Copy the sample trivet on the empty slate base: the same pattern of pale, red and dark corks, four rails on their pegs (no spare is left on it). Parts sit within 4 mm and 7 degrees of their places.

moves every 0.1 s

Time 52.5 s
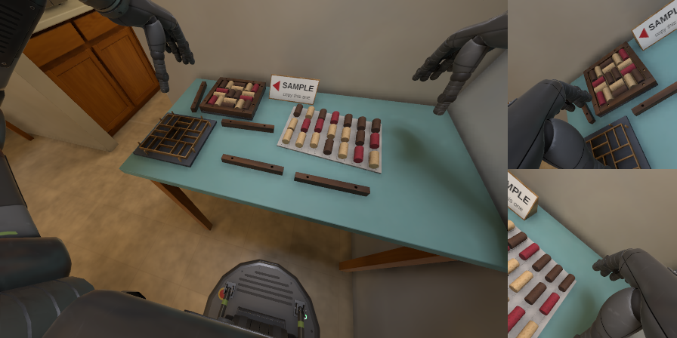C556 R587553331500600500522500598096t515488623i521606624m504606625r487607622l472604602e616558262 L456545346500600500479500402096t515512623i521394624m504394625r487393622l472396602e386536293 E513546

R499499499 L499500499
R499500500m500498500
Ri498500500m500481499r500489501l500498501
Ri496500500m500456485r500458494l502476507
Ri495500500m502445462r502437467l506446496
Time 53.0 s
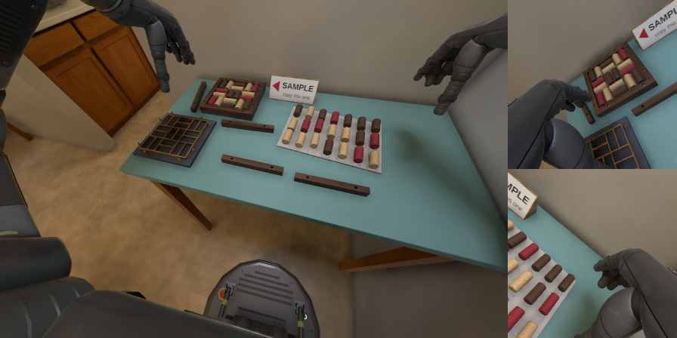C556 R587553331500600500522500598085t515488623i518605624m504571617r487576620l473588608e616558262 L456545346499600500479500402096t515512623i521394624m504394625r487393622l472396602e386536294 E513546

Rm502460457r503450448l507439468
Ri498500500m502483470r502478457l505462455
Rl501489465
Rm500499494l500500486
Rm500500495r500500498l501500496
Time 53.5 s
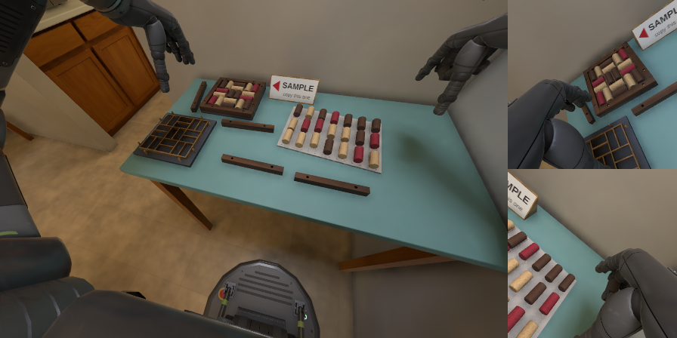C556 R587553331500600500522500598072t515488623i515605624m506543577r490539570l478538563e616558262 L456545346499600500479500402096t515512623i521394624m504394625r487393622l472396602e386536294 E513546

R498497498r500500498l501500498 L498498498
R498491498r500500498e498497499 L498492498e507498506
R498485498501500500500r500500498e496491498 L498486498501500500500e509495506
R498480497l500501499e495485496 L498481497e510489505
R499477497e494482496 L498478497e510485504
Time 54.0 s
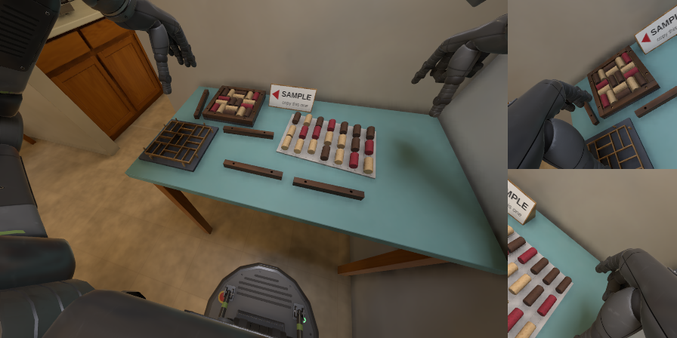C555 R588553334500600501522499598072t515488623i515606624m506544574r490539567l479538560e615561265 L457545349499600501478501402096t515512623i521394624m504394625r487393622l472396602e388540298 E513546

R499472498r500501499e493478498 L499474498e512482504
R498474499l500501499e493478498 L499475499e511481504
R498476500500500499500e495479497 L499477500e511482503
R498479500e496481496 L498480500e509483502
R498482499e496482495 L498482499e508483502
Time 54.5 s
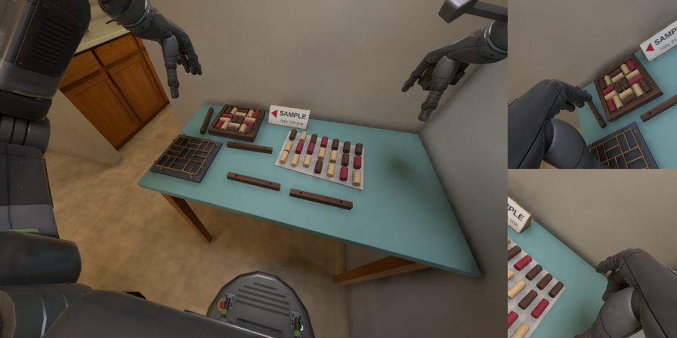C552 R589554340500600501522499598072t515488623i515606624m506544574r490540566l479539559e613561270 L458546355499600500478500402096t515512623i521394624m504394625r487393622l472396602e392544304 E513546

R498479499e496481495 L499479499e509482502
R499476499e496478496 L499477499e509480502
R499479499e496480496 L499479499e509481502
R498480500e496481496 L499481500e508481502
R498478500e496479497 L499479500e509480502
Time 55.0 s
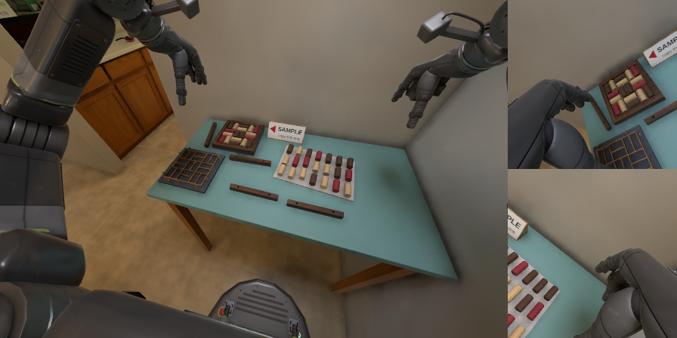C549 R591556346500600501522499598072t515488623i515606624m506544574r490540566l479539559e612564274 L460548361499600500478500402096t515512623i521394624m504394625r487393622l472396602e395547308 E513546

R498478499e496479497 L498478499e509480502
R498478499e496479498 L498478499e509481503
R499477499500500500500e496479499 L499478500e510481504
R499479499e497481499 L499480500e510482504
R499482500e497483499 L499482499e509484504
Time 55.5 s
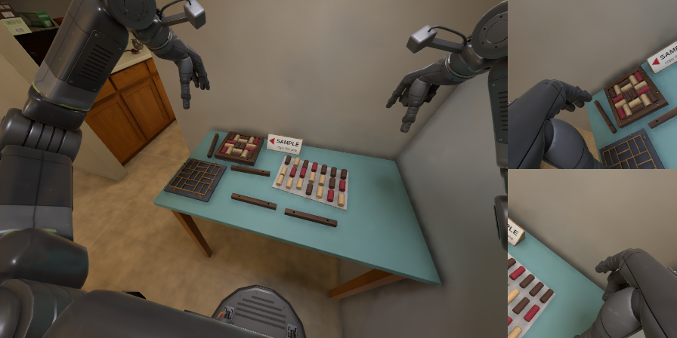C547 R592557350500600500522500598072t515488623i515606624m506544574r490540566l479539559e611564276 L461549365499600501478500402096t515512623i521394624m504394625r487393622l472396602e398549312 E513546

R498481500e497482499 L498482499e509484504
R498479499500500500500e496482500 L498481499e510484505
R498481499e496483500 L498482499e511485505
R498485499e497485499 L499486499e509487505
R499489499e498490499 L499490499e510491505
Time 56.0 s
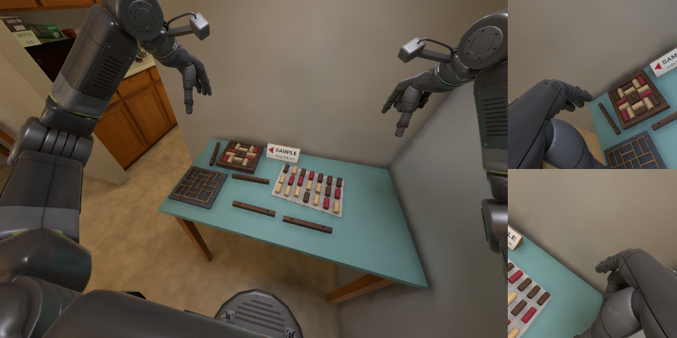C546 R592560352500600500522500597072t515488623i515606624m506544574r490540566l479539559e610567278 L461552367499600500478500402096t515512623i521394624m504394625r487393622l472396602e400554314 E513546

Re498498501 Le511498505
L498499499499500500500
hold
hold
hold
hold
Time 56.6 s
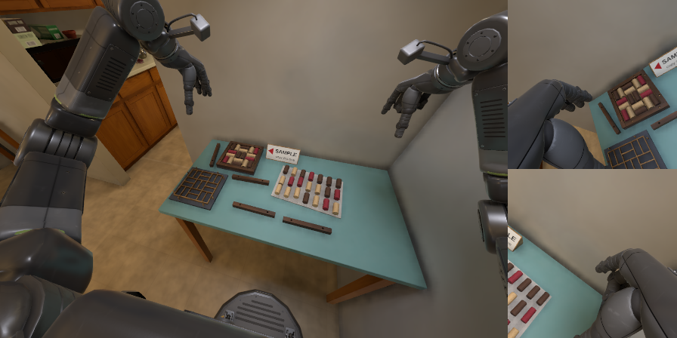C546 R592560352500600500522500597072t515488623i515606624m506544574r490540566l479539559e609567278 L461552367499600500478499402096t515512623i521394624m504394625r487393622l472396602e400554314 E513546

R498499499 B501505502
B504514506
B507526510
L493502502500500499500 B510536514
B513546518
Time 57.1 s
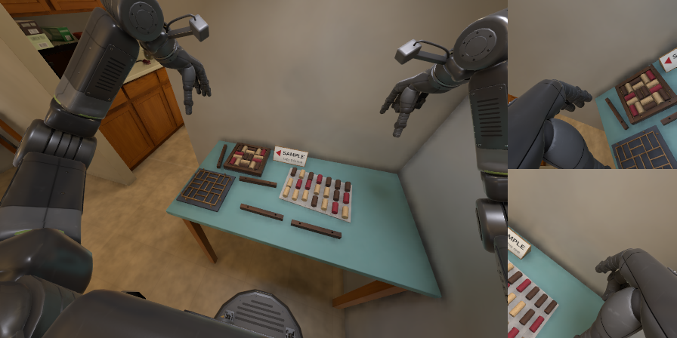C546 R591560353500600500522500597072t515488623i515606624m506544574r490540566l479539559e607567280 L460552368499600500478500402096t515512623i521394624m504394625r487393622l472396602e399554315 E513546

B516553521
B517558522
B517561523
B518563523
B518560523
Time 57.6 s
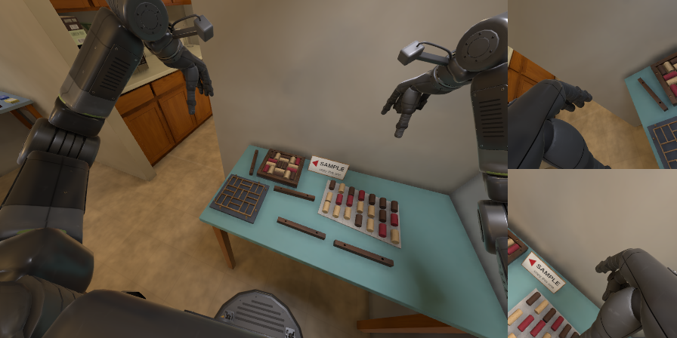C546 R594560353500600500522500598072t515488623i515606624m506544574r490540566l479539559e612567280 L463552369500600500478500402096t515512623i521394624m504394625r487393622l472396602e404554316 E513546

B517557522
B515551520
B513544517
B510534513
B507524509
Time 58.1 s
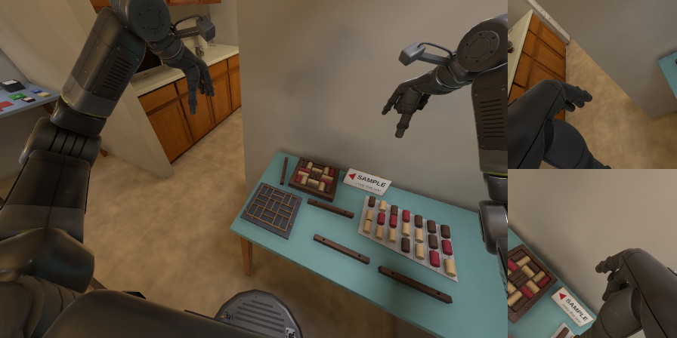C546 R594560353501600500522500598072t515488623i515606624m506544574r490540566l479539559e613567278 L464553369500600500478500402096t515512623i521394624m504394625r487393622l472396602e406553316 E513546

B504513505
hold
hold
hold
hold
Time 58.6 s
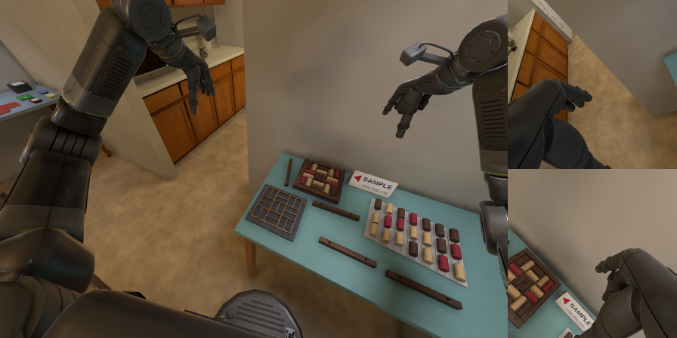C546 R594560354500600500522500597072t515488623i515606624m506544574r490540566l479539559e611567280 L464552369499600500478500402096t515512623i521394624m504394625r487393622l472396602e404553317 E513546

hold
hold
hold
hold
L501498498
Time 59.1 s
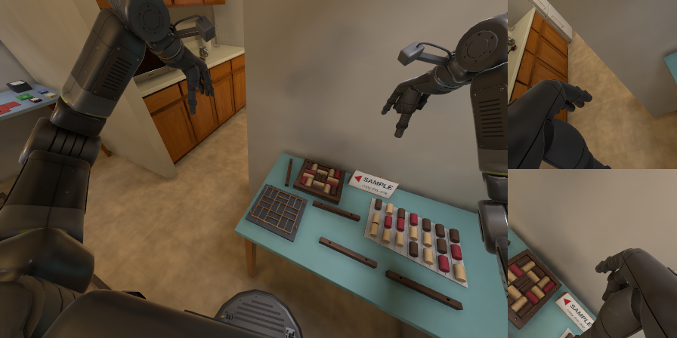C546 R594560354500600500522500597072t515488623i515606624m506544574r490540566l479539559e612567280 L463552369500600500478500402096t515512623i521394624m504394625r487393622l472396602e404554317 E513546

hold
L500499499 E498500
E482503
E452508
E417513
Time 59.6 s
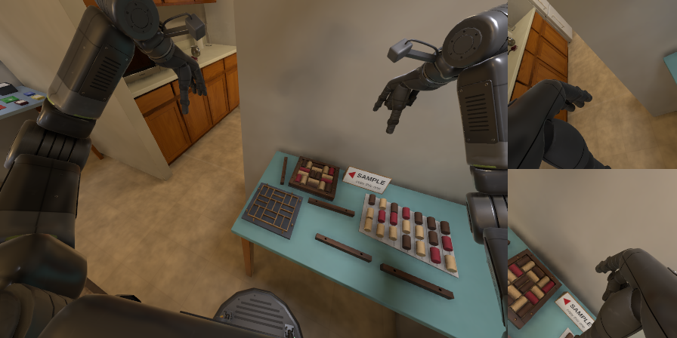C546 R589560357500600500519500598072t515488623i515606624m506544574r490540566l479539559e610567284 L458552368500600500481500402096t515512623i521394624m504394625r487393622l472396602e401553313 E511546

E390518
E378519
E384518
E408514
E444509
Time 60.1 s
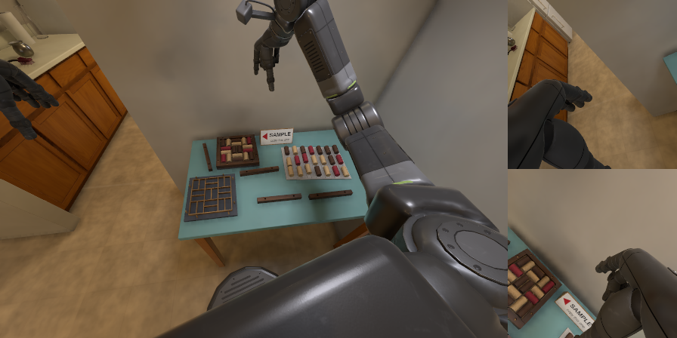C552 R500558387500600500459500591072t515488623i515606624m506544574r490540566l479539559e559565338 L387550320500600500541500409096t515512623i521394624m504394625r487393622l472396602e371552243 E476551

hold
hold
hold
hold
hold
hold
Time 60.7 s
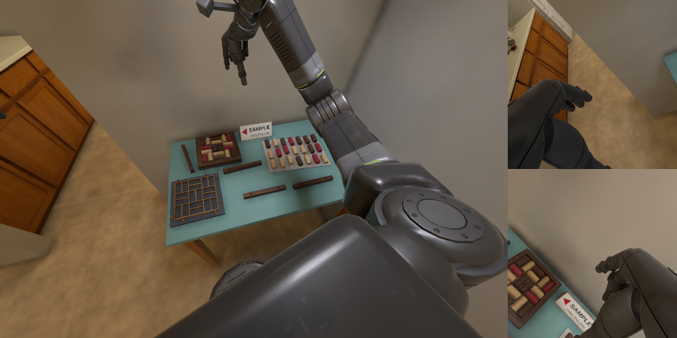C553 R486558386500600500451500587072t515488623i515606624m506544574r490540566l479539559e549565344 L379550310500600500549500413096t515512623i521394624m504394625r487393622l472396602e371551231 E470552

R507505501500501500500t500503501i500497501e511501499
R516514505500502500500t500509502i500492502e523503498
R529526510500504500500t500511501i500489501e534512494
R538536513500505500500t500512500i500487500
R543541515500505501500t500510500i500489500
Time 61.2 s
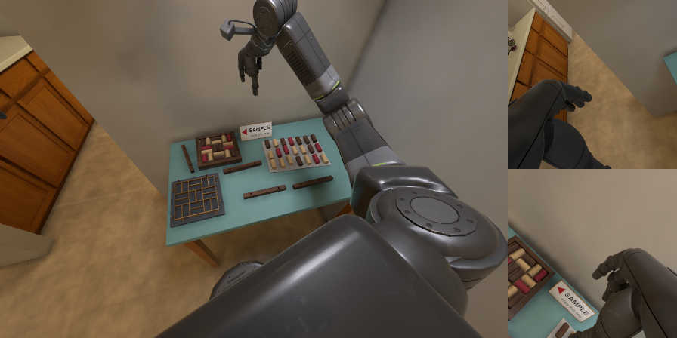C553 R498570391500600500456500590051t515501624i515591625m506544574r490540566l479539559e561569341 L379550310500600500549500413096t515512623i521394624m504394625r487393622l472396602e371551231 E470552

R544543516500505500500t500511500i500488500
R543541515500505500500t500506500i500494500
R542540514500504500500t500504500i500495500
R543541515500505500500t500503500e531517480
R543541515500505500500t500503500
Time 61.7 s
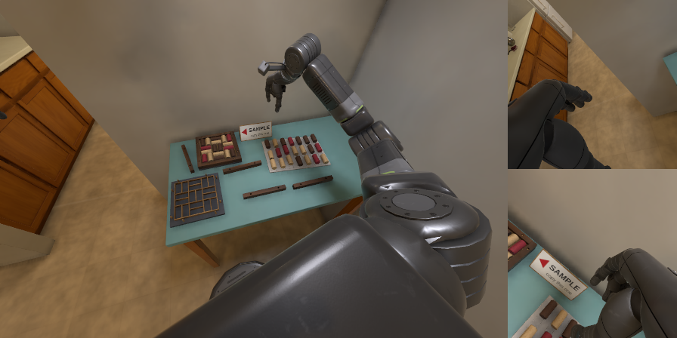C553 R520592400500600500464500593037t515510625i516581625m506544574r490540566l479539559e580579332 L379550310500600500549500413096t515512623i521394624m504394625r487393622l472396602e371551231 E470552

R542542515500505500500t500499500
R543541515500505500500t500504500i500494500m500500499r500500499
R542540515501505500500t500501500i499500500m501500500
R542540515501505500500t500504500i500497500m501500500
R542542515500505500500t500501500i500503500m500500501
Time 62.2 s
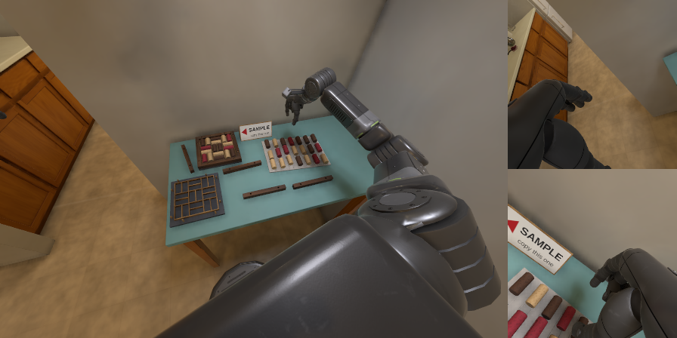C553 R543615408500600500472500596033t515513625i515578626m507544574r490540566l479539559e592583322 L379550310500600500549500413096t515512623i521394624m504394625r487393622l472396602e370551231 E470552

R542541515500505500500
R542541515501505500500t500499500
R542540514501506499500
R539538513500506500500 L500499498
R533534512500505500500
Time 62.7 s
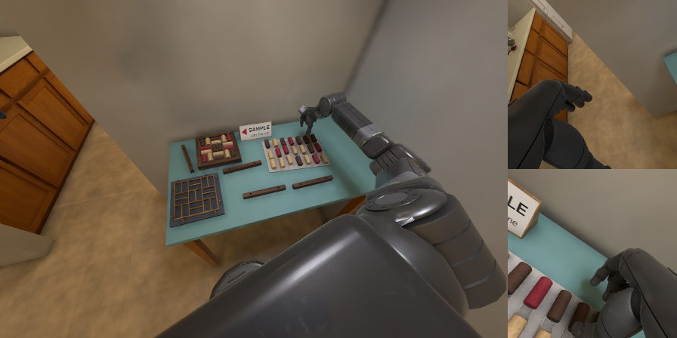C553 R564636416499600499482501598034t515513625i515581626m506544575r490540566l479539559e594587318 L379550310500600500549500413096t515512623i521394624m504394625r487393622l472396602e370551231 E470552

R524525508501504499500
R514515504501503499500
R506506501
hold
hold
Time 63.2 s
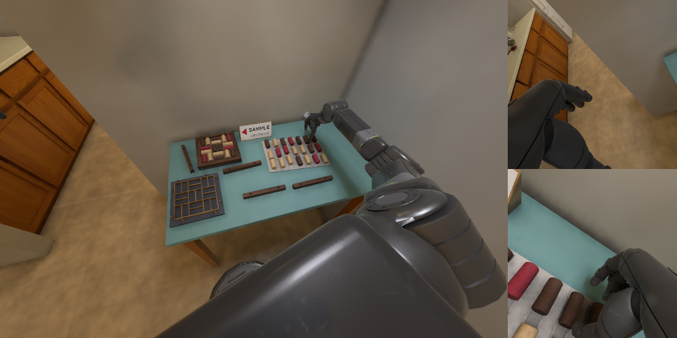C553 R570643418500600500485500599034t515513625i515581626m506544575r490540566l479539559e592589319 L379550310500600500549500413096t515512623i521394624m504394625r487393622l472396602e370551231 E470552

hold
hold
hold
R499497498
R499496498
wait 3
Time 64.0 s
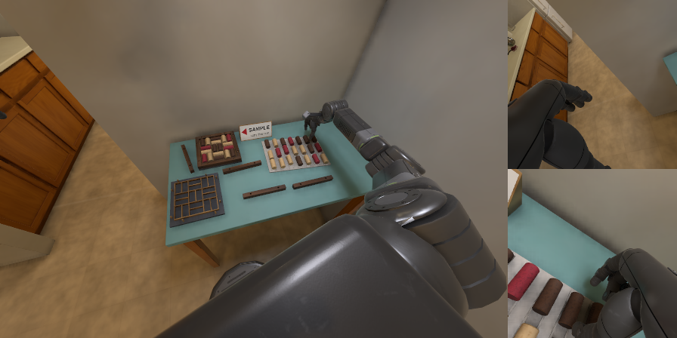C553 R570642418500600500485500599034t515513625i515581626m506544575r490540566l479539559e592589319 L379550310500600500549500413096t515512623i521394624m504394625r487393622l472396602e370551231 E470552

R500507497
R500515496500499500500
R500517496
R500513498
R500510498
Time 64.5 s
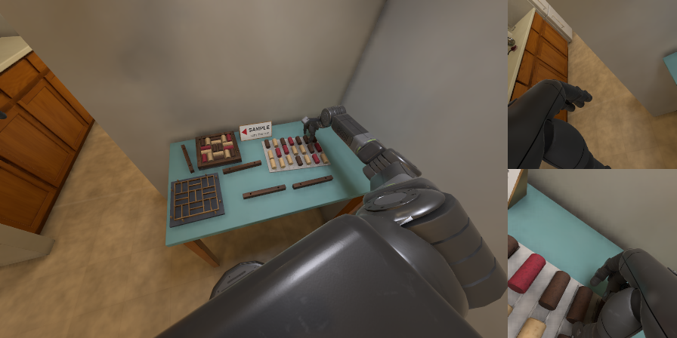C553 R570649417500600500484500599034t515513625i515581626m506544575r490540566l479539559e591591318 L379550310500600500549500413096t515512623i521394624m504394625r487393622l472396602e370551231 E470552

R499507498t500503500i500497500
Rt500505500i500495500
R500499499t500505500i500495500
Rt500508499i500492499m500500499
Rt501517497i502484497m500500497r500500497l500500498
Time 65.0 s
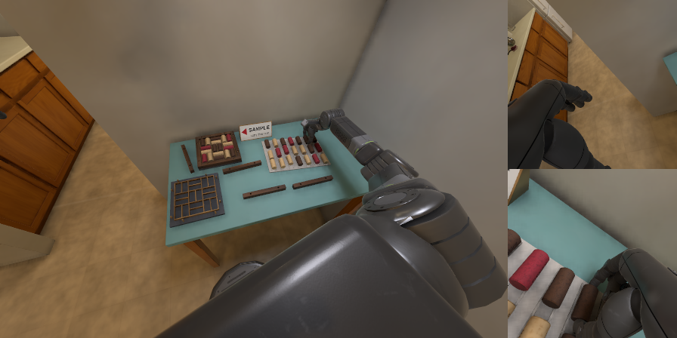C553 R570651417500600500484500599029t515516625i515577626m506544575r490540566l479539559e590592318 L379550310500600500549500413096t515512623i521394624m504394625r487393622l472396602e370551231 E470552

Rt501523495i502478495l501500497
R500497499t501519496i502481496m500500497r500500497
R500488499t501518497i502482497m500500497r500500497l501501498
R498478497500499500500t501515497i502485497m500500497l501500498
R485470487500496500500t501513498i501487498m500500497r500500497l500500498
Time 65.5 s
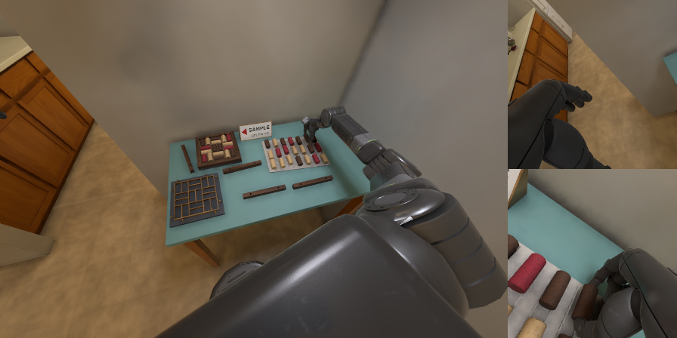C553 R570647417500600500484500599027t515518624i516576625m506544570r490540561l479540555e592590318 L379550310500600499549500413096t515512623i521394624m504394625r487393622l472396602e370551231 E470552

R470469474500492500500t501511498i501489498m500500497l500500498
R459479465500487500500t501510499i501490499m500500497r500501497l500500498
R452491460500483501500t501509499m500500497l500501498e515494489
R450499459500481501500t500509499i500491499m500500497r500501498l500501498
R449499458499481500500r500501498
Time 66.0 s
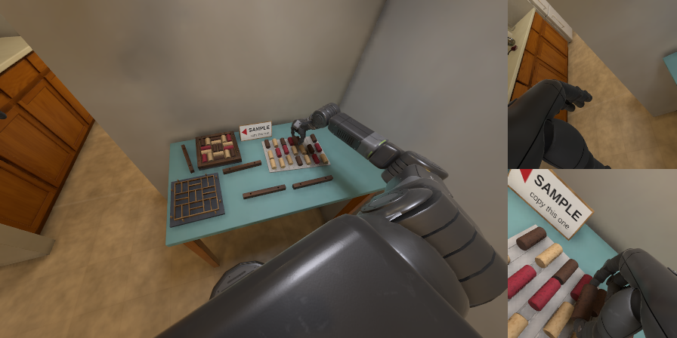C553 R549639401500600501461499592028t515517624i515576625m506544565r490541558l478541552e601587312 L379550310500600500549500413096t515512623i521394624m504394625r487393622l472396602e370551231 E470552

R449499458499481500500t500509499m500501498l500501499
R448499458499480501500t500508499i501492499r499502499
R449499458500480501500m500501500
R449499458500481501500r500501501
R449499458500481500500t501507499m500500501l501500501
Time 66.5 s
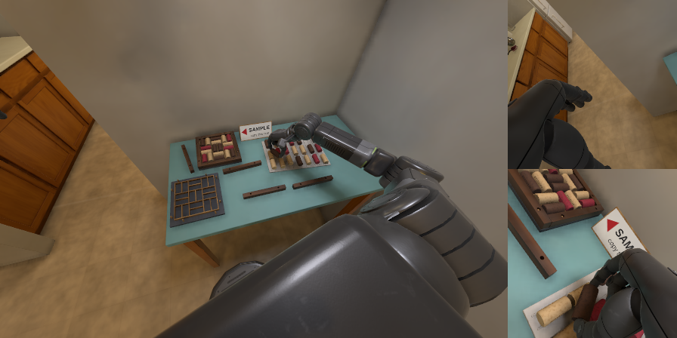C553 R522639379500600501432500573029t515517624i515577625m506545563r490543556l478542551e599591311 L379550310500600500549500413096t515512623i521394624m504394625r487393622l472396602e370551231 E470552

R450499459500481500500
R450499459499481500500
R449499458499480501500t500509499
R450498459500481501500t500510499i501491499
R450499459500481500500m500500499r500500499l500500499
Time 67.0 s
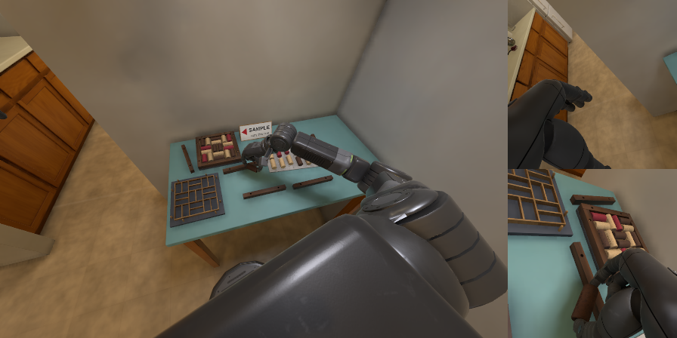C553 R496639358500600500411500545029t515517624i515576625m506545564r490543557l479542552e588599314 L379550310500600500549500413096t515512623i521394624m504394625r487393622l472396602e371551231 E470552

R449498459500481500500
R450498459500481501500
R450499458500481501500
R451499459500481500500t501508499i501492499
R451498460500481500500
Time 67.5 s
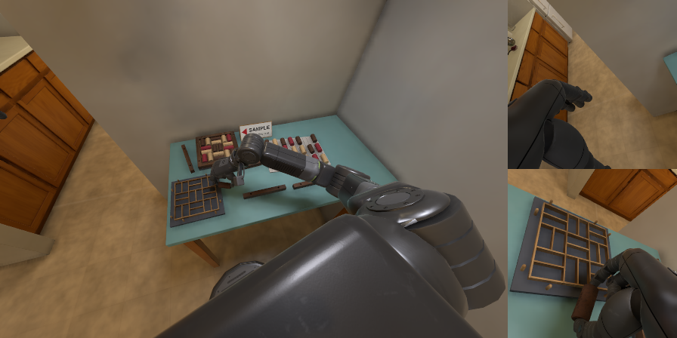C553 R469639336500600500401500512029t515517624i515577625m506545563r490543556l478542551e567607319 L379550310500600500549500413096t515512623i521394624m504394625r487393622l472396602e371551231 E470552

R452499460500481500500t500508499m500500501
R455501462500481501500
R460502466500482501500
R471503476500486500500
R483504485500490500500
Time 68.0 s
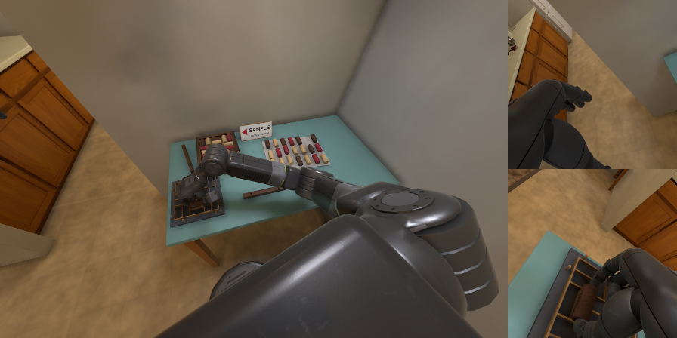C553 R447640319500600501402501479029t515517624i515577626m506545564r490543556l478542551e545610320 L379550310500600500549500413096t515512623i521394624m504394625r487393622l472396602e371551232 E470552

R494503493499494501500
hold
hold
hold
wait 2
R502500500
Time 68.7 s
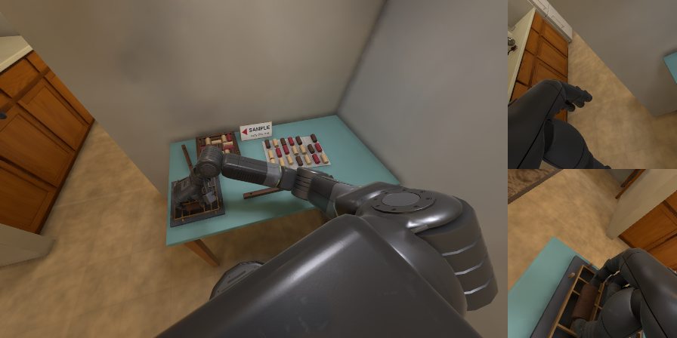C553 R445641317500600500403500474029t515517624i515577626m506545564r490543556l478542551e543610320 L379550310500600500549500413096t515512623i521394624m504394625r487393622l472396602e371551231 E470552

R503500501
hold
hold
hold
R501506499
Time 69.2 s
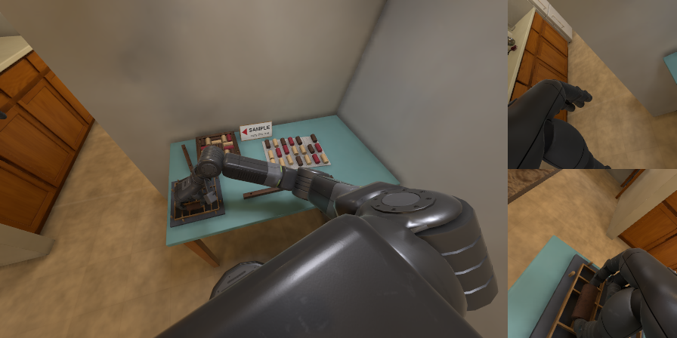C553 R446641317500600500403500474029t515517624i515577626m506545564r490543556l478542551e544610320 L379550310500600500549500413096t515512623i521394624m504394625r487393622l472396602e371551231 E470552

R501514499501500500500
R502517499
R502514499t501509499i500491499m500500499
R501510499500500500500
R501507499t501507499i500493499
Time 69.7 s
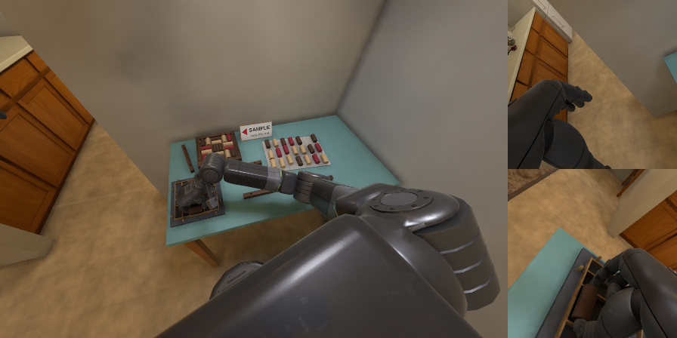C553 R446648317500600500403500474029t515517624i515577625m506545563r490543556l478542551e544612318 L379550310500600500549500413096t515512623i521394624m504394625r487393622l472396602e371551231 E470552

R501503500t500502500i501498500m500500501
Rt500499500i501500500m500500501
Rt500499500i501501500
Rt500498500i500502500
Rt500498500i500503500
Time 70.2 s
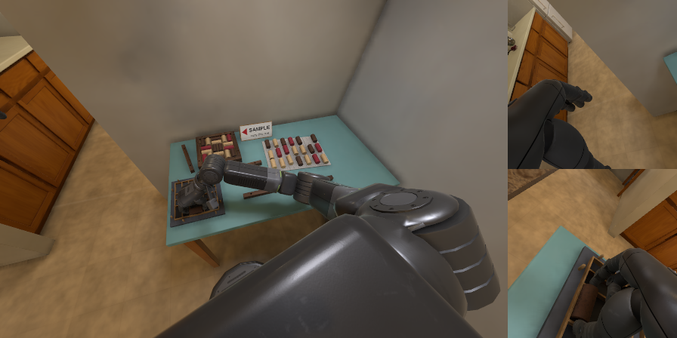C553 R446649317500600500403500474032t515515625i515578626m506545564r490543556l478542551e544612317 L379550310500600500549500413096t515512623i521394624m504394625r487393622l472396602e371551231 E470552

Rt500498500
Rt500498500i500501500m500499503r500498502l500498502
R501498500t500499500m500500506r500499504l500499503
R501490500m500500506l501497504
R504480501500501500500m500500506r500499507l501499505
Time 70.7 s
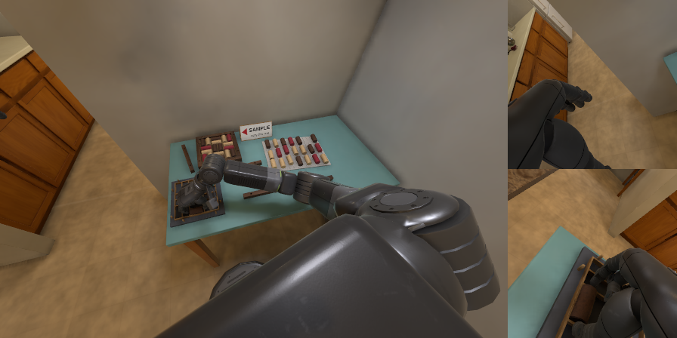C553 R446648317500600500403500474034t515513625i515580626m506544569r490542560l478540554e544612318 L379550310500600500549500413096t515512623i521394624m504394625r487393622l472396602e371551231 E470552

R519474510500505500500m500499504r500499505
R535475521500511500500m500499503r500499504l500500503
R548483529500518500500
R553493532500523500500m500500501l500500502
R554499533500525500500r500500501
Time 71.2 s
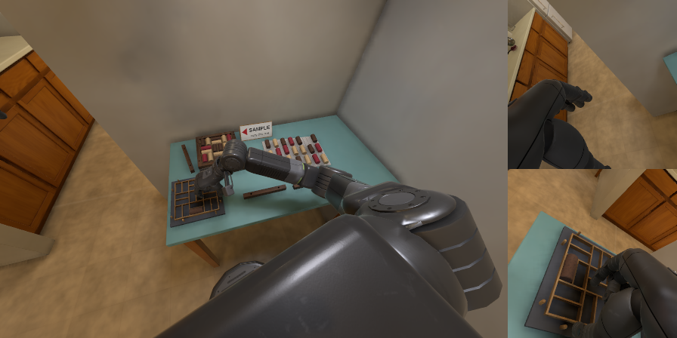C553 R463639328500600501400500498034t515513625i515580626m506543574r490540565l479539559e562608319 L379550310500600500549500413096t515512623i521394624m504394625r487393622l472396602e371551231 E470552

R554500533500525500500
R553500532500525500500
R554500533500526500500
R554499533500526500500
R553499532500525499500
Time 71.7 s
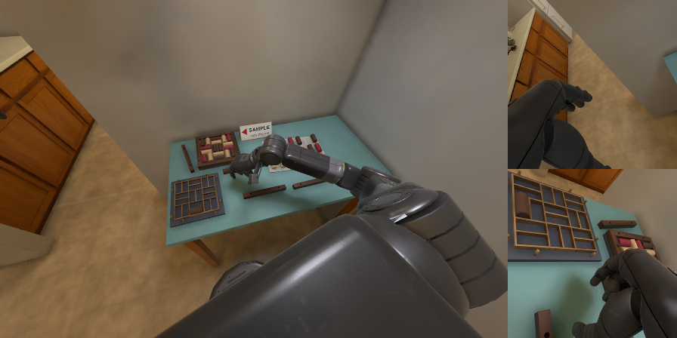C553 R491639346499600500410499543034t515513625i515580626m506543574r490540566l479539560e587601313 L379550310500600500549500413096t515512623i521394624m504394625r487393622l472396602e371551231 E470552

R553499532500525499500e533484485
R552499532500525500500
R552500532500525500500
R553499533500525499500
R553500532500525499500
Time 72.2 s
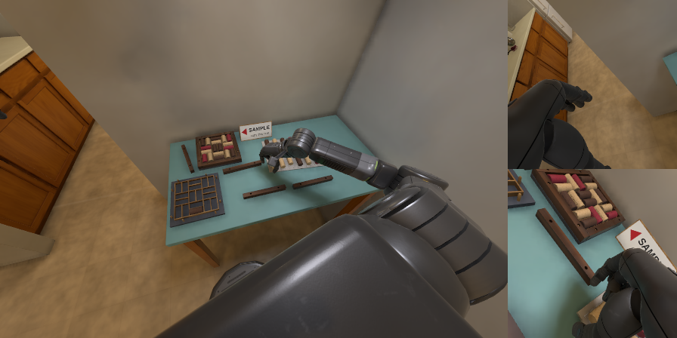C553 R516639361499600500435500576034t515513625i515580626m506543574r490540566l479539560e603592306 L379550310500600500549500413096t515512623i521394624m504394625r487393622l472396602e370551232 E470552

R553500533500526500500
R549503530500526500500
R544505527501525499500
R531507518501520499500
R517507510500514499500
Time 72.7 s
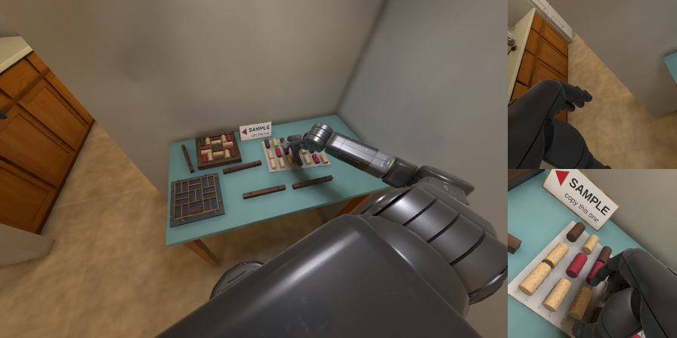C553 R542641378499600500478499597034t515513625i515580626m506543574r490540566l479539560e608588302 L379550310500600500549500413096t515512623i521394624m504394625r487393622l472396602e370551231 E470552

R506505504500508499500
hold
R500499499
hold
R499499500500499500500
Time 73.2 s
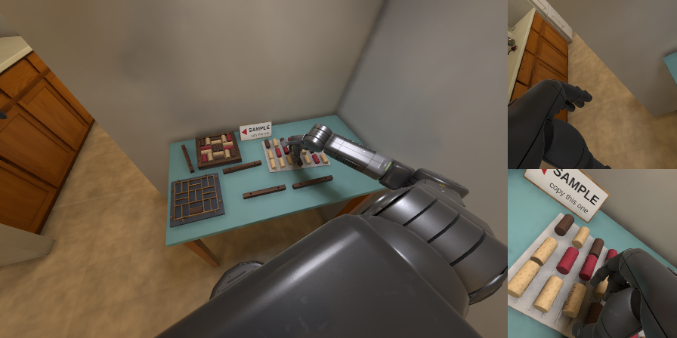C553 R544642379500600500485500599034t515513625i515580626m506543574r490540566l479539560e607590301 L379550310500600500549500413096t515512623i521394624m504394625r487393622l472396602e370551231 E470552

R497499504500497500500
R496501509500495500500
R497507507
R499515502
R500517499
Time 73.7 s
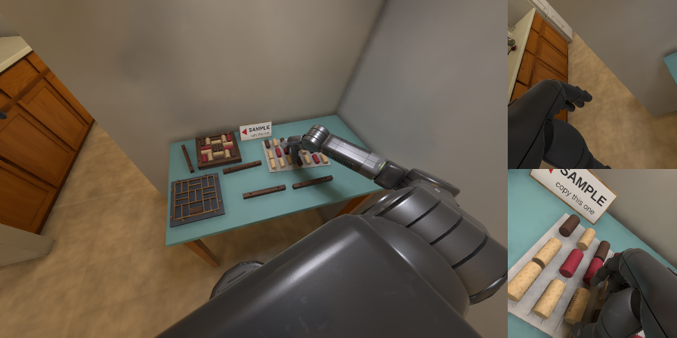C553 R543647382500600500480500598034t515513625i515580626m506543574r490540566l479539560e605592302 L379550310500600500549500413096t515512623i521394624m504394625r487393622l472396602e370551231 E470552

R500514499
R500510499
R500507499t500503500i500497500
Rt500505500i500495500
Rt500505500
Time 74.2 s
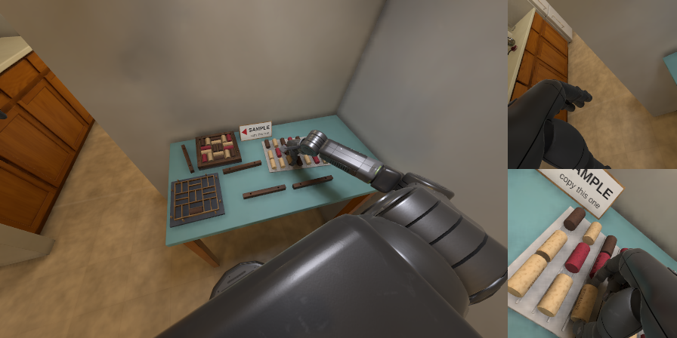C553 R543651382500600500480500598030t515516625i515577626m506543574r490540566l479539560e603595301 L379550310500600500549500413096t515512623i521394624m504394625r487393622l472396602e370551231 E470552

Rt500508499i500492499m500500499r500500499l500500499
Rt501518496i501482496m500500497r500500497l500500497
Rt502525494i503475494l501500497
R500498499t502521496i503479496m500500497r500500497
R500489499t501519496i502481496m500500497r500500497l501501497
R497479498500499500500t501516497i501484497m500500497
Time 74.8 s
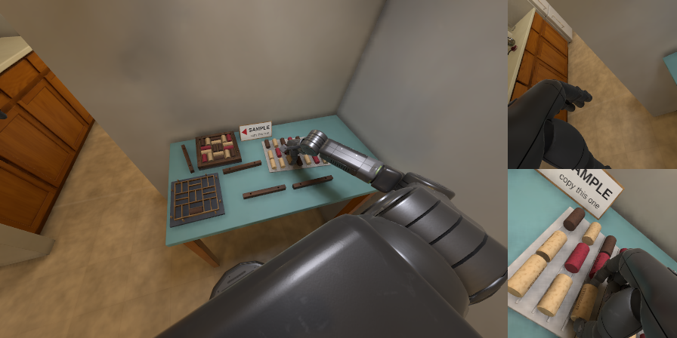C553 R543650382500600500480500598027t515518624i516576625m506544570r491540562l479539556e604594302 L379550310500600500549500413096t515512623i521394624m504394625r487393622l472396602e370551231 E470552

R484471491500495500500t501514498i501486498m500500497r500500497l500500498
R469470481500489500500t500512498i501488498m500500497r500500497l500500498
R456478473500483500500t500510499i501490499m500500497l500500498
R450491470500478500500t500509499i501491499m500500497r499501498l500501498
R446498468500475500500t501508499
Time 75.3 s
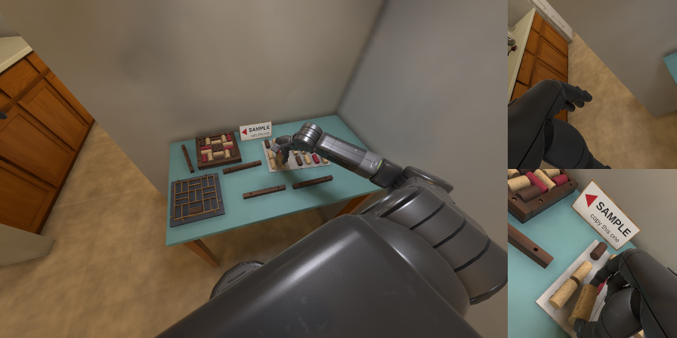C553 R527639372500600500458500591028t515517624i515576625m506544565r490540558l479540553e602593305 L379550310500600500549500413096t515512623i521394624m504394625r487393622l472396602e370551232 E470552

R445499468500475500500i501492499m500501498l500501499
R445499468500475500500m500501499r500501499l500501499
R446499467499475501500t500508499m500501500r500502499
R447499468499475501500
R446499468500475501500t500509499i500491499
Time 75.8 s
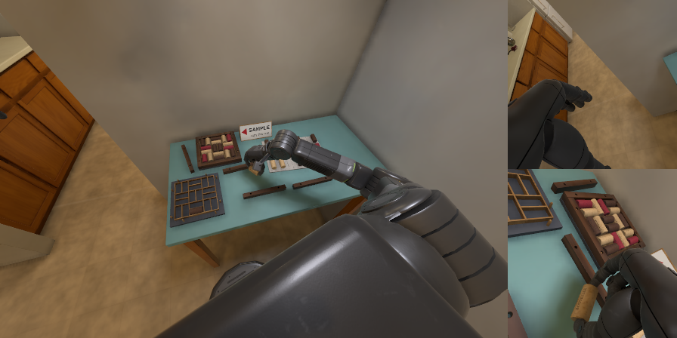C553 R498639355500600500422500563029t515517624i515577625m506545564r490542557l478541551e589601311 L379550310500600500549500413096t515512623i521394624m504394625r487393622l472396602e371551232 E470552

R447499468500476500500
R447498468500476500500
R447498468500475501500
R447499468500475501500
R447499468500476501500t500507499i501492499
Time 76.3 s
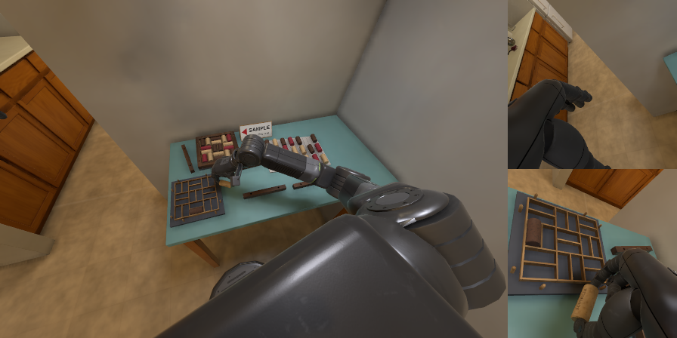C553 R470639339500600500403500523029t515517624i514576625m506545564r490543557l478541551e567608318 L379550310500600500549500413096t515512623i521394624m504394625r487393622l472396602e371551231 E470552

R447499468500475500500l500500501
R451500470500475500500i501493499m500500501r500500501
R457502473500476501500
R470504480499481501500i501492499
R482504488499486501500t500509499i501491499
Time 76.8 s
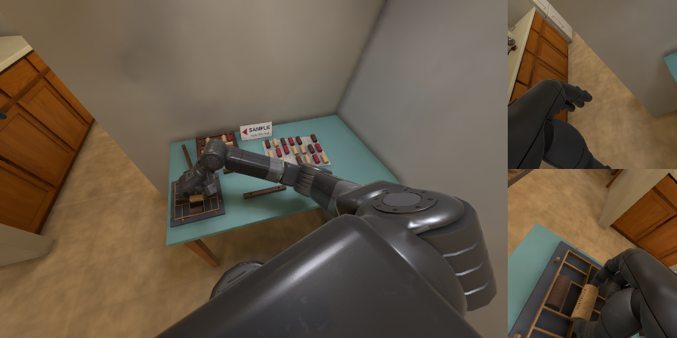C553 R446640325500600500402500480029t515517624i515576625m506545565r490543558l478541552e544608322 L379550310500600500549500413096t515512623i521394624m504394625r487393622l472396602e371551231 E470552

R493502495500493501500i501490499m500500499r500500499l501500499
hold
Ri501491499m500500498l500500499
Rt501509499m500500499r500501499
R502501500t501508499i501492499
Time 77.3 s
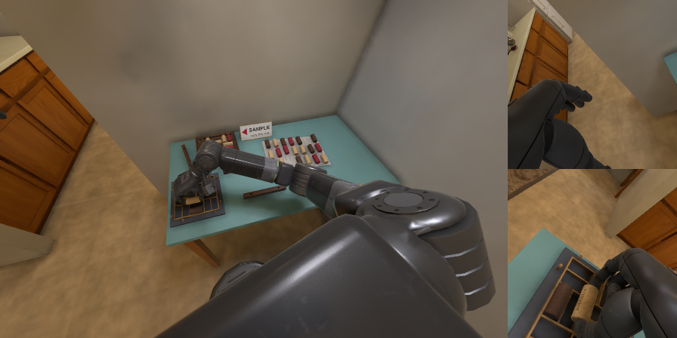C553 R444641323500600500403500474029t514517624i515576626m506545563r490543557l478541551e541608322 L379550310500600500549500413096t515512623i521394624m504394625r487393622l472396602e371551231 E470552

R502507500i501493499m500500501
R503514501r500499501l501500501
R503516501
R502514501i501492499
R502510500t501509499i501491499
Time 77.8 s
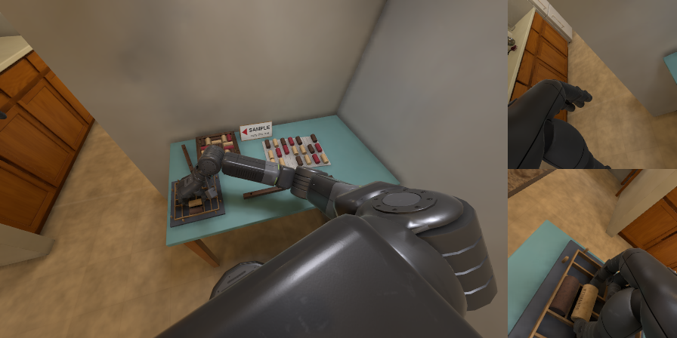C553 R444648324500600500403500474029t515517624i515576625m506545564r490542557l479541552e543609320 L379550310500600500549500413096t515512623i521394624m504394625r487393622l472396602e371551231 E470552

R501507499500500500500t501507499i501493499r500500499
Rt500502500i500498500
Rt500499500i500501500r500501500
R501499500t500499500i500501500r500500501
Rt500498500i500502500
Rt500498500i500502500
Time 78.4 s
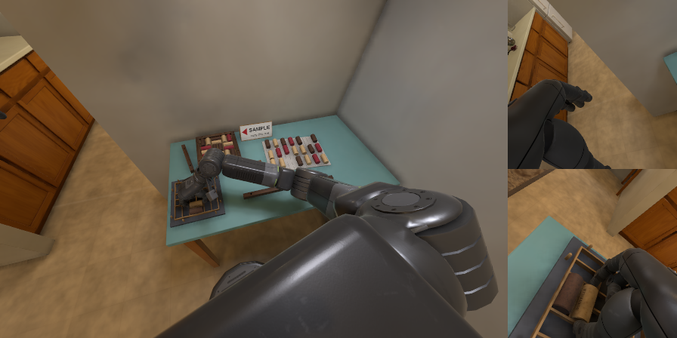C553 R444650324500600500403500474032t515515624i515578626m506545564r490542558l479541552e543610320 L379550310500600500549500413096t515512623i521394624m504394625r487393622l472396602e371551231 E470552

Rt500498500i500502500
Rm500499503r500500502l500499502
R501497499m500500506r500499505
R501489499m500500506r500500504l501497503
R504480502500501500500m500500506r499500503l501498503
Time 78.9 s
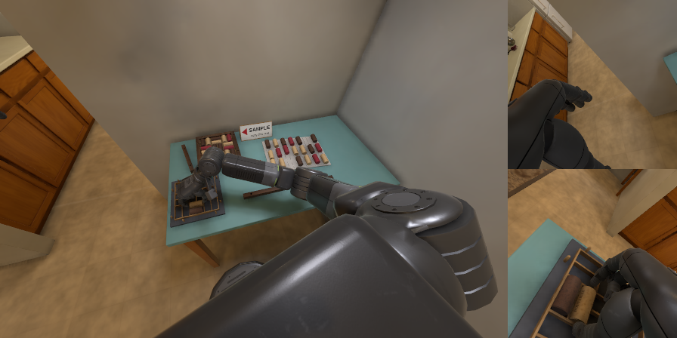C553 R444647324500600500403500474034t515513624i515580626m506544570r490542562l479539555e542610320 L379550310500600500549500413096t515512623i521394624m504394625r487393622l472396602e371551231 E470552

R518474512500505500500m500499504r499500502l500499503
R535475523500510500500m500499503r500500502l500500502
R547484531500516500500l500500502
R553493534500520500500m500500501r500499501
R554498535500522500500r500499501l500500502
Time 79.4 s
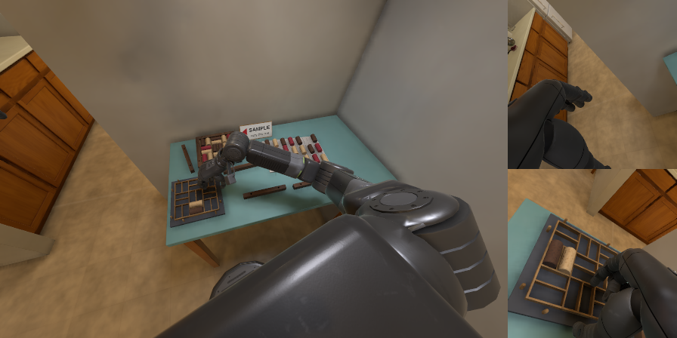C553 R464639337500600500400500499034t515513624i515580626m506543574r490541565l479539558e559606322 L379550310500600500549500413096t515512623i521394624m504394625r487393622l472396602e371551231 E470552

R553499535500523500500r500499501
R552500535500523499500r500499501
R552500535500523499500
R552499534500523500500
R552499535500523500500
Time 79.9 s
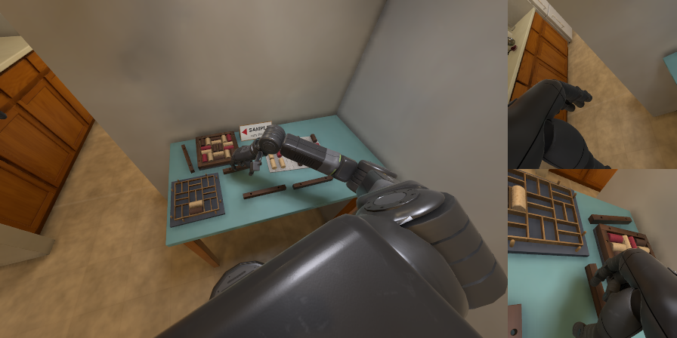C553 R492639356500600500409500541034t515513624i515580626m506543574r490540566l478539560e583600317 L379550310500600500549500413096t515512623i521394624m504394625r487393622l472396602e371551231 E470552

R553499535500523500500
R553500535500522500500
R552500534500522499500
R552499535500523499500
R552499535501523500500
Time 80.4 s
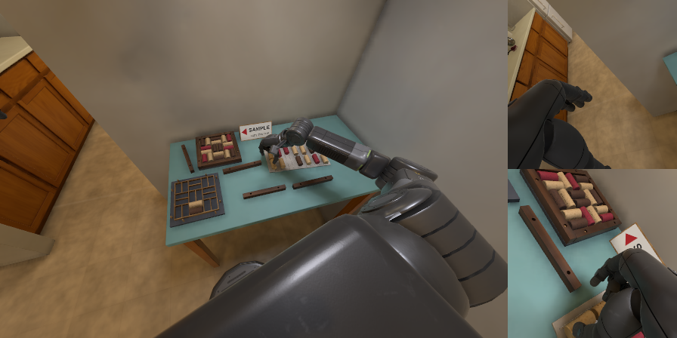C553 R519639375500600499433500574034t515513624i515580626m506543574r490540566l478539560e598591312 L379550310500600500549500413096t515512623i521394624m504394625r487393622l472396602e370551231 E470552

R552499535501523500500
R552499534500523499500
R551500533500523499500
R548502532500523499500
R543505529501522499500
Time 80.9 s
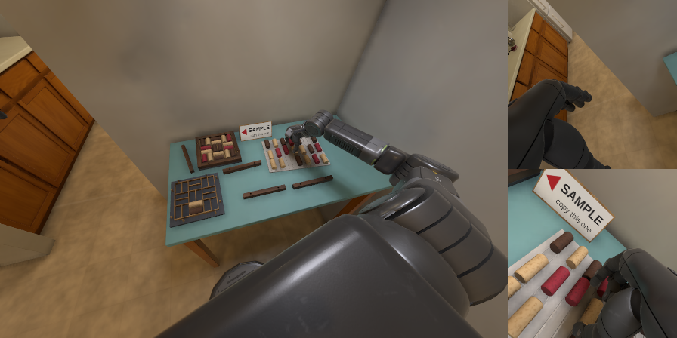C553 R545640393500600499469501595034t515513624i515580626m506543574r490540566l478539560e603586309 L379550310500600500549500413096t515512623i521394624m504394625r487393622l472396602e370551231 E470552

R529507519501518500500
R518508511500513500500
R507504504500507499500
hold
hold
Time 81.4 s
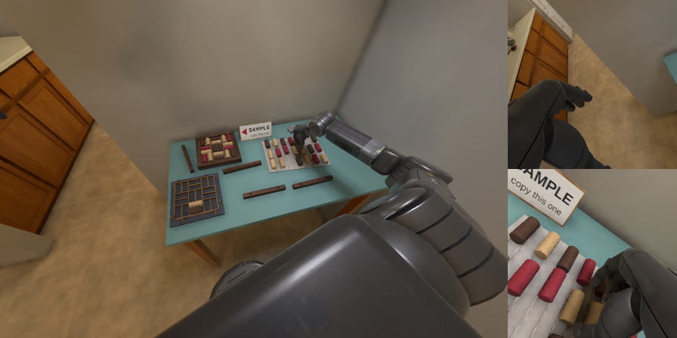C553 R552643397500600500485500599034t515513624i515580626m506543574r490540566l478539560e602588309 L379550310500600500549500413096t515512623i521394624m504394625r487393622l472396602e370551231 E470552

hold
hold
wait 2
R498498499
hold
hold
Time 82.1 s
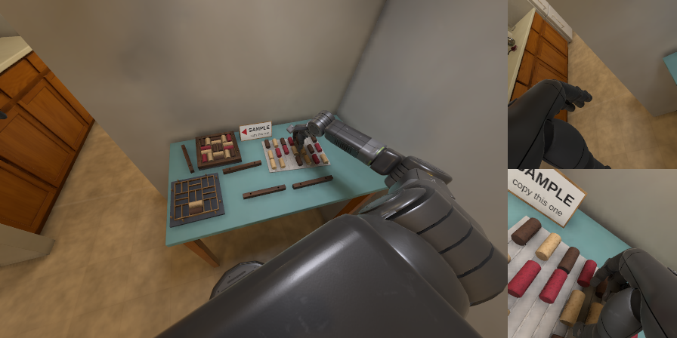C553 R552642397500600500484500599034t515513624i515580626m506543574r490540566l478539560e602589309 L379550310500600500549500413096t515512623i521394624m504394625r487393622l472396602e370551231 E470552

hold
R500507499
R500515499
R499517498
R500514498
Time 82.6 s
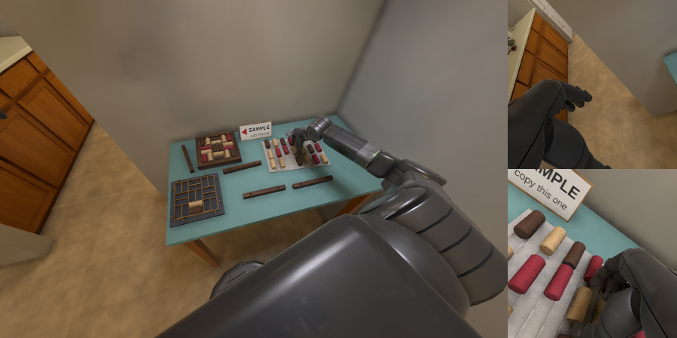C553 R551648397500600500484500599034t515513624i515580626m506543574r490540566l478539560e600591309 L379550310500600500549500413096t515512623i521394624m504394625r487393622l472396602e370551231 E470552

R500510499501500500500
R500508499t501503500i500497500
Rt501505500i500495500
Rt501501500i500499500
Rt501510499i501491499m500500499r500500499l500501499
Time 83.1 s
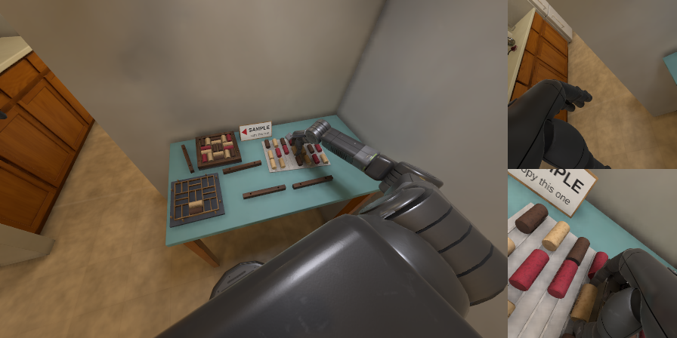C553 R552651397500600500484500599030t515515624i515578626m506543574r490540566l478539560e600593308 L379550310500600500549500413096t515512623i521394624m504394625r487393622l472396602e370551231 E470552

Rt501519496i502481496m500500497r500500497l501500497
Rt501525494i502475494l501501497
R500497499t501521496i502478495m500500497r500500497
R500489499t501519497i502480496m500500497r500500497l501501497
R497479498500499500500t501516497i502483497m500500497
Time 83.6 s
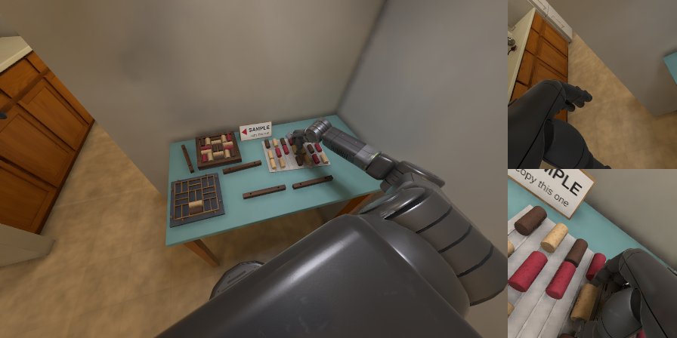C553 R552649397500600500484500599027t515518624i515576625m506544569r490540561l479540555e600592308 L379550310500600500549500413096t515512623i521394624m504394625r487393622l472396602e370551231 E470552

R484471492500495501500t500514498i501486498m500500497r500500497l500500498
R469469484500490500500t500511498i501489498m500500497r500501497l500500498
R456478478500484500500t500509499i501491499m500500497l500500498
R448490475500480500500t500507499i501492499m500500497r500501498l500501498
R444498473500478500500m500501498r500501499
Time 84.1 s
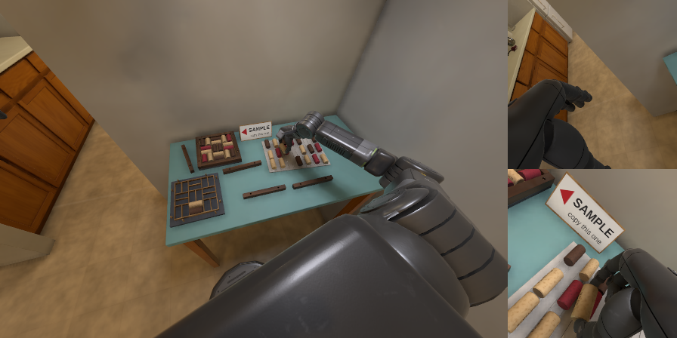C553 R532639388500600501460499592028t515517624i515576625m506544565r490541558l479541552e600590311 L379550310500600500549500413096t515512623i521394624m504394625r487393622l472396602e370551231 E470552

R444499473500477500500r500501499
R445499473499477500500t501508499r499502499l500501500
R445498473500477501500t501509499i501491499
R444498473500477501500m500500499l500501499
R445499473500477500500
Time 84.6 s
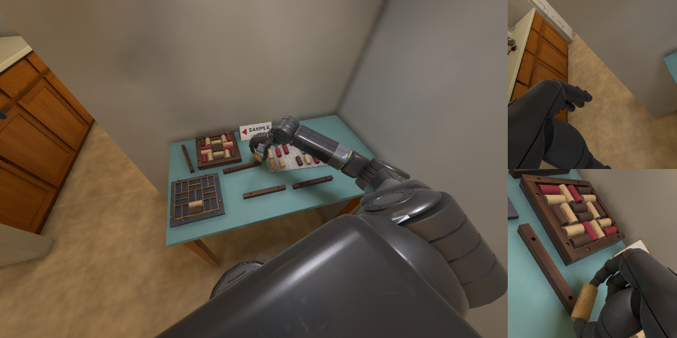C553 R502639374500600500426500567029t515517624i515576625m506545564r490543557l478542551e588597316 L379550310500600500549500413096t515512623i521394624m504394625r487393622l472396602e371551231 E470552

R446499473500477500500r500500499
R445499472500477501500
R445498473500478501500
R445498473500478500500
R446498473500477500500
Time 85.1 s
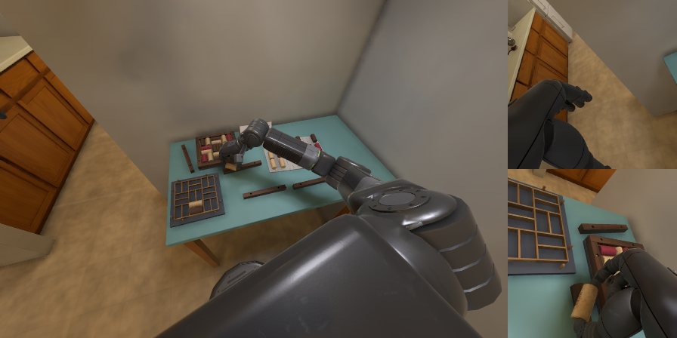C553 R474639360500600500405500532029t515517624i515576625m506544563r490543556l478542551e569602322 L379550310500600500549500413096t515512623i521394624m504394625r487393622l472396602e371551231 E470552

R445499473500477501500
R446499474500478501500
R446499474500477500500
R450500475500477500500
R455502477500478501500
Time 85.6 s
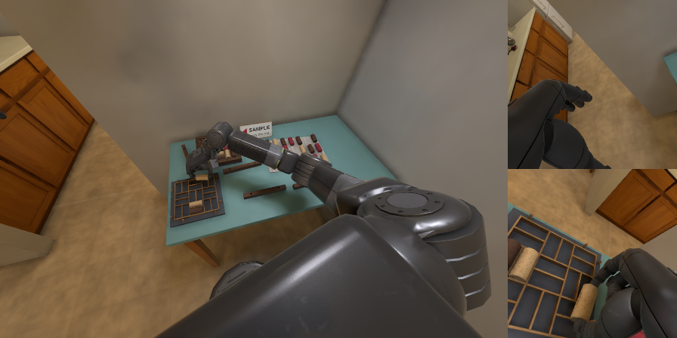C553 R446639347500600500400500490029t515517624i515576625m506544563r490543556l478542551e544603326 L379550310500600500549500413096t515512623i521394624m504394625r487393622l472396602e371551231 E470552

R469504484500482501500
R481504490500487501500
R493502496500494500500
hold
R502499500
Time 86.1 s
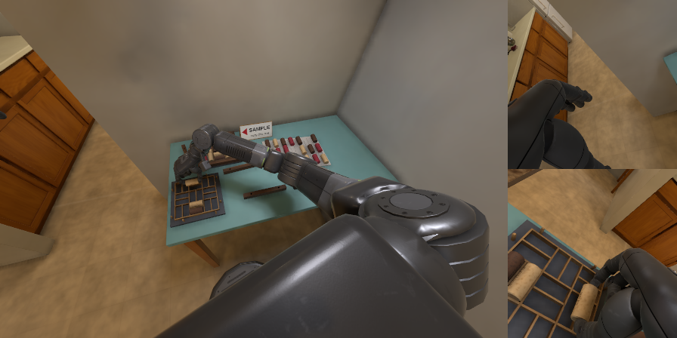C553 R438641344500600500403500474029t515517624i515576625m506544563r490543556l478542551e533601326 L379550310500600500549500413096t515512623i521394624m504394625r487393622l472396602e371551231 E470552

R502499500500500501500
R501499500
hold
R501499499
hold
R502503499
R503511500
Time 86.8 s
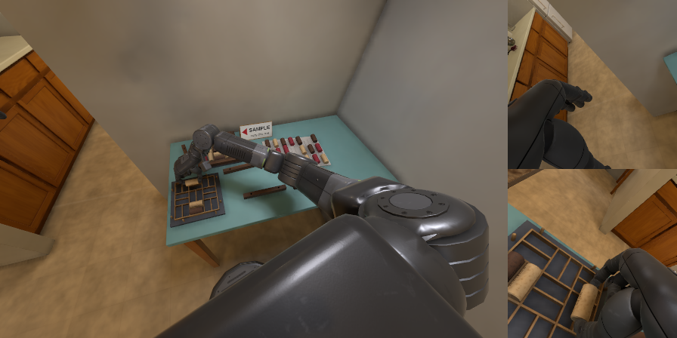C553 R438641343500600500403500474029t515517624i515576625m506544563r490543556l478542551e533601326 L379550310500600500549500413096t515512623i521394624m504394625r487393622l472396602e371551231 E470552

R503516500
R502515499
R502512499501500500500
R502509499
R501505500t500505500i500495500
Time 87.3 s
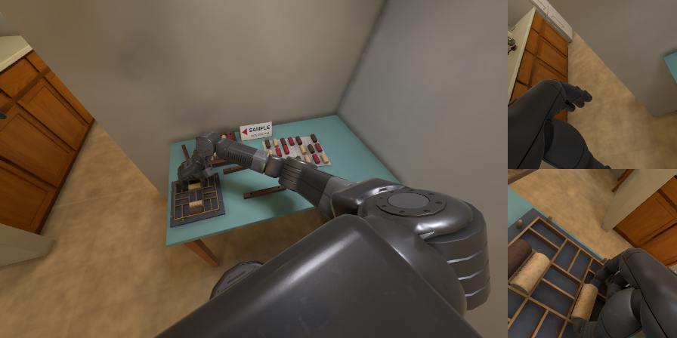C553 R439649343500600501403500474029t515517624i515576625m506544563r490543556l478542551e534604324 L379550310500600500549500413096t515512623i521394624m504394625r487393622l472396602e371551231 E470552

R501501500500500500500t499500500i500499500
Rt500499500i500501500
Rt500498500i500502500
Rt500498500i500502500
Rt500498500i500502500
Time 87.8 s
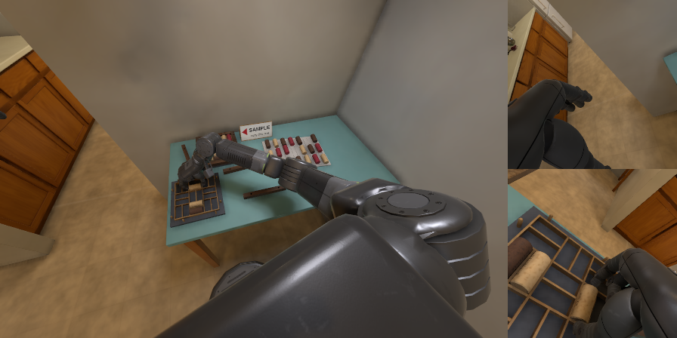C553 R439650343500600500403500474033t515514624i515579626m506544563r490543556l478542551e533604324 L379550310500600500549500413096t515512623i521394624m504394625r487393622l472396602e371551231 E470552

Ri500502500m500499502r500499502l500499501
Rm500499506r500500504l500498504
R501494499r500499503l501497504
R501484499m500500506r500498506l501499505
R509476507500503500500m500500505r500499504
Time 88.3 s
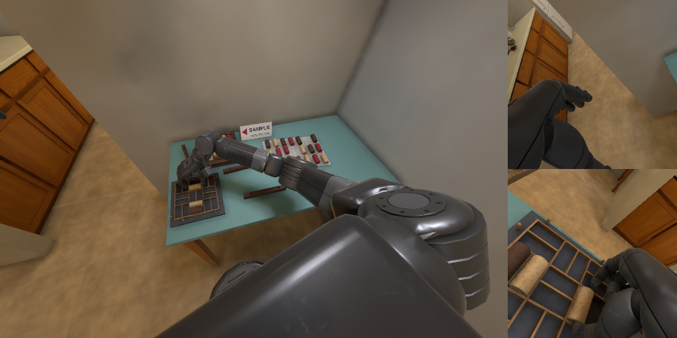C553 R439647343500600501403500474034t514513624i515580626m506543569r490541561l478539555e534603325 L379550310500600500549500413096t515512623i521394624m504394625r487393622l472396602e371551231 E470552

R524473519500508500500m500500504r500501503l500500503
R539479530500516500500m500500503r500500502
R547489536499523500500r500500502l500500502
R549497538499527500500r500499502
R549499540500529500500l501500501
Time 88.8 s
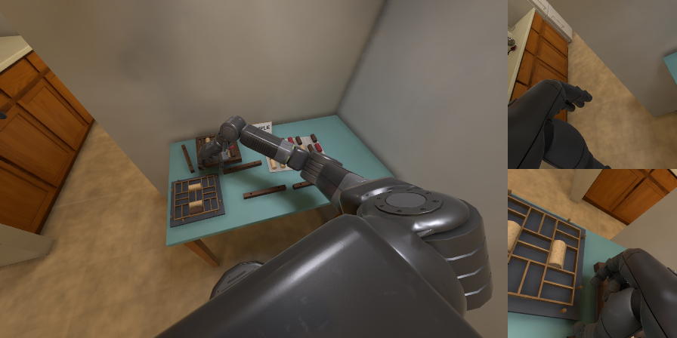C553 R460639361500600500401500511034t514513624i515580626m506543574r490541565l478539559e551602327 L379550310500600500549500413096t515512623i521394624m504394625r487393622l472396602e371551231 E470552

R548499539500529500500
R549499539500528500500
R549499539500528500500
R549499539501529500500
R548499539501529500500
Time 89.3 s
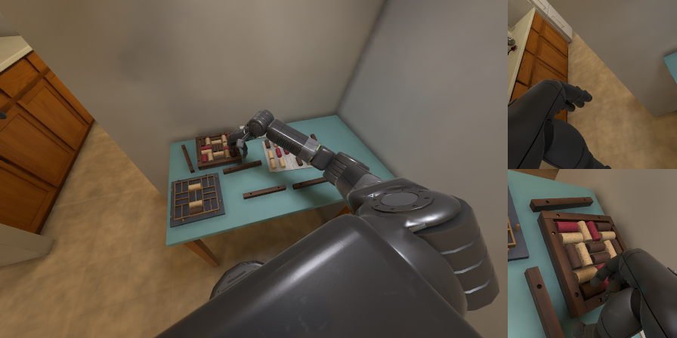C553 R485639382500600500420500560034t514513624i515580626m506543574r490540566l479539559e568600324 L379550310500600500549500413096t515512623i521394624m504394625r487393622l472396602e371551231 E470552

R548499539500528500500
R548500539500528499500
R549500540500529499500
R547501538501529500500
R544503535501529500500e503496502
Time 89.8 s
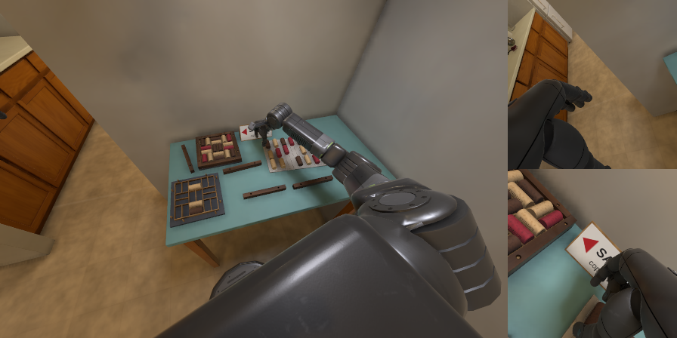C553 R510639402499600500460500592034t514513624i515580626m506543574r490540566l479539559e574599323 L379550310500600500549500413096t515512623i521394624m504394625r487393622l472396602e371551231 E470552

R533506526500525499500
R522507517500520499500
R510506508501512500500
R503502502501505500500
hold
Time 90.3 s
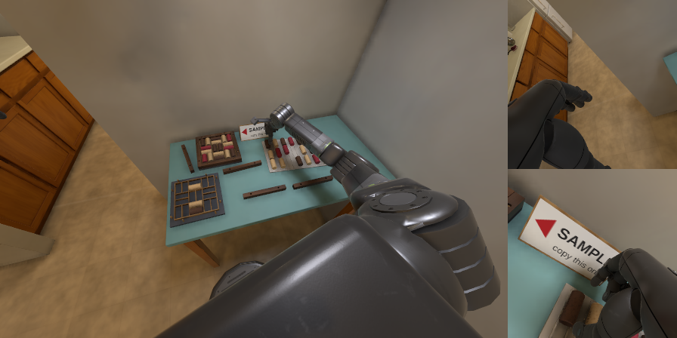C553 R518642409500600500484500599034t514513624i515580626m506543574r490540566l479539559e573599324 L379550310500600500549500413096t515512623i521394624m504394625r487393622l472396602e371551231 E470552

hold
R500507499500500499500
R500516499
R500519499
R500514499
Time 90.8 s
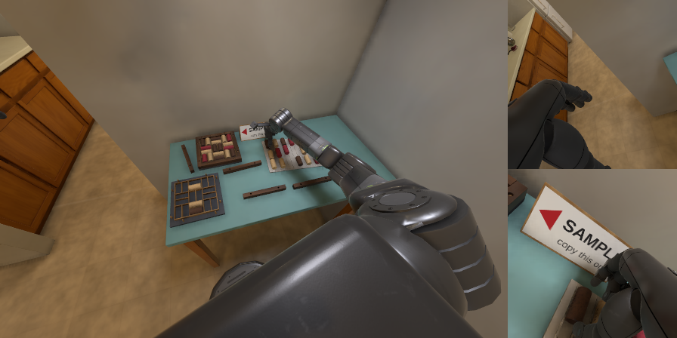C553 R518648409500600500484500599034t514513624i515580626m506543574r490540566l479539559e571600323 L379550310500600500549500413096t515512623i521394624m504394625r487393622l472396602e371551231 E470552

R500510498
R500507498t500503500i500497500
R500504499t500505500i500495500
Rt500501500i500499500
Rt501509499i501491499m500500499r500500499l500500499
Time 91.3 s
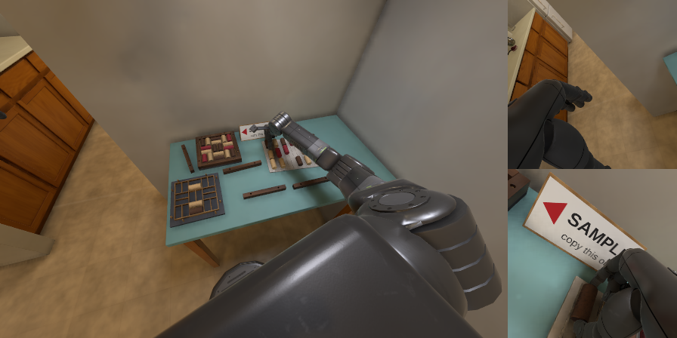C553 R518651409500600500484500599030t515515624i515578626m506543574r490540566l479539559e571601322 L379550310500600500549500413096t515512623i521394624m504394625r487393622l472396602e371551231 E470552

Rt502518497i502482497m500500497r500500497l500500497
Rt502525495i503476494
R500497499t501520496i502480496m500500497r500500497l501501497
R500489499t501518497i502482497m500500497r500500497l501501498
R498479498500499500500t501515497i501486497m500500497l501501498
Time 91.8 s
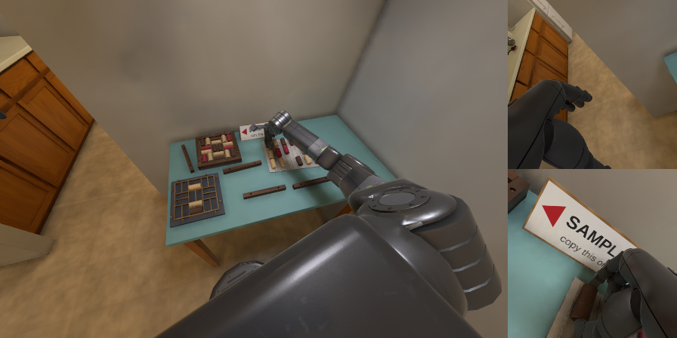C553 R518649409500600500484500599027t515517624i515576626m506543569r490540561l479540555e571601323 L379550310500600500549500413096t515512623i521394624m504394625r487393622l472396602e371551231 E470552

R487470489500494500500t501513498i501488498m500500497r500500497l500500498
R473468479500488500500t501510499i501490499m500500497l500500498
R460479470500480500500t501509499i501491499m500500497r500501497l500500498
R453491465500474500500t501508499i501491499m500500497l500501498
R449498462499471500500i501492499m500501498
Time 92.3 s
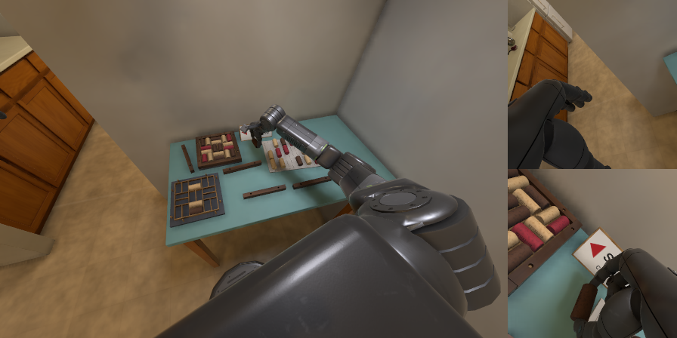C553 R500639396501600501454500589028t515517624i515576626m506544565r490541557l478541552e571600323 L379550310500600500549500413096t515512623i521394624m504394625r487393622l472396602e371551231 E470552

R450499463499471500500t500507499i500493499r500502499
R450499463500471500500m500501500r500501500l500500501
R451499463500472500500m500500501r500501501
R450499463499472501500i501493499
R451499464499472501500m500500501
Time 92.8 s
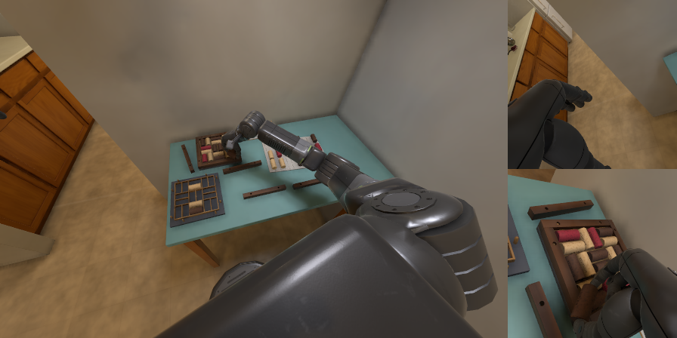C553 R474639377501600500416501554029t515517624i515576625m506544565r490543558l478541553e562602325 L379550310500600500549500413096t515512623i521394624m504394625r487393622l472396602e371551231 E470552

R451499464500471501500
R451499463500471500500t500508499i501492499
R451499463500472500500t500509499i501491499m500500499r500500499l501500499
R452499464499472500500t500510499i501490499
R455501466499471501500m500500498r499500498
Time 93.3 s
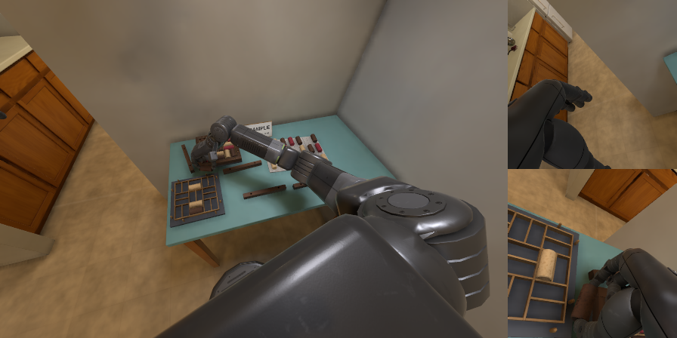C553 R448639358501600500400501504028t514517624i515576626m506544564r490542557l479541552e543601328 L379550310500600500549500413096t515512623i521394624m504394625r487393622l472396602e371551231 E470552

R460503470500473501500t501509499
R472504478500478501500
R483504486500484500500t501508499i501492499
R494502494500491500500t501507499i501493499m500500501r500500501
Rl500500501
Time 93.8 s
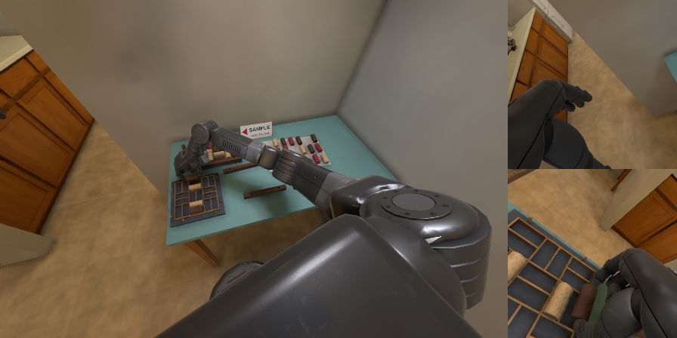C553 R437642350501600500403501474029t515517624i515576626m506544564r490542557l479541552e529599327 L379550310500600500550500413096t515512623i521394624m504394625r487393622l472396602e371551231 E470552

R502499500500500501500t500507499m500500502
Rt500508499i500492499
Rt500510499i500491499m500501500
R502506500i501491499m500500499r500500499l500500499
R502513500m500500498r500501499
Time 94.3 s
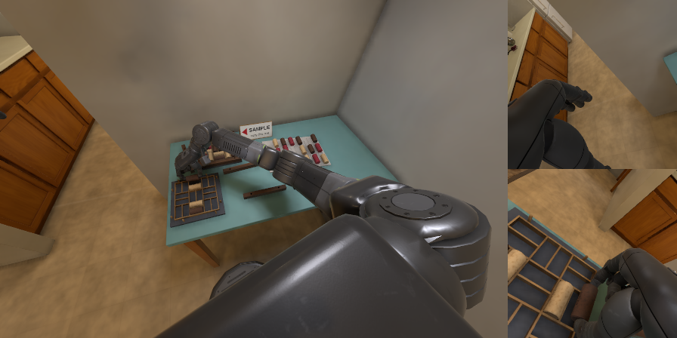C553 R437643350500600500403500474029t515517624i515576626m506545565r490542557l478541552e529599327 L379550310500600500549500413096t515512623i521394624m504394625r487393622l472396602e371551231 E470552

R502515499t500508499
R502513500500500501500i501492499
R502509500m500500501l501500500
R502507500t500506499i500494499m500500501
Rt500502500i500498500l500500501
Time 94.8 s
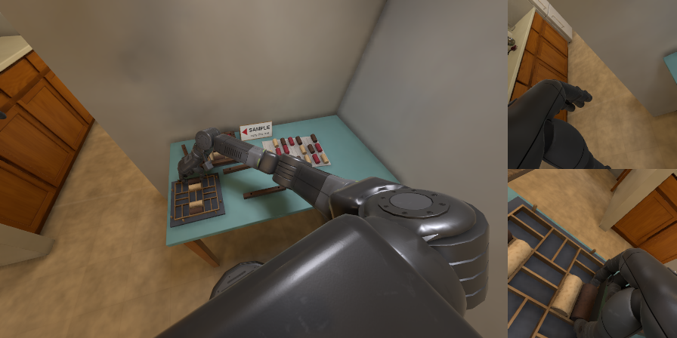C553 R437649350500600500403500474029t514517624i515577626m506545564r490543557l478541552e529601325 L379550310500600500549500413096t515512623i521394624m504394625r487393622l472396602e371551231 E470552

Rt500499500i500501500m500500499l499500500
Rt500499500i500501500
Rt500498500i500502500
Rt500498500i500502500l501500500
Rt500497500i500502500
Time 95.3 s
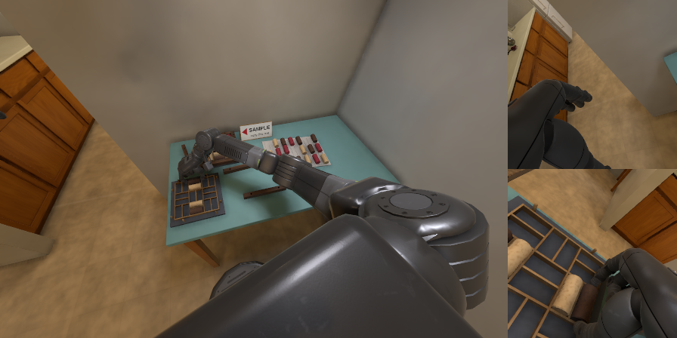C553 R437649350500600500403500474032t514514624i515579626m506545563r490543557l477541552e529602325 L379550310500600500549500413096t515512623i521394624m504394625r487393622l472396602e371551231 E470552

Rt500498500m500499504r500498503l501499502
R501498500t501499500m500500506r500499503
R501490500m500500506r500497504l501497504
R504480501500501500500m500500506r500497504l501499505
R520474507500505500500m500499505r500498504e522493510
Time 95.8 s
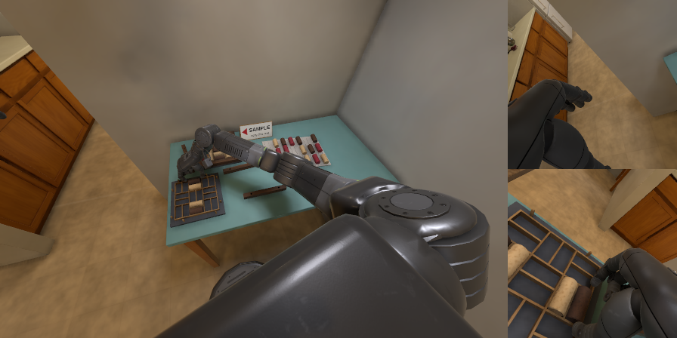C553 R438644351500600500403500476034t515513624i515580626m506544571r490539562l479539557e530601326 L379550310500600500549500413096t515512623i521394624m504394625r487393622l472396602e371551231 E470552

R537474515500511500500l500501503
R551483521500518500500m500500502r500500502l500500502
R555494522499522500500
R558499524499525500500r500501501
R557500524500526500500r500501501
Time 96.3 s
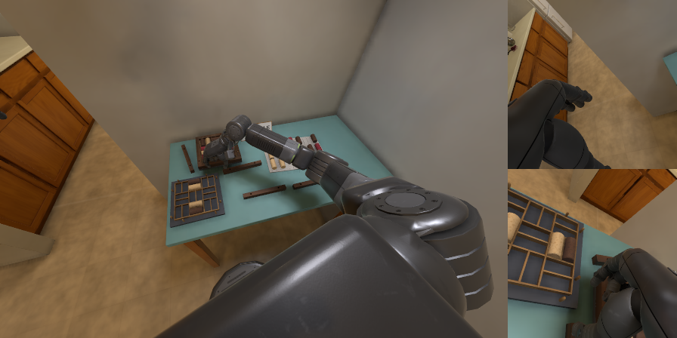C553 R465639362500600500401500512034t515513624i515580626m506544574r490540565l478539559e554601327 L379550310500600500549500413096t515512623i521394624m504394625r487393622l472396602e371551231 E470552

R557500524500525500500r500501501
R556500523500525500500
R556499523500525500500
R556499523500525500500
R557500524500525499500
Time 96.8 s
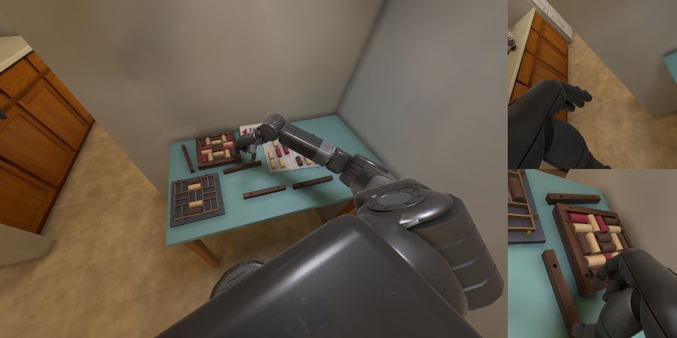C553 R494639375499600500417499555034t515513624i515580626m506544574r490540566l478539560e579599321 L379550310500600500549500413096t515512623i521394624m504394625r487393622l472396602e371551231 E470552

R556500524499525499500
R557499524500526500500
R557499524500526500500
R556500523500525499500
R556500523500525499500
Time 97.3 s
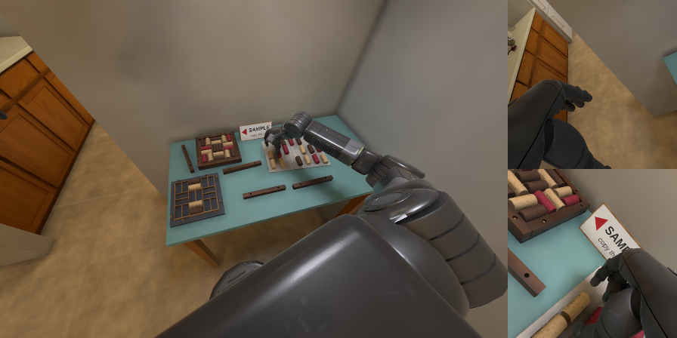C553 R523639388500600500450500587034t515513624i515580626m506544574r490540566l478539560e593593315 L379550310500600500549500413096t515512623i521394624m504394625r487393622l472396602e370551231 E470552

R553503522500525500500
R546505519500525500500
R532507513500520499500
R519507508500515499500
R508505502500508499500
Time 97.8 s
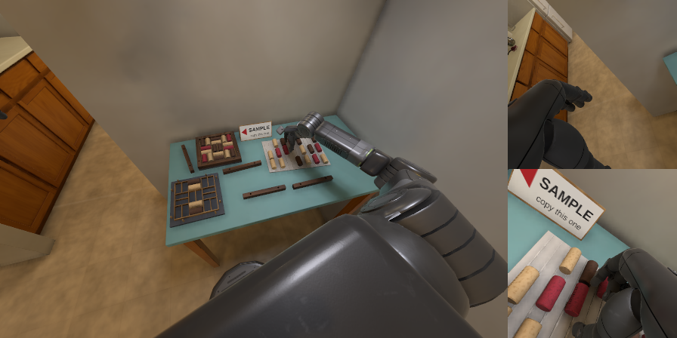C553 R541643396499600499484500599034t515513624i515580626m506544574r490540566l478539560e597592311 L379550310500600500549500413096t515512623i521394624m504394625r487393622l472396602e370551231 E470552

hold
hold
hold
R497498505
R495498510501499500500
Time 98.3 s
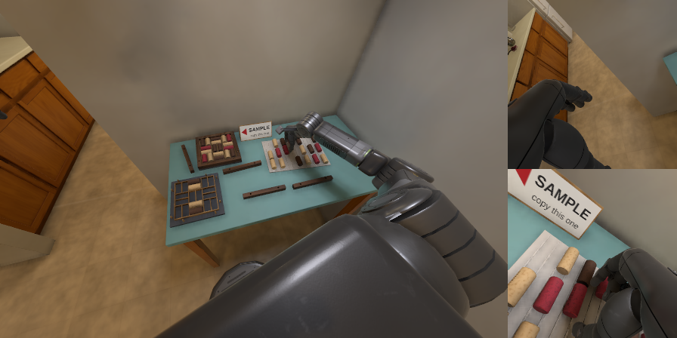C553 R541643397500600500485500599034t515513624i515580626m506544574r490540566l478539560e596593312 L379550310500600500549500413096t515512623i521394624m504394625r487393622l472396602e370551231 E470552

R496505508
R498514502
R500517499
R500514498
R500510499
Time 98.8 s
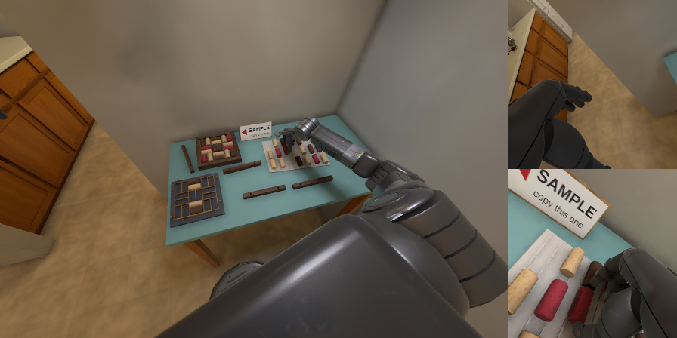C553 R540648399499600501484499599034t515513624i515579625m506544574r490540566l478539560e594596313 L379550310500600500549500413096t515512623i521394624m504394625r487393622l472396602e370551232 E470552

R501511498t500503500i500497500
Rt500505500i500496500
Rt500505500
Rt500504500i501495500
Rt501512498i502486498m500500497r500500498l501500498
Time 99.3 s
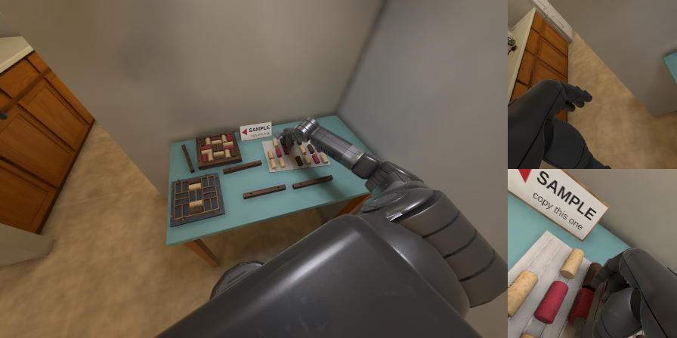C553 R540648400499600503484497599027t515518624i515577625m506544574r490540566l478539560e594596312 L379550310500600500549500413096t515512623i521394624m504394625r487393622l472396602e371552232 E470552

Rt501520496i502478496r500500497l501500497
Rt501518496i502480496m500500497r500500497
Rt499494501i499506501m500500502r500500502l500500502
R502508497t499493501i500507502r500500502l500500502
R502499497t499491501i500508502r500500502
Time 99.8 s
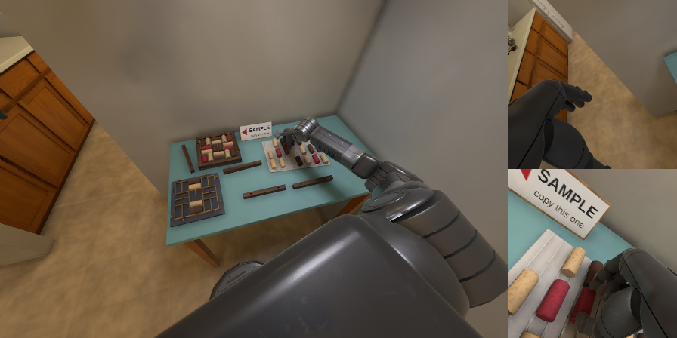C553 R540649399499600501484499599021t516524623i515575626m506544573r490540565l479539559e593596313 L379550310500600500549500413096t515512623i521394624m504394625r487393622l472396602e371551232 E470552

R499489496t499490501i500505501m500500501r500500501l500500501
R487475489t499494501
R472468479t500501500i500498500
R460477470500499499500e493503504
R453491464t501503500
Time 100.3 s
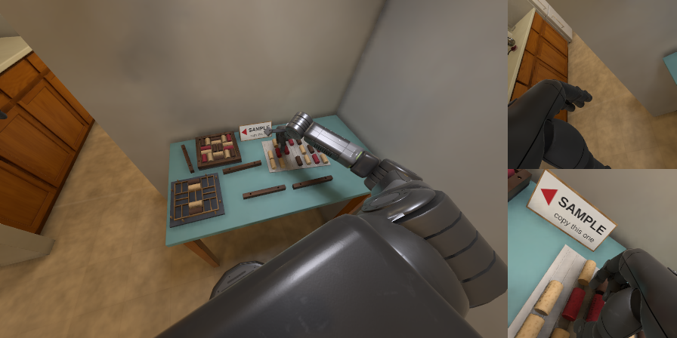C553 R528639389500600501483500599028t515517625i515576626m506544574r490540566l479539560e593595313 L379550310500600500549500413096t515512623i521394624m504394625r487393622l472396602e370551231 E470552

R450497462500499500500t500502500
R450499463
R450499463500498500500
R450499463
R451499463499498500500
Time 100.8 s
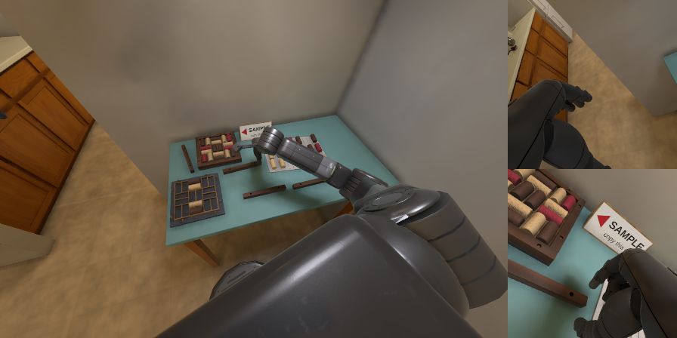C553 R502639370500600501481499598026t515518625i515576626m506544574r490540566l479539560e579606314 L379550310500600500549500413096t515512623i521394624m504394625r487393622l472396602e371551231 E470552

R451499463e463517502
R450499463500499500500
R450499462500498500500
R452499463
R452499463
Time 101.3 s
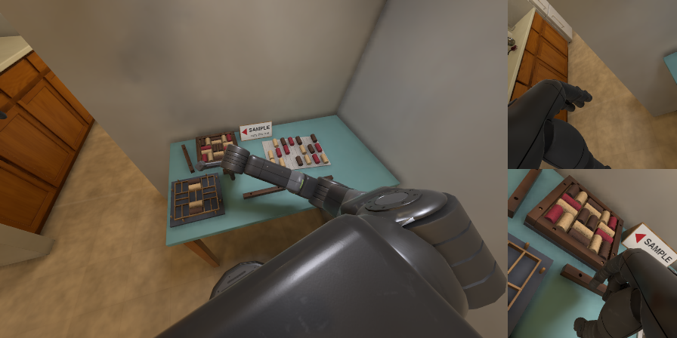C553 R476639351500600500479500598026t515518625i515576626m506544574r490540566l479539560e557615313 L379550310500600500549500413096t515512623i521394624m504394625r487393622l472396602e371551232 E470552

R452500463500499500500e454509494
R450499463500498501500e453506493
R451499463e452504490
R452499463500499500500e452502487
R451499463500498500500e452499485
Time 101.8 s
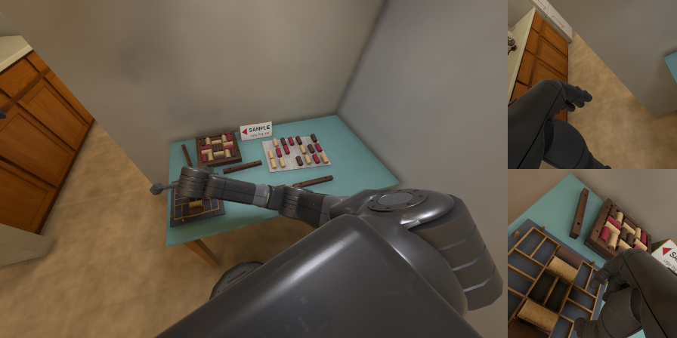C553 R449639332500600500477500597026t515518625i515576626m506544574r490540566l479539560e533618308 L379550310500600500549500413096t515512623i521394624m504394625r487393622l472396602e371551232 E470552

R452500464e453497483
R456501466500498500500e458492489
R460503469e464485499
R472504478500499501500e475484506
R484504487e486488506
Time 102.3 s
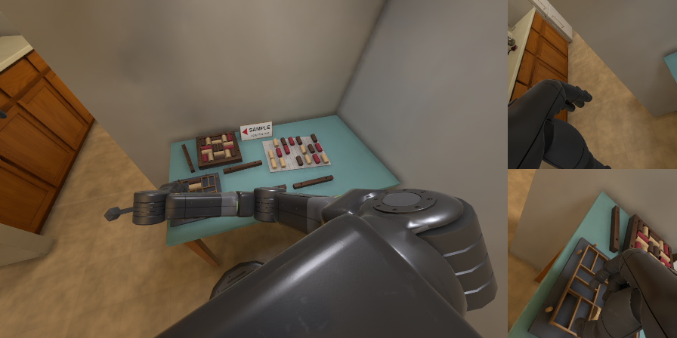C553 R430641317501600501474499597026t515518625i515576626m506544574r490540566l479539560e513612305 L379550310500600500549500413096t515512623i521394624m504394625r487393622l472396602e372551232 E470552

R494502495e494494504
R499500498
hold
hold
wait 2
R502499500
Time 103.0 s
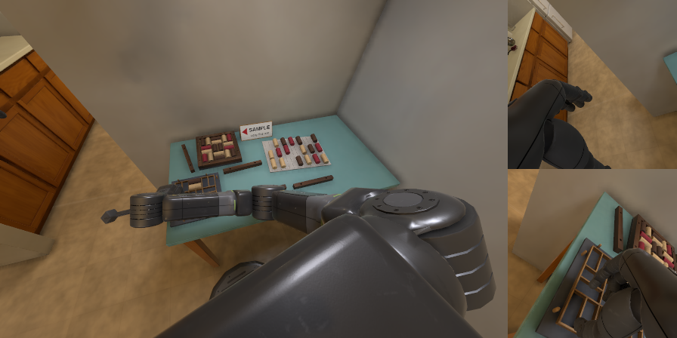C553 R428641316500600500474500597026t515518625i515576626m506544574r490540566l479539560e511611306 L379550310500600500549500413096t515512623i521394624m504394625r487393622l472396602e371551232 E470552

R503499500
hold
R502499500
hold
hold
R506494503e503495509
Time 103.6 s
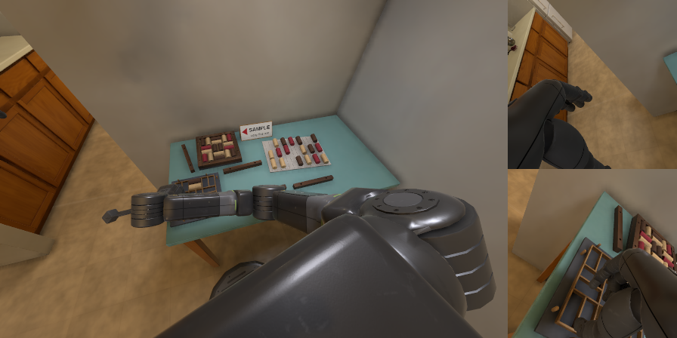C553 R429641316500600500474500597026t515518625i515576626m506544574r490540566l479539560e512611306 L379550310500600500549500413096t515512623i521394624m504394625r487393622l472396602e371551232 E470552

R515490507t500498500i500501500e510492518
R532492517t500495500i500505500e527496522
R548496526t500495500e544502522
R556499530e553503520
R557499531500501500500e555501517
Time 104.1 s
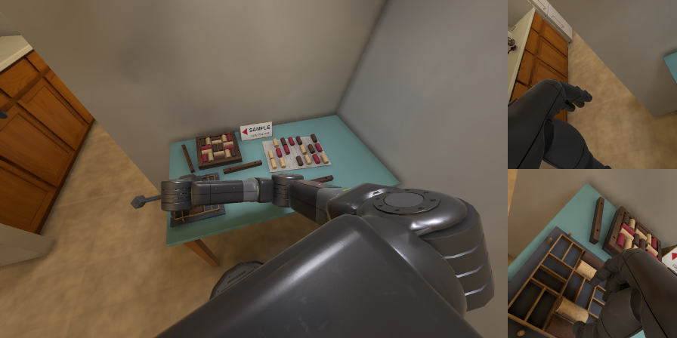C553 R446639326500600501474499597033t515514625i515580626m506544574r490540566l479539560e529610317 L379550310500600500549500413096t515512623i521394624m504394625r487393622l472396602e371551232 E470552

R556499530e555497514
R556499530500501499500e557494511
R555500530500501499500e558490508
R556500531500502500500e558486505
R557499531e559483503
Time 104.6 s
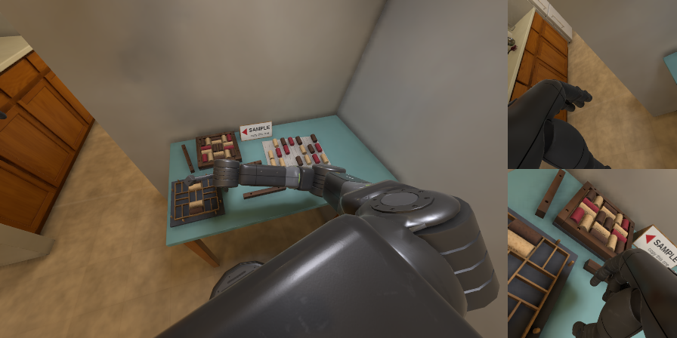C553 R475639342500600501477499597034t515513625i515581626m506544574r490540566l479539560e559607322 L379550310500600500549500413096t515512623i521394624m504394625r487393622l472396602e371551231 E470552

R556499531500501500500e558480500
R555499530500501500500e555476497
R556499530e553471494
R556499531500501500500e551468492
R555499530500501500500e546466490
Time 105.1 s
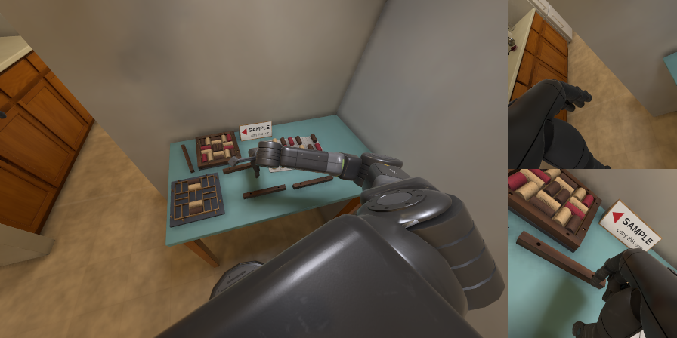C553 R504639359500600500478500598034t515513625i515581626m506544574r490540566l479539560e588593320 L379550310500600500549500413096t515512623i521394624m504394625r487393622l472396602e371551231 E470552

R556499530500502500500e542463489
R556499530
R555499530500501500500
R556499531500501500500
R555499530500501500500
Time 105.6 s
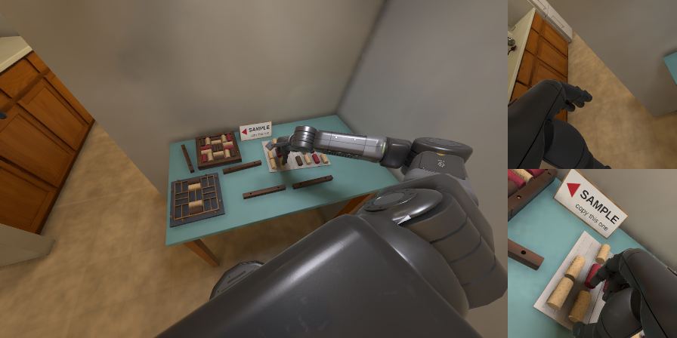C553 R533639375500600500480500598034t515513625i515581626m506544574r490540566l479539560e606574314 L379550310500600500549500413096t515512623i521394624m504394625r487393622l472396602e370551231 E470552

R556498530500502500500
R556499530
R554499530
R555499531501501500500
R554499530
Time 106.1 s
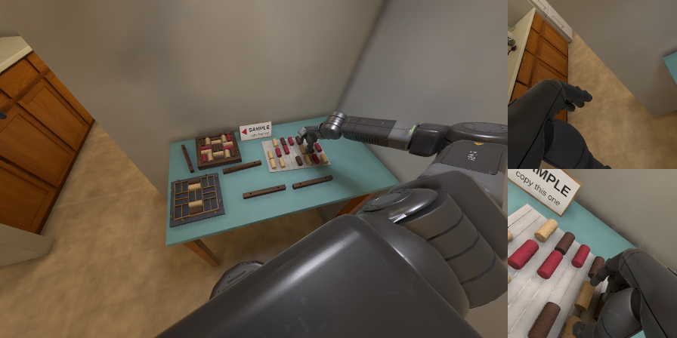C553 R562639391500600500482500598034t515513625i515581626m506544574r490540566l479539560e612561310 L379550310500600500549500413096t515512623i521394624m504394625r487393622l472396602e370551231 E470552

R551502527500502500500
R545504524
R532507517
R519506510
R507504504
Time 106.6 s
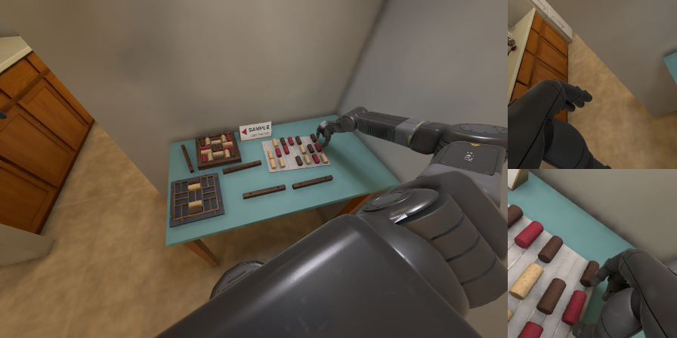C553 R582642402499600499484500599034t515513625i515581626m506544574r490540566l479539560e611563311 L379550310500600500549500413096t515512623i521394624m504394625r487393622l472396602e370551231 E470552

R501500500501501499500
hold
hold
R499507499
R499515499
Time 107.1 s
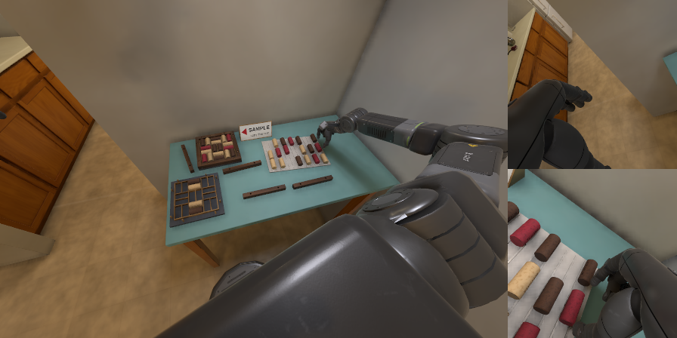C553 R583643403500600500485500599034t515513625i515581626m506544574r490540566l479539560e611564311 L379550310500600500549500413096t515512623i521394624m504394625r487393622l472396602e370551231 E470552

R498517499
R499514499500499499500
R499510499
R499506499t500504500i500498500
R500502499t500505500i500495500
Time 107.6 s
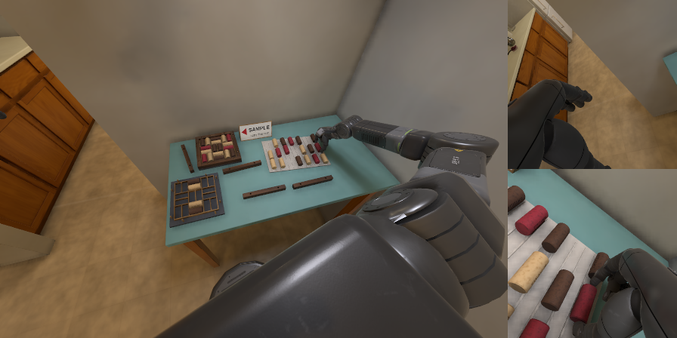C553 R582651403501600500484500599033t515514625i515580626m506544574r490540566l479539560e609569312 L379550310500600500549500413096t515512623i521394624m504394625r487393622l472396602e370551231 E470552

hold
Rt500506499i500494499
Rt501515497i501486497m500500497r500500498l500500498
Rt502520496i502481496r500500497l501500497
R499497499t501517497i502484497m500500497r500500497
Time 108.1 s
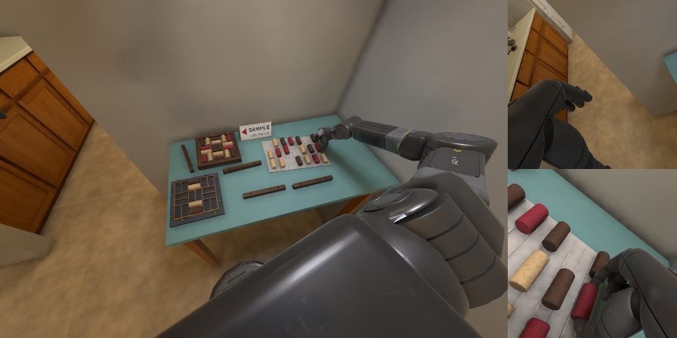C553 R582651403501600500484500599027t515518624i515577625m506544572r490540564l479539558e609570312 L379550310500600500549500413096t515512623i521394624m504394625r487393622l472396602e370551231 E470552

R499488499t501516497m500500497r500500497l501501497
R496477497t501514498i501486498m500500497r500500497
R482469490t501513498i501487498m500500497r500500497l500500498
R466470480t501512498i501488498m500500497r500500497l500500498
R453480472t501511498i501489498m500500497l500500498
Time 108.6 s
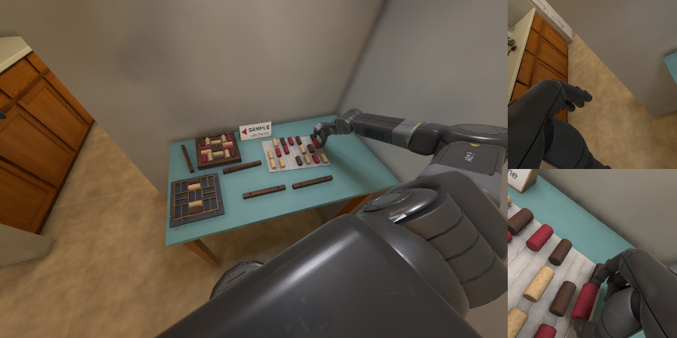C553 R575641399501600500484500599027t515518624i515577625m506544567r490540560l479540554e612562310 L379550310500600500549500413096t515512623i521394624m504394625r487393622l472396602e370551231 E470552

R445491468500499500500t501510499i501490499m500500497r500501497l500501498
R442498467i501491499m500500497l500501498
R442499467499499501500i501490499m500501498
R443499467499499501500r500501499l500501499e490518508
R443499467500498500500m500501499l500501499e486523510
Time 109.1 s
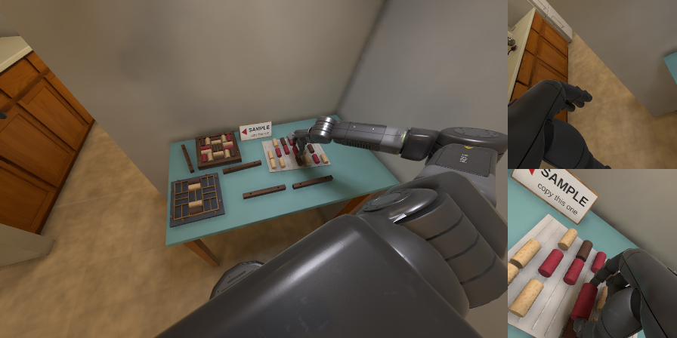C553 R546639382500600500482500598028t515518624i515577626m506544563r490541557l478541552e610567312 L379550310500600500549500413096t515512623i521394624m504394625r487393622l472396602e370551231 E470552

R443499467e482532510
R442500466t500509499i500491499r499502499e476538511
R442499467500499500500
R442499467
R443499467499498500500
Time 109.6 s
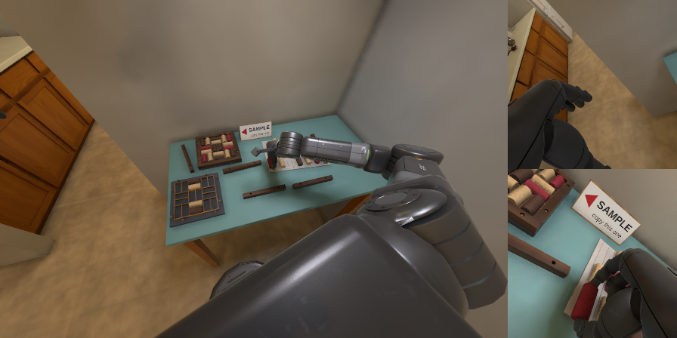C553 R516639365501600501480500598028t515518625i515577625m506545563r490543556l478542551e596586317 L379550310500600500549500413096t515512623i521394624m504394625r487393622l472396602e370551232 E470552

R444499467t500508499i501492499m500500501
R442499466r500500501
R443499467500499500500l501500501e446530508
R443499467e443525506
R444500467500498500500e442522502
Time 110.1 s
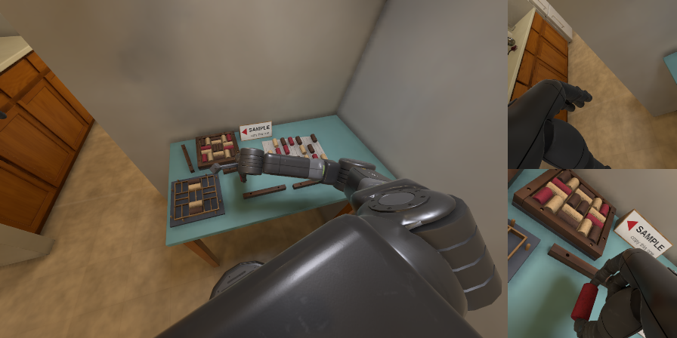C553 R486639348501600500478500598028t515518625i515577625m506545564r490543557l478542552e570603322 L379550310500600500549500413096t515512623i521394624m504394625r487393622l472396602e371551232 E470552

R443500466e439520498
R443499467e438516496
R444499467500499500500e439511493
R444499466e439507489
R444499467500499501500e441503486
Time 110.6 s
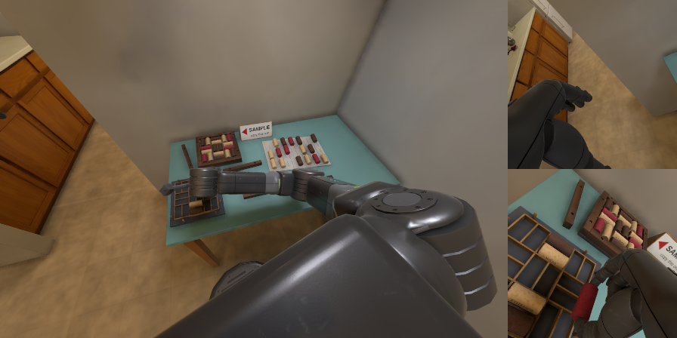C553 R456639331501600499476501597028t515518625i515577625m506545564r490543557l479542552e538610319 L379550310500600500549500413096t515512623i521394624m504394625r487393622l472396602e371551232 E470552

R445499468500499501500
R448501470501498501500
R454502472
R468504480500499500500e468495486
R481504488e481493496
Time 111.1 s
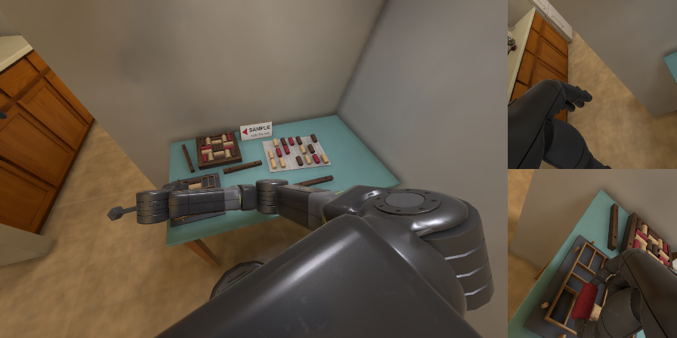C553 R431640317501600500474500597028t515518625i515577625m506545564r490543557l479542552e513609310 L379550310500600500549500413096t515512623i521394624m504394625r487393622l472396602e372551232 E470552

R493503495e492495501
hold
R501499500
hold
R501500500
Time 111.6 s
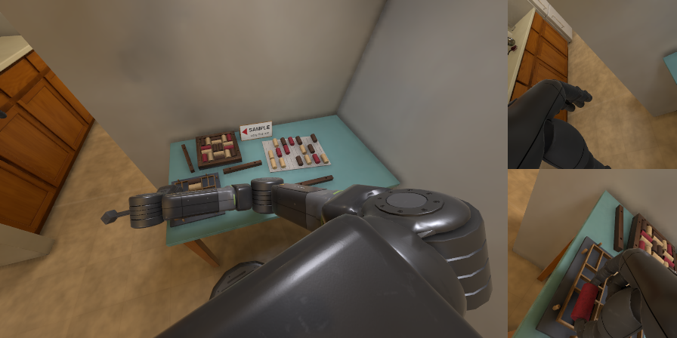C553 R428641316501600500474500597028t515518625i515577625m506545564r490543557l479542552e511608310 L379550310500600500549500413096t515512623i521394624m504394625r487393622l472396602e371551232 E470552

R501506501500500501500e502497504
R502513501e503495507
R502514502e503498504
R502513501e502502500
R501510500
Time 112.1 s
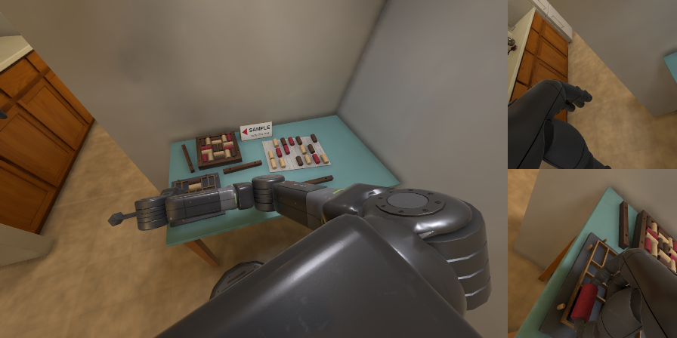C553 R429647316500600500474500597028t515518625i515577625m506545564r490543557l479542552e512607311 L379550310500600500549500413096t515512623i521394624m504394625r487393622l472396602e371551232 E470552

R501507500t501506499i501494499
Rt500502500i500498500
Rt500499500i500501500
Rt500499500i500501500
Rt500498500i500502500
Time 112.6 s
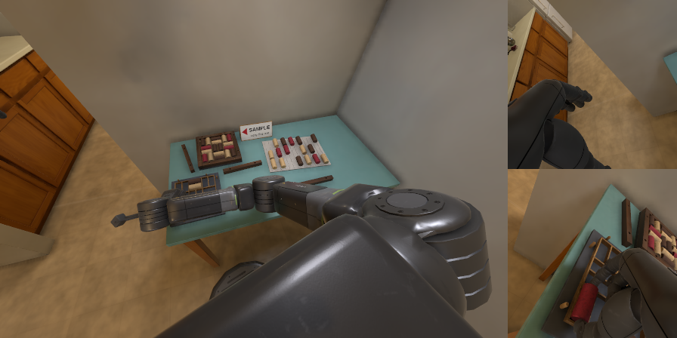C553 R428649316500600500474500597031t514516625i515579625m506545564r490543557l479542552e512608311 L379550310500600500549500413096t515512623i521394624m504394625r487393622l472396602e371551232 E470552

Rt500498500i500502500
Rt500498500i500503500
Rt500498500i500501500m500499503r500500502l500499502
R501497499m500499507r500500503l500500503
R501489499t501499500m500499507r500498505l500498505
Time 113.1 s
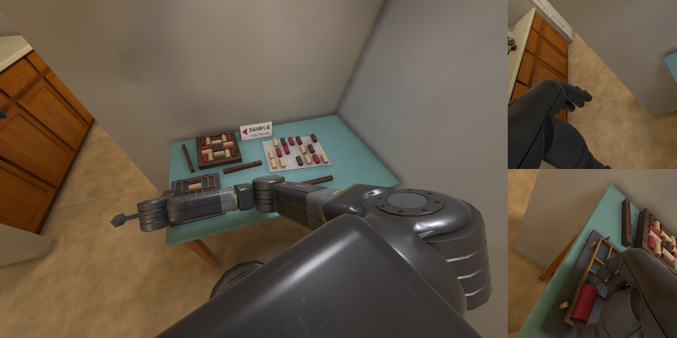C553 R428649316500600500474500597034t514513625i515581625m506544568r490543559l478541554e512608311 L379550310500600500549500413096t515512623i521394624m504394625r487393622l472396602e371551232 E470552

R504479501m500500506r500499504l500500503
R520474511m500500504l501498503
R539476522r500500502l501499503
R551485529500501500500r500500502e546498525
R556494532500502500500m500500501e553497522
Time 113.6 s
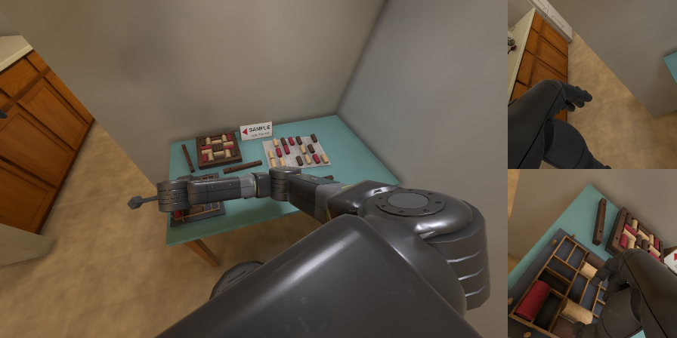C553 R445639326500600500475500597034t515513625i515581625m506544574r490542564l479539559e524606319 L379550310500600500549500413096t515512623i521394624m504394625r487393622l472396602e371551232 E470552

R558499533500502500500r500499501e558497518
R557500532500502500500r500499501e558495514
R557500532e560492511
R556499532500501500500r500499501e560488507
R557500532500502500500e560484503
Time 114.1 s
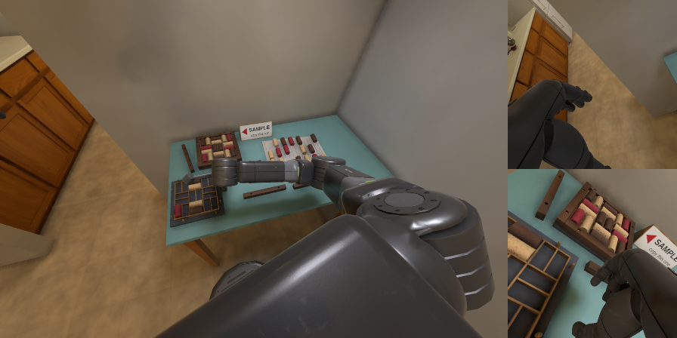C553 R471639341499600500477500597034t515513625i515581625m506544574r490540565l479539559e555603326 L379550310500600500549500413096t515512623i521394624m504394625r487393622l472396602e371551231 E470552

R557500532e559480500
R558500533500502500500e558477497
R558499533e555474494
R557499532500502500500e552471491
R556499532e547468489
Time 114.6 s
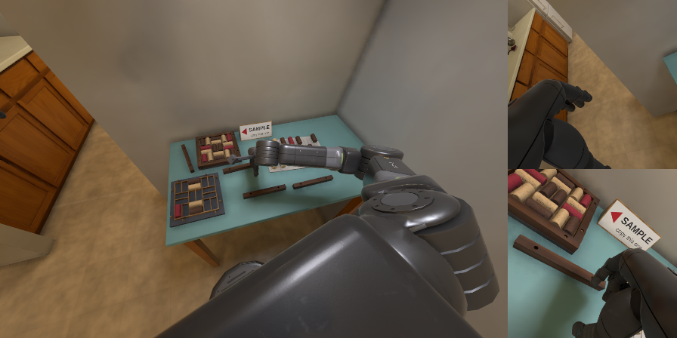C553 R503639360499600500481500598034t515513625i515581625m506544574r490540566l479539559e585590323 L379550310500600500549500413096t515512623i521394624m504394625r487393622l472396602e371551231 E470552

R557500532500502500500e543466488
R556500532500502500500
R553502530500502500500
R546504526
R533507518500501500500
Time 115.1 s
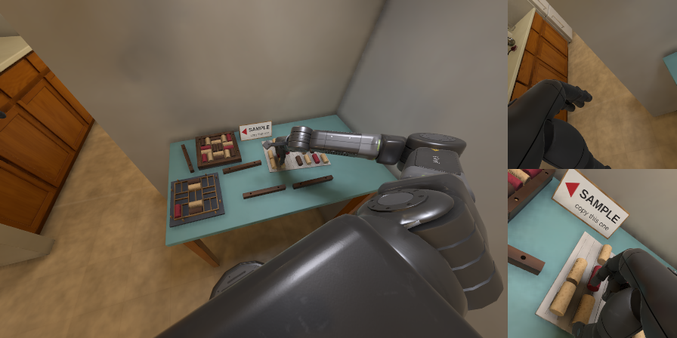C553 R528640375499600500483500599034t515513625i515581625m506544574r490540566l479539559e603574317 L379550310500600500549500413096t515512623i521394624m504394625r487393622l472396602e370551232 E470552

R519507510
R508504504
R503501501501501499500
hold
hold
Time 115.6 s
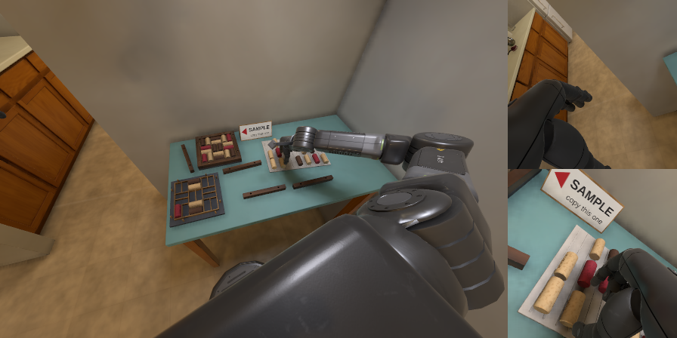C553 R534643378500600500485500599034t515513625i515581625m506544574r490540566l479539559e605573316 L379550310500600500549500413096t515512623i521394624m504394625r487393622l472396602e370551231 E470552

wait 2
R499499498
R498499498
hold
R499498499
hold
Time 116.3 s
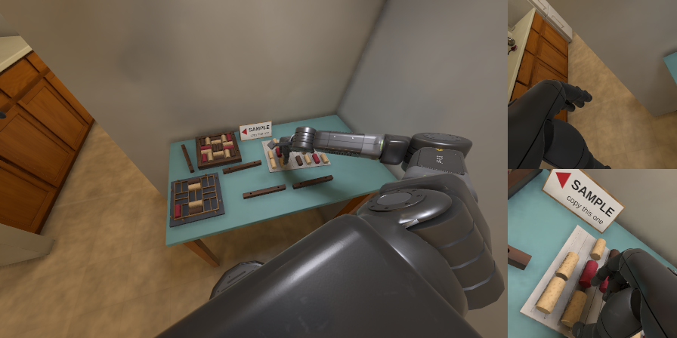C553 R533643377500600500485500599034t515513625i515581625m506544574r490540566l479539559e604573316 L379550310500600500549500413096t515512623i521394624m504394625r487393622l472396602e371551231 E470552

hold
R500506499
R501514499500499500500
R501516499
R501513499
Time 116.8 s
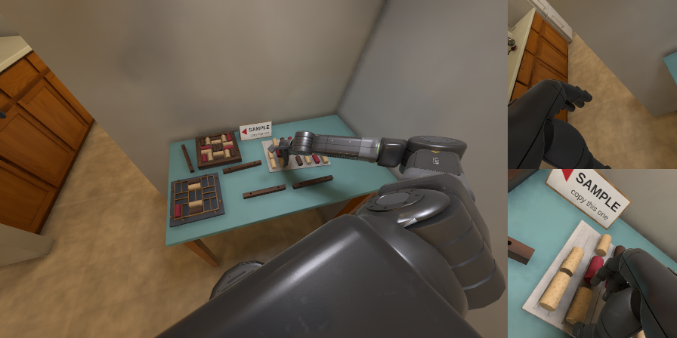C553 R533648377500600500484500599034t515513625i515581625m506544574r490540566l479539559e604575316 L379550310500600500549500413096t515512623i521394624m504394625r487393622l472396602e370551231 E470552

R500510499
R500507499t500503500i500497500
R500503499t500505500i500495500
Ri500495500
Rt500508499i501492499m500500499r500500499
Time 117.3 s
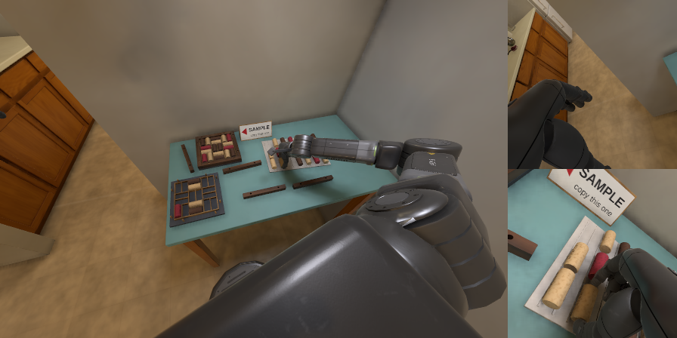C553 R533651377500600500484500599030t515516625i515578626m506544574r490540566l479539559e603577316 L379550310500600500549500413096t515512623i521394624m504394625r487393622l472396602e370551231 E470552

Rt501517497i502484497m500500497r500500497l500500498
Rt502523495i503478495
R500497499t501520496i502480496m500500497r500500497l501500497
R500489499t501519496i501481496m500500497r500500497
R497479498t501516497i501483497m500500497l501501498
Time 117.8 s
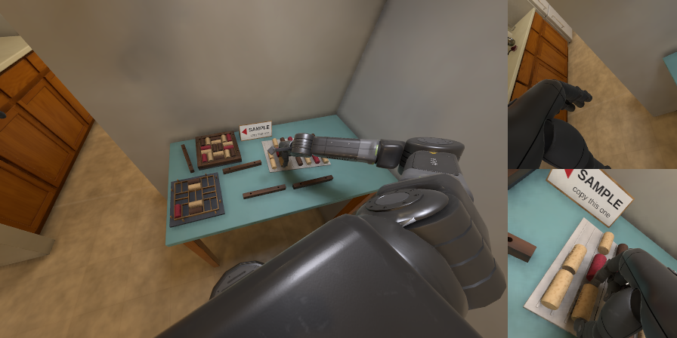C553 R533648377500600500484500599027t515518624i515576625m506544569r490540562l479539556e603576316 L379550310500600500549500413096t515512623i521394624m504394625r487393622l472396602e370551231 E470552

R485471490t501514498i501486498m500500497r500500497l500500498
R470469480500499500500t501512498i502487498m500500497l500500498
R456478473t501511498i502489498m500500497r500501497l500500498e481514512
R449491469500499500500t500509499i501490499m500500497l500501498e472524514
R445498467500498500500m500500497r500501498l500501498
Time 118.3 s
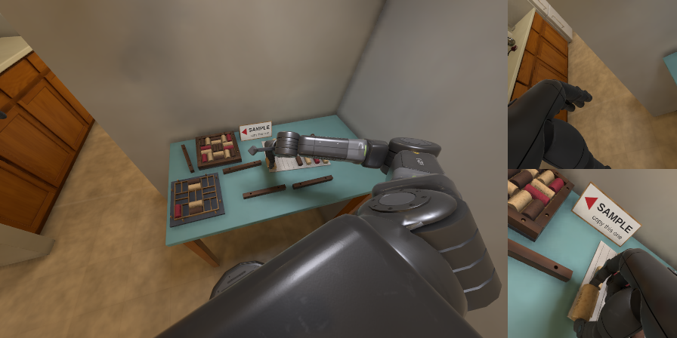C553 R514639366500600500482500598028t515517624i515577625m506544565r490541558l479540553e597581320 L379550310500600500549500413096t515512623i521394624m504394625r487393622l472396602e371551232 E470552

R446499467t501510499m500501498r500501498
R447499467500498500500l500501499
R447499467t501509499i501491499m500501499r500501499l500501499
R447499467500499500500r499502499e448526509
R448499467500498500500t500508499i501492499e446522506
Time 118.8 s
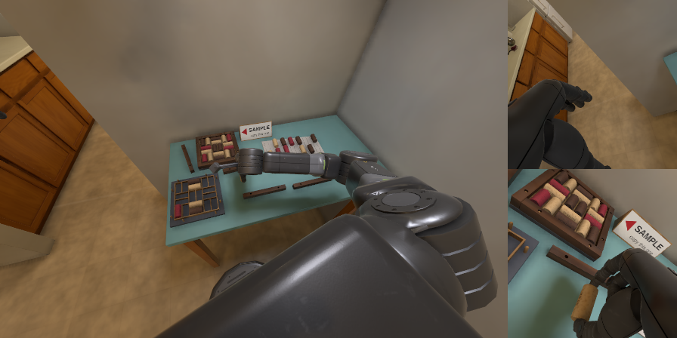C553 R486639349500600500480500598029t515517624i515577625m506545563r490542556l478542551e573597325 L379550310500600500549500413096t515512623i521394624m504394625r487393622l472396602e371551231 E470552

R447499467m500500501r500501500e443520503
R447498467499498500500r500500501l501500501e441518499
R447498467e441514496
R447499466500498500500e441511492
R448499467e441507488
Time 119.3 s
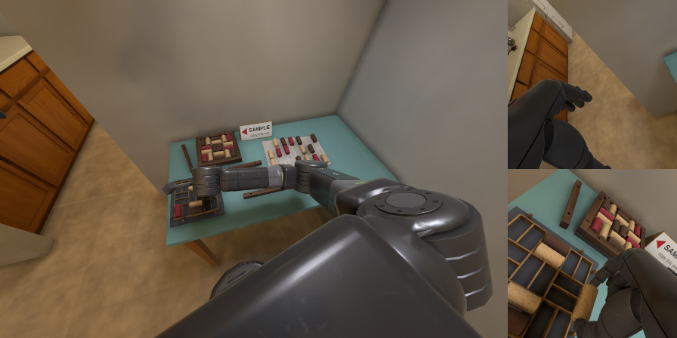C553 R460638333500600500477500597029t515517624i515577625m506545564r490543557l479542552e543605324 L379550310500600500549500413096t515512623i521394624m504394625r487393622l472396602e371551231 E470552

R449499467500499500500e444505485
R451500469500498501500e448502484
R457503473e456500484
R470504481
R483503489500499500500
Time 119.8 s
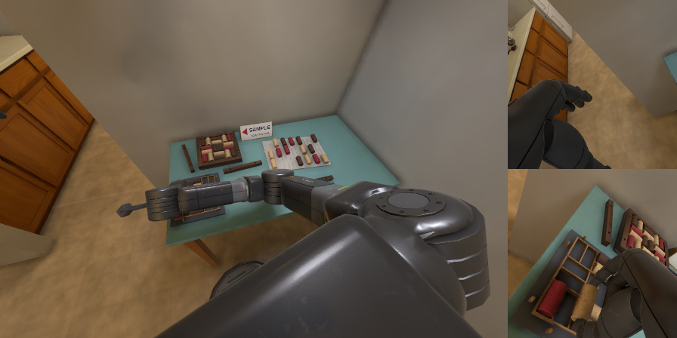C553 R436640319500600500475500597029t515517624i515577625m506545564r490543557l479542552e519606317 L379550310500600500549500413096t515512623i521394624m504394625r487393622l472396602e372551232 E470552

R493502495
hold
hold
hold
hold
hold
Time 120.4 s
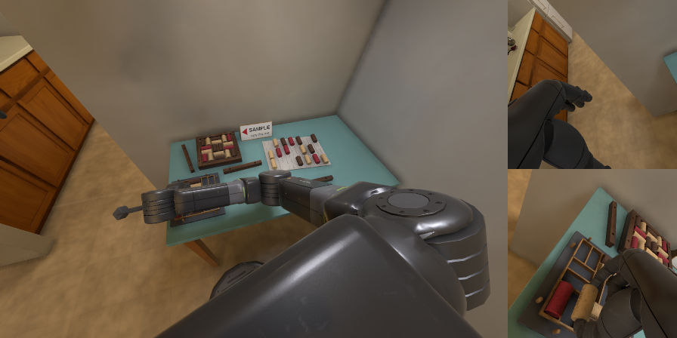C553 R435640318500600500474500597029t515517624i515577625m506545564r490543557l479542552e517607315 L379550310500600500549500413096t515512623i521394624m504394625r487393622l472396602e371551232 E470552

R503500500
hold
hold
hold
R501506500
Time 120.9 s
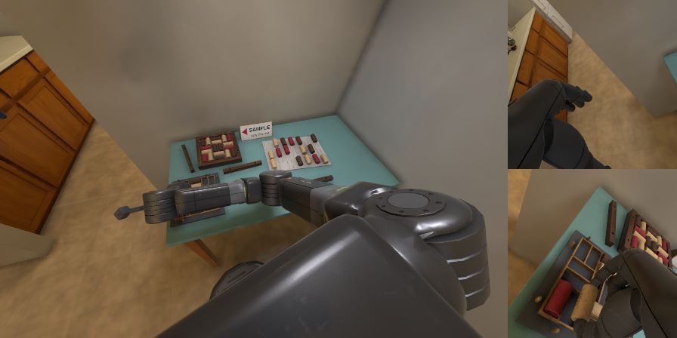C553 R435641318500600500474500597029t515517624i515577625m506545564r490543557l479542552e517607315 L379550310500600500549500413096t515512623i521394624m504394625r487393622l472396602e371551232 E470552

R501514500
R502517500
R502514500501500501500
R501510500
R501507500t501506499i501494499
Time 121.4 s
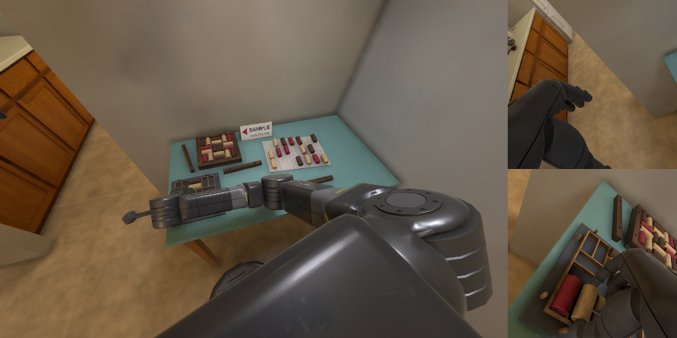C553 R435648318500600500474499597029t515517624i515577625m506545564r490543557l479542552e519609314 L379550310500600500549500413096t515512623i521394624m504394625r487393622l472396602e371551232 E470552

Rt500502500i500498500
R501501499t500499500i500501500
Rt500499500i500501500
Rt500498500i500502500
Rt500498500i500502500
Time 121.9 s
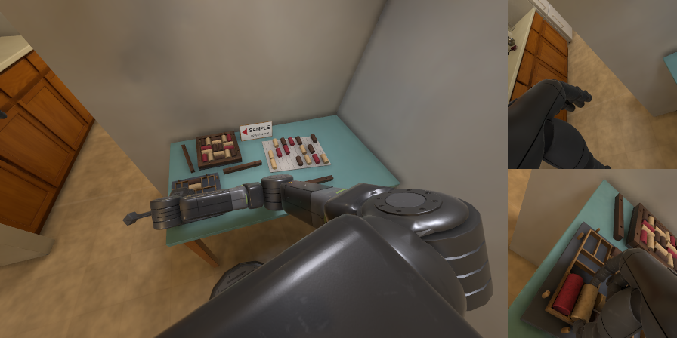C553 R435649318499600500474499597032t515515624i515579625m506545564r490543557l479542552e519609313 L379550310500600500549500413096t515512623i521394624m504394625r487393622l472396602e371551232 E470552

Rt500498500i500502500
Rt500498500m500499504r500500502l500499502
R501497500t500499500m500499507r500500504l500500503
R501489500m500499507r500500504l500500504
R505480501m500500506r500498505l500500503
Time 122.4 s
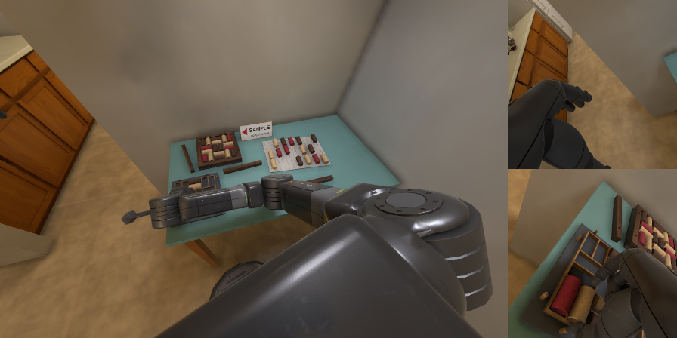C553 R435647318499600500474499597034t515513624i515580625m506544571r490542561l478541556e519609313 L379550310500600500549500413096t515512623i521394624m504394625r487393622l472396602e371551232 E470552

R520474509m500500504e513493514
R538475519500501500500r500498503l501498503e530493521
R551483526r500500502e546496521
R558494527500501500500r500500502e555497517
R559499528499502500500l500500501e559495513
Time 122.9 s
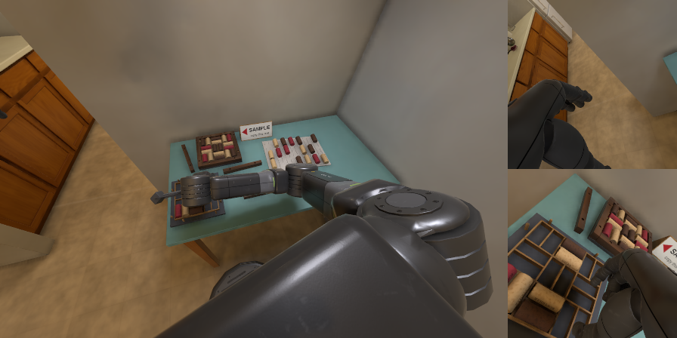C553 R457639329499600500475499597034t515513624i515580625m506544574r490540566l479539559e537607322 L379550310500600500549500413096t515512623i521394624m504394625r487393622l472396602e371551232 E470552

R557500528l500500501e559492510
R558500528500501499500e561488507
R557499527500501499500e561484503
R557499527500502500500e561480500
R557500527e560476496
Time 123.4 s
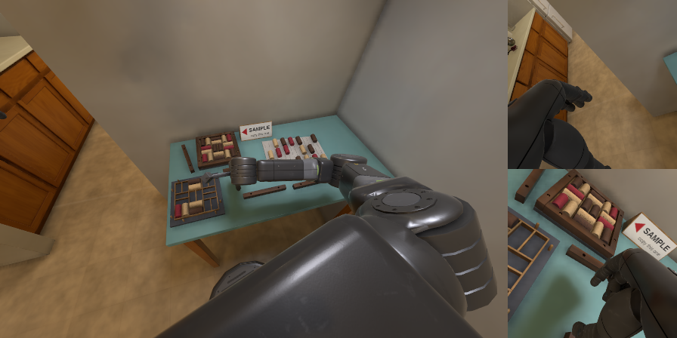C553 R487639344499600500478500598034t515513624i515580625m506544574r490540566l479539560e568600325 L379550310500600500549500413096t515512623i521394624m504394625r487393622l472396602e371551231 E470552

R559500528500501500500e560470493
R558499528500501500500
R557499528500502500500
R556499527
R557499527
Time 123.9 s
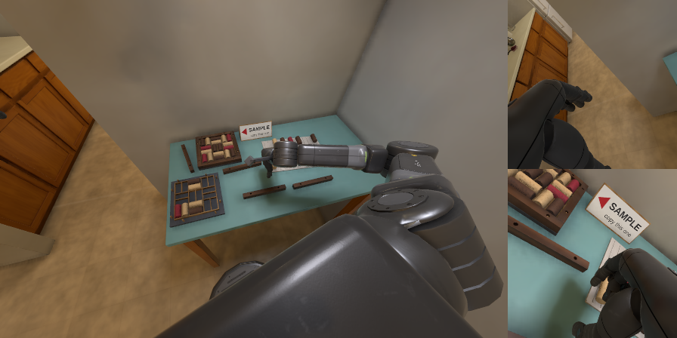C553 R517639359499600500480500598034t515513624i515580625m506544574r490540566l479539560e597582319 L379550310500600500549500413096t515512623i521394624m504394625r487393622l472396602e371551231 E470552

R558499528500501500500
R557499528500502500500
R556499527
R556500527501502500500
R556500527
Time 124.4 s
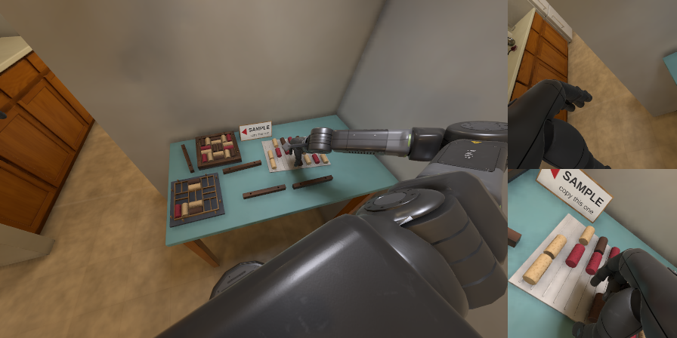C553 R546639373499600500483500598034t515513624i515580625m506544574r490540566l479539560e612561311 L379550310500600500549500413096t515512623i521394624m504394625r487393622l472396602e370551231 E470552

R553502525500501500500
R547505523500501500500
R533507516
R519507509500501500500
R508504503
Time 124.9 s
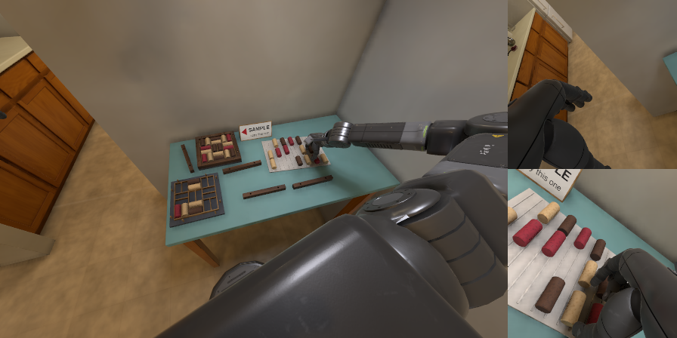C553 R565642382499600500484500599034t515513624i515580625m506544574r490540566l479539560e614554308 L379550310500600500549500413096t515512623i521394624m504394625r487393622l472396602e370551231 E470552

hold
hold
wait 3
R498499499
hold
R498498499
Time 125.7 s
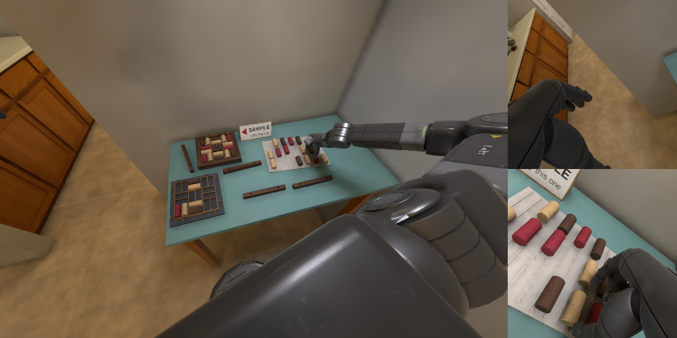C553 R564643382499600500484500599034t515513624i515580625m506544574r490540566l479539560e614554308 L379550310500600500549500413096t515512623i521394624m504394625r487393622l472396602e370551231 E470552

hold
hold
R500507499501500499500
R500515499
R500517499
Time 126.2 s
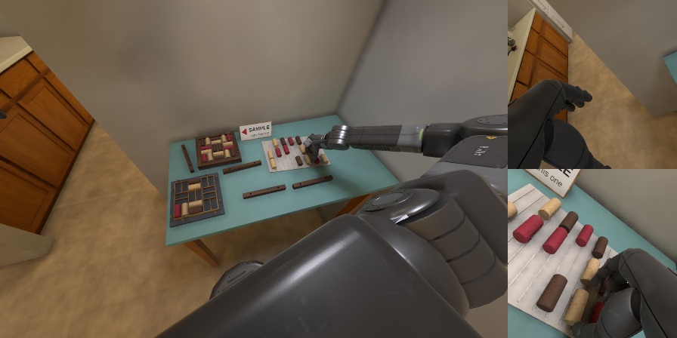C553 R564646382500600500484500599034t515513624i515580625m506544574r490540566l479539560e614556308 L379550310500600500549500413096t515512623i521394624m504394625r487393622l472396602e370551232 E470552

R500513500
R500510499
R499507499t500503500i500497500
R499503499t500505500i500495500
Rt500505500i500495500
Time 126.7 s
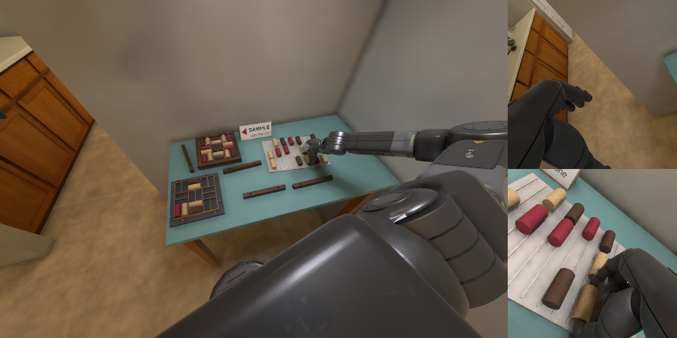C553 R564651382500600501484499599031t515515625i515578625m506544574r490540566l479539560e613560309 L379550310500600500549500413096t515512623i521394624m504394625r487393622l472396602e370551231 E470552

Rt501509499i501492499r500500499l500500499
Rt501519496i502482496m500500497r500500497l500500497
Rt502525494i503475494l501500497
R500497499t501521495i502479495m500500497r500500497
R500489499t501519496i502481496m500500497r500500497l501501498
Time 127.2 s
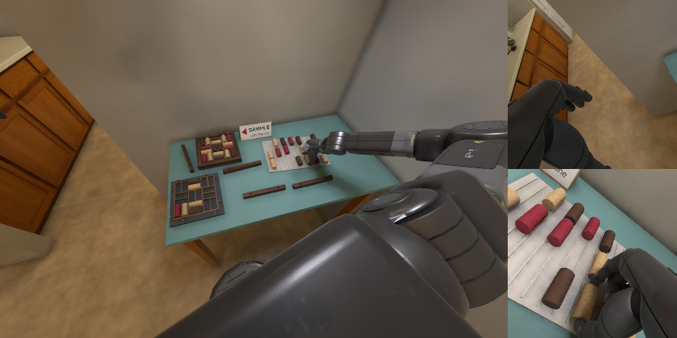C553 R565651382500600501484499599027t515518624i515576625m506544571r490540563l479539557e613560309 L379550310500600500549500413096t515512623i521394624m504394625r487393622l472396602e370551231 E470552

R497479498t501516497i502483497m500500497l501501498
R484471491t501514498i502485498m500500497r500500497l500500498
R469469483t501512498i501487498m500500497r500500497l500500498
R457479476500499499500t500511498i500488498m500500497l500500498
R449490472t500510499i500489499m500500497r500501497l500501498
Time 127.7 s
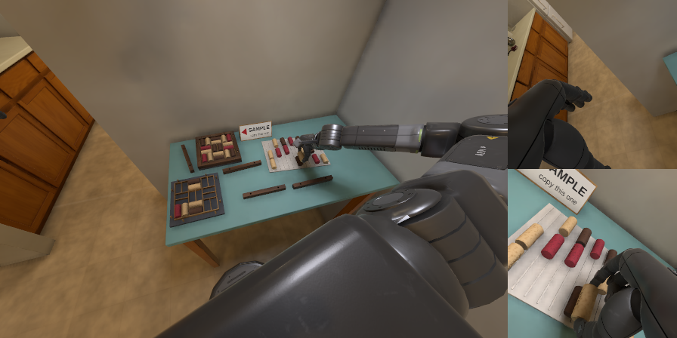C553 R551639375501600501483499599028t515517624i515576625m506544566r490540559l479540553e614556309 L379550310500600500549500413096t515512623i521394624m504394625r487393622l472396602e370551232 E470552

R446499471500498500500i501490499m500500497l500501498
R445500471t501509499m500501498e484531514
R445499471499498500500t501509499i501492499r499501499l500501499
R446499471t501507499i501493499r499502500
R446500470500499500500m500500501
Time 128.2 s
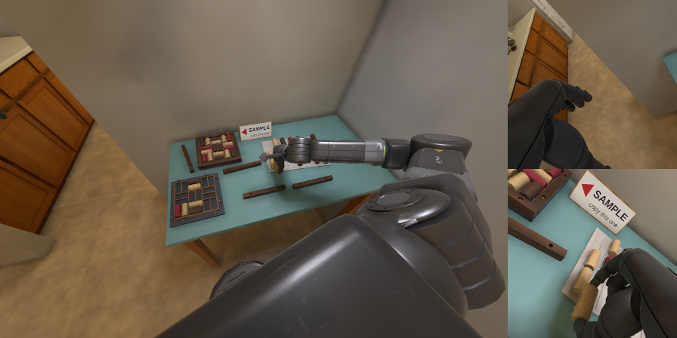C553 R522639360500600500481500598029t515517624i515576626m506545563r490542557l478542551e604574316 L379550310500600500549500413096t515512623i521394624m504394625r487393622l472396602e370551231 E470552

R446499471500499500500l501500501
R447499471500498500500t500508499m500500502r500500501e458539515
R446500471t500509499i500491499m500500501e453537514
R446500471500498500500t500510499m500500499r500500499e448535512
R447500471i501491499l500500499e445532508
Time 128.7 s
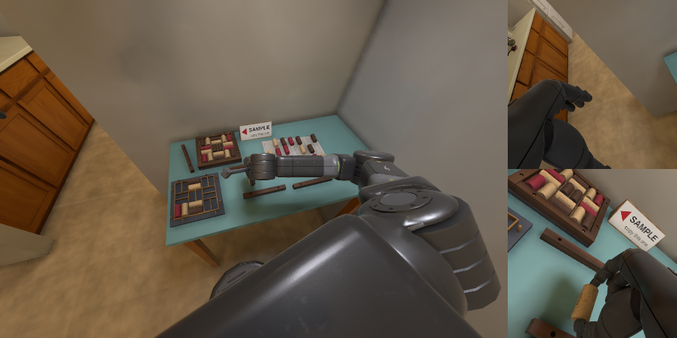C553 R494639345500600501478500598029t515517624i514576626m506545564r490543557l479542552e582594323 L379550310500600500549500413096t515512623i521394624m504394625r487393622l472396602e371551231 E470552

R447499470500499500500e442528505
R446499470500499500500t500508499i501492499e440524502
R446500471500498500500e439520499
R447500471t501507499l500500501e440517496
R452501473500499500500m500500501r500500501e446512493
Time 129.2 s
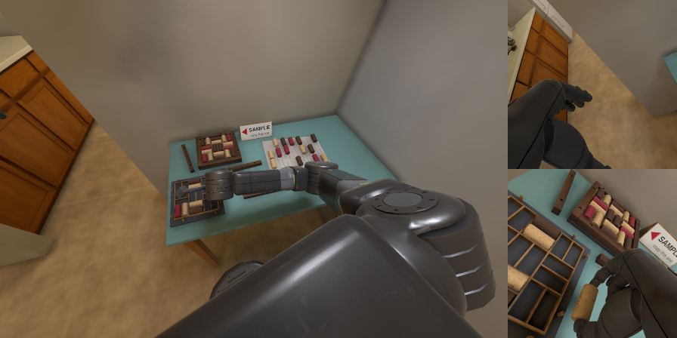C553 R466640330501600500476500597029t515517624i515576626m506545563r490543557l478542551e551606323 L379550310500600500549500413096t515512623i521394624m504394625r487393622l472396602e371551232 E470552

R457503475500498501500i501493499e452508491
R470504482
R482504489
R493502495t500509499i500491499r500500499
Rt501511499i501490499m500500499l501500499
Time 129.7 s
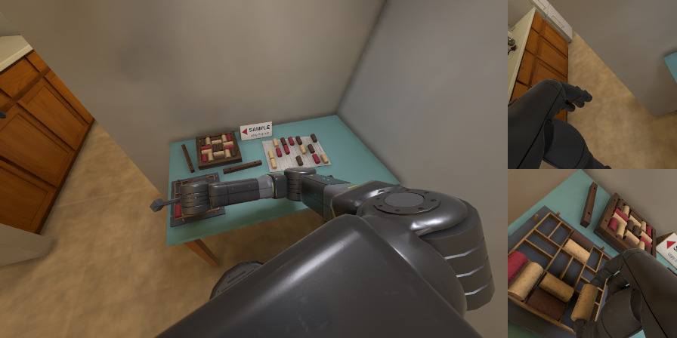C553 R454642324500600500475500597029t515517624i515576625m506545564r490542557l478542552e536609320 L379550310500600500549500413096t515512623i521394624m504394625r487393622l472396602e371551232 E470552

R501500500t500511499r500501499
Rt500510499r500501499l500500499
R501500500t500508499i501491499
R502506500t500507499i500492499
R502513500500499500500t500506499i500493499m500500501r500499501l501500501
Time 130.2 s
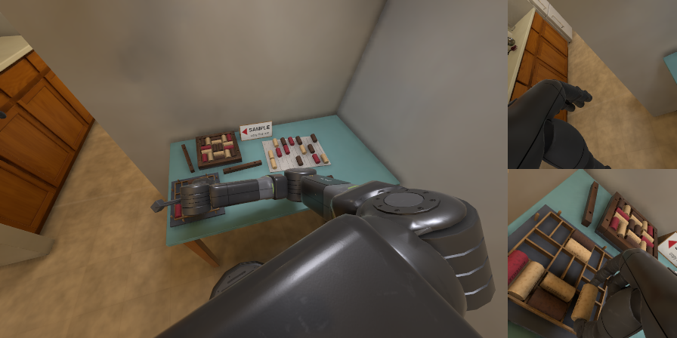C553 R454644324500600500475500597029t515517625i515577626m506545563r490543556l478542551e536609320 L379550310500600500549500413096t515512623i521394624m504394625r487393622l472396602e371551232 E470552

R503515499
R503513499m500500502r500499502l501499502
R502510500t501507499
R501507500t501506499i501494499
Rt500502500i500498500m500500499r500500499l500501499
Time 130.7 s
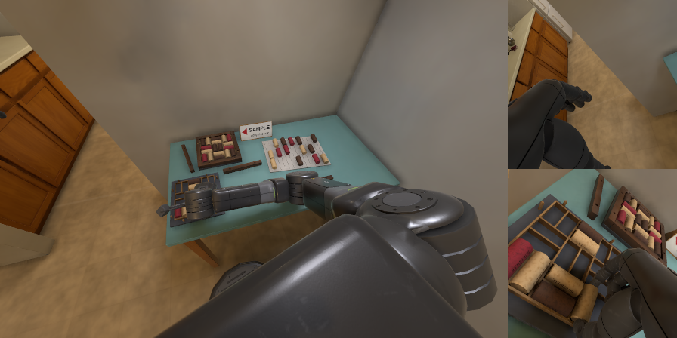C553 R455650324500600500474500597029t515516624i515576625m506545565r490542558l479541553e538611318 L379550310500600500549500413096t515512623i521394624m504394625r487393622l472396602e371551232 E470552

Rt500499500i500501500
Ri500502500
Rt500498500i500502500
Rt500497500i500502500
Ri500502500
Rm500500502r500500502l500499501
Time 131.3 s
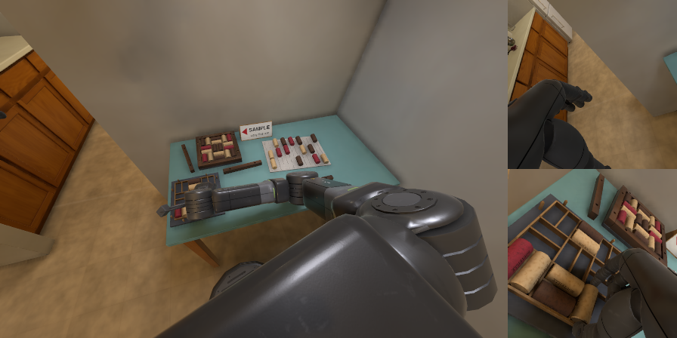C553 R455650324500600500474500597034t515513624i515580625m506545564r490542557l478542552e538611318 L379550310500600500549500413096t515512623i521394624m504394625r487393622l472396602e371551232 E470552

R501498500m500499505r500500503l500498504
R501490500t500501500m500500506r500499504l500499504
R504480501t500501500m500500506r500500504
R519474509m500500505l500500502e513489512
R535474519500501500500r500500502e531486516
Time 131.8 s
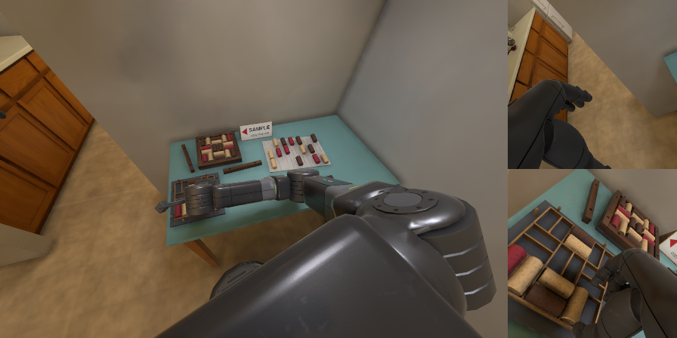C553 R458643325500600500474500597034t515513624i515580625m506544572r490542563l478540556e540609320 L379550310500600500549500413096t515512623i521394624m504394625r487393622l472396602e371551232 E470552

R547483527r500500502l500500502e546486514
R553494529500502500500e555487509
R555499530r500500502e559484505
R554499530500502500500r500499501l501500501e558480501
R554499531r500499501e558475498
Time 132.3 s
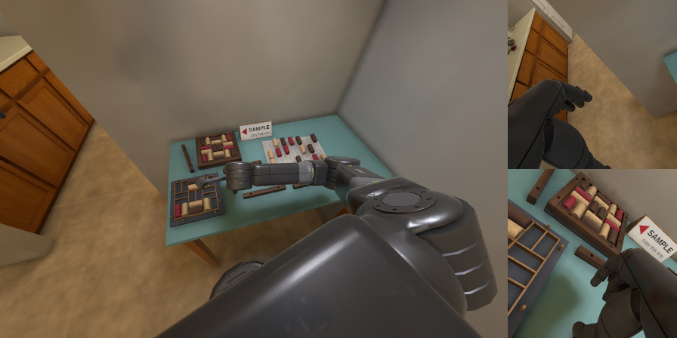C553 R483639340500600500477500597034t515513624i515580625m506544574r490541565l478540558e568601324 L379550310500600500549500413096t515512623i521394624m504394625r487393622l472396602e371551231 E470552

R554499531500502500500r500499501e557471495
R554499530l500499501
R555498530500501500500
R555499530500502500500
R554499530
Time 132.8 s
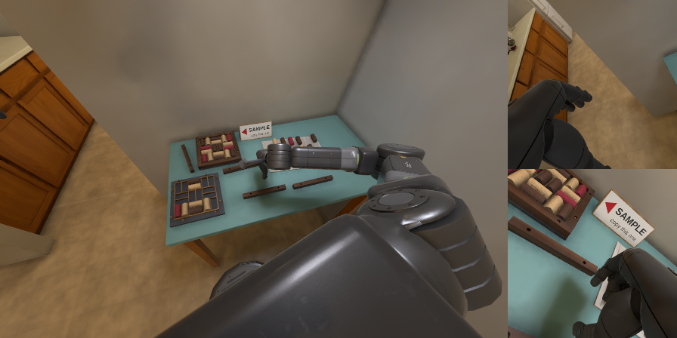C553 R512639356500600500480500598034t515513624i515580625m506544574r490540566l478539559e595584320 L379550310500600500549500413096t515512623i521394624m504394625r487393622l472396602e371551231 E470552

R554499530500502500500
R553499530
R554499530500502500500
R553499530
R550502528500502500500
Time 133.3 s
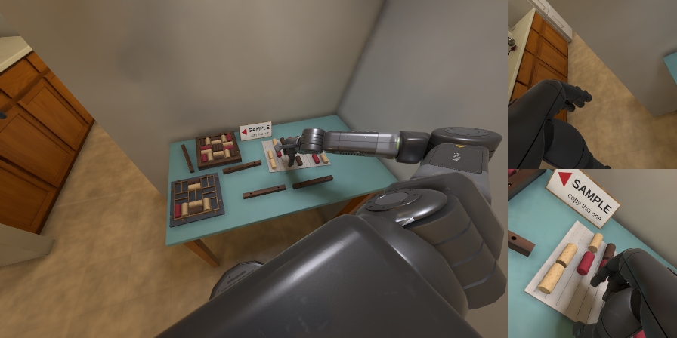C553 R539639373500600500482500598034t515513624i515580625m506544574r490540566l478539560e610565312 L379550310500600500549500413096t515512623i521394624m504394625r487393622l472396602e370551231 E470552

R545505525
R531507517
R518506510501501500500
R508504503
R502501500
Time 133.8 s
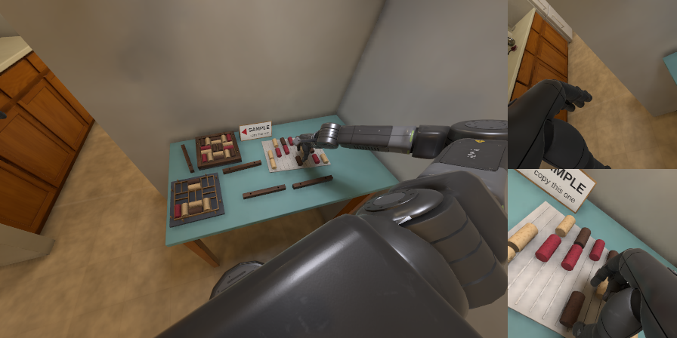C553 R554642381500600500484500599034t515513624i515580625m506544574r490540566l478539560e612560310 L379550310500600500549500413096t515512623i521394624m504394625r487393622l472396602e370551231 E470552

hold
hold
R499507499
R499514499
R499517498
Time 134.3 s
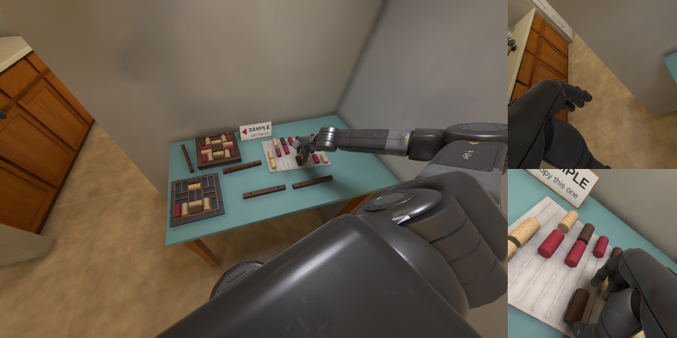C553 R554646381500600500484500599034t515513624i515580625m506544574r490540566l478539560e612562310 L379550310500600500549500413096t515512623i521394624m504394625r487393622l472396602e370551231 E470552

R500514499500500499500
R500510499
R500506499t500503500i500497500
R499503499t500504500i500496500
Rt501516498i502484498m500500498r500500498l501500498
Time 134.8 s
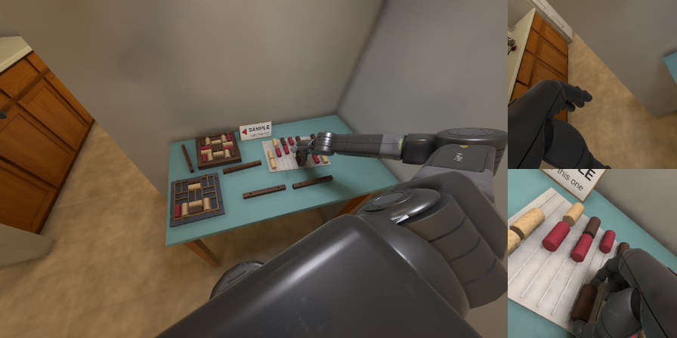C553 R554651381501600500484500599030t515516624i515578625m506544574r490540566l478539559e611565311 L379550310500600500549500413096t515512623i521394624m504394625r487393622l472396602e370551231 E470552

Rt500499500i500497500m500500501r499500500l501500500
Rt501509499i501491499m500500499r500500499l500500499
Rt501518497i502482497m500500497r500500497l500501498
R500497499t501522496i502480496
R500488499t501520496i502481496m500500497r500500497l501501497
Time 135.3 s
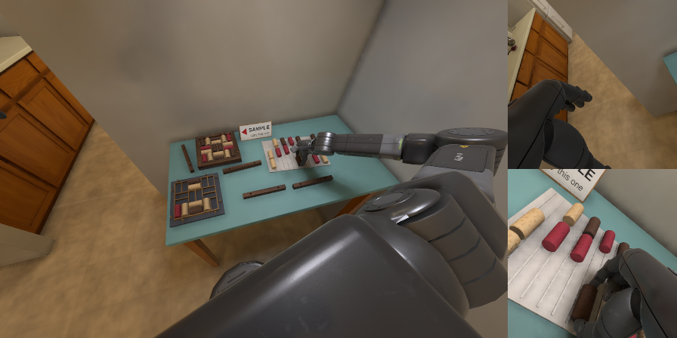C553 R554650381501600500484500599028t515517624i515575625m506544570r490540563l479540557e611565311 L379550310500600500549500413096t515512623i521394624m504394625r487393622l472396602e370551231 E470552

R497478497t501516497i501485497m500500497r500500497
R482471489t501513498i501488498m500500497l500501498
R465469479500499500500t501511499i501490499m500500497r500500497l500500498
R452480471t501509499i501491499m500500497l500500498e492510508
R445491467500498500500t501508499i501492499m500500497r500501497l500501498
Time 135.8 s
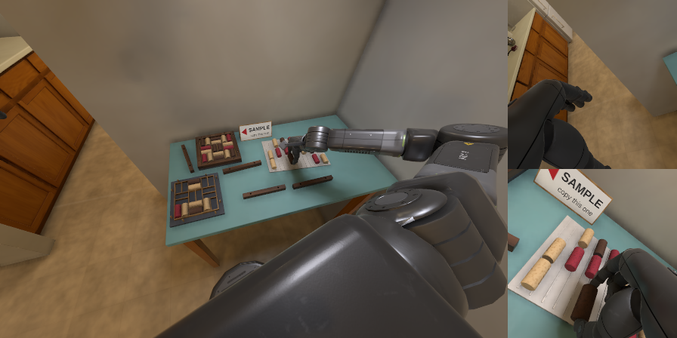C553 R542639374501600500483500599028t515517624i515576626m506544566r490540559l479540553e610564312 L379550310500600500549500413096t515512623i521394624m504394625r487393622l472396602e370551232 E470552

R442499466t501507499i501492499m500501498
R443500465499498500500t501506499i501493499r500502499
R442499465i500494499m500500501r500501501l500499501
R443499465500498500500m500499502
R442500465500498500500t500509499i501492499e454541515
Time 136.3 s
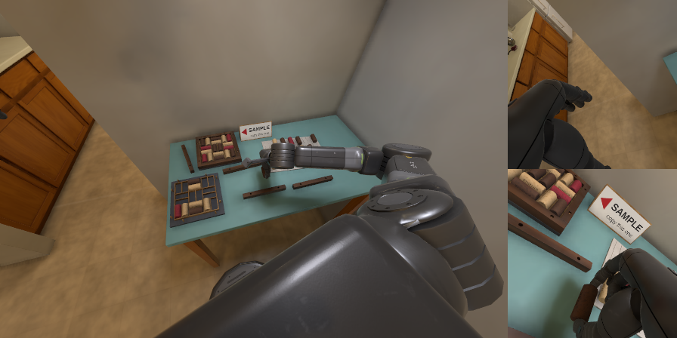C553 R509639354500600500480500598029t516516624i514576625m506544566r490542558l478541553e595585319 L379550310500600500549500413096t515512623i521394624m504394625r487393622l472396602e370551231 E470552

R444499467500498500500t500510499i501490499m500500499r499501499l501500499e449537514
R444499466t500511499m500501498l501501498e444535511
R444500466500498500500r500501498e441532507
R444500466500498500500t500509499m500501499l500501499e438527503
R444500466500498500500t500508499i501491499e437523499
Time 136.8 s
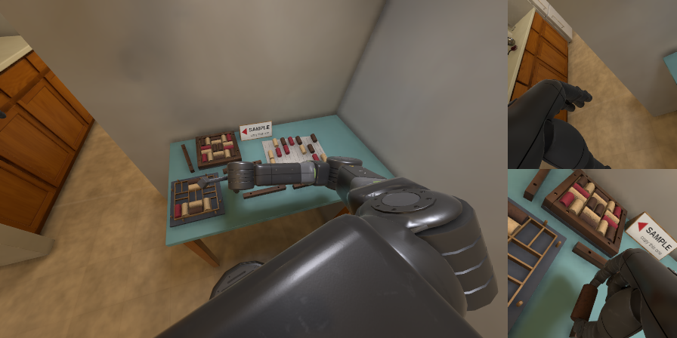C553 R479639336501600500477500597029t515517624i514576626m506545564r490543557l478542551e566602324 L379550310500600500549500413096t515512623i521394624m504394625r487393622l472396602e371551232 E470552

R447501467500498500500t500507499i501492499e440518495
R455503471t500506499i501493499m500499501r500499501l500499501e448514493
R468504479500499500500m500499502r500499502l501499502
R481504488500499501500i501494499
R492502495500499501500t500508499i501493499
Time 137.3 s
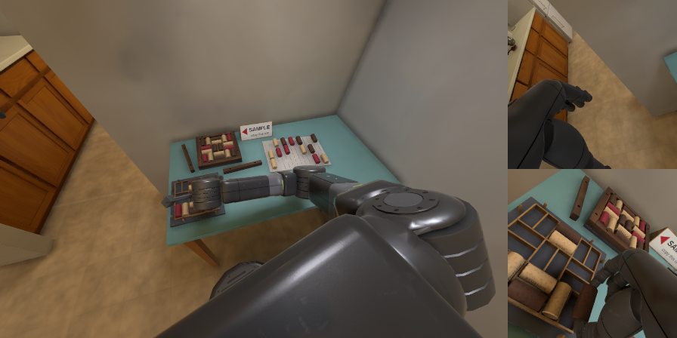C553 R461641326501600500475500597029t515516624i515576625m506544565r490542558l479541553e543608321 L379550310500600500549500413096t515512623i521394624m504394625r487393622l472396602e371551232 E470552

R499501498t500510499i501491499
Rt501511499i501489499m500500499r500501499l500501499
Rt501512498i501489498m500501498r499501498
Rt501511498l500501498
Rt501509499i501490499
R502499500i501491499r500500499
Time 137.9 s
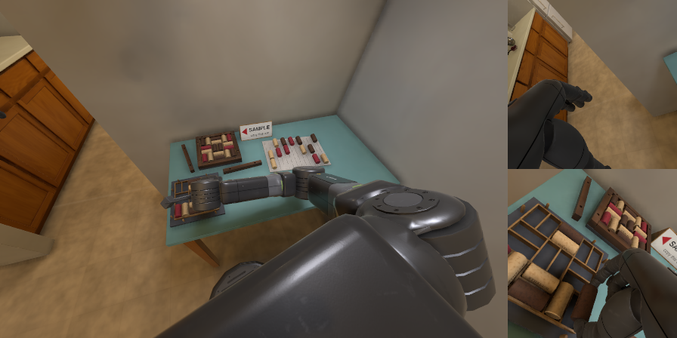C553 R461641325501600500474500597029t515517624i515576625m506545564r489543557l478542551e542609321 L379550310500600500549500413096t515512623i521394624m504394625r487393622l472396602e371551232 E470552

R503499500i501490499m500500499
Ri501491499
hold
Rt501508499i501492499m500500501
Rt500508499l500499501
R502503499m500499501r500500501
R502509499m500499501
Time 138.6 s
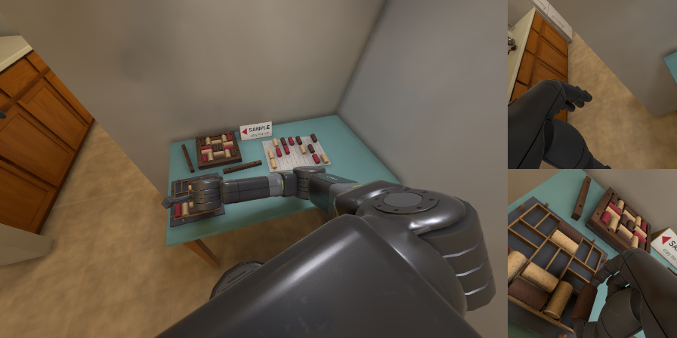C553 R461642325500600500474500597029t515517624i515576626m506545564r490543556l478541551e543609321 L379550310500600500549500413096t515512623i521394624m504394625r487393622l472396602e371551232 E470552

R503513499
R502513499
R502511499
R501508499
R501504500t500504500i500496500
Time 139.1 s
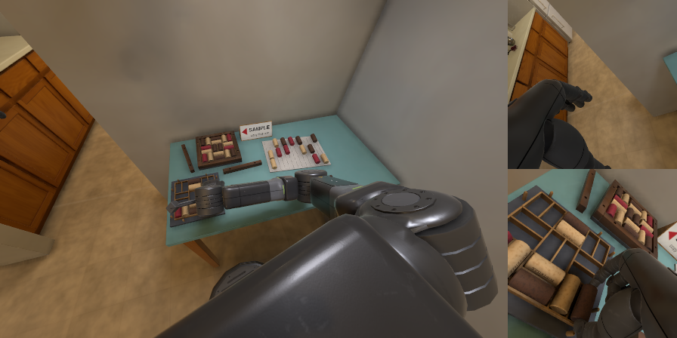C553 R462648325501600500474500597029t515517624i515576626m506544564r490543557l478541552e544611319 L379550310500600500549500413096t515512623i521394624m504394625r487393622l472396602e371551232 E470552

Rt501500500i500499500
Rt500499500i500501500
Rt500498500i500502500
Ri500502500
Rt500497500i500503500
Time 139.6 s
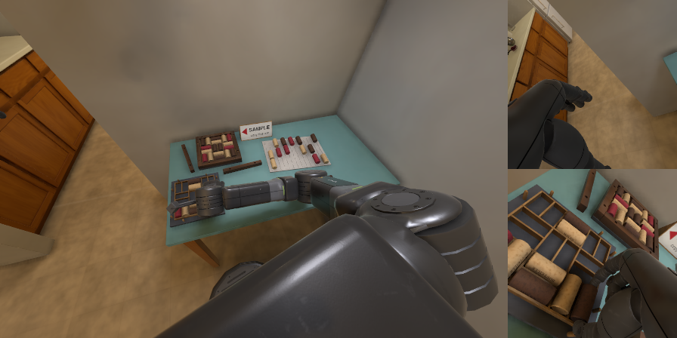C553 R461648325500600500474500597032t515515624i515579626m506544564r490543557l478541552e545611319 L379550310500600500549500413096t515512623i521394624m504394625r487393622l472396602e371551232 E470552

Ri500502500
Rt499496500
R501494499
R501484499t499496500
R511477507t499496500e507490510
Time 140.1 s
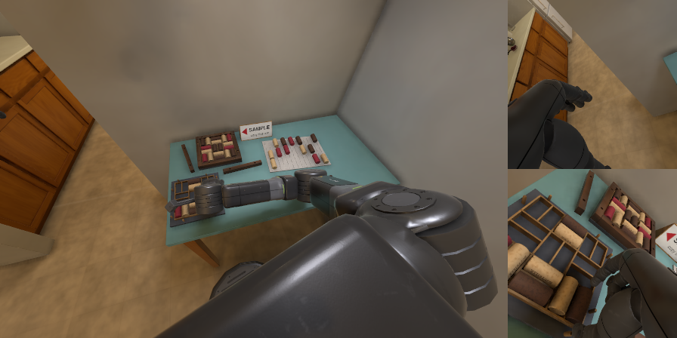C553 R462644325500600500474500597036t514511624i515580626m506544564r490543557l478541552e544610319 L379550310500600500549500413096t515512623i521394624m504394625r487393622l472396602e371551232 E470552

R529476522t501500500m500499504r500500502l500500502e528484515
R544482534500501500500t500502500m500500506r500497504l500499503e547481514
R551491539t501502500m500500506r500497504e556480509
R552497540500501500500m500500505r500499503l501498504e558478504
R553499541500501500500t500501500m500500504r500500502e557475500
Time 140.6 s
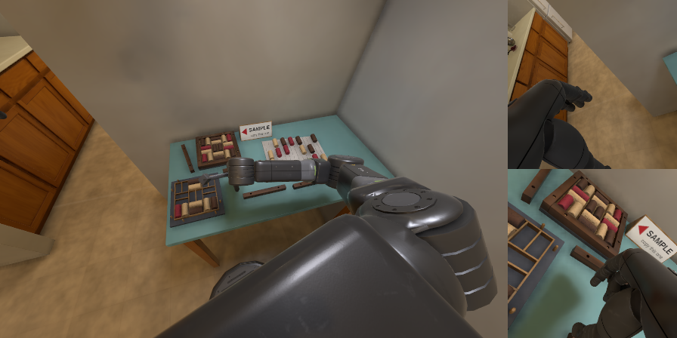C553 R485639343500600500476500597035t515512624i515580626m506544572r490540562l478539556e566601325 L379550310500600500549500413096t515512623i521394624m504394625r487393622l472396602e371551231 E470552

R552499541500502500500r500500502l501499503e555471498
R552499540r500500502
R552499540r500500502l500500502
R553499540501501500500r500500502
R552499540501502501500r500500502
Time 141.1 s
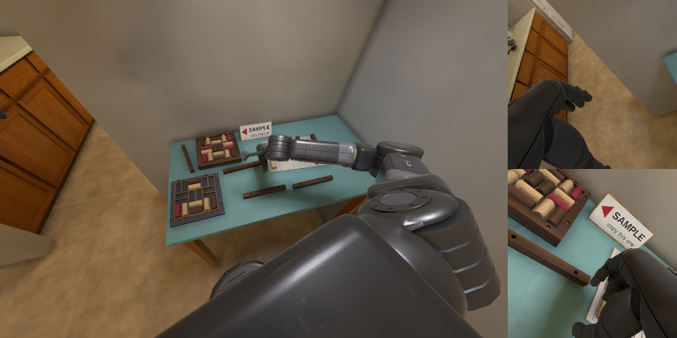C553 R512639365500600500478500598034t515513624i515580626m506544574r490540565l478539559e592585321 L379550310500600500549500413096t515512623i521394624m504394625r487393622l472396602e371551231 E470552

R552499541
R552499540500502500500
R553498541
R552499540
R552499541501501500500
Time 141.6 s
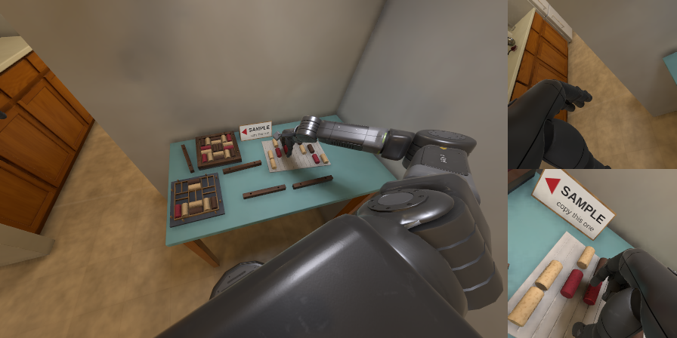C553 R539639387500600500480500598034t515513624i515580626m506544574r490540566l478539559e604572316 L379550310500600500549500413096t515512623i521394624m504394625r487393622l472396602e370551231 E470552

R551499540501502500500e507484498
R551498539500502500500e503489500
R552497540500502500500
R552499540
R550501539501501500500
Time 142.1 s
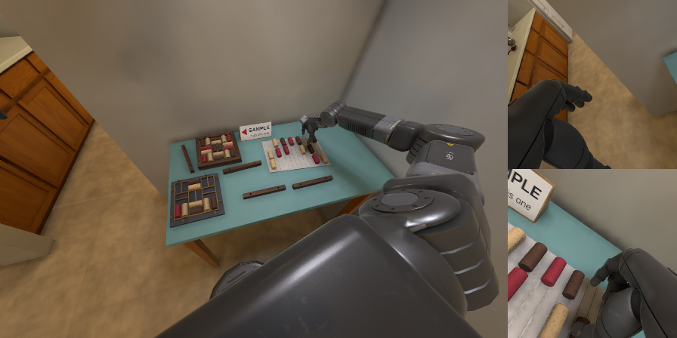C553 R566639408500600499483501599034t515513624i515580626m506544574r490540566l478539559e605568317 L379550310500600500549500413096t515512623i521394624m504394625r487393622l472396602e370551231 E470552

R546503536501501500500
R537505528
R522507517501501499500
R511506508
R504502502
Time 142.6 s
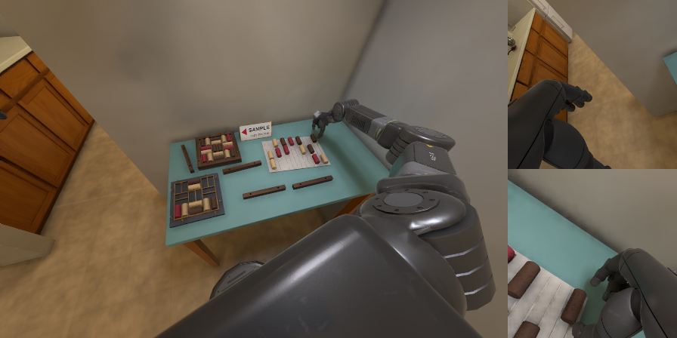C553 R580643419500600500484500599034t515513624i515580626m506544574r490540566l478539559e598574321 L379550310500600500549500413096t515512623i521394624m504394625r487393622l472396602e370551231 E470552

hold
hold
hold
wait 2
R497497498
hold
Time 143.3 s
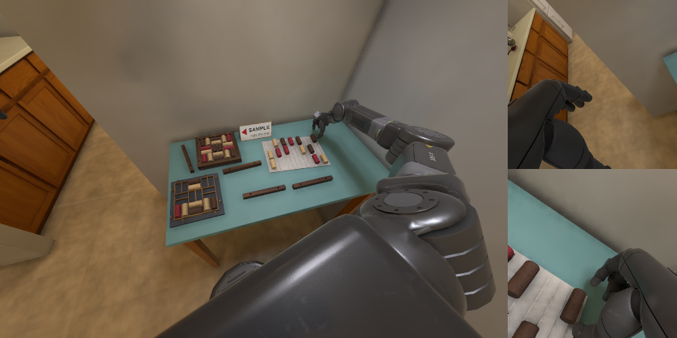C553 R580643419500600500484500599034t515513624i515580626m506544574r490540566l478539559e598574321 L379550310500600500549500413096t515512623i521394624m504394625r487393622l472396602e370551231 E470552

hold
hold
R500507500500499500500
R500514502500498500500
R500517501
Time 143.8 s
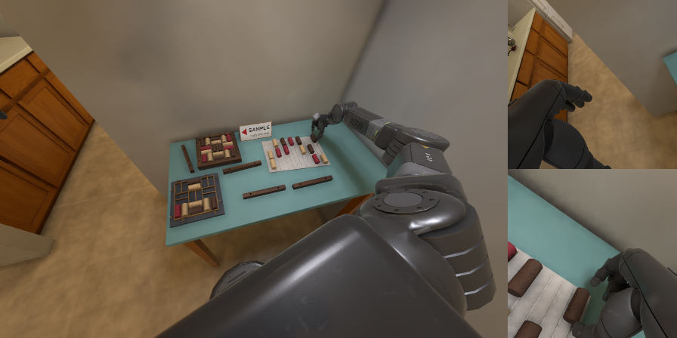C553 R580646420500600500483500599034t515513624i515580626m506544574r490540566l478539559e596576322 L379550310500600500549500413096t515512623i521394624m504394625r487393622l472396602e370551231 E470552

R500513500500499500500
R500510499
R499506499t500503500i500497500
R500502499t500505500i500495500
hold
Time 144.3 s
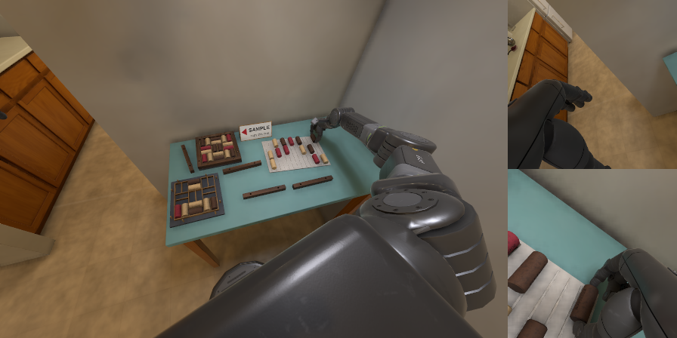C553 R580651420500600500482500598032t515514624i515579626m506544574r490540566l478539559e594579323 L379550310500600500549500413096t515512623i521394624m504394625r487393622l472396602e370551231 E470552

Rt500505499i500494499
Rt501515498i502485497m500500498r500500497l501501498
Rt502523495i503477494m500500497
R499496499t501521496i502481496m500500497r500500497l501501497
R499488498t501519497i501482497m500500497r500500497
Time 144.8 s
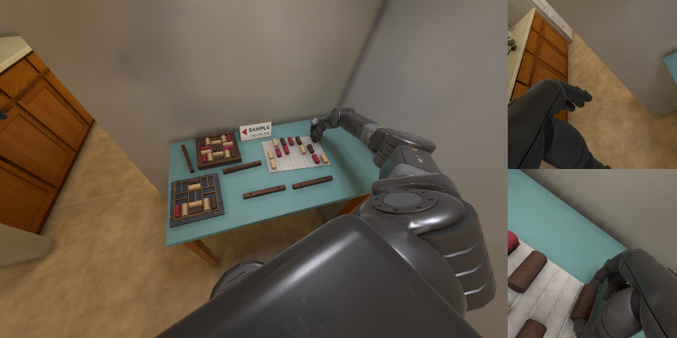C553 R580651420500600500482500598028t515517624i516575625m506544571r490540563l479540557e594579323 L379550310500600500549500413096t515512623i521394624m504394625r487393622l472396602e370551231 E470552

R497478497t501517497i501484497m500500497l501500498
R483470490t501515498i501486498m500500497r500500497l500500498
R464469481t501512498i502489498m500500497l500500498
R450479474500499500500t501510499i502491499m500500497r500501497l500500498
R443491471t501508499i501492499m500500497r500501497l500501498
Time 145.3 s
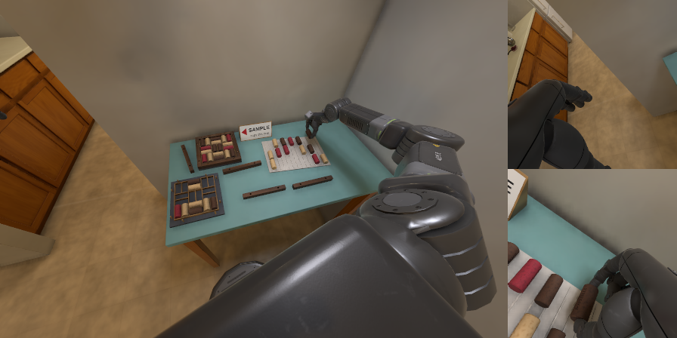C553 R567639414500600500482500598028t515517624i515576625m506544566r490540559l479540554e601572320 L379550310500600500549500413096t515512623i521394624m504394625r487393622l472396602e370551231 E470552

R440499470i500493499l500501498e499500501
R440499470499499500500m500501499r500501499
R441498471t500508499r500502499
R440498470500499500500i501492499
R440499470
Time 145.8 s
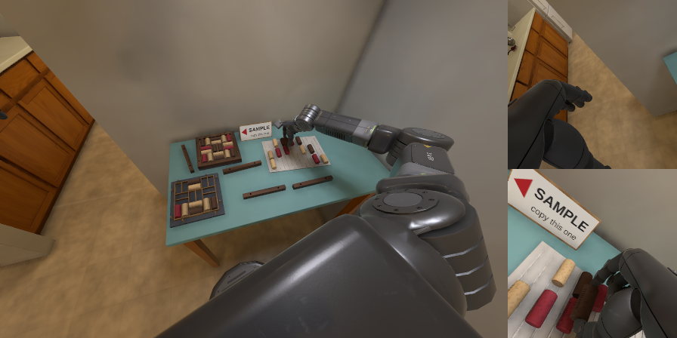C553 R536639399501600500480500598029t515517624i515576625m506545564r490543557l478541552e598575321 L379550310500600499549500413096t515512623i521394624m504394625r487393622l472396602e370551231 E470552

R440499470500499501500i501491499m500500499l500501500
R440498471
R441498471500499500500t501509499e469518513
R441499470
R441499470500499500500
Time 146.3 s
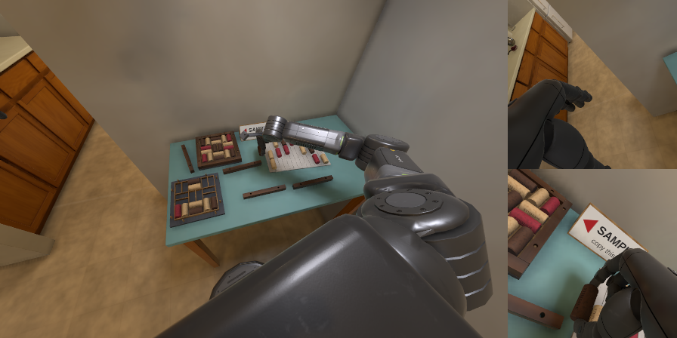C553 R505639384500600500479500598029t515517624i515576625m507545563r490543557l478542552e583586327 L379550310500600500549500413096t515512623i521394624m504394625r487393622l472396602e371551231 E470552

R442499470
R441498470500498500500
R441499470e450515507
R442499471e448511506
R442499471500499500500
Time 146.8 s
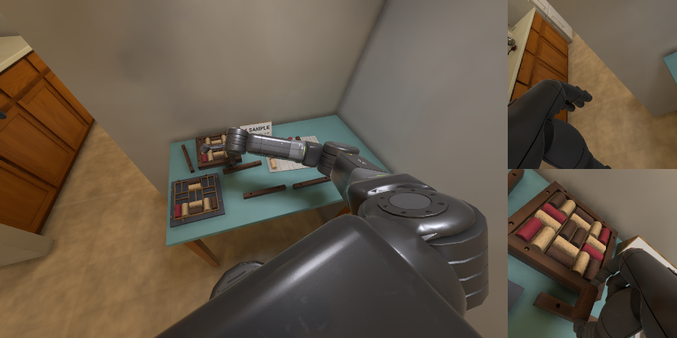C553 R474639369500600500477500597029t515517624i515576625m507545563r490543557l478542552e559595331 L379550310500600500549500413096t515512623i521394624m504394625r487393622l472396602e371551231 E470552

R441499470
R442499470500499500500
R442499470e442503492
R441499471e442499489
R442499472500499500500e443496486
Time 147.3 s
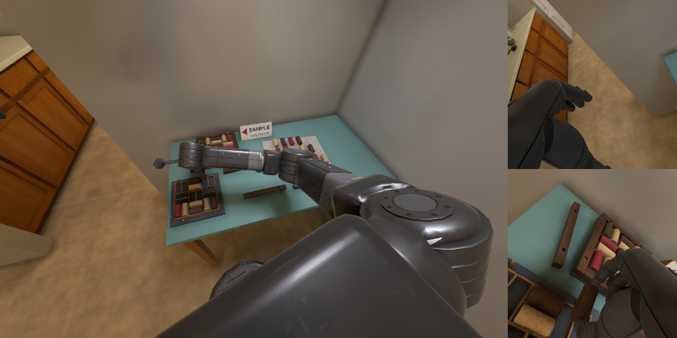C553 R443639354500600500476500597029t515517624i515576625m507545563r490543557l478542552e529598328 L379550310500600500549500413096t515512623i521394624m504394625r487393622l472396602e371551231 E470552

R447501472
R454502476501499501500
R466503482
R480504489500499501500
R492502495
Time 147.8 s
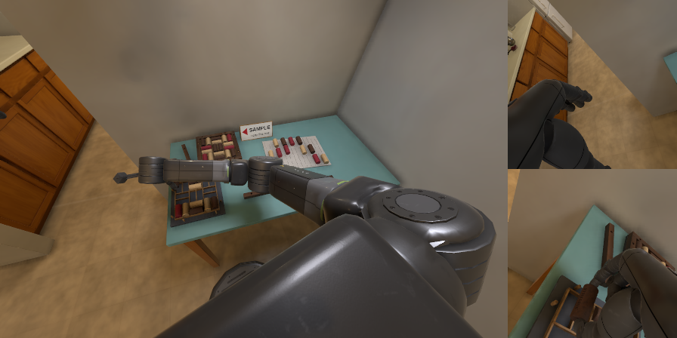C553 R422641343501600500475500597029t515517624i515576625m507545563r490543557l478542552e508596320 L379550310500600500549500413096t515512623i521394624m504394625r487393622l472396602e372551232 E470552

hold
hold
R502499500
hold
hold
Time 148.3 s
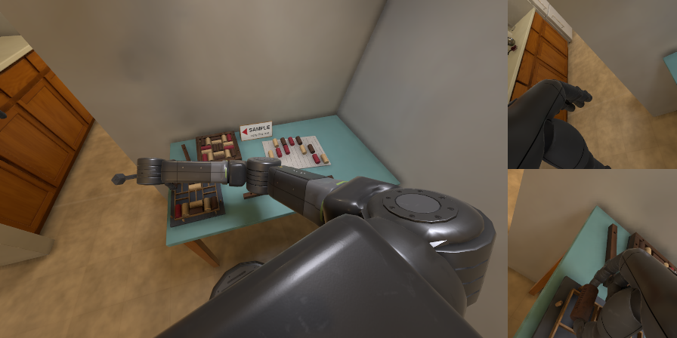C553 R421641343500600500474500597029t515517624i515576625m507545563r490543557l478542552e508596319 L379550310500600500549500413096t515512623i521394624m504394625r487393622l472396602e371551232 E470552

R502499500
R504500501
hold
R502499500
hold
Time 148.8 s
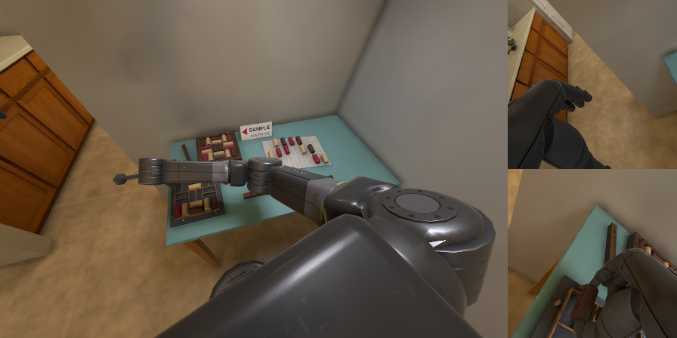C553 R422641343500600500474500597029t515517624i515576625m507545563r490543557l478542552e508597319 L379550310500600500549500413096t515512623i521394624m504394625r487393622l472396602e371551232 E470552

hold
R501505499
R501512499
R502514498
R501511498501500500500
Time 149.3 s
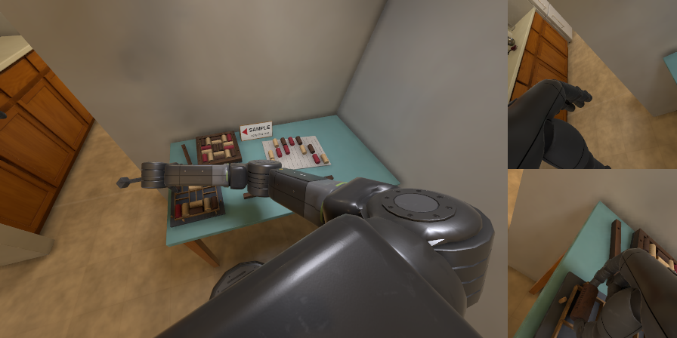C553 R422646343500600500474500597029t515517624i515576625m507545563r490543557l478542552e508598318 L379550310500600500549500413096t515512623i521394624m504394625r487393622l472396602e371551232 E470552

R501508499
R501506500t500506499i501494499
Rt500502500i500498500
Rt500499500i500501500
Rt500499500i500501500
Rt500498500i500502500
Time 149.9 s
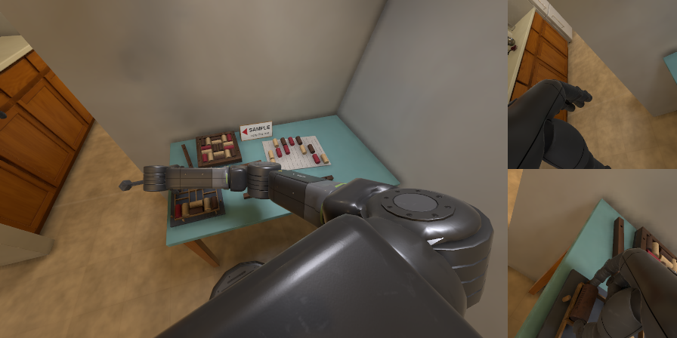C553 R422648343500600500474500597031t515515624i515578626m507545563r490543557l478542552e508599317 L379550310500600500549500413096t515512623i521394624m504394625r487393622l472396602e371551232 E470552

Rt500498500i500502500
Rt500498500i500502500
Rm500499504r500498502l500499502
R501498499m500500506r500497504l500498504
R501490499m500500506l500499503
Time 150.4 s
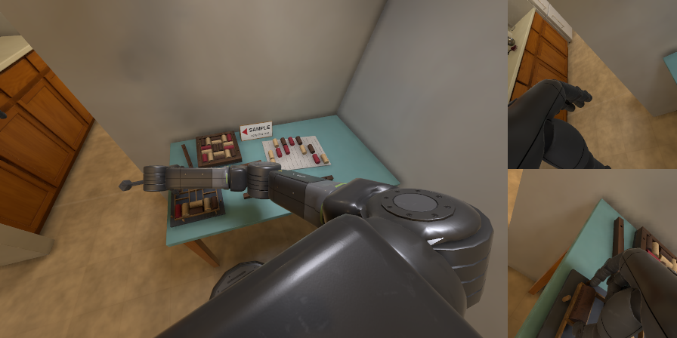C553 R422648343500600500474500597034t515513624i515580626m507544567r490541559l478541554e508599317 L379550310500600500549500413096t515512623i521394624m504394625r487393622l472396602e371551232 E470552

R504480501m500499505r500498503l500500503e502492508
R519475511500501500500m500499504r500500502l501500502e516492517
R536477522m500499503r500500502
R548486529m500500502r500500502l500500502
R552494532499501500500r500500502l500500502
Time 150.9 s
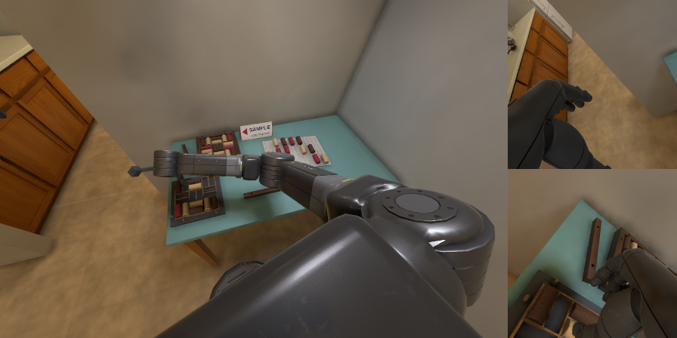C553 R431639349500600501475499597034t515513624i515580625m506543573r490540562l479540557e520597325 L379550310500600500549500413096t515512623i521394624m504394625r487393622l472396602e372551232 E470552

R553499532499502500500r500500502e548499516
R552499532m500500501r500500502
R552499533500501500500l501499501
R552499532500501500500r500501501
R553499532500502500500e546492506
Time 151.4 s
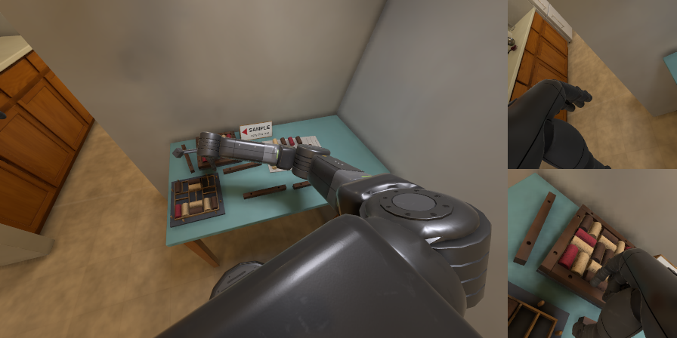C553 R458639365500600500477500597034t515513624i515580625m506543574r490539565l479540559e545596331 L379550310500600500549500413096t515512623i521394624m504394625r487393622l472396602e371551231 E470552

R553499533e545489504
R553499533500502500500e542489502
R552499532e540489499
R552499532500501500500e538488498
R552498532500501500500e535486497
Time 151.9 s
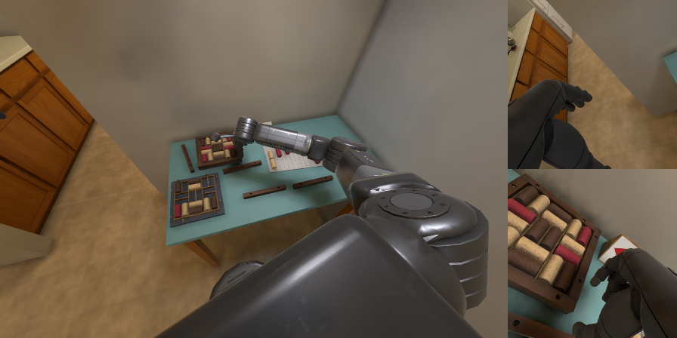C553 R488638385500600500480500598034t515513624i515580625m506543574r490540566l479539560e567590332 L379550310500600500549500413096t515512623i521394624m504394625r487393622l472396602e371551231 E470552

R552499532500502500500e532486496
R552499532
R553499532501502500500
R551499531
R548502529500502500500
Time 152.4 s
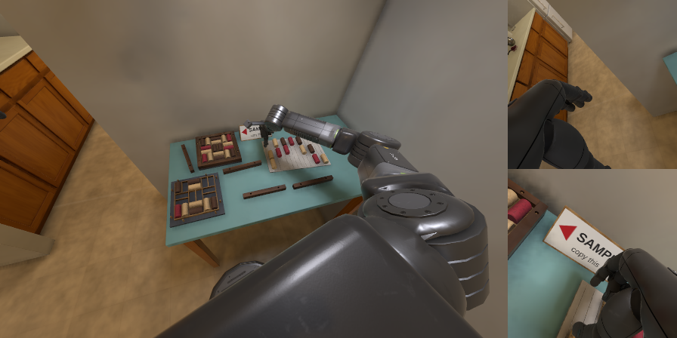C553 R515639402500600500483500598034t515513624i515580625m506543574r490540566l479539560e582584329 L379550310500600500549500413096t515512623i521394624m504394625r487393622l472396602e371551231 E470552

R543505526
R531507518
R518507511501501500500
R507504504
hold
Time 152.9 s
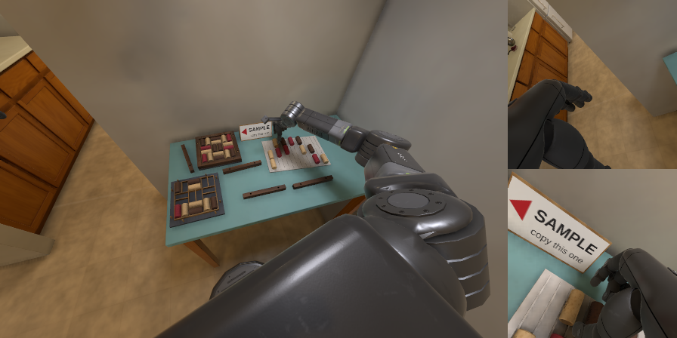C553 R529642411500600500485500599034t515513624i515580625m506543574r490540566l479539560e585582328 L379550310500600500549500413096t515512623i521394624m504394625r487393622l472396602e370551231 E470552

hold
hold
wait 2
R499498498
hold
R499498499
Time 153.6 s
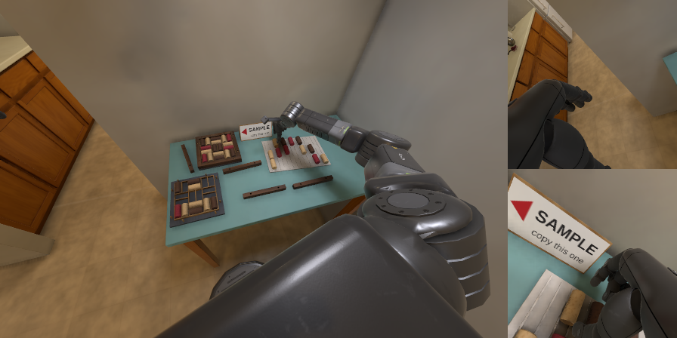C553 R528642410500600500485500599034t515513624i515580625m506543574r490540566l479539560e585582328 L379550310500600500549500413096t515512623i521394624m504394625r487393622l472396602e371551231 E470552

hold
hold
R500507499
R500515500500499500500
R500518500
R500515500
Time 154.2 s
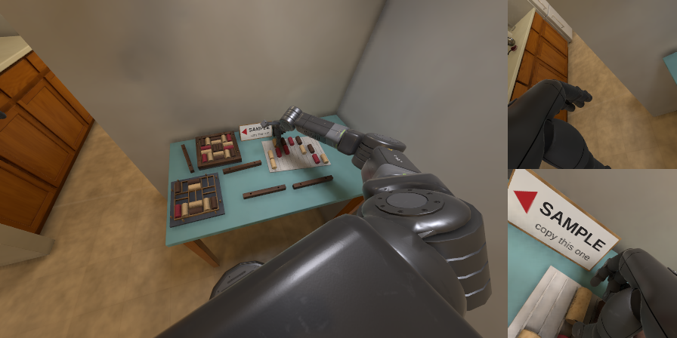C553 R528648411500600500484500599034t515513624i515580625m506543574r490540566l479539560e583584328 L379550310500600500549500413096t515512623i521394624m504394625r487393622l472396602e371551231 E470552

R500511499
R500507499t500503500i500497500
Rt500505500i500495500
R500500498t500501500i500499500
Rt501509499i501491499m500500499l500500499
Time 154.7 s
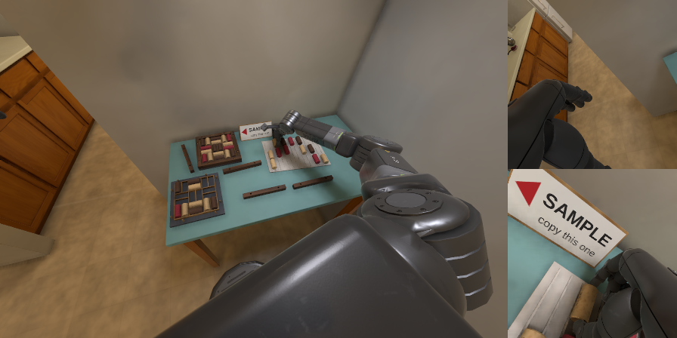C553 R528651411500600500484500599030t515515624i515578626m506543574r490540566l479539560e582586327 L379550310500600500549500413096t515512623i521394624m504394625r487393622l472396602e371551231 E470552

Rt501519497i502482497m500500497r500500497l500500497
Rt502526494i503475494
R500497499t501522495i502479495m500500497r500500497l501500497
R500488499t501520496i502480496m500500497r500500497l501501498e502493503
R497478498t501516498i501483497m500500497l501501498
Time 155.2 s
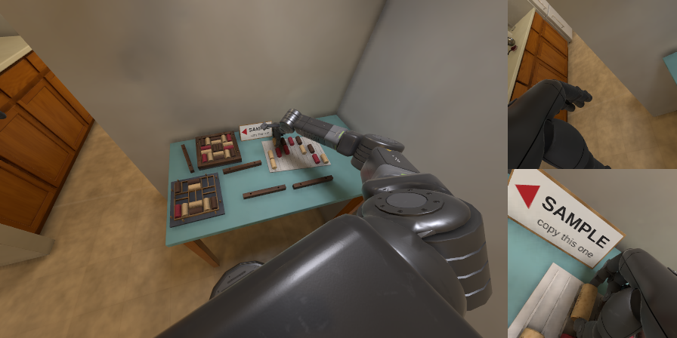C553 R528648411500600500484500599027t515518624i515576625m507543570r491540561l479540555e583585327 L379550310500600500549500413096t515512623i521394624m504394625r487393622l472396602e371551231 E470552

R484470489t501513498i501486498m500500497r500500497l500500498
R468470478499499500500t501510498i501489498m500500497l500500498
R455479469t501508499i501492499m500500497r499500497l500500498
R447491464500498500500t501507499i501493499m500500497r499501498l500501498
R445498462m500501498e477511506
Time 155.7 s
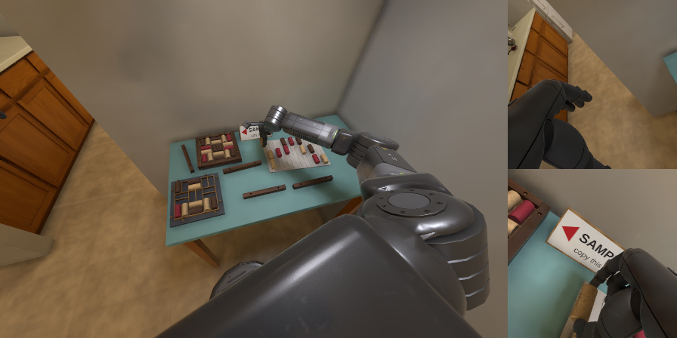C553 R508639397500600500482500598028t515517624i515576625m507544565r490540558l479541552e580585329 L379550310500600500549500413096t515512623i521394624m504394625r487393622l472396602e371551231 E470552

R445499463500498500500t500508499i501492499r500502500
R446498464t500509499i501491499r500502499
R447499464t500510499i501490499m500501499l500501499
R446499463500498500500
R446499463r500501499e459511503
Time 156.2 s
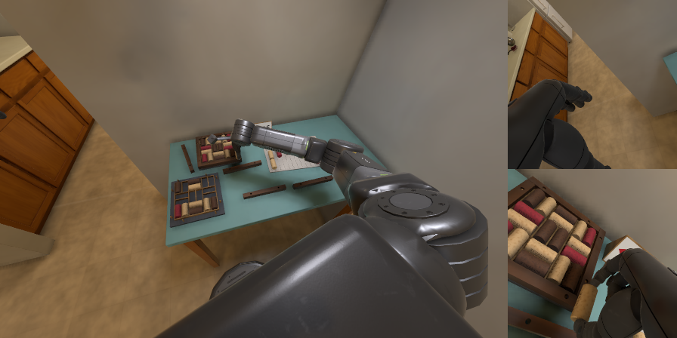C553 R482639380500600500480500598029t515517624i515576626m506545564r490542557l478542551e563592331 L379550310500600500549500413096t515512623i521394624m504394625r487393622l472396602e371551231 E470552

R446498463500498500500t501509499i501491499m500500499e456509502
R446499463e453509499
R447499464499498500500t501508499i501492499
R447499463i500492499m500500501l500500501
R447499463500498500500r500499501
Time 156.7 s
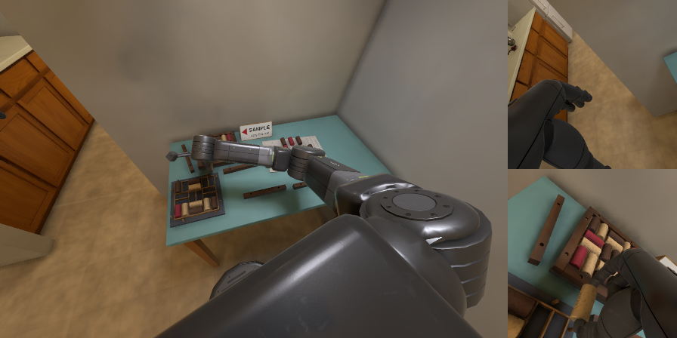C553 R451639359500600499477501597029t515517624i515576626m507545563r490543556l478542552e539597330 L379550310500600500549500413096t515512623i521394624m504394625r487393622l472396602e371551231 E470552

R447499464e448502488
R451500467m500499501e452499487
R457502470500499501500e457499485
R469504478500498501500
R482504486t500507499i501493499m500500501r500500501l501499501
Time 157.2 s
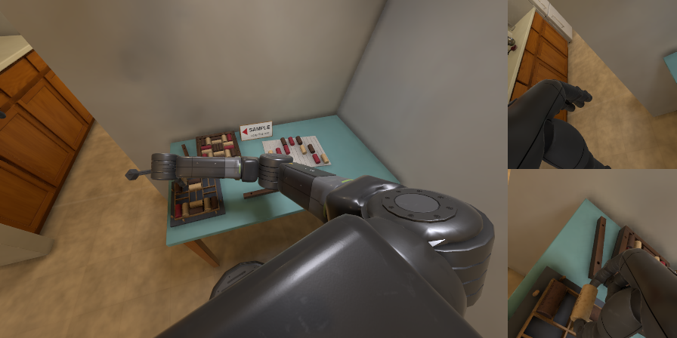C553 R430640346500600499475501597029t515517624i515576626m507544564r490542557l478542552e516597323 L379550310500600500549500413096t515512623i521394624m504394625r487393622l472396602e372551232 E470552

R494503494
R499500498
Rt500508499i501492499
Rt500509499i501491499r500500499l500500499
Rt500510499m500500499l500501499
Rm500501498r499501498
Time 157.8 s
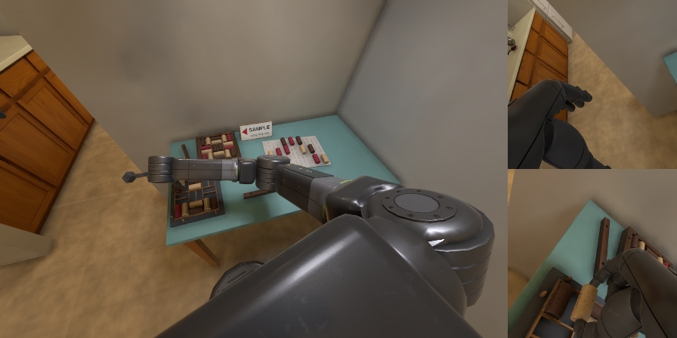C553 R428641344500600500474500597029t515517624i515576626m506544565r490542558l478541552e514598322 L379550310500600500549500413096t515512623i521394624m504394625r487393622l472396602e371551232 E470552

R502499500l500501499
R503499500t501509499
hold
R502499500t501508499i501492499
hold
Rm500499501
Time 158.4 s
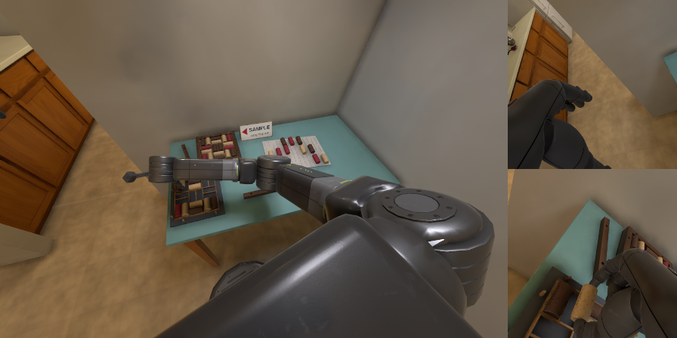C553 R428641344500600499474500597029t515517624i515576626m506545563r489543556l478542551e515598322 L379550310500600500549500413096t515512623i521394624m504394625r487393622l472396602e371551232 E470552

R501503500r500500501l501499501
R502511500501500500500
R502516500
R501515500
R501512500500500500500
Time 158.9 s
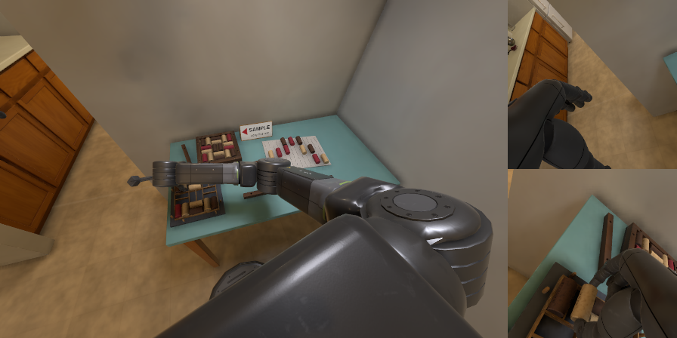C553 R428646345500600500474500597029t515517624i515576626m507544564r490543557l479541552e515600321 L379550310500600500549500413096t515512623i521394624m504394625r487393622l472396602e371551232 E470552

R501509500
R501505500t500504500i500496500
Rt500501500i500499500
Rt500499500i500501500
Rt500498500i500502500
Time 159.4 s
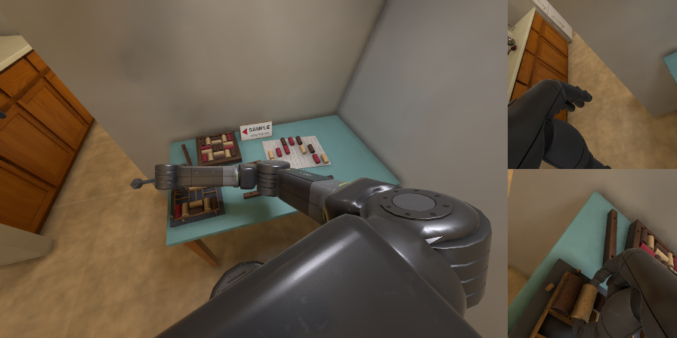C553 R428649345500600500474500597030t515516624i515578626m507544564r490543557l479541552e515601320 L379550310500600500549500413096t515512623i521394624m504394625r487393622l472396602e371551232 E470552

Rt500498500i500502500
Rt500497500i500502500
Rt500498500i500502500m500500502r500500502l500500502
Rt500499500m500499506r500498503l500500503
R501494499m500499507r500499503l500499503
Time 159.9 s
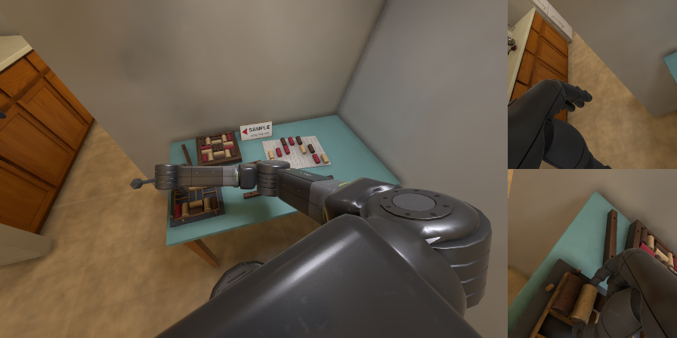C553 R428649345500600500474500597034t515513624i515580626m507543568r490542560l478541555e515601320 L379550310500600500549500413096t515512623i521394624m504394625r487393622l472396602e371551232 E470552

R501484499m500500506r500497504l500500503
R512476504m500500504r500498504l500500502
R531473512l500500502e526493518
R548479519500501500500r500500502e542495521
R556489522m500500501e550498518
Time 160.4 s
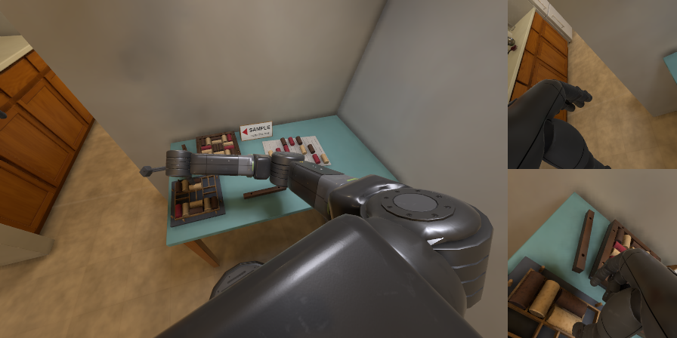C553 R442639350500600501475499597034t515513624i515581626m507543574r490539565l478540558e525598326 L379550310500600500549500413096t515512623i521394624m504394625r487393622l472396602e371551232 E470552

R560497524500501499500r500501502l501500501e555500513
R559499523499501499500e555498509
R560499524500502500500l501499501e557494506
R560499523e557492503
R560499523500501500500e556489500
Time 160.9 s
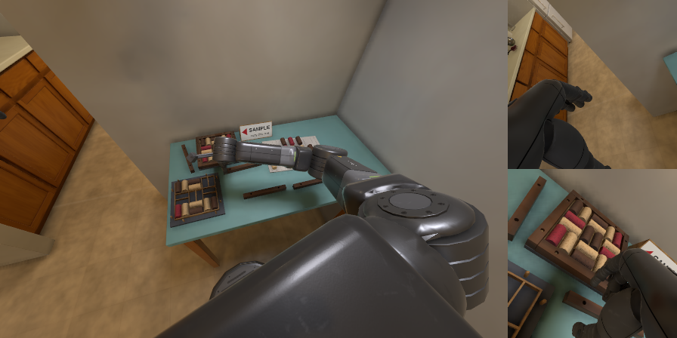C553 R469639361500600501477499597034t515513624i515581626m506543574r490540566l479540559e555597330 L379550310500600500549500413096t515512623i521394624m504394625r487393622l472396602e371551231 E470552

R559499523499501500500l500499501e553487497
R559499524499502500500e551483495
R559499524
R560499524500501500500
R559499523500501500500
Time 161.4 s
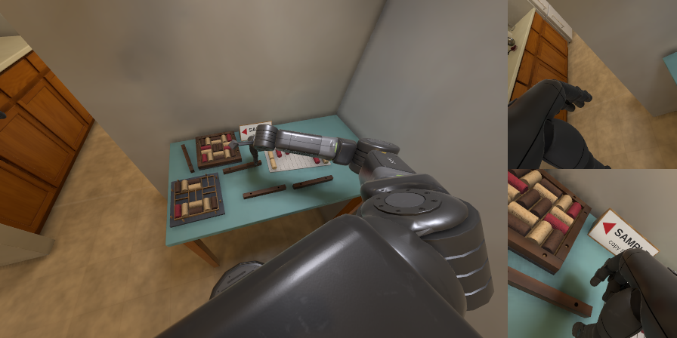C553 R503639375500600500479500598034t515513624i515581626m506543574r490540566l479539560e582588327 L379550310500600500549500413096t515512623i521394624m504394625r487393622l472396602e371551231 E470552

R559499523500502500500
R559498524
R559499523e533470487
R560499523501501499500
R559498523501502500500
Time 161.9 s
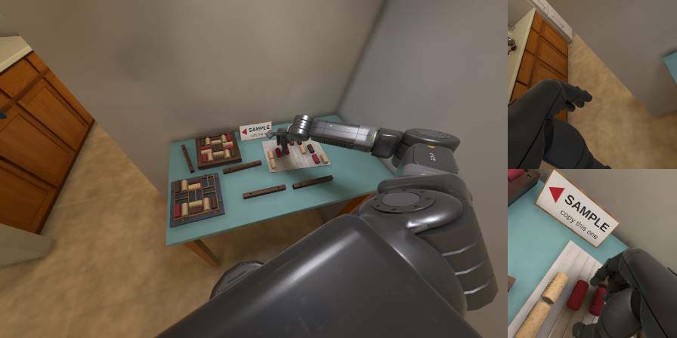C553 R534639388501600500481500598034t515513624i515581626m506543574r490540566l479539560e601574320 L379550310500600500549500413096t515512623i521394624m504394625r487393622l472396602e370551231 E470552

R559499523500502500500
R557500523
R552503521500501500500
R541506515500502500500
R527507509
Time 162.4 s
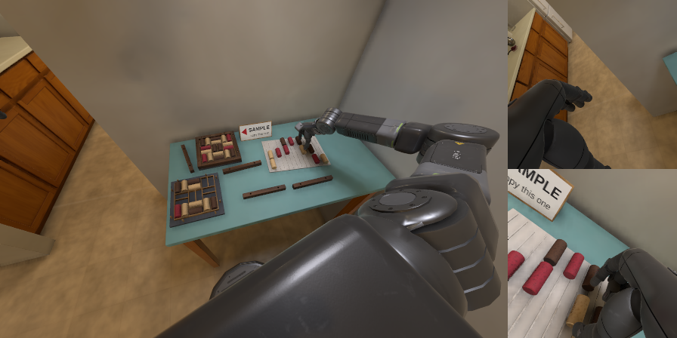C553 R558640398500600500484500599034t515513624i515581626m506543574r490540566l479539560e608566315 L379550310500600500549500413096t515512623i521394624m504394625r487393622l472396602e370551231 E470552

R514505505
hold
hold
hold
hold
hold
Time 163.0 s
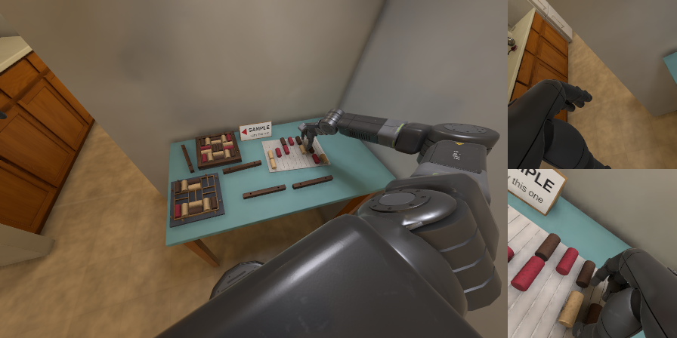C553 R562642399500600500484500599034t515513624i515581626m506543574r490540566l479539560e608566314 L379550310500600500549500413096t515512623i521394624m504394625r487393622l472396602e370551231 E470552

R498499498
hold
hold
hold
R500507499
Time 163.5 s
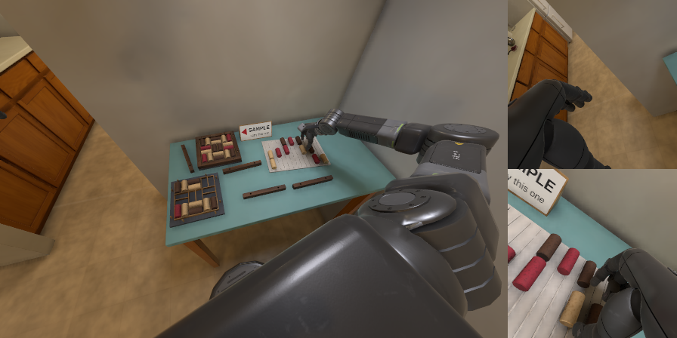C553 R562642399500600500484500599034t515513624i515581626m506543574r490540566l479539560e608566314 L379550310500600500549500413096t515512623i521394624m504394625r487393622l472396602e370551231 E470552

R500515498
R500517498
R499514499501500500500
R500511499
R500507499t500503500i500497500
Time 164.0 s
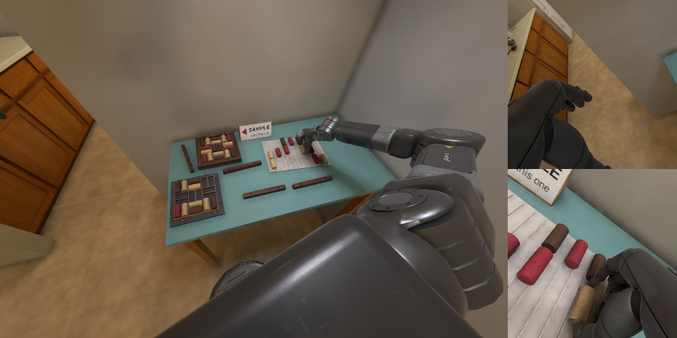C553 R562650399500600500484500599034t515513624i515581626m506543574r490540566l479539560e606570315 L379550310500600500549500413096t515512623i521394624m504394625r487393622l472396602e370551231 E470552

R500502499t500505500i500495500
R499500499
Rt500504499i500496499
Rt501511498i501488498m500500498r500500498l500501498
Rt502519496i502481496m500500497r500500497l501500497
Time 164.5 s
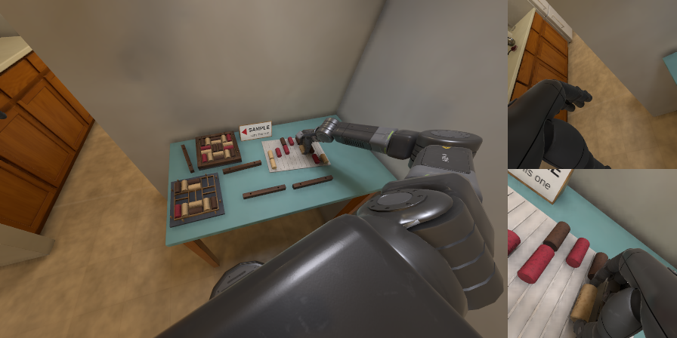C553 R562651399500600500484500599029t515516624i515577625m506543574r490540566l479539560e606570315 L379550310500600500549500413096t515512623i521394624m504394625r487393622l472396602e370551231 E470552

R500497499t501520496i502481496m500500497r500500497l501501497
R500489499t501519497m500500497r500500497l501501497
R497479498t501516498i502483497m500500497r500500497
R484470492t501514498i502485498m500500497r500500497l500500498
R468468485500499500500t501513498i501487498m500500497r500500497l500500498
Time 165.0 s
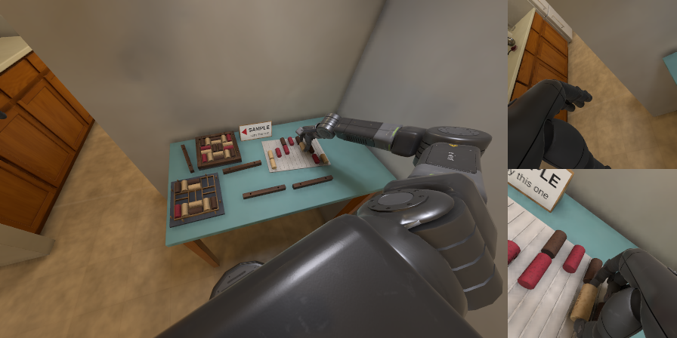C553 R559644398500600500485500599027t515517624i515576625m507543569r490540561l479540555e607567314 L379550310500600500549500413096t515512623i521394624m504394625r487393622l472396602e370551231 E470552

R454478479t501511498i501489498m500500497l500500498
R447491476500499500500t501510499i501490499m500500497r500501497l500501498
R443498475500498500500t501509499i501491499m500500497l500501498e485517511
R445499476500498500500m500501498r500501498e481519513
R444499475t500508499r500501499l500501499e477522514
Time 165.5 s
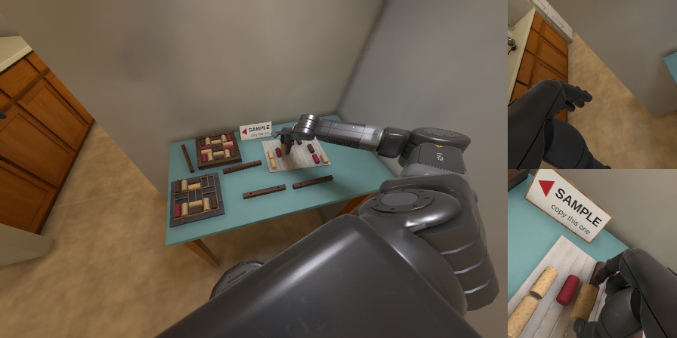C553 R536638388500600501482499598028t515517624i515576626m507543564r490541558l478541552e602573319 L379550310500600500549500413096t515512623i521394624m504394625r487393622l472396602e370551231 E470552

R444499475500499500500i500491499m500501499
R444499475500498500500
R444499475
R445499475499498500500i501492499r500501500
R444498475t500507499m500500501
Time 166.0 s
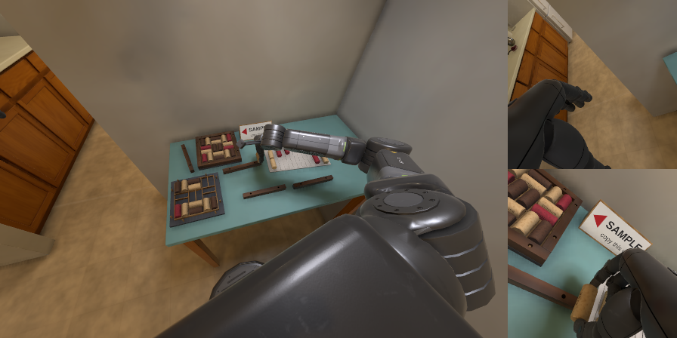C553 R503638374500600500480500598029t515517624i515576626m507545563r490542557l478542551e585587326 L379550310500600500549500413096t515512623i521394624m504394625r487393622l472396602e371551232 E470552

R445499475500498500500i501493499l501499501e455520511
R445499475r500500501e452517509
R446499475m500500501e450516506
R444499475500499500500t501508499i501492499e447515504
R445500475500498500500t501509499i501491499r499500499e447513501
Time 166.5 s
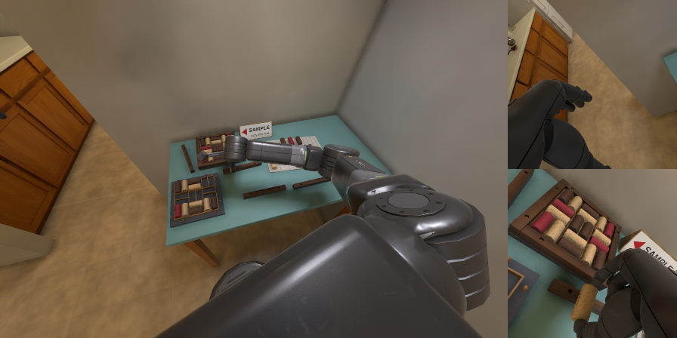C553 R477639362500600500478500597029t515517624i515576625m507545564r490542558l479541552e559596330 L379550310500600500549500413096t515512623i521394624m504394625r487393622l472396602e371551231 E470552

R446499476m500500499l500501499e447510498
R450501477501498500500r500501498e450507496
R454502479t500509499m500500498e454505494
R468504485
R481504491500499501500
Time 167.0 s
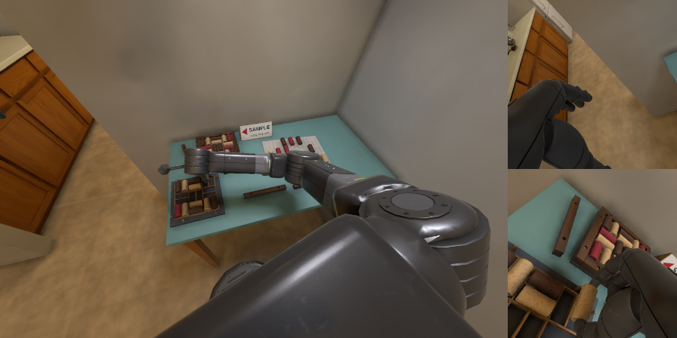C553 R450640351501600501475499597029t515517624i515576626m507545563r490543556l478542551e535600328 L379550310500600500549500413096t515512623i521394624m504394625r487393622l472396602e371551231 E470552

R493503496
hold
hold
hold
R501499499
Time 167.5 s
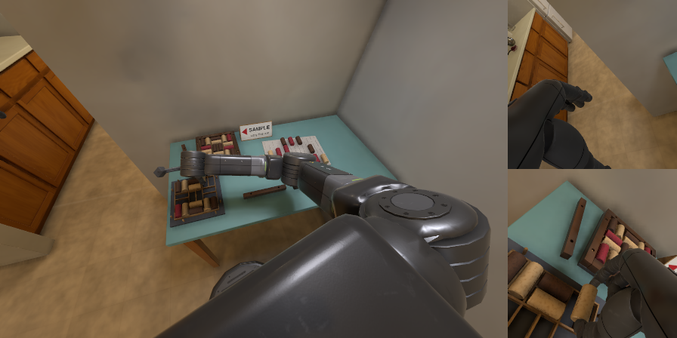C553 R447641350500600500474500597029t515517624i515576626m507545563r490543556l478542551e533600327 L379550310500600500549500413096t515512623i521394624m504394625r487393622l472396602e371551231 E470552

hold
R502499499
R503499500
hold
hold
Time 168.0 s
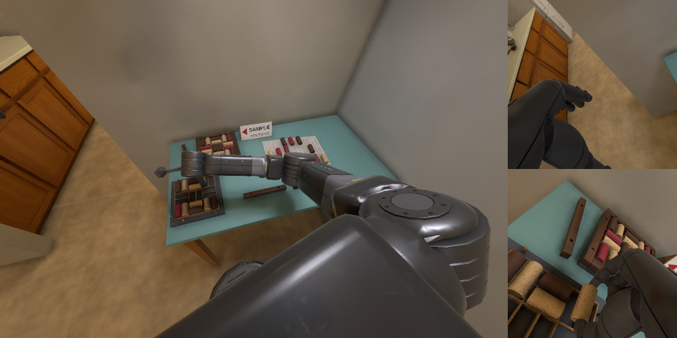C553 R448641350500600500474500597029t515517624i515576626m507545563r490543556l478542551e534600327 L379550310500600500549500413096t515512623i521394624m504394625r487393622l472396602e371551231 E470552

hold
R501507500
R501514500
R501516499
R501514499499500500500
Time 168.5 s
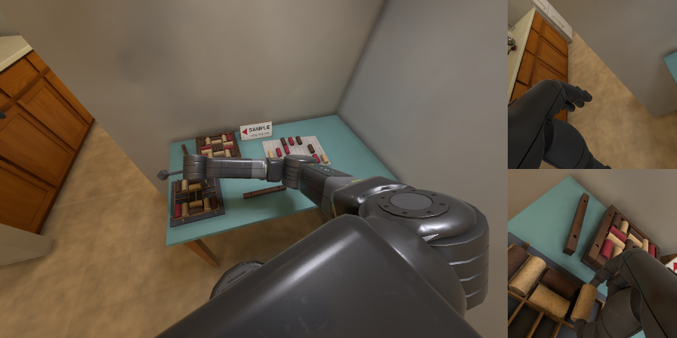C553 R448645350500600500474500597029t515517624i515576626m507545563r490543556l478542551e534602326 L379550310500600500549500413096t515512623i521394624m504394625r487393622l472396602e371551231 E470552

R501511499
R502507500t501506499i501493499
Rt500502500i500498500
R501500500t500499500i500501500
Rt500499500i500502500
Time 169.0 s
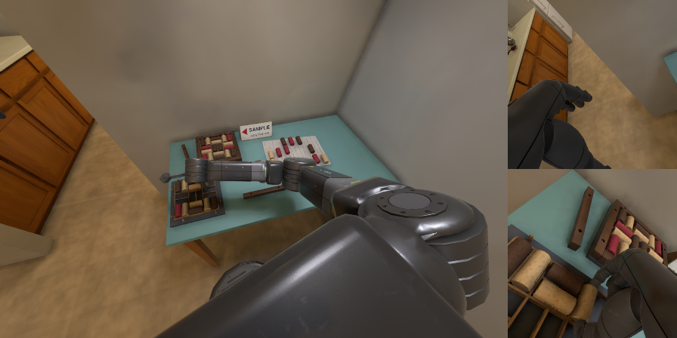C553 R448649350500600499474501597030t515516624i515577626m507545563r490543556l478542551e534603325 L379550310500600500549500413096t515512623i521394624m504394625r487393622l472396602e371551231 E470552

Rt500498500i500502500
Rt500498500i500502500
Rt500498500i500502500
Rm500499505r500500503l500500502
R502497500m500499506r500499504l501498505
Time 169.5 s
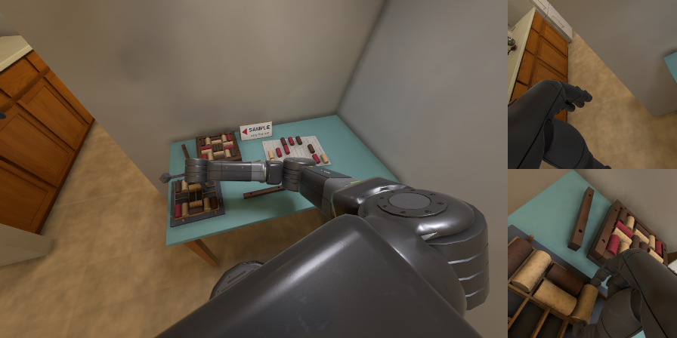C553 R448649350500600500474500597034t514513624i515580626m507544564r490543557l478542552e534603325 L379550310500600500549500413096t515512623i521394624m504394625r487393622l472396602e371551231 E470552

R502489500m500500507r500496505l500499503
R504479501m500500506r500498505l501498505
R520474510500501500500m500500505r500501504l500499504e516488512
R539475520r500501503l500498503e534486515
R552484527500502500500r500500502l500500502e548488511
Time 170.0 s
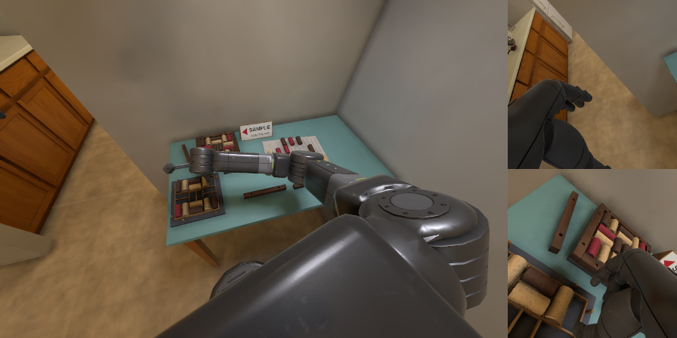C553 R456640354500600500475500597034t514513624i515580626m507544573r490541564l479539559e542599329 L379550310500600500549500413096t515512623i521394624m504394625r487393622l472396602e371551232 E470552

R558493530500502500500m500500501e553490506
R559499530500502500500r500499501e553489502
R559500530500502500500e553487499
R558499530500502500500e551484496
R559499530500502500500e549482494
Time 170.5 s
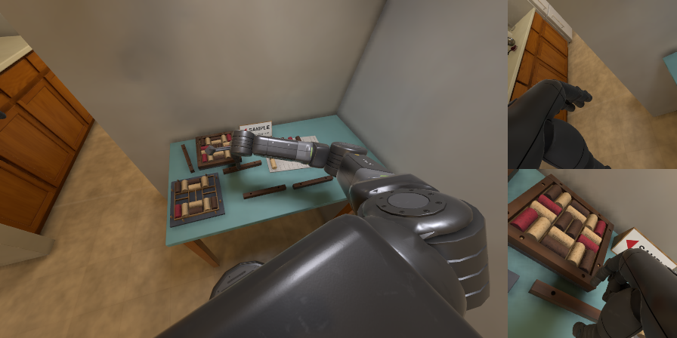C553 R485639370500600500479500598034t514513624i515580626m506544574r490540566l479539560e569593330 L379550310500600500549500413096t515512623i521394624m504394625r487393622l472396602e371551231 E470552

R558499530500502500500e545481492
R558499530500502500500e541480491
R558499530500502500500e538478490
R558500530500502500500
R553502527500502500500
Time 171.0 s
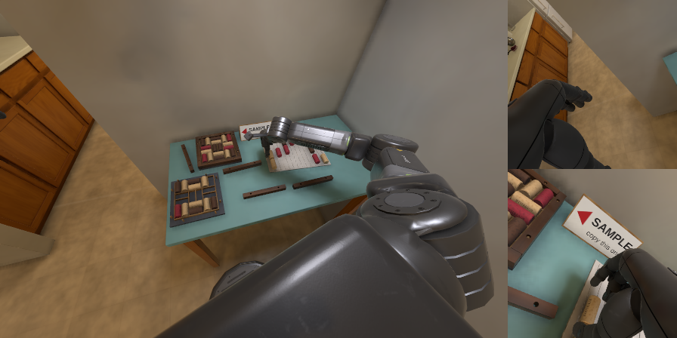C553 R516639386500600500482500598034t514513624i515580626m507544574r490540566l479539560e590582325 L379550310500600500549500413096t515512623i521394624m504394625r487393622l472396602e371551231 E470552

R547504524500502500500
R534507517500502500500
R520507510
R508504503
R503500500
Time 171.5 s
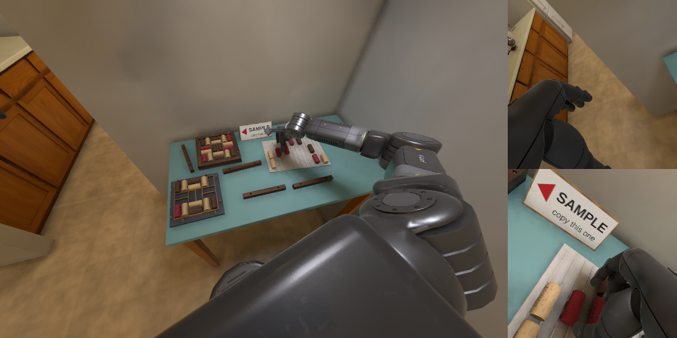C553 R531642394500600499484501599034t514513624i515580626m507544574r490540566l479539560e596578322 L379550310500600500549500413096t515512623i521394624m504394625r487393622l472396602e370551231 E470552

hold
hold
R500499499
R500500499
R499507499501501500500
R499514499
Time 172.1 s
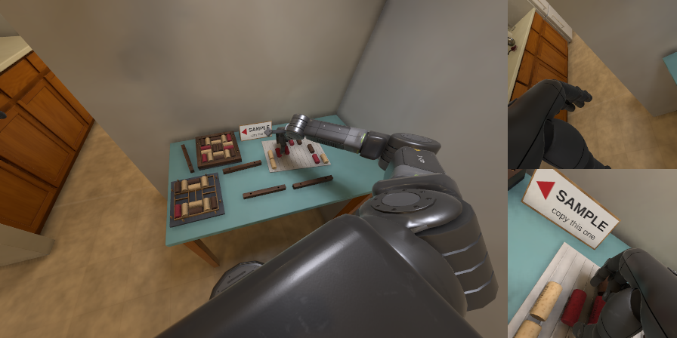C553 R531644394500600500485500599034t514513624i515580626m506544574r490540566l479539560e596579322 L379550310500600500549500413096t515512623i521394624m504394625r487393622l472396602e370551231 E470552

R499516499
R500514499
R500511499
R500507498t501503500i500497500
Rt501505500i500495500
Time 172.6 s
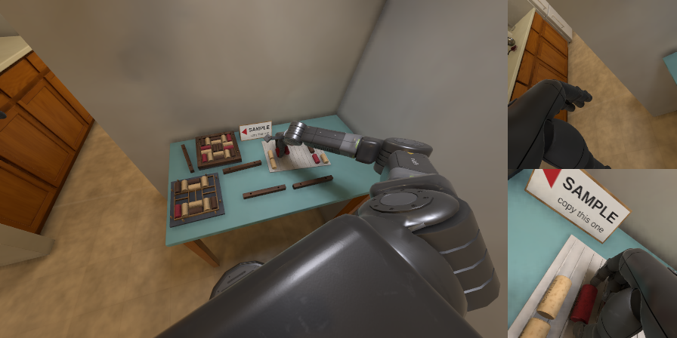C553 R531651394500600500485500599032t515514624i515579626m506544574r490540566l479539560e594582321 L379550310500600500549500413096t515512623i521394624m504394625r487393622l472396602e371551231 E470552

R500500499t500501500i500499500
Rt501510499i501491499m500500499r500500499l500500499
Rt501520496i502481496m500500497r500500497l500500497
Rt502526495i503475494l501500497
R500497499t501522496i502478495m500500497r500500497
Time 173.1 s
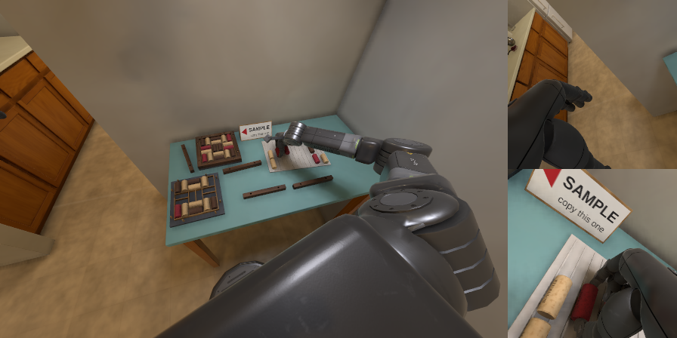C553 R531651394500600500485500599027t515518624i515576625m507544571r491540563l479539557e594582321 L379550310500600500549500413096t515512623i521394624m504394625r487393622l472396602e371551231 E470552

R500489499t501520496i502480496m500500497r500500497l501501498
R498479498t501516497i502483497m500500497l500500498
R485470490t501513498i502486498m500500497r500500497l500500498
R469468482500499500500t501511498i501489498m500500497l500500498e494495507
R456478475500498499500t500509499i500490499m500500497r499501497l500501498
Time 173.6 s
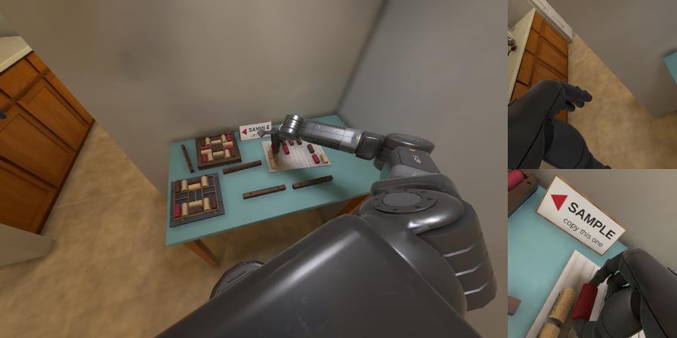C553 R522640390500600501484499599027t515518624i515576625m507544567r491540559l479540554e594580323 L379550310500600500549500413096t515512623i521394624m504394625r487393622l472396602e370551231 E470552

R449491471500498499500i500491499m500500497l500501498
R445498469500498500500t501508499m500500497l500501498
R445499469500498500500i501492499m500501498r500501499
R445499469500498500500t501507499r500502499e462519510
R447499469500498500500i501493499m500501500e460517509
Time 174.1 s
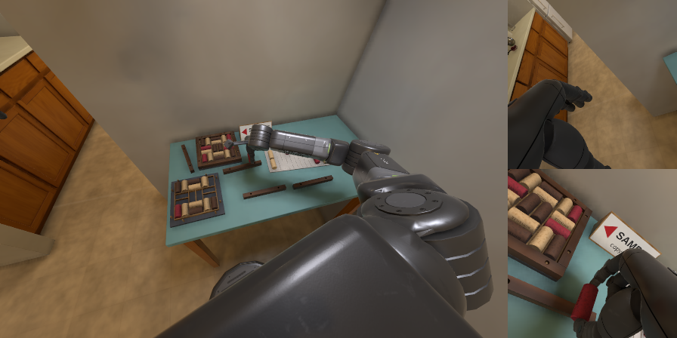C553 R494639374500600501481500598029t515517624i515576625m507545563r490542557l478541551e578590328 L379550310500600500549500413096t515512623i521394624m504394625r487393622l472396602e371551231 E470552

R447499470500497500500m500500501r500501500e457517507
R446499469t500508499i500492499e453517505
R447499470500498500500t501510499i501490499e451514503
R447499470500498500500t500511499i501489499m500500499e450512500
R450502471500498500500r500501499e452511497
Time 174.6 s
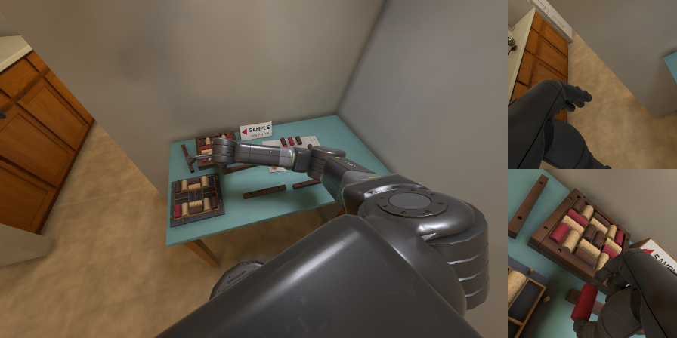C553 R466639358501600500477500597028t515517624i515576626m507545564r490542557l478541551e554597330 L379550310500600500549500413096t515512623i521394624m504394625r487393622l472396602e371551231 E470552

R456503474500498500500t500510499i501490499e457509495
R469504482500498501500t501508499i501492499e470506495
R482504489t501506499i501493499m500500501
R493503495t500505499i500494499m500500502r500499501l500500501
Ri500495499r500499502l500500502
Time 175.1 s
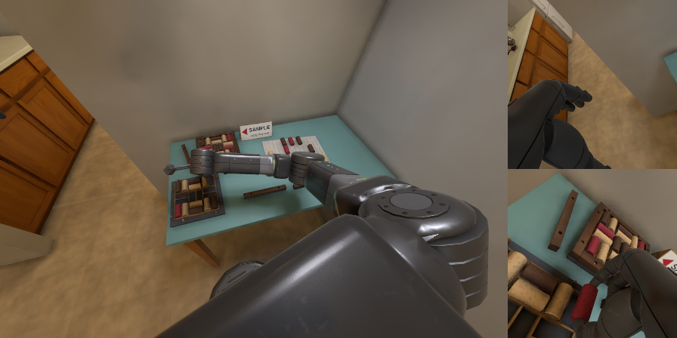C553 R454641352500600500475500597029t515516624i515576626m507545564r490543557l478541552e540600328 L379550310500600500549500413096t515512623i521394624m504394625r487393622l472396602e371551231 E470552

Rt500507499i500494499m500500502r500499502
Rt501510499i501491499m500500501
R502500499t501512498i502488498m500500499r499500499l501500499
R502506499m500500498
R503513499500499500500i501488498r500501498l500501498
R503515500
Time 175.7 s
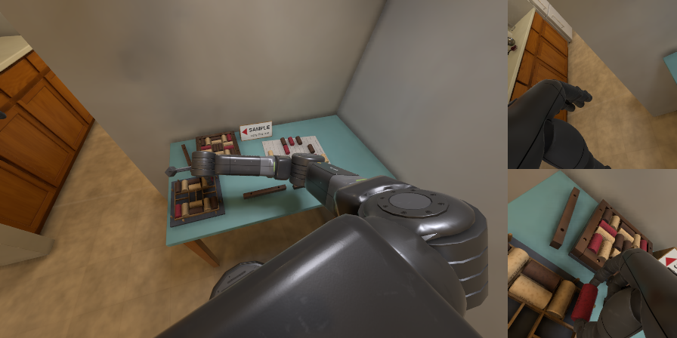C553 R454643351500600500475500597028t515517624i516576625m507545564r490542557l478541552e540602327 L379550310500600500549500413096t515512623i521394624m504394625r487393622l472396602e371551231 E470552

R503513500
R502510500
R501507499t501508499i501492499m500500499
R501503500t500503500i500497500
Rt500499500i500501500m500500501
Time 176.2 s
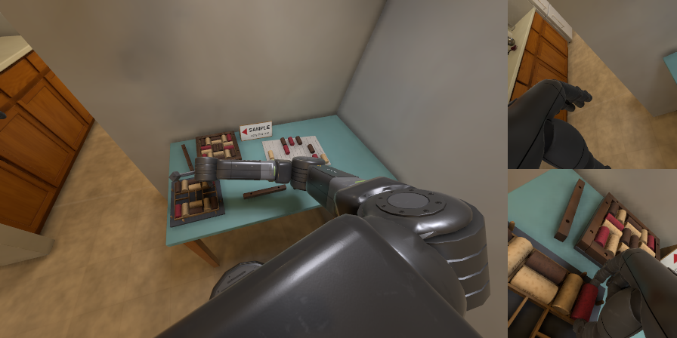C553 R455650351500600500474500597029t515517624i515576625m507545563r490543556l478542551e541603326 L379550310500600500549500413096t515512623i521394624m504394625r487393622l472396602e371551231 E470552

R501499500t500499500i500501500m500500501
Rt500498500i500502500
Rt500498500i500502500
Rt500498500i500502500
Rm500499503r500499502l500499502
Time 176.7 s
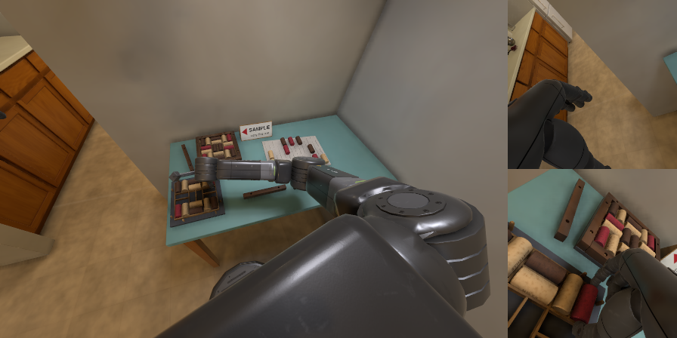C553 R455650352500600500474500597034t515514624i515580625m507544564r490543556l478542551e541603326 L379550310500600500549500413096t515512623i521394624m504394625r487393622l472396602e371551231 E470552

R501497499m500499506r500497504l500499503
R501490499m500500506r500498506l501498505
R503482501500499500500t500503500i500497500m500500507r500499508l501498507
R515475508500494500500t500505500i500495500e517486512
R528473515500488500500t500505500i500495500
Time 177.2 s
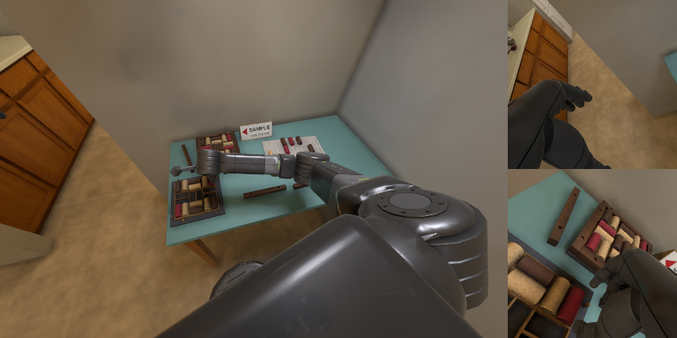C553 R458642354500600500469500595029t515516624i515576625m507543574r490540566l479539559e544601328 L379550310500600500549500413096t515512623i521394624m504394625r487393622l472396602e371551231 E470552

R540481522500481500500t500504500i500495500
R546492526500474500500t500504500
R549499527499471500500t500502500i500496500
R548500526499471500500t500510498i501489498m500500498r500500498l500500498
R548499526500471500500t500501500i500498500m500500501r500499500l501500500
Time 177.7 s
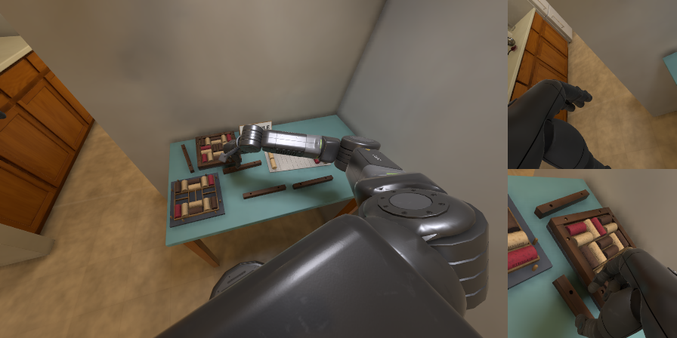C553 R481639367501600500429501570016t515524623i516567625m507543573r490540565l479539559e572589331 L379550310500600500549500413096t515512623i521394624m504394625r487393622l472396602e371551231 E470552

R548499527500471500500i500503500r500500501
R547499526499473501500r500500501l500500501
R545499526499474501500
R544499525500474500500
R543499524500474500500
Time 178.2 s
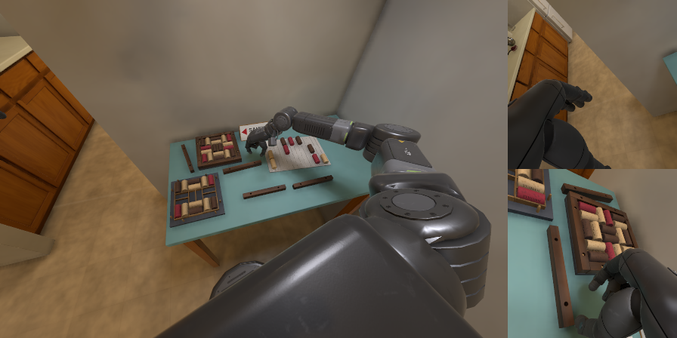C553 R505639380501600500404501529022t515521624i515572625m507543575r490540566l479539560e587577328 L379550310500600500549500413096t515512623i521394624m504394625r487393622l472396602e371551231 E470552

R542501524500473500500
R539504522500472500500
R531506517500474501500
R519506510500479501500
R509505504501487500500
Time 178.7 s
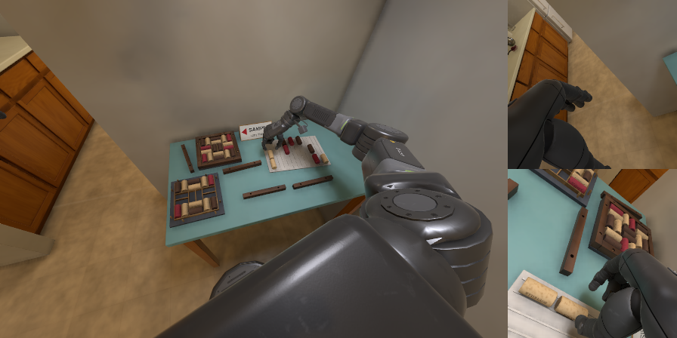C553 R521642390499600500401499486022t515521624i515572625m507543575r490540566l479539560e582579330 L379550310500600500549500413096t515512623i521394624m504394625r487393622l472396602e370551231 E470552

hold
R501499499
hold
hold
R500505499
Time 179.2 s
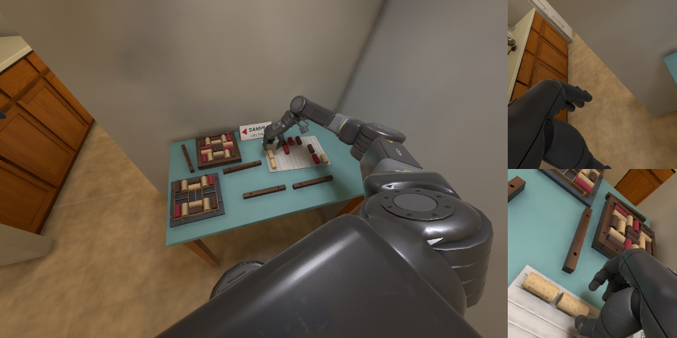C553 R521642390500600501401500484022t515521624i515572625m507543575r490540566l479539560e581579331 L379550310500600500549500413096t515512623i521394624m504394625r487393622l472396602e370551231 E470552

R499513500e494503502
R499518500499500500500
R499518500
R500516499
R500511498t500501500i500501500
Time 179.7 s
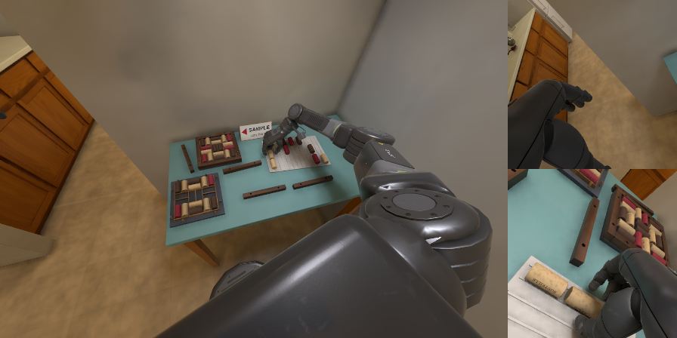C553 R521651390500600499401500484022t515521624i515572625m507543575r490540566l479539560e577582332 L379550310500600500549500413096t515512623i521394624m504394625r487393622l472396602e371551231 E470552

R501506499t500505500i500496500
Ri500495500
R500499499t500505500i500496500
Rt500504500i500496500
Rt500504500i500496500
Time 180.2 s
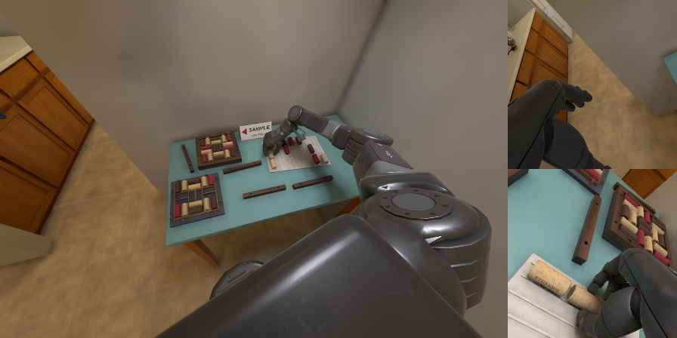C553 R521653390500600500401500484012t515528624i515567625m507543575r490540566l479539560e577583331 L379550310500600500549500413096t515512623i521394624m504394625r487393622l472396602e371551231 E470552

R500499499i500496500
Rt500504499i500496499m500500499
Rt501512497i502488497m500500497r500500497l500500498
Rt502519494i503482494l501500497
Ri502483494m500500497r500500497
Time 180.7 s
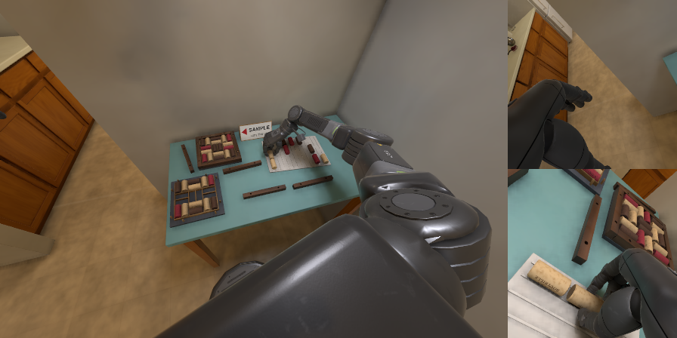C553 R521653390500600500401500484008t516531624i516564625m507544572r490540564l479539557e577583331 L379550310500600500549500413096t515512623i521394624m504394625r487393622l472396602e371551231 E470552

R500498501t501517495i502484495m500500497r500500497l501501497
R499498504t501515496i502486496m500500497r500500497
R499498506t501514496i502487496m500500497r500500497l500500498
R498499506t501511497i501489497l500500498
R499499504t500505499i500495499l500500499
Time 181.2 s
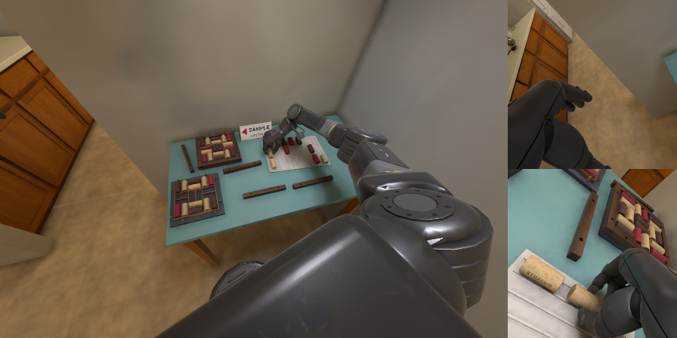C553 R521653393500600499401500484008t515531624i515564625m507544568r490540560l479540554e574583333 L379550310500600500549500413096t515512623i521394624m504394625r487393622l472396602e371551231 E470552

Rt500499500i501500500m500500502r500500501l500500501
Ri501501500m500500502
Rt500499500i500501500
Rt500498500i500502500
Rt500497500i500503500
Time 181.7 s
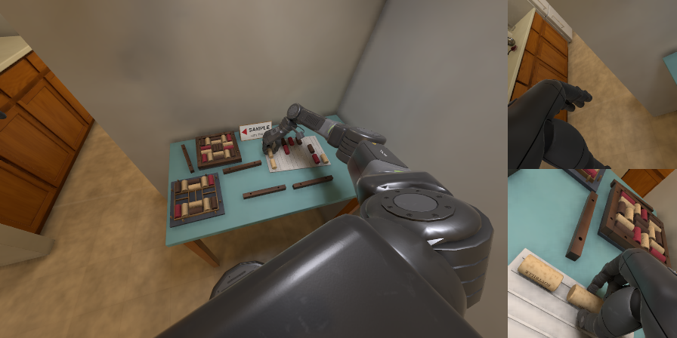C553 R521653393500600500401500484012t515528624i516567625m507544570r491540561l479540555e573583333 L379550310500600500549500413096t515512623i521394624m504394625r487393622l472396602e371551231 E470552

hold
Rt500497500m500500502r500500502l500500502
Ri499501500m500500503
Rt500499500i499500500m499500503r500500502
R500492499t500494500i499505500r500500502l500500502
R500482499t500489500i500511500m500500502r500500502
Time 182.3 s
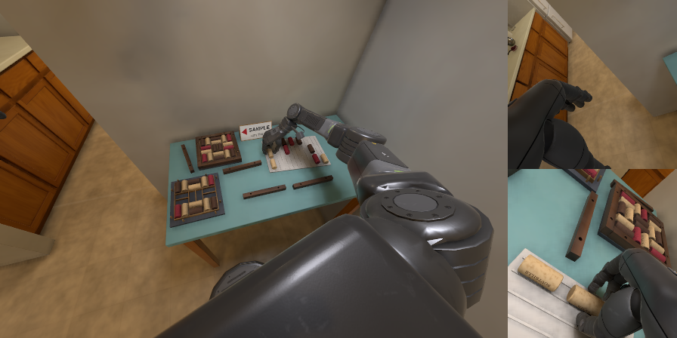C553 R521652393500600499401500484018t515524624i515570625m506543573r491540563l478540557e573583333 L379550310500600500549500413096t515512623i521394624m504394625r487393622l472396602e371551231 E470552

R500480499500504500500t500489500r500500502
R501488499500509500500m500500501l500500501
R500495498500516500500i500502500
R500496499500522500500
R500496498500525500500l501499501e524491491
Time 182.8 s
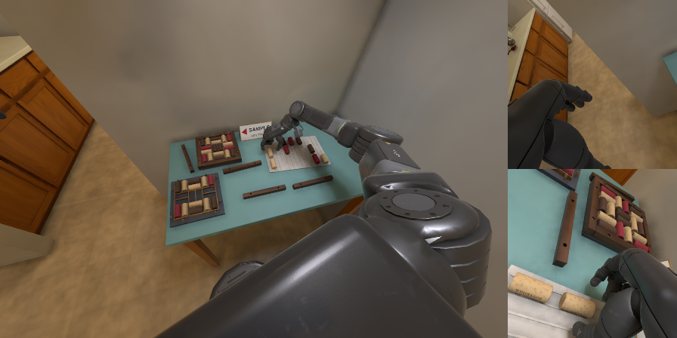C553 R521646393500600499400500506034t515513624i515580625m506543574r491540565l478540559e582581330 L379550310500600500549500413096t515512623i521394624m504394625r487393622l472396602e371551231 E470552

R501496498500527500500r500500501
R501496498501527500500
R500496498500527500500
R499496499500527500500
R499495499500527500500
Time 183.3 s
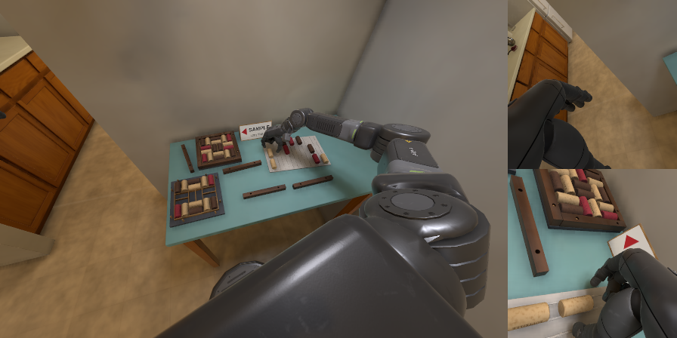C553 R521645393501600500415501552034t515513624i515580625m506543574r491540566l479539560e591575327 L379550310500600500549500413096t515512623i521394624m504394625r487393622l472396602e370551231 E470552

R500496498500527500500
R500496498500527500500
R500496498500527500500
R500495499500527500500
R500496499501527500500
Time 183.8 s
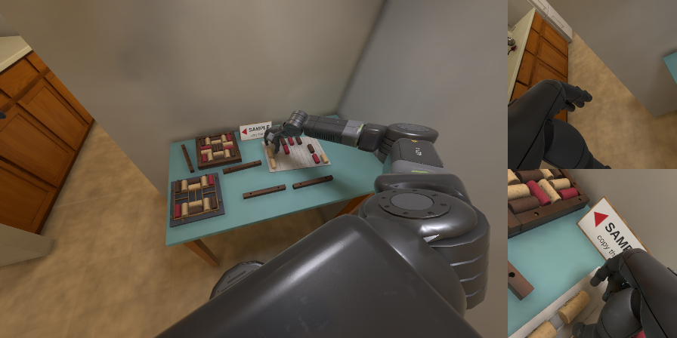C553 R521643393501600499449501586034t515513624i515580625m506543574r491540566l479539560e593575325 L379550310500600500549500413096t515512623i521394624m504394625r487393622l472396602e371551231 E470552

R499496499501527500500
R500496499501524500500
R500497499500519500500
R500498499500511500500
R500499499500505500500
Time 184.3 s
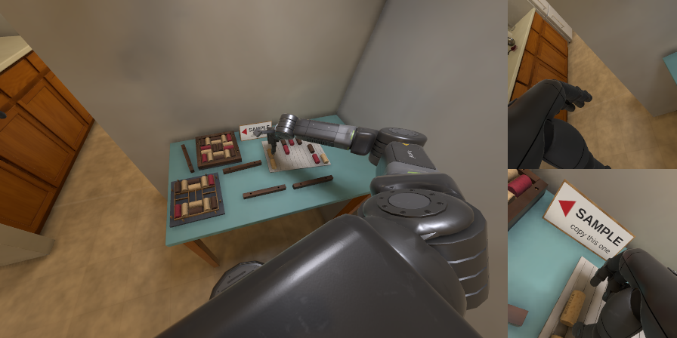C553 R521642393500600500483500599034t515513624i515580625m506543574r491540566l479539560e591578326 L379550310500600500549500413096t515512623i521394624m504394625r487393622l472396602e371551231 E470552

hold
hold
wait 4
R499498499
hold
hold
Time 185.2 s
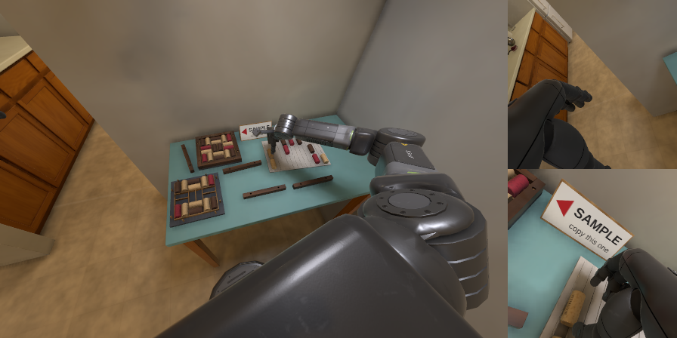C553 R520642393500600500485500599034t515513624i515580625m506543574r491540566l479539560e590578326 L379550310500600500549500413096t515512623i521394624m504394625r487393622l472396602e371551231 E470552

R500500499
R500507498500499500500
R501515498
R501516498500499499500
R500513499
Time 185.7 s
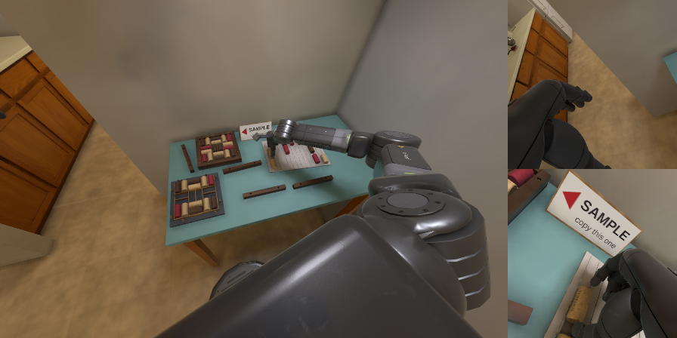C553 R520648392501600500483500599034t515513624i515580625m506543574r491540566l479539560e589580326 L379550310500600500549500413096t515512623i521394624m504394625r487393622l472396602e371551231 E470552

R500510499e497501501
R500507499t500503500i500497500
R500502499t500505500i500495500
Rt500501500i500499500
Rt501509499i501491499m500500499r499500499l500500499
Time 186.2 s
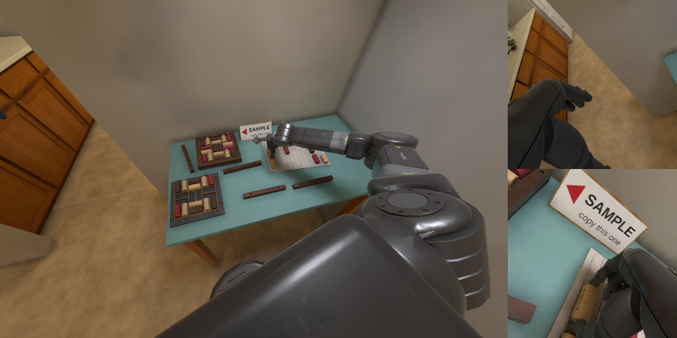C553 R521651392501600500483500599030t515515624i515578626m506543574r491540566l479539560e589581326 L379550310500600500549500413096t515512623i521394624m504394625r487393622l472396602e371551231 E470552

Rt501519496i502481496m500500497r500500497l500500497
Rt502527494i503474494r500500497
R500497500t501523495i502478495m500500497r500500497l501500497
R500489500t501521496i502479496m500500497r500500497l501501497
R498479498500499500500t501518497i501483497m500500497r500500497
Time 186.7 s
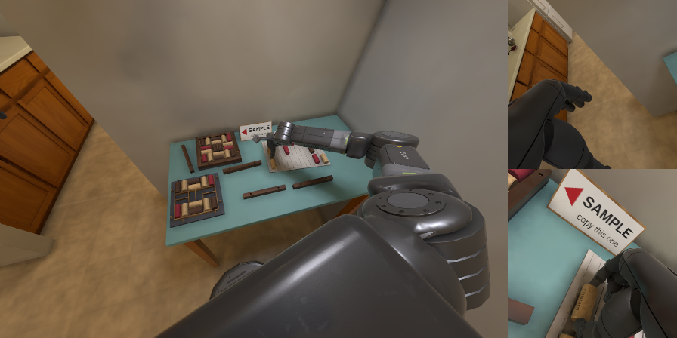C553 R521649392501600500483500599027t515518624i515576625m506544569r490540561l479539555e589581326 L379550310500600500549500413096t515512623i521394624m504394625r487393622l472396602e371551231 E470552

R486471489500495500500t501515498i501485498m500500497r500500497l500500498
R472469478500489500500t501512498i501488498m500500497r500500497l500500498
R459479469500482500500t501509499i501490499m500500497l500500498
R452491466500477500500t501507499i501492499m500500497r500501498l500501498
R450499464500475500500t500506499i501493499m500501498
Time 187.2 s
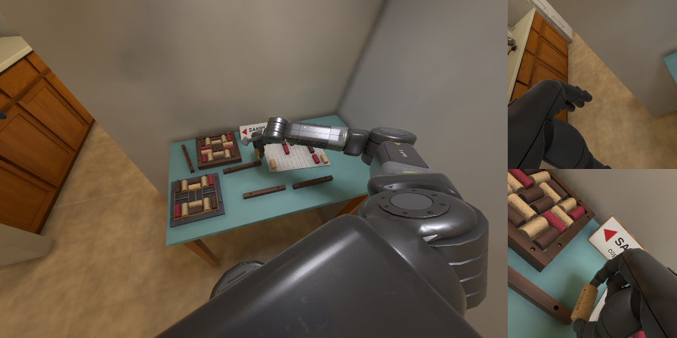C553 R502639380501600500456500590028t515517624i515576626m506544565r491540558l479540552e587579328 L379550310500600500549500413096t515512623i521394624m504394625r487393622l472396602e371551231 E470552

R450499463499475501500t500505499i501494499m500501500r499502500l500501500e481506509
R450499462499475501500e479504510
R452499463500475500500t500509499i501493499
R451499463500474500500t501512499i501489499r500501499
R451499464500474501500t501514498i501488498m500500499l500501499
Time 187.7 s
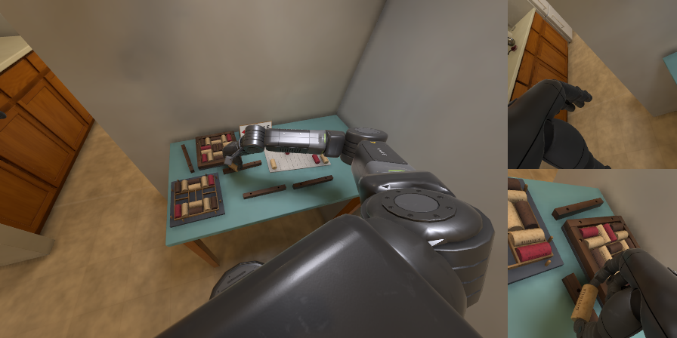C553 R476639360501600500421501561028t515517624i515576625m506545565r490542558l478541553e575583333 L379550310500600500549500413096t515512623i521394624m504394625r487393622l472396602e371551231 E470552

R451498464500475501500m500500498r500501498
R451499464500475500500t500511498l500501499
R451499464500475500500i501490499
R451499464499475501500t500510499e457500507
R452499464499475501500t501510499i501491499
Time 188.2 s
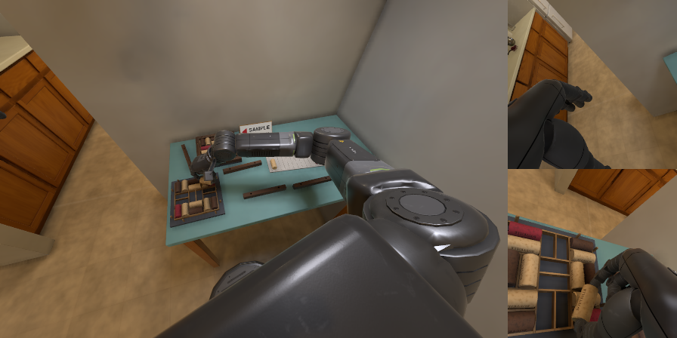C553 R450639342501600500402501519028t514517624i515576626m506545563r490543556l478542551e554586337 L379550310500600500549500413096t515512623i521394624m504394625r487393622l472396602e371551231 E470552

R453499464500475500500t501509499
R456501466500475500500t501508499i501491499
R459502470500476501500i501492499
R471504478500480501500
R484504487500486501500t501507499m500500501r500500501
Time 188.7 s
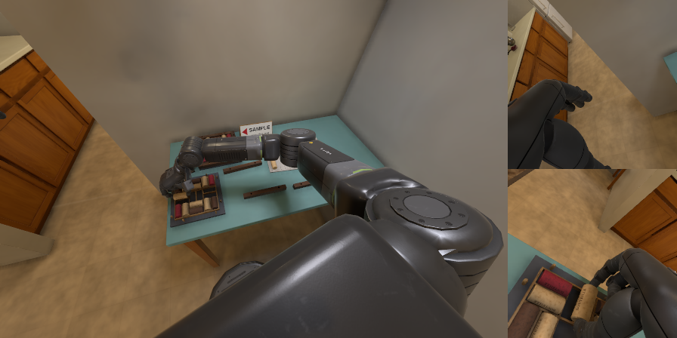C553 R430641327501600500402501478029t515517624i515577626m506545563r490543556l478542551e532586336 L379550310500600500549500413096t515512623i521394624m504394625r487393622l472396602e371551231 E470552

R494502494500492501500
Rl501499501
Rt500508499
Rt500509499i501491499
Rm500500499r500500499l500500499
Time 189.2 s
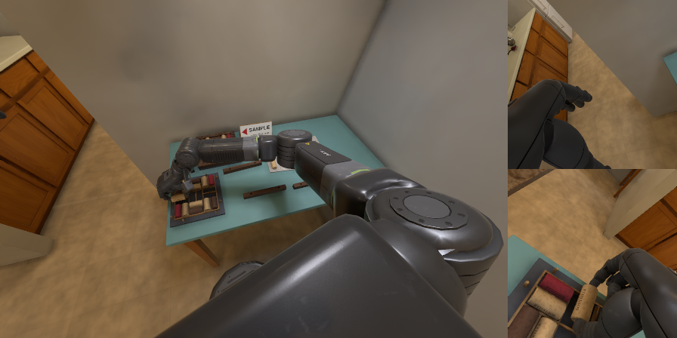C553 R429641326500600500403500474029t515517624i515576626m506545564r490542557l479541552e529586335 L379550310500600500549500413096t515512623i521394624m504394625r487393622l472396602e371551231 E470552

hold
R502499500r500501499
R503499501
hold
hold
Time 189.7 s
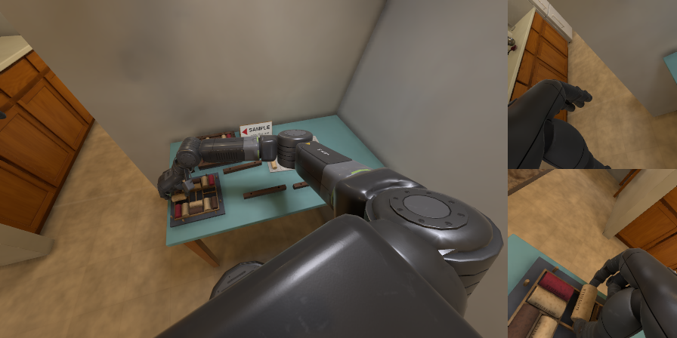C553 R429641327500600500403500474029t515517624i515576626m506545563r490543556l478541551e529586335 L379550310500600500549500413096t515512623i521394624m504394625r487393622l472396602e371551231 E470552

hold
R501506499
R501513499
R501516499
R501513500
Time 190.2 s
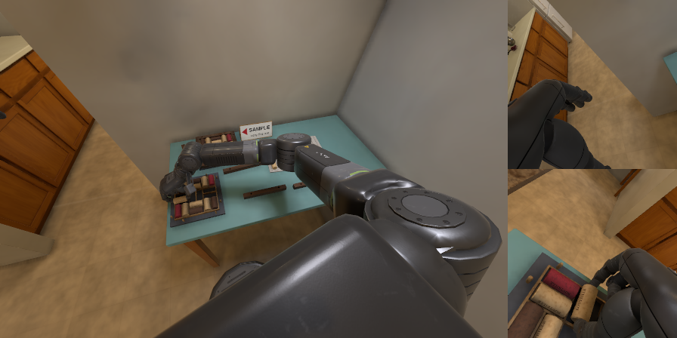C553 R429647326500600500403500474029t515517624i515576626m506545563r490543556l478541551e529589334 L379550310500600500549500413096t515512623i521394624m504394625r487393622l472396602e371551231 E470552

R501510500
R501507500t500507499i500494499
Rt500502500i500498500
Rt500499500i500501500
Rt500499500i500501500
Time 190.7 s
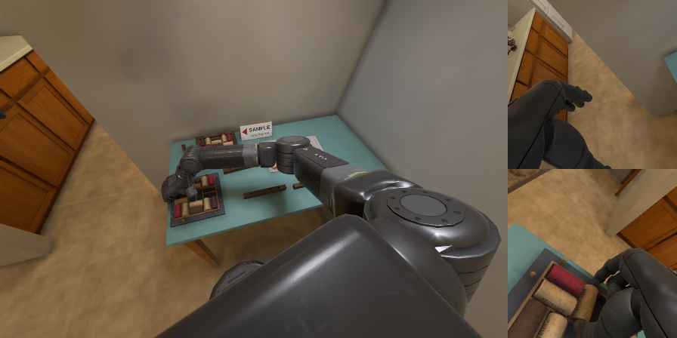C553 R429649327500600500403500474031t515515624i515578626m506545563r490543556l478541551e529590333 L379550310500600500549500413096t515512623i521394624m504394625r487393622l472396602e371551231 E470552

Rt500498500i500502500
Rt500498500i500502500
Rt500498500i500502500
Rm500499504r500499502l500499502
R501497500m500499507r500498506l500498505
R501489500m500499507r500499504l500499504
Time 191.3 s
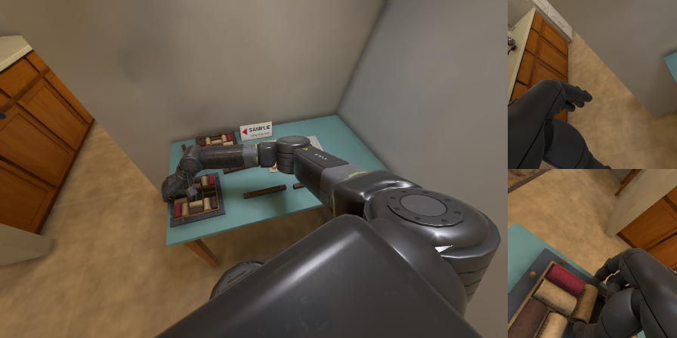C553 R429649327500600500403500474034t515513624i515580626m506544567r490542559l478540553e529590333 L379550310500600500549500413096t515512623i521394624m504394625r487393622l472396602e371551231 E470552

R504479502500501500500m500500506r500497504
R519474512500505500500m500500504r500498503l501500502e520485512
R536475524500509500500m500500503r500499504
R548484533500514500500r500501503
R552493537500518500500r500500502l500500502
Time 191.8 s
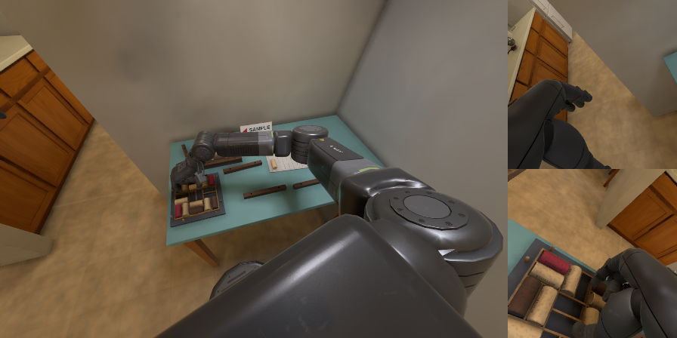C553 R441639336500600500401500486034t515513624i515580626m506543574r490540565l479540557e543584338 L379550310500600500549500413096t515512623i521394624m504394625r487393622l472396602e371551231 E470552

R554499538499520500500r500500501
R553499538500521500500l500500502
R553500537500521500500e548491495
R553499537500521500500e544489494
R554500537500521499500e541489492
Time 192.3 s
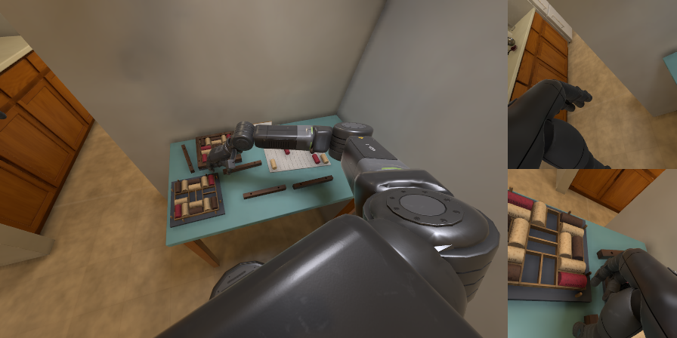C553 R469639356500600500403500524034t515513624i515580626m506543574r490540566l479539559e569581336 L379550310500600500549500413096t515512623i521394624m504394625r487393622l472396602e371551231 E470552

R553500537500520499500
R552498538500520500500
R553499538500521500500
R553499538500521500500
R553499537500521500500
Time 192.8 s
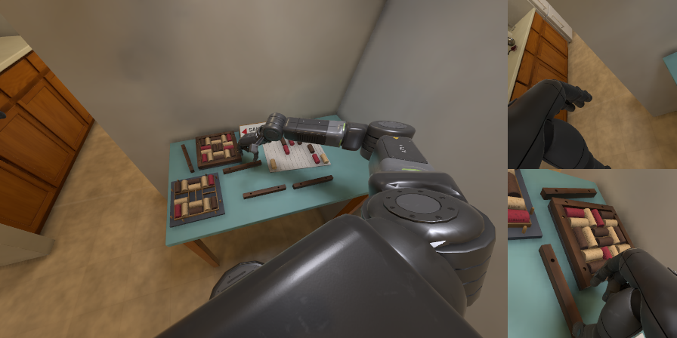C553 R497639376500600500419500558034t515513624i515580626m506543574r490540566l479539559e586576330 L379550310500600500549500413096t515512623i521394624m504394625r487393622l472396602e371551231 E470552

R552499537500521500500
R553500537500521499500
R553499538501521499500e513489494
R553499538501520500500
R553498538501521500500
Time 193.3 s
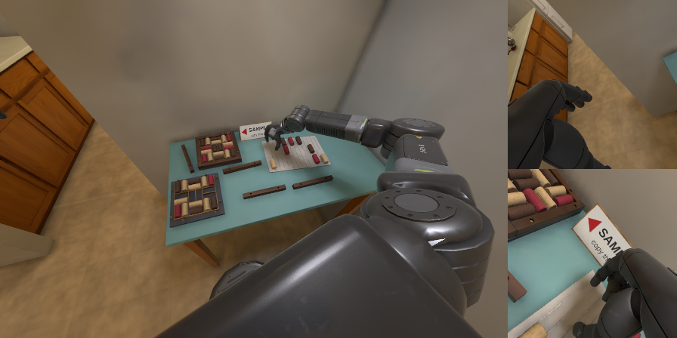C553 R524639396500600500446500584034t515513624i515580626m506543574r490540566l479539559e595571326 L379550310500600500549500413096t515512623i521394624m504394625r487393622l472396602e371551231 E470552

R551499536500521500500
R548502533500520499500
R544505530500520499500
R530507521501517500500
R518507512501512500500
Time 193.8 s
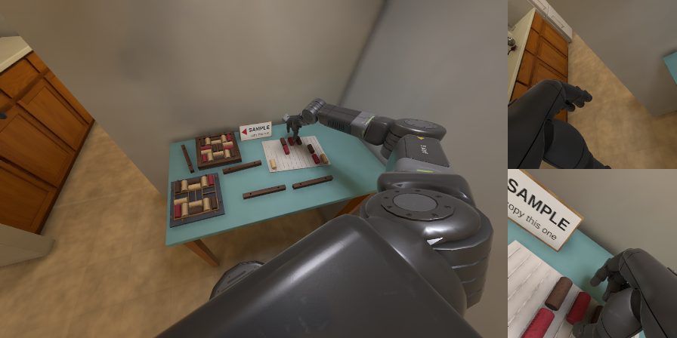C553 R546641412500600499477501597034t515513624i515580626m506543574r490540566l479539559e594572325 L379550310500600500549500413096t515512623i521394624m504394625r487393622l472396602e370551231 E470552

R506504504501506499500
hold
R499498499
R500498499500500500500
hold
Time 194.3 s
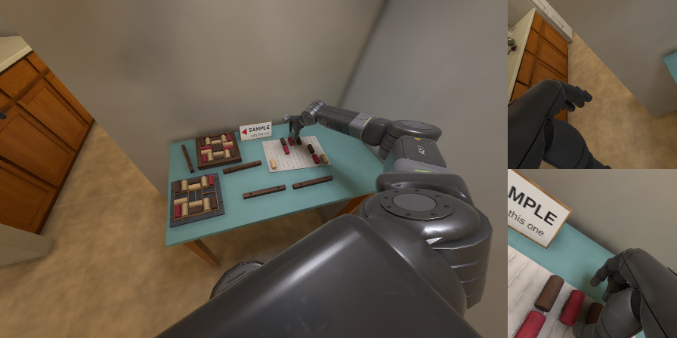C553 R549643414500600500485500599034t515513624i515580626m506543574r490540566l479539559e594572326 L379550310500600500549500413096t515512623i521394624m504394625r487393622l472396602e370551231 E470552

hold
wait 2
R499498498
R498498498
hold
R499498498
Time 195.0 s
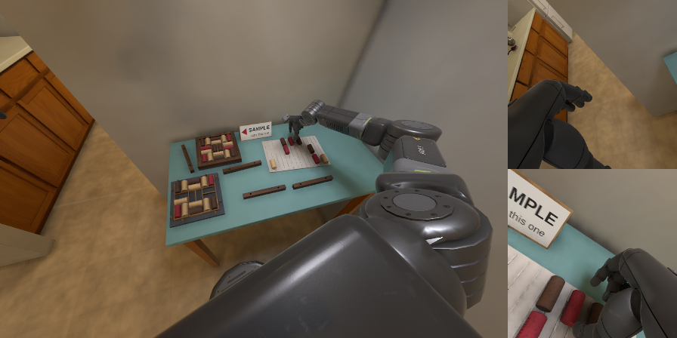C553 R549642414500600500485500599034t515513624i515580626m506543574r490540566l479539559e594572326 L379550310500600500549500413096t515512623i521394624m504394625r487393622l472396602e370551231 E470552

hold
hold
R500507499
R500514499
R500516499501499500500
R500513499
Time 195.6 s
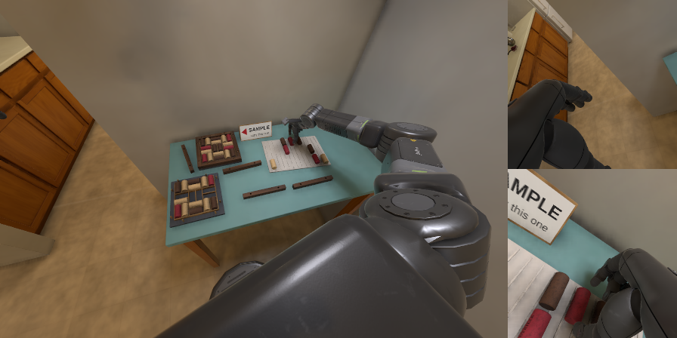C553 R549647414500600500484500599034t515513624i515580626m506543574r490540566l479539559e593574326 L379550310500600500549500413096t515512623i521394624m504394625r487393622l472396602e370551231 E470552

R500510499
R500506499t500503500i500497500
Rt500504500i500496500
R499500499t501516498i501484498m500500498r500501498l500500498
Rt500503500i500497500m500500501r500501500l500499500
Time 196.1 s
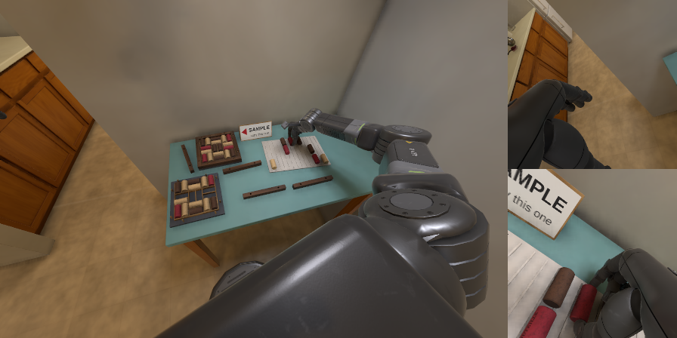C553 R549651414500600501484499599029t515516624i515577626m506543574r490540565l479540559e592576326 L379550310500600500549500413096t515512623i521394624m504394625r487393622l472396602e370551231 E470552

Rt501507499i501492499m500500499
Rt501516498i502484497m500500497r500500498l500500498
R500497499t501519497i502481496l501501497
R500488499t501516497i501484497m500500497r500500497
R497478497t501515497i501485497m500500497r500500497l501501498
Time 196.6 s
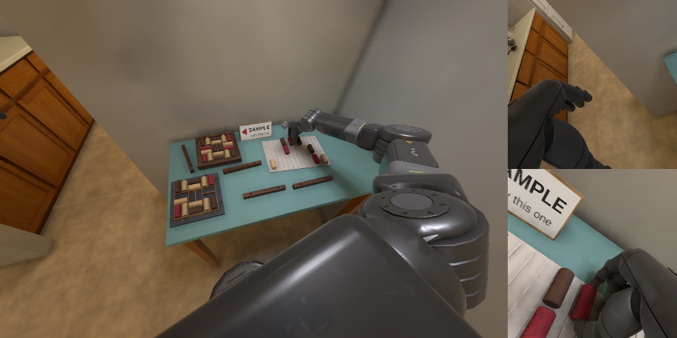C553 R549649414500600501484499599027t515517624i515576625m506543570r490541563l479540556e592575326 L379550310500600500549500413096t515512623i521394624m504394625r487393622l472396602e370551231 E470552

R484471488500496500500t501512498i502488498m500500497l500500498e509486498
R468469478500491500500t501510499i502489499m500500497r500500497l500500498e508486499
R456480469499486500500t500509499i501491499m500500497r500500497l500500498e504491500
R449492465499481500500t501508499m500500497l500501498
R446498464500479500500i501492499m500501498r499501498l500501498
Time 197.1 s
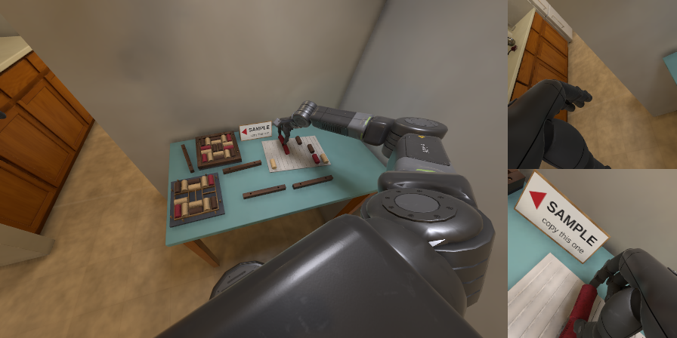C553 R532639403500600500465500594028t515517624i515576626m506543565r491541559l479540553e595570326 L379550310500600500549500413096t515512623i521394624m504394625r487393622l472396602e370551231 E470552

R445499463500479500500t501507499
R447499463499480500500i501493499r499501499
R447499463499479500500r500501500
R446498463500479501500t500508499i500492499
R446499463500479501500t500510499i500491499r500501500
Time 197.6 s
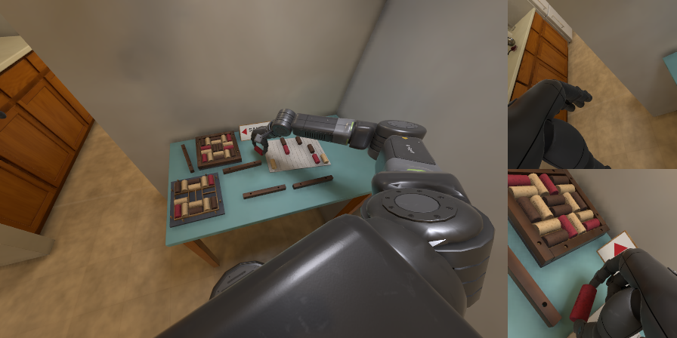C553 R504639384500600500433500574029t515516624i515576626m506544564r490542558l478541552e588575329 L379550310500600500549500413096t515512623i521394624m504394625r487393622l472396602e371551231 E470552

R446499463500479500500i501490499m500501499r500501499e474508512
R447499464500480500500l500501499e471507512
R446498464500479500500t501509499i501491499e468508512
R448499464500479500500t501508499i501492498e465509511
R447499464500480500500t500507500i500493499m500499501l501500501e462508510
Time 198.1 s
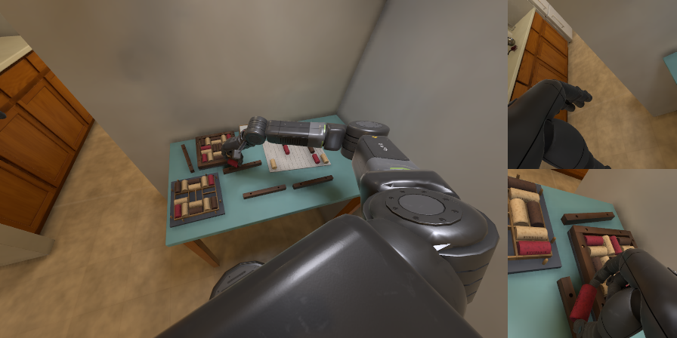C553 R475639365501600500410500544029t515516624i515576626m506545563r490543557l478542551e572579335 L379550310500600500550500413096t515512623i521394624m504394625r487393622l472396602e371551231 E470552

R447498464500480501500r500500501
R447499464500479501500t501510499i501491499
R447500464500479500500i501490499r500500499
R447498464500480500500t501508499i501492499m500500499r500500499
R448499464500480500500t500507499
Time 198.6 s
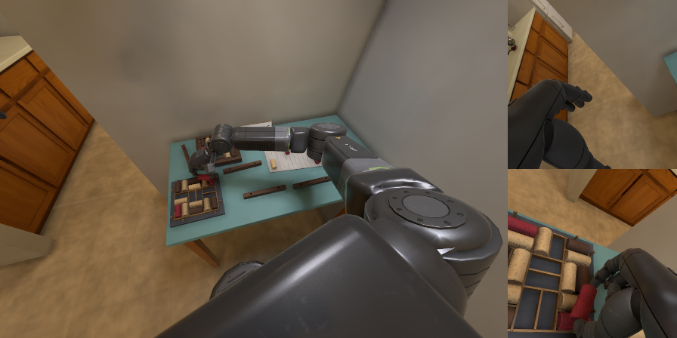C553 R447639347500600500400500508029t515517625i515576626m506544564r490543557l479542552e548583338 L379550310500600500549500413096t515512623i521394624m504394625r487393622l472396602e371551231 E470552

R451501466500479500500t500506499i501493499m500500501r500500501
R457502471500480501500i500494499m500500502r500499501l500499501e453500494
R469503478500484501500r500499501
R483504487500489501500t501509499i501492499
R493503494500494501500t500510499i501490499m500500499r500501499
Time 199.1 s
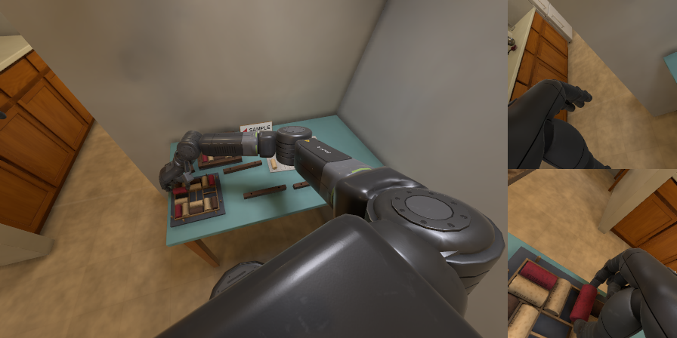C553 R428641334501600500403501476029t515516624i515576625m506544565r490542558l478541553e528584335 L379550310500600500550500413096t515512623i521394624m504394625r487393622l472396602e371551231 E470552

Rl500501499
Rm500501498r500501498
R502498500500500500500t501509499i501491499l500501499
Rt501508499i501492499
R501499500t501507499i501493499m500499501r500500501l501500500
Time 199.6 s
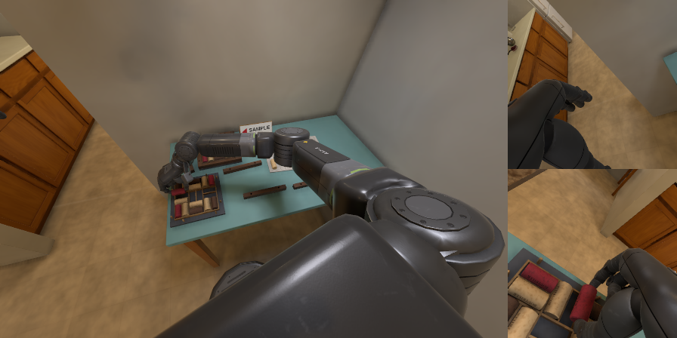C553 R427641333500600500403500474029t515516624i515576626m506545563r490543556l478542552e527585335 L379550310500600500549500413096t515512623i521394624m504394625r487393622l472396602e371551231 E470552

R501501500t500506499i501494499m500499502l501499501
R502507500m500499502r500499502l501499502
R502513500t500508499i501493499
R502515499t501510499i501490499r499500500l500500501
R502514499t501512498i501489498m500501499r499501498l500500499
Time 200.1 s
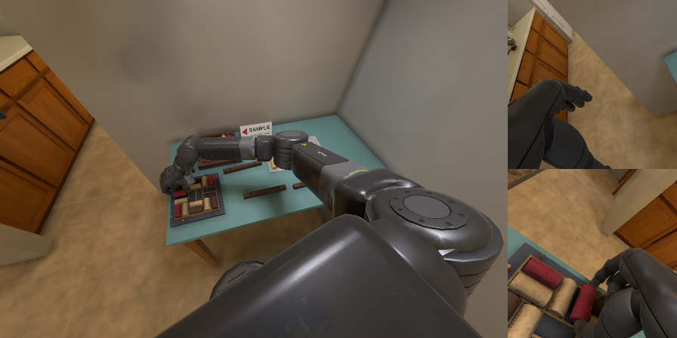C553 R427646333500600500403500474029t515516624i515576625m506544566r490542559l479541553e526587334 L379550310500600500549500413096t515512623i521394624m504394625r487393622l472396602e371551231 E470552

R502511500m500501498l500501498
R501507500t501509499i501492499l500500499
Rt500503500i500497500m500499500r500500501l500500501
Rt500499500i500501500m500499502
Rt500498500i500501500
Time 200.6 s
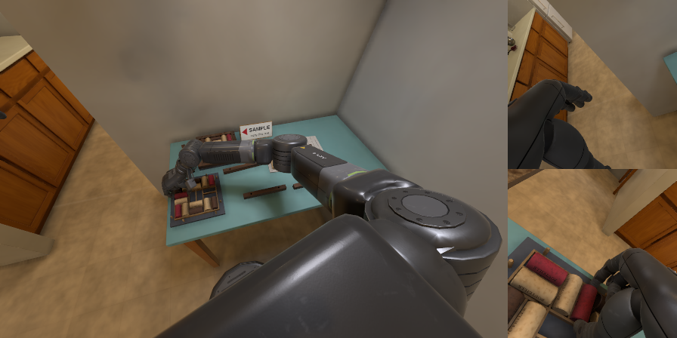C553 R427649333500600500403500474030t514515624i515577625m506544565r490543558l478541553e526589333 L379550310500600500549500413096t515512623i521394624m504394625r487393622l472396602e371551231 E470552

Rt500498500i500502500m500500501
Rt500498500i500502500
Rt500498500i500502500
Rt500499500i500502500m500500503r500499503l500500502
R501498500m500499505r500498504
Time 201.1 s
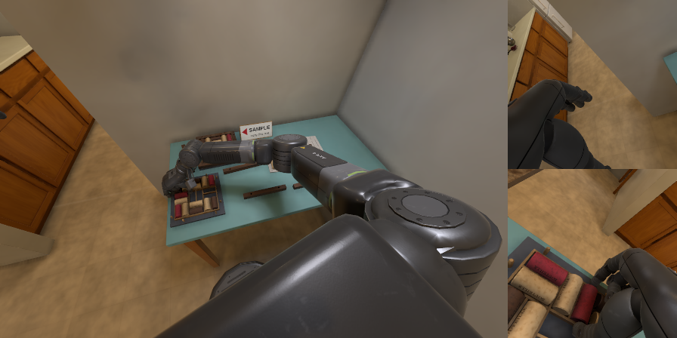C553 R427650333500600500403500474034t514513624i515580625m506544567r490542560l478541554e526589333 L379550310500600500549500413096t515512623i521394624m504394625r487393622l472396602e371551231 E470552

R501489500m500500506r500500503l501498503
R504479501t501500500m500500505r500500502l501498503
R521473506500504500500r500500502l500500502
R539475512500508500500m500500502r500500502l500500502
R553483518500513500500r500500502e555490512
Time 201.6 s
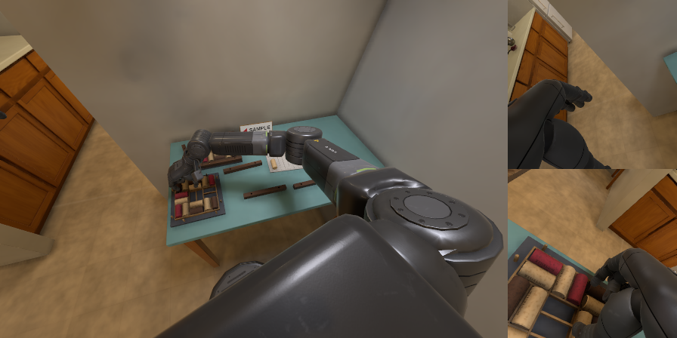C553 R438639337500600501402500482034t515513624i515580625m506544574r490541564l478540558e536585337 L379550310500600500549500413096t515512623i521394624m504394625r487393622l472396602e371551231 E470552

R559493519499517500500l501499502e560492507
R561499520499519500500r500499501e561494500
R560500519499519500500r500499501e559495495
R558499519500518500500e556493491
R560500519500519499500e555491488
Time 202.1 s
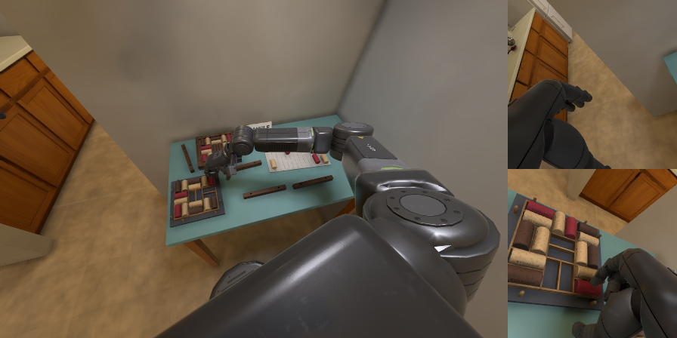C553 R469639347500600500401500516034t515513624i515580625m506544574r490541565l479539560e567581336 L379550310500600500549500413096t515512623i521394624m504394625r487393622l472396602e371551231 E470552

R560499520500519500500r500500501e552488485
R559500520500519500500
R560500520500519500500
R560499519499519499500
R559499519500519499500
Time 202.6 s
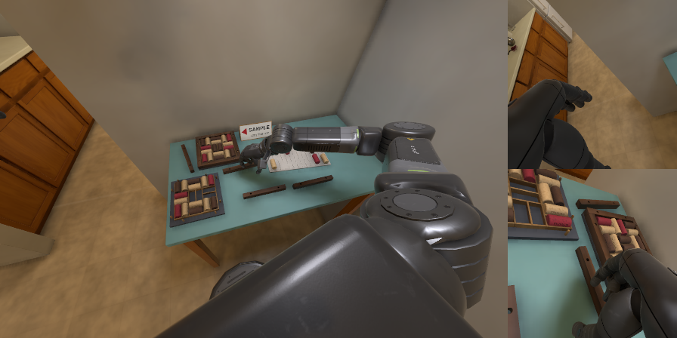C553 R500639358500600500413500549034t515513624i515580625m506544574r490540566l479539560e593574326 L379550310500600500549500413096t515512623i521394624m504394625r487393622l472396602e370551231 E470552

R559499520500518500500
R559499520500519500500
R560499520500519500500
R559500519500519499500
R560500519500519499500
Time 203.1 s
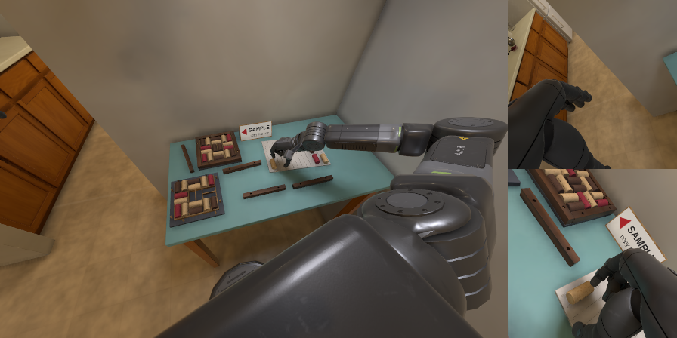C553 R531639369500600500435500576034t515513624i515580625m506544574r490540566l479539560e608562315 L379550310500600500549500413096t515512623i521394624m504394625r487393622l472396602e370551232 E470552

R559499519500519500500
R559499520500519500500
R559499520500519500500
R559500519500519499500
R555502518500519499500
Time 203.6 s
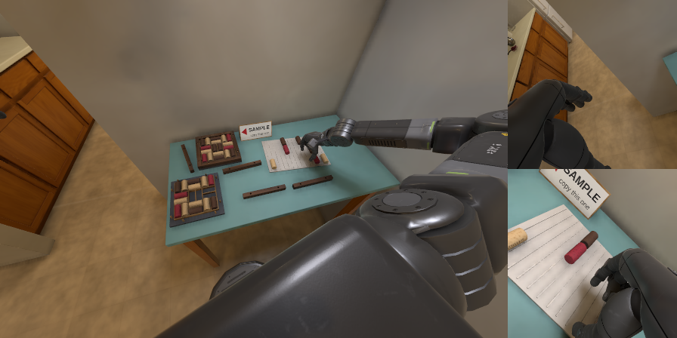C553 R562639380500600500464500593034t515513624i515580625m506544574r490540566l479539560e615552306 L379550310500600500549500413096t515512623i521394624m504394625r487393622l472396602e370551232 E470552

R548505516500518499500
R534507511500515500500
R519507506500511500500
R508504503501506499500
hold
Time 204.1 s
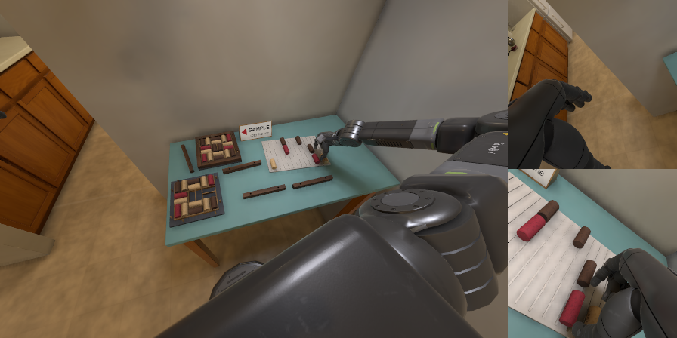C553 R575642384500600500484500599034t515513624i515580625m506544574r490540566l479539560e616551305 L379550310500600500549500413096t515512623i521394624m504394625r487393622l472396602e370551231 E470552

hold
R499499498500500500500
R499500499
R499507499500501500500
R498514498500502500500
R498517498
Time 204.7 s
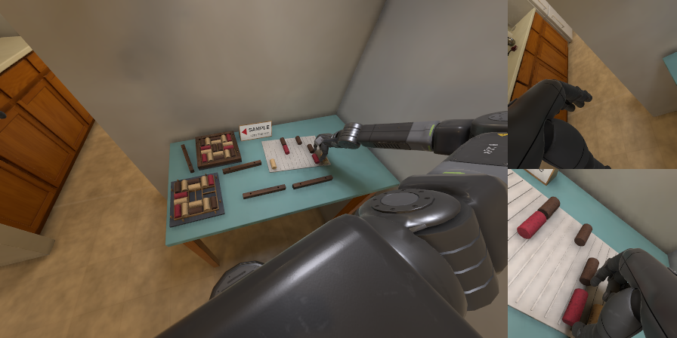C553 R575646384500600500486500599034t515513624i515580625m506544574r490540566l479539560e615553307 L379550310500600500549500413096t515512623i521394624m504394625r487393622l472396602e370551232 E470552

R499514499500501500500
R500510499
R500506499t500503500i500497500
R500502499t500505500i500495500
R499500499t500505500
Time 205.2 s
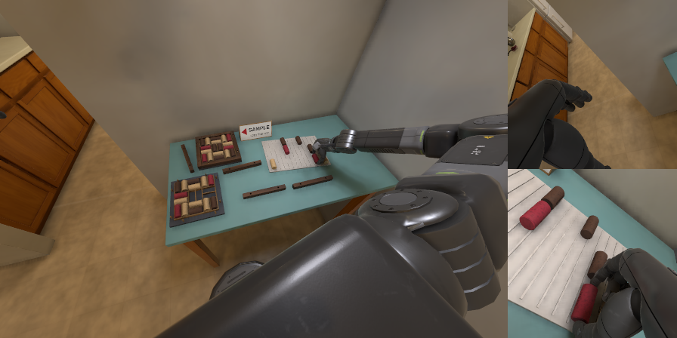C553 R575651384500600500487500599031t515515624i515578625m506544574r490540566l479539560e614555308 L379550310500600500549500413096t515512623i521394624m504394625r487393622l472396602e370551231 E470552

Rt500508499i501492499r500500499l500500499
Rt501518497i502482497m500500497r500500497l500500497
Rt502526495i503475494l501500497
R500497499t501522496i502478495m500500497r500500497l501501497
R500489499t501521496i502480496m500500497r500500497l501501497
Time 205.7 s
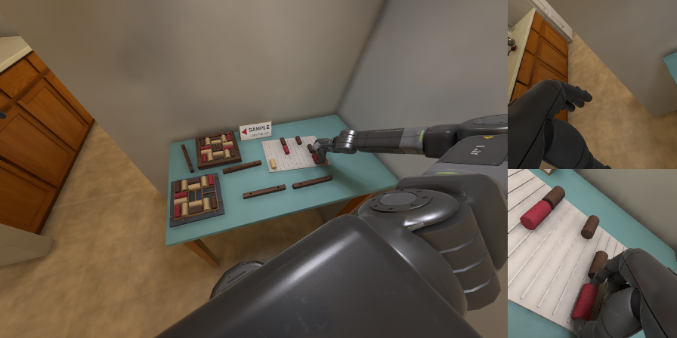C553 R575651384500600500487500599027t515518624i515576625m506544571r490540563l479539557e614555308 L379550310500600500549500413096t515512623i521394624m504394625r487393622l472396602e370551231 E470552

R497479499t501516497i502483497m500500497
R483470493501496500500t501513498i501487498m500500497r500500497l500500498
R466467485500490500500t501510498i501489498m500500497l500500498
R452477479500483500500t501509499i501491499m500500497r500501497l500501498
R444490476500479500500t501508499i501492499m500500497l500501498
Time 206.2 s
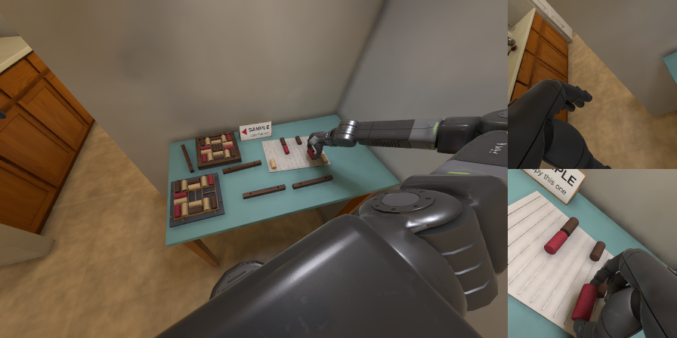C553 R563639379500600500473500596028t515517624i515576625m506544566r490541559l479540553e616551306 L379550310500600500549500413096t515512623i521394624m504394625r487393622l472396602e370551232 E470552

R441499475500477500500r500501498
R441499475500477500500m500501498r500501499l500501499
R442499475500477500500t500509499i500491499r500501499
R441499475499477500500e486517518
R441499475499477500500e482520520
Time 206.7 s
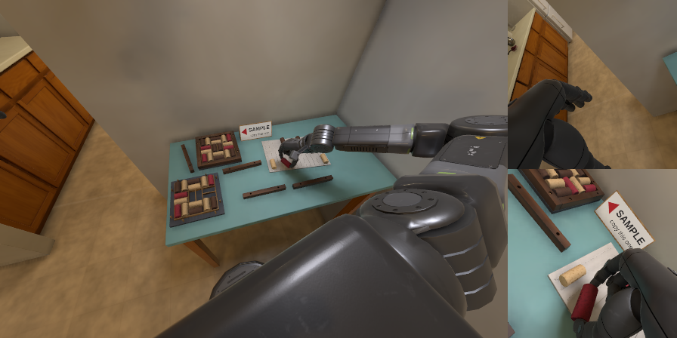C553 R532639366500600500437500577029t515517624i515576625m506545563r490542557l478542551e611559312 L379550310500600500549500413096t515512623i521394624m504394625r487393622l472396602e370551232 E470552

R441497476500477501500e479520521
R442500474500477501500
R441498475500476501500t500508499i501492499
R442499475500477500500t500507499i501493499m500500501
R442499475500477500500r500500501l500499501
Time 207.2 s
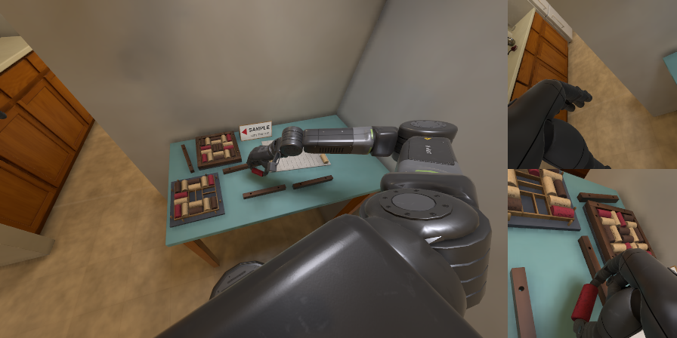C553 R501639353500600500410500544029t515517624i514576625m506545563r490542557l478542551e597571324 L379550310500600500549500413096t515512623i521394624m504394625r487393622l472396602e370551231 E470552

R442499475500477500500m500500502
R443498475500477500500t500508499i501492499
R443498475500477501500t500509499i501491499m501500500l501500500e450513521
R442499475500477501500t500510499m500500499r499501499l501501499e446510519
R447500477500478500500m500500498
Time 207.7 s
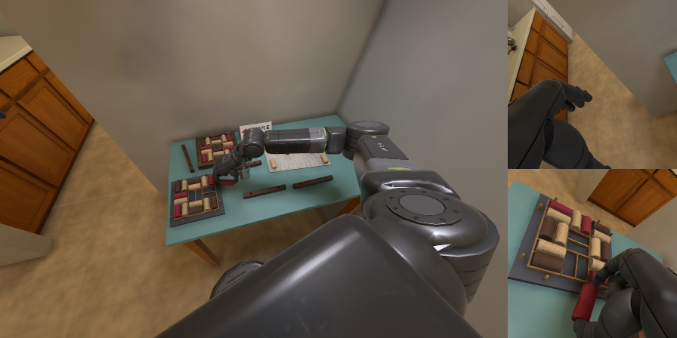C553 R471639341500600499400500503029t515517624i515576625m507545565r490542558l479541552e572580335 L379550310500600500549500413096t515512623i521394624m504394625r487393622l472396602e371551231 E470552

R453502479500478500500r500501498
R466504484500481501500
R479504490500487501500t500508499
R492502495500493501500
Ri501492499r500500501
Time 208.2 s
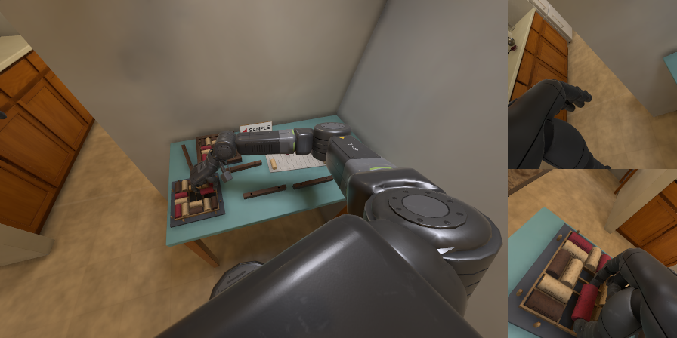C553 R455641333500600499403500474029t515517624i515576625m506545563r490543556l479542551e554583338 L379550310500600500549500413096t515512623i521394624m504394625r487393622l472396602e371551231 E470552

Rm500500501
R501499500l500500501
R501501500t501508499
R501507500501500500500
R502514500
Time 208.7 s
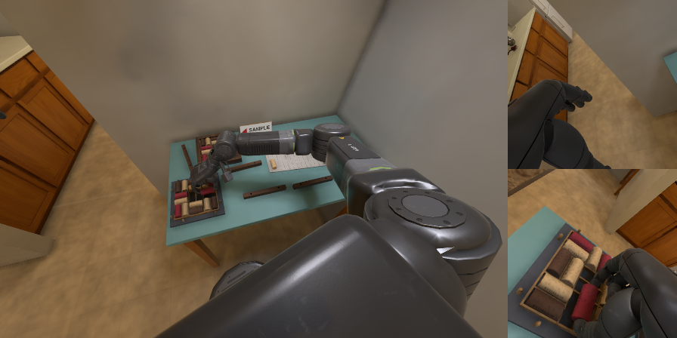C553 R455641334500600499403500474029t515517624i515576625m506545564r490543557l478542552e554584338 L379550310500600500549500413096t515512623i521394624m504394625r487393622l472396602e371551231 E470552

R502516500
R502514500
R502511500501501500500
R502508500t500506499i501494499
R501503500500500500500t500502500i500498500
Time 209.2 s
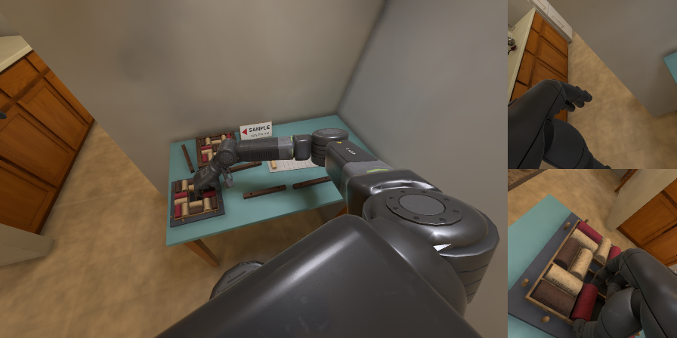C553 R455649334500600501403500475029t515517624i515576625m506545564r490543557l478542552e554587336 L379550310500600500549500413096t515512623i521394624m504394625r487393622l472396602e371551231 E470552

Rt500499500i500501500
Rt500499500i500501500
Rt500498500i500502500
Rt500498500i500502500
Rt500498500i500502500
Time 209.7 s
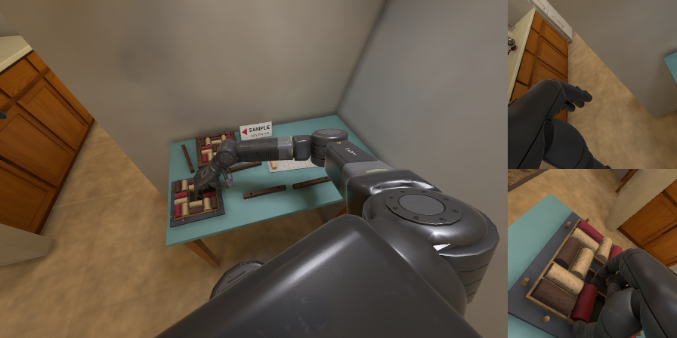C553 R455649334500600500403500474033t515514624i515579626m506545564r490543557l478542552e554587336 L379550310500600500549500413096t515512623i521394624m504394625r487393622l472396602e371551231 E470552

Rm500499504r500499502l500499502
Rm500499507r500497504l501497503
R501492499m500499507r500497504l501498504
R503483500500501500500m500500505r500500502l500500502
R512475506500506500500m500500503r500500502l500500502
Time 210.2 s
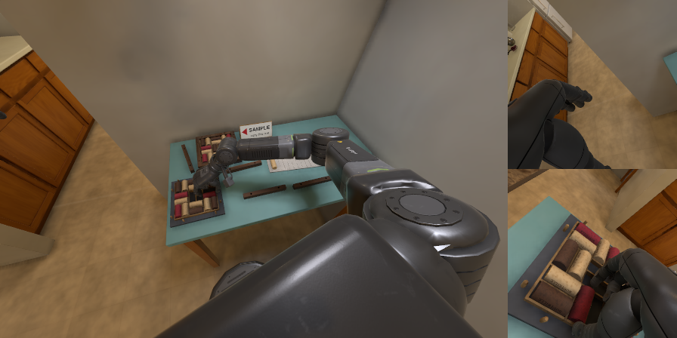C553 R456646334500600500403500475034t515513624i515580625m506543572r490540561l479539556e555586337 L379550310500600500549500413096t515512623i521394624m504394625r487393622l472396602e371551231 E470552

R523473513500512500500m500500502r500500502l500500502
R534481520500520500500e538485499
R540492523500525501500r500500502l500500502e542488494
R543498525500528500500r500500502
R543499525500529500500r500500502
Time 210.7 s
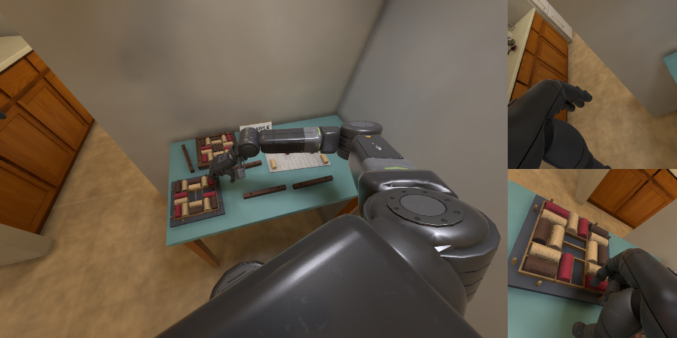C553 R472639344500600501401500511034t515513624i515580625m506543574r490540564l478539559e573579335 L379550310500600500549500413096t515512623i521394624m504394625r487393622l472396602e371551231 E470552

R543499525500529500500l501500501
R543499525500529500500
R542499525500529500500
R542499525500528500500
R542499525500528500500
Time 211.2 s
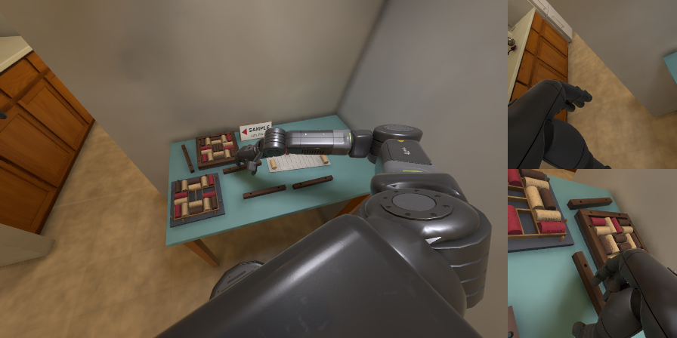C553 R495639358500600500420500560034t515513624i515580625m506543574r490540566l479539559e590576327 L379550310500600500549500413096t515512623i521394624m504394625r487393622l472396602e371551231 E470552

R542500525500529500500
R541500524500528500500
R542500524500528500500
R540503523500529500500
R534506520500528499500e504497498
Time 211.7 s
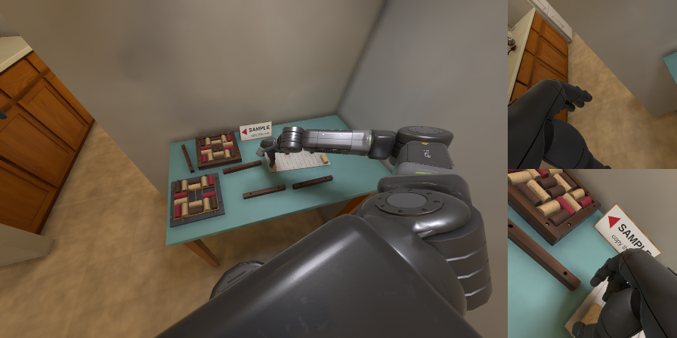C553 R514639370499600500455500589034t515513624i515580625m506543574r490540566l479539559e599573321 L379550310500600500549500413096t515512623i521394624m504394625r487393622l472396602e371551231 E470552

R524507514500523499500
R514505508501516500500
R505503503501509500500
hold
R500499499
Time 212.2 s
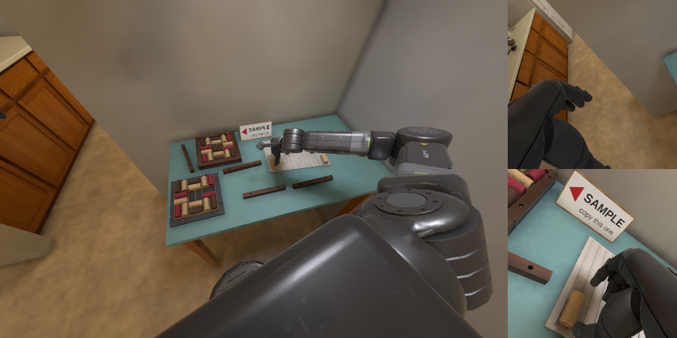C553 R523642376499600501485499599034t515513624i515580625m506543574r490540566l479539559e599574321 L379550310500600500549500413096t515512623i521394624m504394625r487393622l472396602e371551231 E470552

hold
hold
hold
R499508498499499499500
R498515498
R498517498
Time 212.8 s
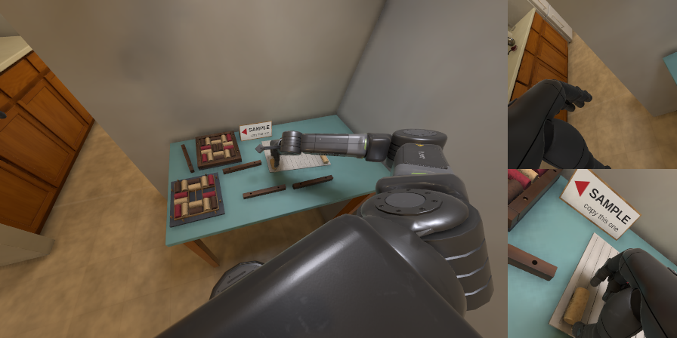C553 R523646376501600500484500599034t515513624i515580625m506543574r490540566l479539559e598575322 L379550310500600500549500413096t515512623i521394624m504394625r487393622l472396602e371551231 E470552

R499514498
R500511498
R500507499t500503500i500497500
R500503499t500505500i500495500
R500500499t500504500i500496500
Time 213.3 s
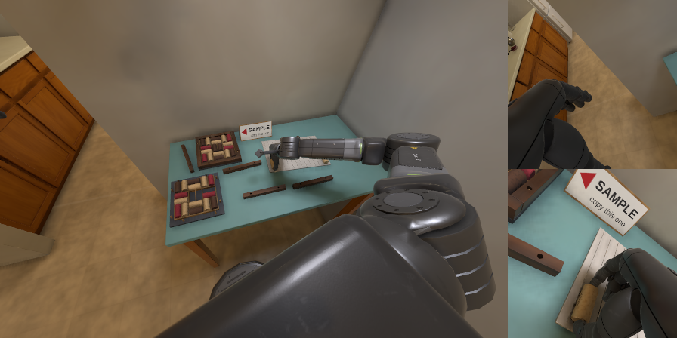C553 R523651375501600500484500599030t515516624i515578626m506543574r490540566l479539559e596578322 L379550310500600500549500413096t515512623i521394624m504394625r487393622l472396602e371551231 E470552

Rt501514498i502486498m500500498r500500498l500500498
R500498499t502523495i503477495m500500497r500500497
R500491499t502524495i503477495m500500497l500500497
R499482499500499500500t501521496i502479495m500500497r500500497
R491473495500494500500t501517497i501482496m500500497r500500497l501500498
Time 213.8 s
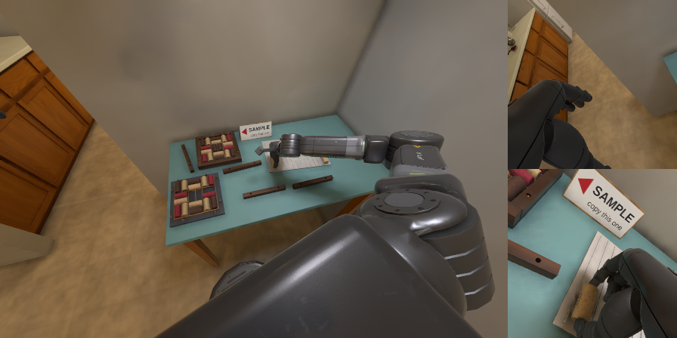C553 R523647375501600500483500599027t515518624i516576625m506543570r491540562l479539556e597576322 L379550310500600500549500413096t515512623i521394624m504394625r487393622l472396602e371551231 E470552

R481469489500488500500t501515497i501485497m500500497l501501498
R469476484500480500500t501513498i501488498m500500497r500500497l501501498
R461489479500474500500t501511499i501490499m500500497l500500498
R457497477500472500500t501510499i501491499m500500497r499501497l500500498
R456498477500472500500t501509499m500500497l500500498e483505511
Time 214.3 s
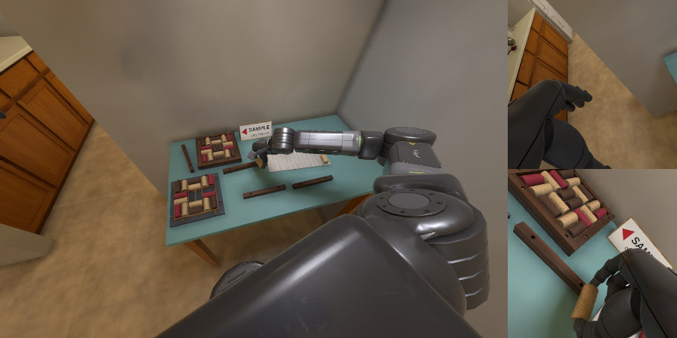C553 R504639366501600500445500583028t515517624i515577626m507544565r490541558l479540553e594576325 L379550310500600500549500413096t515512623i521394624m504394625r487393622l472396602e371551232 E470552

R456498477499471501500t501508499i501492499m500501498e481504512
R458499478499472501500t500507499r500501499l500501499e478505512
R457499477500471501500m500501500r500502499e475506513
R457498477500471501500i500492499m500500501r500501500l500501500
R457499477500471500500t500508499i500491499
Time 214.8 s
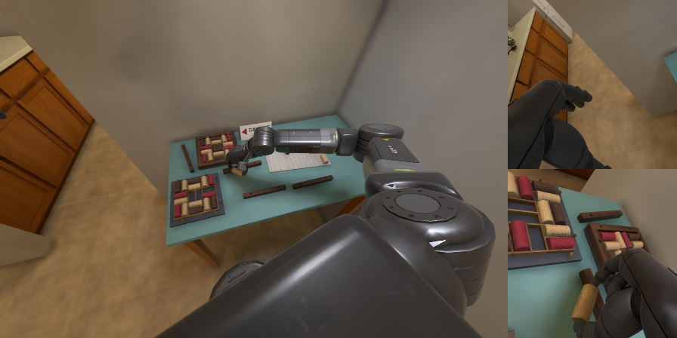C553 R481639354500600499410501544029t515517624i515576625m506544564r490542557l478541552e581579331 L379550310500600500549500413096t515512623i521394624m504394625r487393622l472396602e371551231 E470552

R457499477500472500500
R457499477500472501500
R458499477500471501500
R461501479500471501500t501508499i501492499
R464503481500472500500t501507499i501493499
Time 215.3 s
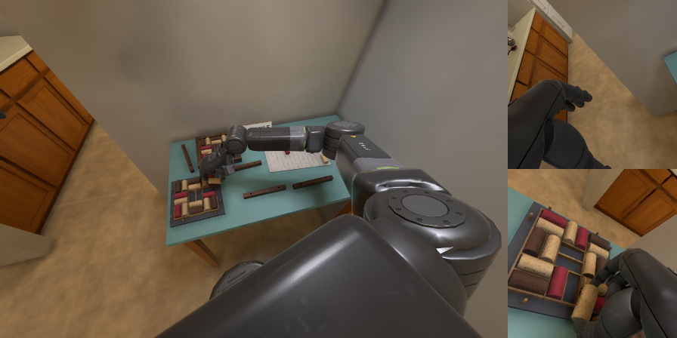C553 R459640343500600499400500494029t515517624i515576626m506544564r490542557l478541552e562581337 L379550310500600500549500413096t515512623i521394624m504394625r487393622l472396602e371551231 E470552

R475504486500478500500
R485504491500483501500t500507499m500500501r500500501l500500501
R495502496500491501500t500508499i501492499
Rt500510499i501491499m500501500r500501500l501500500
Rm500501499r500501499l500500499
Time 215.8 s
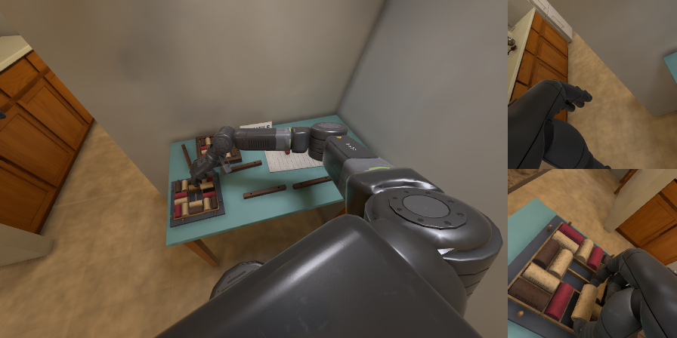C553 R454641340500600499403500474029t515517624i515576625m506545565r490543558l478541552e552583338 L379550310500600500549500413096t515512623i521394624m504394625r487393622l472396602e371551231 E470552

Rm500500498r500501498
Rl500500499
Rt500509499m500500499
R501499500t500508499
R502500501i501492499
Rm500500501
Rr500500501
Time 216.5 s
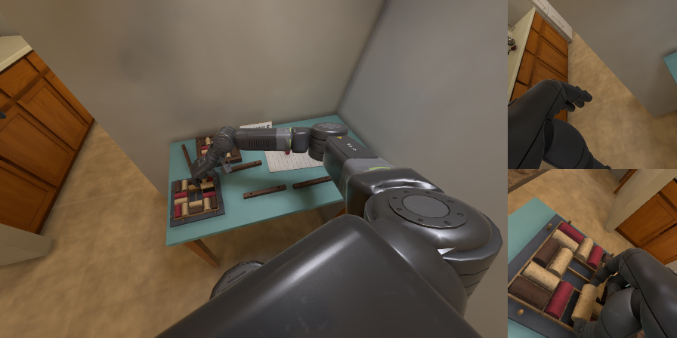C553 R454641340500600499403500474029t515517624i515576625m506545563r490543556l478541551e552583338 L379550310500600500549500413096t515512623i521394624m504394625r487393622l472396602e371551231 E470552

hold
hold
R501506499501500500500
R501513499e498502499
R501515499
R500512500
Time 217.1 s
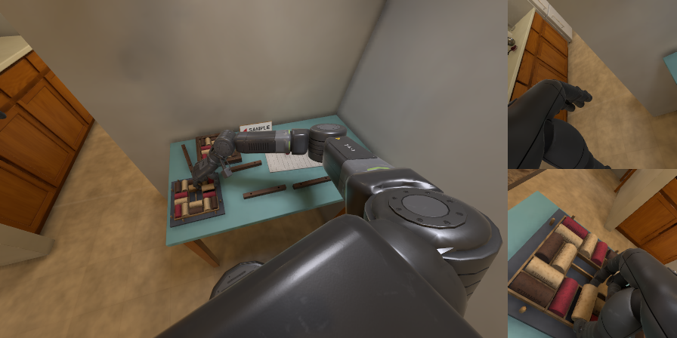C553 R454646340500600500403500474029t515517624i515576625m506545564r490543557l478541551e552584338 L379550310500600500549500413096t515512623i521394624m504394625r487393622l472396602e371551231 E470552

R501510499
R501507500t501506499i501494499
R501503500t500502500i500498500
Rt500499500i500501500
Rt500499500i500501500
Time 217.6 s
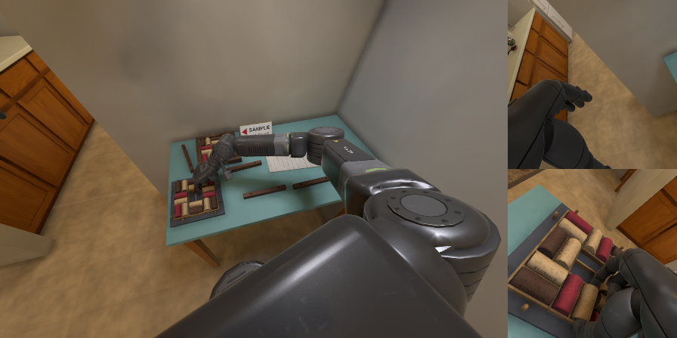C553 R454649340500600500403500474030t515516624i515577626m506545564r490543557l478541551e551586337 L379550310500600500549500413096t515512623i521394624m504394625r487393622l472396602e371551231 E470552

Rt500498500i500502500
Rt500498500i500502500
Rt500498500i500502500
Rm500499504r500499502l500499501
R501497499m500500506r500497504l501498505
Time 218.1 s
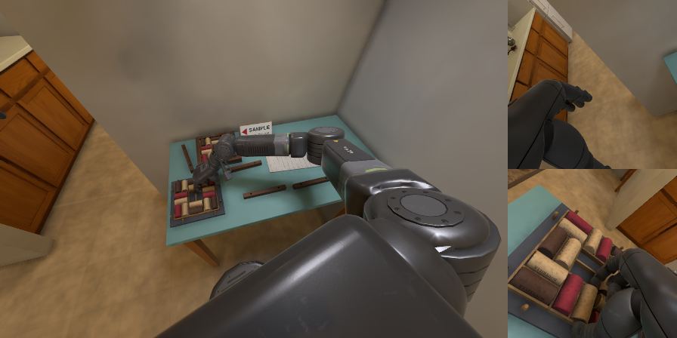C553 R454649340500600500403500474034t515514624i515580626m506545565r490543557l478541551e551586337 L379550310500600500549500413096t515512623i521394624m504394625r487393622l472396602e371551231 E470552

R501489499m500500506r500497504
R503480501m500500505r500499502l500499503
R517474512500505500500m500499504r500500502l500500502
R533475523500510500500m500499503r500500502
R546483532500516500500l500500502
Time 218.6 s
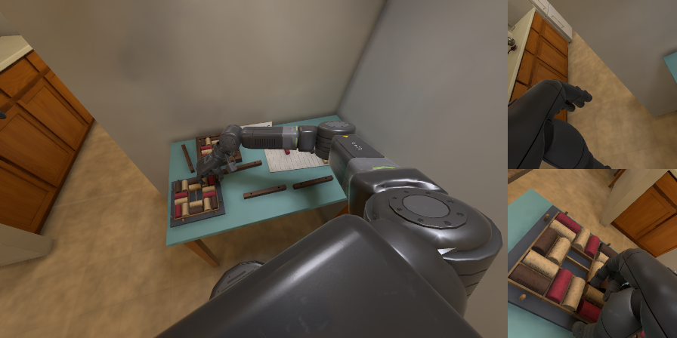C553 R460640345500600500402500481034t515513624i515580626m506544573r490540562l478539557e559581338 L379550310500600500549500413096t515512623i521394624m504394625r487393622l472396602e371551231 E470552

R551493534500520500500m500500501r500500502
R552499535500522500500r500500502l500500502e545487491
R552500536500523500500r500500502
R551499536500523500500r500500502l501500501
R552499536500523500500
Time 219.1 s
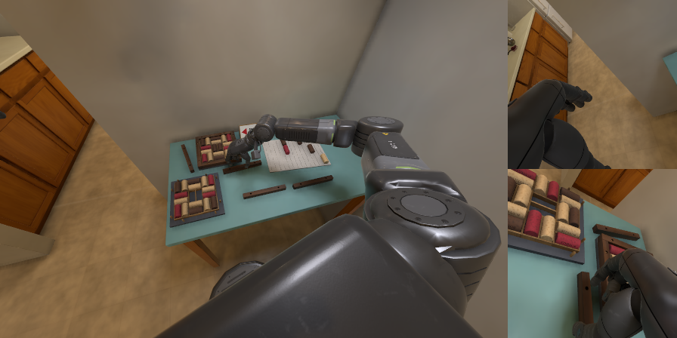C553 R487639364500600500402500520034t515513624i515580626m506544574r490540565l478539559e582575333 L379550310500600500549500413096t515512623i521394624m504394625r487393622l472396602e371551231 E470552

R550499535500522500500
R551499536500523500500
R551499535500523500500
R551499535501523500500
R551499535501523499500e516488491
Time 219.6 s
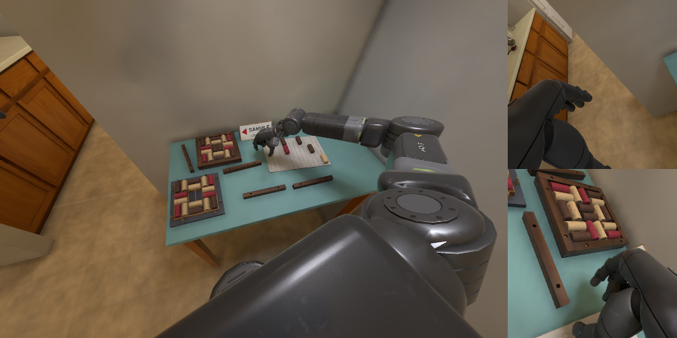C553 R513639383499600500419500558034t515513624i515580626m506544574r490540566l479539559e595570326 L379550310500600500549500413096t515512623i521394624m504394625r487393622l472396602e371551231 E470552

R551498535500523499500
R551498536500523500500
R551499536500523500500
R551499535501522500500
R551499535501523499500
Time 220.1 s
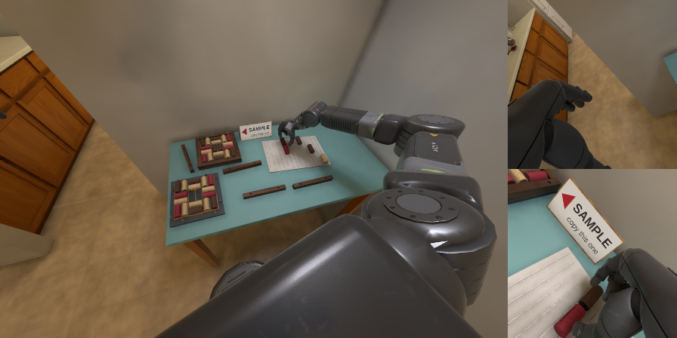C553 R540639402500600500449500586034t515513624i515580626m506544574r490540566l479539559e599567323 L379550310500600500549500413096t515512623i521394624m504394625r487393622l472396602e370551231 E470552

R547501533501523499500
R541504529500522500500
R530506520500518500500
R517506511501513499500
R506504504501507499500
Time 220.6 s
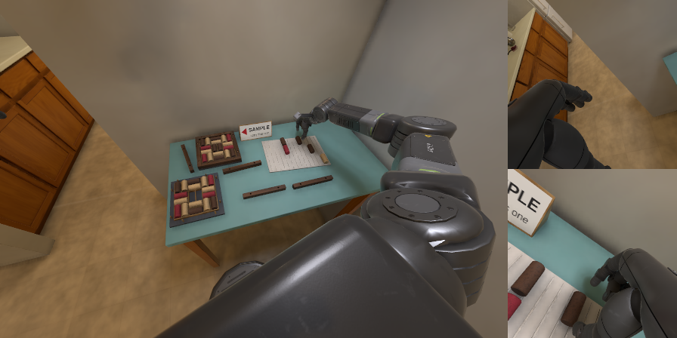C553 R559641415499600500480500598034t515513624i515580626m506544574r490540566l479539559e597569324 L379550310500600500549500413096t515512623i521394624m504394625r487393622l472396602e370551231 E470552

hold
hold
hold
hold
hold
R498498498
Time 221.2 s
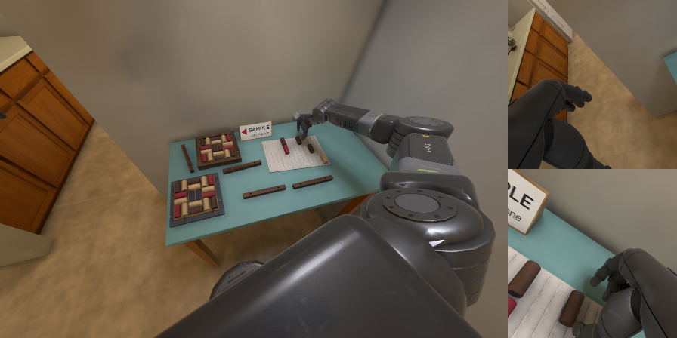C553 R560642416500600500484500599034t515513624i515580626m506544574r490540566l479539559e596569325 L379550310500600500549500413096t515512623i521394624m504394625r487393622l472396602e370551231 E470552

hold
hold
hold
R500506498500500501500
R501515499501499502500
R501518499e496505501
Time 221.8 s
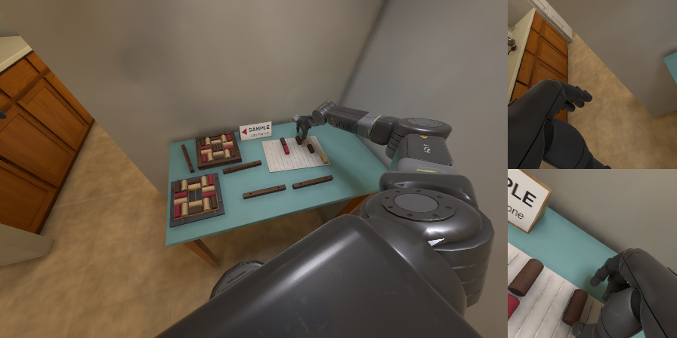C553 R559645416499600501484499599034t515513624i515580626m506544574r490540566l479539559e596570325 L379550310500600500549500413096t515512623i521394624m504394625r487393622l472396602e370551231 E470552

R501514499e496503502
R500509499
R500506498t500503500i500497500
R500503498t500505500i500495500
Rt500501500i500499500
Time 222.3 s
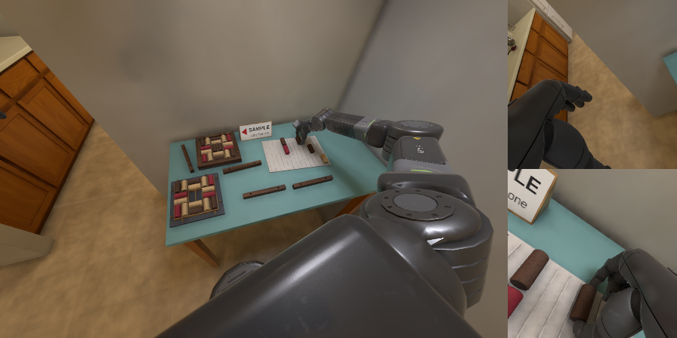C553 R560651416498600501483499599032t515515624i515579626m506544574r490540566l479539559e595572325 L379550310500600500549500413096t515512623i521394624m504394625r487393622l472396602e370551231 E470552

R499499499t501510499i501491499m500500499r500500499l500500499
Rt501520496i502481496m500500497r500500497l500500497
Rt502526494i503475494
R500497499t501522495i502478495m500500497r500500497l501500497
R500488499t502520496i502480496m500500497r500500497l501501498
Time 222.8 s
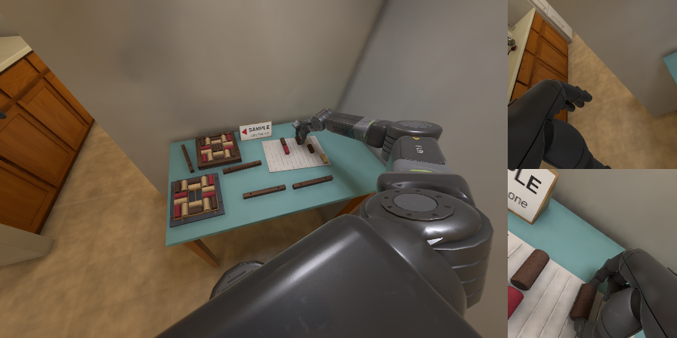C553 R560651416498600501483499599027t515518624i516576625m506544571r491540563l479539556e594572325 L379550310500600500549500413096t515512623i521394624m504394625r487393622l472396602e370551231 E470552

R497478497t501517497i501483497m500500497l501501498
R484470488t501514498i501485498m500500497r500500497l500500498
R468468477t501512498i501488498m500500497l500500498
R456478469500499500500t501510499i501489499m500500497r499500497l500500498
R448491464t501509499i501491499m500500497l500501498
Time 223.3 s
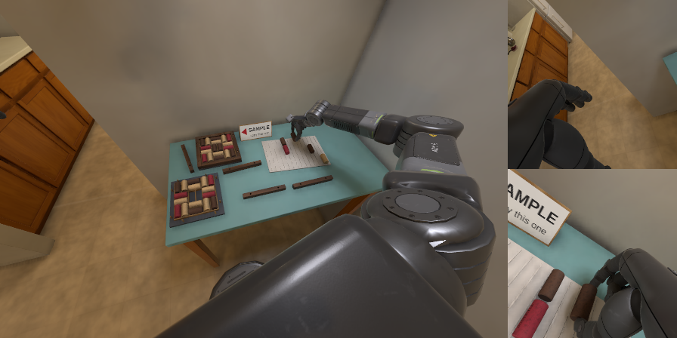C553 R548639408498600502483498599028t515518624i515577625m506544566r490540559l479540553e599567323 L379550310500600500549500413096t515512623i521394624m504394625r487393622l472396602e370551231 E470552

R447499463499499500500t501508499i501492499r500501498
R445499462499498500500t500507499m500501498l500501499
R445499462i501493499m500501500r500502500e486508509
R446499463500499500500
R445498463500499500500t500508499i500492499
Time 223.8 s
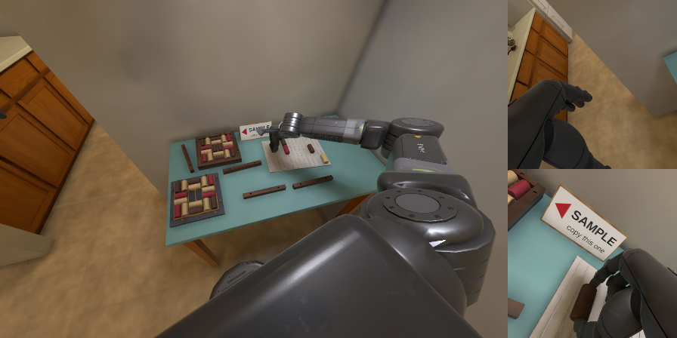C553 R520638389498600501481499598029t515517624i515577625m506545564r490542557l478541552e593572327 L379550310500600499549500413096t515512623i521394624m504394625r487393622l472396602e370551231 E470552

R446499462t501510499i501490499r500501499
R446499462499498499500t501511499i501489499m500500499
R447499462e464516513
R447499463500499500500t501510499i501490499e460515513
R446499462500499500500t501508499i501492499
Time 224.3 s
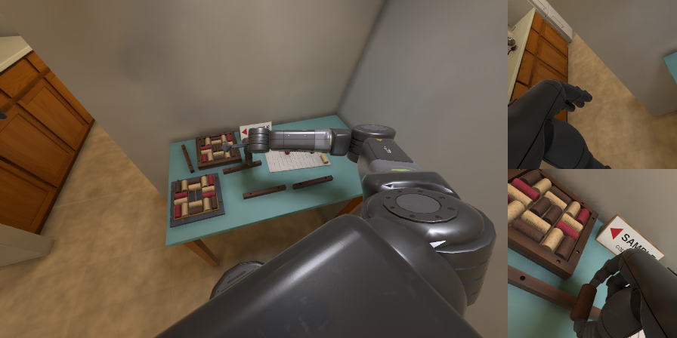C553 R492639370499600501479499598028t515517625i515576626m507545563r490543557l478541551e576581333 L379550310500600500549500413096t515512623i521394624m504394625r487393622l472396602e371551231 E470552

R447499463t500506499i500493499
R447498463500498500500t500505499i500494499m500500501r499500501l500500501
R448499463i500495499m500500502r500499502l500499502e447514502
R448500463500499500500m500499503e444511499
R446499463500499500500t501509499i501492499r500500501e442510495
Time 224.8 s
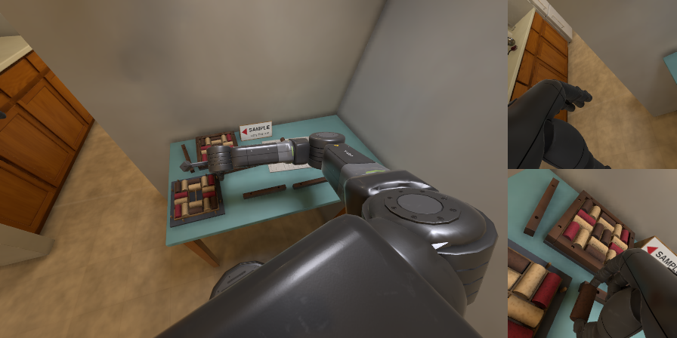C553 R464639350499600500477499597029t515517624i515577625m506544565r490542558l478541553e549590335 L379550310500600500549500413096t515512623i521394624m504394625r487393622l472396602e371551231 E470552

R447499464500498500500t501512498i501489498m500500499r500501499l500501499e442509491
R452500466t501513498i502487498e447507488
R457502469500499500500i501488498m500501498r500501498l500501498e452506486
R469504477500499500500m500501498
R482504486t501512498
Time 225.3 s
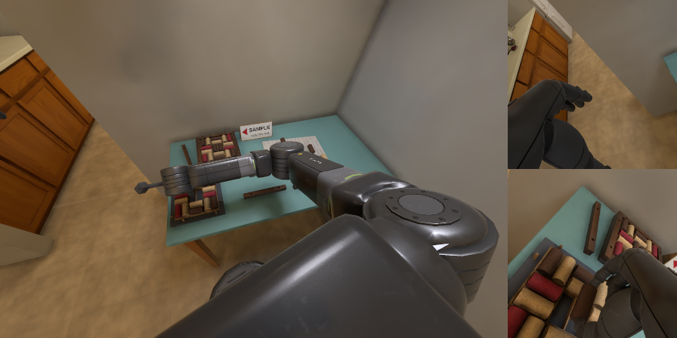C553 R440640334500600500475500597028t515517624i515576625m506545564r490543557l478542551e524593329 L379550310500600500549500413096t515512623i521394624m504394625r487393622l472396602e371551232 E470552

R494503494
hold
Rt500511499i501489499r499500499
hold
hold
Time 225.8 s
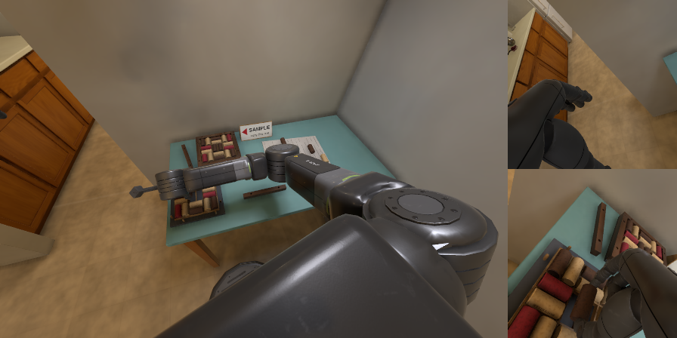C553 R438641333500600500475500597029t515517624i515576626m507545563r490543556l478542551e521594328 L379550310500600500549500413096t515512623i521394624m504394625r487393622l472396602e371551232 E470552

Rt500510499i501490499
Rt500508499i501492499
R502499500t500507499i501493499m500500501r500500501l501500501
Rt501506499i501494499m500499502
R502499500t501505499i501495499m500499503r500499502l501499502
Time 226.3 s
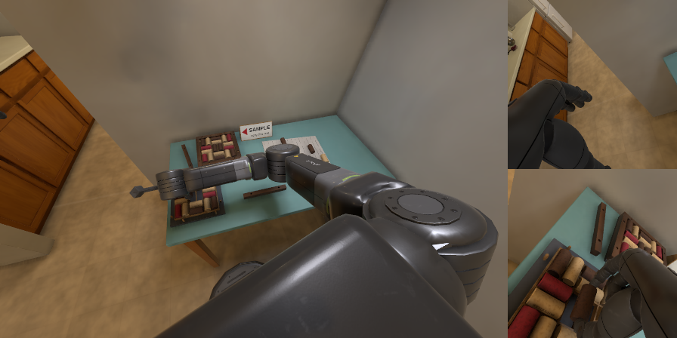C553 R438641333500600500475500597029t515517624i515577625m507545564r489543557l478542552e522594328 L379550310500600500549500413096t515512623i521394624m504394625r487393622l472396602e371551231 E470552

Rt501506499i501494499r500499502
Rt501510499i501490499r500500501
R502502500t501514498i501486498m500500499r500501499
R502507500t501515498i501486498m500501498r500501498l500501499
R502511500t501514498l500501498
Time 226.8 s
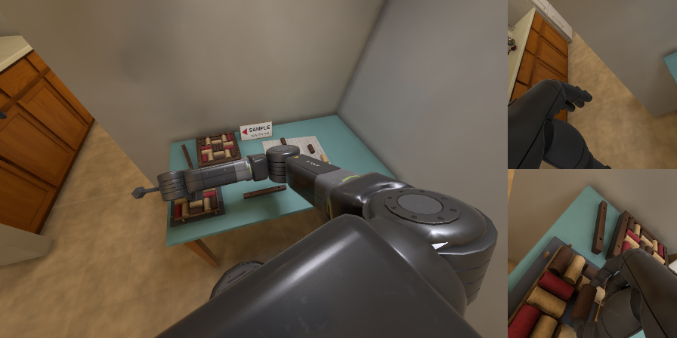C553 R438643333500600500475500597028t515517624i515576625m506545564r490543557l478541552e522595328 L379550310500600500549500413096t515512623i521394624m504394625r487393622l472396602e371551232 E470552

R502511500t501513498i501488498m500500498
R502509499t501511498i501489498m500500499r500500499
R501506499i501490499
R501503500t500505499i500495499
Rt500501500i500499500
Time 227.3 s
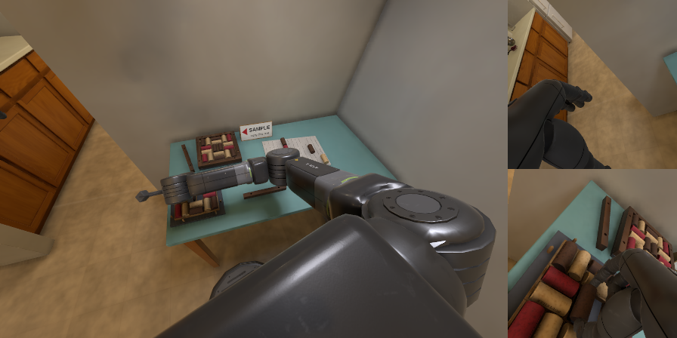C553 R438647333500600500474500597029t515517624i515577625m507545563r490543556l478542551e523597327 L379550310500600500549500413096t515512623i521394624m504394625r487393622l472396602e371551232 E470552

Rt500499500i500501500
Rt500498500i500501500
Rt500498500i500502500
Rt500497500i500503500
Rt500496500i500504500
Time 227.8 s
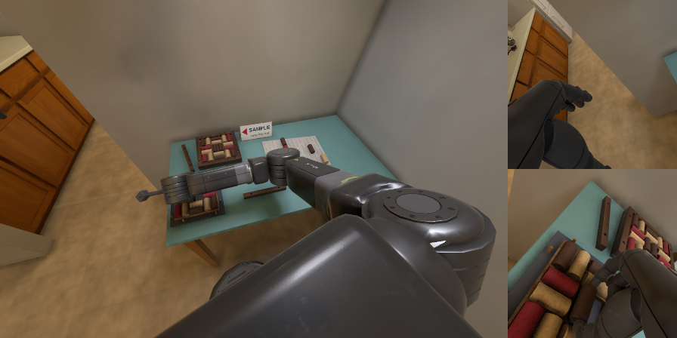C553 R438647333500600500475500597032t515515624i515578625m507545563r490543556l478542551e523596327 L379550310500600500549500413096t515512623i521394624m504394625r487393622l472396602e371551232 E470552

hold
Rt500496500i500504500
Ri500505500
Rt500496500
Ri500506500
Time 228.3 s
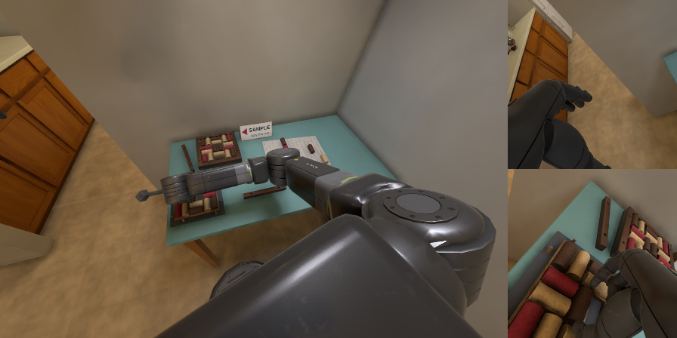C553 R438647333500600500475500597033t515514624i515579625m507545563r490543556l478542551e523596327 L379550310500600500549500413096t515512623i521394624m504394625r487393622l472396602e371551232 E470552

R501495500t500495501
R501485500
R513479506t500499500m500500501r500500501l500500501e510490510
R534480516t500503500i500498500m500499505r500499504e531489517
R552487525i500497500m500498507l501498505e550491518
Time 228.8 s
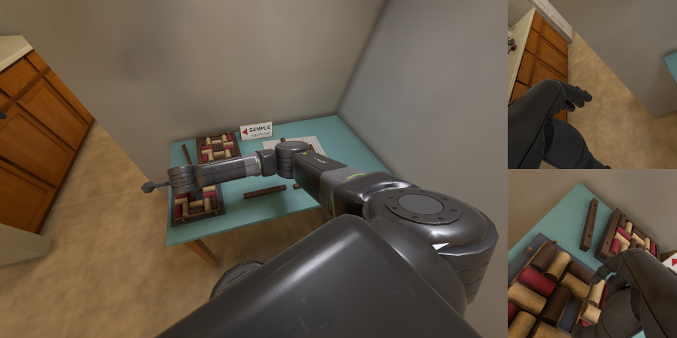C553 R447639338500600501475499597037t515511624i515583625m507544566r490542559l478541552e529593331 L379550310500600500549500413096t515512623i521394624m504394625r487393622l472396602e372551232 E470552

R559494529499501500500i500497500m500499507r500497504l501499503e558492514
R559498528t500501500m500500506r500498504l501498505e558491509
R559499528500501499500l500499504e559489505
R558499528500501499500r500500502l500499504e559487500
R559499530500502500500m500500501r500500502e559483496
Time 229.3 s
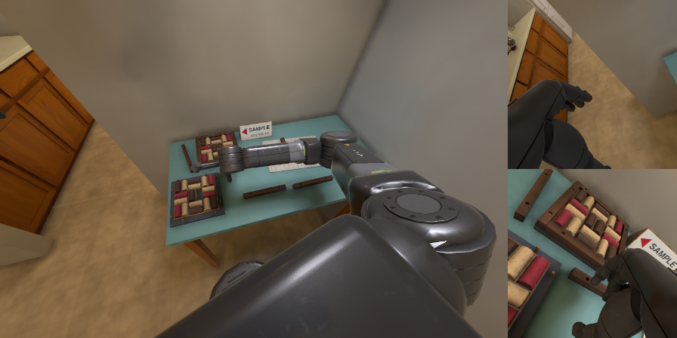C553 R478639353500600500476500597035t515513625i515581625m506544573r490540564l478539559e560588335 L379550310500600500549500413096t515512623i521394624m504394625r487393622l472396602e371551231 E470552

R558500529r500500502e557481493
R559499529500502500500e554479490
R559499528e551477486
R558499528500501500500
R559499529500501500500
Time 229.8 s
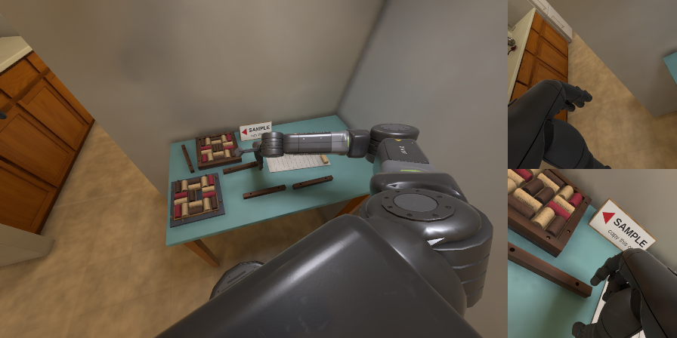C553 R508639368500600500479500598034t515513625i515581625m506544574r490540565l478539560e588577329 L379550310500600500549500413096t515512623i521394624m504394625r487393622l472396602e371551231 E470552

R558499529500502500500
R559499529
R557499528500501500500
R559498529500501500500
R558499528500502500500
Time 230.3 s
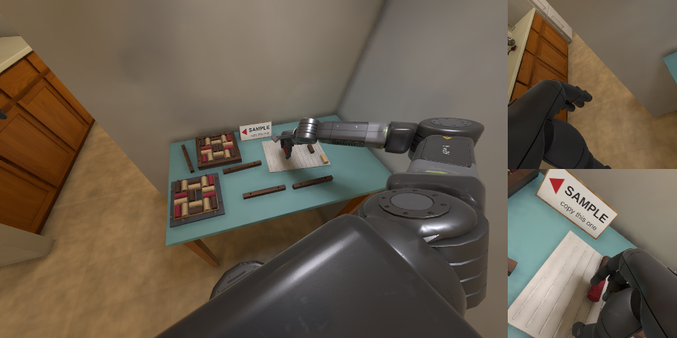C553 R539639384500600499481501598034t515513625i515581625m506544574r490540565l478539560e604565319 L379550310500600500549500413096t515512623i521394624m504394625r487393622l472396602e370551231 E470552

R559498528
R557499527
R556500528501501500500
R552503526501502500500
R541505520
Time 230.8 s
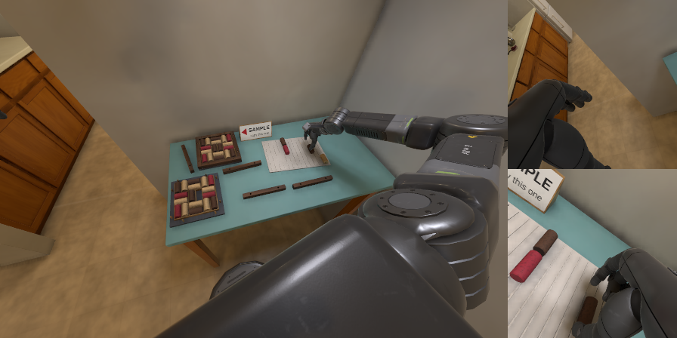C553 R567640398500600500484500599034t515513625i515581625m506544574r490540565l478539560e610560314 L379550310500600500549500413096t515512623i521394624m504394625r487393622l472396602e370551231 E470552

R527507513
R512506506
R504502501
R501499499500501500500
hold
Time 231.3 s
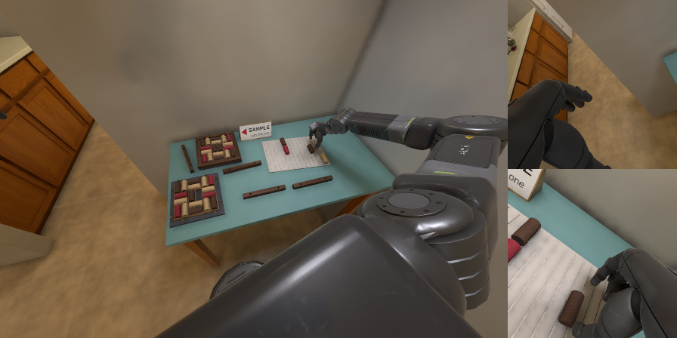C553 R573642401500600500484500599034t515513625i515581625m506544574r490540565l478539560e609560314 L379550310500600500549500413096t515512623i521394624m504394625r487393622l472396602e370551231 E470552

hold
hold
hold
R497498498
hold
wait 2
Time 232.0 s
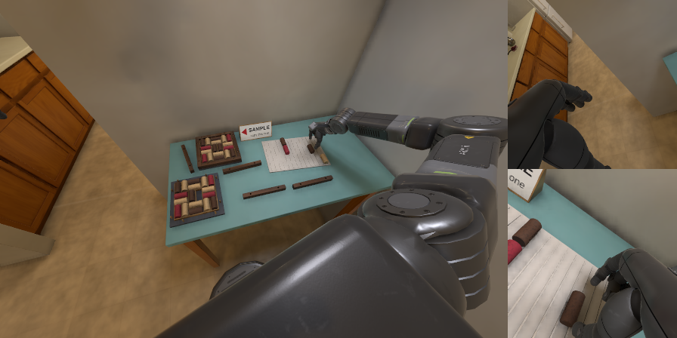C553 R572642401500600500485500599034t515513625i515581625m506544574r490540565l478539560e609561314 L379550310500600500549500413096t515512623i521394624m504394625r487393622l472396602e370551231 E470552

R500507499501498499500
R501515499501497499500
R501518498
R500514498500499500500
R499510499500499500500e496502504
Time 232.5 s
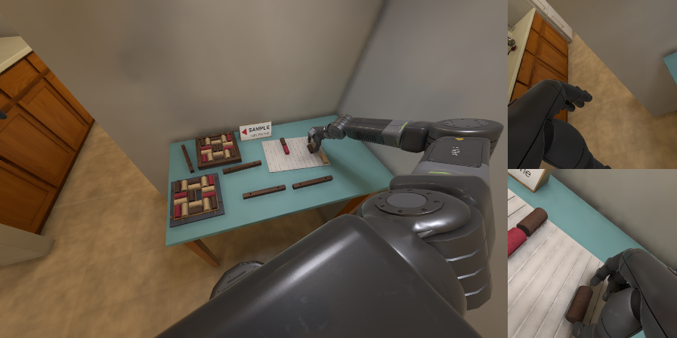C553 R573649401501600500482500598034t515513625i515581625m506544574r490540565l478539560e608563315 L379550310500600500549500413096t515512623i521394624m504394625r487393622l472396602e370551231 E470552

R499506499t500502500i500497500
R499502500t500505500i500495500
R500501498i500495500
Rt500501500i500499500
Rt501510499i501489499m500500499r500501499l501500499
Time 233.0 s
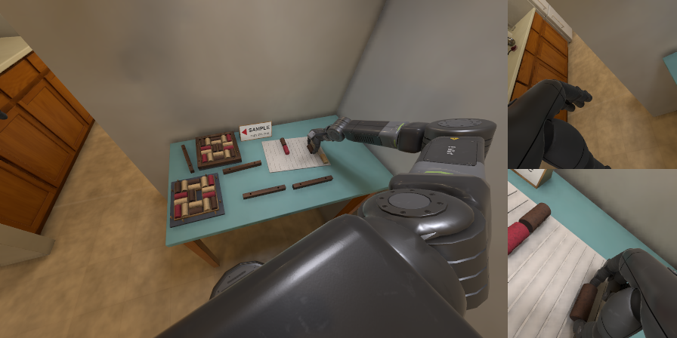C553 R573651401501600500481500598030t515516625i515578625m506544574r490540565l478539560e607564316 L379550310500600500549500413096t515512623i521394624m504394625r487393622l472396602e370551231 E470552

Rt501521496i502479496m500500497r500500497l501500497
R499497499t502526494i503475494r500500497
R499489499t501522495i502479495m500500497r500500497l501500497
R497478498t501520496i502481496m500500497r500500497l501501497
R484470491t501516497i501484497m500500497
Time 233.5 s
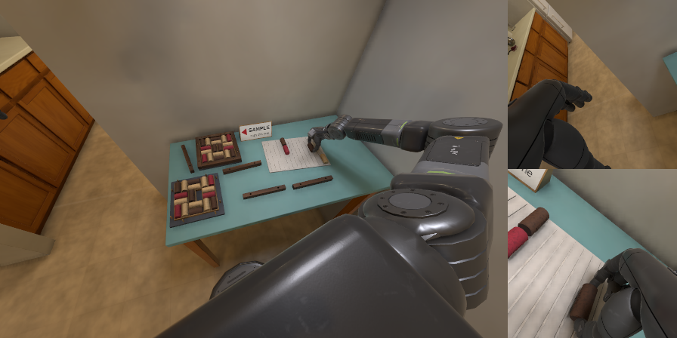C553 R572648400501600500481500598027t515518624i515576625m507544570r490540561l479539556e608562315 L379550310500600500549500413096t515512623i521394624m504394625r487393622l472396602e370551231 E470552

R467468482t501513498i501487498m500500497r500501497l500500498
R453479475500499500500t501511498i501489498m500500497r500501497l500500498
R445490471t501509499i501491499m500500497l500500498
R443498470500499500500t501508499i501492499m500500497r500501498l500501498
R443500470500499500500m500501498
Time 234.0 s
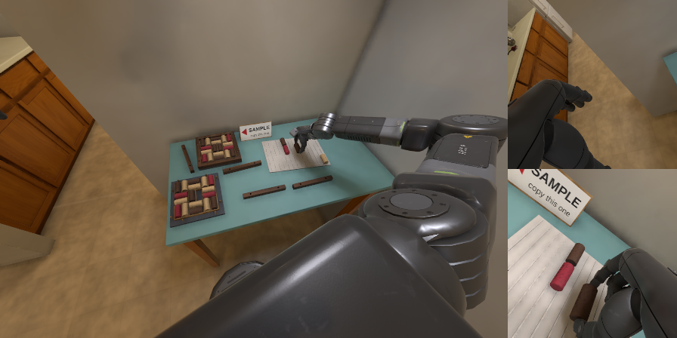C553 R549639389501600501480499598028t515517624i515576625m507544565r490541557l479540552e608561315 L379550310500600500549500413096t515512623i521394624m504394625r487393622l472396602e370551231 E470552

R443500470t500508499r499502499
R443500470499499500500l500501500e480518517
R444499470e476518519
R443499470500499500500e472519520
R444499470500498500500e467523519
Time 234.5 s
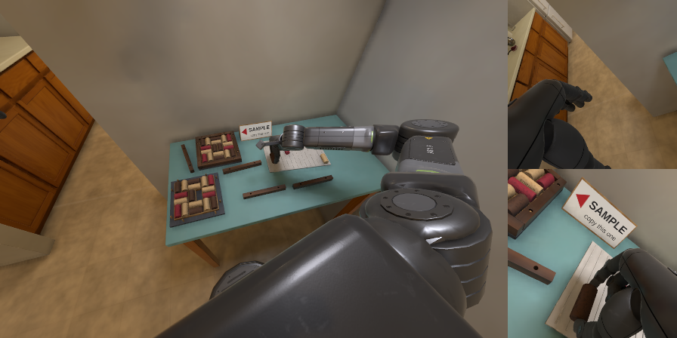C553 R519639373500600500479500598029t515517624i515576625m507545564r490543556l478541552e597570324 L379550310500600500549500413096t515512623i521394624m504394625r487393622l472396602e370551231 E470552

R443499470e462525519
R443499469e457526518
R444499470500499500500e453524516
R444499469e450522514
R445499470500499500500
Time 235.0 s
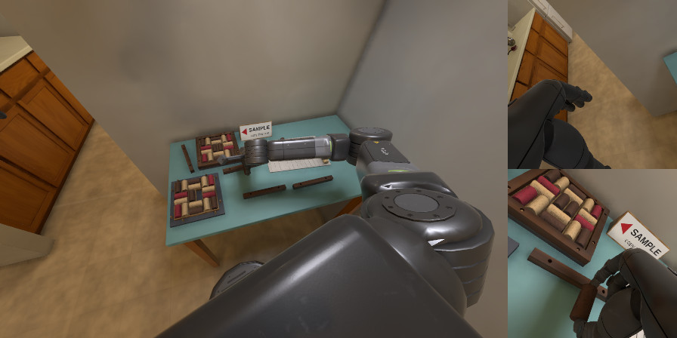C553 R490639358500600500477500597029t515517624i515576625m507545564r490543557l478541552e575583333 L379550310500600500549500413096t515512623i521394624m504394625r487393622l472396602e371551231 E470552

R444499470
R445500470500499500500
R444500470e440514500
R445500470500499500500e440510497
R448500472500499500500e444508493
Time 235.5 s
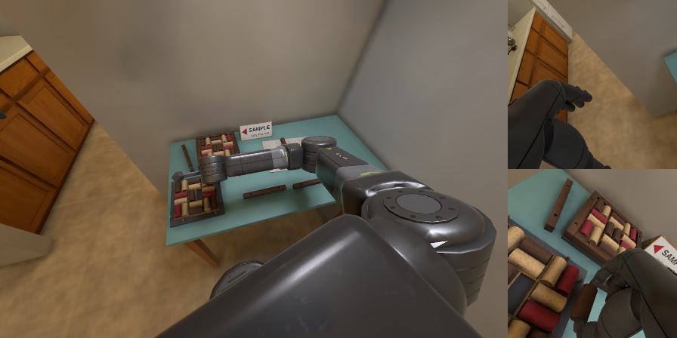C553 R460639342501600500475500597029t515517624i515576625m507545564r490543557l478541552e544592334 L379550310500600500549500413096t515512623i521394624m504394625r487393622l472396602e371551231 E470552

R454502475500499500500e450507490
R468504483
R481504489
R493502495500499501500
R499500498
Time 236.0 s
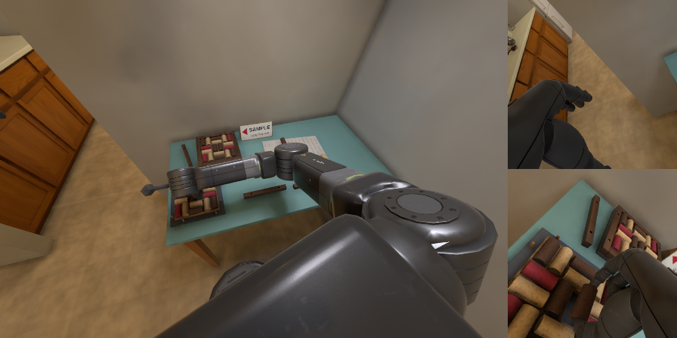C553 R445641334501600500474500597029t515517624i515576625m507545564r490543557l478541552e528594330 L379550310500600500549500413096t515512623i521394624m504394625r487393622l472396602e371551232 E470552

hold
hold
hold
hold
R502499500
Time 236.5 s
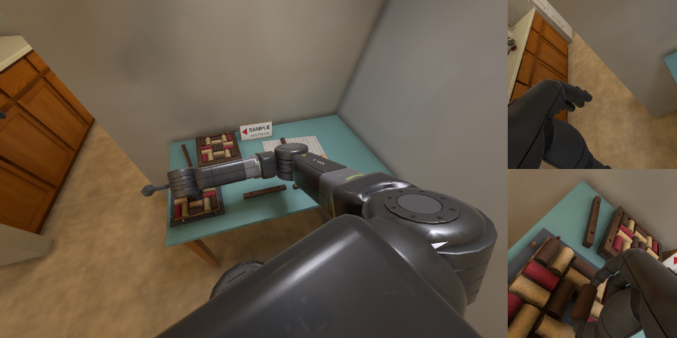C553 R444641334500600500474500596029t515517624i515576625m507545564r490543557l478541552e528595330 L379550310500600500549500413096t515512623i521394624m504394625r487393622l472396602e371551232 E470552

R503500501
hold
R502499500
hold
hold
R501504500
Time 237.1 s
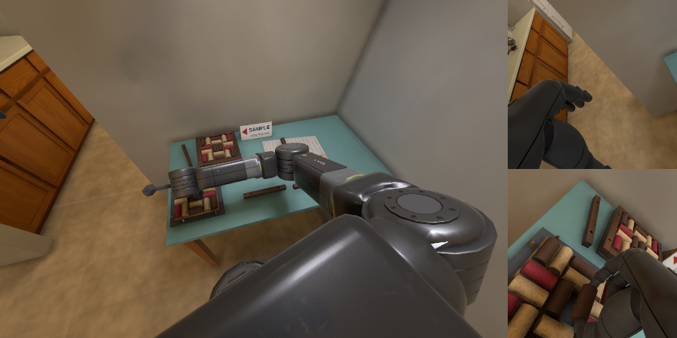C553 R445642335500600500474500596029t515517624i515576625m507545564r490543557l478541552e529595330 L379550310500600500549500413096t515512623i521394624m504394625r487393622l472396602e371551232 E470552

R501508500500501500500
R501510499
R501508499
R501506500
R501504500t500507499i501493499
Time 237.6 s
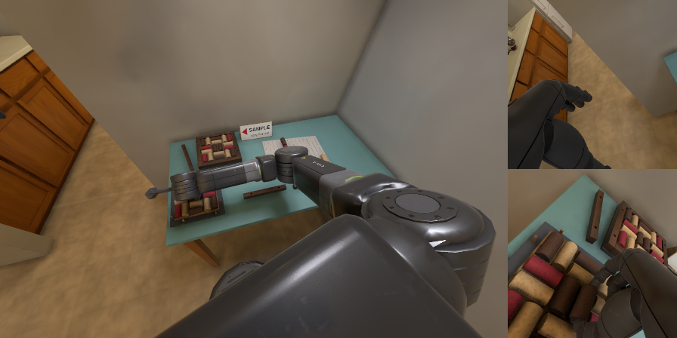C553 R445646335501600500475500597029t515517624i515576625m507545564r490543557l478541552e529597329 L379550310500600500549500413096t515512623i521394624m504394625r487393622l472396602e371551232 E470552

Rt500502500i500498500
R502500499t500499500i500501500
Rt500499500i500501500
Rt500498500i500502500
Rt500497500i500502500
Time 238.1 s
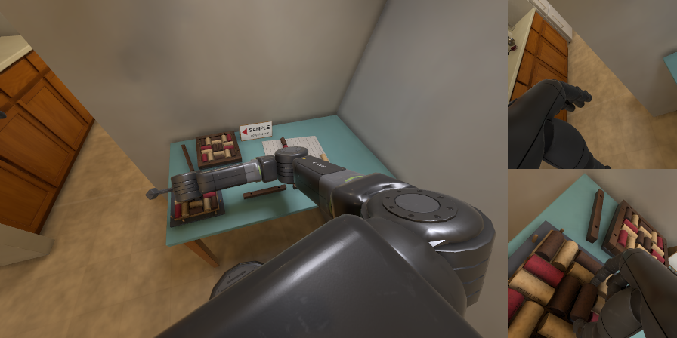C553 R445647335500600500475500597031t515516624i515579625m507545564r490543557l478541552e529597329 L379550310500600500549500413096t515512623i521394624m504394625r487393622l472396602e371551232 E470552

Rt500495500i500503500
Ri500502500
Rt500494500i500502500
R501500500t500494500i500502500
R501497500t499493500i500502500
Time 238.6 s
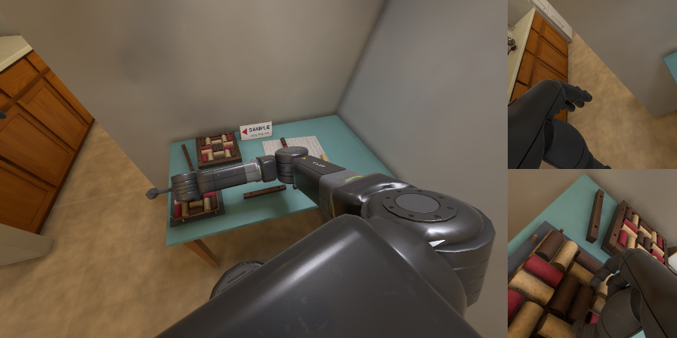C553 R445647335501600500475500597033t515514624i515580625m507545564r490543557l478541552e529597329 L379550310500600500549500413096t515512623i521394624m504394625r487393622l472396602e371551232 E470552

R501480499
R501464499t500495500e497485509
R501470500t500501500i500499500m500499504r500499504l501498502
Rt500503500i500499500m500500506l501498503
R501499500500500500500t500504500m500500506l501498503
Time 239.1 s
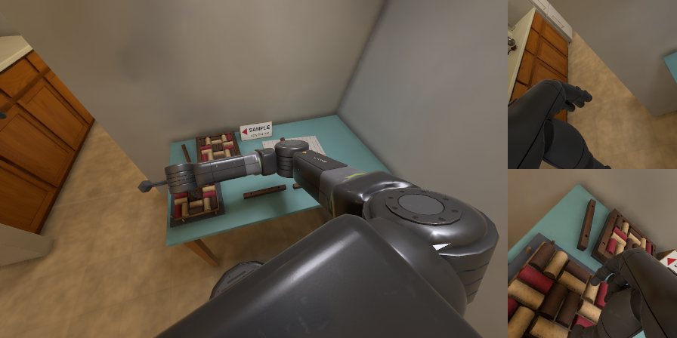C553 R445637335500600500475500597037t515511624i515581625m507544569r490541560l479539554e528593331 L379550310500600500549500413096t515512623i521394624m504394625r487393622l472396602e371551232 E470552

R501499500m500500506r501498504l500499505
Rr500500502l500500502
Rt500498501i501504501m499499507
Rt500490501i503512501m499501521r500501501
Rt500482500i505518500m498522542r500500502l500500501
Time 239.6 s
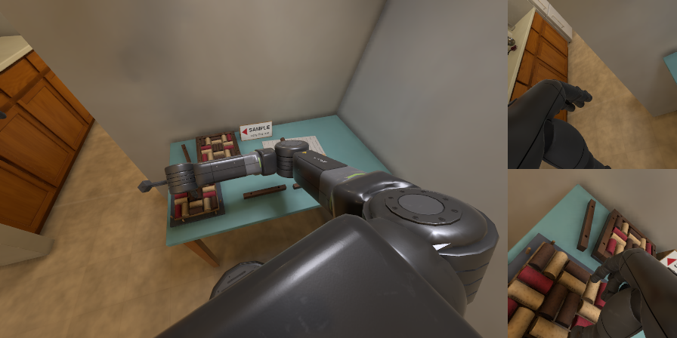C553 R445637335500600500475500597041t515509625i516586626m506542581r490541563l478539557e528593331 L379550310500600500549500413096t515512623i521394624m504394625r487393622l472396602e371551231 E470552

Rt500480498i506517498m500555544r500499503l500500502
Rt500485498i506511498m501554528r500499503
Ri504507498m502539508l501500502
Rm501517500
hold
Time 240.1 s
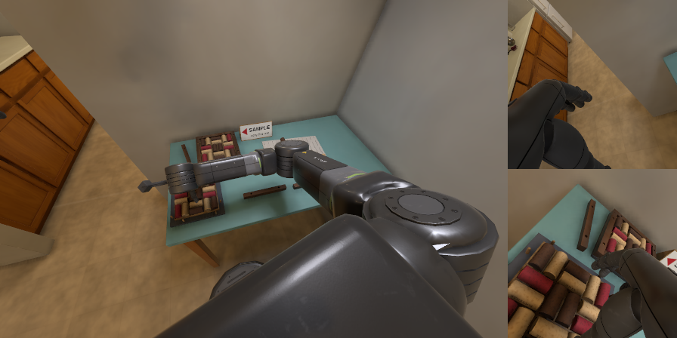C553 R445637335500600500475500597096t515488623i524605624m506603625r490540566l479539560e528593331 L379550310500600500549500413096t515512623i521394624m504394625r487393622l472396602e371551231 E470552

Rt500502501i500493501m500496500
R504499502t500508501i500487501m500489500
R508499505t500513501i500484501m500488500
R513499510t501513501i500486500m500488500
R517499514500499500500i500487500m500488500
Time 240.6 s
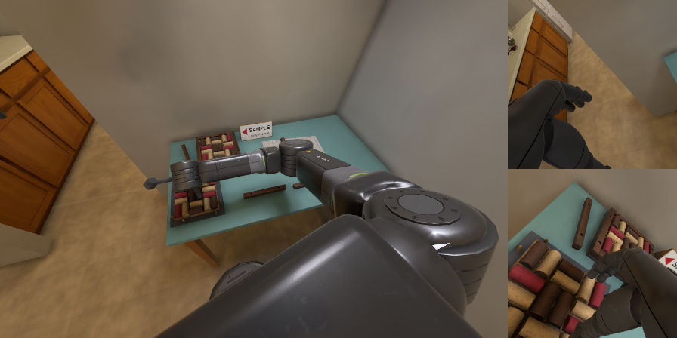C553 R448637338500600500474500597071t515502627i524586625m506590625r490540566l479539560e531593332 L379550310500600500549500413096t515512623i521394624m504394625r487393622l472396602e371551232 E470552

R520499517t500504499i500487500m500488500
R520499517t500503498i500488500m500488500
R520499516t500508499i500488500m500488500
R520499516500499501500t500510500i500495500m500488500e522493506
R519499516t500512500i500496500m500495500
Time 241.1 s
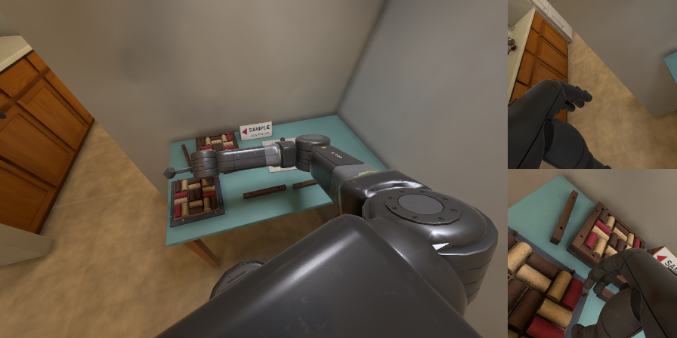C553 R458637346500600500473500596044t515512624i524570625m506571625r490540566l479539560e543590335 L379550310500600500549500413096t515512623i521394624m504394625r487393622l472396602e371551231 E470552

R519499516500499500500t500512500i500498500m500495500
R519499516t500511500
R519499516t500503499i500497499m500496499
R520499516t501513497i499492498m500492497r500500497l500500498
R520499515500499500500t500503500i500500501m501500500r500500499l500500499
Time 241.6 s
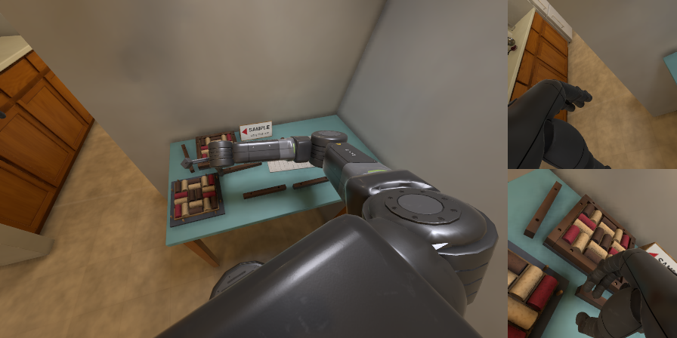C553 R468637355500600500472500596021t516528623i523564624m506564624r490540565l479539559e553588336 L379550310500600500549500413096t515512623i521394624m504394625r487393622l472396602e371551231 E470552

R519499516t500508499i500499500m500498500r500500499
R519499516t499497501i500504501m500504501r500500501l500500501
R519499516m500503501r500500501e519492500
R519500516500499501500m500503501e519491500
R519501516e518492499
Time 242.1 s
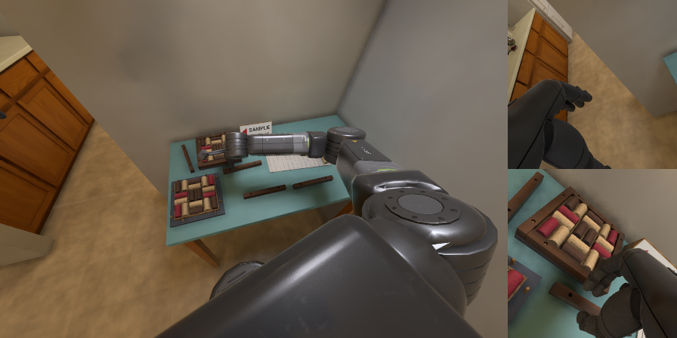C553 R477637364500600500471500596026t515526624i523567625m506568625r490540566l478539559e563584336 L379550310500600500549500413096t515512623i521394624m504394625r487393622l472396602e371551231 E470552

R519503515500499500500
R518505515
R517508515
R515511512
R513512509500499500500
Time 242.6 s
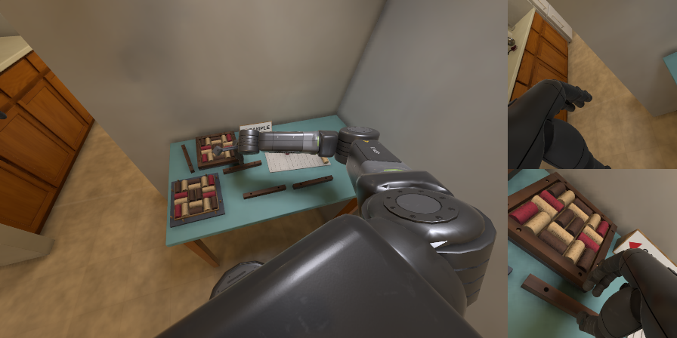C553 R486642371500600500470500595027t515526624i523568625m506568625r490540566l478539559e571583334 L379550310500600500549500413096t515512623i521394624m504394625r487393622l472396602e371551231 E470552

R508510506
R504506503
R502503501
hold
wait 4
R500499498
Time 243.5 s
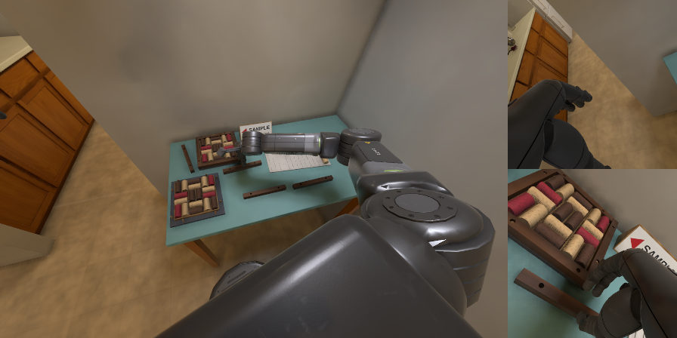C553 R487644373500600500469500595027t515526624i523568625m506568625r490540566l478539559e572584333 L379550310500600500549500413096t515512623i521394624m504394625r487393622l472396602e371551231 E470552

hold
hold
hold
R500507500
R500514500
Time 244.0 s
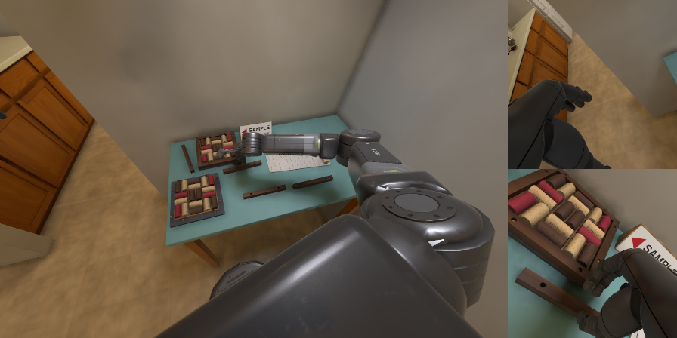C553 R487647373500600500469500595027t515526624i523568625m506568625r490540566l478539559e572584333 L379550310500600500549500413096t515512623i521394624m504394625r487393622l472396602e371551231 E470552

R500517499
R500514500501500500500
R500510499
R501511498t500502500i500498500m500499500
Rt500504500i500496500m500497501
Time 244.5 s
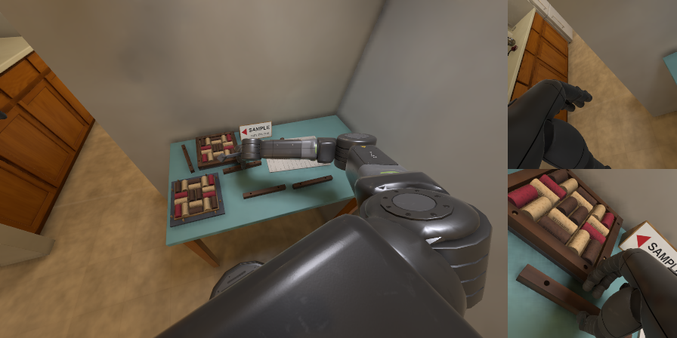C553 R486650374499600503469497595024t515527624i523567625m506565624r490540566l478539559e571587333 L379550310500600500549500413096t515512623i521394624m504394625r487393622l472396602e370551232 E470552

Ri500495500
R502510497t500503500i500495500
Rt500503501i500495500m501497501
Rm501497501
Rt500504500m500496500
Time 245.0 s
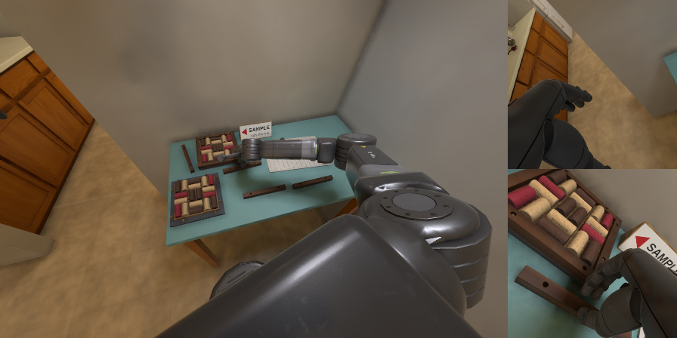C553 R486650374499600503469496595015t515532625i523559625m506563625r490540566l478539559e571587333 L379550310500600500549500413096t515512623i521394624m504394625r487393622l472396602e371551232 E470552

Rt500502500m500499500
Rt500507498i500497499m500497499r500500499
Rt501511496i499494498m500494498r500500497l501500498
Rt501515494i499492497m500492497
Rt501509497i499496499m500493498r500500497l501500497
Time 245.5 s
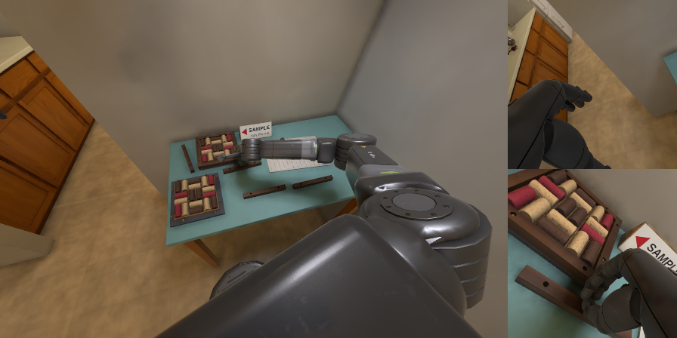C553 R486650374499600503469496595000t516544621i523554623m506562624r490540563l479539557e571587333 L379550310500600500549500413096t515512623i521394624m504394625r487393622l472396602e371551232 E470552

Rr500500497
Rt500496502i500501501m500498501r500500497l501500498
Rt500493503i501502501m500499501r500500497l500500498
Rt500494502r500501498l500501498
R502509495t500502499i500499499m500495499
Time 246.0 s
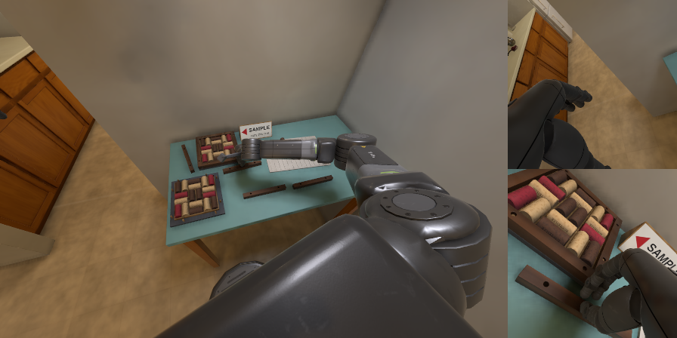C553 R486650374499600503469497595006t516539623i523556625m506563625r490540559l479540554e571587333 L379550310500600500549500413096t515512623i521394624m504394625r487393622l472396602e371551232 E470552

R502501495t499496501i500503501m500495501r500500503l500499502
R500490495i500503501l500499502e501492504
R491470495e494488508
R478456492499501500500r500500502l500500502e484487511
R461467486m500501500r500500502e466496511
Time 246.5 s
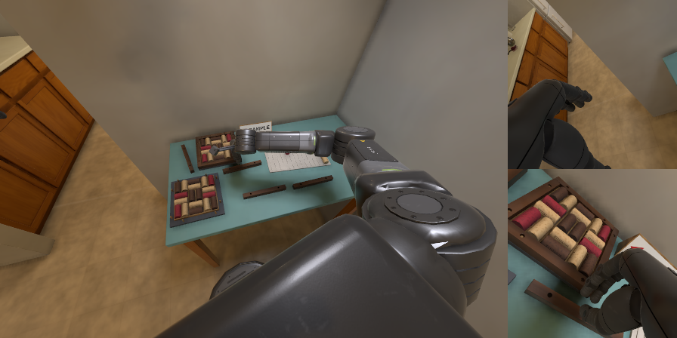C553 R480639371500600500470499595008t515536624i523558626m506558626r491540563l479539557e568583335 L379550310500600500549500413096t515512623i521394624m504394625r487393622l472396602e371551231 E470552

R448484483500501500500e451505509
R442496481500501500500r500500502l500500502e443510504
R441498482500502500500e441508500
R442499481e440506496
R444501481500501500500e442505492
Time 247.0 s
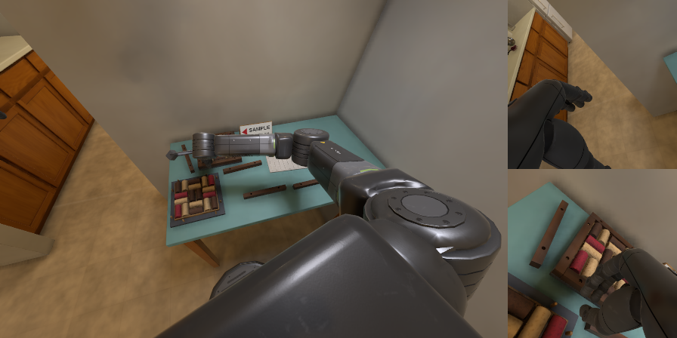C553 R450637361500600500472500596008t515535624i523558626m506559626r491540565l478539559e540587336 L379550310500600500549500413096t515512623i521394624m504394625r487393622l472396602e371551231 E470552

R448506483501501500500e446505488
R455511485501502501500e452505485
R470513490
R485511494
R496507498
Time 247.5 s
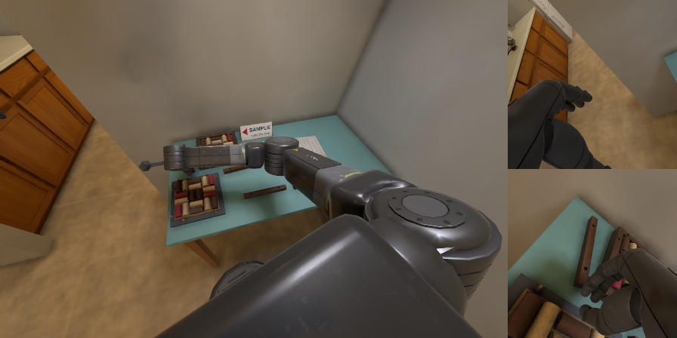C553 R433643356500600500474500597008t515535624i523558626m506559626r491540565l478539559e520589331 L379550310500600500549500413096t515512623i521394624m504394625r487393622l472396602e371551231 E470552

R500502499500500500500
hold
hold
hold
hold
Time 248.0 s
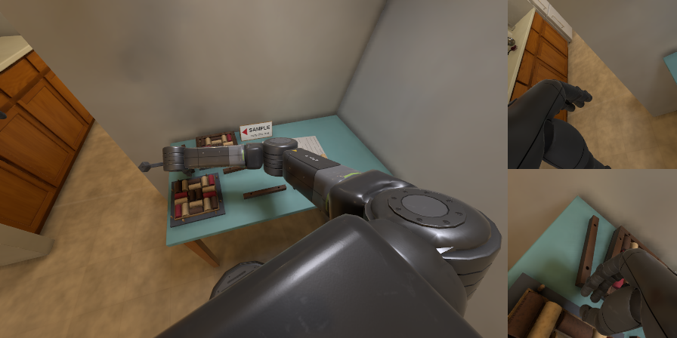C553 R433643356500600500474500597008t515535624i523558626m506559626r491540565l478539559e519589330 L379550310500600500549500413096t515512623i521394624m504394625r487393622l472396602e371551231 E470552

hold
R502499501
hold
R502499500
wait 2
R502490500
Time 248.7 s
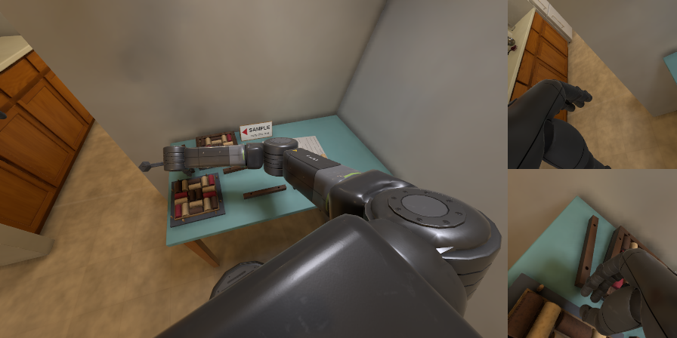C553 R433643356500600500474500597008t515535624i523558626m506559626r491540565l478539559e519589330 L379550310500600500549500413096t515512623i521394624m504394625r487393622l472396602e371551231 E470552

R505482501t500497500i500503500m500502500
R522482506t500491500i500508500m500508500
R542489512i500509500m500508500
R554495516e552496515
R556498516499499500500
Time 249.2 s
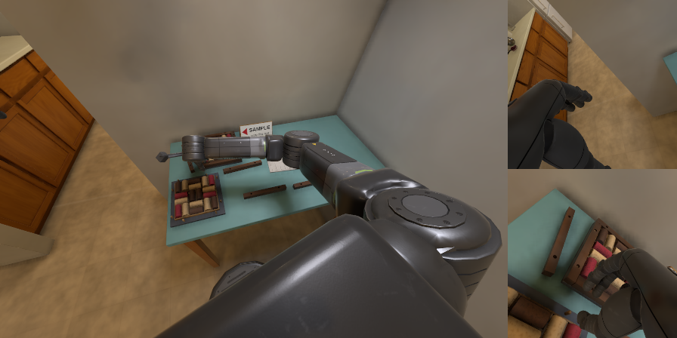C553 R450637361500600501474499597026t515527624i523568626m506567626r491540565l478539559e534587335 L379550310500600500549500413096t515512623i521394624m504394625r487393622l472396602e371551231 E470552

R556499516500498500500
R554500516
R554501516500499500500
R553503516499499500500e550490497
R548508514e544490495
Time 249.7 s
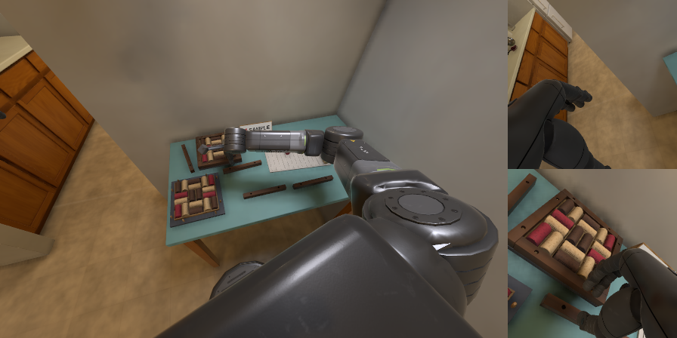C553 R478638370500600500472500596026t515527624i523568626m506567626r491540565l478539559e562584336 L379550310500600500549500413096t515512623i521394624m504394625r487393622l472396602e371551231 E470552

R541515512500499500500
R527517507500499500500
R514513504500499500500
R505506501
R502501500
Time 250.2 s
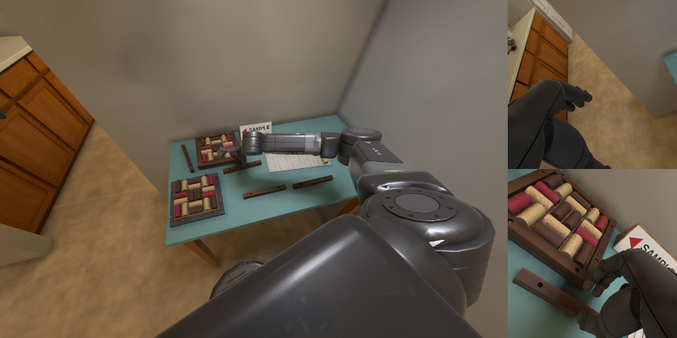C553 R488644373500600500470500595026t515527624i523568626m506567626r491540565l478539559e572584333 L379550310500600500549500413096t515512623i521394624m504394625r487393622l472396602e371551231 E470552

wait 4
R500499499
hold
R500499499
hold
R500499499
hold
R500504499
R499511499500499500500
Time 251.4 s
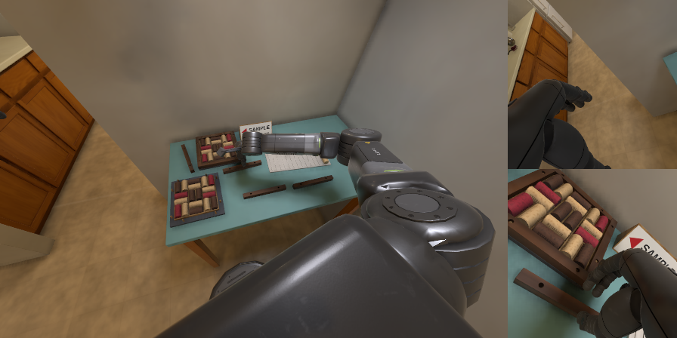C553 R487645373500600500470500595026t515527624i523568626m506567626r491540565l478539559e572584333 L379550310500600500549500413096t515512623i521394624m504394625r487393622l472396602e371551231 E470552

R499516499
R500515499
R500512499
R501511498
R501512498t500505500i500494500m501497501
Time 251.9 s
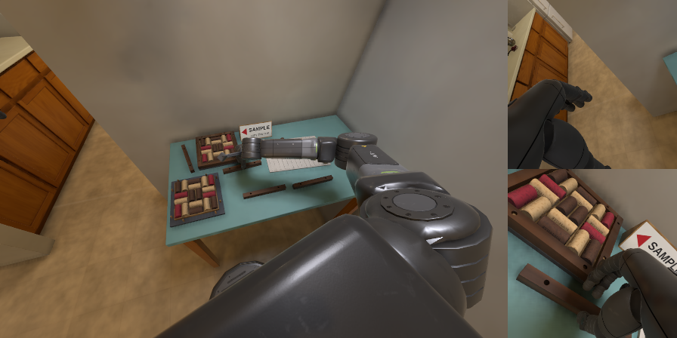C553 R487650374499600502470498595025t515527624i523568626m506565624r491540565l478539559e571587333 L379550310500600500549500413096t515512623i521394624m504394625r487393622l472396602e371551232 E470552

hold
Rt500505500i500494500
Rt500504500i500495499m500497500
Rt500504500m500496500
Ri500498500m500497501
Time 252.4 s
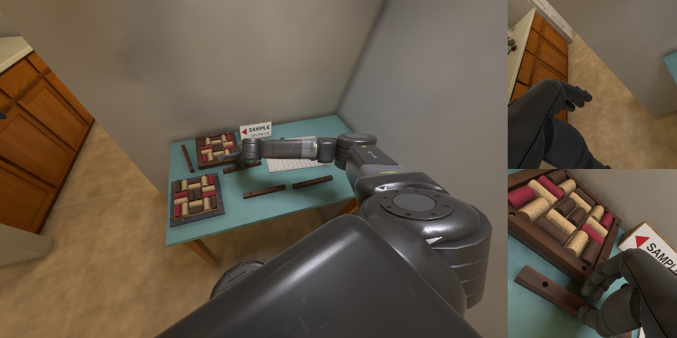C553 R486650375499600503470497595012t515533624i523559625m506562625r491540565l478539559e571587333 L379550310500600500549500413096t515512623i521394624m504394625r487393622l472396602e371551232 E470552

hold
Rt500501500m501500500
Rt501507498i500497499m500497499r499500499l501500499
Rt501512496i499494498m500495498r500500497l501501497
R501506495t501506498i500497499m500497499r500500497
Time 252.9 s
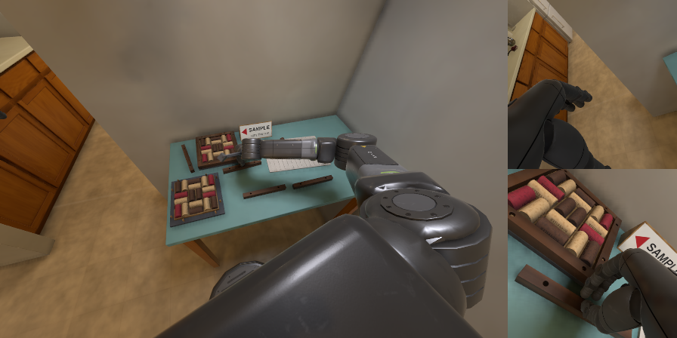C553 R486650375499600503470496595003t516541623i523556624m506562624r490540564l479539558e571587333 L379550310500600500549500413096t515512623i521394624m504394625r487393622l472396602e371551232 E470552

R502497495r500500497l500500497
R496482494t500500501m500496499r500500497l500500498e498490506
R484461494t500502500i500499500m500497500l500500498
R469460488499501500500t500504499i499498500m500497500r500501498l500501498
R454475483t499492502i500503501m500500502r500501504l500499505
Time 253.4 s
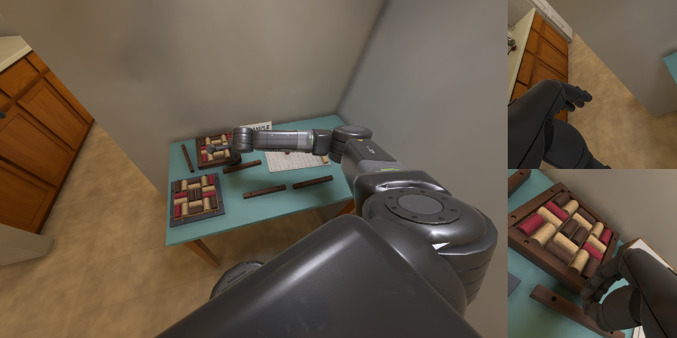C553 R478638370499600500470500595000t516544622i523555625m506557624r490540560l479540554e566583335 L379550310500600500549500413096t515512623i521394624m504394625r487393622l472396602e371551231 E470552

R445491482
R441497481500501500500e441507503
R441499481500502500500r500500502e440505499
R443500481e440504495
R446503481501501500500r500499501e443504490
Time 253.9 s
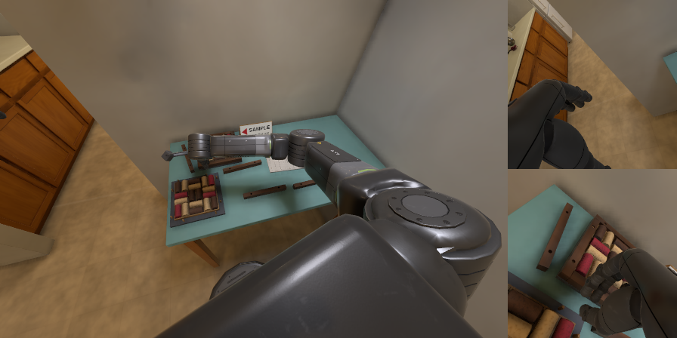C553 R450637361500600499472501596008t515536624i523558625m506559626r490541565l478539560e538587336 L379550310500600500549500413096t515512623i521394624m504394625r487393622l472396602e371551231 E470552

R451508483501502500500e448504486
R463512487
R477513492
R491510497
R498505499
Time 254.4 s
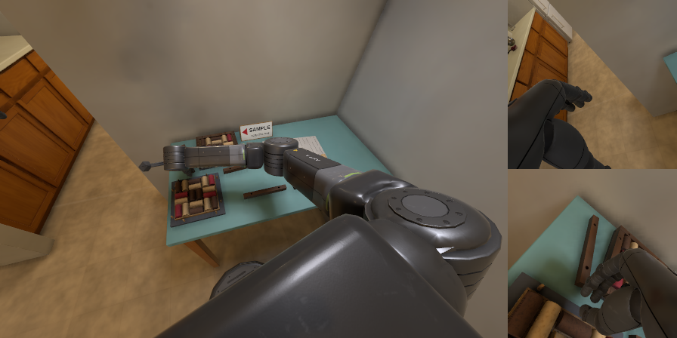C553 R433643356501600500474500597008t515535624i523558625m506559626r490540566l478539560e520589330 L379550310500600500549500413096t515512623i521394624m504394625r487393622l472396602e371551231 E470552

R501500499
hold
hold
hold
hold
R502499500
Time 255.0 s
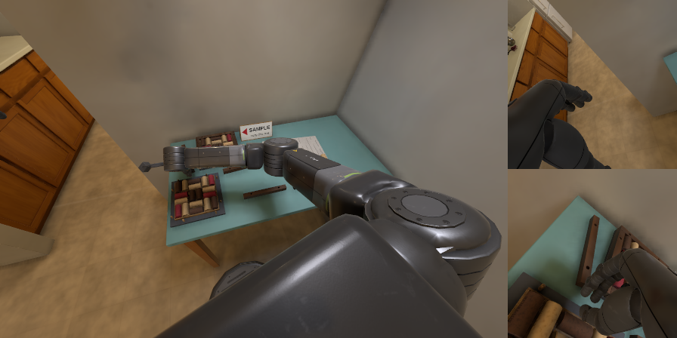C553 R433643356500600500474500596008t515535624i523558625m506559626r490540566l478539560e520589330 L379550310500600500549500413096t515512623i521394624m504394625r487393622l472396602e371551231 E470552

hold
R502499500
hold
hold
R501490500
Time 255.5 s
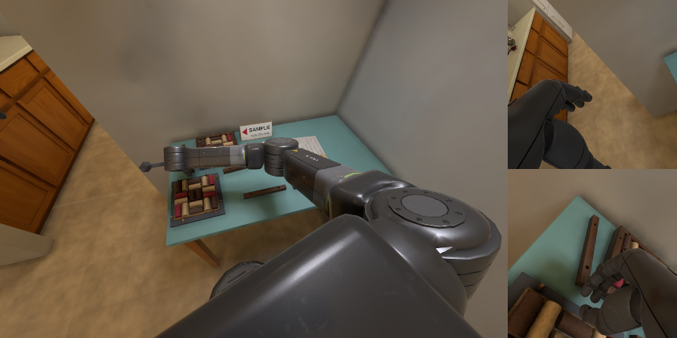C553 R433643356500600500474500596008t515535624i523558625m506559626r490540566l478539560e520590330 L379550310500600500549500413096t515512623i521394624m504394625r487393622l472396602e371551231 E470552

R505482501t500497500i500503500m500503500
R522482506t500491500i500509500m500508500
R541489512t500491500i500509500m500508500
R552494516500499500500m500506500e549496514
R555497517e553494512
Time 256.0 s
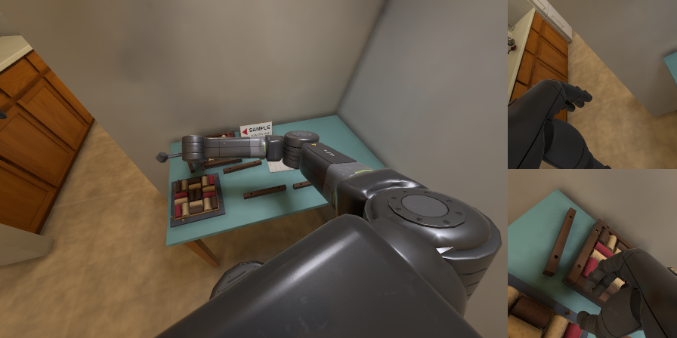C553 R450637361500600501473499596026t515526624i523567625m506567625r490540566l478539560e534588335 L379550310500600500549500413096t515512623i521394624m504394625r487393622l472396602e371551231 E470552

R554499517500498500500
R553500516499498500500
R553500516
R553503516500499500500
R547509514500498500500e544491495
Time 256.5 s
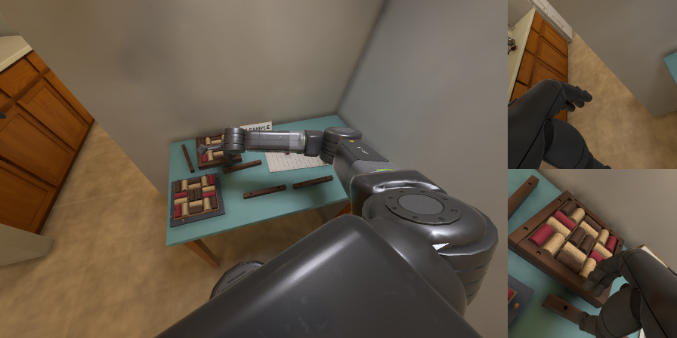C553 R477638370500600500470500596027t515526624i523568625m506568625r490540566l478539560e561585336 L379550310500600500549500413096t515512623i521394624m504394625r487393622l472396602e371551231 E470552

R540515512
R526515508500499500500
R515513504500499500500
R506507501
hold
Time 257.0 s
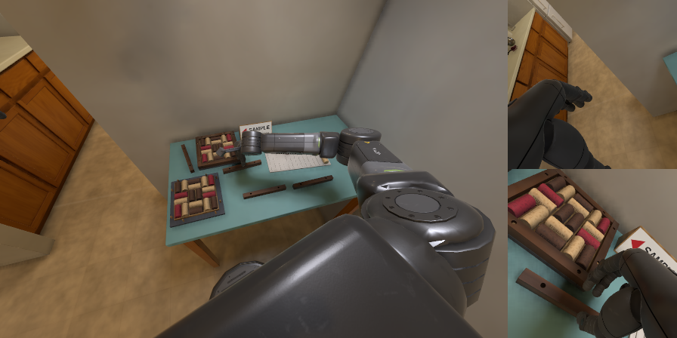C553 R487644373500600500468500595027t515526624i523568625m506568625r490540566l478539560e572584333 L379550310500600500549500413096t515512623i521394624m504394625r487393622l472396602e371551231 E470552

hold
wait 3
R499499499
hold
hold
hold
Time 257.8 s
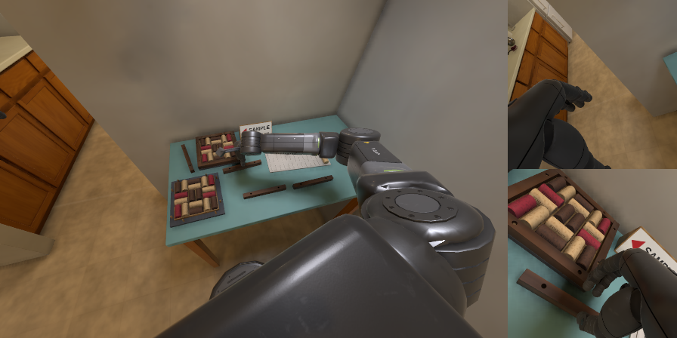C553 R486644373500600500469500595027t515526624i523568625m506568625r490540566l478539560e572584334 L379550310500600500549500413096t515512623i521394624m504394625r487393622l472396602e371551231 E470552

R501507500
R502515500
R502517500
R501514500
R501510500
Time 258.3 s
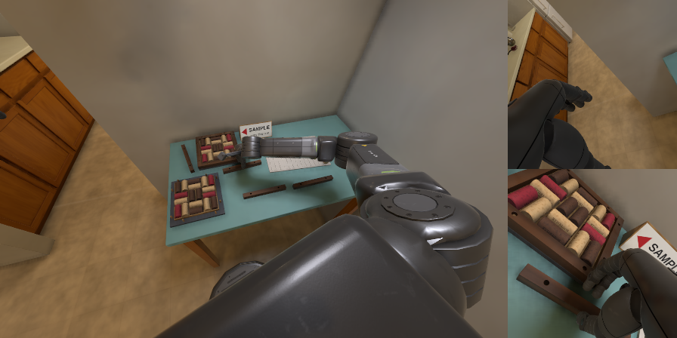C553 R486650374499600501469499595025t515526624i523568625m506565624r490540566l478539560e571586333 L379550310500600500549500413096t515512623i521394624m504394625r487393622l472396602e371551232 E470552

R502512498t500503500i500498500m500499501
Rt500505500i500495500m501498501
Rt500505500
Rt500505500i500495500m500499502
Rt500504500i500495500m500499502
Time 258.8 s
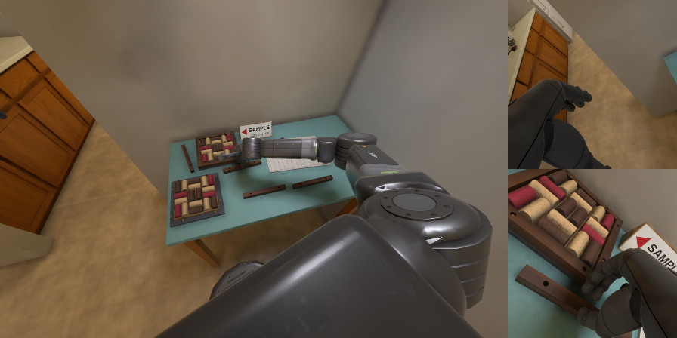C553 R486650375499600503469497595015t515532624i523562625m506561624r490540566l478539560e571587333 L379550310500600500549500413096t515512623i521394624m504394625r487393622l472396602e371551232 E470552

Rt500504500m500498501
R502511496t501500500i500499500m500502501
Rt501506498i500497499m500498500l500501499
R502509496t501512496i499494498m500495499r500500497l501501498
R502501496t501517494i499492497m500493498l501501497
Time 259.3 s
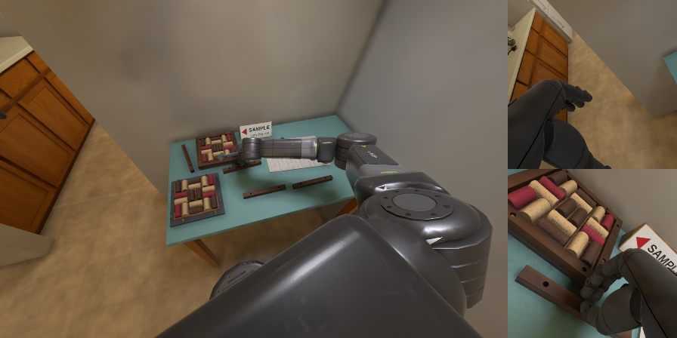C553 R486650375499600503469497595005t516539623i523556624m506561624r490540565l479539559e571587333 L379550310500600500549500413096t515512623i521394624m504394625r487393622l472396602e371551232 E470552

R501490495t501513495m500492497r500500497
R491471494t501507498m500494498r500500497l500500498e495489507
R478456492499501500500t500498501i500499500m500501501r500500497l500500498e484486512
R461467486t499489504i500504502m500504503r499501504l500500502e466495512
R448485482499502500500r499501504l500500503e451505508
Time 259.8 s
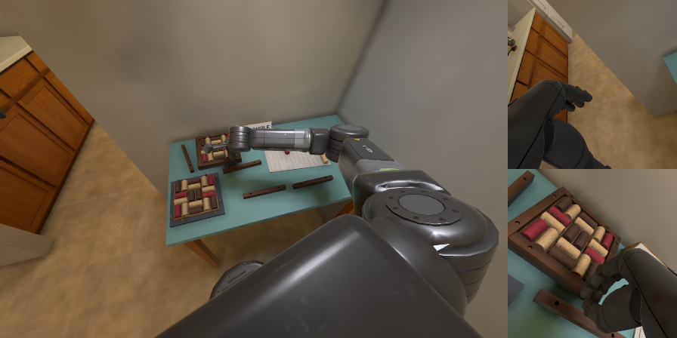C553 R475637370500600500469500595002t515540623i523557625m506558624r490540563l479540557e564583336 L379550310500600500549500413096t515512623i521394624m504394625r487393622l472396602e371551232 E470552

R442496480e443510504
R441497481500502500500r500500502l500500502e441508500
R443499480e441507496
R444500480501501500500l500499501e442504492
R450506482501501500500e447505488
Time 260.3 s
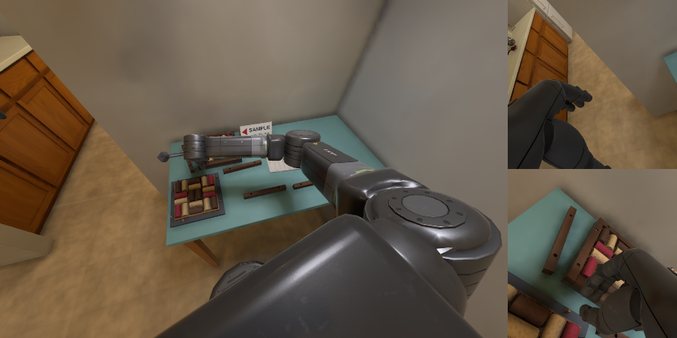C553 R445637360500600500472500596008t515535624i523558626m506559625r490540566l478539560e535587335 L379550310500600500549500413096t515512623i521394624m504394625r487393622l472396602e371551231 E470552

R456511484501502501500e453505486
R470513489
R484511494
R495507498
R500502499500500500500
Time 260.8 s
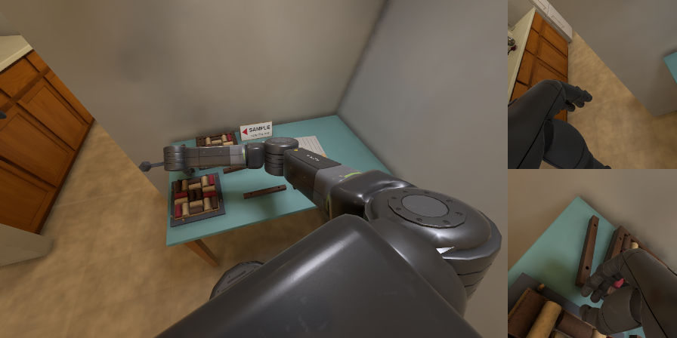C553 R433643356500600500474500597008t515535624i523558626m506559625r490540566l478539560e520589330 L379550310500600500549500413096t515512623i521394624m504394625r487393622l472396602e371551231 E470552

hold
hold
R501490500
R505483501t500497500i500503500m500502500
R523483507t500492500i500508500m500508500
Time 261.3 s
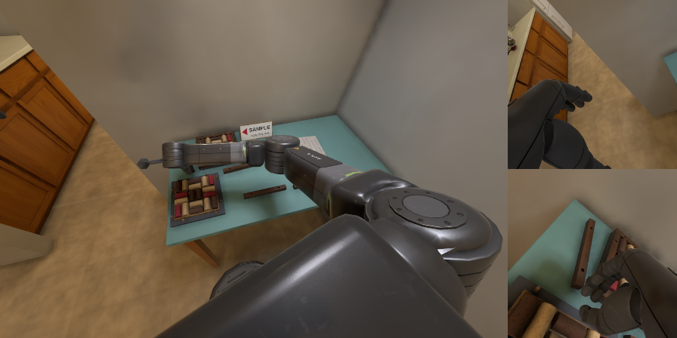C553 R435639356500600500474500596011t515534624i523560626m506560625r490540566l478539560e521588331 L379550310500600500549500413096t515512623i521394624m504394625r487393622l472396602e371551231 E470552

R542489513t500491500i500509500m500509500
R553494517m500506500e551497514
R555498517500499500500e553496511
R554500516500498500500e552496506
R553500516499498500500e552494503
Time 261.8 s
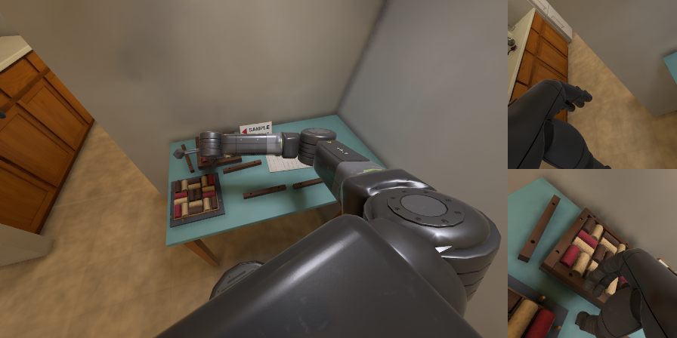C553 R461637365500600500472499596027t515526624i523568626m506567625r490540566l478539560e545587337 L379550310500600500549500413096t515512623i521394624m504394625r487393622l472396602e371551231 E470552

R553500517e551492500
R552503516500499500500e549492497
R548509515500498500500
R541515513
R527516508500499500500
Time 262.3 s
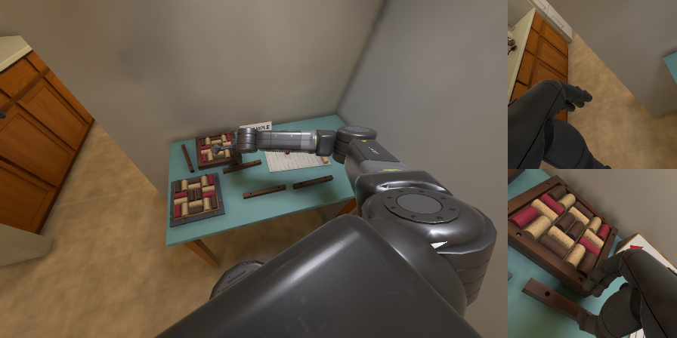C553 R485641373500600500470500595027t515526624i523568626m506567625r490540566l478539560e569583335 L379550310500600500549500413096t515512623i521394624m504394625r487393622l472396602e371551231 E470552

R514513504
R505507501
hold
hold
hold
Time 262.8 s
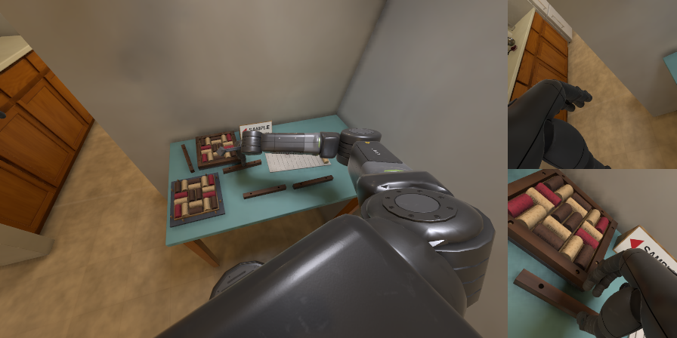C553 R487644373500600500470500595027t515526624i523568626m506567625r490540566l478539560e572584333 L379550310500600500549500413096t515512623i521394624m504394625r487393622l472396602e371551231 E470552

R500507498
R500515498500499500500
R500517498
R500513499
R500510499500500500500
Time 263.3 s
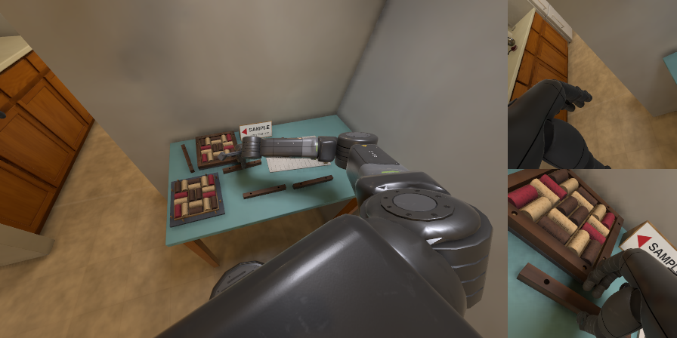C553 R487650374499600501469499595026t515526624i523568626m506565624r490540566l478539560e571586333 L379550310500600500549500413096t515512623i521394624m504394625r487393622l472396602e371551232 E470552

R501512498
R501512498m501503502
R501512497m501505503
hold
R501512497m501506503
Rm501507504
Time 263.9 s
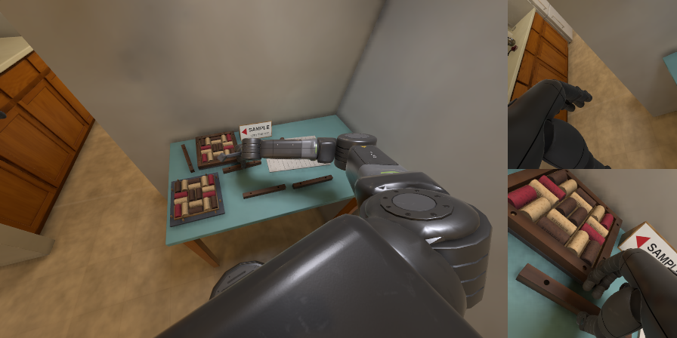C553 R486650375499600503469497595025t515526624i523568626m506564624r490540566l478539560e571587333 L379550310500600500549500413096t515512623i521394624m504394625r487393622l472396602e370551232 E470552

hold
R501511497m501508504
R501507498m501508503
R502501499m501508503
R507497501m501508503
R513494504m501507502e510489501
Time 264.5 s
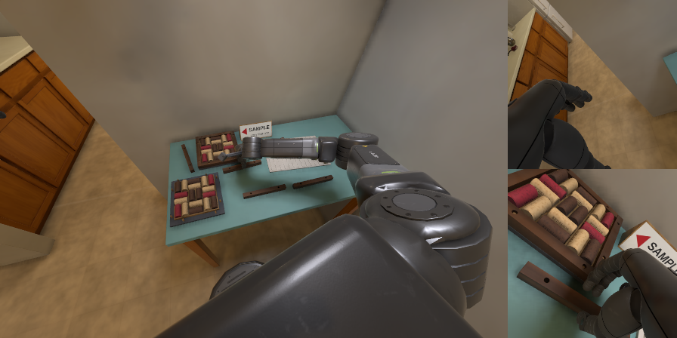C553 R488649373500600501469499595027t515526624i523568626m507568627r490540566l478539560e572586332 L379550310500600500549500413096t515512623i521394624m504394625r487393622l472396602e371551232 E470552

R518494506497500499500
R518494504497500499500m499498499
R515496502497500499500m499495498
R510496502m499495498
R505498501499500500500
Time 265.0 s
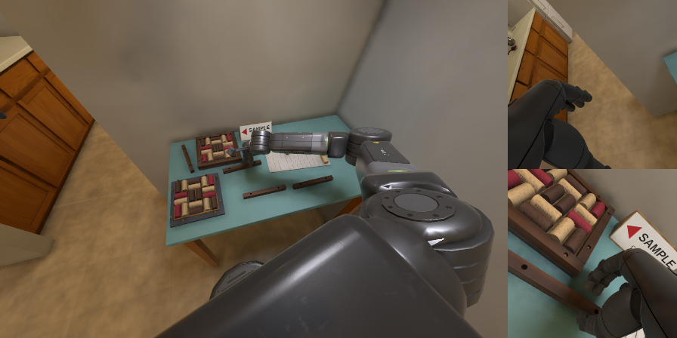C553 R495648375501600497469503595028t515526624i523568626m506570626r490540566l478539560e577582332 L379550310500600500549500413096t515512623i521394624m504394625r487393622l472396602e371551231 E470552

hold
hold
R500504500502500501500
R500509500503500501500
R500510499
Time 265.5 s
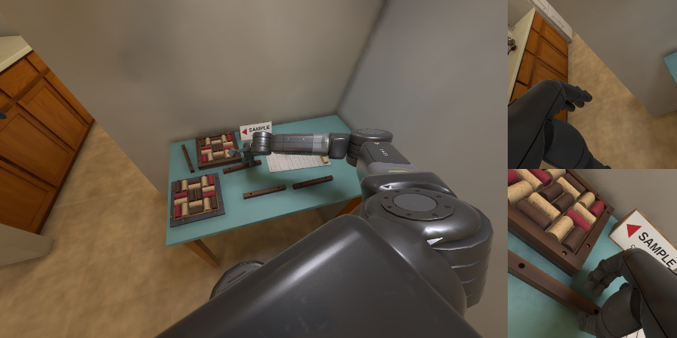C553 R495650376500600499469501595027t515526624i523568626m506568626r490540566l478539560e578583331 L379550310500600500549500413096t515512623i521394624m504394625r487393622l472396602e371551231 E470552

R500509499501500500500
R500506500
R500504500t500503500i500497500m500497500
R501502499t500505500i500494500m500494500
hold
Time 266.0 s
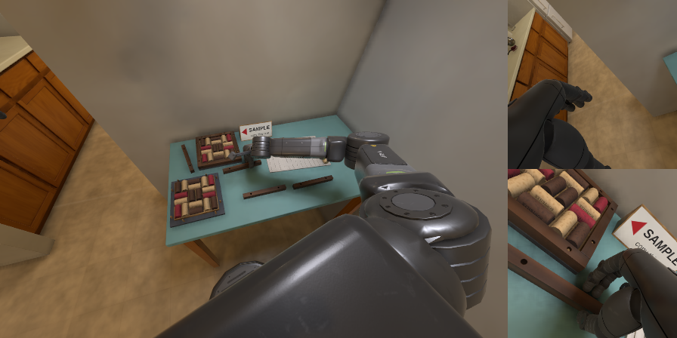C553 R495653376500600499469501595024t515527624i523566626m506567626r490540566l478539560e577585331 L379550310500600500549500413096t515512623i521394624m504394625r487393622l472396602e371551231 E470552

R501499499t500505500i500494500m500494500
Rt500504500m500495500
Rt500501500i500498500m500499500
Rt501511496i499494497m500495497r500500499l501500499
Rt502521492i499490496m500491495r500500497l501500497
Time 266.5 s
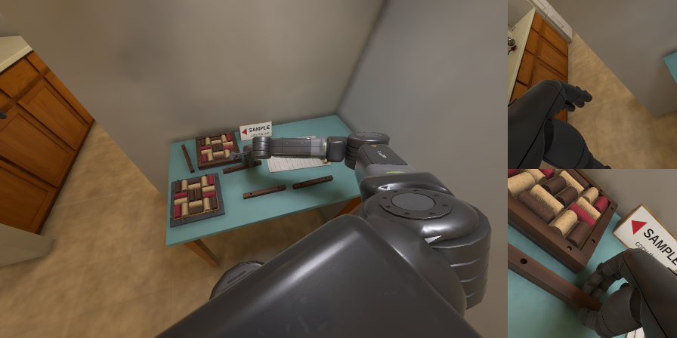C553 R495653376500600499469501595014t515532624i523560625m506560625r490540566l479539559e577585331 L379550310500600500549500413096t515512623i521394624m504394625r487393622l472396602e371551231 E470552

R500497499t502521492
R500489499t502521493i498490497m499491496r500500497l501500497
R499478499t502521492i498489496m499490495r500500497l501501497
R490465496
R477457492501501500500t503520493r500500497l500500498e487489511
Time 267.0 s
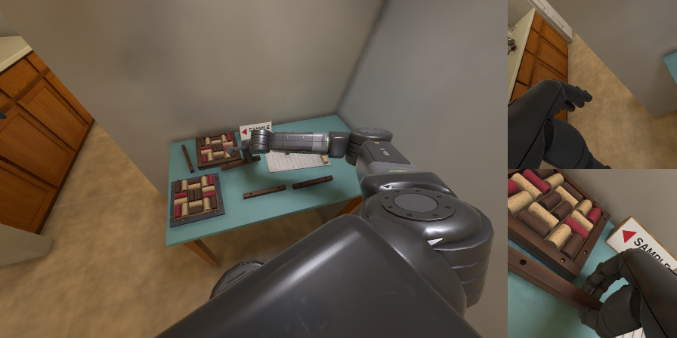C553 R492643375500600500469500595013t515533624i524560625m506560625r490540561l479540555e577582332 L379550310500600500549500413096t515512623i521394624m504394625r487393622l472396602e370551231 E470552

R460468486i498490496m499491496l500500498e469498513
R448485482500501500500r500501497l500500498e455507512
R442496479499501500500e446512509
R443498480500502500500t502519493r500501498l500501498e444511505
R442499480e442510501
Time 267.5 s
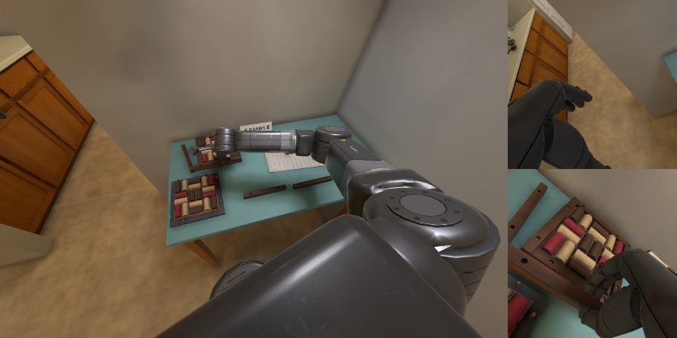C553 R465637366500600500472500596013t515533624i523560625m506560625r490541557l479540552e555585337 L379550310500600500549500413096t515512623i521394624m504394625r487393622l472396602e371551231 E470552

R444500480501501500500e442508497
R449506481500502500500t502521492i499489496r499501499l500501499e447508493
R455510483e453508490
R470513489e468507491
R484511494501501501500m500490496r500502499
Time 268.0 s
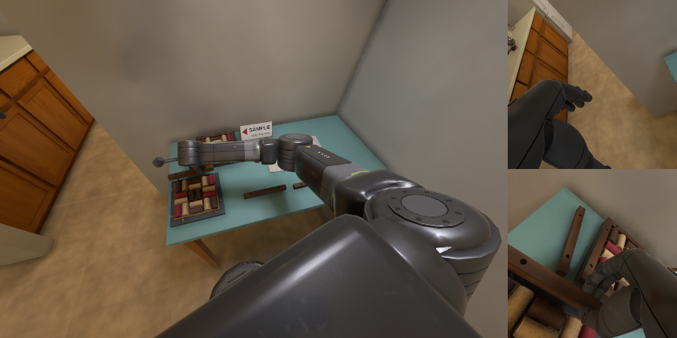C553 R443642358501600500474500596013t515533624i524560625m506561625r490542556l478542551e530589334 L379550310500600500550500413096t515512623i521394624m504394625r487393622l472396602e371551231 E470552

R496506498
hold
hold
Rt502520493m499490496
hold
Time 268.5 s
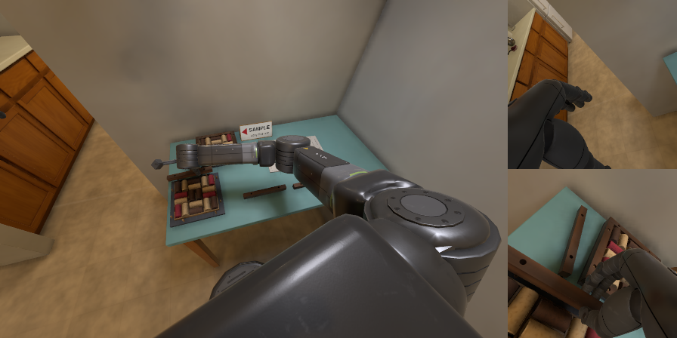C553 R442643358500600500474500597013t515533624i524560625m506561625r490543556l478542550e528590333 L379550310500600500549500413096t515512623i521394624m504394625r487393622l472396602e371551231 E470552

hold
hold
R502499500t502519494i498490497m500491496
hold
hold
Rt502518493
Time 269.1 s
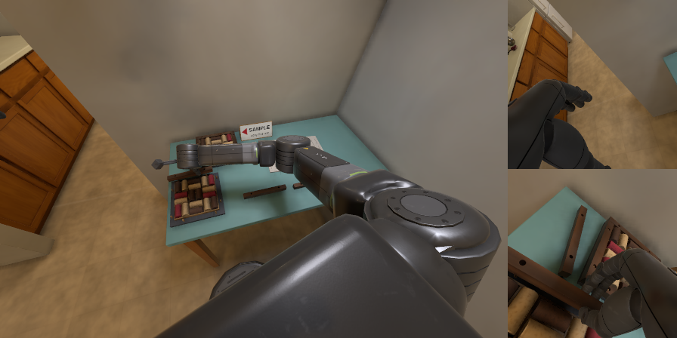C553 R442643358500600500474500597013t515533624i524560625m507561625r490543556l478542550e528590333 L379550310500600500549500413096t515512623i521394624m504394625r487393622l472396602e371551231 E470552

R501499500t502517494i498491497m499492497
R501500500t502516495
R502502500499500501500
R502503500498501502500
R502503500499501503500t502517494
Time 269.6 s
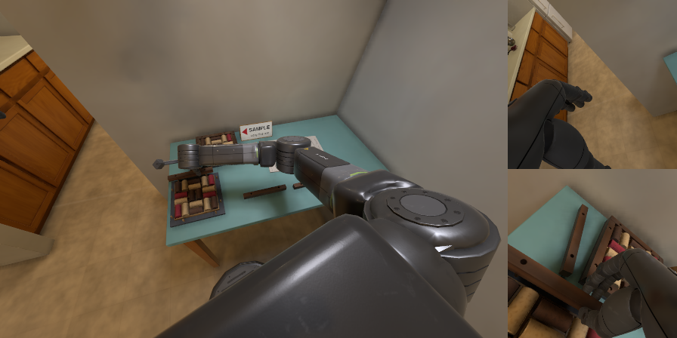C553 R442644358499600499475501597013t515532624i523560625m506560625r490543556l478542550e529590333 L379550310500600500549500413096t515512623i521394624m504394625r487393622l472396602e371551231 E470552

R502503500
R502503500500500501500
R501503500
R501503499
R501503499
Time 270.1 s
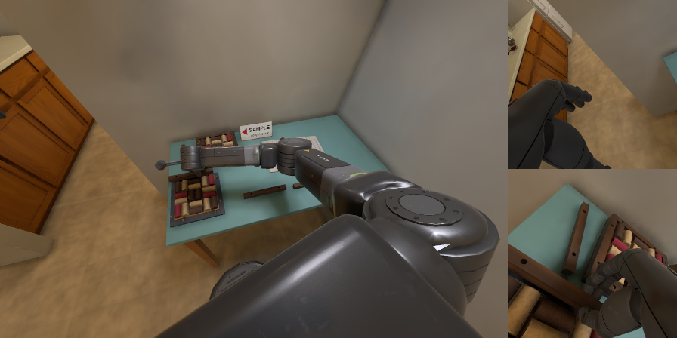C553 R442646358497600499475500597013t515533624i523560625m506560625r490543556l478542550e530592332 L379550310500600500549500413096t515512623i521394624m504394625r487393622l472396602e371551231 E470552

R502503499
R502503499
hold
R501499500
R501499500
hold
Rt501509497i499495498m500496498
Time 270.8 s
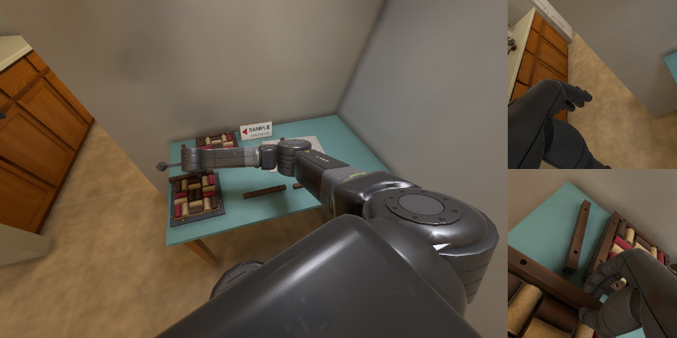C553 R442648358497600499475500597013t515533624i523560625m506561625r490543556l478542550e530592332 L379550310500600500549500413096t515512623i521394624m504394625r487393622l472396602e371551231 E470552

Rt501500500i500500501m500499500
Rt500499500i500501500m500501500
Rt500499500i500502500m500502500
Rt500498500i500502499m500502500
Rt500497500i500503500m500503500
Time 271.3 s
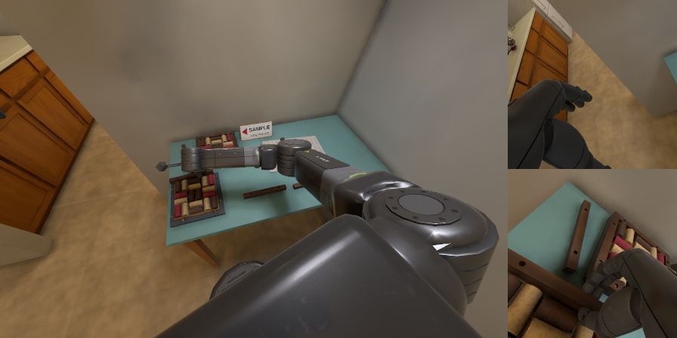C553 R442648358497600499475500597017t515531624i523563626m506563626r490543556l478542550e530592332 L379550310500600500549500413096t515512623i521394624m504394625r487393622l472396602e371551231 E470552

Rt500495500i500503500m500503500
Rt500495500
Rt500495500
hold
R501494499
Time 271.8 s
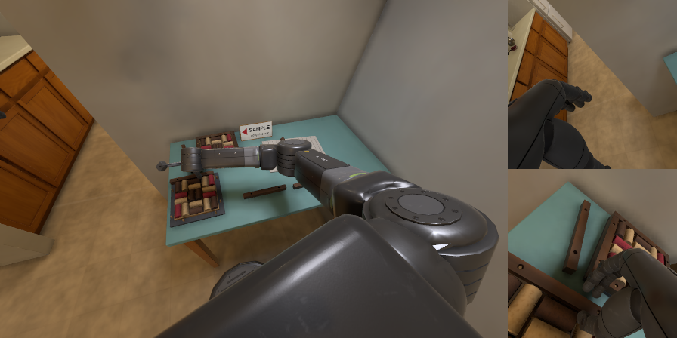C553 R442648358497600499475500597025t515527623i523566626m506566626r490543556l478542550e530592332 L379550310500600500549500413096t515512623i521394624m504394625r487393622l472396602e371551231 E470552

R501485499
R511476498t500499501i500502500m500502500r500498504l501498502
R529472493t500501501l501498505
R546477489r500498507l500499504e542492510
R556488486r500500504l500499506e551494507
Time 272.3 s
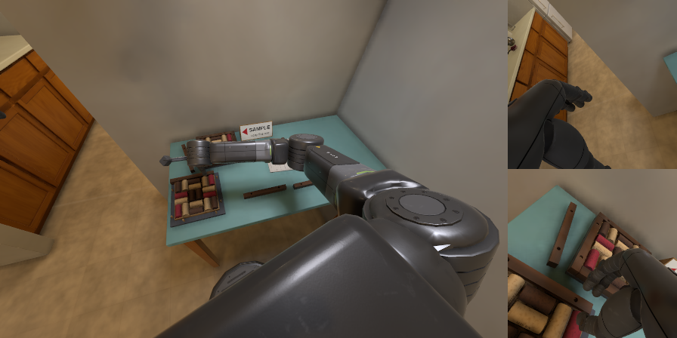C553 R452637356496600499475500597027t515526625i523568626m506568626r490541560l479540554e541589335 L379550310500600500549500413096t515512623i521394624m504394625r487393622l472396602e371551231 E470552

R559497484499500499500r500500502e553497501
R560501483r500500502l501500504e554497497
R559500484500500499500r500500502
R560501484r500500502
R560500484500500498500r500500502
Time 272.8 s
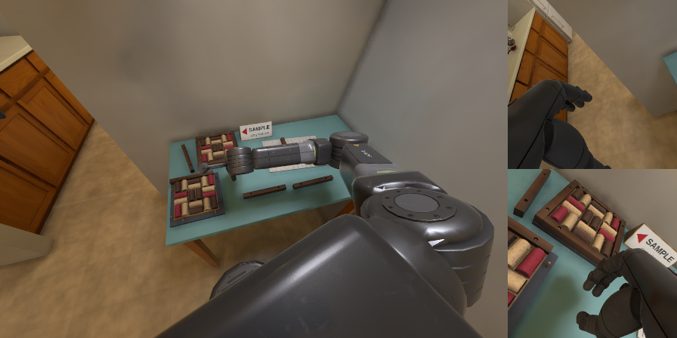C553 R482637348497600499475500597027t515526625i523568626m506568626r490541564l479539560e569587333 L379550310500600500549500413096t515512623i521394624m504394625r487393622l472396602e371551231 E470552

R560501483
R556506484r500499501
R551513486
R538516489500500499500e532485484
R523515493
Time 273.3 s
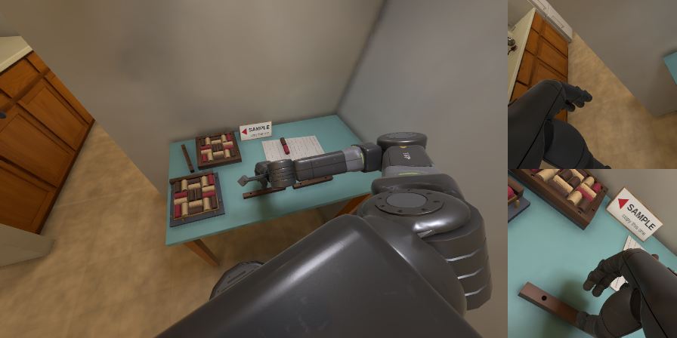C553 R509641340499600500475500597027t515526625i523568626m506568626r490540566l479539560e594579324 L379550310500600500549500413096t515512623i521394624m504394625r487393622l472396602e370551232 E470552

R510510497
hold
R500501499
hold
hold
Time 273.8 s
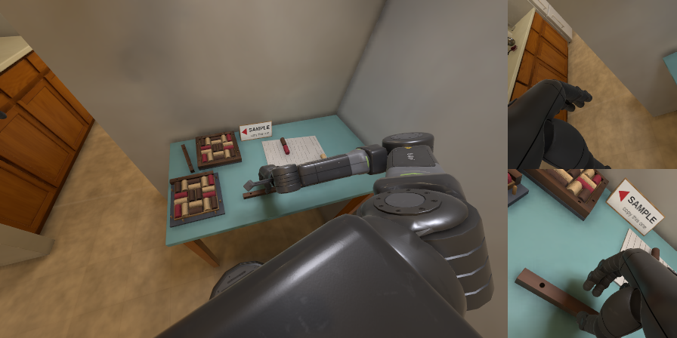C553 R512644340499600500475500597027t515526625i523568626m506568626r490540566l479539560e596578322 L379550310500600500549500413096t515512623i521394624m504394625r487393622l472396602e371551232 E470552

R501499500
R501500500
R500507500
R499515500500500499500
R499516500
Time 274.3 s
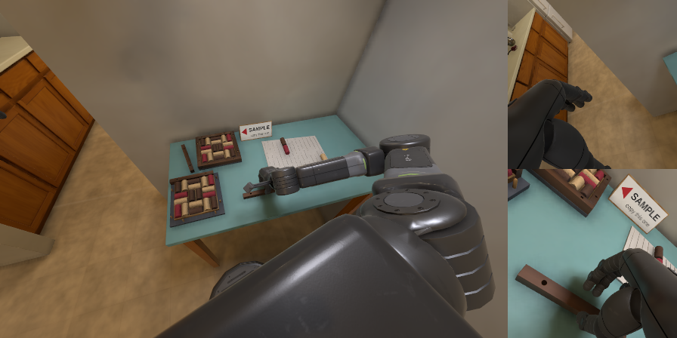C553 R512648340500600500475500597027t515526625i523568626m506568626r490540566l479539560e595580322 L379550310500600500549500413096t515512623i521394624m504394625r487393622l472396602e371551232 E470552

R500514499
R500510499501500500500
R500507499t500504500i500496500m500496500
Rt500506500i500494500m500494500
R501501499t500506500i500494500m500494500
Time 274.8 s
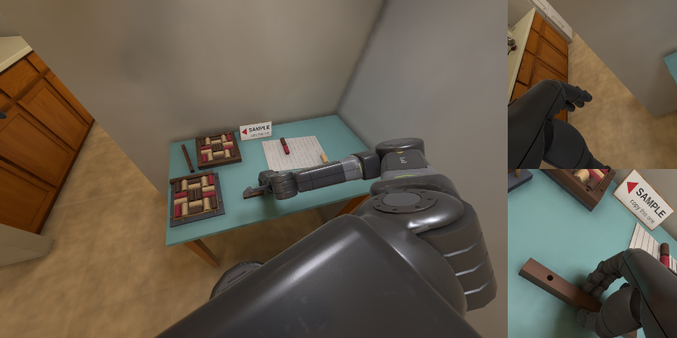C553 R512653340500600500475500597018t515530625i523564626m506564626r490540566l479539560e594582322 L379550310500600500549500413096t515512623i521394624m504394625r487393622l472396602e371551232 E470552

Rt500505500i500494500m500494500
Rt501506498i500496499m500496498
Rt502517494i499492497m500492496r500500497l500500498
R500498499t502523491i498490496m499490495
R500490499t502520493m499491496r500500497l501500497
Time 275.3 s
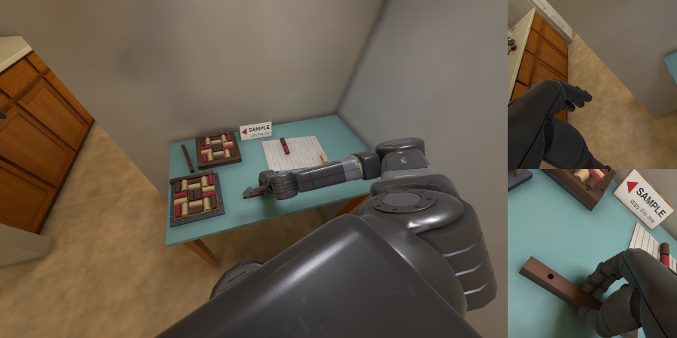C553 R512653340500600500475500597013t515533624i523561625m506561625r490540563l479539558e594582322 L379550310500600500549500413096t515512623i521394624m504394625r487393622l472396602e371551232 E470552

R498478499t502520493i499489497m499490496r500500497
R490465495r500500497l501501498
R479458490i499489496r500500497l500500498e483498514
R463469483e464512520
R450484478t501518494i498491497m500491497r500501497l500500498
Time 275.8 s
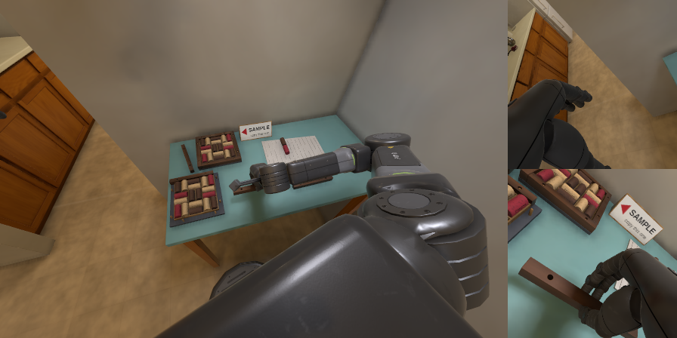C553 R500637335500600500475500597013t515533624i524561625m506561625r490540560l479540555e587582327 L379550310500600500549500413096t515512623i521394624m504394625r487393622l472396602e370551232 E470552

R445496475t501517494m500492496l500501498
R444498475r500501498l500501498
R446499475500499500500i499491497m500492496r500501498l500501498e434523504
R445499474t502516495i499492497e433518500
R445500474m500492497r499501499e434515495
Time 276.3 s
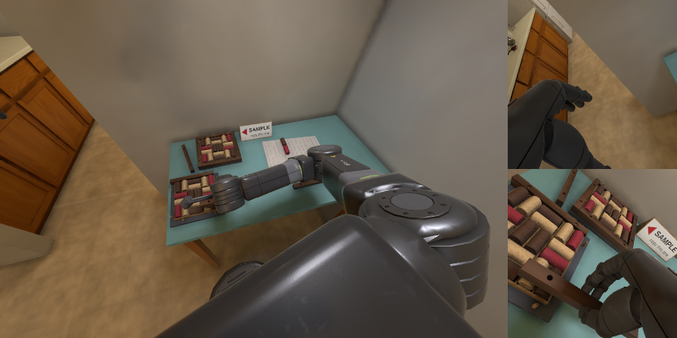C553 R475637323501600500474500597013t515533624i524561625m506561625r490542557l478541552e553597331 L379550310500600500549500413096t515512623i521394624m504394625r487393622l472396602e371551231 E470552

R447501475r499501499l500501499e437513490
R451506477t501517494i498491497r499502499e446511487
R458511480e456509485
R472513486
R486511492
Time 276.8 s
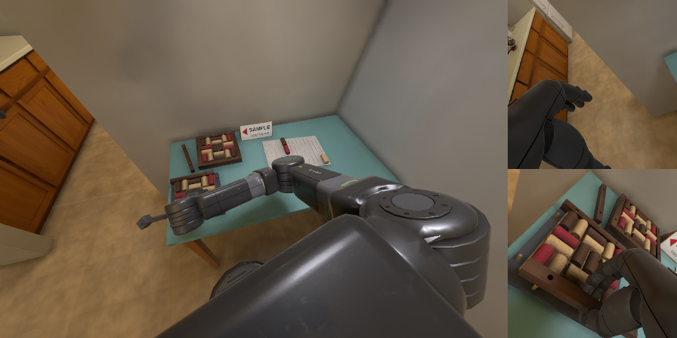C553 R451642312501600500475500597013t515533624i523561625m507561625r489543556l478542551e528602324 L379550310500600500550500413096t515512623i521394624m504394625r487393622l472396602e371551232 E470552

R496507497
hold
hold
hold
hold
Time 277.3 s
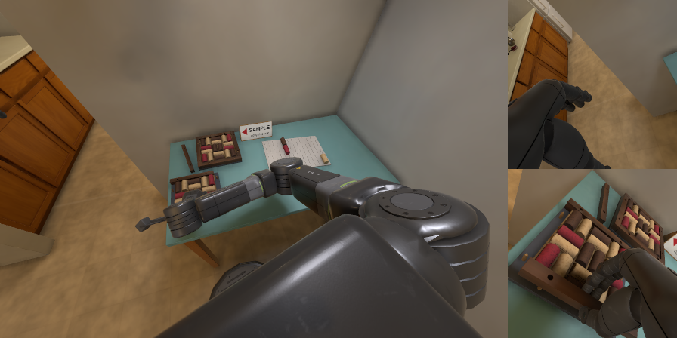C553 R449643312501600500474500597013t515533624i523561625m507561625r489543556l478542551e526603323 L379550310500600500549500413096t515512623i521394624m504394625r487393622l472396602e371551232 E470552

R501500499
R502501499501500501500
R502502499
R502503500502500500500
R502503500
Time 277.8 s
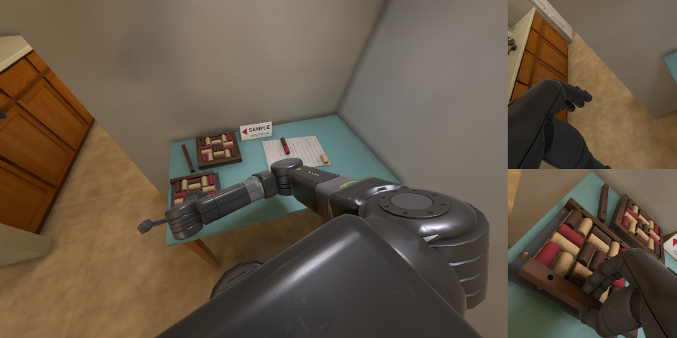C553 R450644312500600502474498597013t515533624i523561625m507561625r489543556l478542551e527603323 L379550310500600500549500413096t515512623i521394624m504394625r487393622l472396602e371551232 E470552

R501503499
R501503499
R501504499
R502504500
R502503500
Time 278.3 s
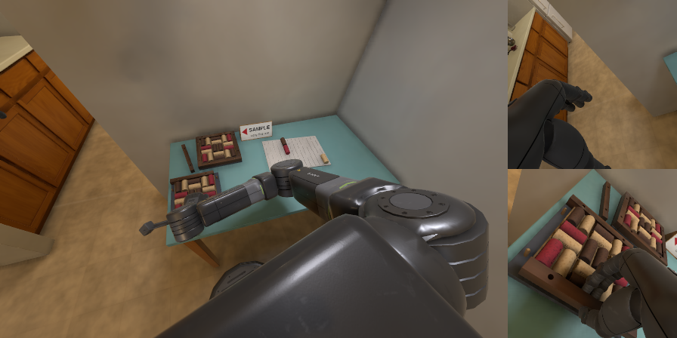C553 R450647312500600502474498597013t515533624i523561625m507561625r489543556l478542551e527604322 L379550310500600500549500413096t515512623i521394624m504394625r487393622l472396602e371551232 E470552

hold
hold
Rt502517494m499491496
hold
Rt502513496i499493498m499493497
R501499500t501504499i500498499m500498499
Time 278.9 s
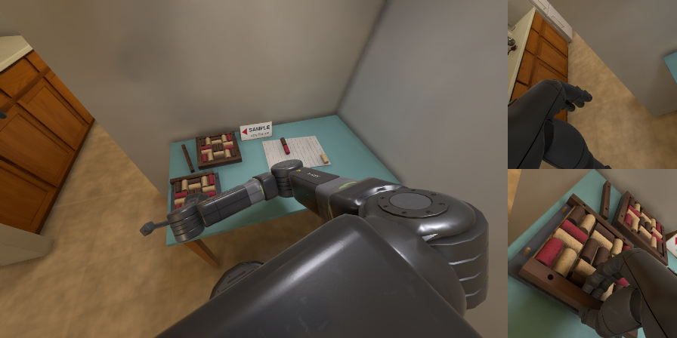C553 R450647312500600502474498597013t515533624i523561625m506561625r489543556l478542551e527604322 L379550310500600500549500413096t515512623i521394624m504394625r487393622l472396602e371551232 E470552

Rt500499500i500501500m501500500
Rt500499500i500501500m501501500
Rt500499500i500502500m500502500
Rt500498500i500503500m500503500
Rt500497500i500505500m500505500
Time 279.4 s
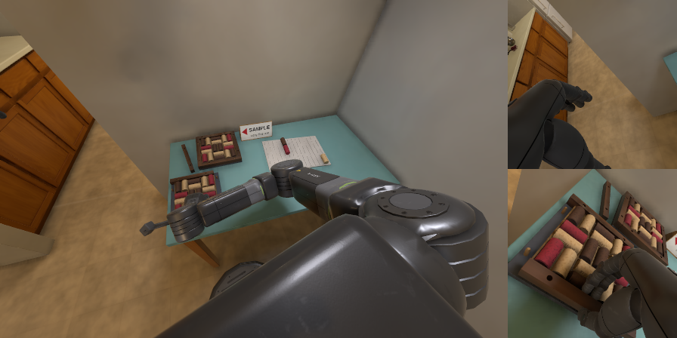C553 R450647312500600502474498597018t515530624i523563625m507563625r489543556l478542551e527604322 L379550310500600500549500413096t515512623i521394624m504394625r487393622l472396602e371551232 E470552

Ri500505500m500505500
Ri500505500m500505500
hold
R501498500i500504501m500503501
R501490500i500504501
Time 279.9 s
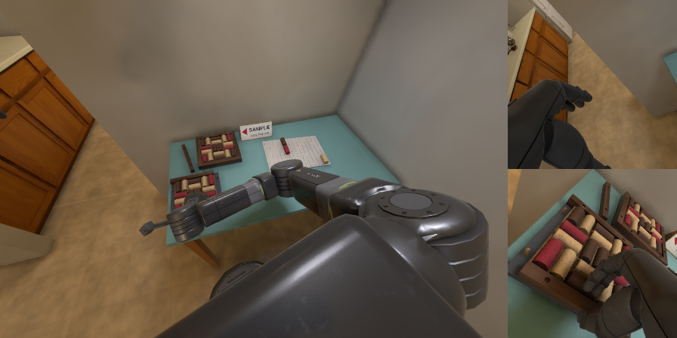C553 R450647312500600502474498597025t515528624i523567625m507568625r489543556l478542551e527604322 L379550310500600500549500413096t515512623i521394624m504394625r487393622l472396602e371551232 E470552

R504481501t500499500i500505501m500503501r500499502l500499501
R519475506t500498500i501501500m500499500r501496504l501498505e513490512
R538476512i501498500r500499505l500499503e531489517
R551483517r500499503l501499505e548490517
R557494518499500500500r500501504l501499504e558491513
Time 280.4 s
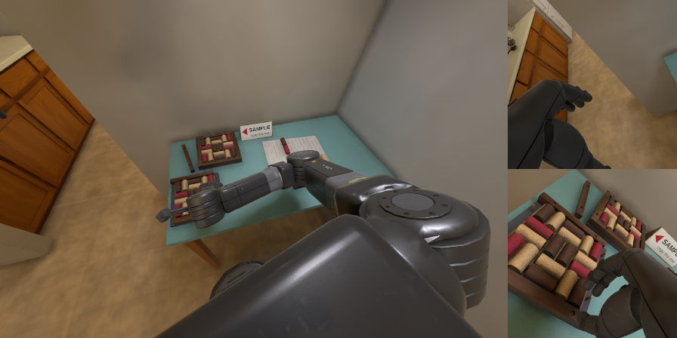C553 R463637316500600502474498597027t515526624i524568625m507568625r490541560l478540555e539600328 L379550310500600500549500413096t515512623i521394624m504394625r487393622l472396602e371551232 E470552

R559499519e564488509
R558500519r500501503l500499502e566484504
R557500519r500500502l500500502e568478500
R557500519e569473495
R559500519r500499501e570467489
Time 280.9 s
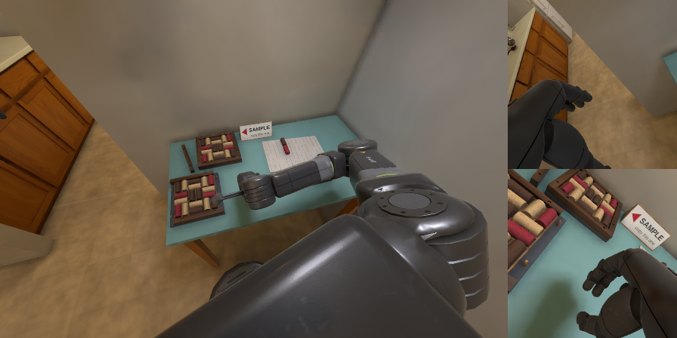C553 R496637328500600502474498597027t515526624i524568625m507568625r490541565l478539560e574590329 L379550310500600500549500413096t515512623i521394624m504394625r487393622l472396602e371551231 E470552

R558499518499500500500r500499501e567463483
R558499519e565457477
R558499519e560452472
R558499519
R558500519
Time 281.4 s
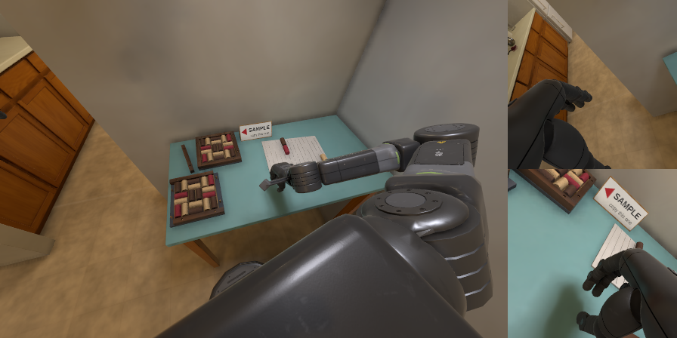C553 R522637337500600501474499597027t515526624i524568625m507568625r490540566l478539560e605568317 L379550310500600500549500413096t515512623i521394624m504394625r487393622l472396602e370551231 E470552

R557500519
R557499519
R557500519
R556502519499500500500
R551509517
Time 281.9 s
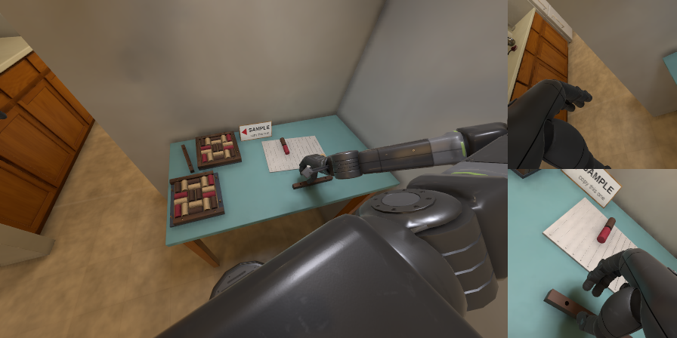C553 R553638347500600500474500597027t515526624i524568625m507568625r490540566l478539560e619544300 L379550310500600500549500413096t515512623i521394624m504394625r487393622l472396602e370551232 E470552

R544514515
R528516510
R515513505
R504508501
R501502500500501500500
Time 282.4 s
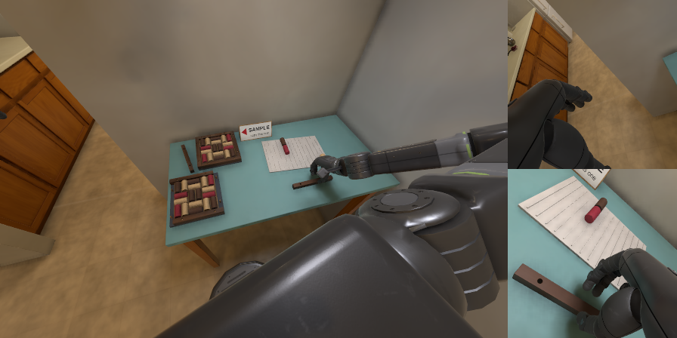C553 R566645351500600500474500597027t515526624i524568625m507568625r490540566l478539560e619541297 L379550310500600500549500413096t515512623i521394624m504394625r487393622l472396602e370551231 E470552

R499499500
hold
R499500500
R498506500
R498513501501499500500
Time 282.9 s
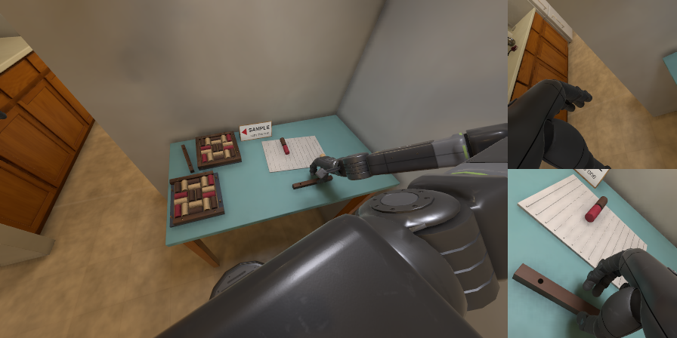C553 R566647352500600500475500597027t515526624i524568625m507568625r490540566l478539560e619542298 L379550310500600500549500413096t515512623i521394624m504394625r487393622l472396602e370551232 E470552

R498516501
R499514501
R499510500
R500506499t500503500i500497500m500497500
R499503499t500505500i500495500m500495500
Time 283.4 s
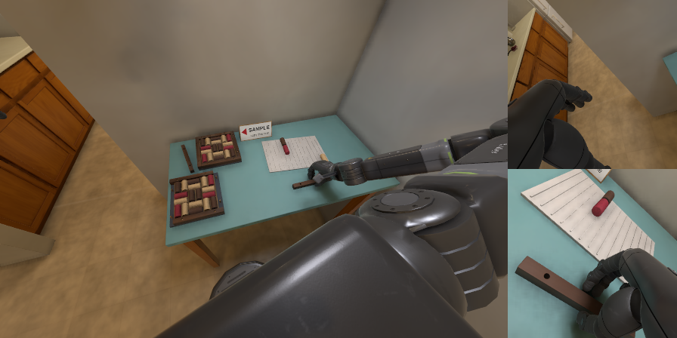C553 R566653352500600500474500597024t515527624i524566625m507566625r490540566l478539560e618547301 L379550310500600500549500413096t515512623i521394624m504394625r487393622l472396602e370551232 E470552

Ri500495500m500495500
Rt500505500i500495500m500495500
Rt500504500i500495500m500495500
Rt500501500i500499500m500499500
Rt501512496i499495498m499495497r500500499l500500498
R500499499t502522492i498490496m499491495r500500497l501500497
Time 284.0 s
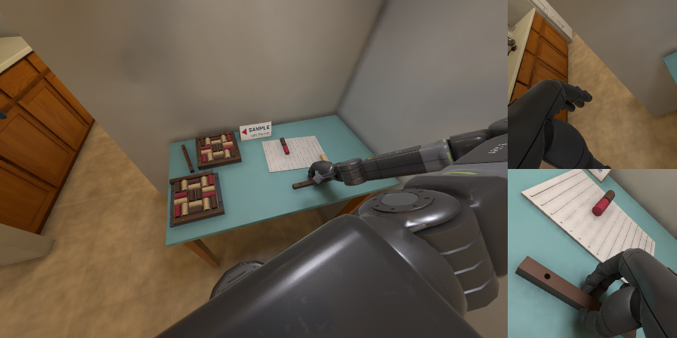C553 R566653352500600500474500597015t515531625i524561626m506561626r490540565l478539559e618547301 L379550310500600500549500413096t515512623i521394624m504394625r487393622l472396602e370551232 E470552

R500497499t503522492m499490495
R500488499i498488496m500489495r500500497l501501497
R497477499t502521492r500500497
R485464499500495500500l500500498
R470457497500488499500t502520493m499490496r500500497l500500498
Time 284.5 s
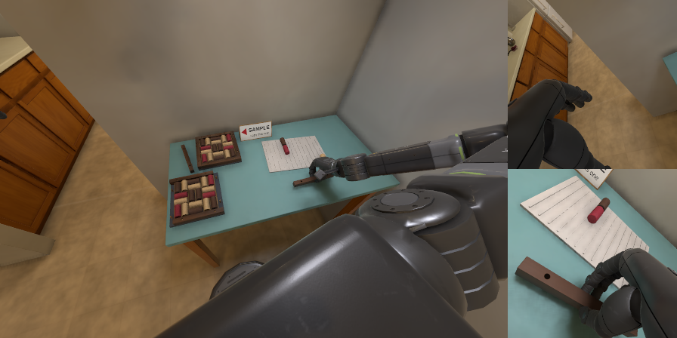C553 R564645352500600500472500596013t515533624i524560625m507561625r490540561l479540555e619542298 L379550310500600500549500413096t515512623i521394624m504394625r487393622l472396602e370551232 E470552

R452469495500481499500
R440487494500476500500t502519493i498490496r500501497l500501498
R435497494500474500500t502518494i498491497l500501498
R434499494500473500500m499491496l500501498
R435499494500473500500t502517494r499501499
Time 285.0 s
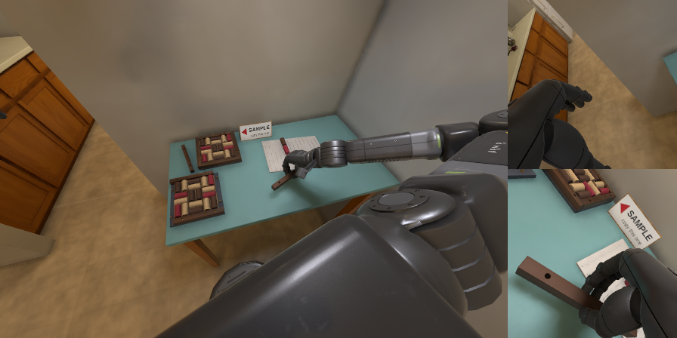C553 R534637349501600500435500576013t515533624i524561625m507561625r490541557l478541552e615552307 L379550310500600500549500413096t515512623i521394624m504394625r487393622l472396602e370551232 E470552

R435499494500473501500l500501499e475542529
R434499494500473501500r500501499e468539532
R433498494501472500500r500501499e460536534
R434498493501473500500e455532533
R434499493500473500500
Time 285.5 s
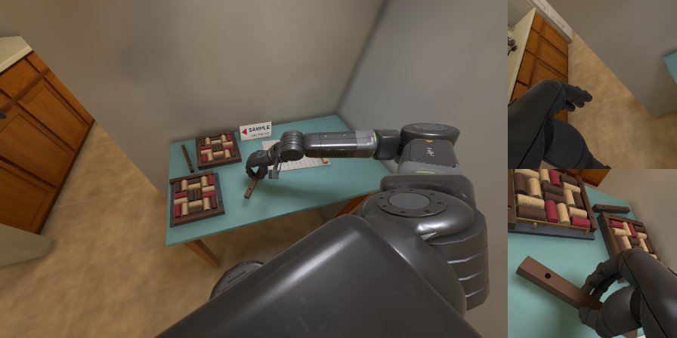C553 R499637346500600500407500537013t515533624i524561625m506561625r490542556l478542551e597572323 L379550310500600500549500413096t515512623i521394624m504394625r487393622l472396602e370551232 E470552

R435499493500473500500
R436500493501473500500
R440505493501473501500
R448510494500474501500
R466513496500479501500
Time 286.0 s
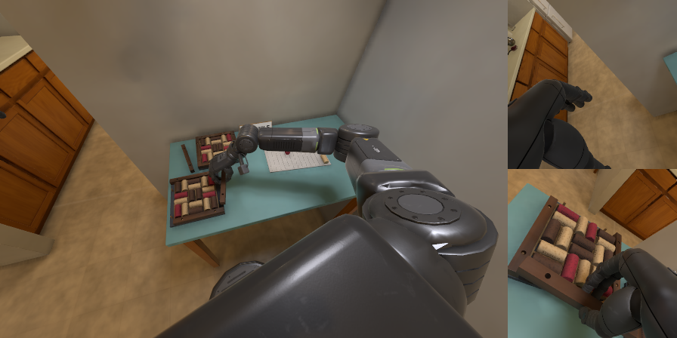C553 R468639343500600500401500489013t515533624i524561625m506561625r490542556l478542551e567582336 L379550310500600500549500413096t515512623i521394624m504394625r487393622l472396602e371551231 E470552

R482512498501484501500
R494507499501491501500
hold
hold
hold
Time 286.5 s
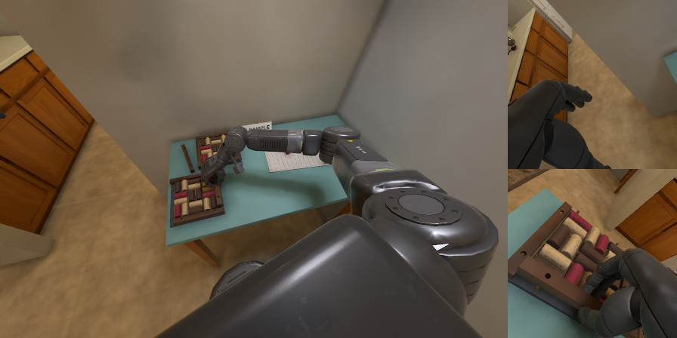C553 R462643342500600500404500474013t515533624i524561625m506561625r490542556l478542551e560585336 L379550310500600500549500413096t515512623i521394624m504394625r487393622l472396602e371551231 E470552

R501500500
R502501500500501500500
R502503500
R502503500499501500500
R502503501499500501500
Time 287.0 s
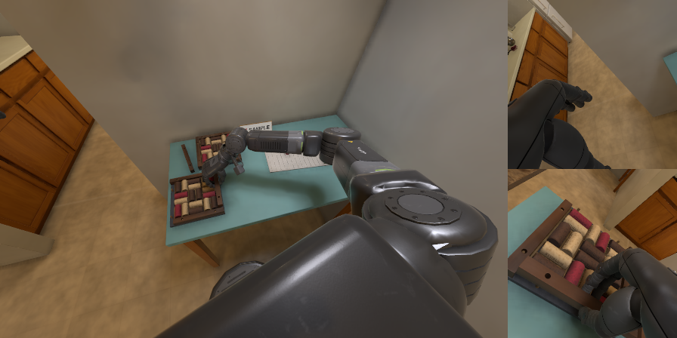C553 R463644343500600500403500475013t515533624i524561625m506561625r490542556l478542551e561585336 L379550310500600500549500413096t515512623i521394624m504394625r487393622l472396602e371551231 E470552

R502503500
R502503500
R501503499
R500503499
R500503499
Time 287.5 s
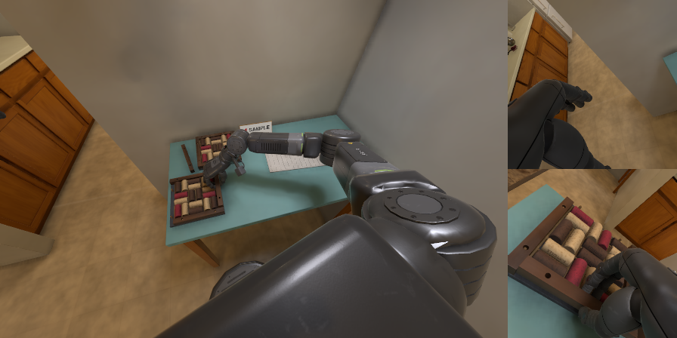C553 R463646343499600499403499474013t515533624i524561625m506561625r490542556l478542551e561586335 L379550310500600500549500413096t515512623i521394624m504394625r487393622l472396602e371551231 E470552

R501504500
Rt502518494
R501499500
hold
hold
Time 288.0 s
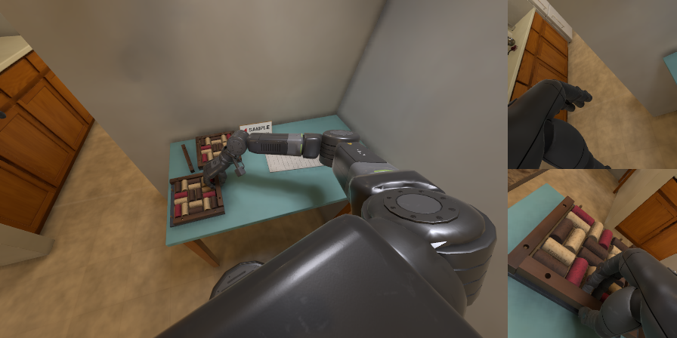C553 R463647343499600499403499474013t515533624i524560625m506560625r490542556l478542551e561587335 L379550310500600500549500413096t515512623i521394624m504394625r487393622l472396602e371551232 E470552

hold
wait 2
Rt501517494m500492497
Rt500508498i499496499m500496499
Rt500499500i500501500m499500500
Rt500499500m500501500
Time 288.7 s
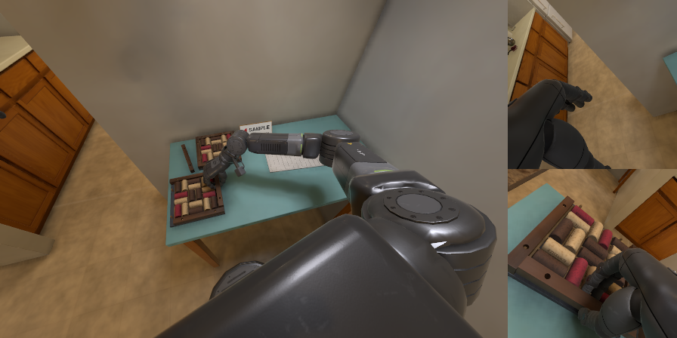C553 R463647343499600499403499474015t515531624i524561625m506561625r490542556l478542551e561587335 L379550310500600500549500413096t515512623i521394624m504394625r487393622l472396602e371551232 E470552

Rt500499500i500502500m500502500
Rt500499500i500503500m500503500
Rt500497500i500505500m500504500
Ri500505500m500505500
Ri500505500
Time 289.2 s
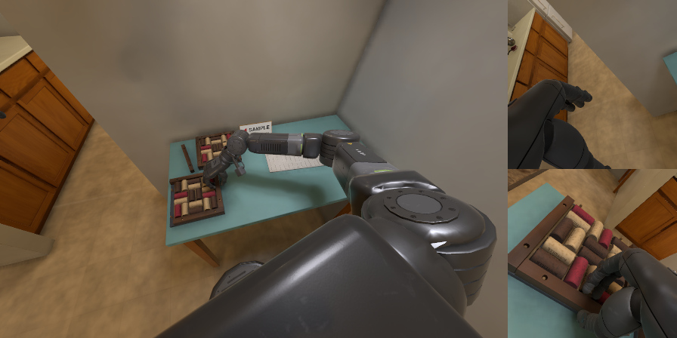C553 R463647343499600499403499474021t515528624i524563624m506564624r490542556l478542551e561587335 L379550310500600500549500413096t515512623i521394624m504394625r487393622l472396602e371551231 E470552

Ri500505501m500504501
Ri500505502
R500491498i500505502
R500480498i501506502
R500474499i501503500m500499500r500499501l500499501
R500476500i500499499r500497503l500500503
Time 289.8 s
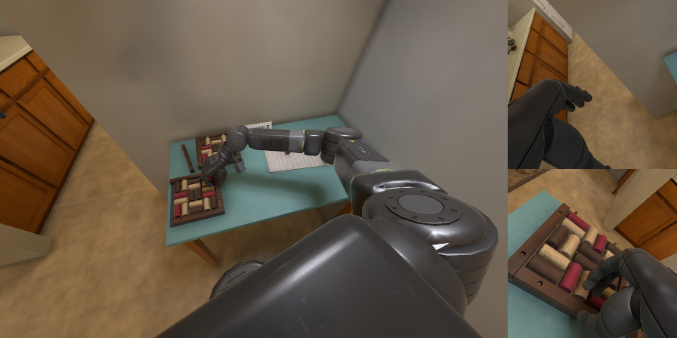C553 R463641343499600499403499474026t515527624i524569626m506568625r490542556l478542551e562584336 L379550310500600500549500413096t515512623i521394624m504394625r487393622l472396602e371551231 E470552

R501484499i500498499r500498506l500499504
R501492499i500498500l501498506
Ri500499500r500500503
Rr500500502l500500502
Rr500500502l500500502
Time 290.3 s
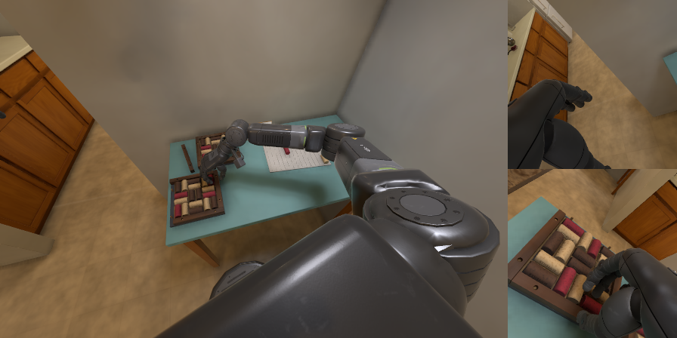C553 R463637343499600499403499474024t515527624i524567625m506566625r490540563l478540558e562583337 L379550310500600500549500413096t515512623i521394624m504394625r487393622l472396602e371551231 E470552

Rr500500502 B503495506
Rr500500502 B511485519
Rr500500502l501499501 B520473535
B528464548
B534458556
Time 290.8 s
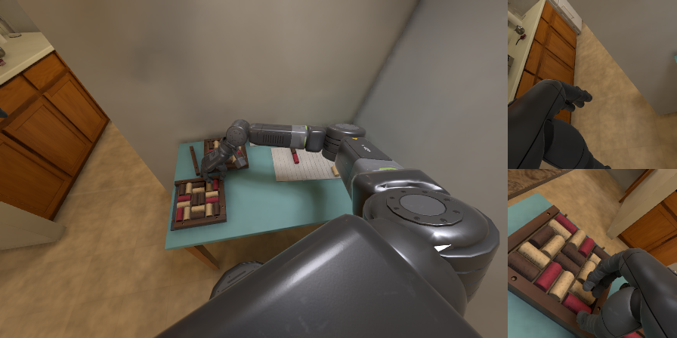C552 R464636344499600499403499474024t515527624i524567625m506566625r490540566l479539560e564583334 L380550310500600500549500413096t515512623i521394624m504394625r487393622l472396602e370551234 E470552

B535456558
B531459553
B525467543
B517479528
B507492512
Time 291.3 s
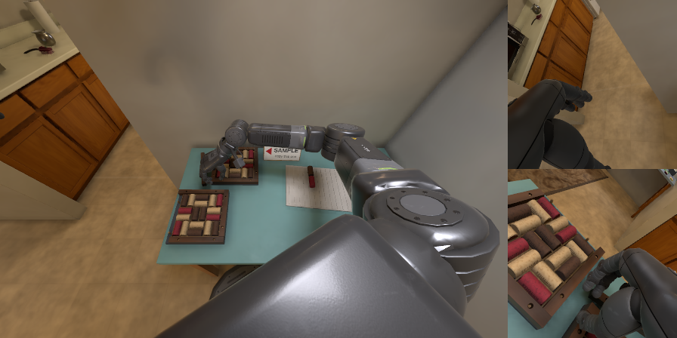C553 R463637342499600499403498474024t515527624i524567625m506566625r490540566l479539560e561583334 L379550309500600499550500413096t515512623i521394624m504394625r487393622l472396602e369551229 E470552

hold
hold
hold
hold
hold
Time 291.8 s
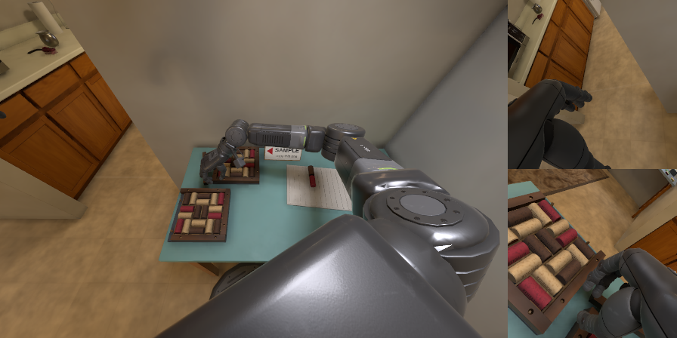C553 R463637343499600499403499474024t515527624i524567625m506566625r490540566l479539560e562583337 L379550310500600500549500413096t515512623i521394624m504394625r487393622l472396602e371551232 E470552

hold
hold
hold
hold
hold
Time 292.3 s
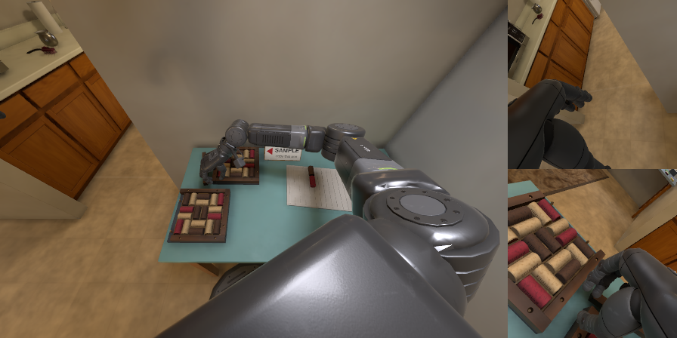C553 R463636343499600499403499474024t515527624i524567625m506566625r490540566l479539560e562583337 L379550310500600500549500413096t515512623i521394624m504394625r487393622l472396602e371551231 E470552

E510502
E535508
E566514
E589519
E592519
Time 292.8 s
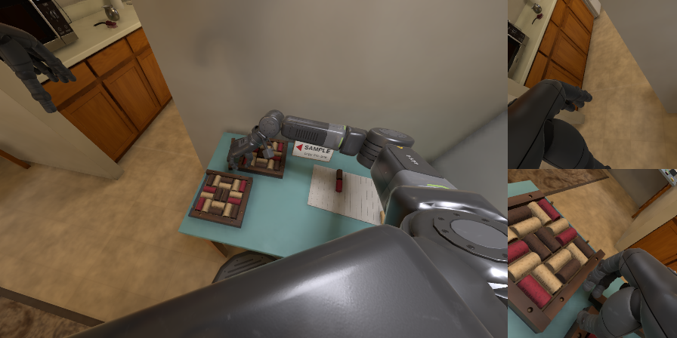C556 R494636350499600499400499501024t515527624i524567625m506566625r490540566l479539560e588582317 L404549340500600500525500403096t515512623i521394624m504394625r487393622l472396602e375550266 E486556

E572515
hold
hold
hold
hold
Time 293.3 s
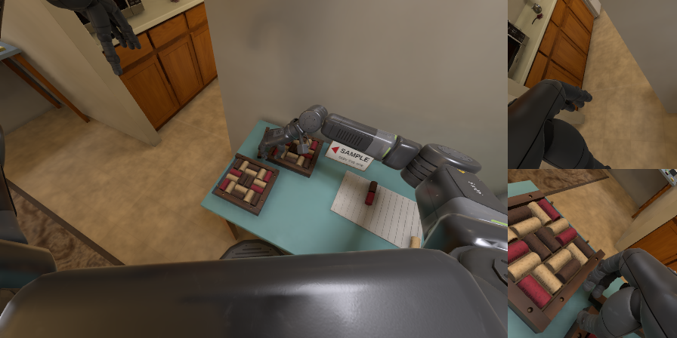C558 R517635349499600500402499521024t515527624i524567625m506566625r490540566l479539560e603581299 L427548357500600500505500400096t515512623i521394624m504394625r487393622l472396602e385549291 E497558

hold
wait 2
R499499507t500499500i500501500m500501500
R498499518500501500500
R496499534
R495499545500502500500
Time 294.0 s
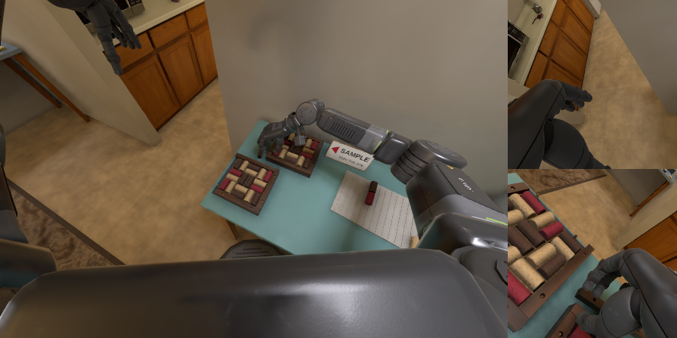C558 R516635359499600499402499522026t514526624i524568625m506567625r490540566l479539560e598581303 L427548357500600500505500400096t515512623i521394624m504394625r487393622l472396602e384549291 E497558

R494500551501502499500
R494502552501502499500
R495508547501502499500
R496514538501502499500
R498515525501502500500
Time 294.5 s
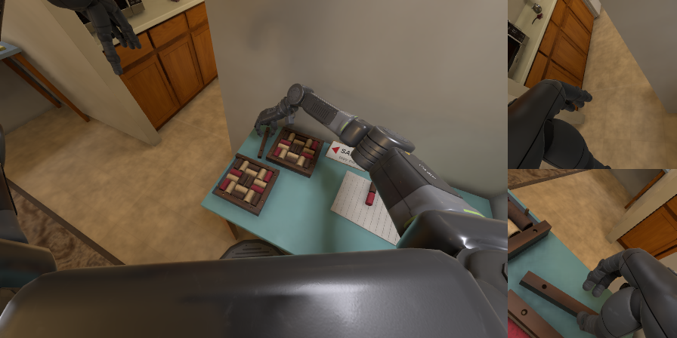C558 R513639383500600499403500525026t514526624i524568625m506567625r490540566l479539560e576581313 L427548357500600500505500400096t515512623i521394624m504394625r487393622l472396602e385549290 E497558

R499512513
R501507504
hold
hold
hold
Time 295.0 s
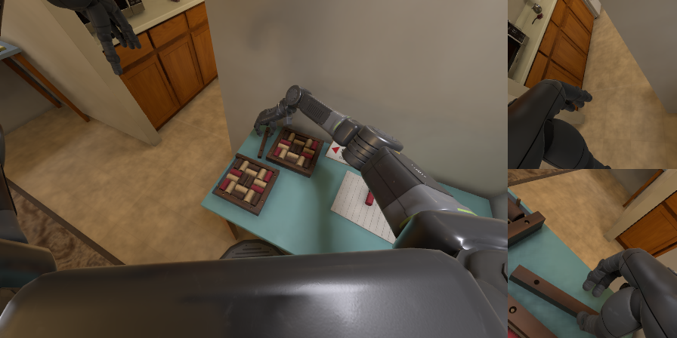C558 R513642385499600500403499526026t514526624i524568625m506567625r490540566l479539560e571581314 L427548357500600500505500400096t515512623i521394624m504394625r487393622l472396602e385549290 E497558

R501507500500500499500
R501515500
R500518499
R500514499501501500500
R500510499
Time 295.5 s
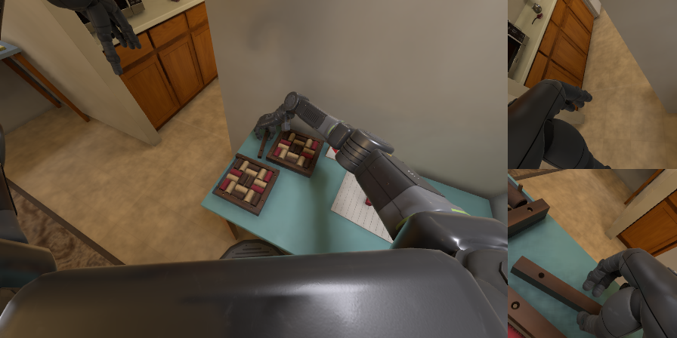C558 R513650386500600500404500527026t514526624i524568625m506567625r490540566l479539560e568584313 L427548357500600500505500400096t515512623i521394624m504394625r487393622l472396602e385549290 E497558

R501507498t501503500i500497500m500497500
R501503498t501506500i500495500m500495500
Ri500495500
Rt500505500i500495500m500495500
Rt500501500i500499500m500499500
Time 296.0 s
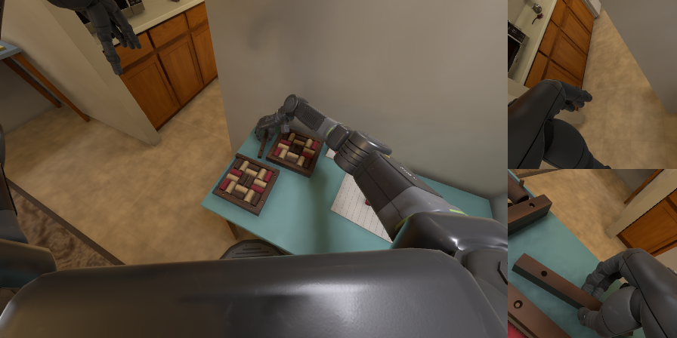C558 R513651385500600500404500527016t515531625i524562626m506562626r490540566l479539560e567585313 L427548357500600500505500400096t515512623i521394624m504394625r487393622l472396602e385549290 E497558

Rt501512496i499494498m500495498r500501499l500500498
R501497499t502524491i498489496m499490495r500500497
R501489499t503527489i498487495m499488494l501500497
R499477498t502524490r500500497e511489503
R491463489500501500500t503524490i498487495m500487494r500500497l501501497
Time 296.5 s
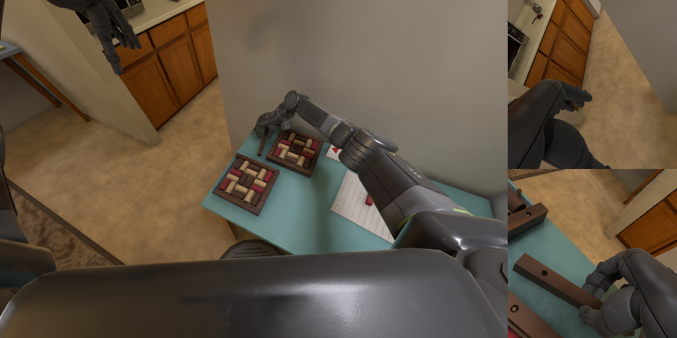C558 R512645385501600500404500527012t515534624i524561625m506561625r490540562l479539557e569583313 L427548357500600500505500400096t515512623i521394624m504394625r487393622l472396602e385549290 E497558

R482457478500502500500m500488495r500500497
R471470465500504500500r500500497l500500498
R462487456499505500500t502523491i498488496r500500497l500500498
R457497451499505501500t502522492l500500498
R456498451500506501500t502521492i498489496m499489495r500501498l500501498e499503499
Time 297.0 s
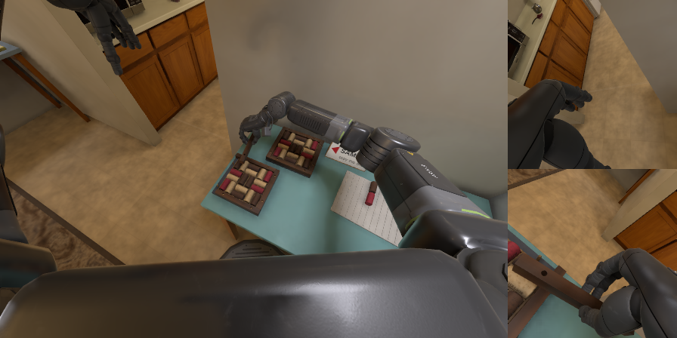C558 R494635365501600501406501534012t515534624i524561625m506561625r490540558l479540553e579581312 L427548357500600500505500400096t515512623i521394624m504394625r487393622l472396602e385549291 E497558

R457500450500506500500t502520492
R457500451499506501500t502519493m499490496r500501499l500501499
R461506454499506501500m500490496r499501499l500501499
R465511460500506501500
R476514473500504500500
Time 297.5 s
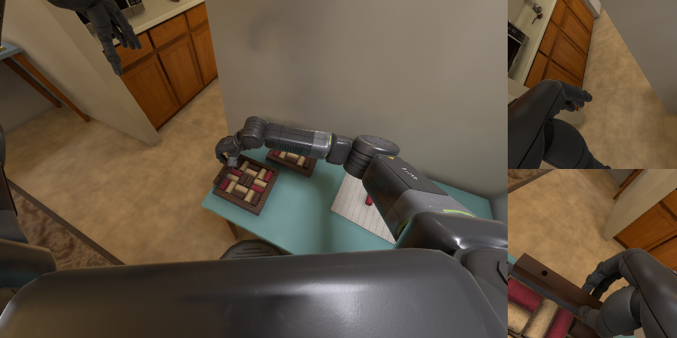C558 R474639342500600500410500544013t515534624i524561625m506561625r490541557l478541551e572586312 L427548357500600500505500400096t515512623i521394624m504394625r487393622l472396602e385549291 E497558

R488512485500503500500t502520493r500502499l500501499
R497506494
R500501497
R501499499
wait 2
R501500499t502519493i498490497
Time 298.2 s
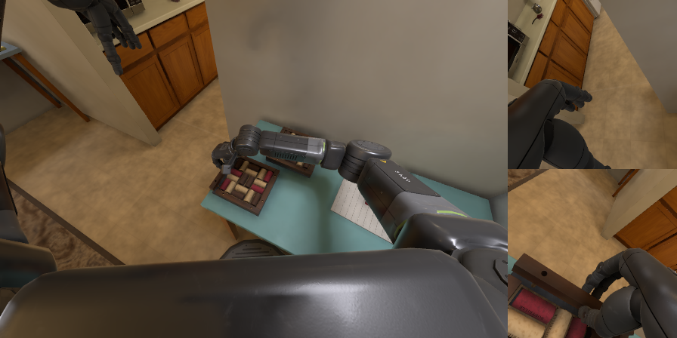C558 R472641340500600500411500545013t515534624i524561625m506561625r490543556l478542551e570589310 L427548357500600500505500400096t515512623i521394624m504394625r487393622l472396602e385549291 E497558

R502502499500501501500
R503503499499501501500
R503503499
R502503499
R501504499
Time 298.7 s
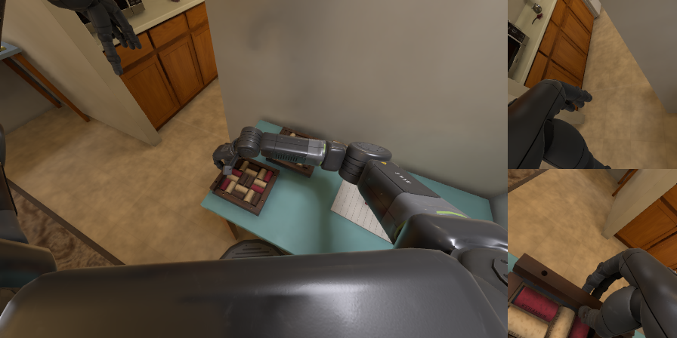C558 R472643340500600499411500546013t515534624i523561625m506561625r490543556l478542551e570590310 L427548357500600500505500400096t515512623i521394624m504394625r487393622l472396602e385549291 E497558

R500504499
R500503499
R501503499
R501504499
hold
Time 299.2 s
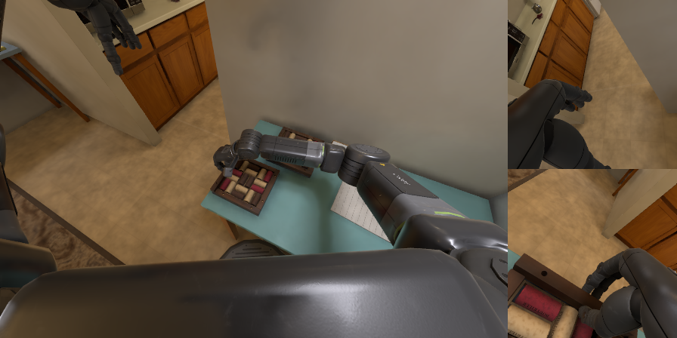C558 R472646340500600499411500546013t515534624i523561625m506561625r490543556l478542551e570591309 L427548357500600500505500400096t515512623i521394624m504394625r487393622l472396602e385549291 E497558

R501499499
hold
hold
hold
hold
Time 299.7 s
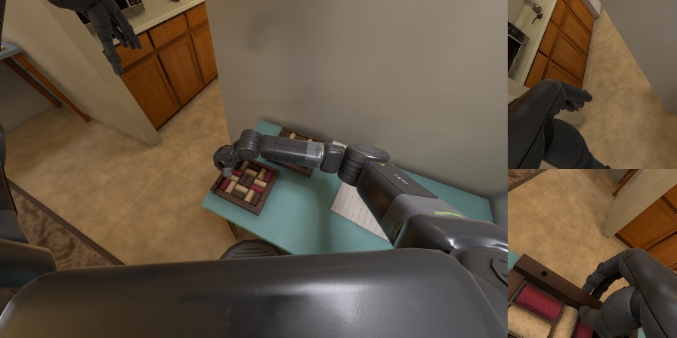C558 R472646340500600499411500546013t515534624i523561625m506561625r490543556l478542551e570591309 L427548357500600500505500400096t515512623i521394624m504394625r487393622l472396602e385549291 E497558

hold
Rt502518494i499491497
Rt501509497i500495498m500495498
Rt500499500i499500500m500500501
Ri500501500m500501500
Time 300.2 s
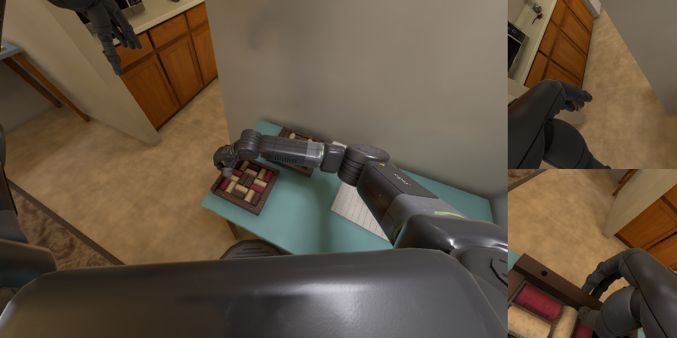C558 R472646340500600499411500546015t515532624i523562625m507562626r490543556l478542551e570591309 L427548357500600500505500400096t515512623i521394624m504394625r487393622l472396602e385549291 E497558

Rt500499500i500502500m500502500
Rt500498500i500502500m500502499
Rt500496500i500503500m500503500
Rt500496500m500503500
Rt500496500m500501500
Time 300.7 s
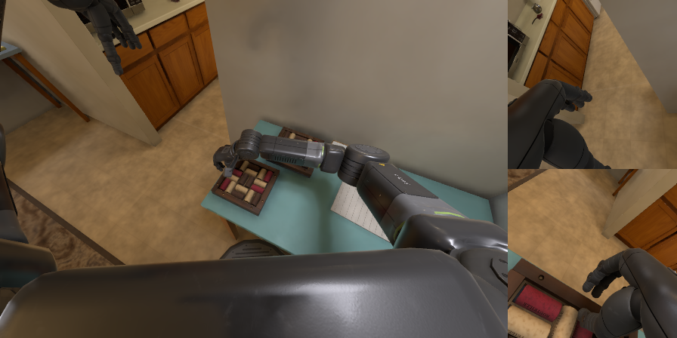C558 R472646340500600499411500546022t515529624i523566625m507566625r490543556l478542551e570591309 L427548357500600500505500400096t515512623i521394624m504394625r487393622l472396602e385549291 E497558

Rt500497500
Rt500497500
R502493499
R503482499t500497501i500501500m500501500
R510466499t500493501i500507500m500507500r500500503l500499501
R520451499t500489500i500512500m500513500r500499504l500499504
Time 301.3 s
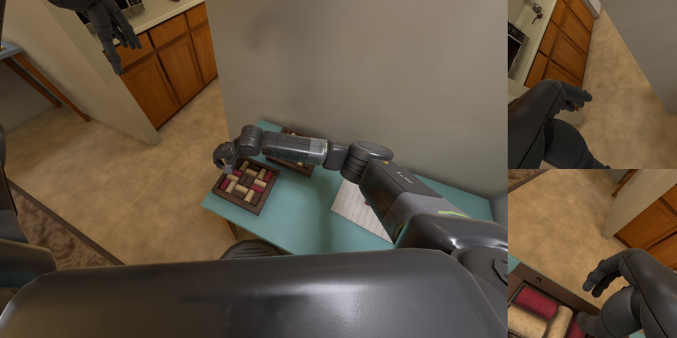C558 R474639340500600499411500546029t515524624i524568625m507568625r490543557l478542551e572588310 L427548357500600500505500400096t515512623i521394624m504394625r487393622l472396602e385549291 E497558

R533447498t500485500i500516500m500516500r500498507l500498504
R545453496t500483500i500517500m500517500r500499504l501498506
R555463496500500500500t500488500r500500503
R560471496r500500502l501499504e553477483
R563476495r500500502
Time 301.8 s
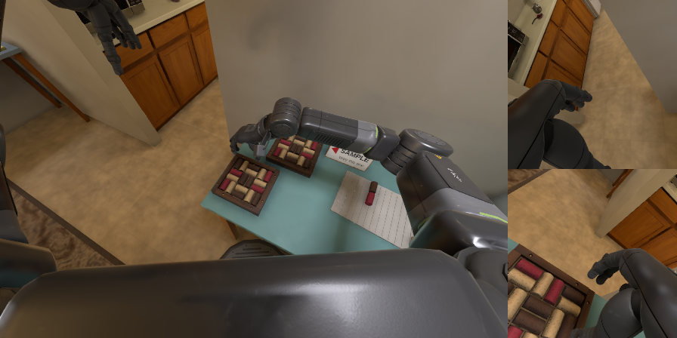C558 R497617339499600500411499546070t515505624i524589626m507589625r490542563l479539558e594577307 L427548357500600500505500400096t515512623i521394624m504394625r487393622l472396602e385550291 E497558

R564480495
R562483495r500499501
R557485496r500499501
R545488497
R531491498
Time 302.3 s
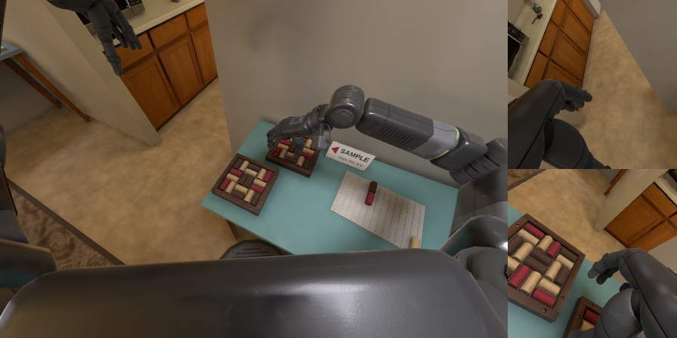C558 R526609337499600500411499546071t515504624i524589626m507590625r490541565l479539559e617568291 L427548357500600500505500400096t515512623i521394624m504394625r487393622l472396602e384550291 E497558

R516495499r500500501
R506498499
R501499499
hold
hold
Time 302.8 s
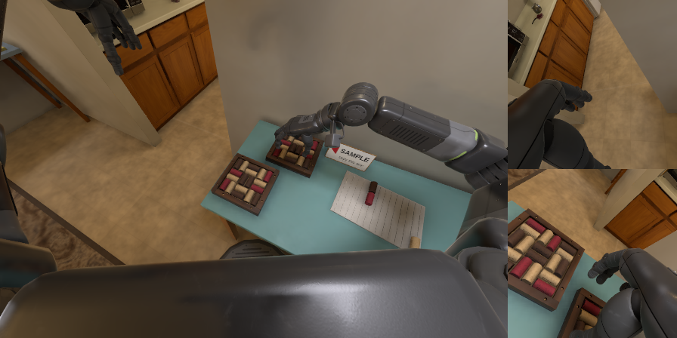C558 R531608337499600500411499546071t515504624i524589626m507590625r490541566l479539559e620567288 L427548357500600500505500400096t515512623i521394624m504394625r487393622l472396602e384550291 E497558

hold
hold
hold
hold
hold
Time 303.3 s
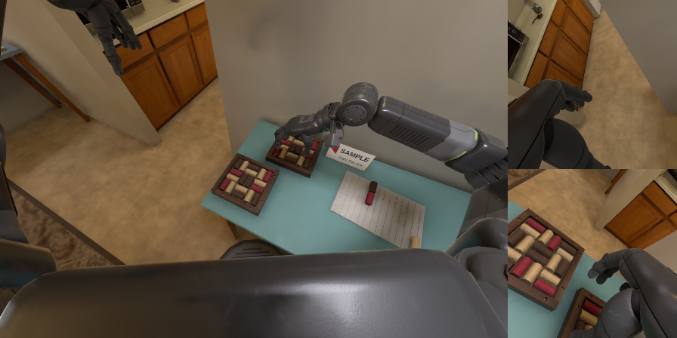C558 R531608337499600500411500546071t515504624i524589626m507590625r490541566l479539559e620567288 L427548357500600500505500400096t515512623i521394624m504394625r487393622l472396602e384550291 E497558

hold
hold
hold
hold
hold
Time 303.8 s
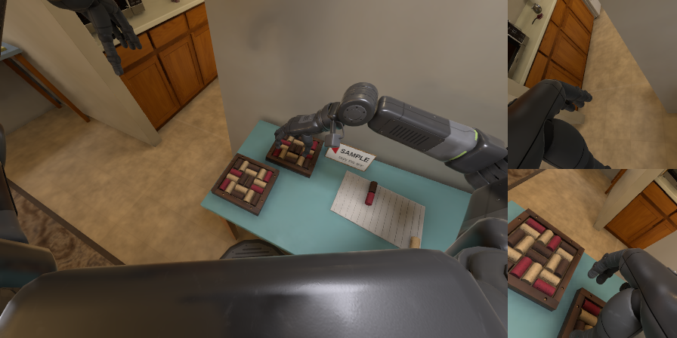C558 R531608337499600500411500546071t515504624i524589626m507590625r490541566l479539559e620567288 L427548357500600500505500400096t515512623i521394624m504394625r487393622l472396602e384550291 E497558

done
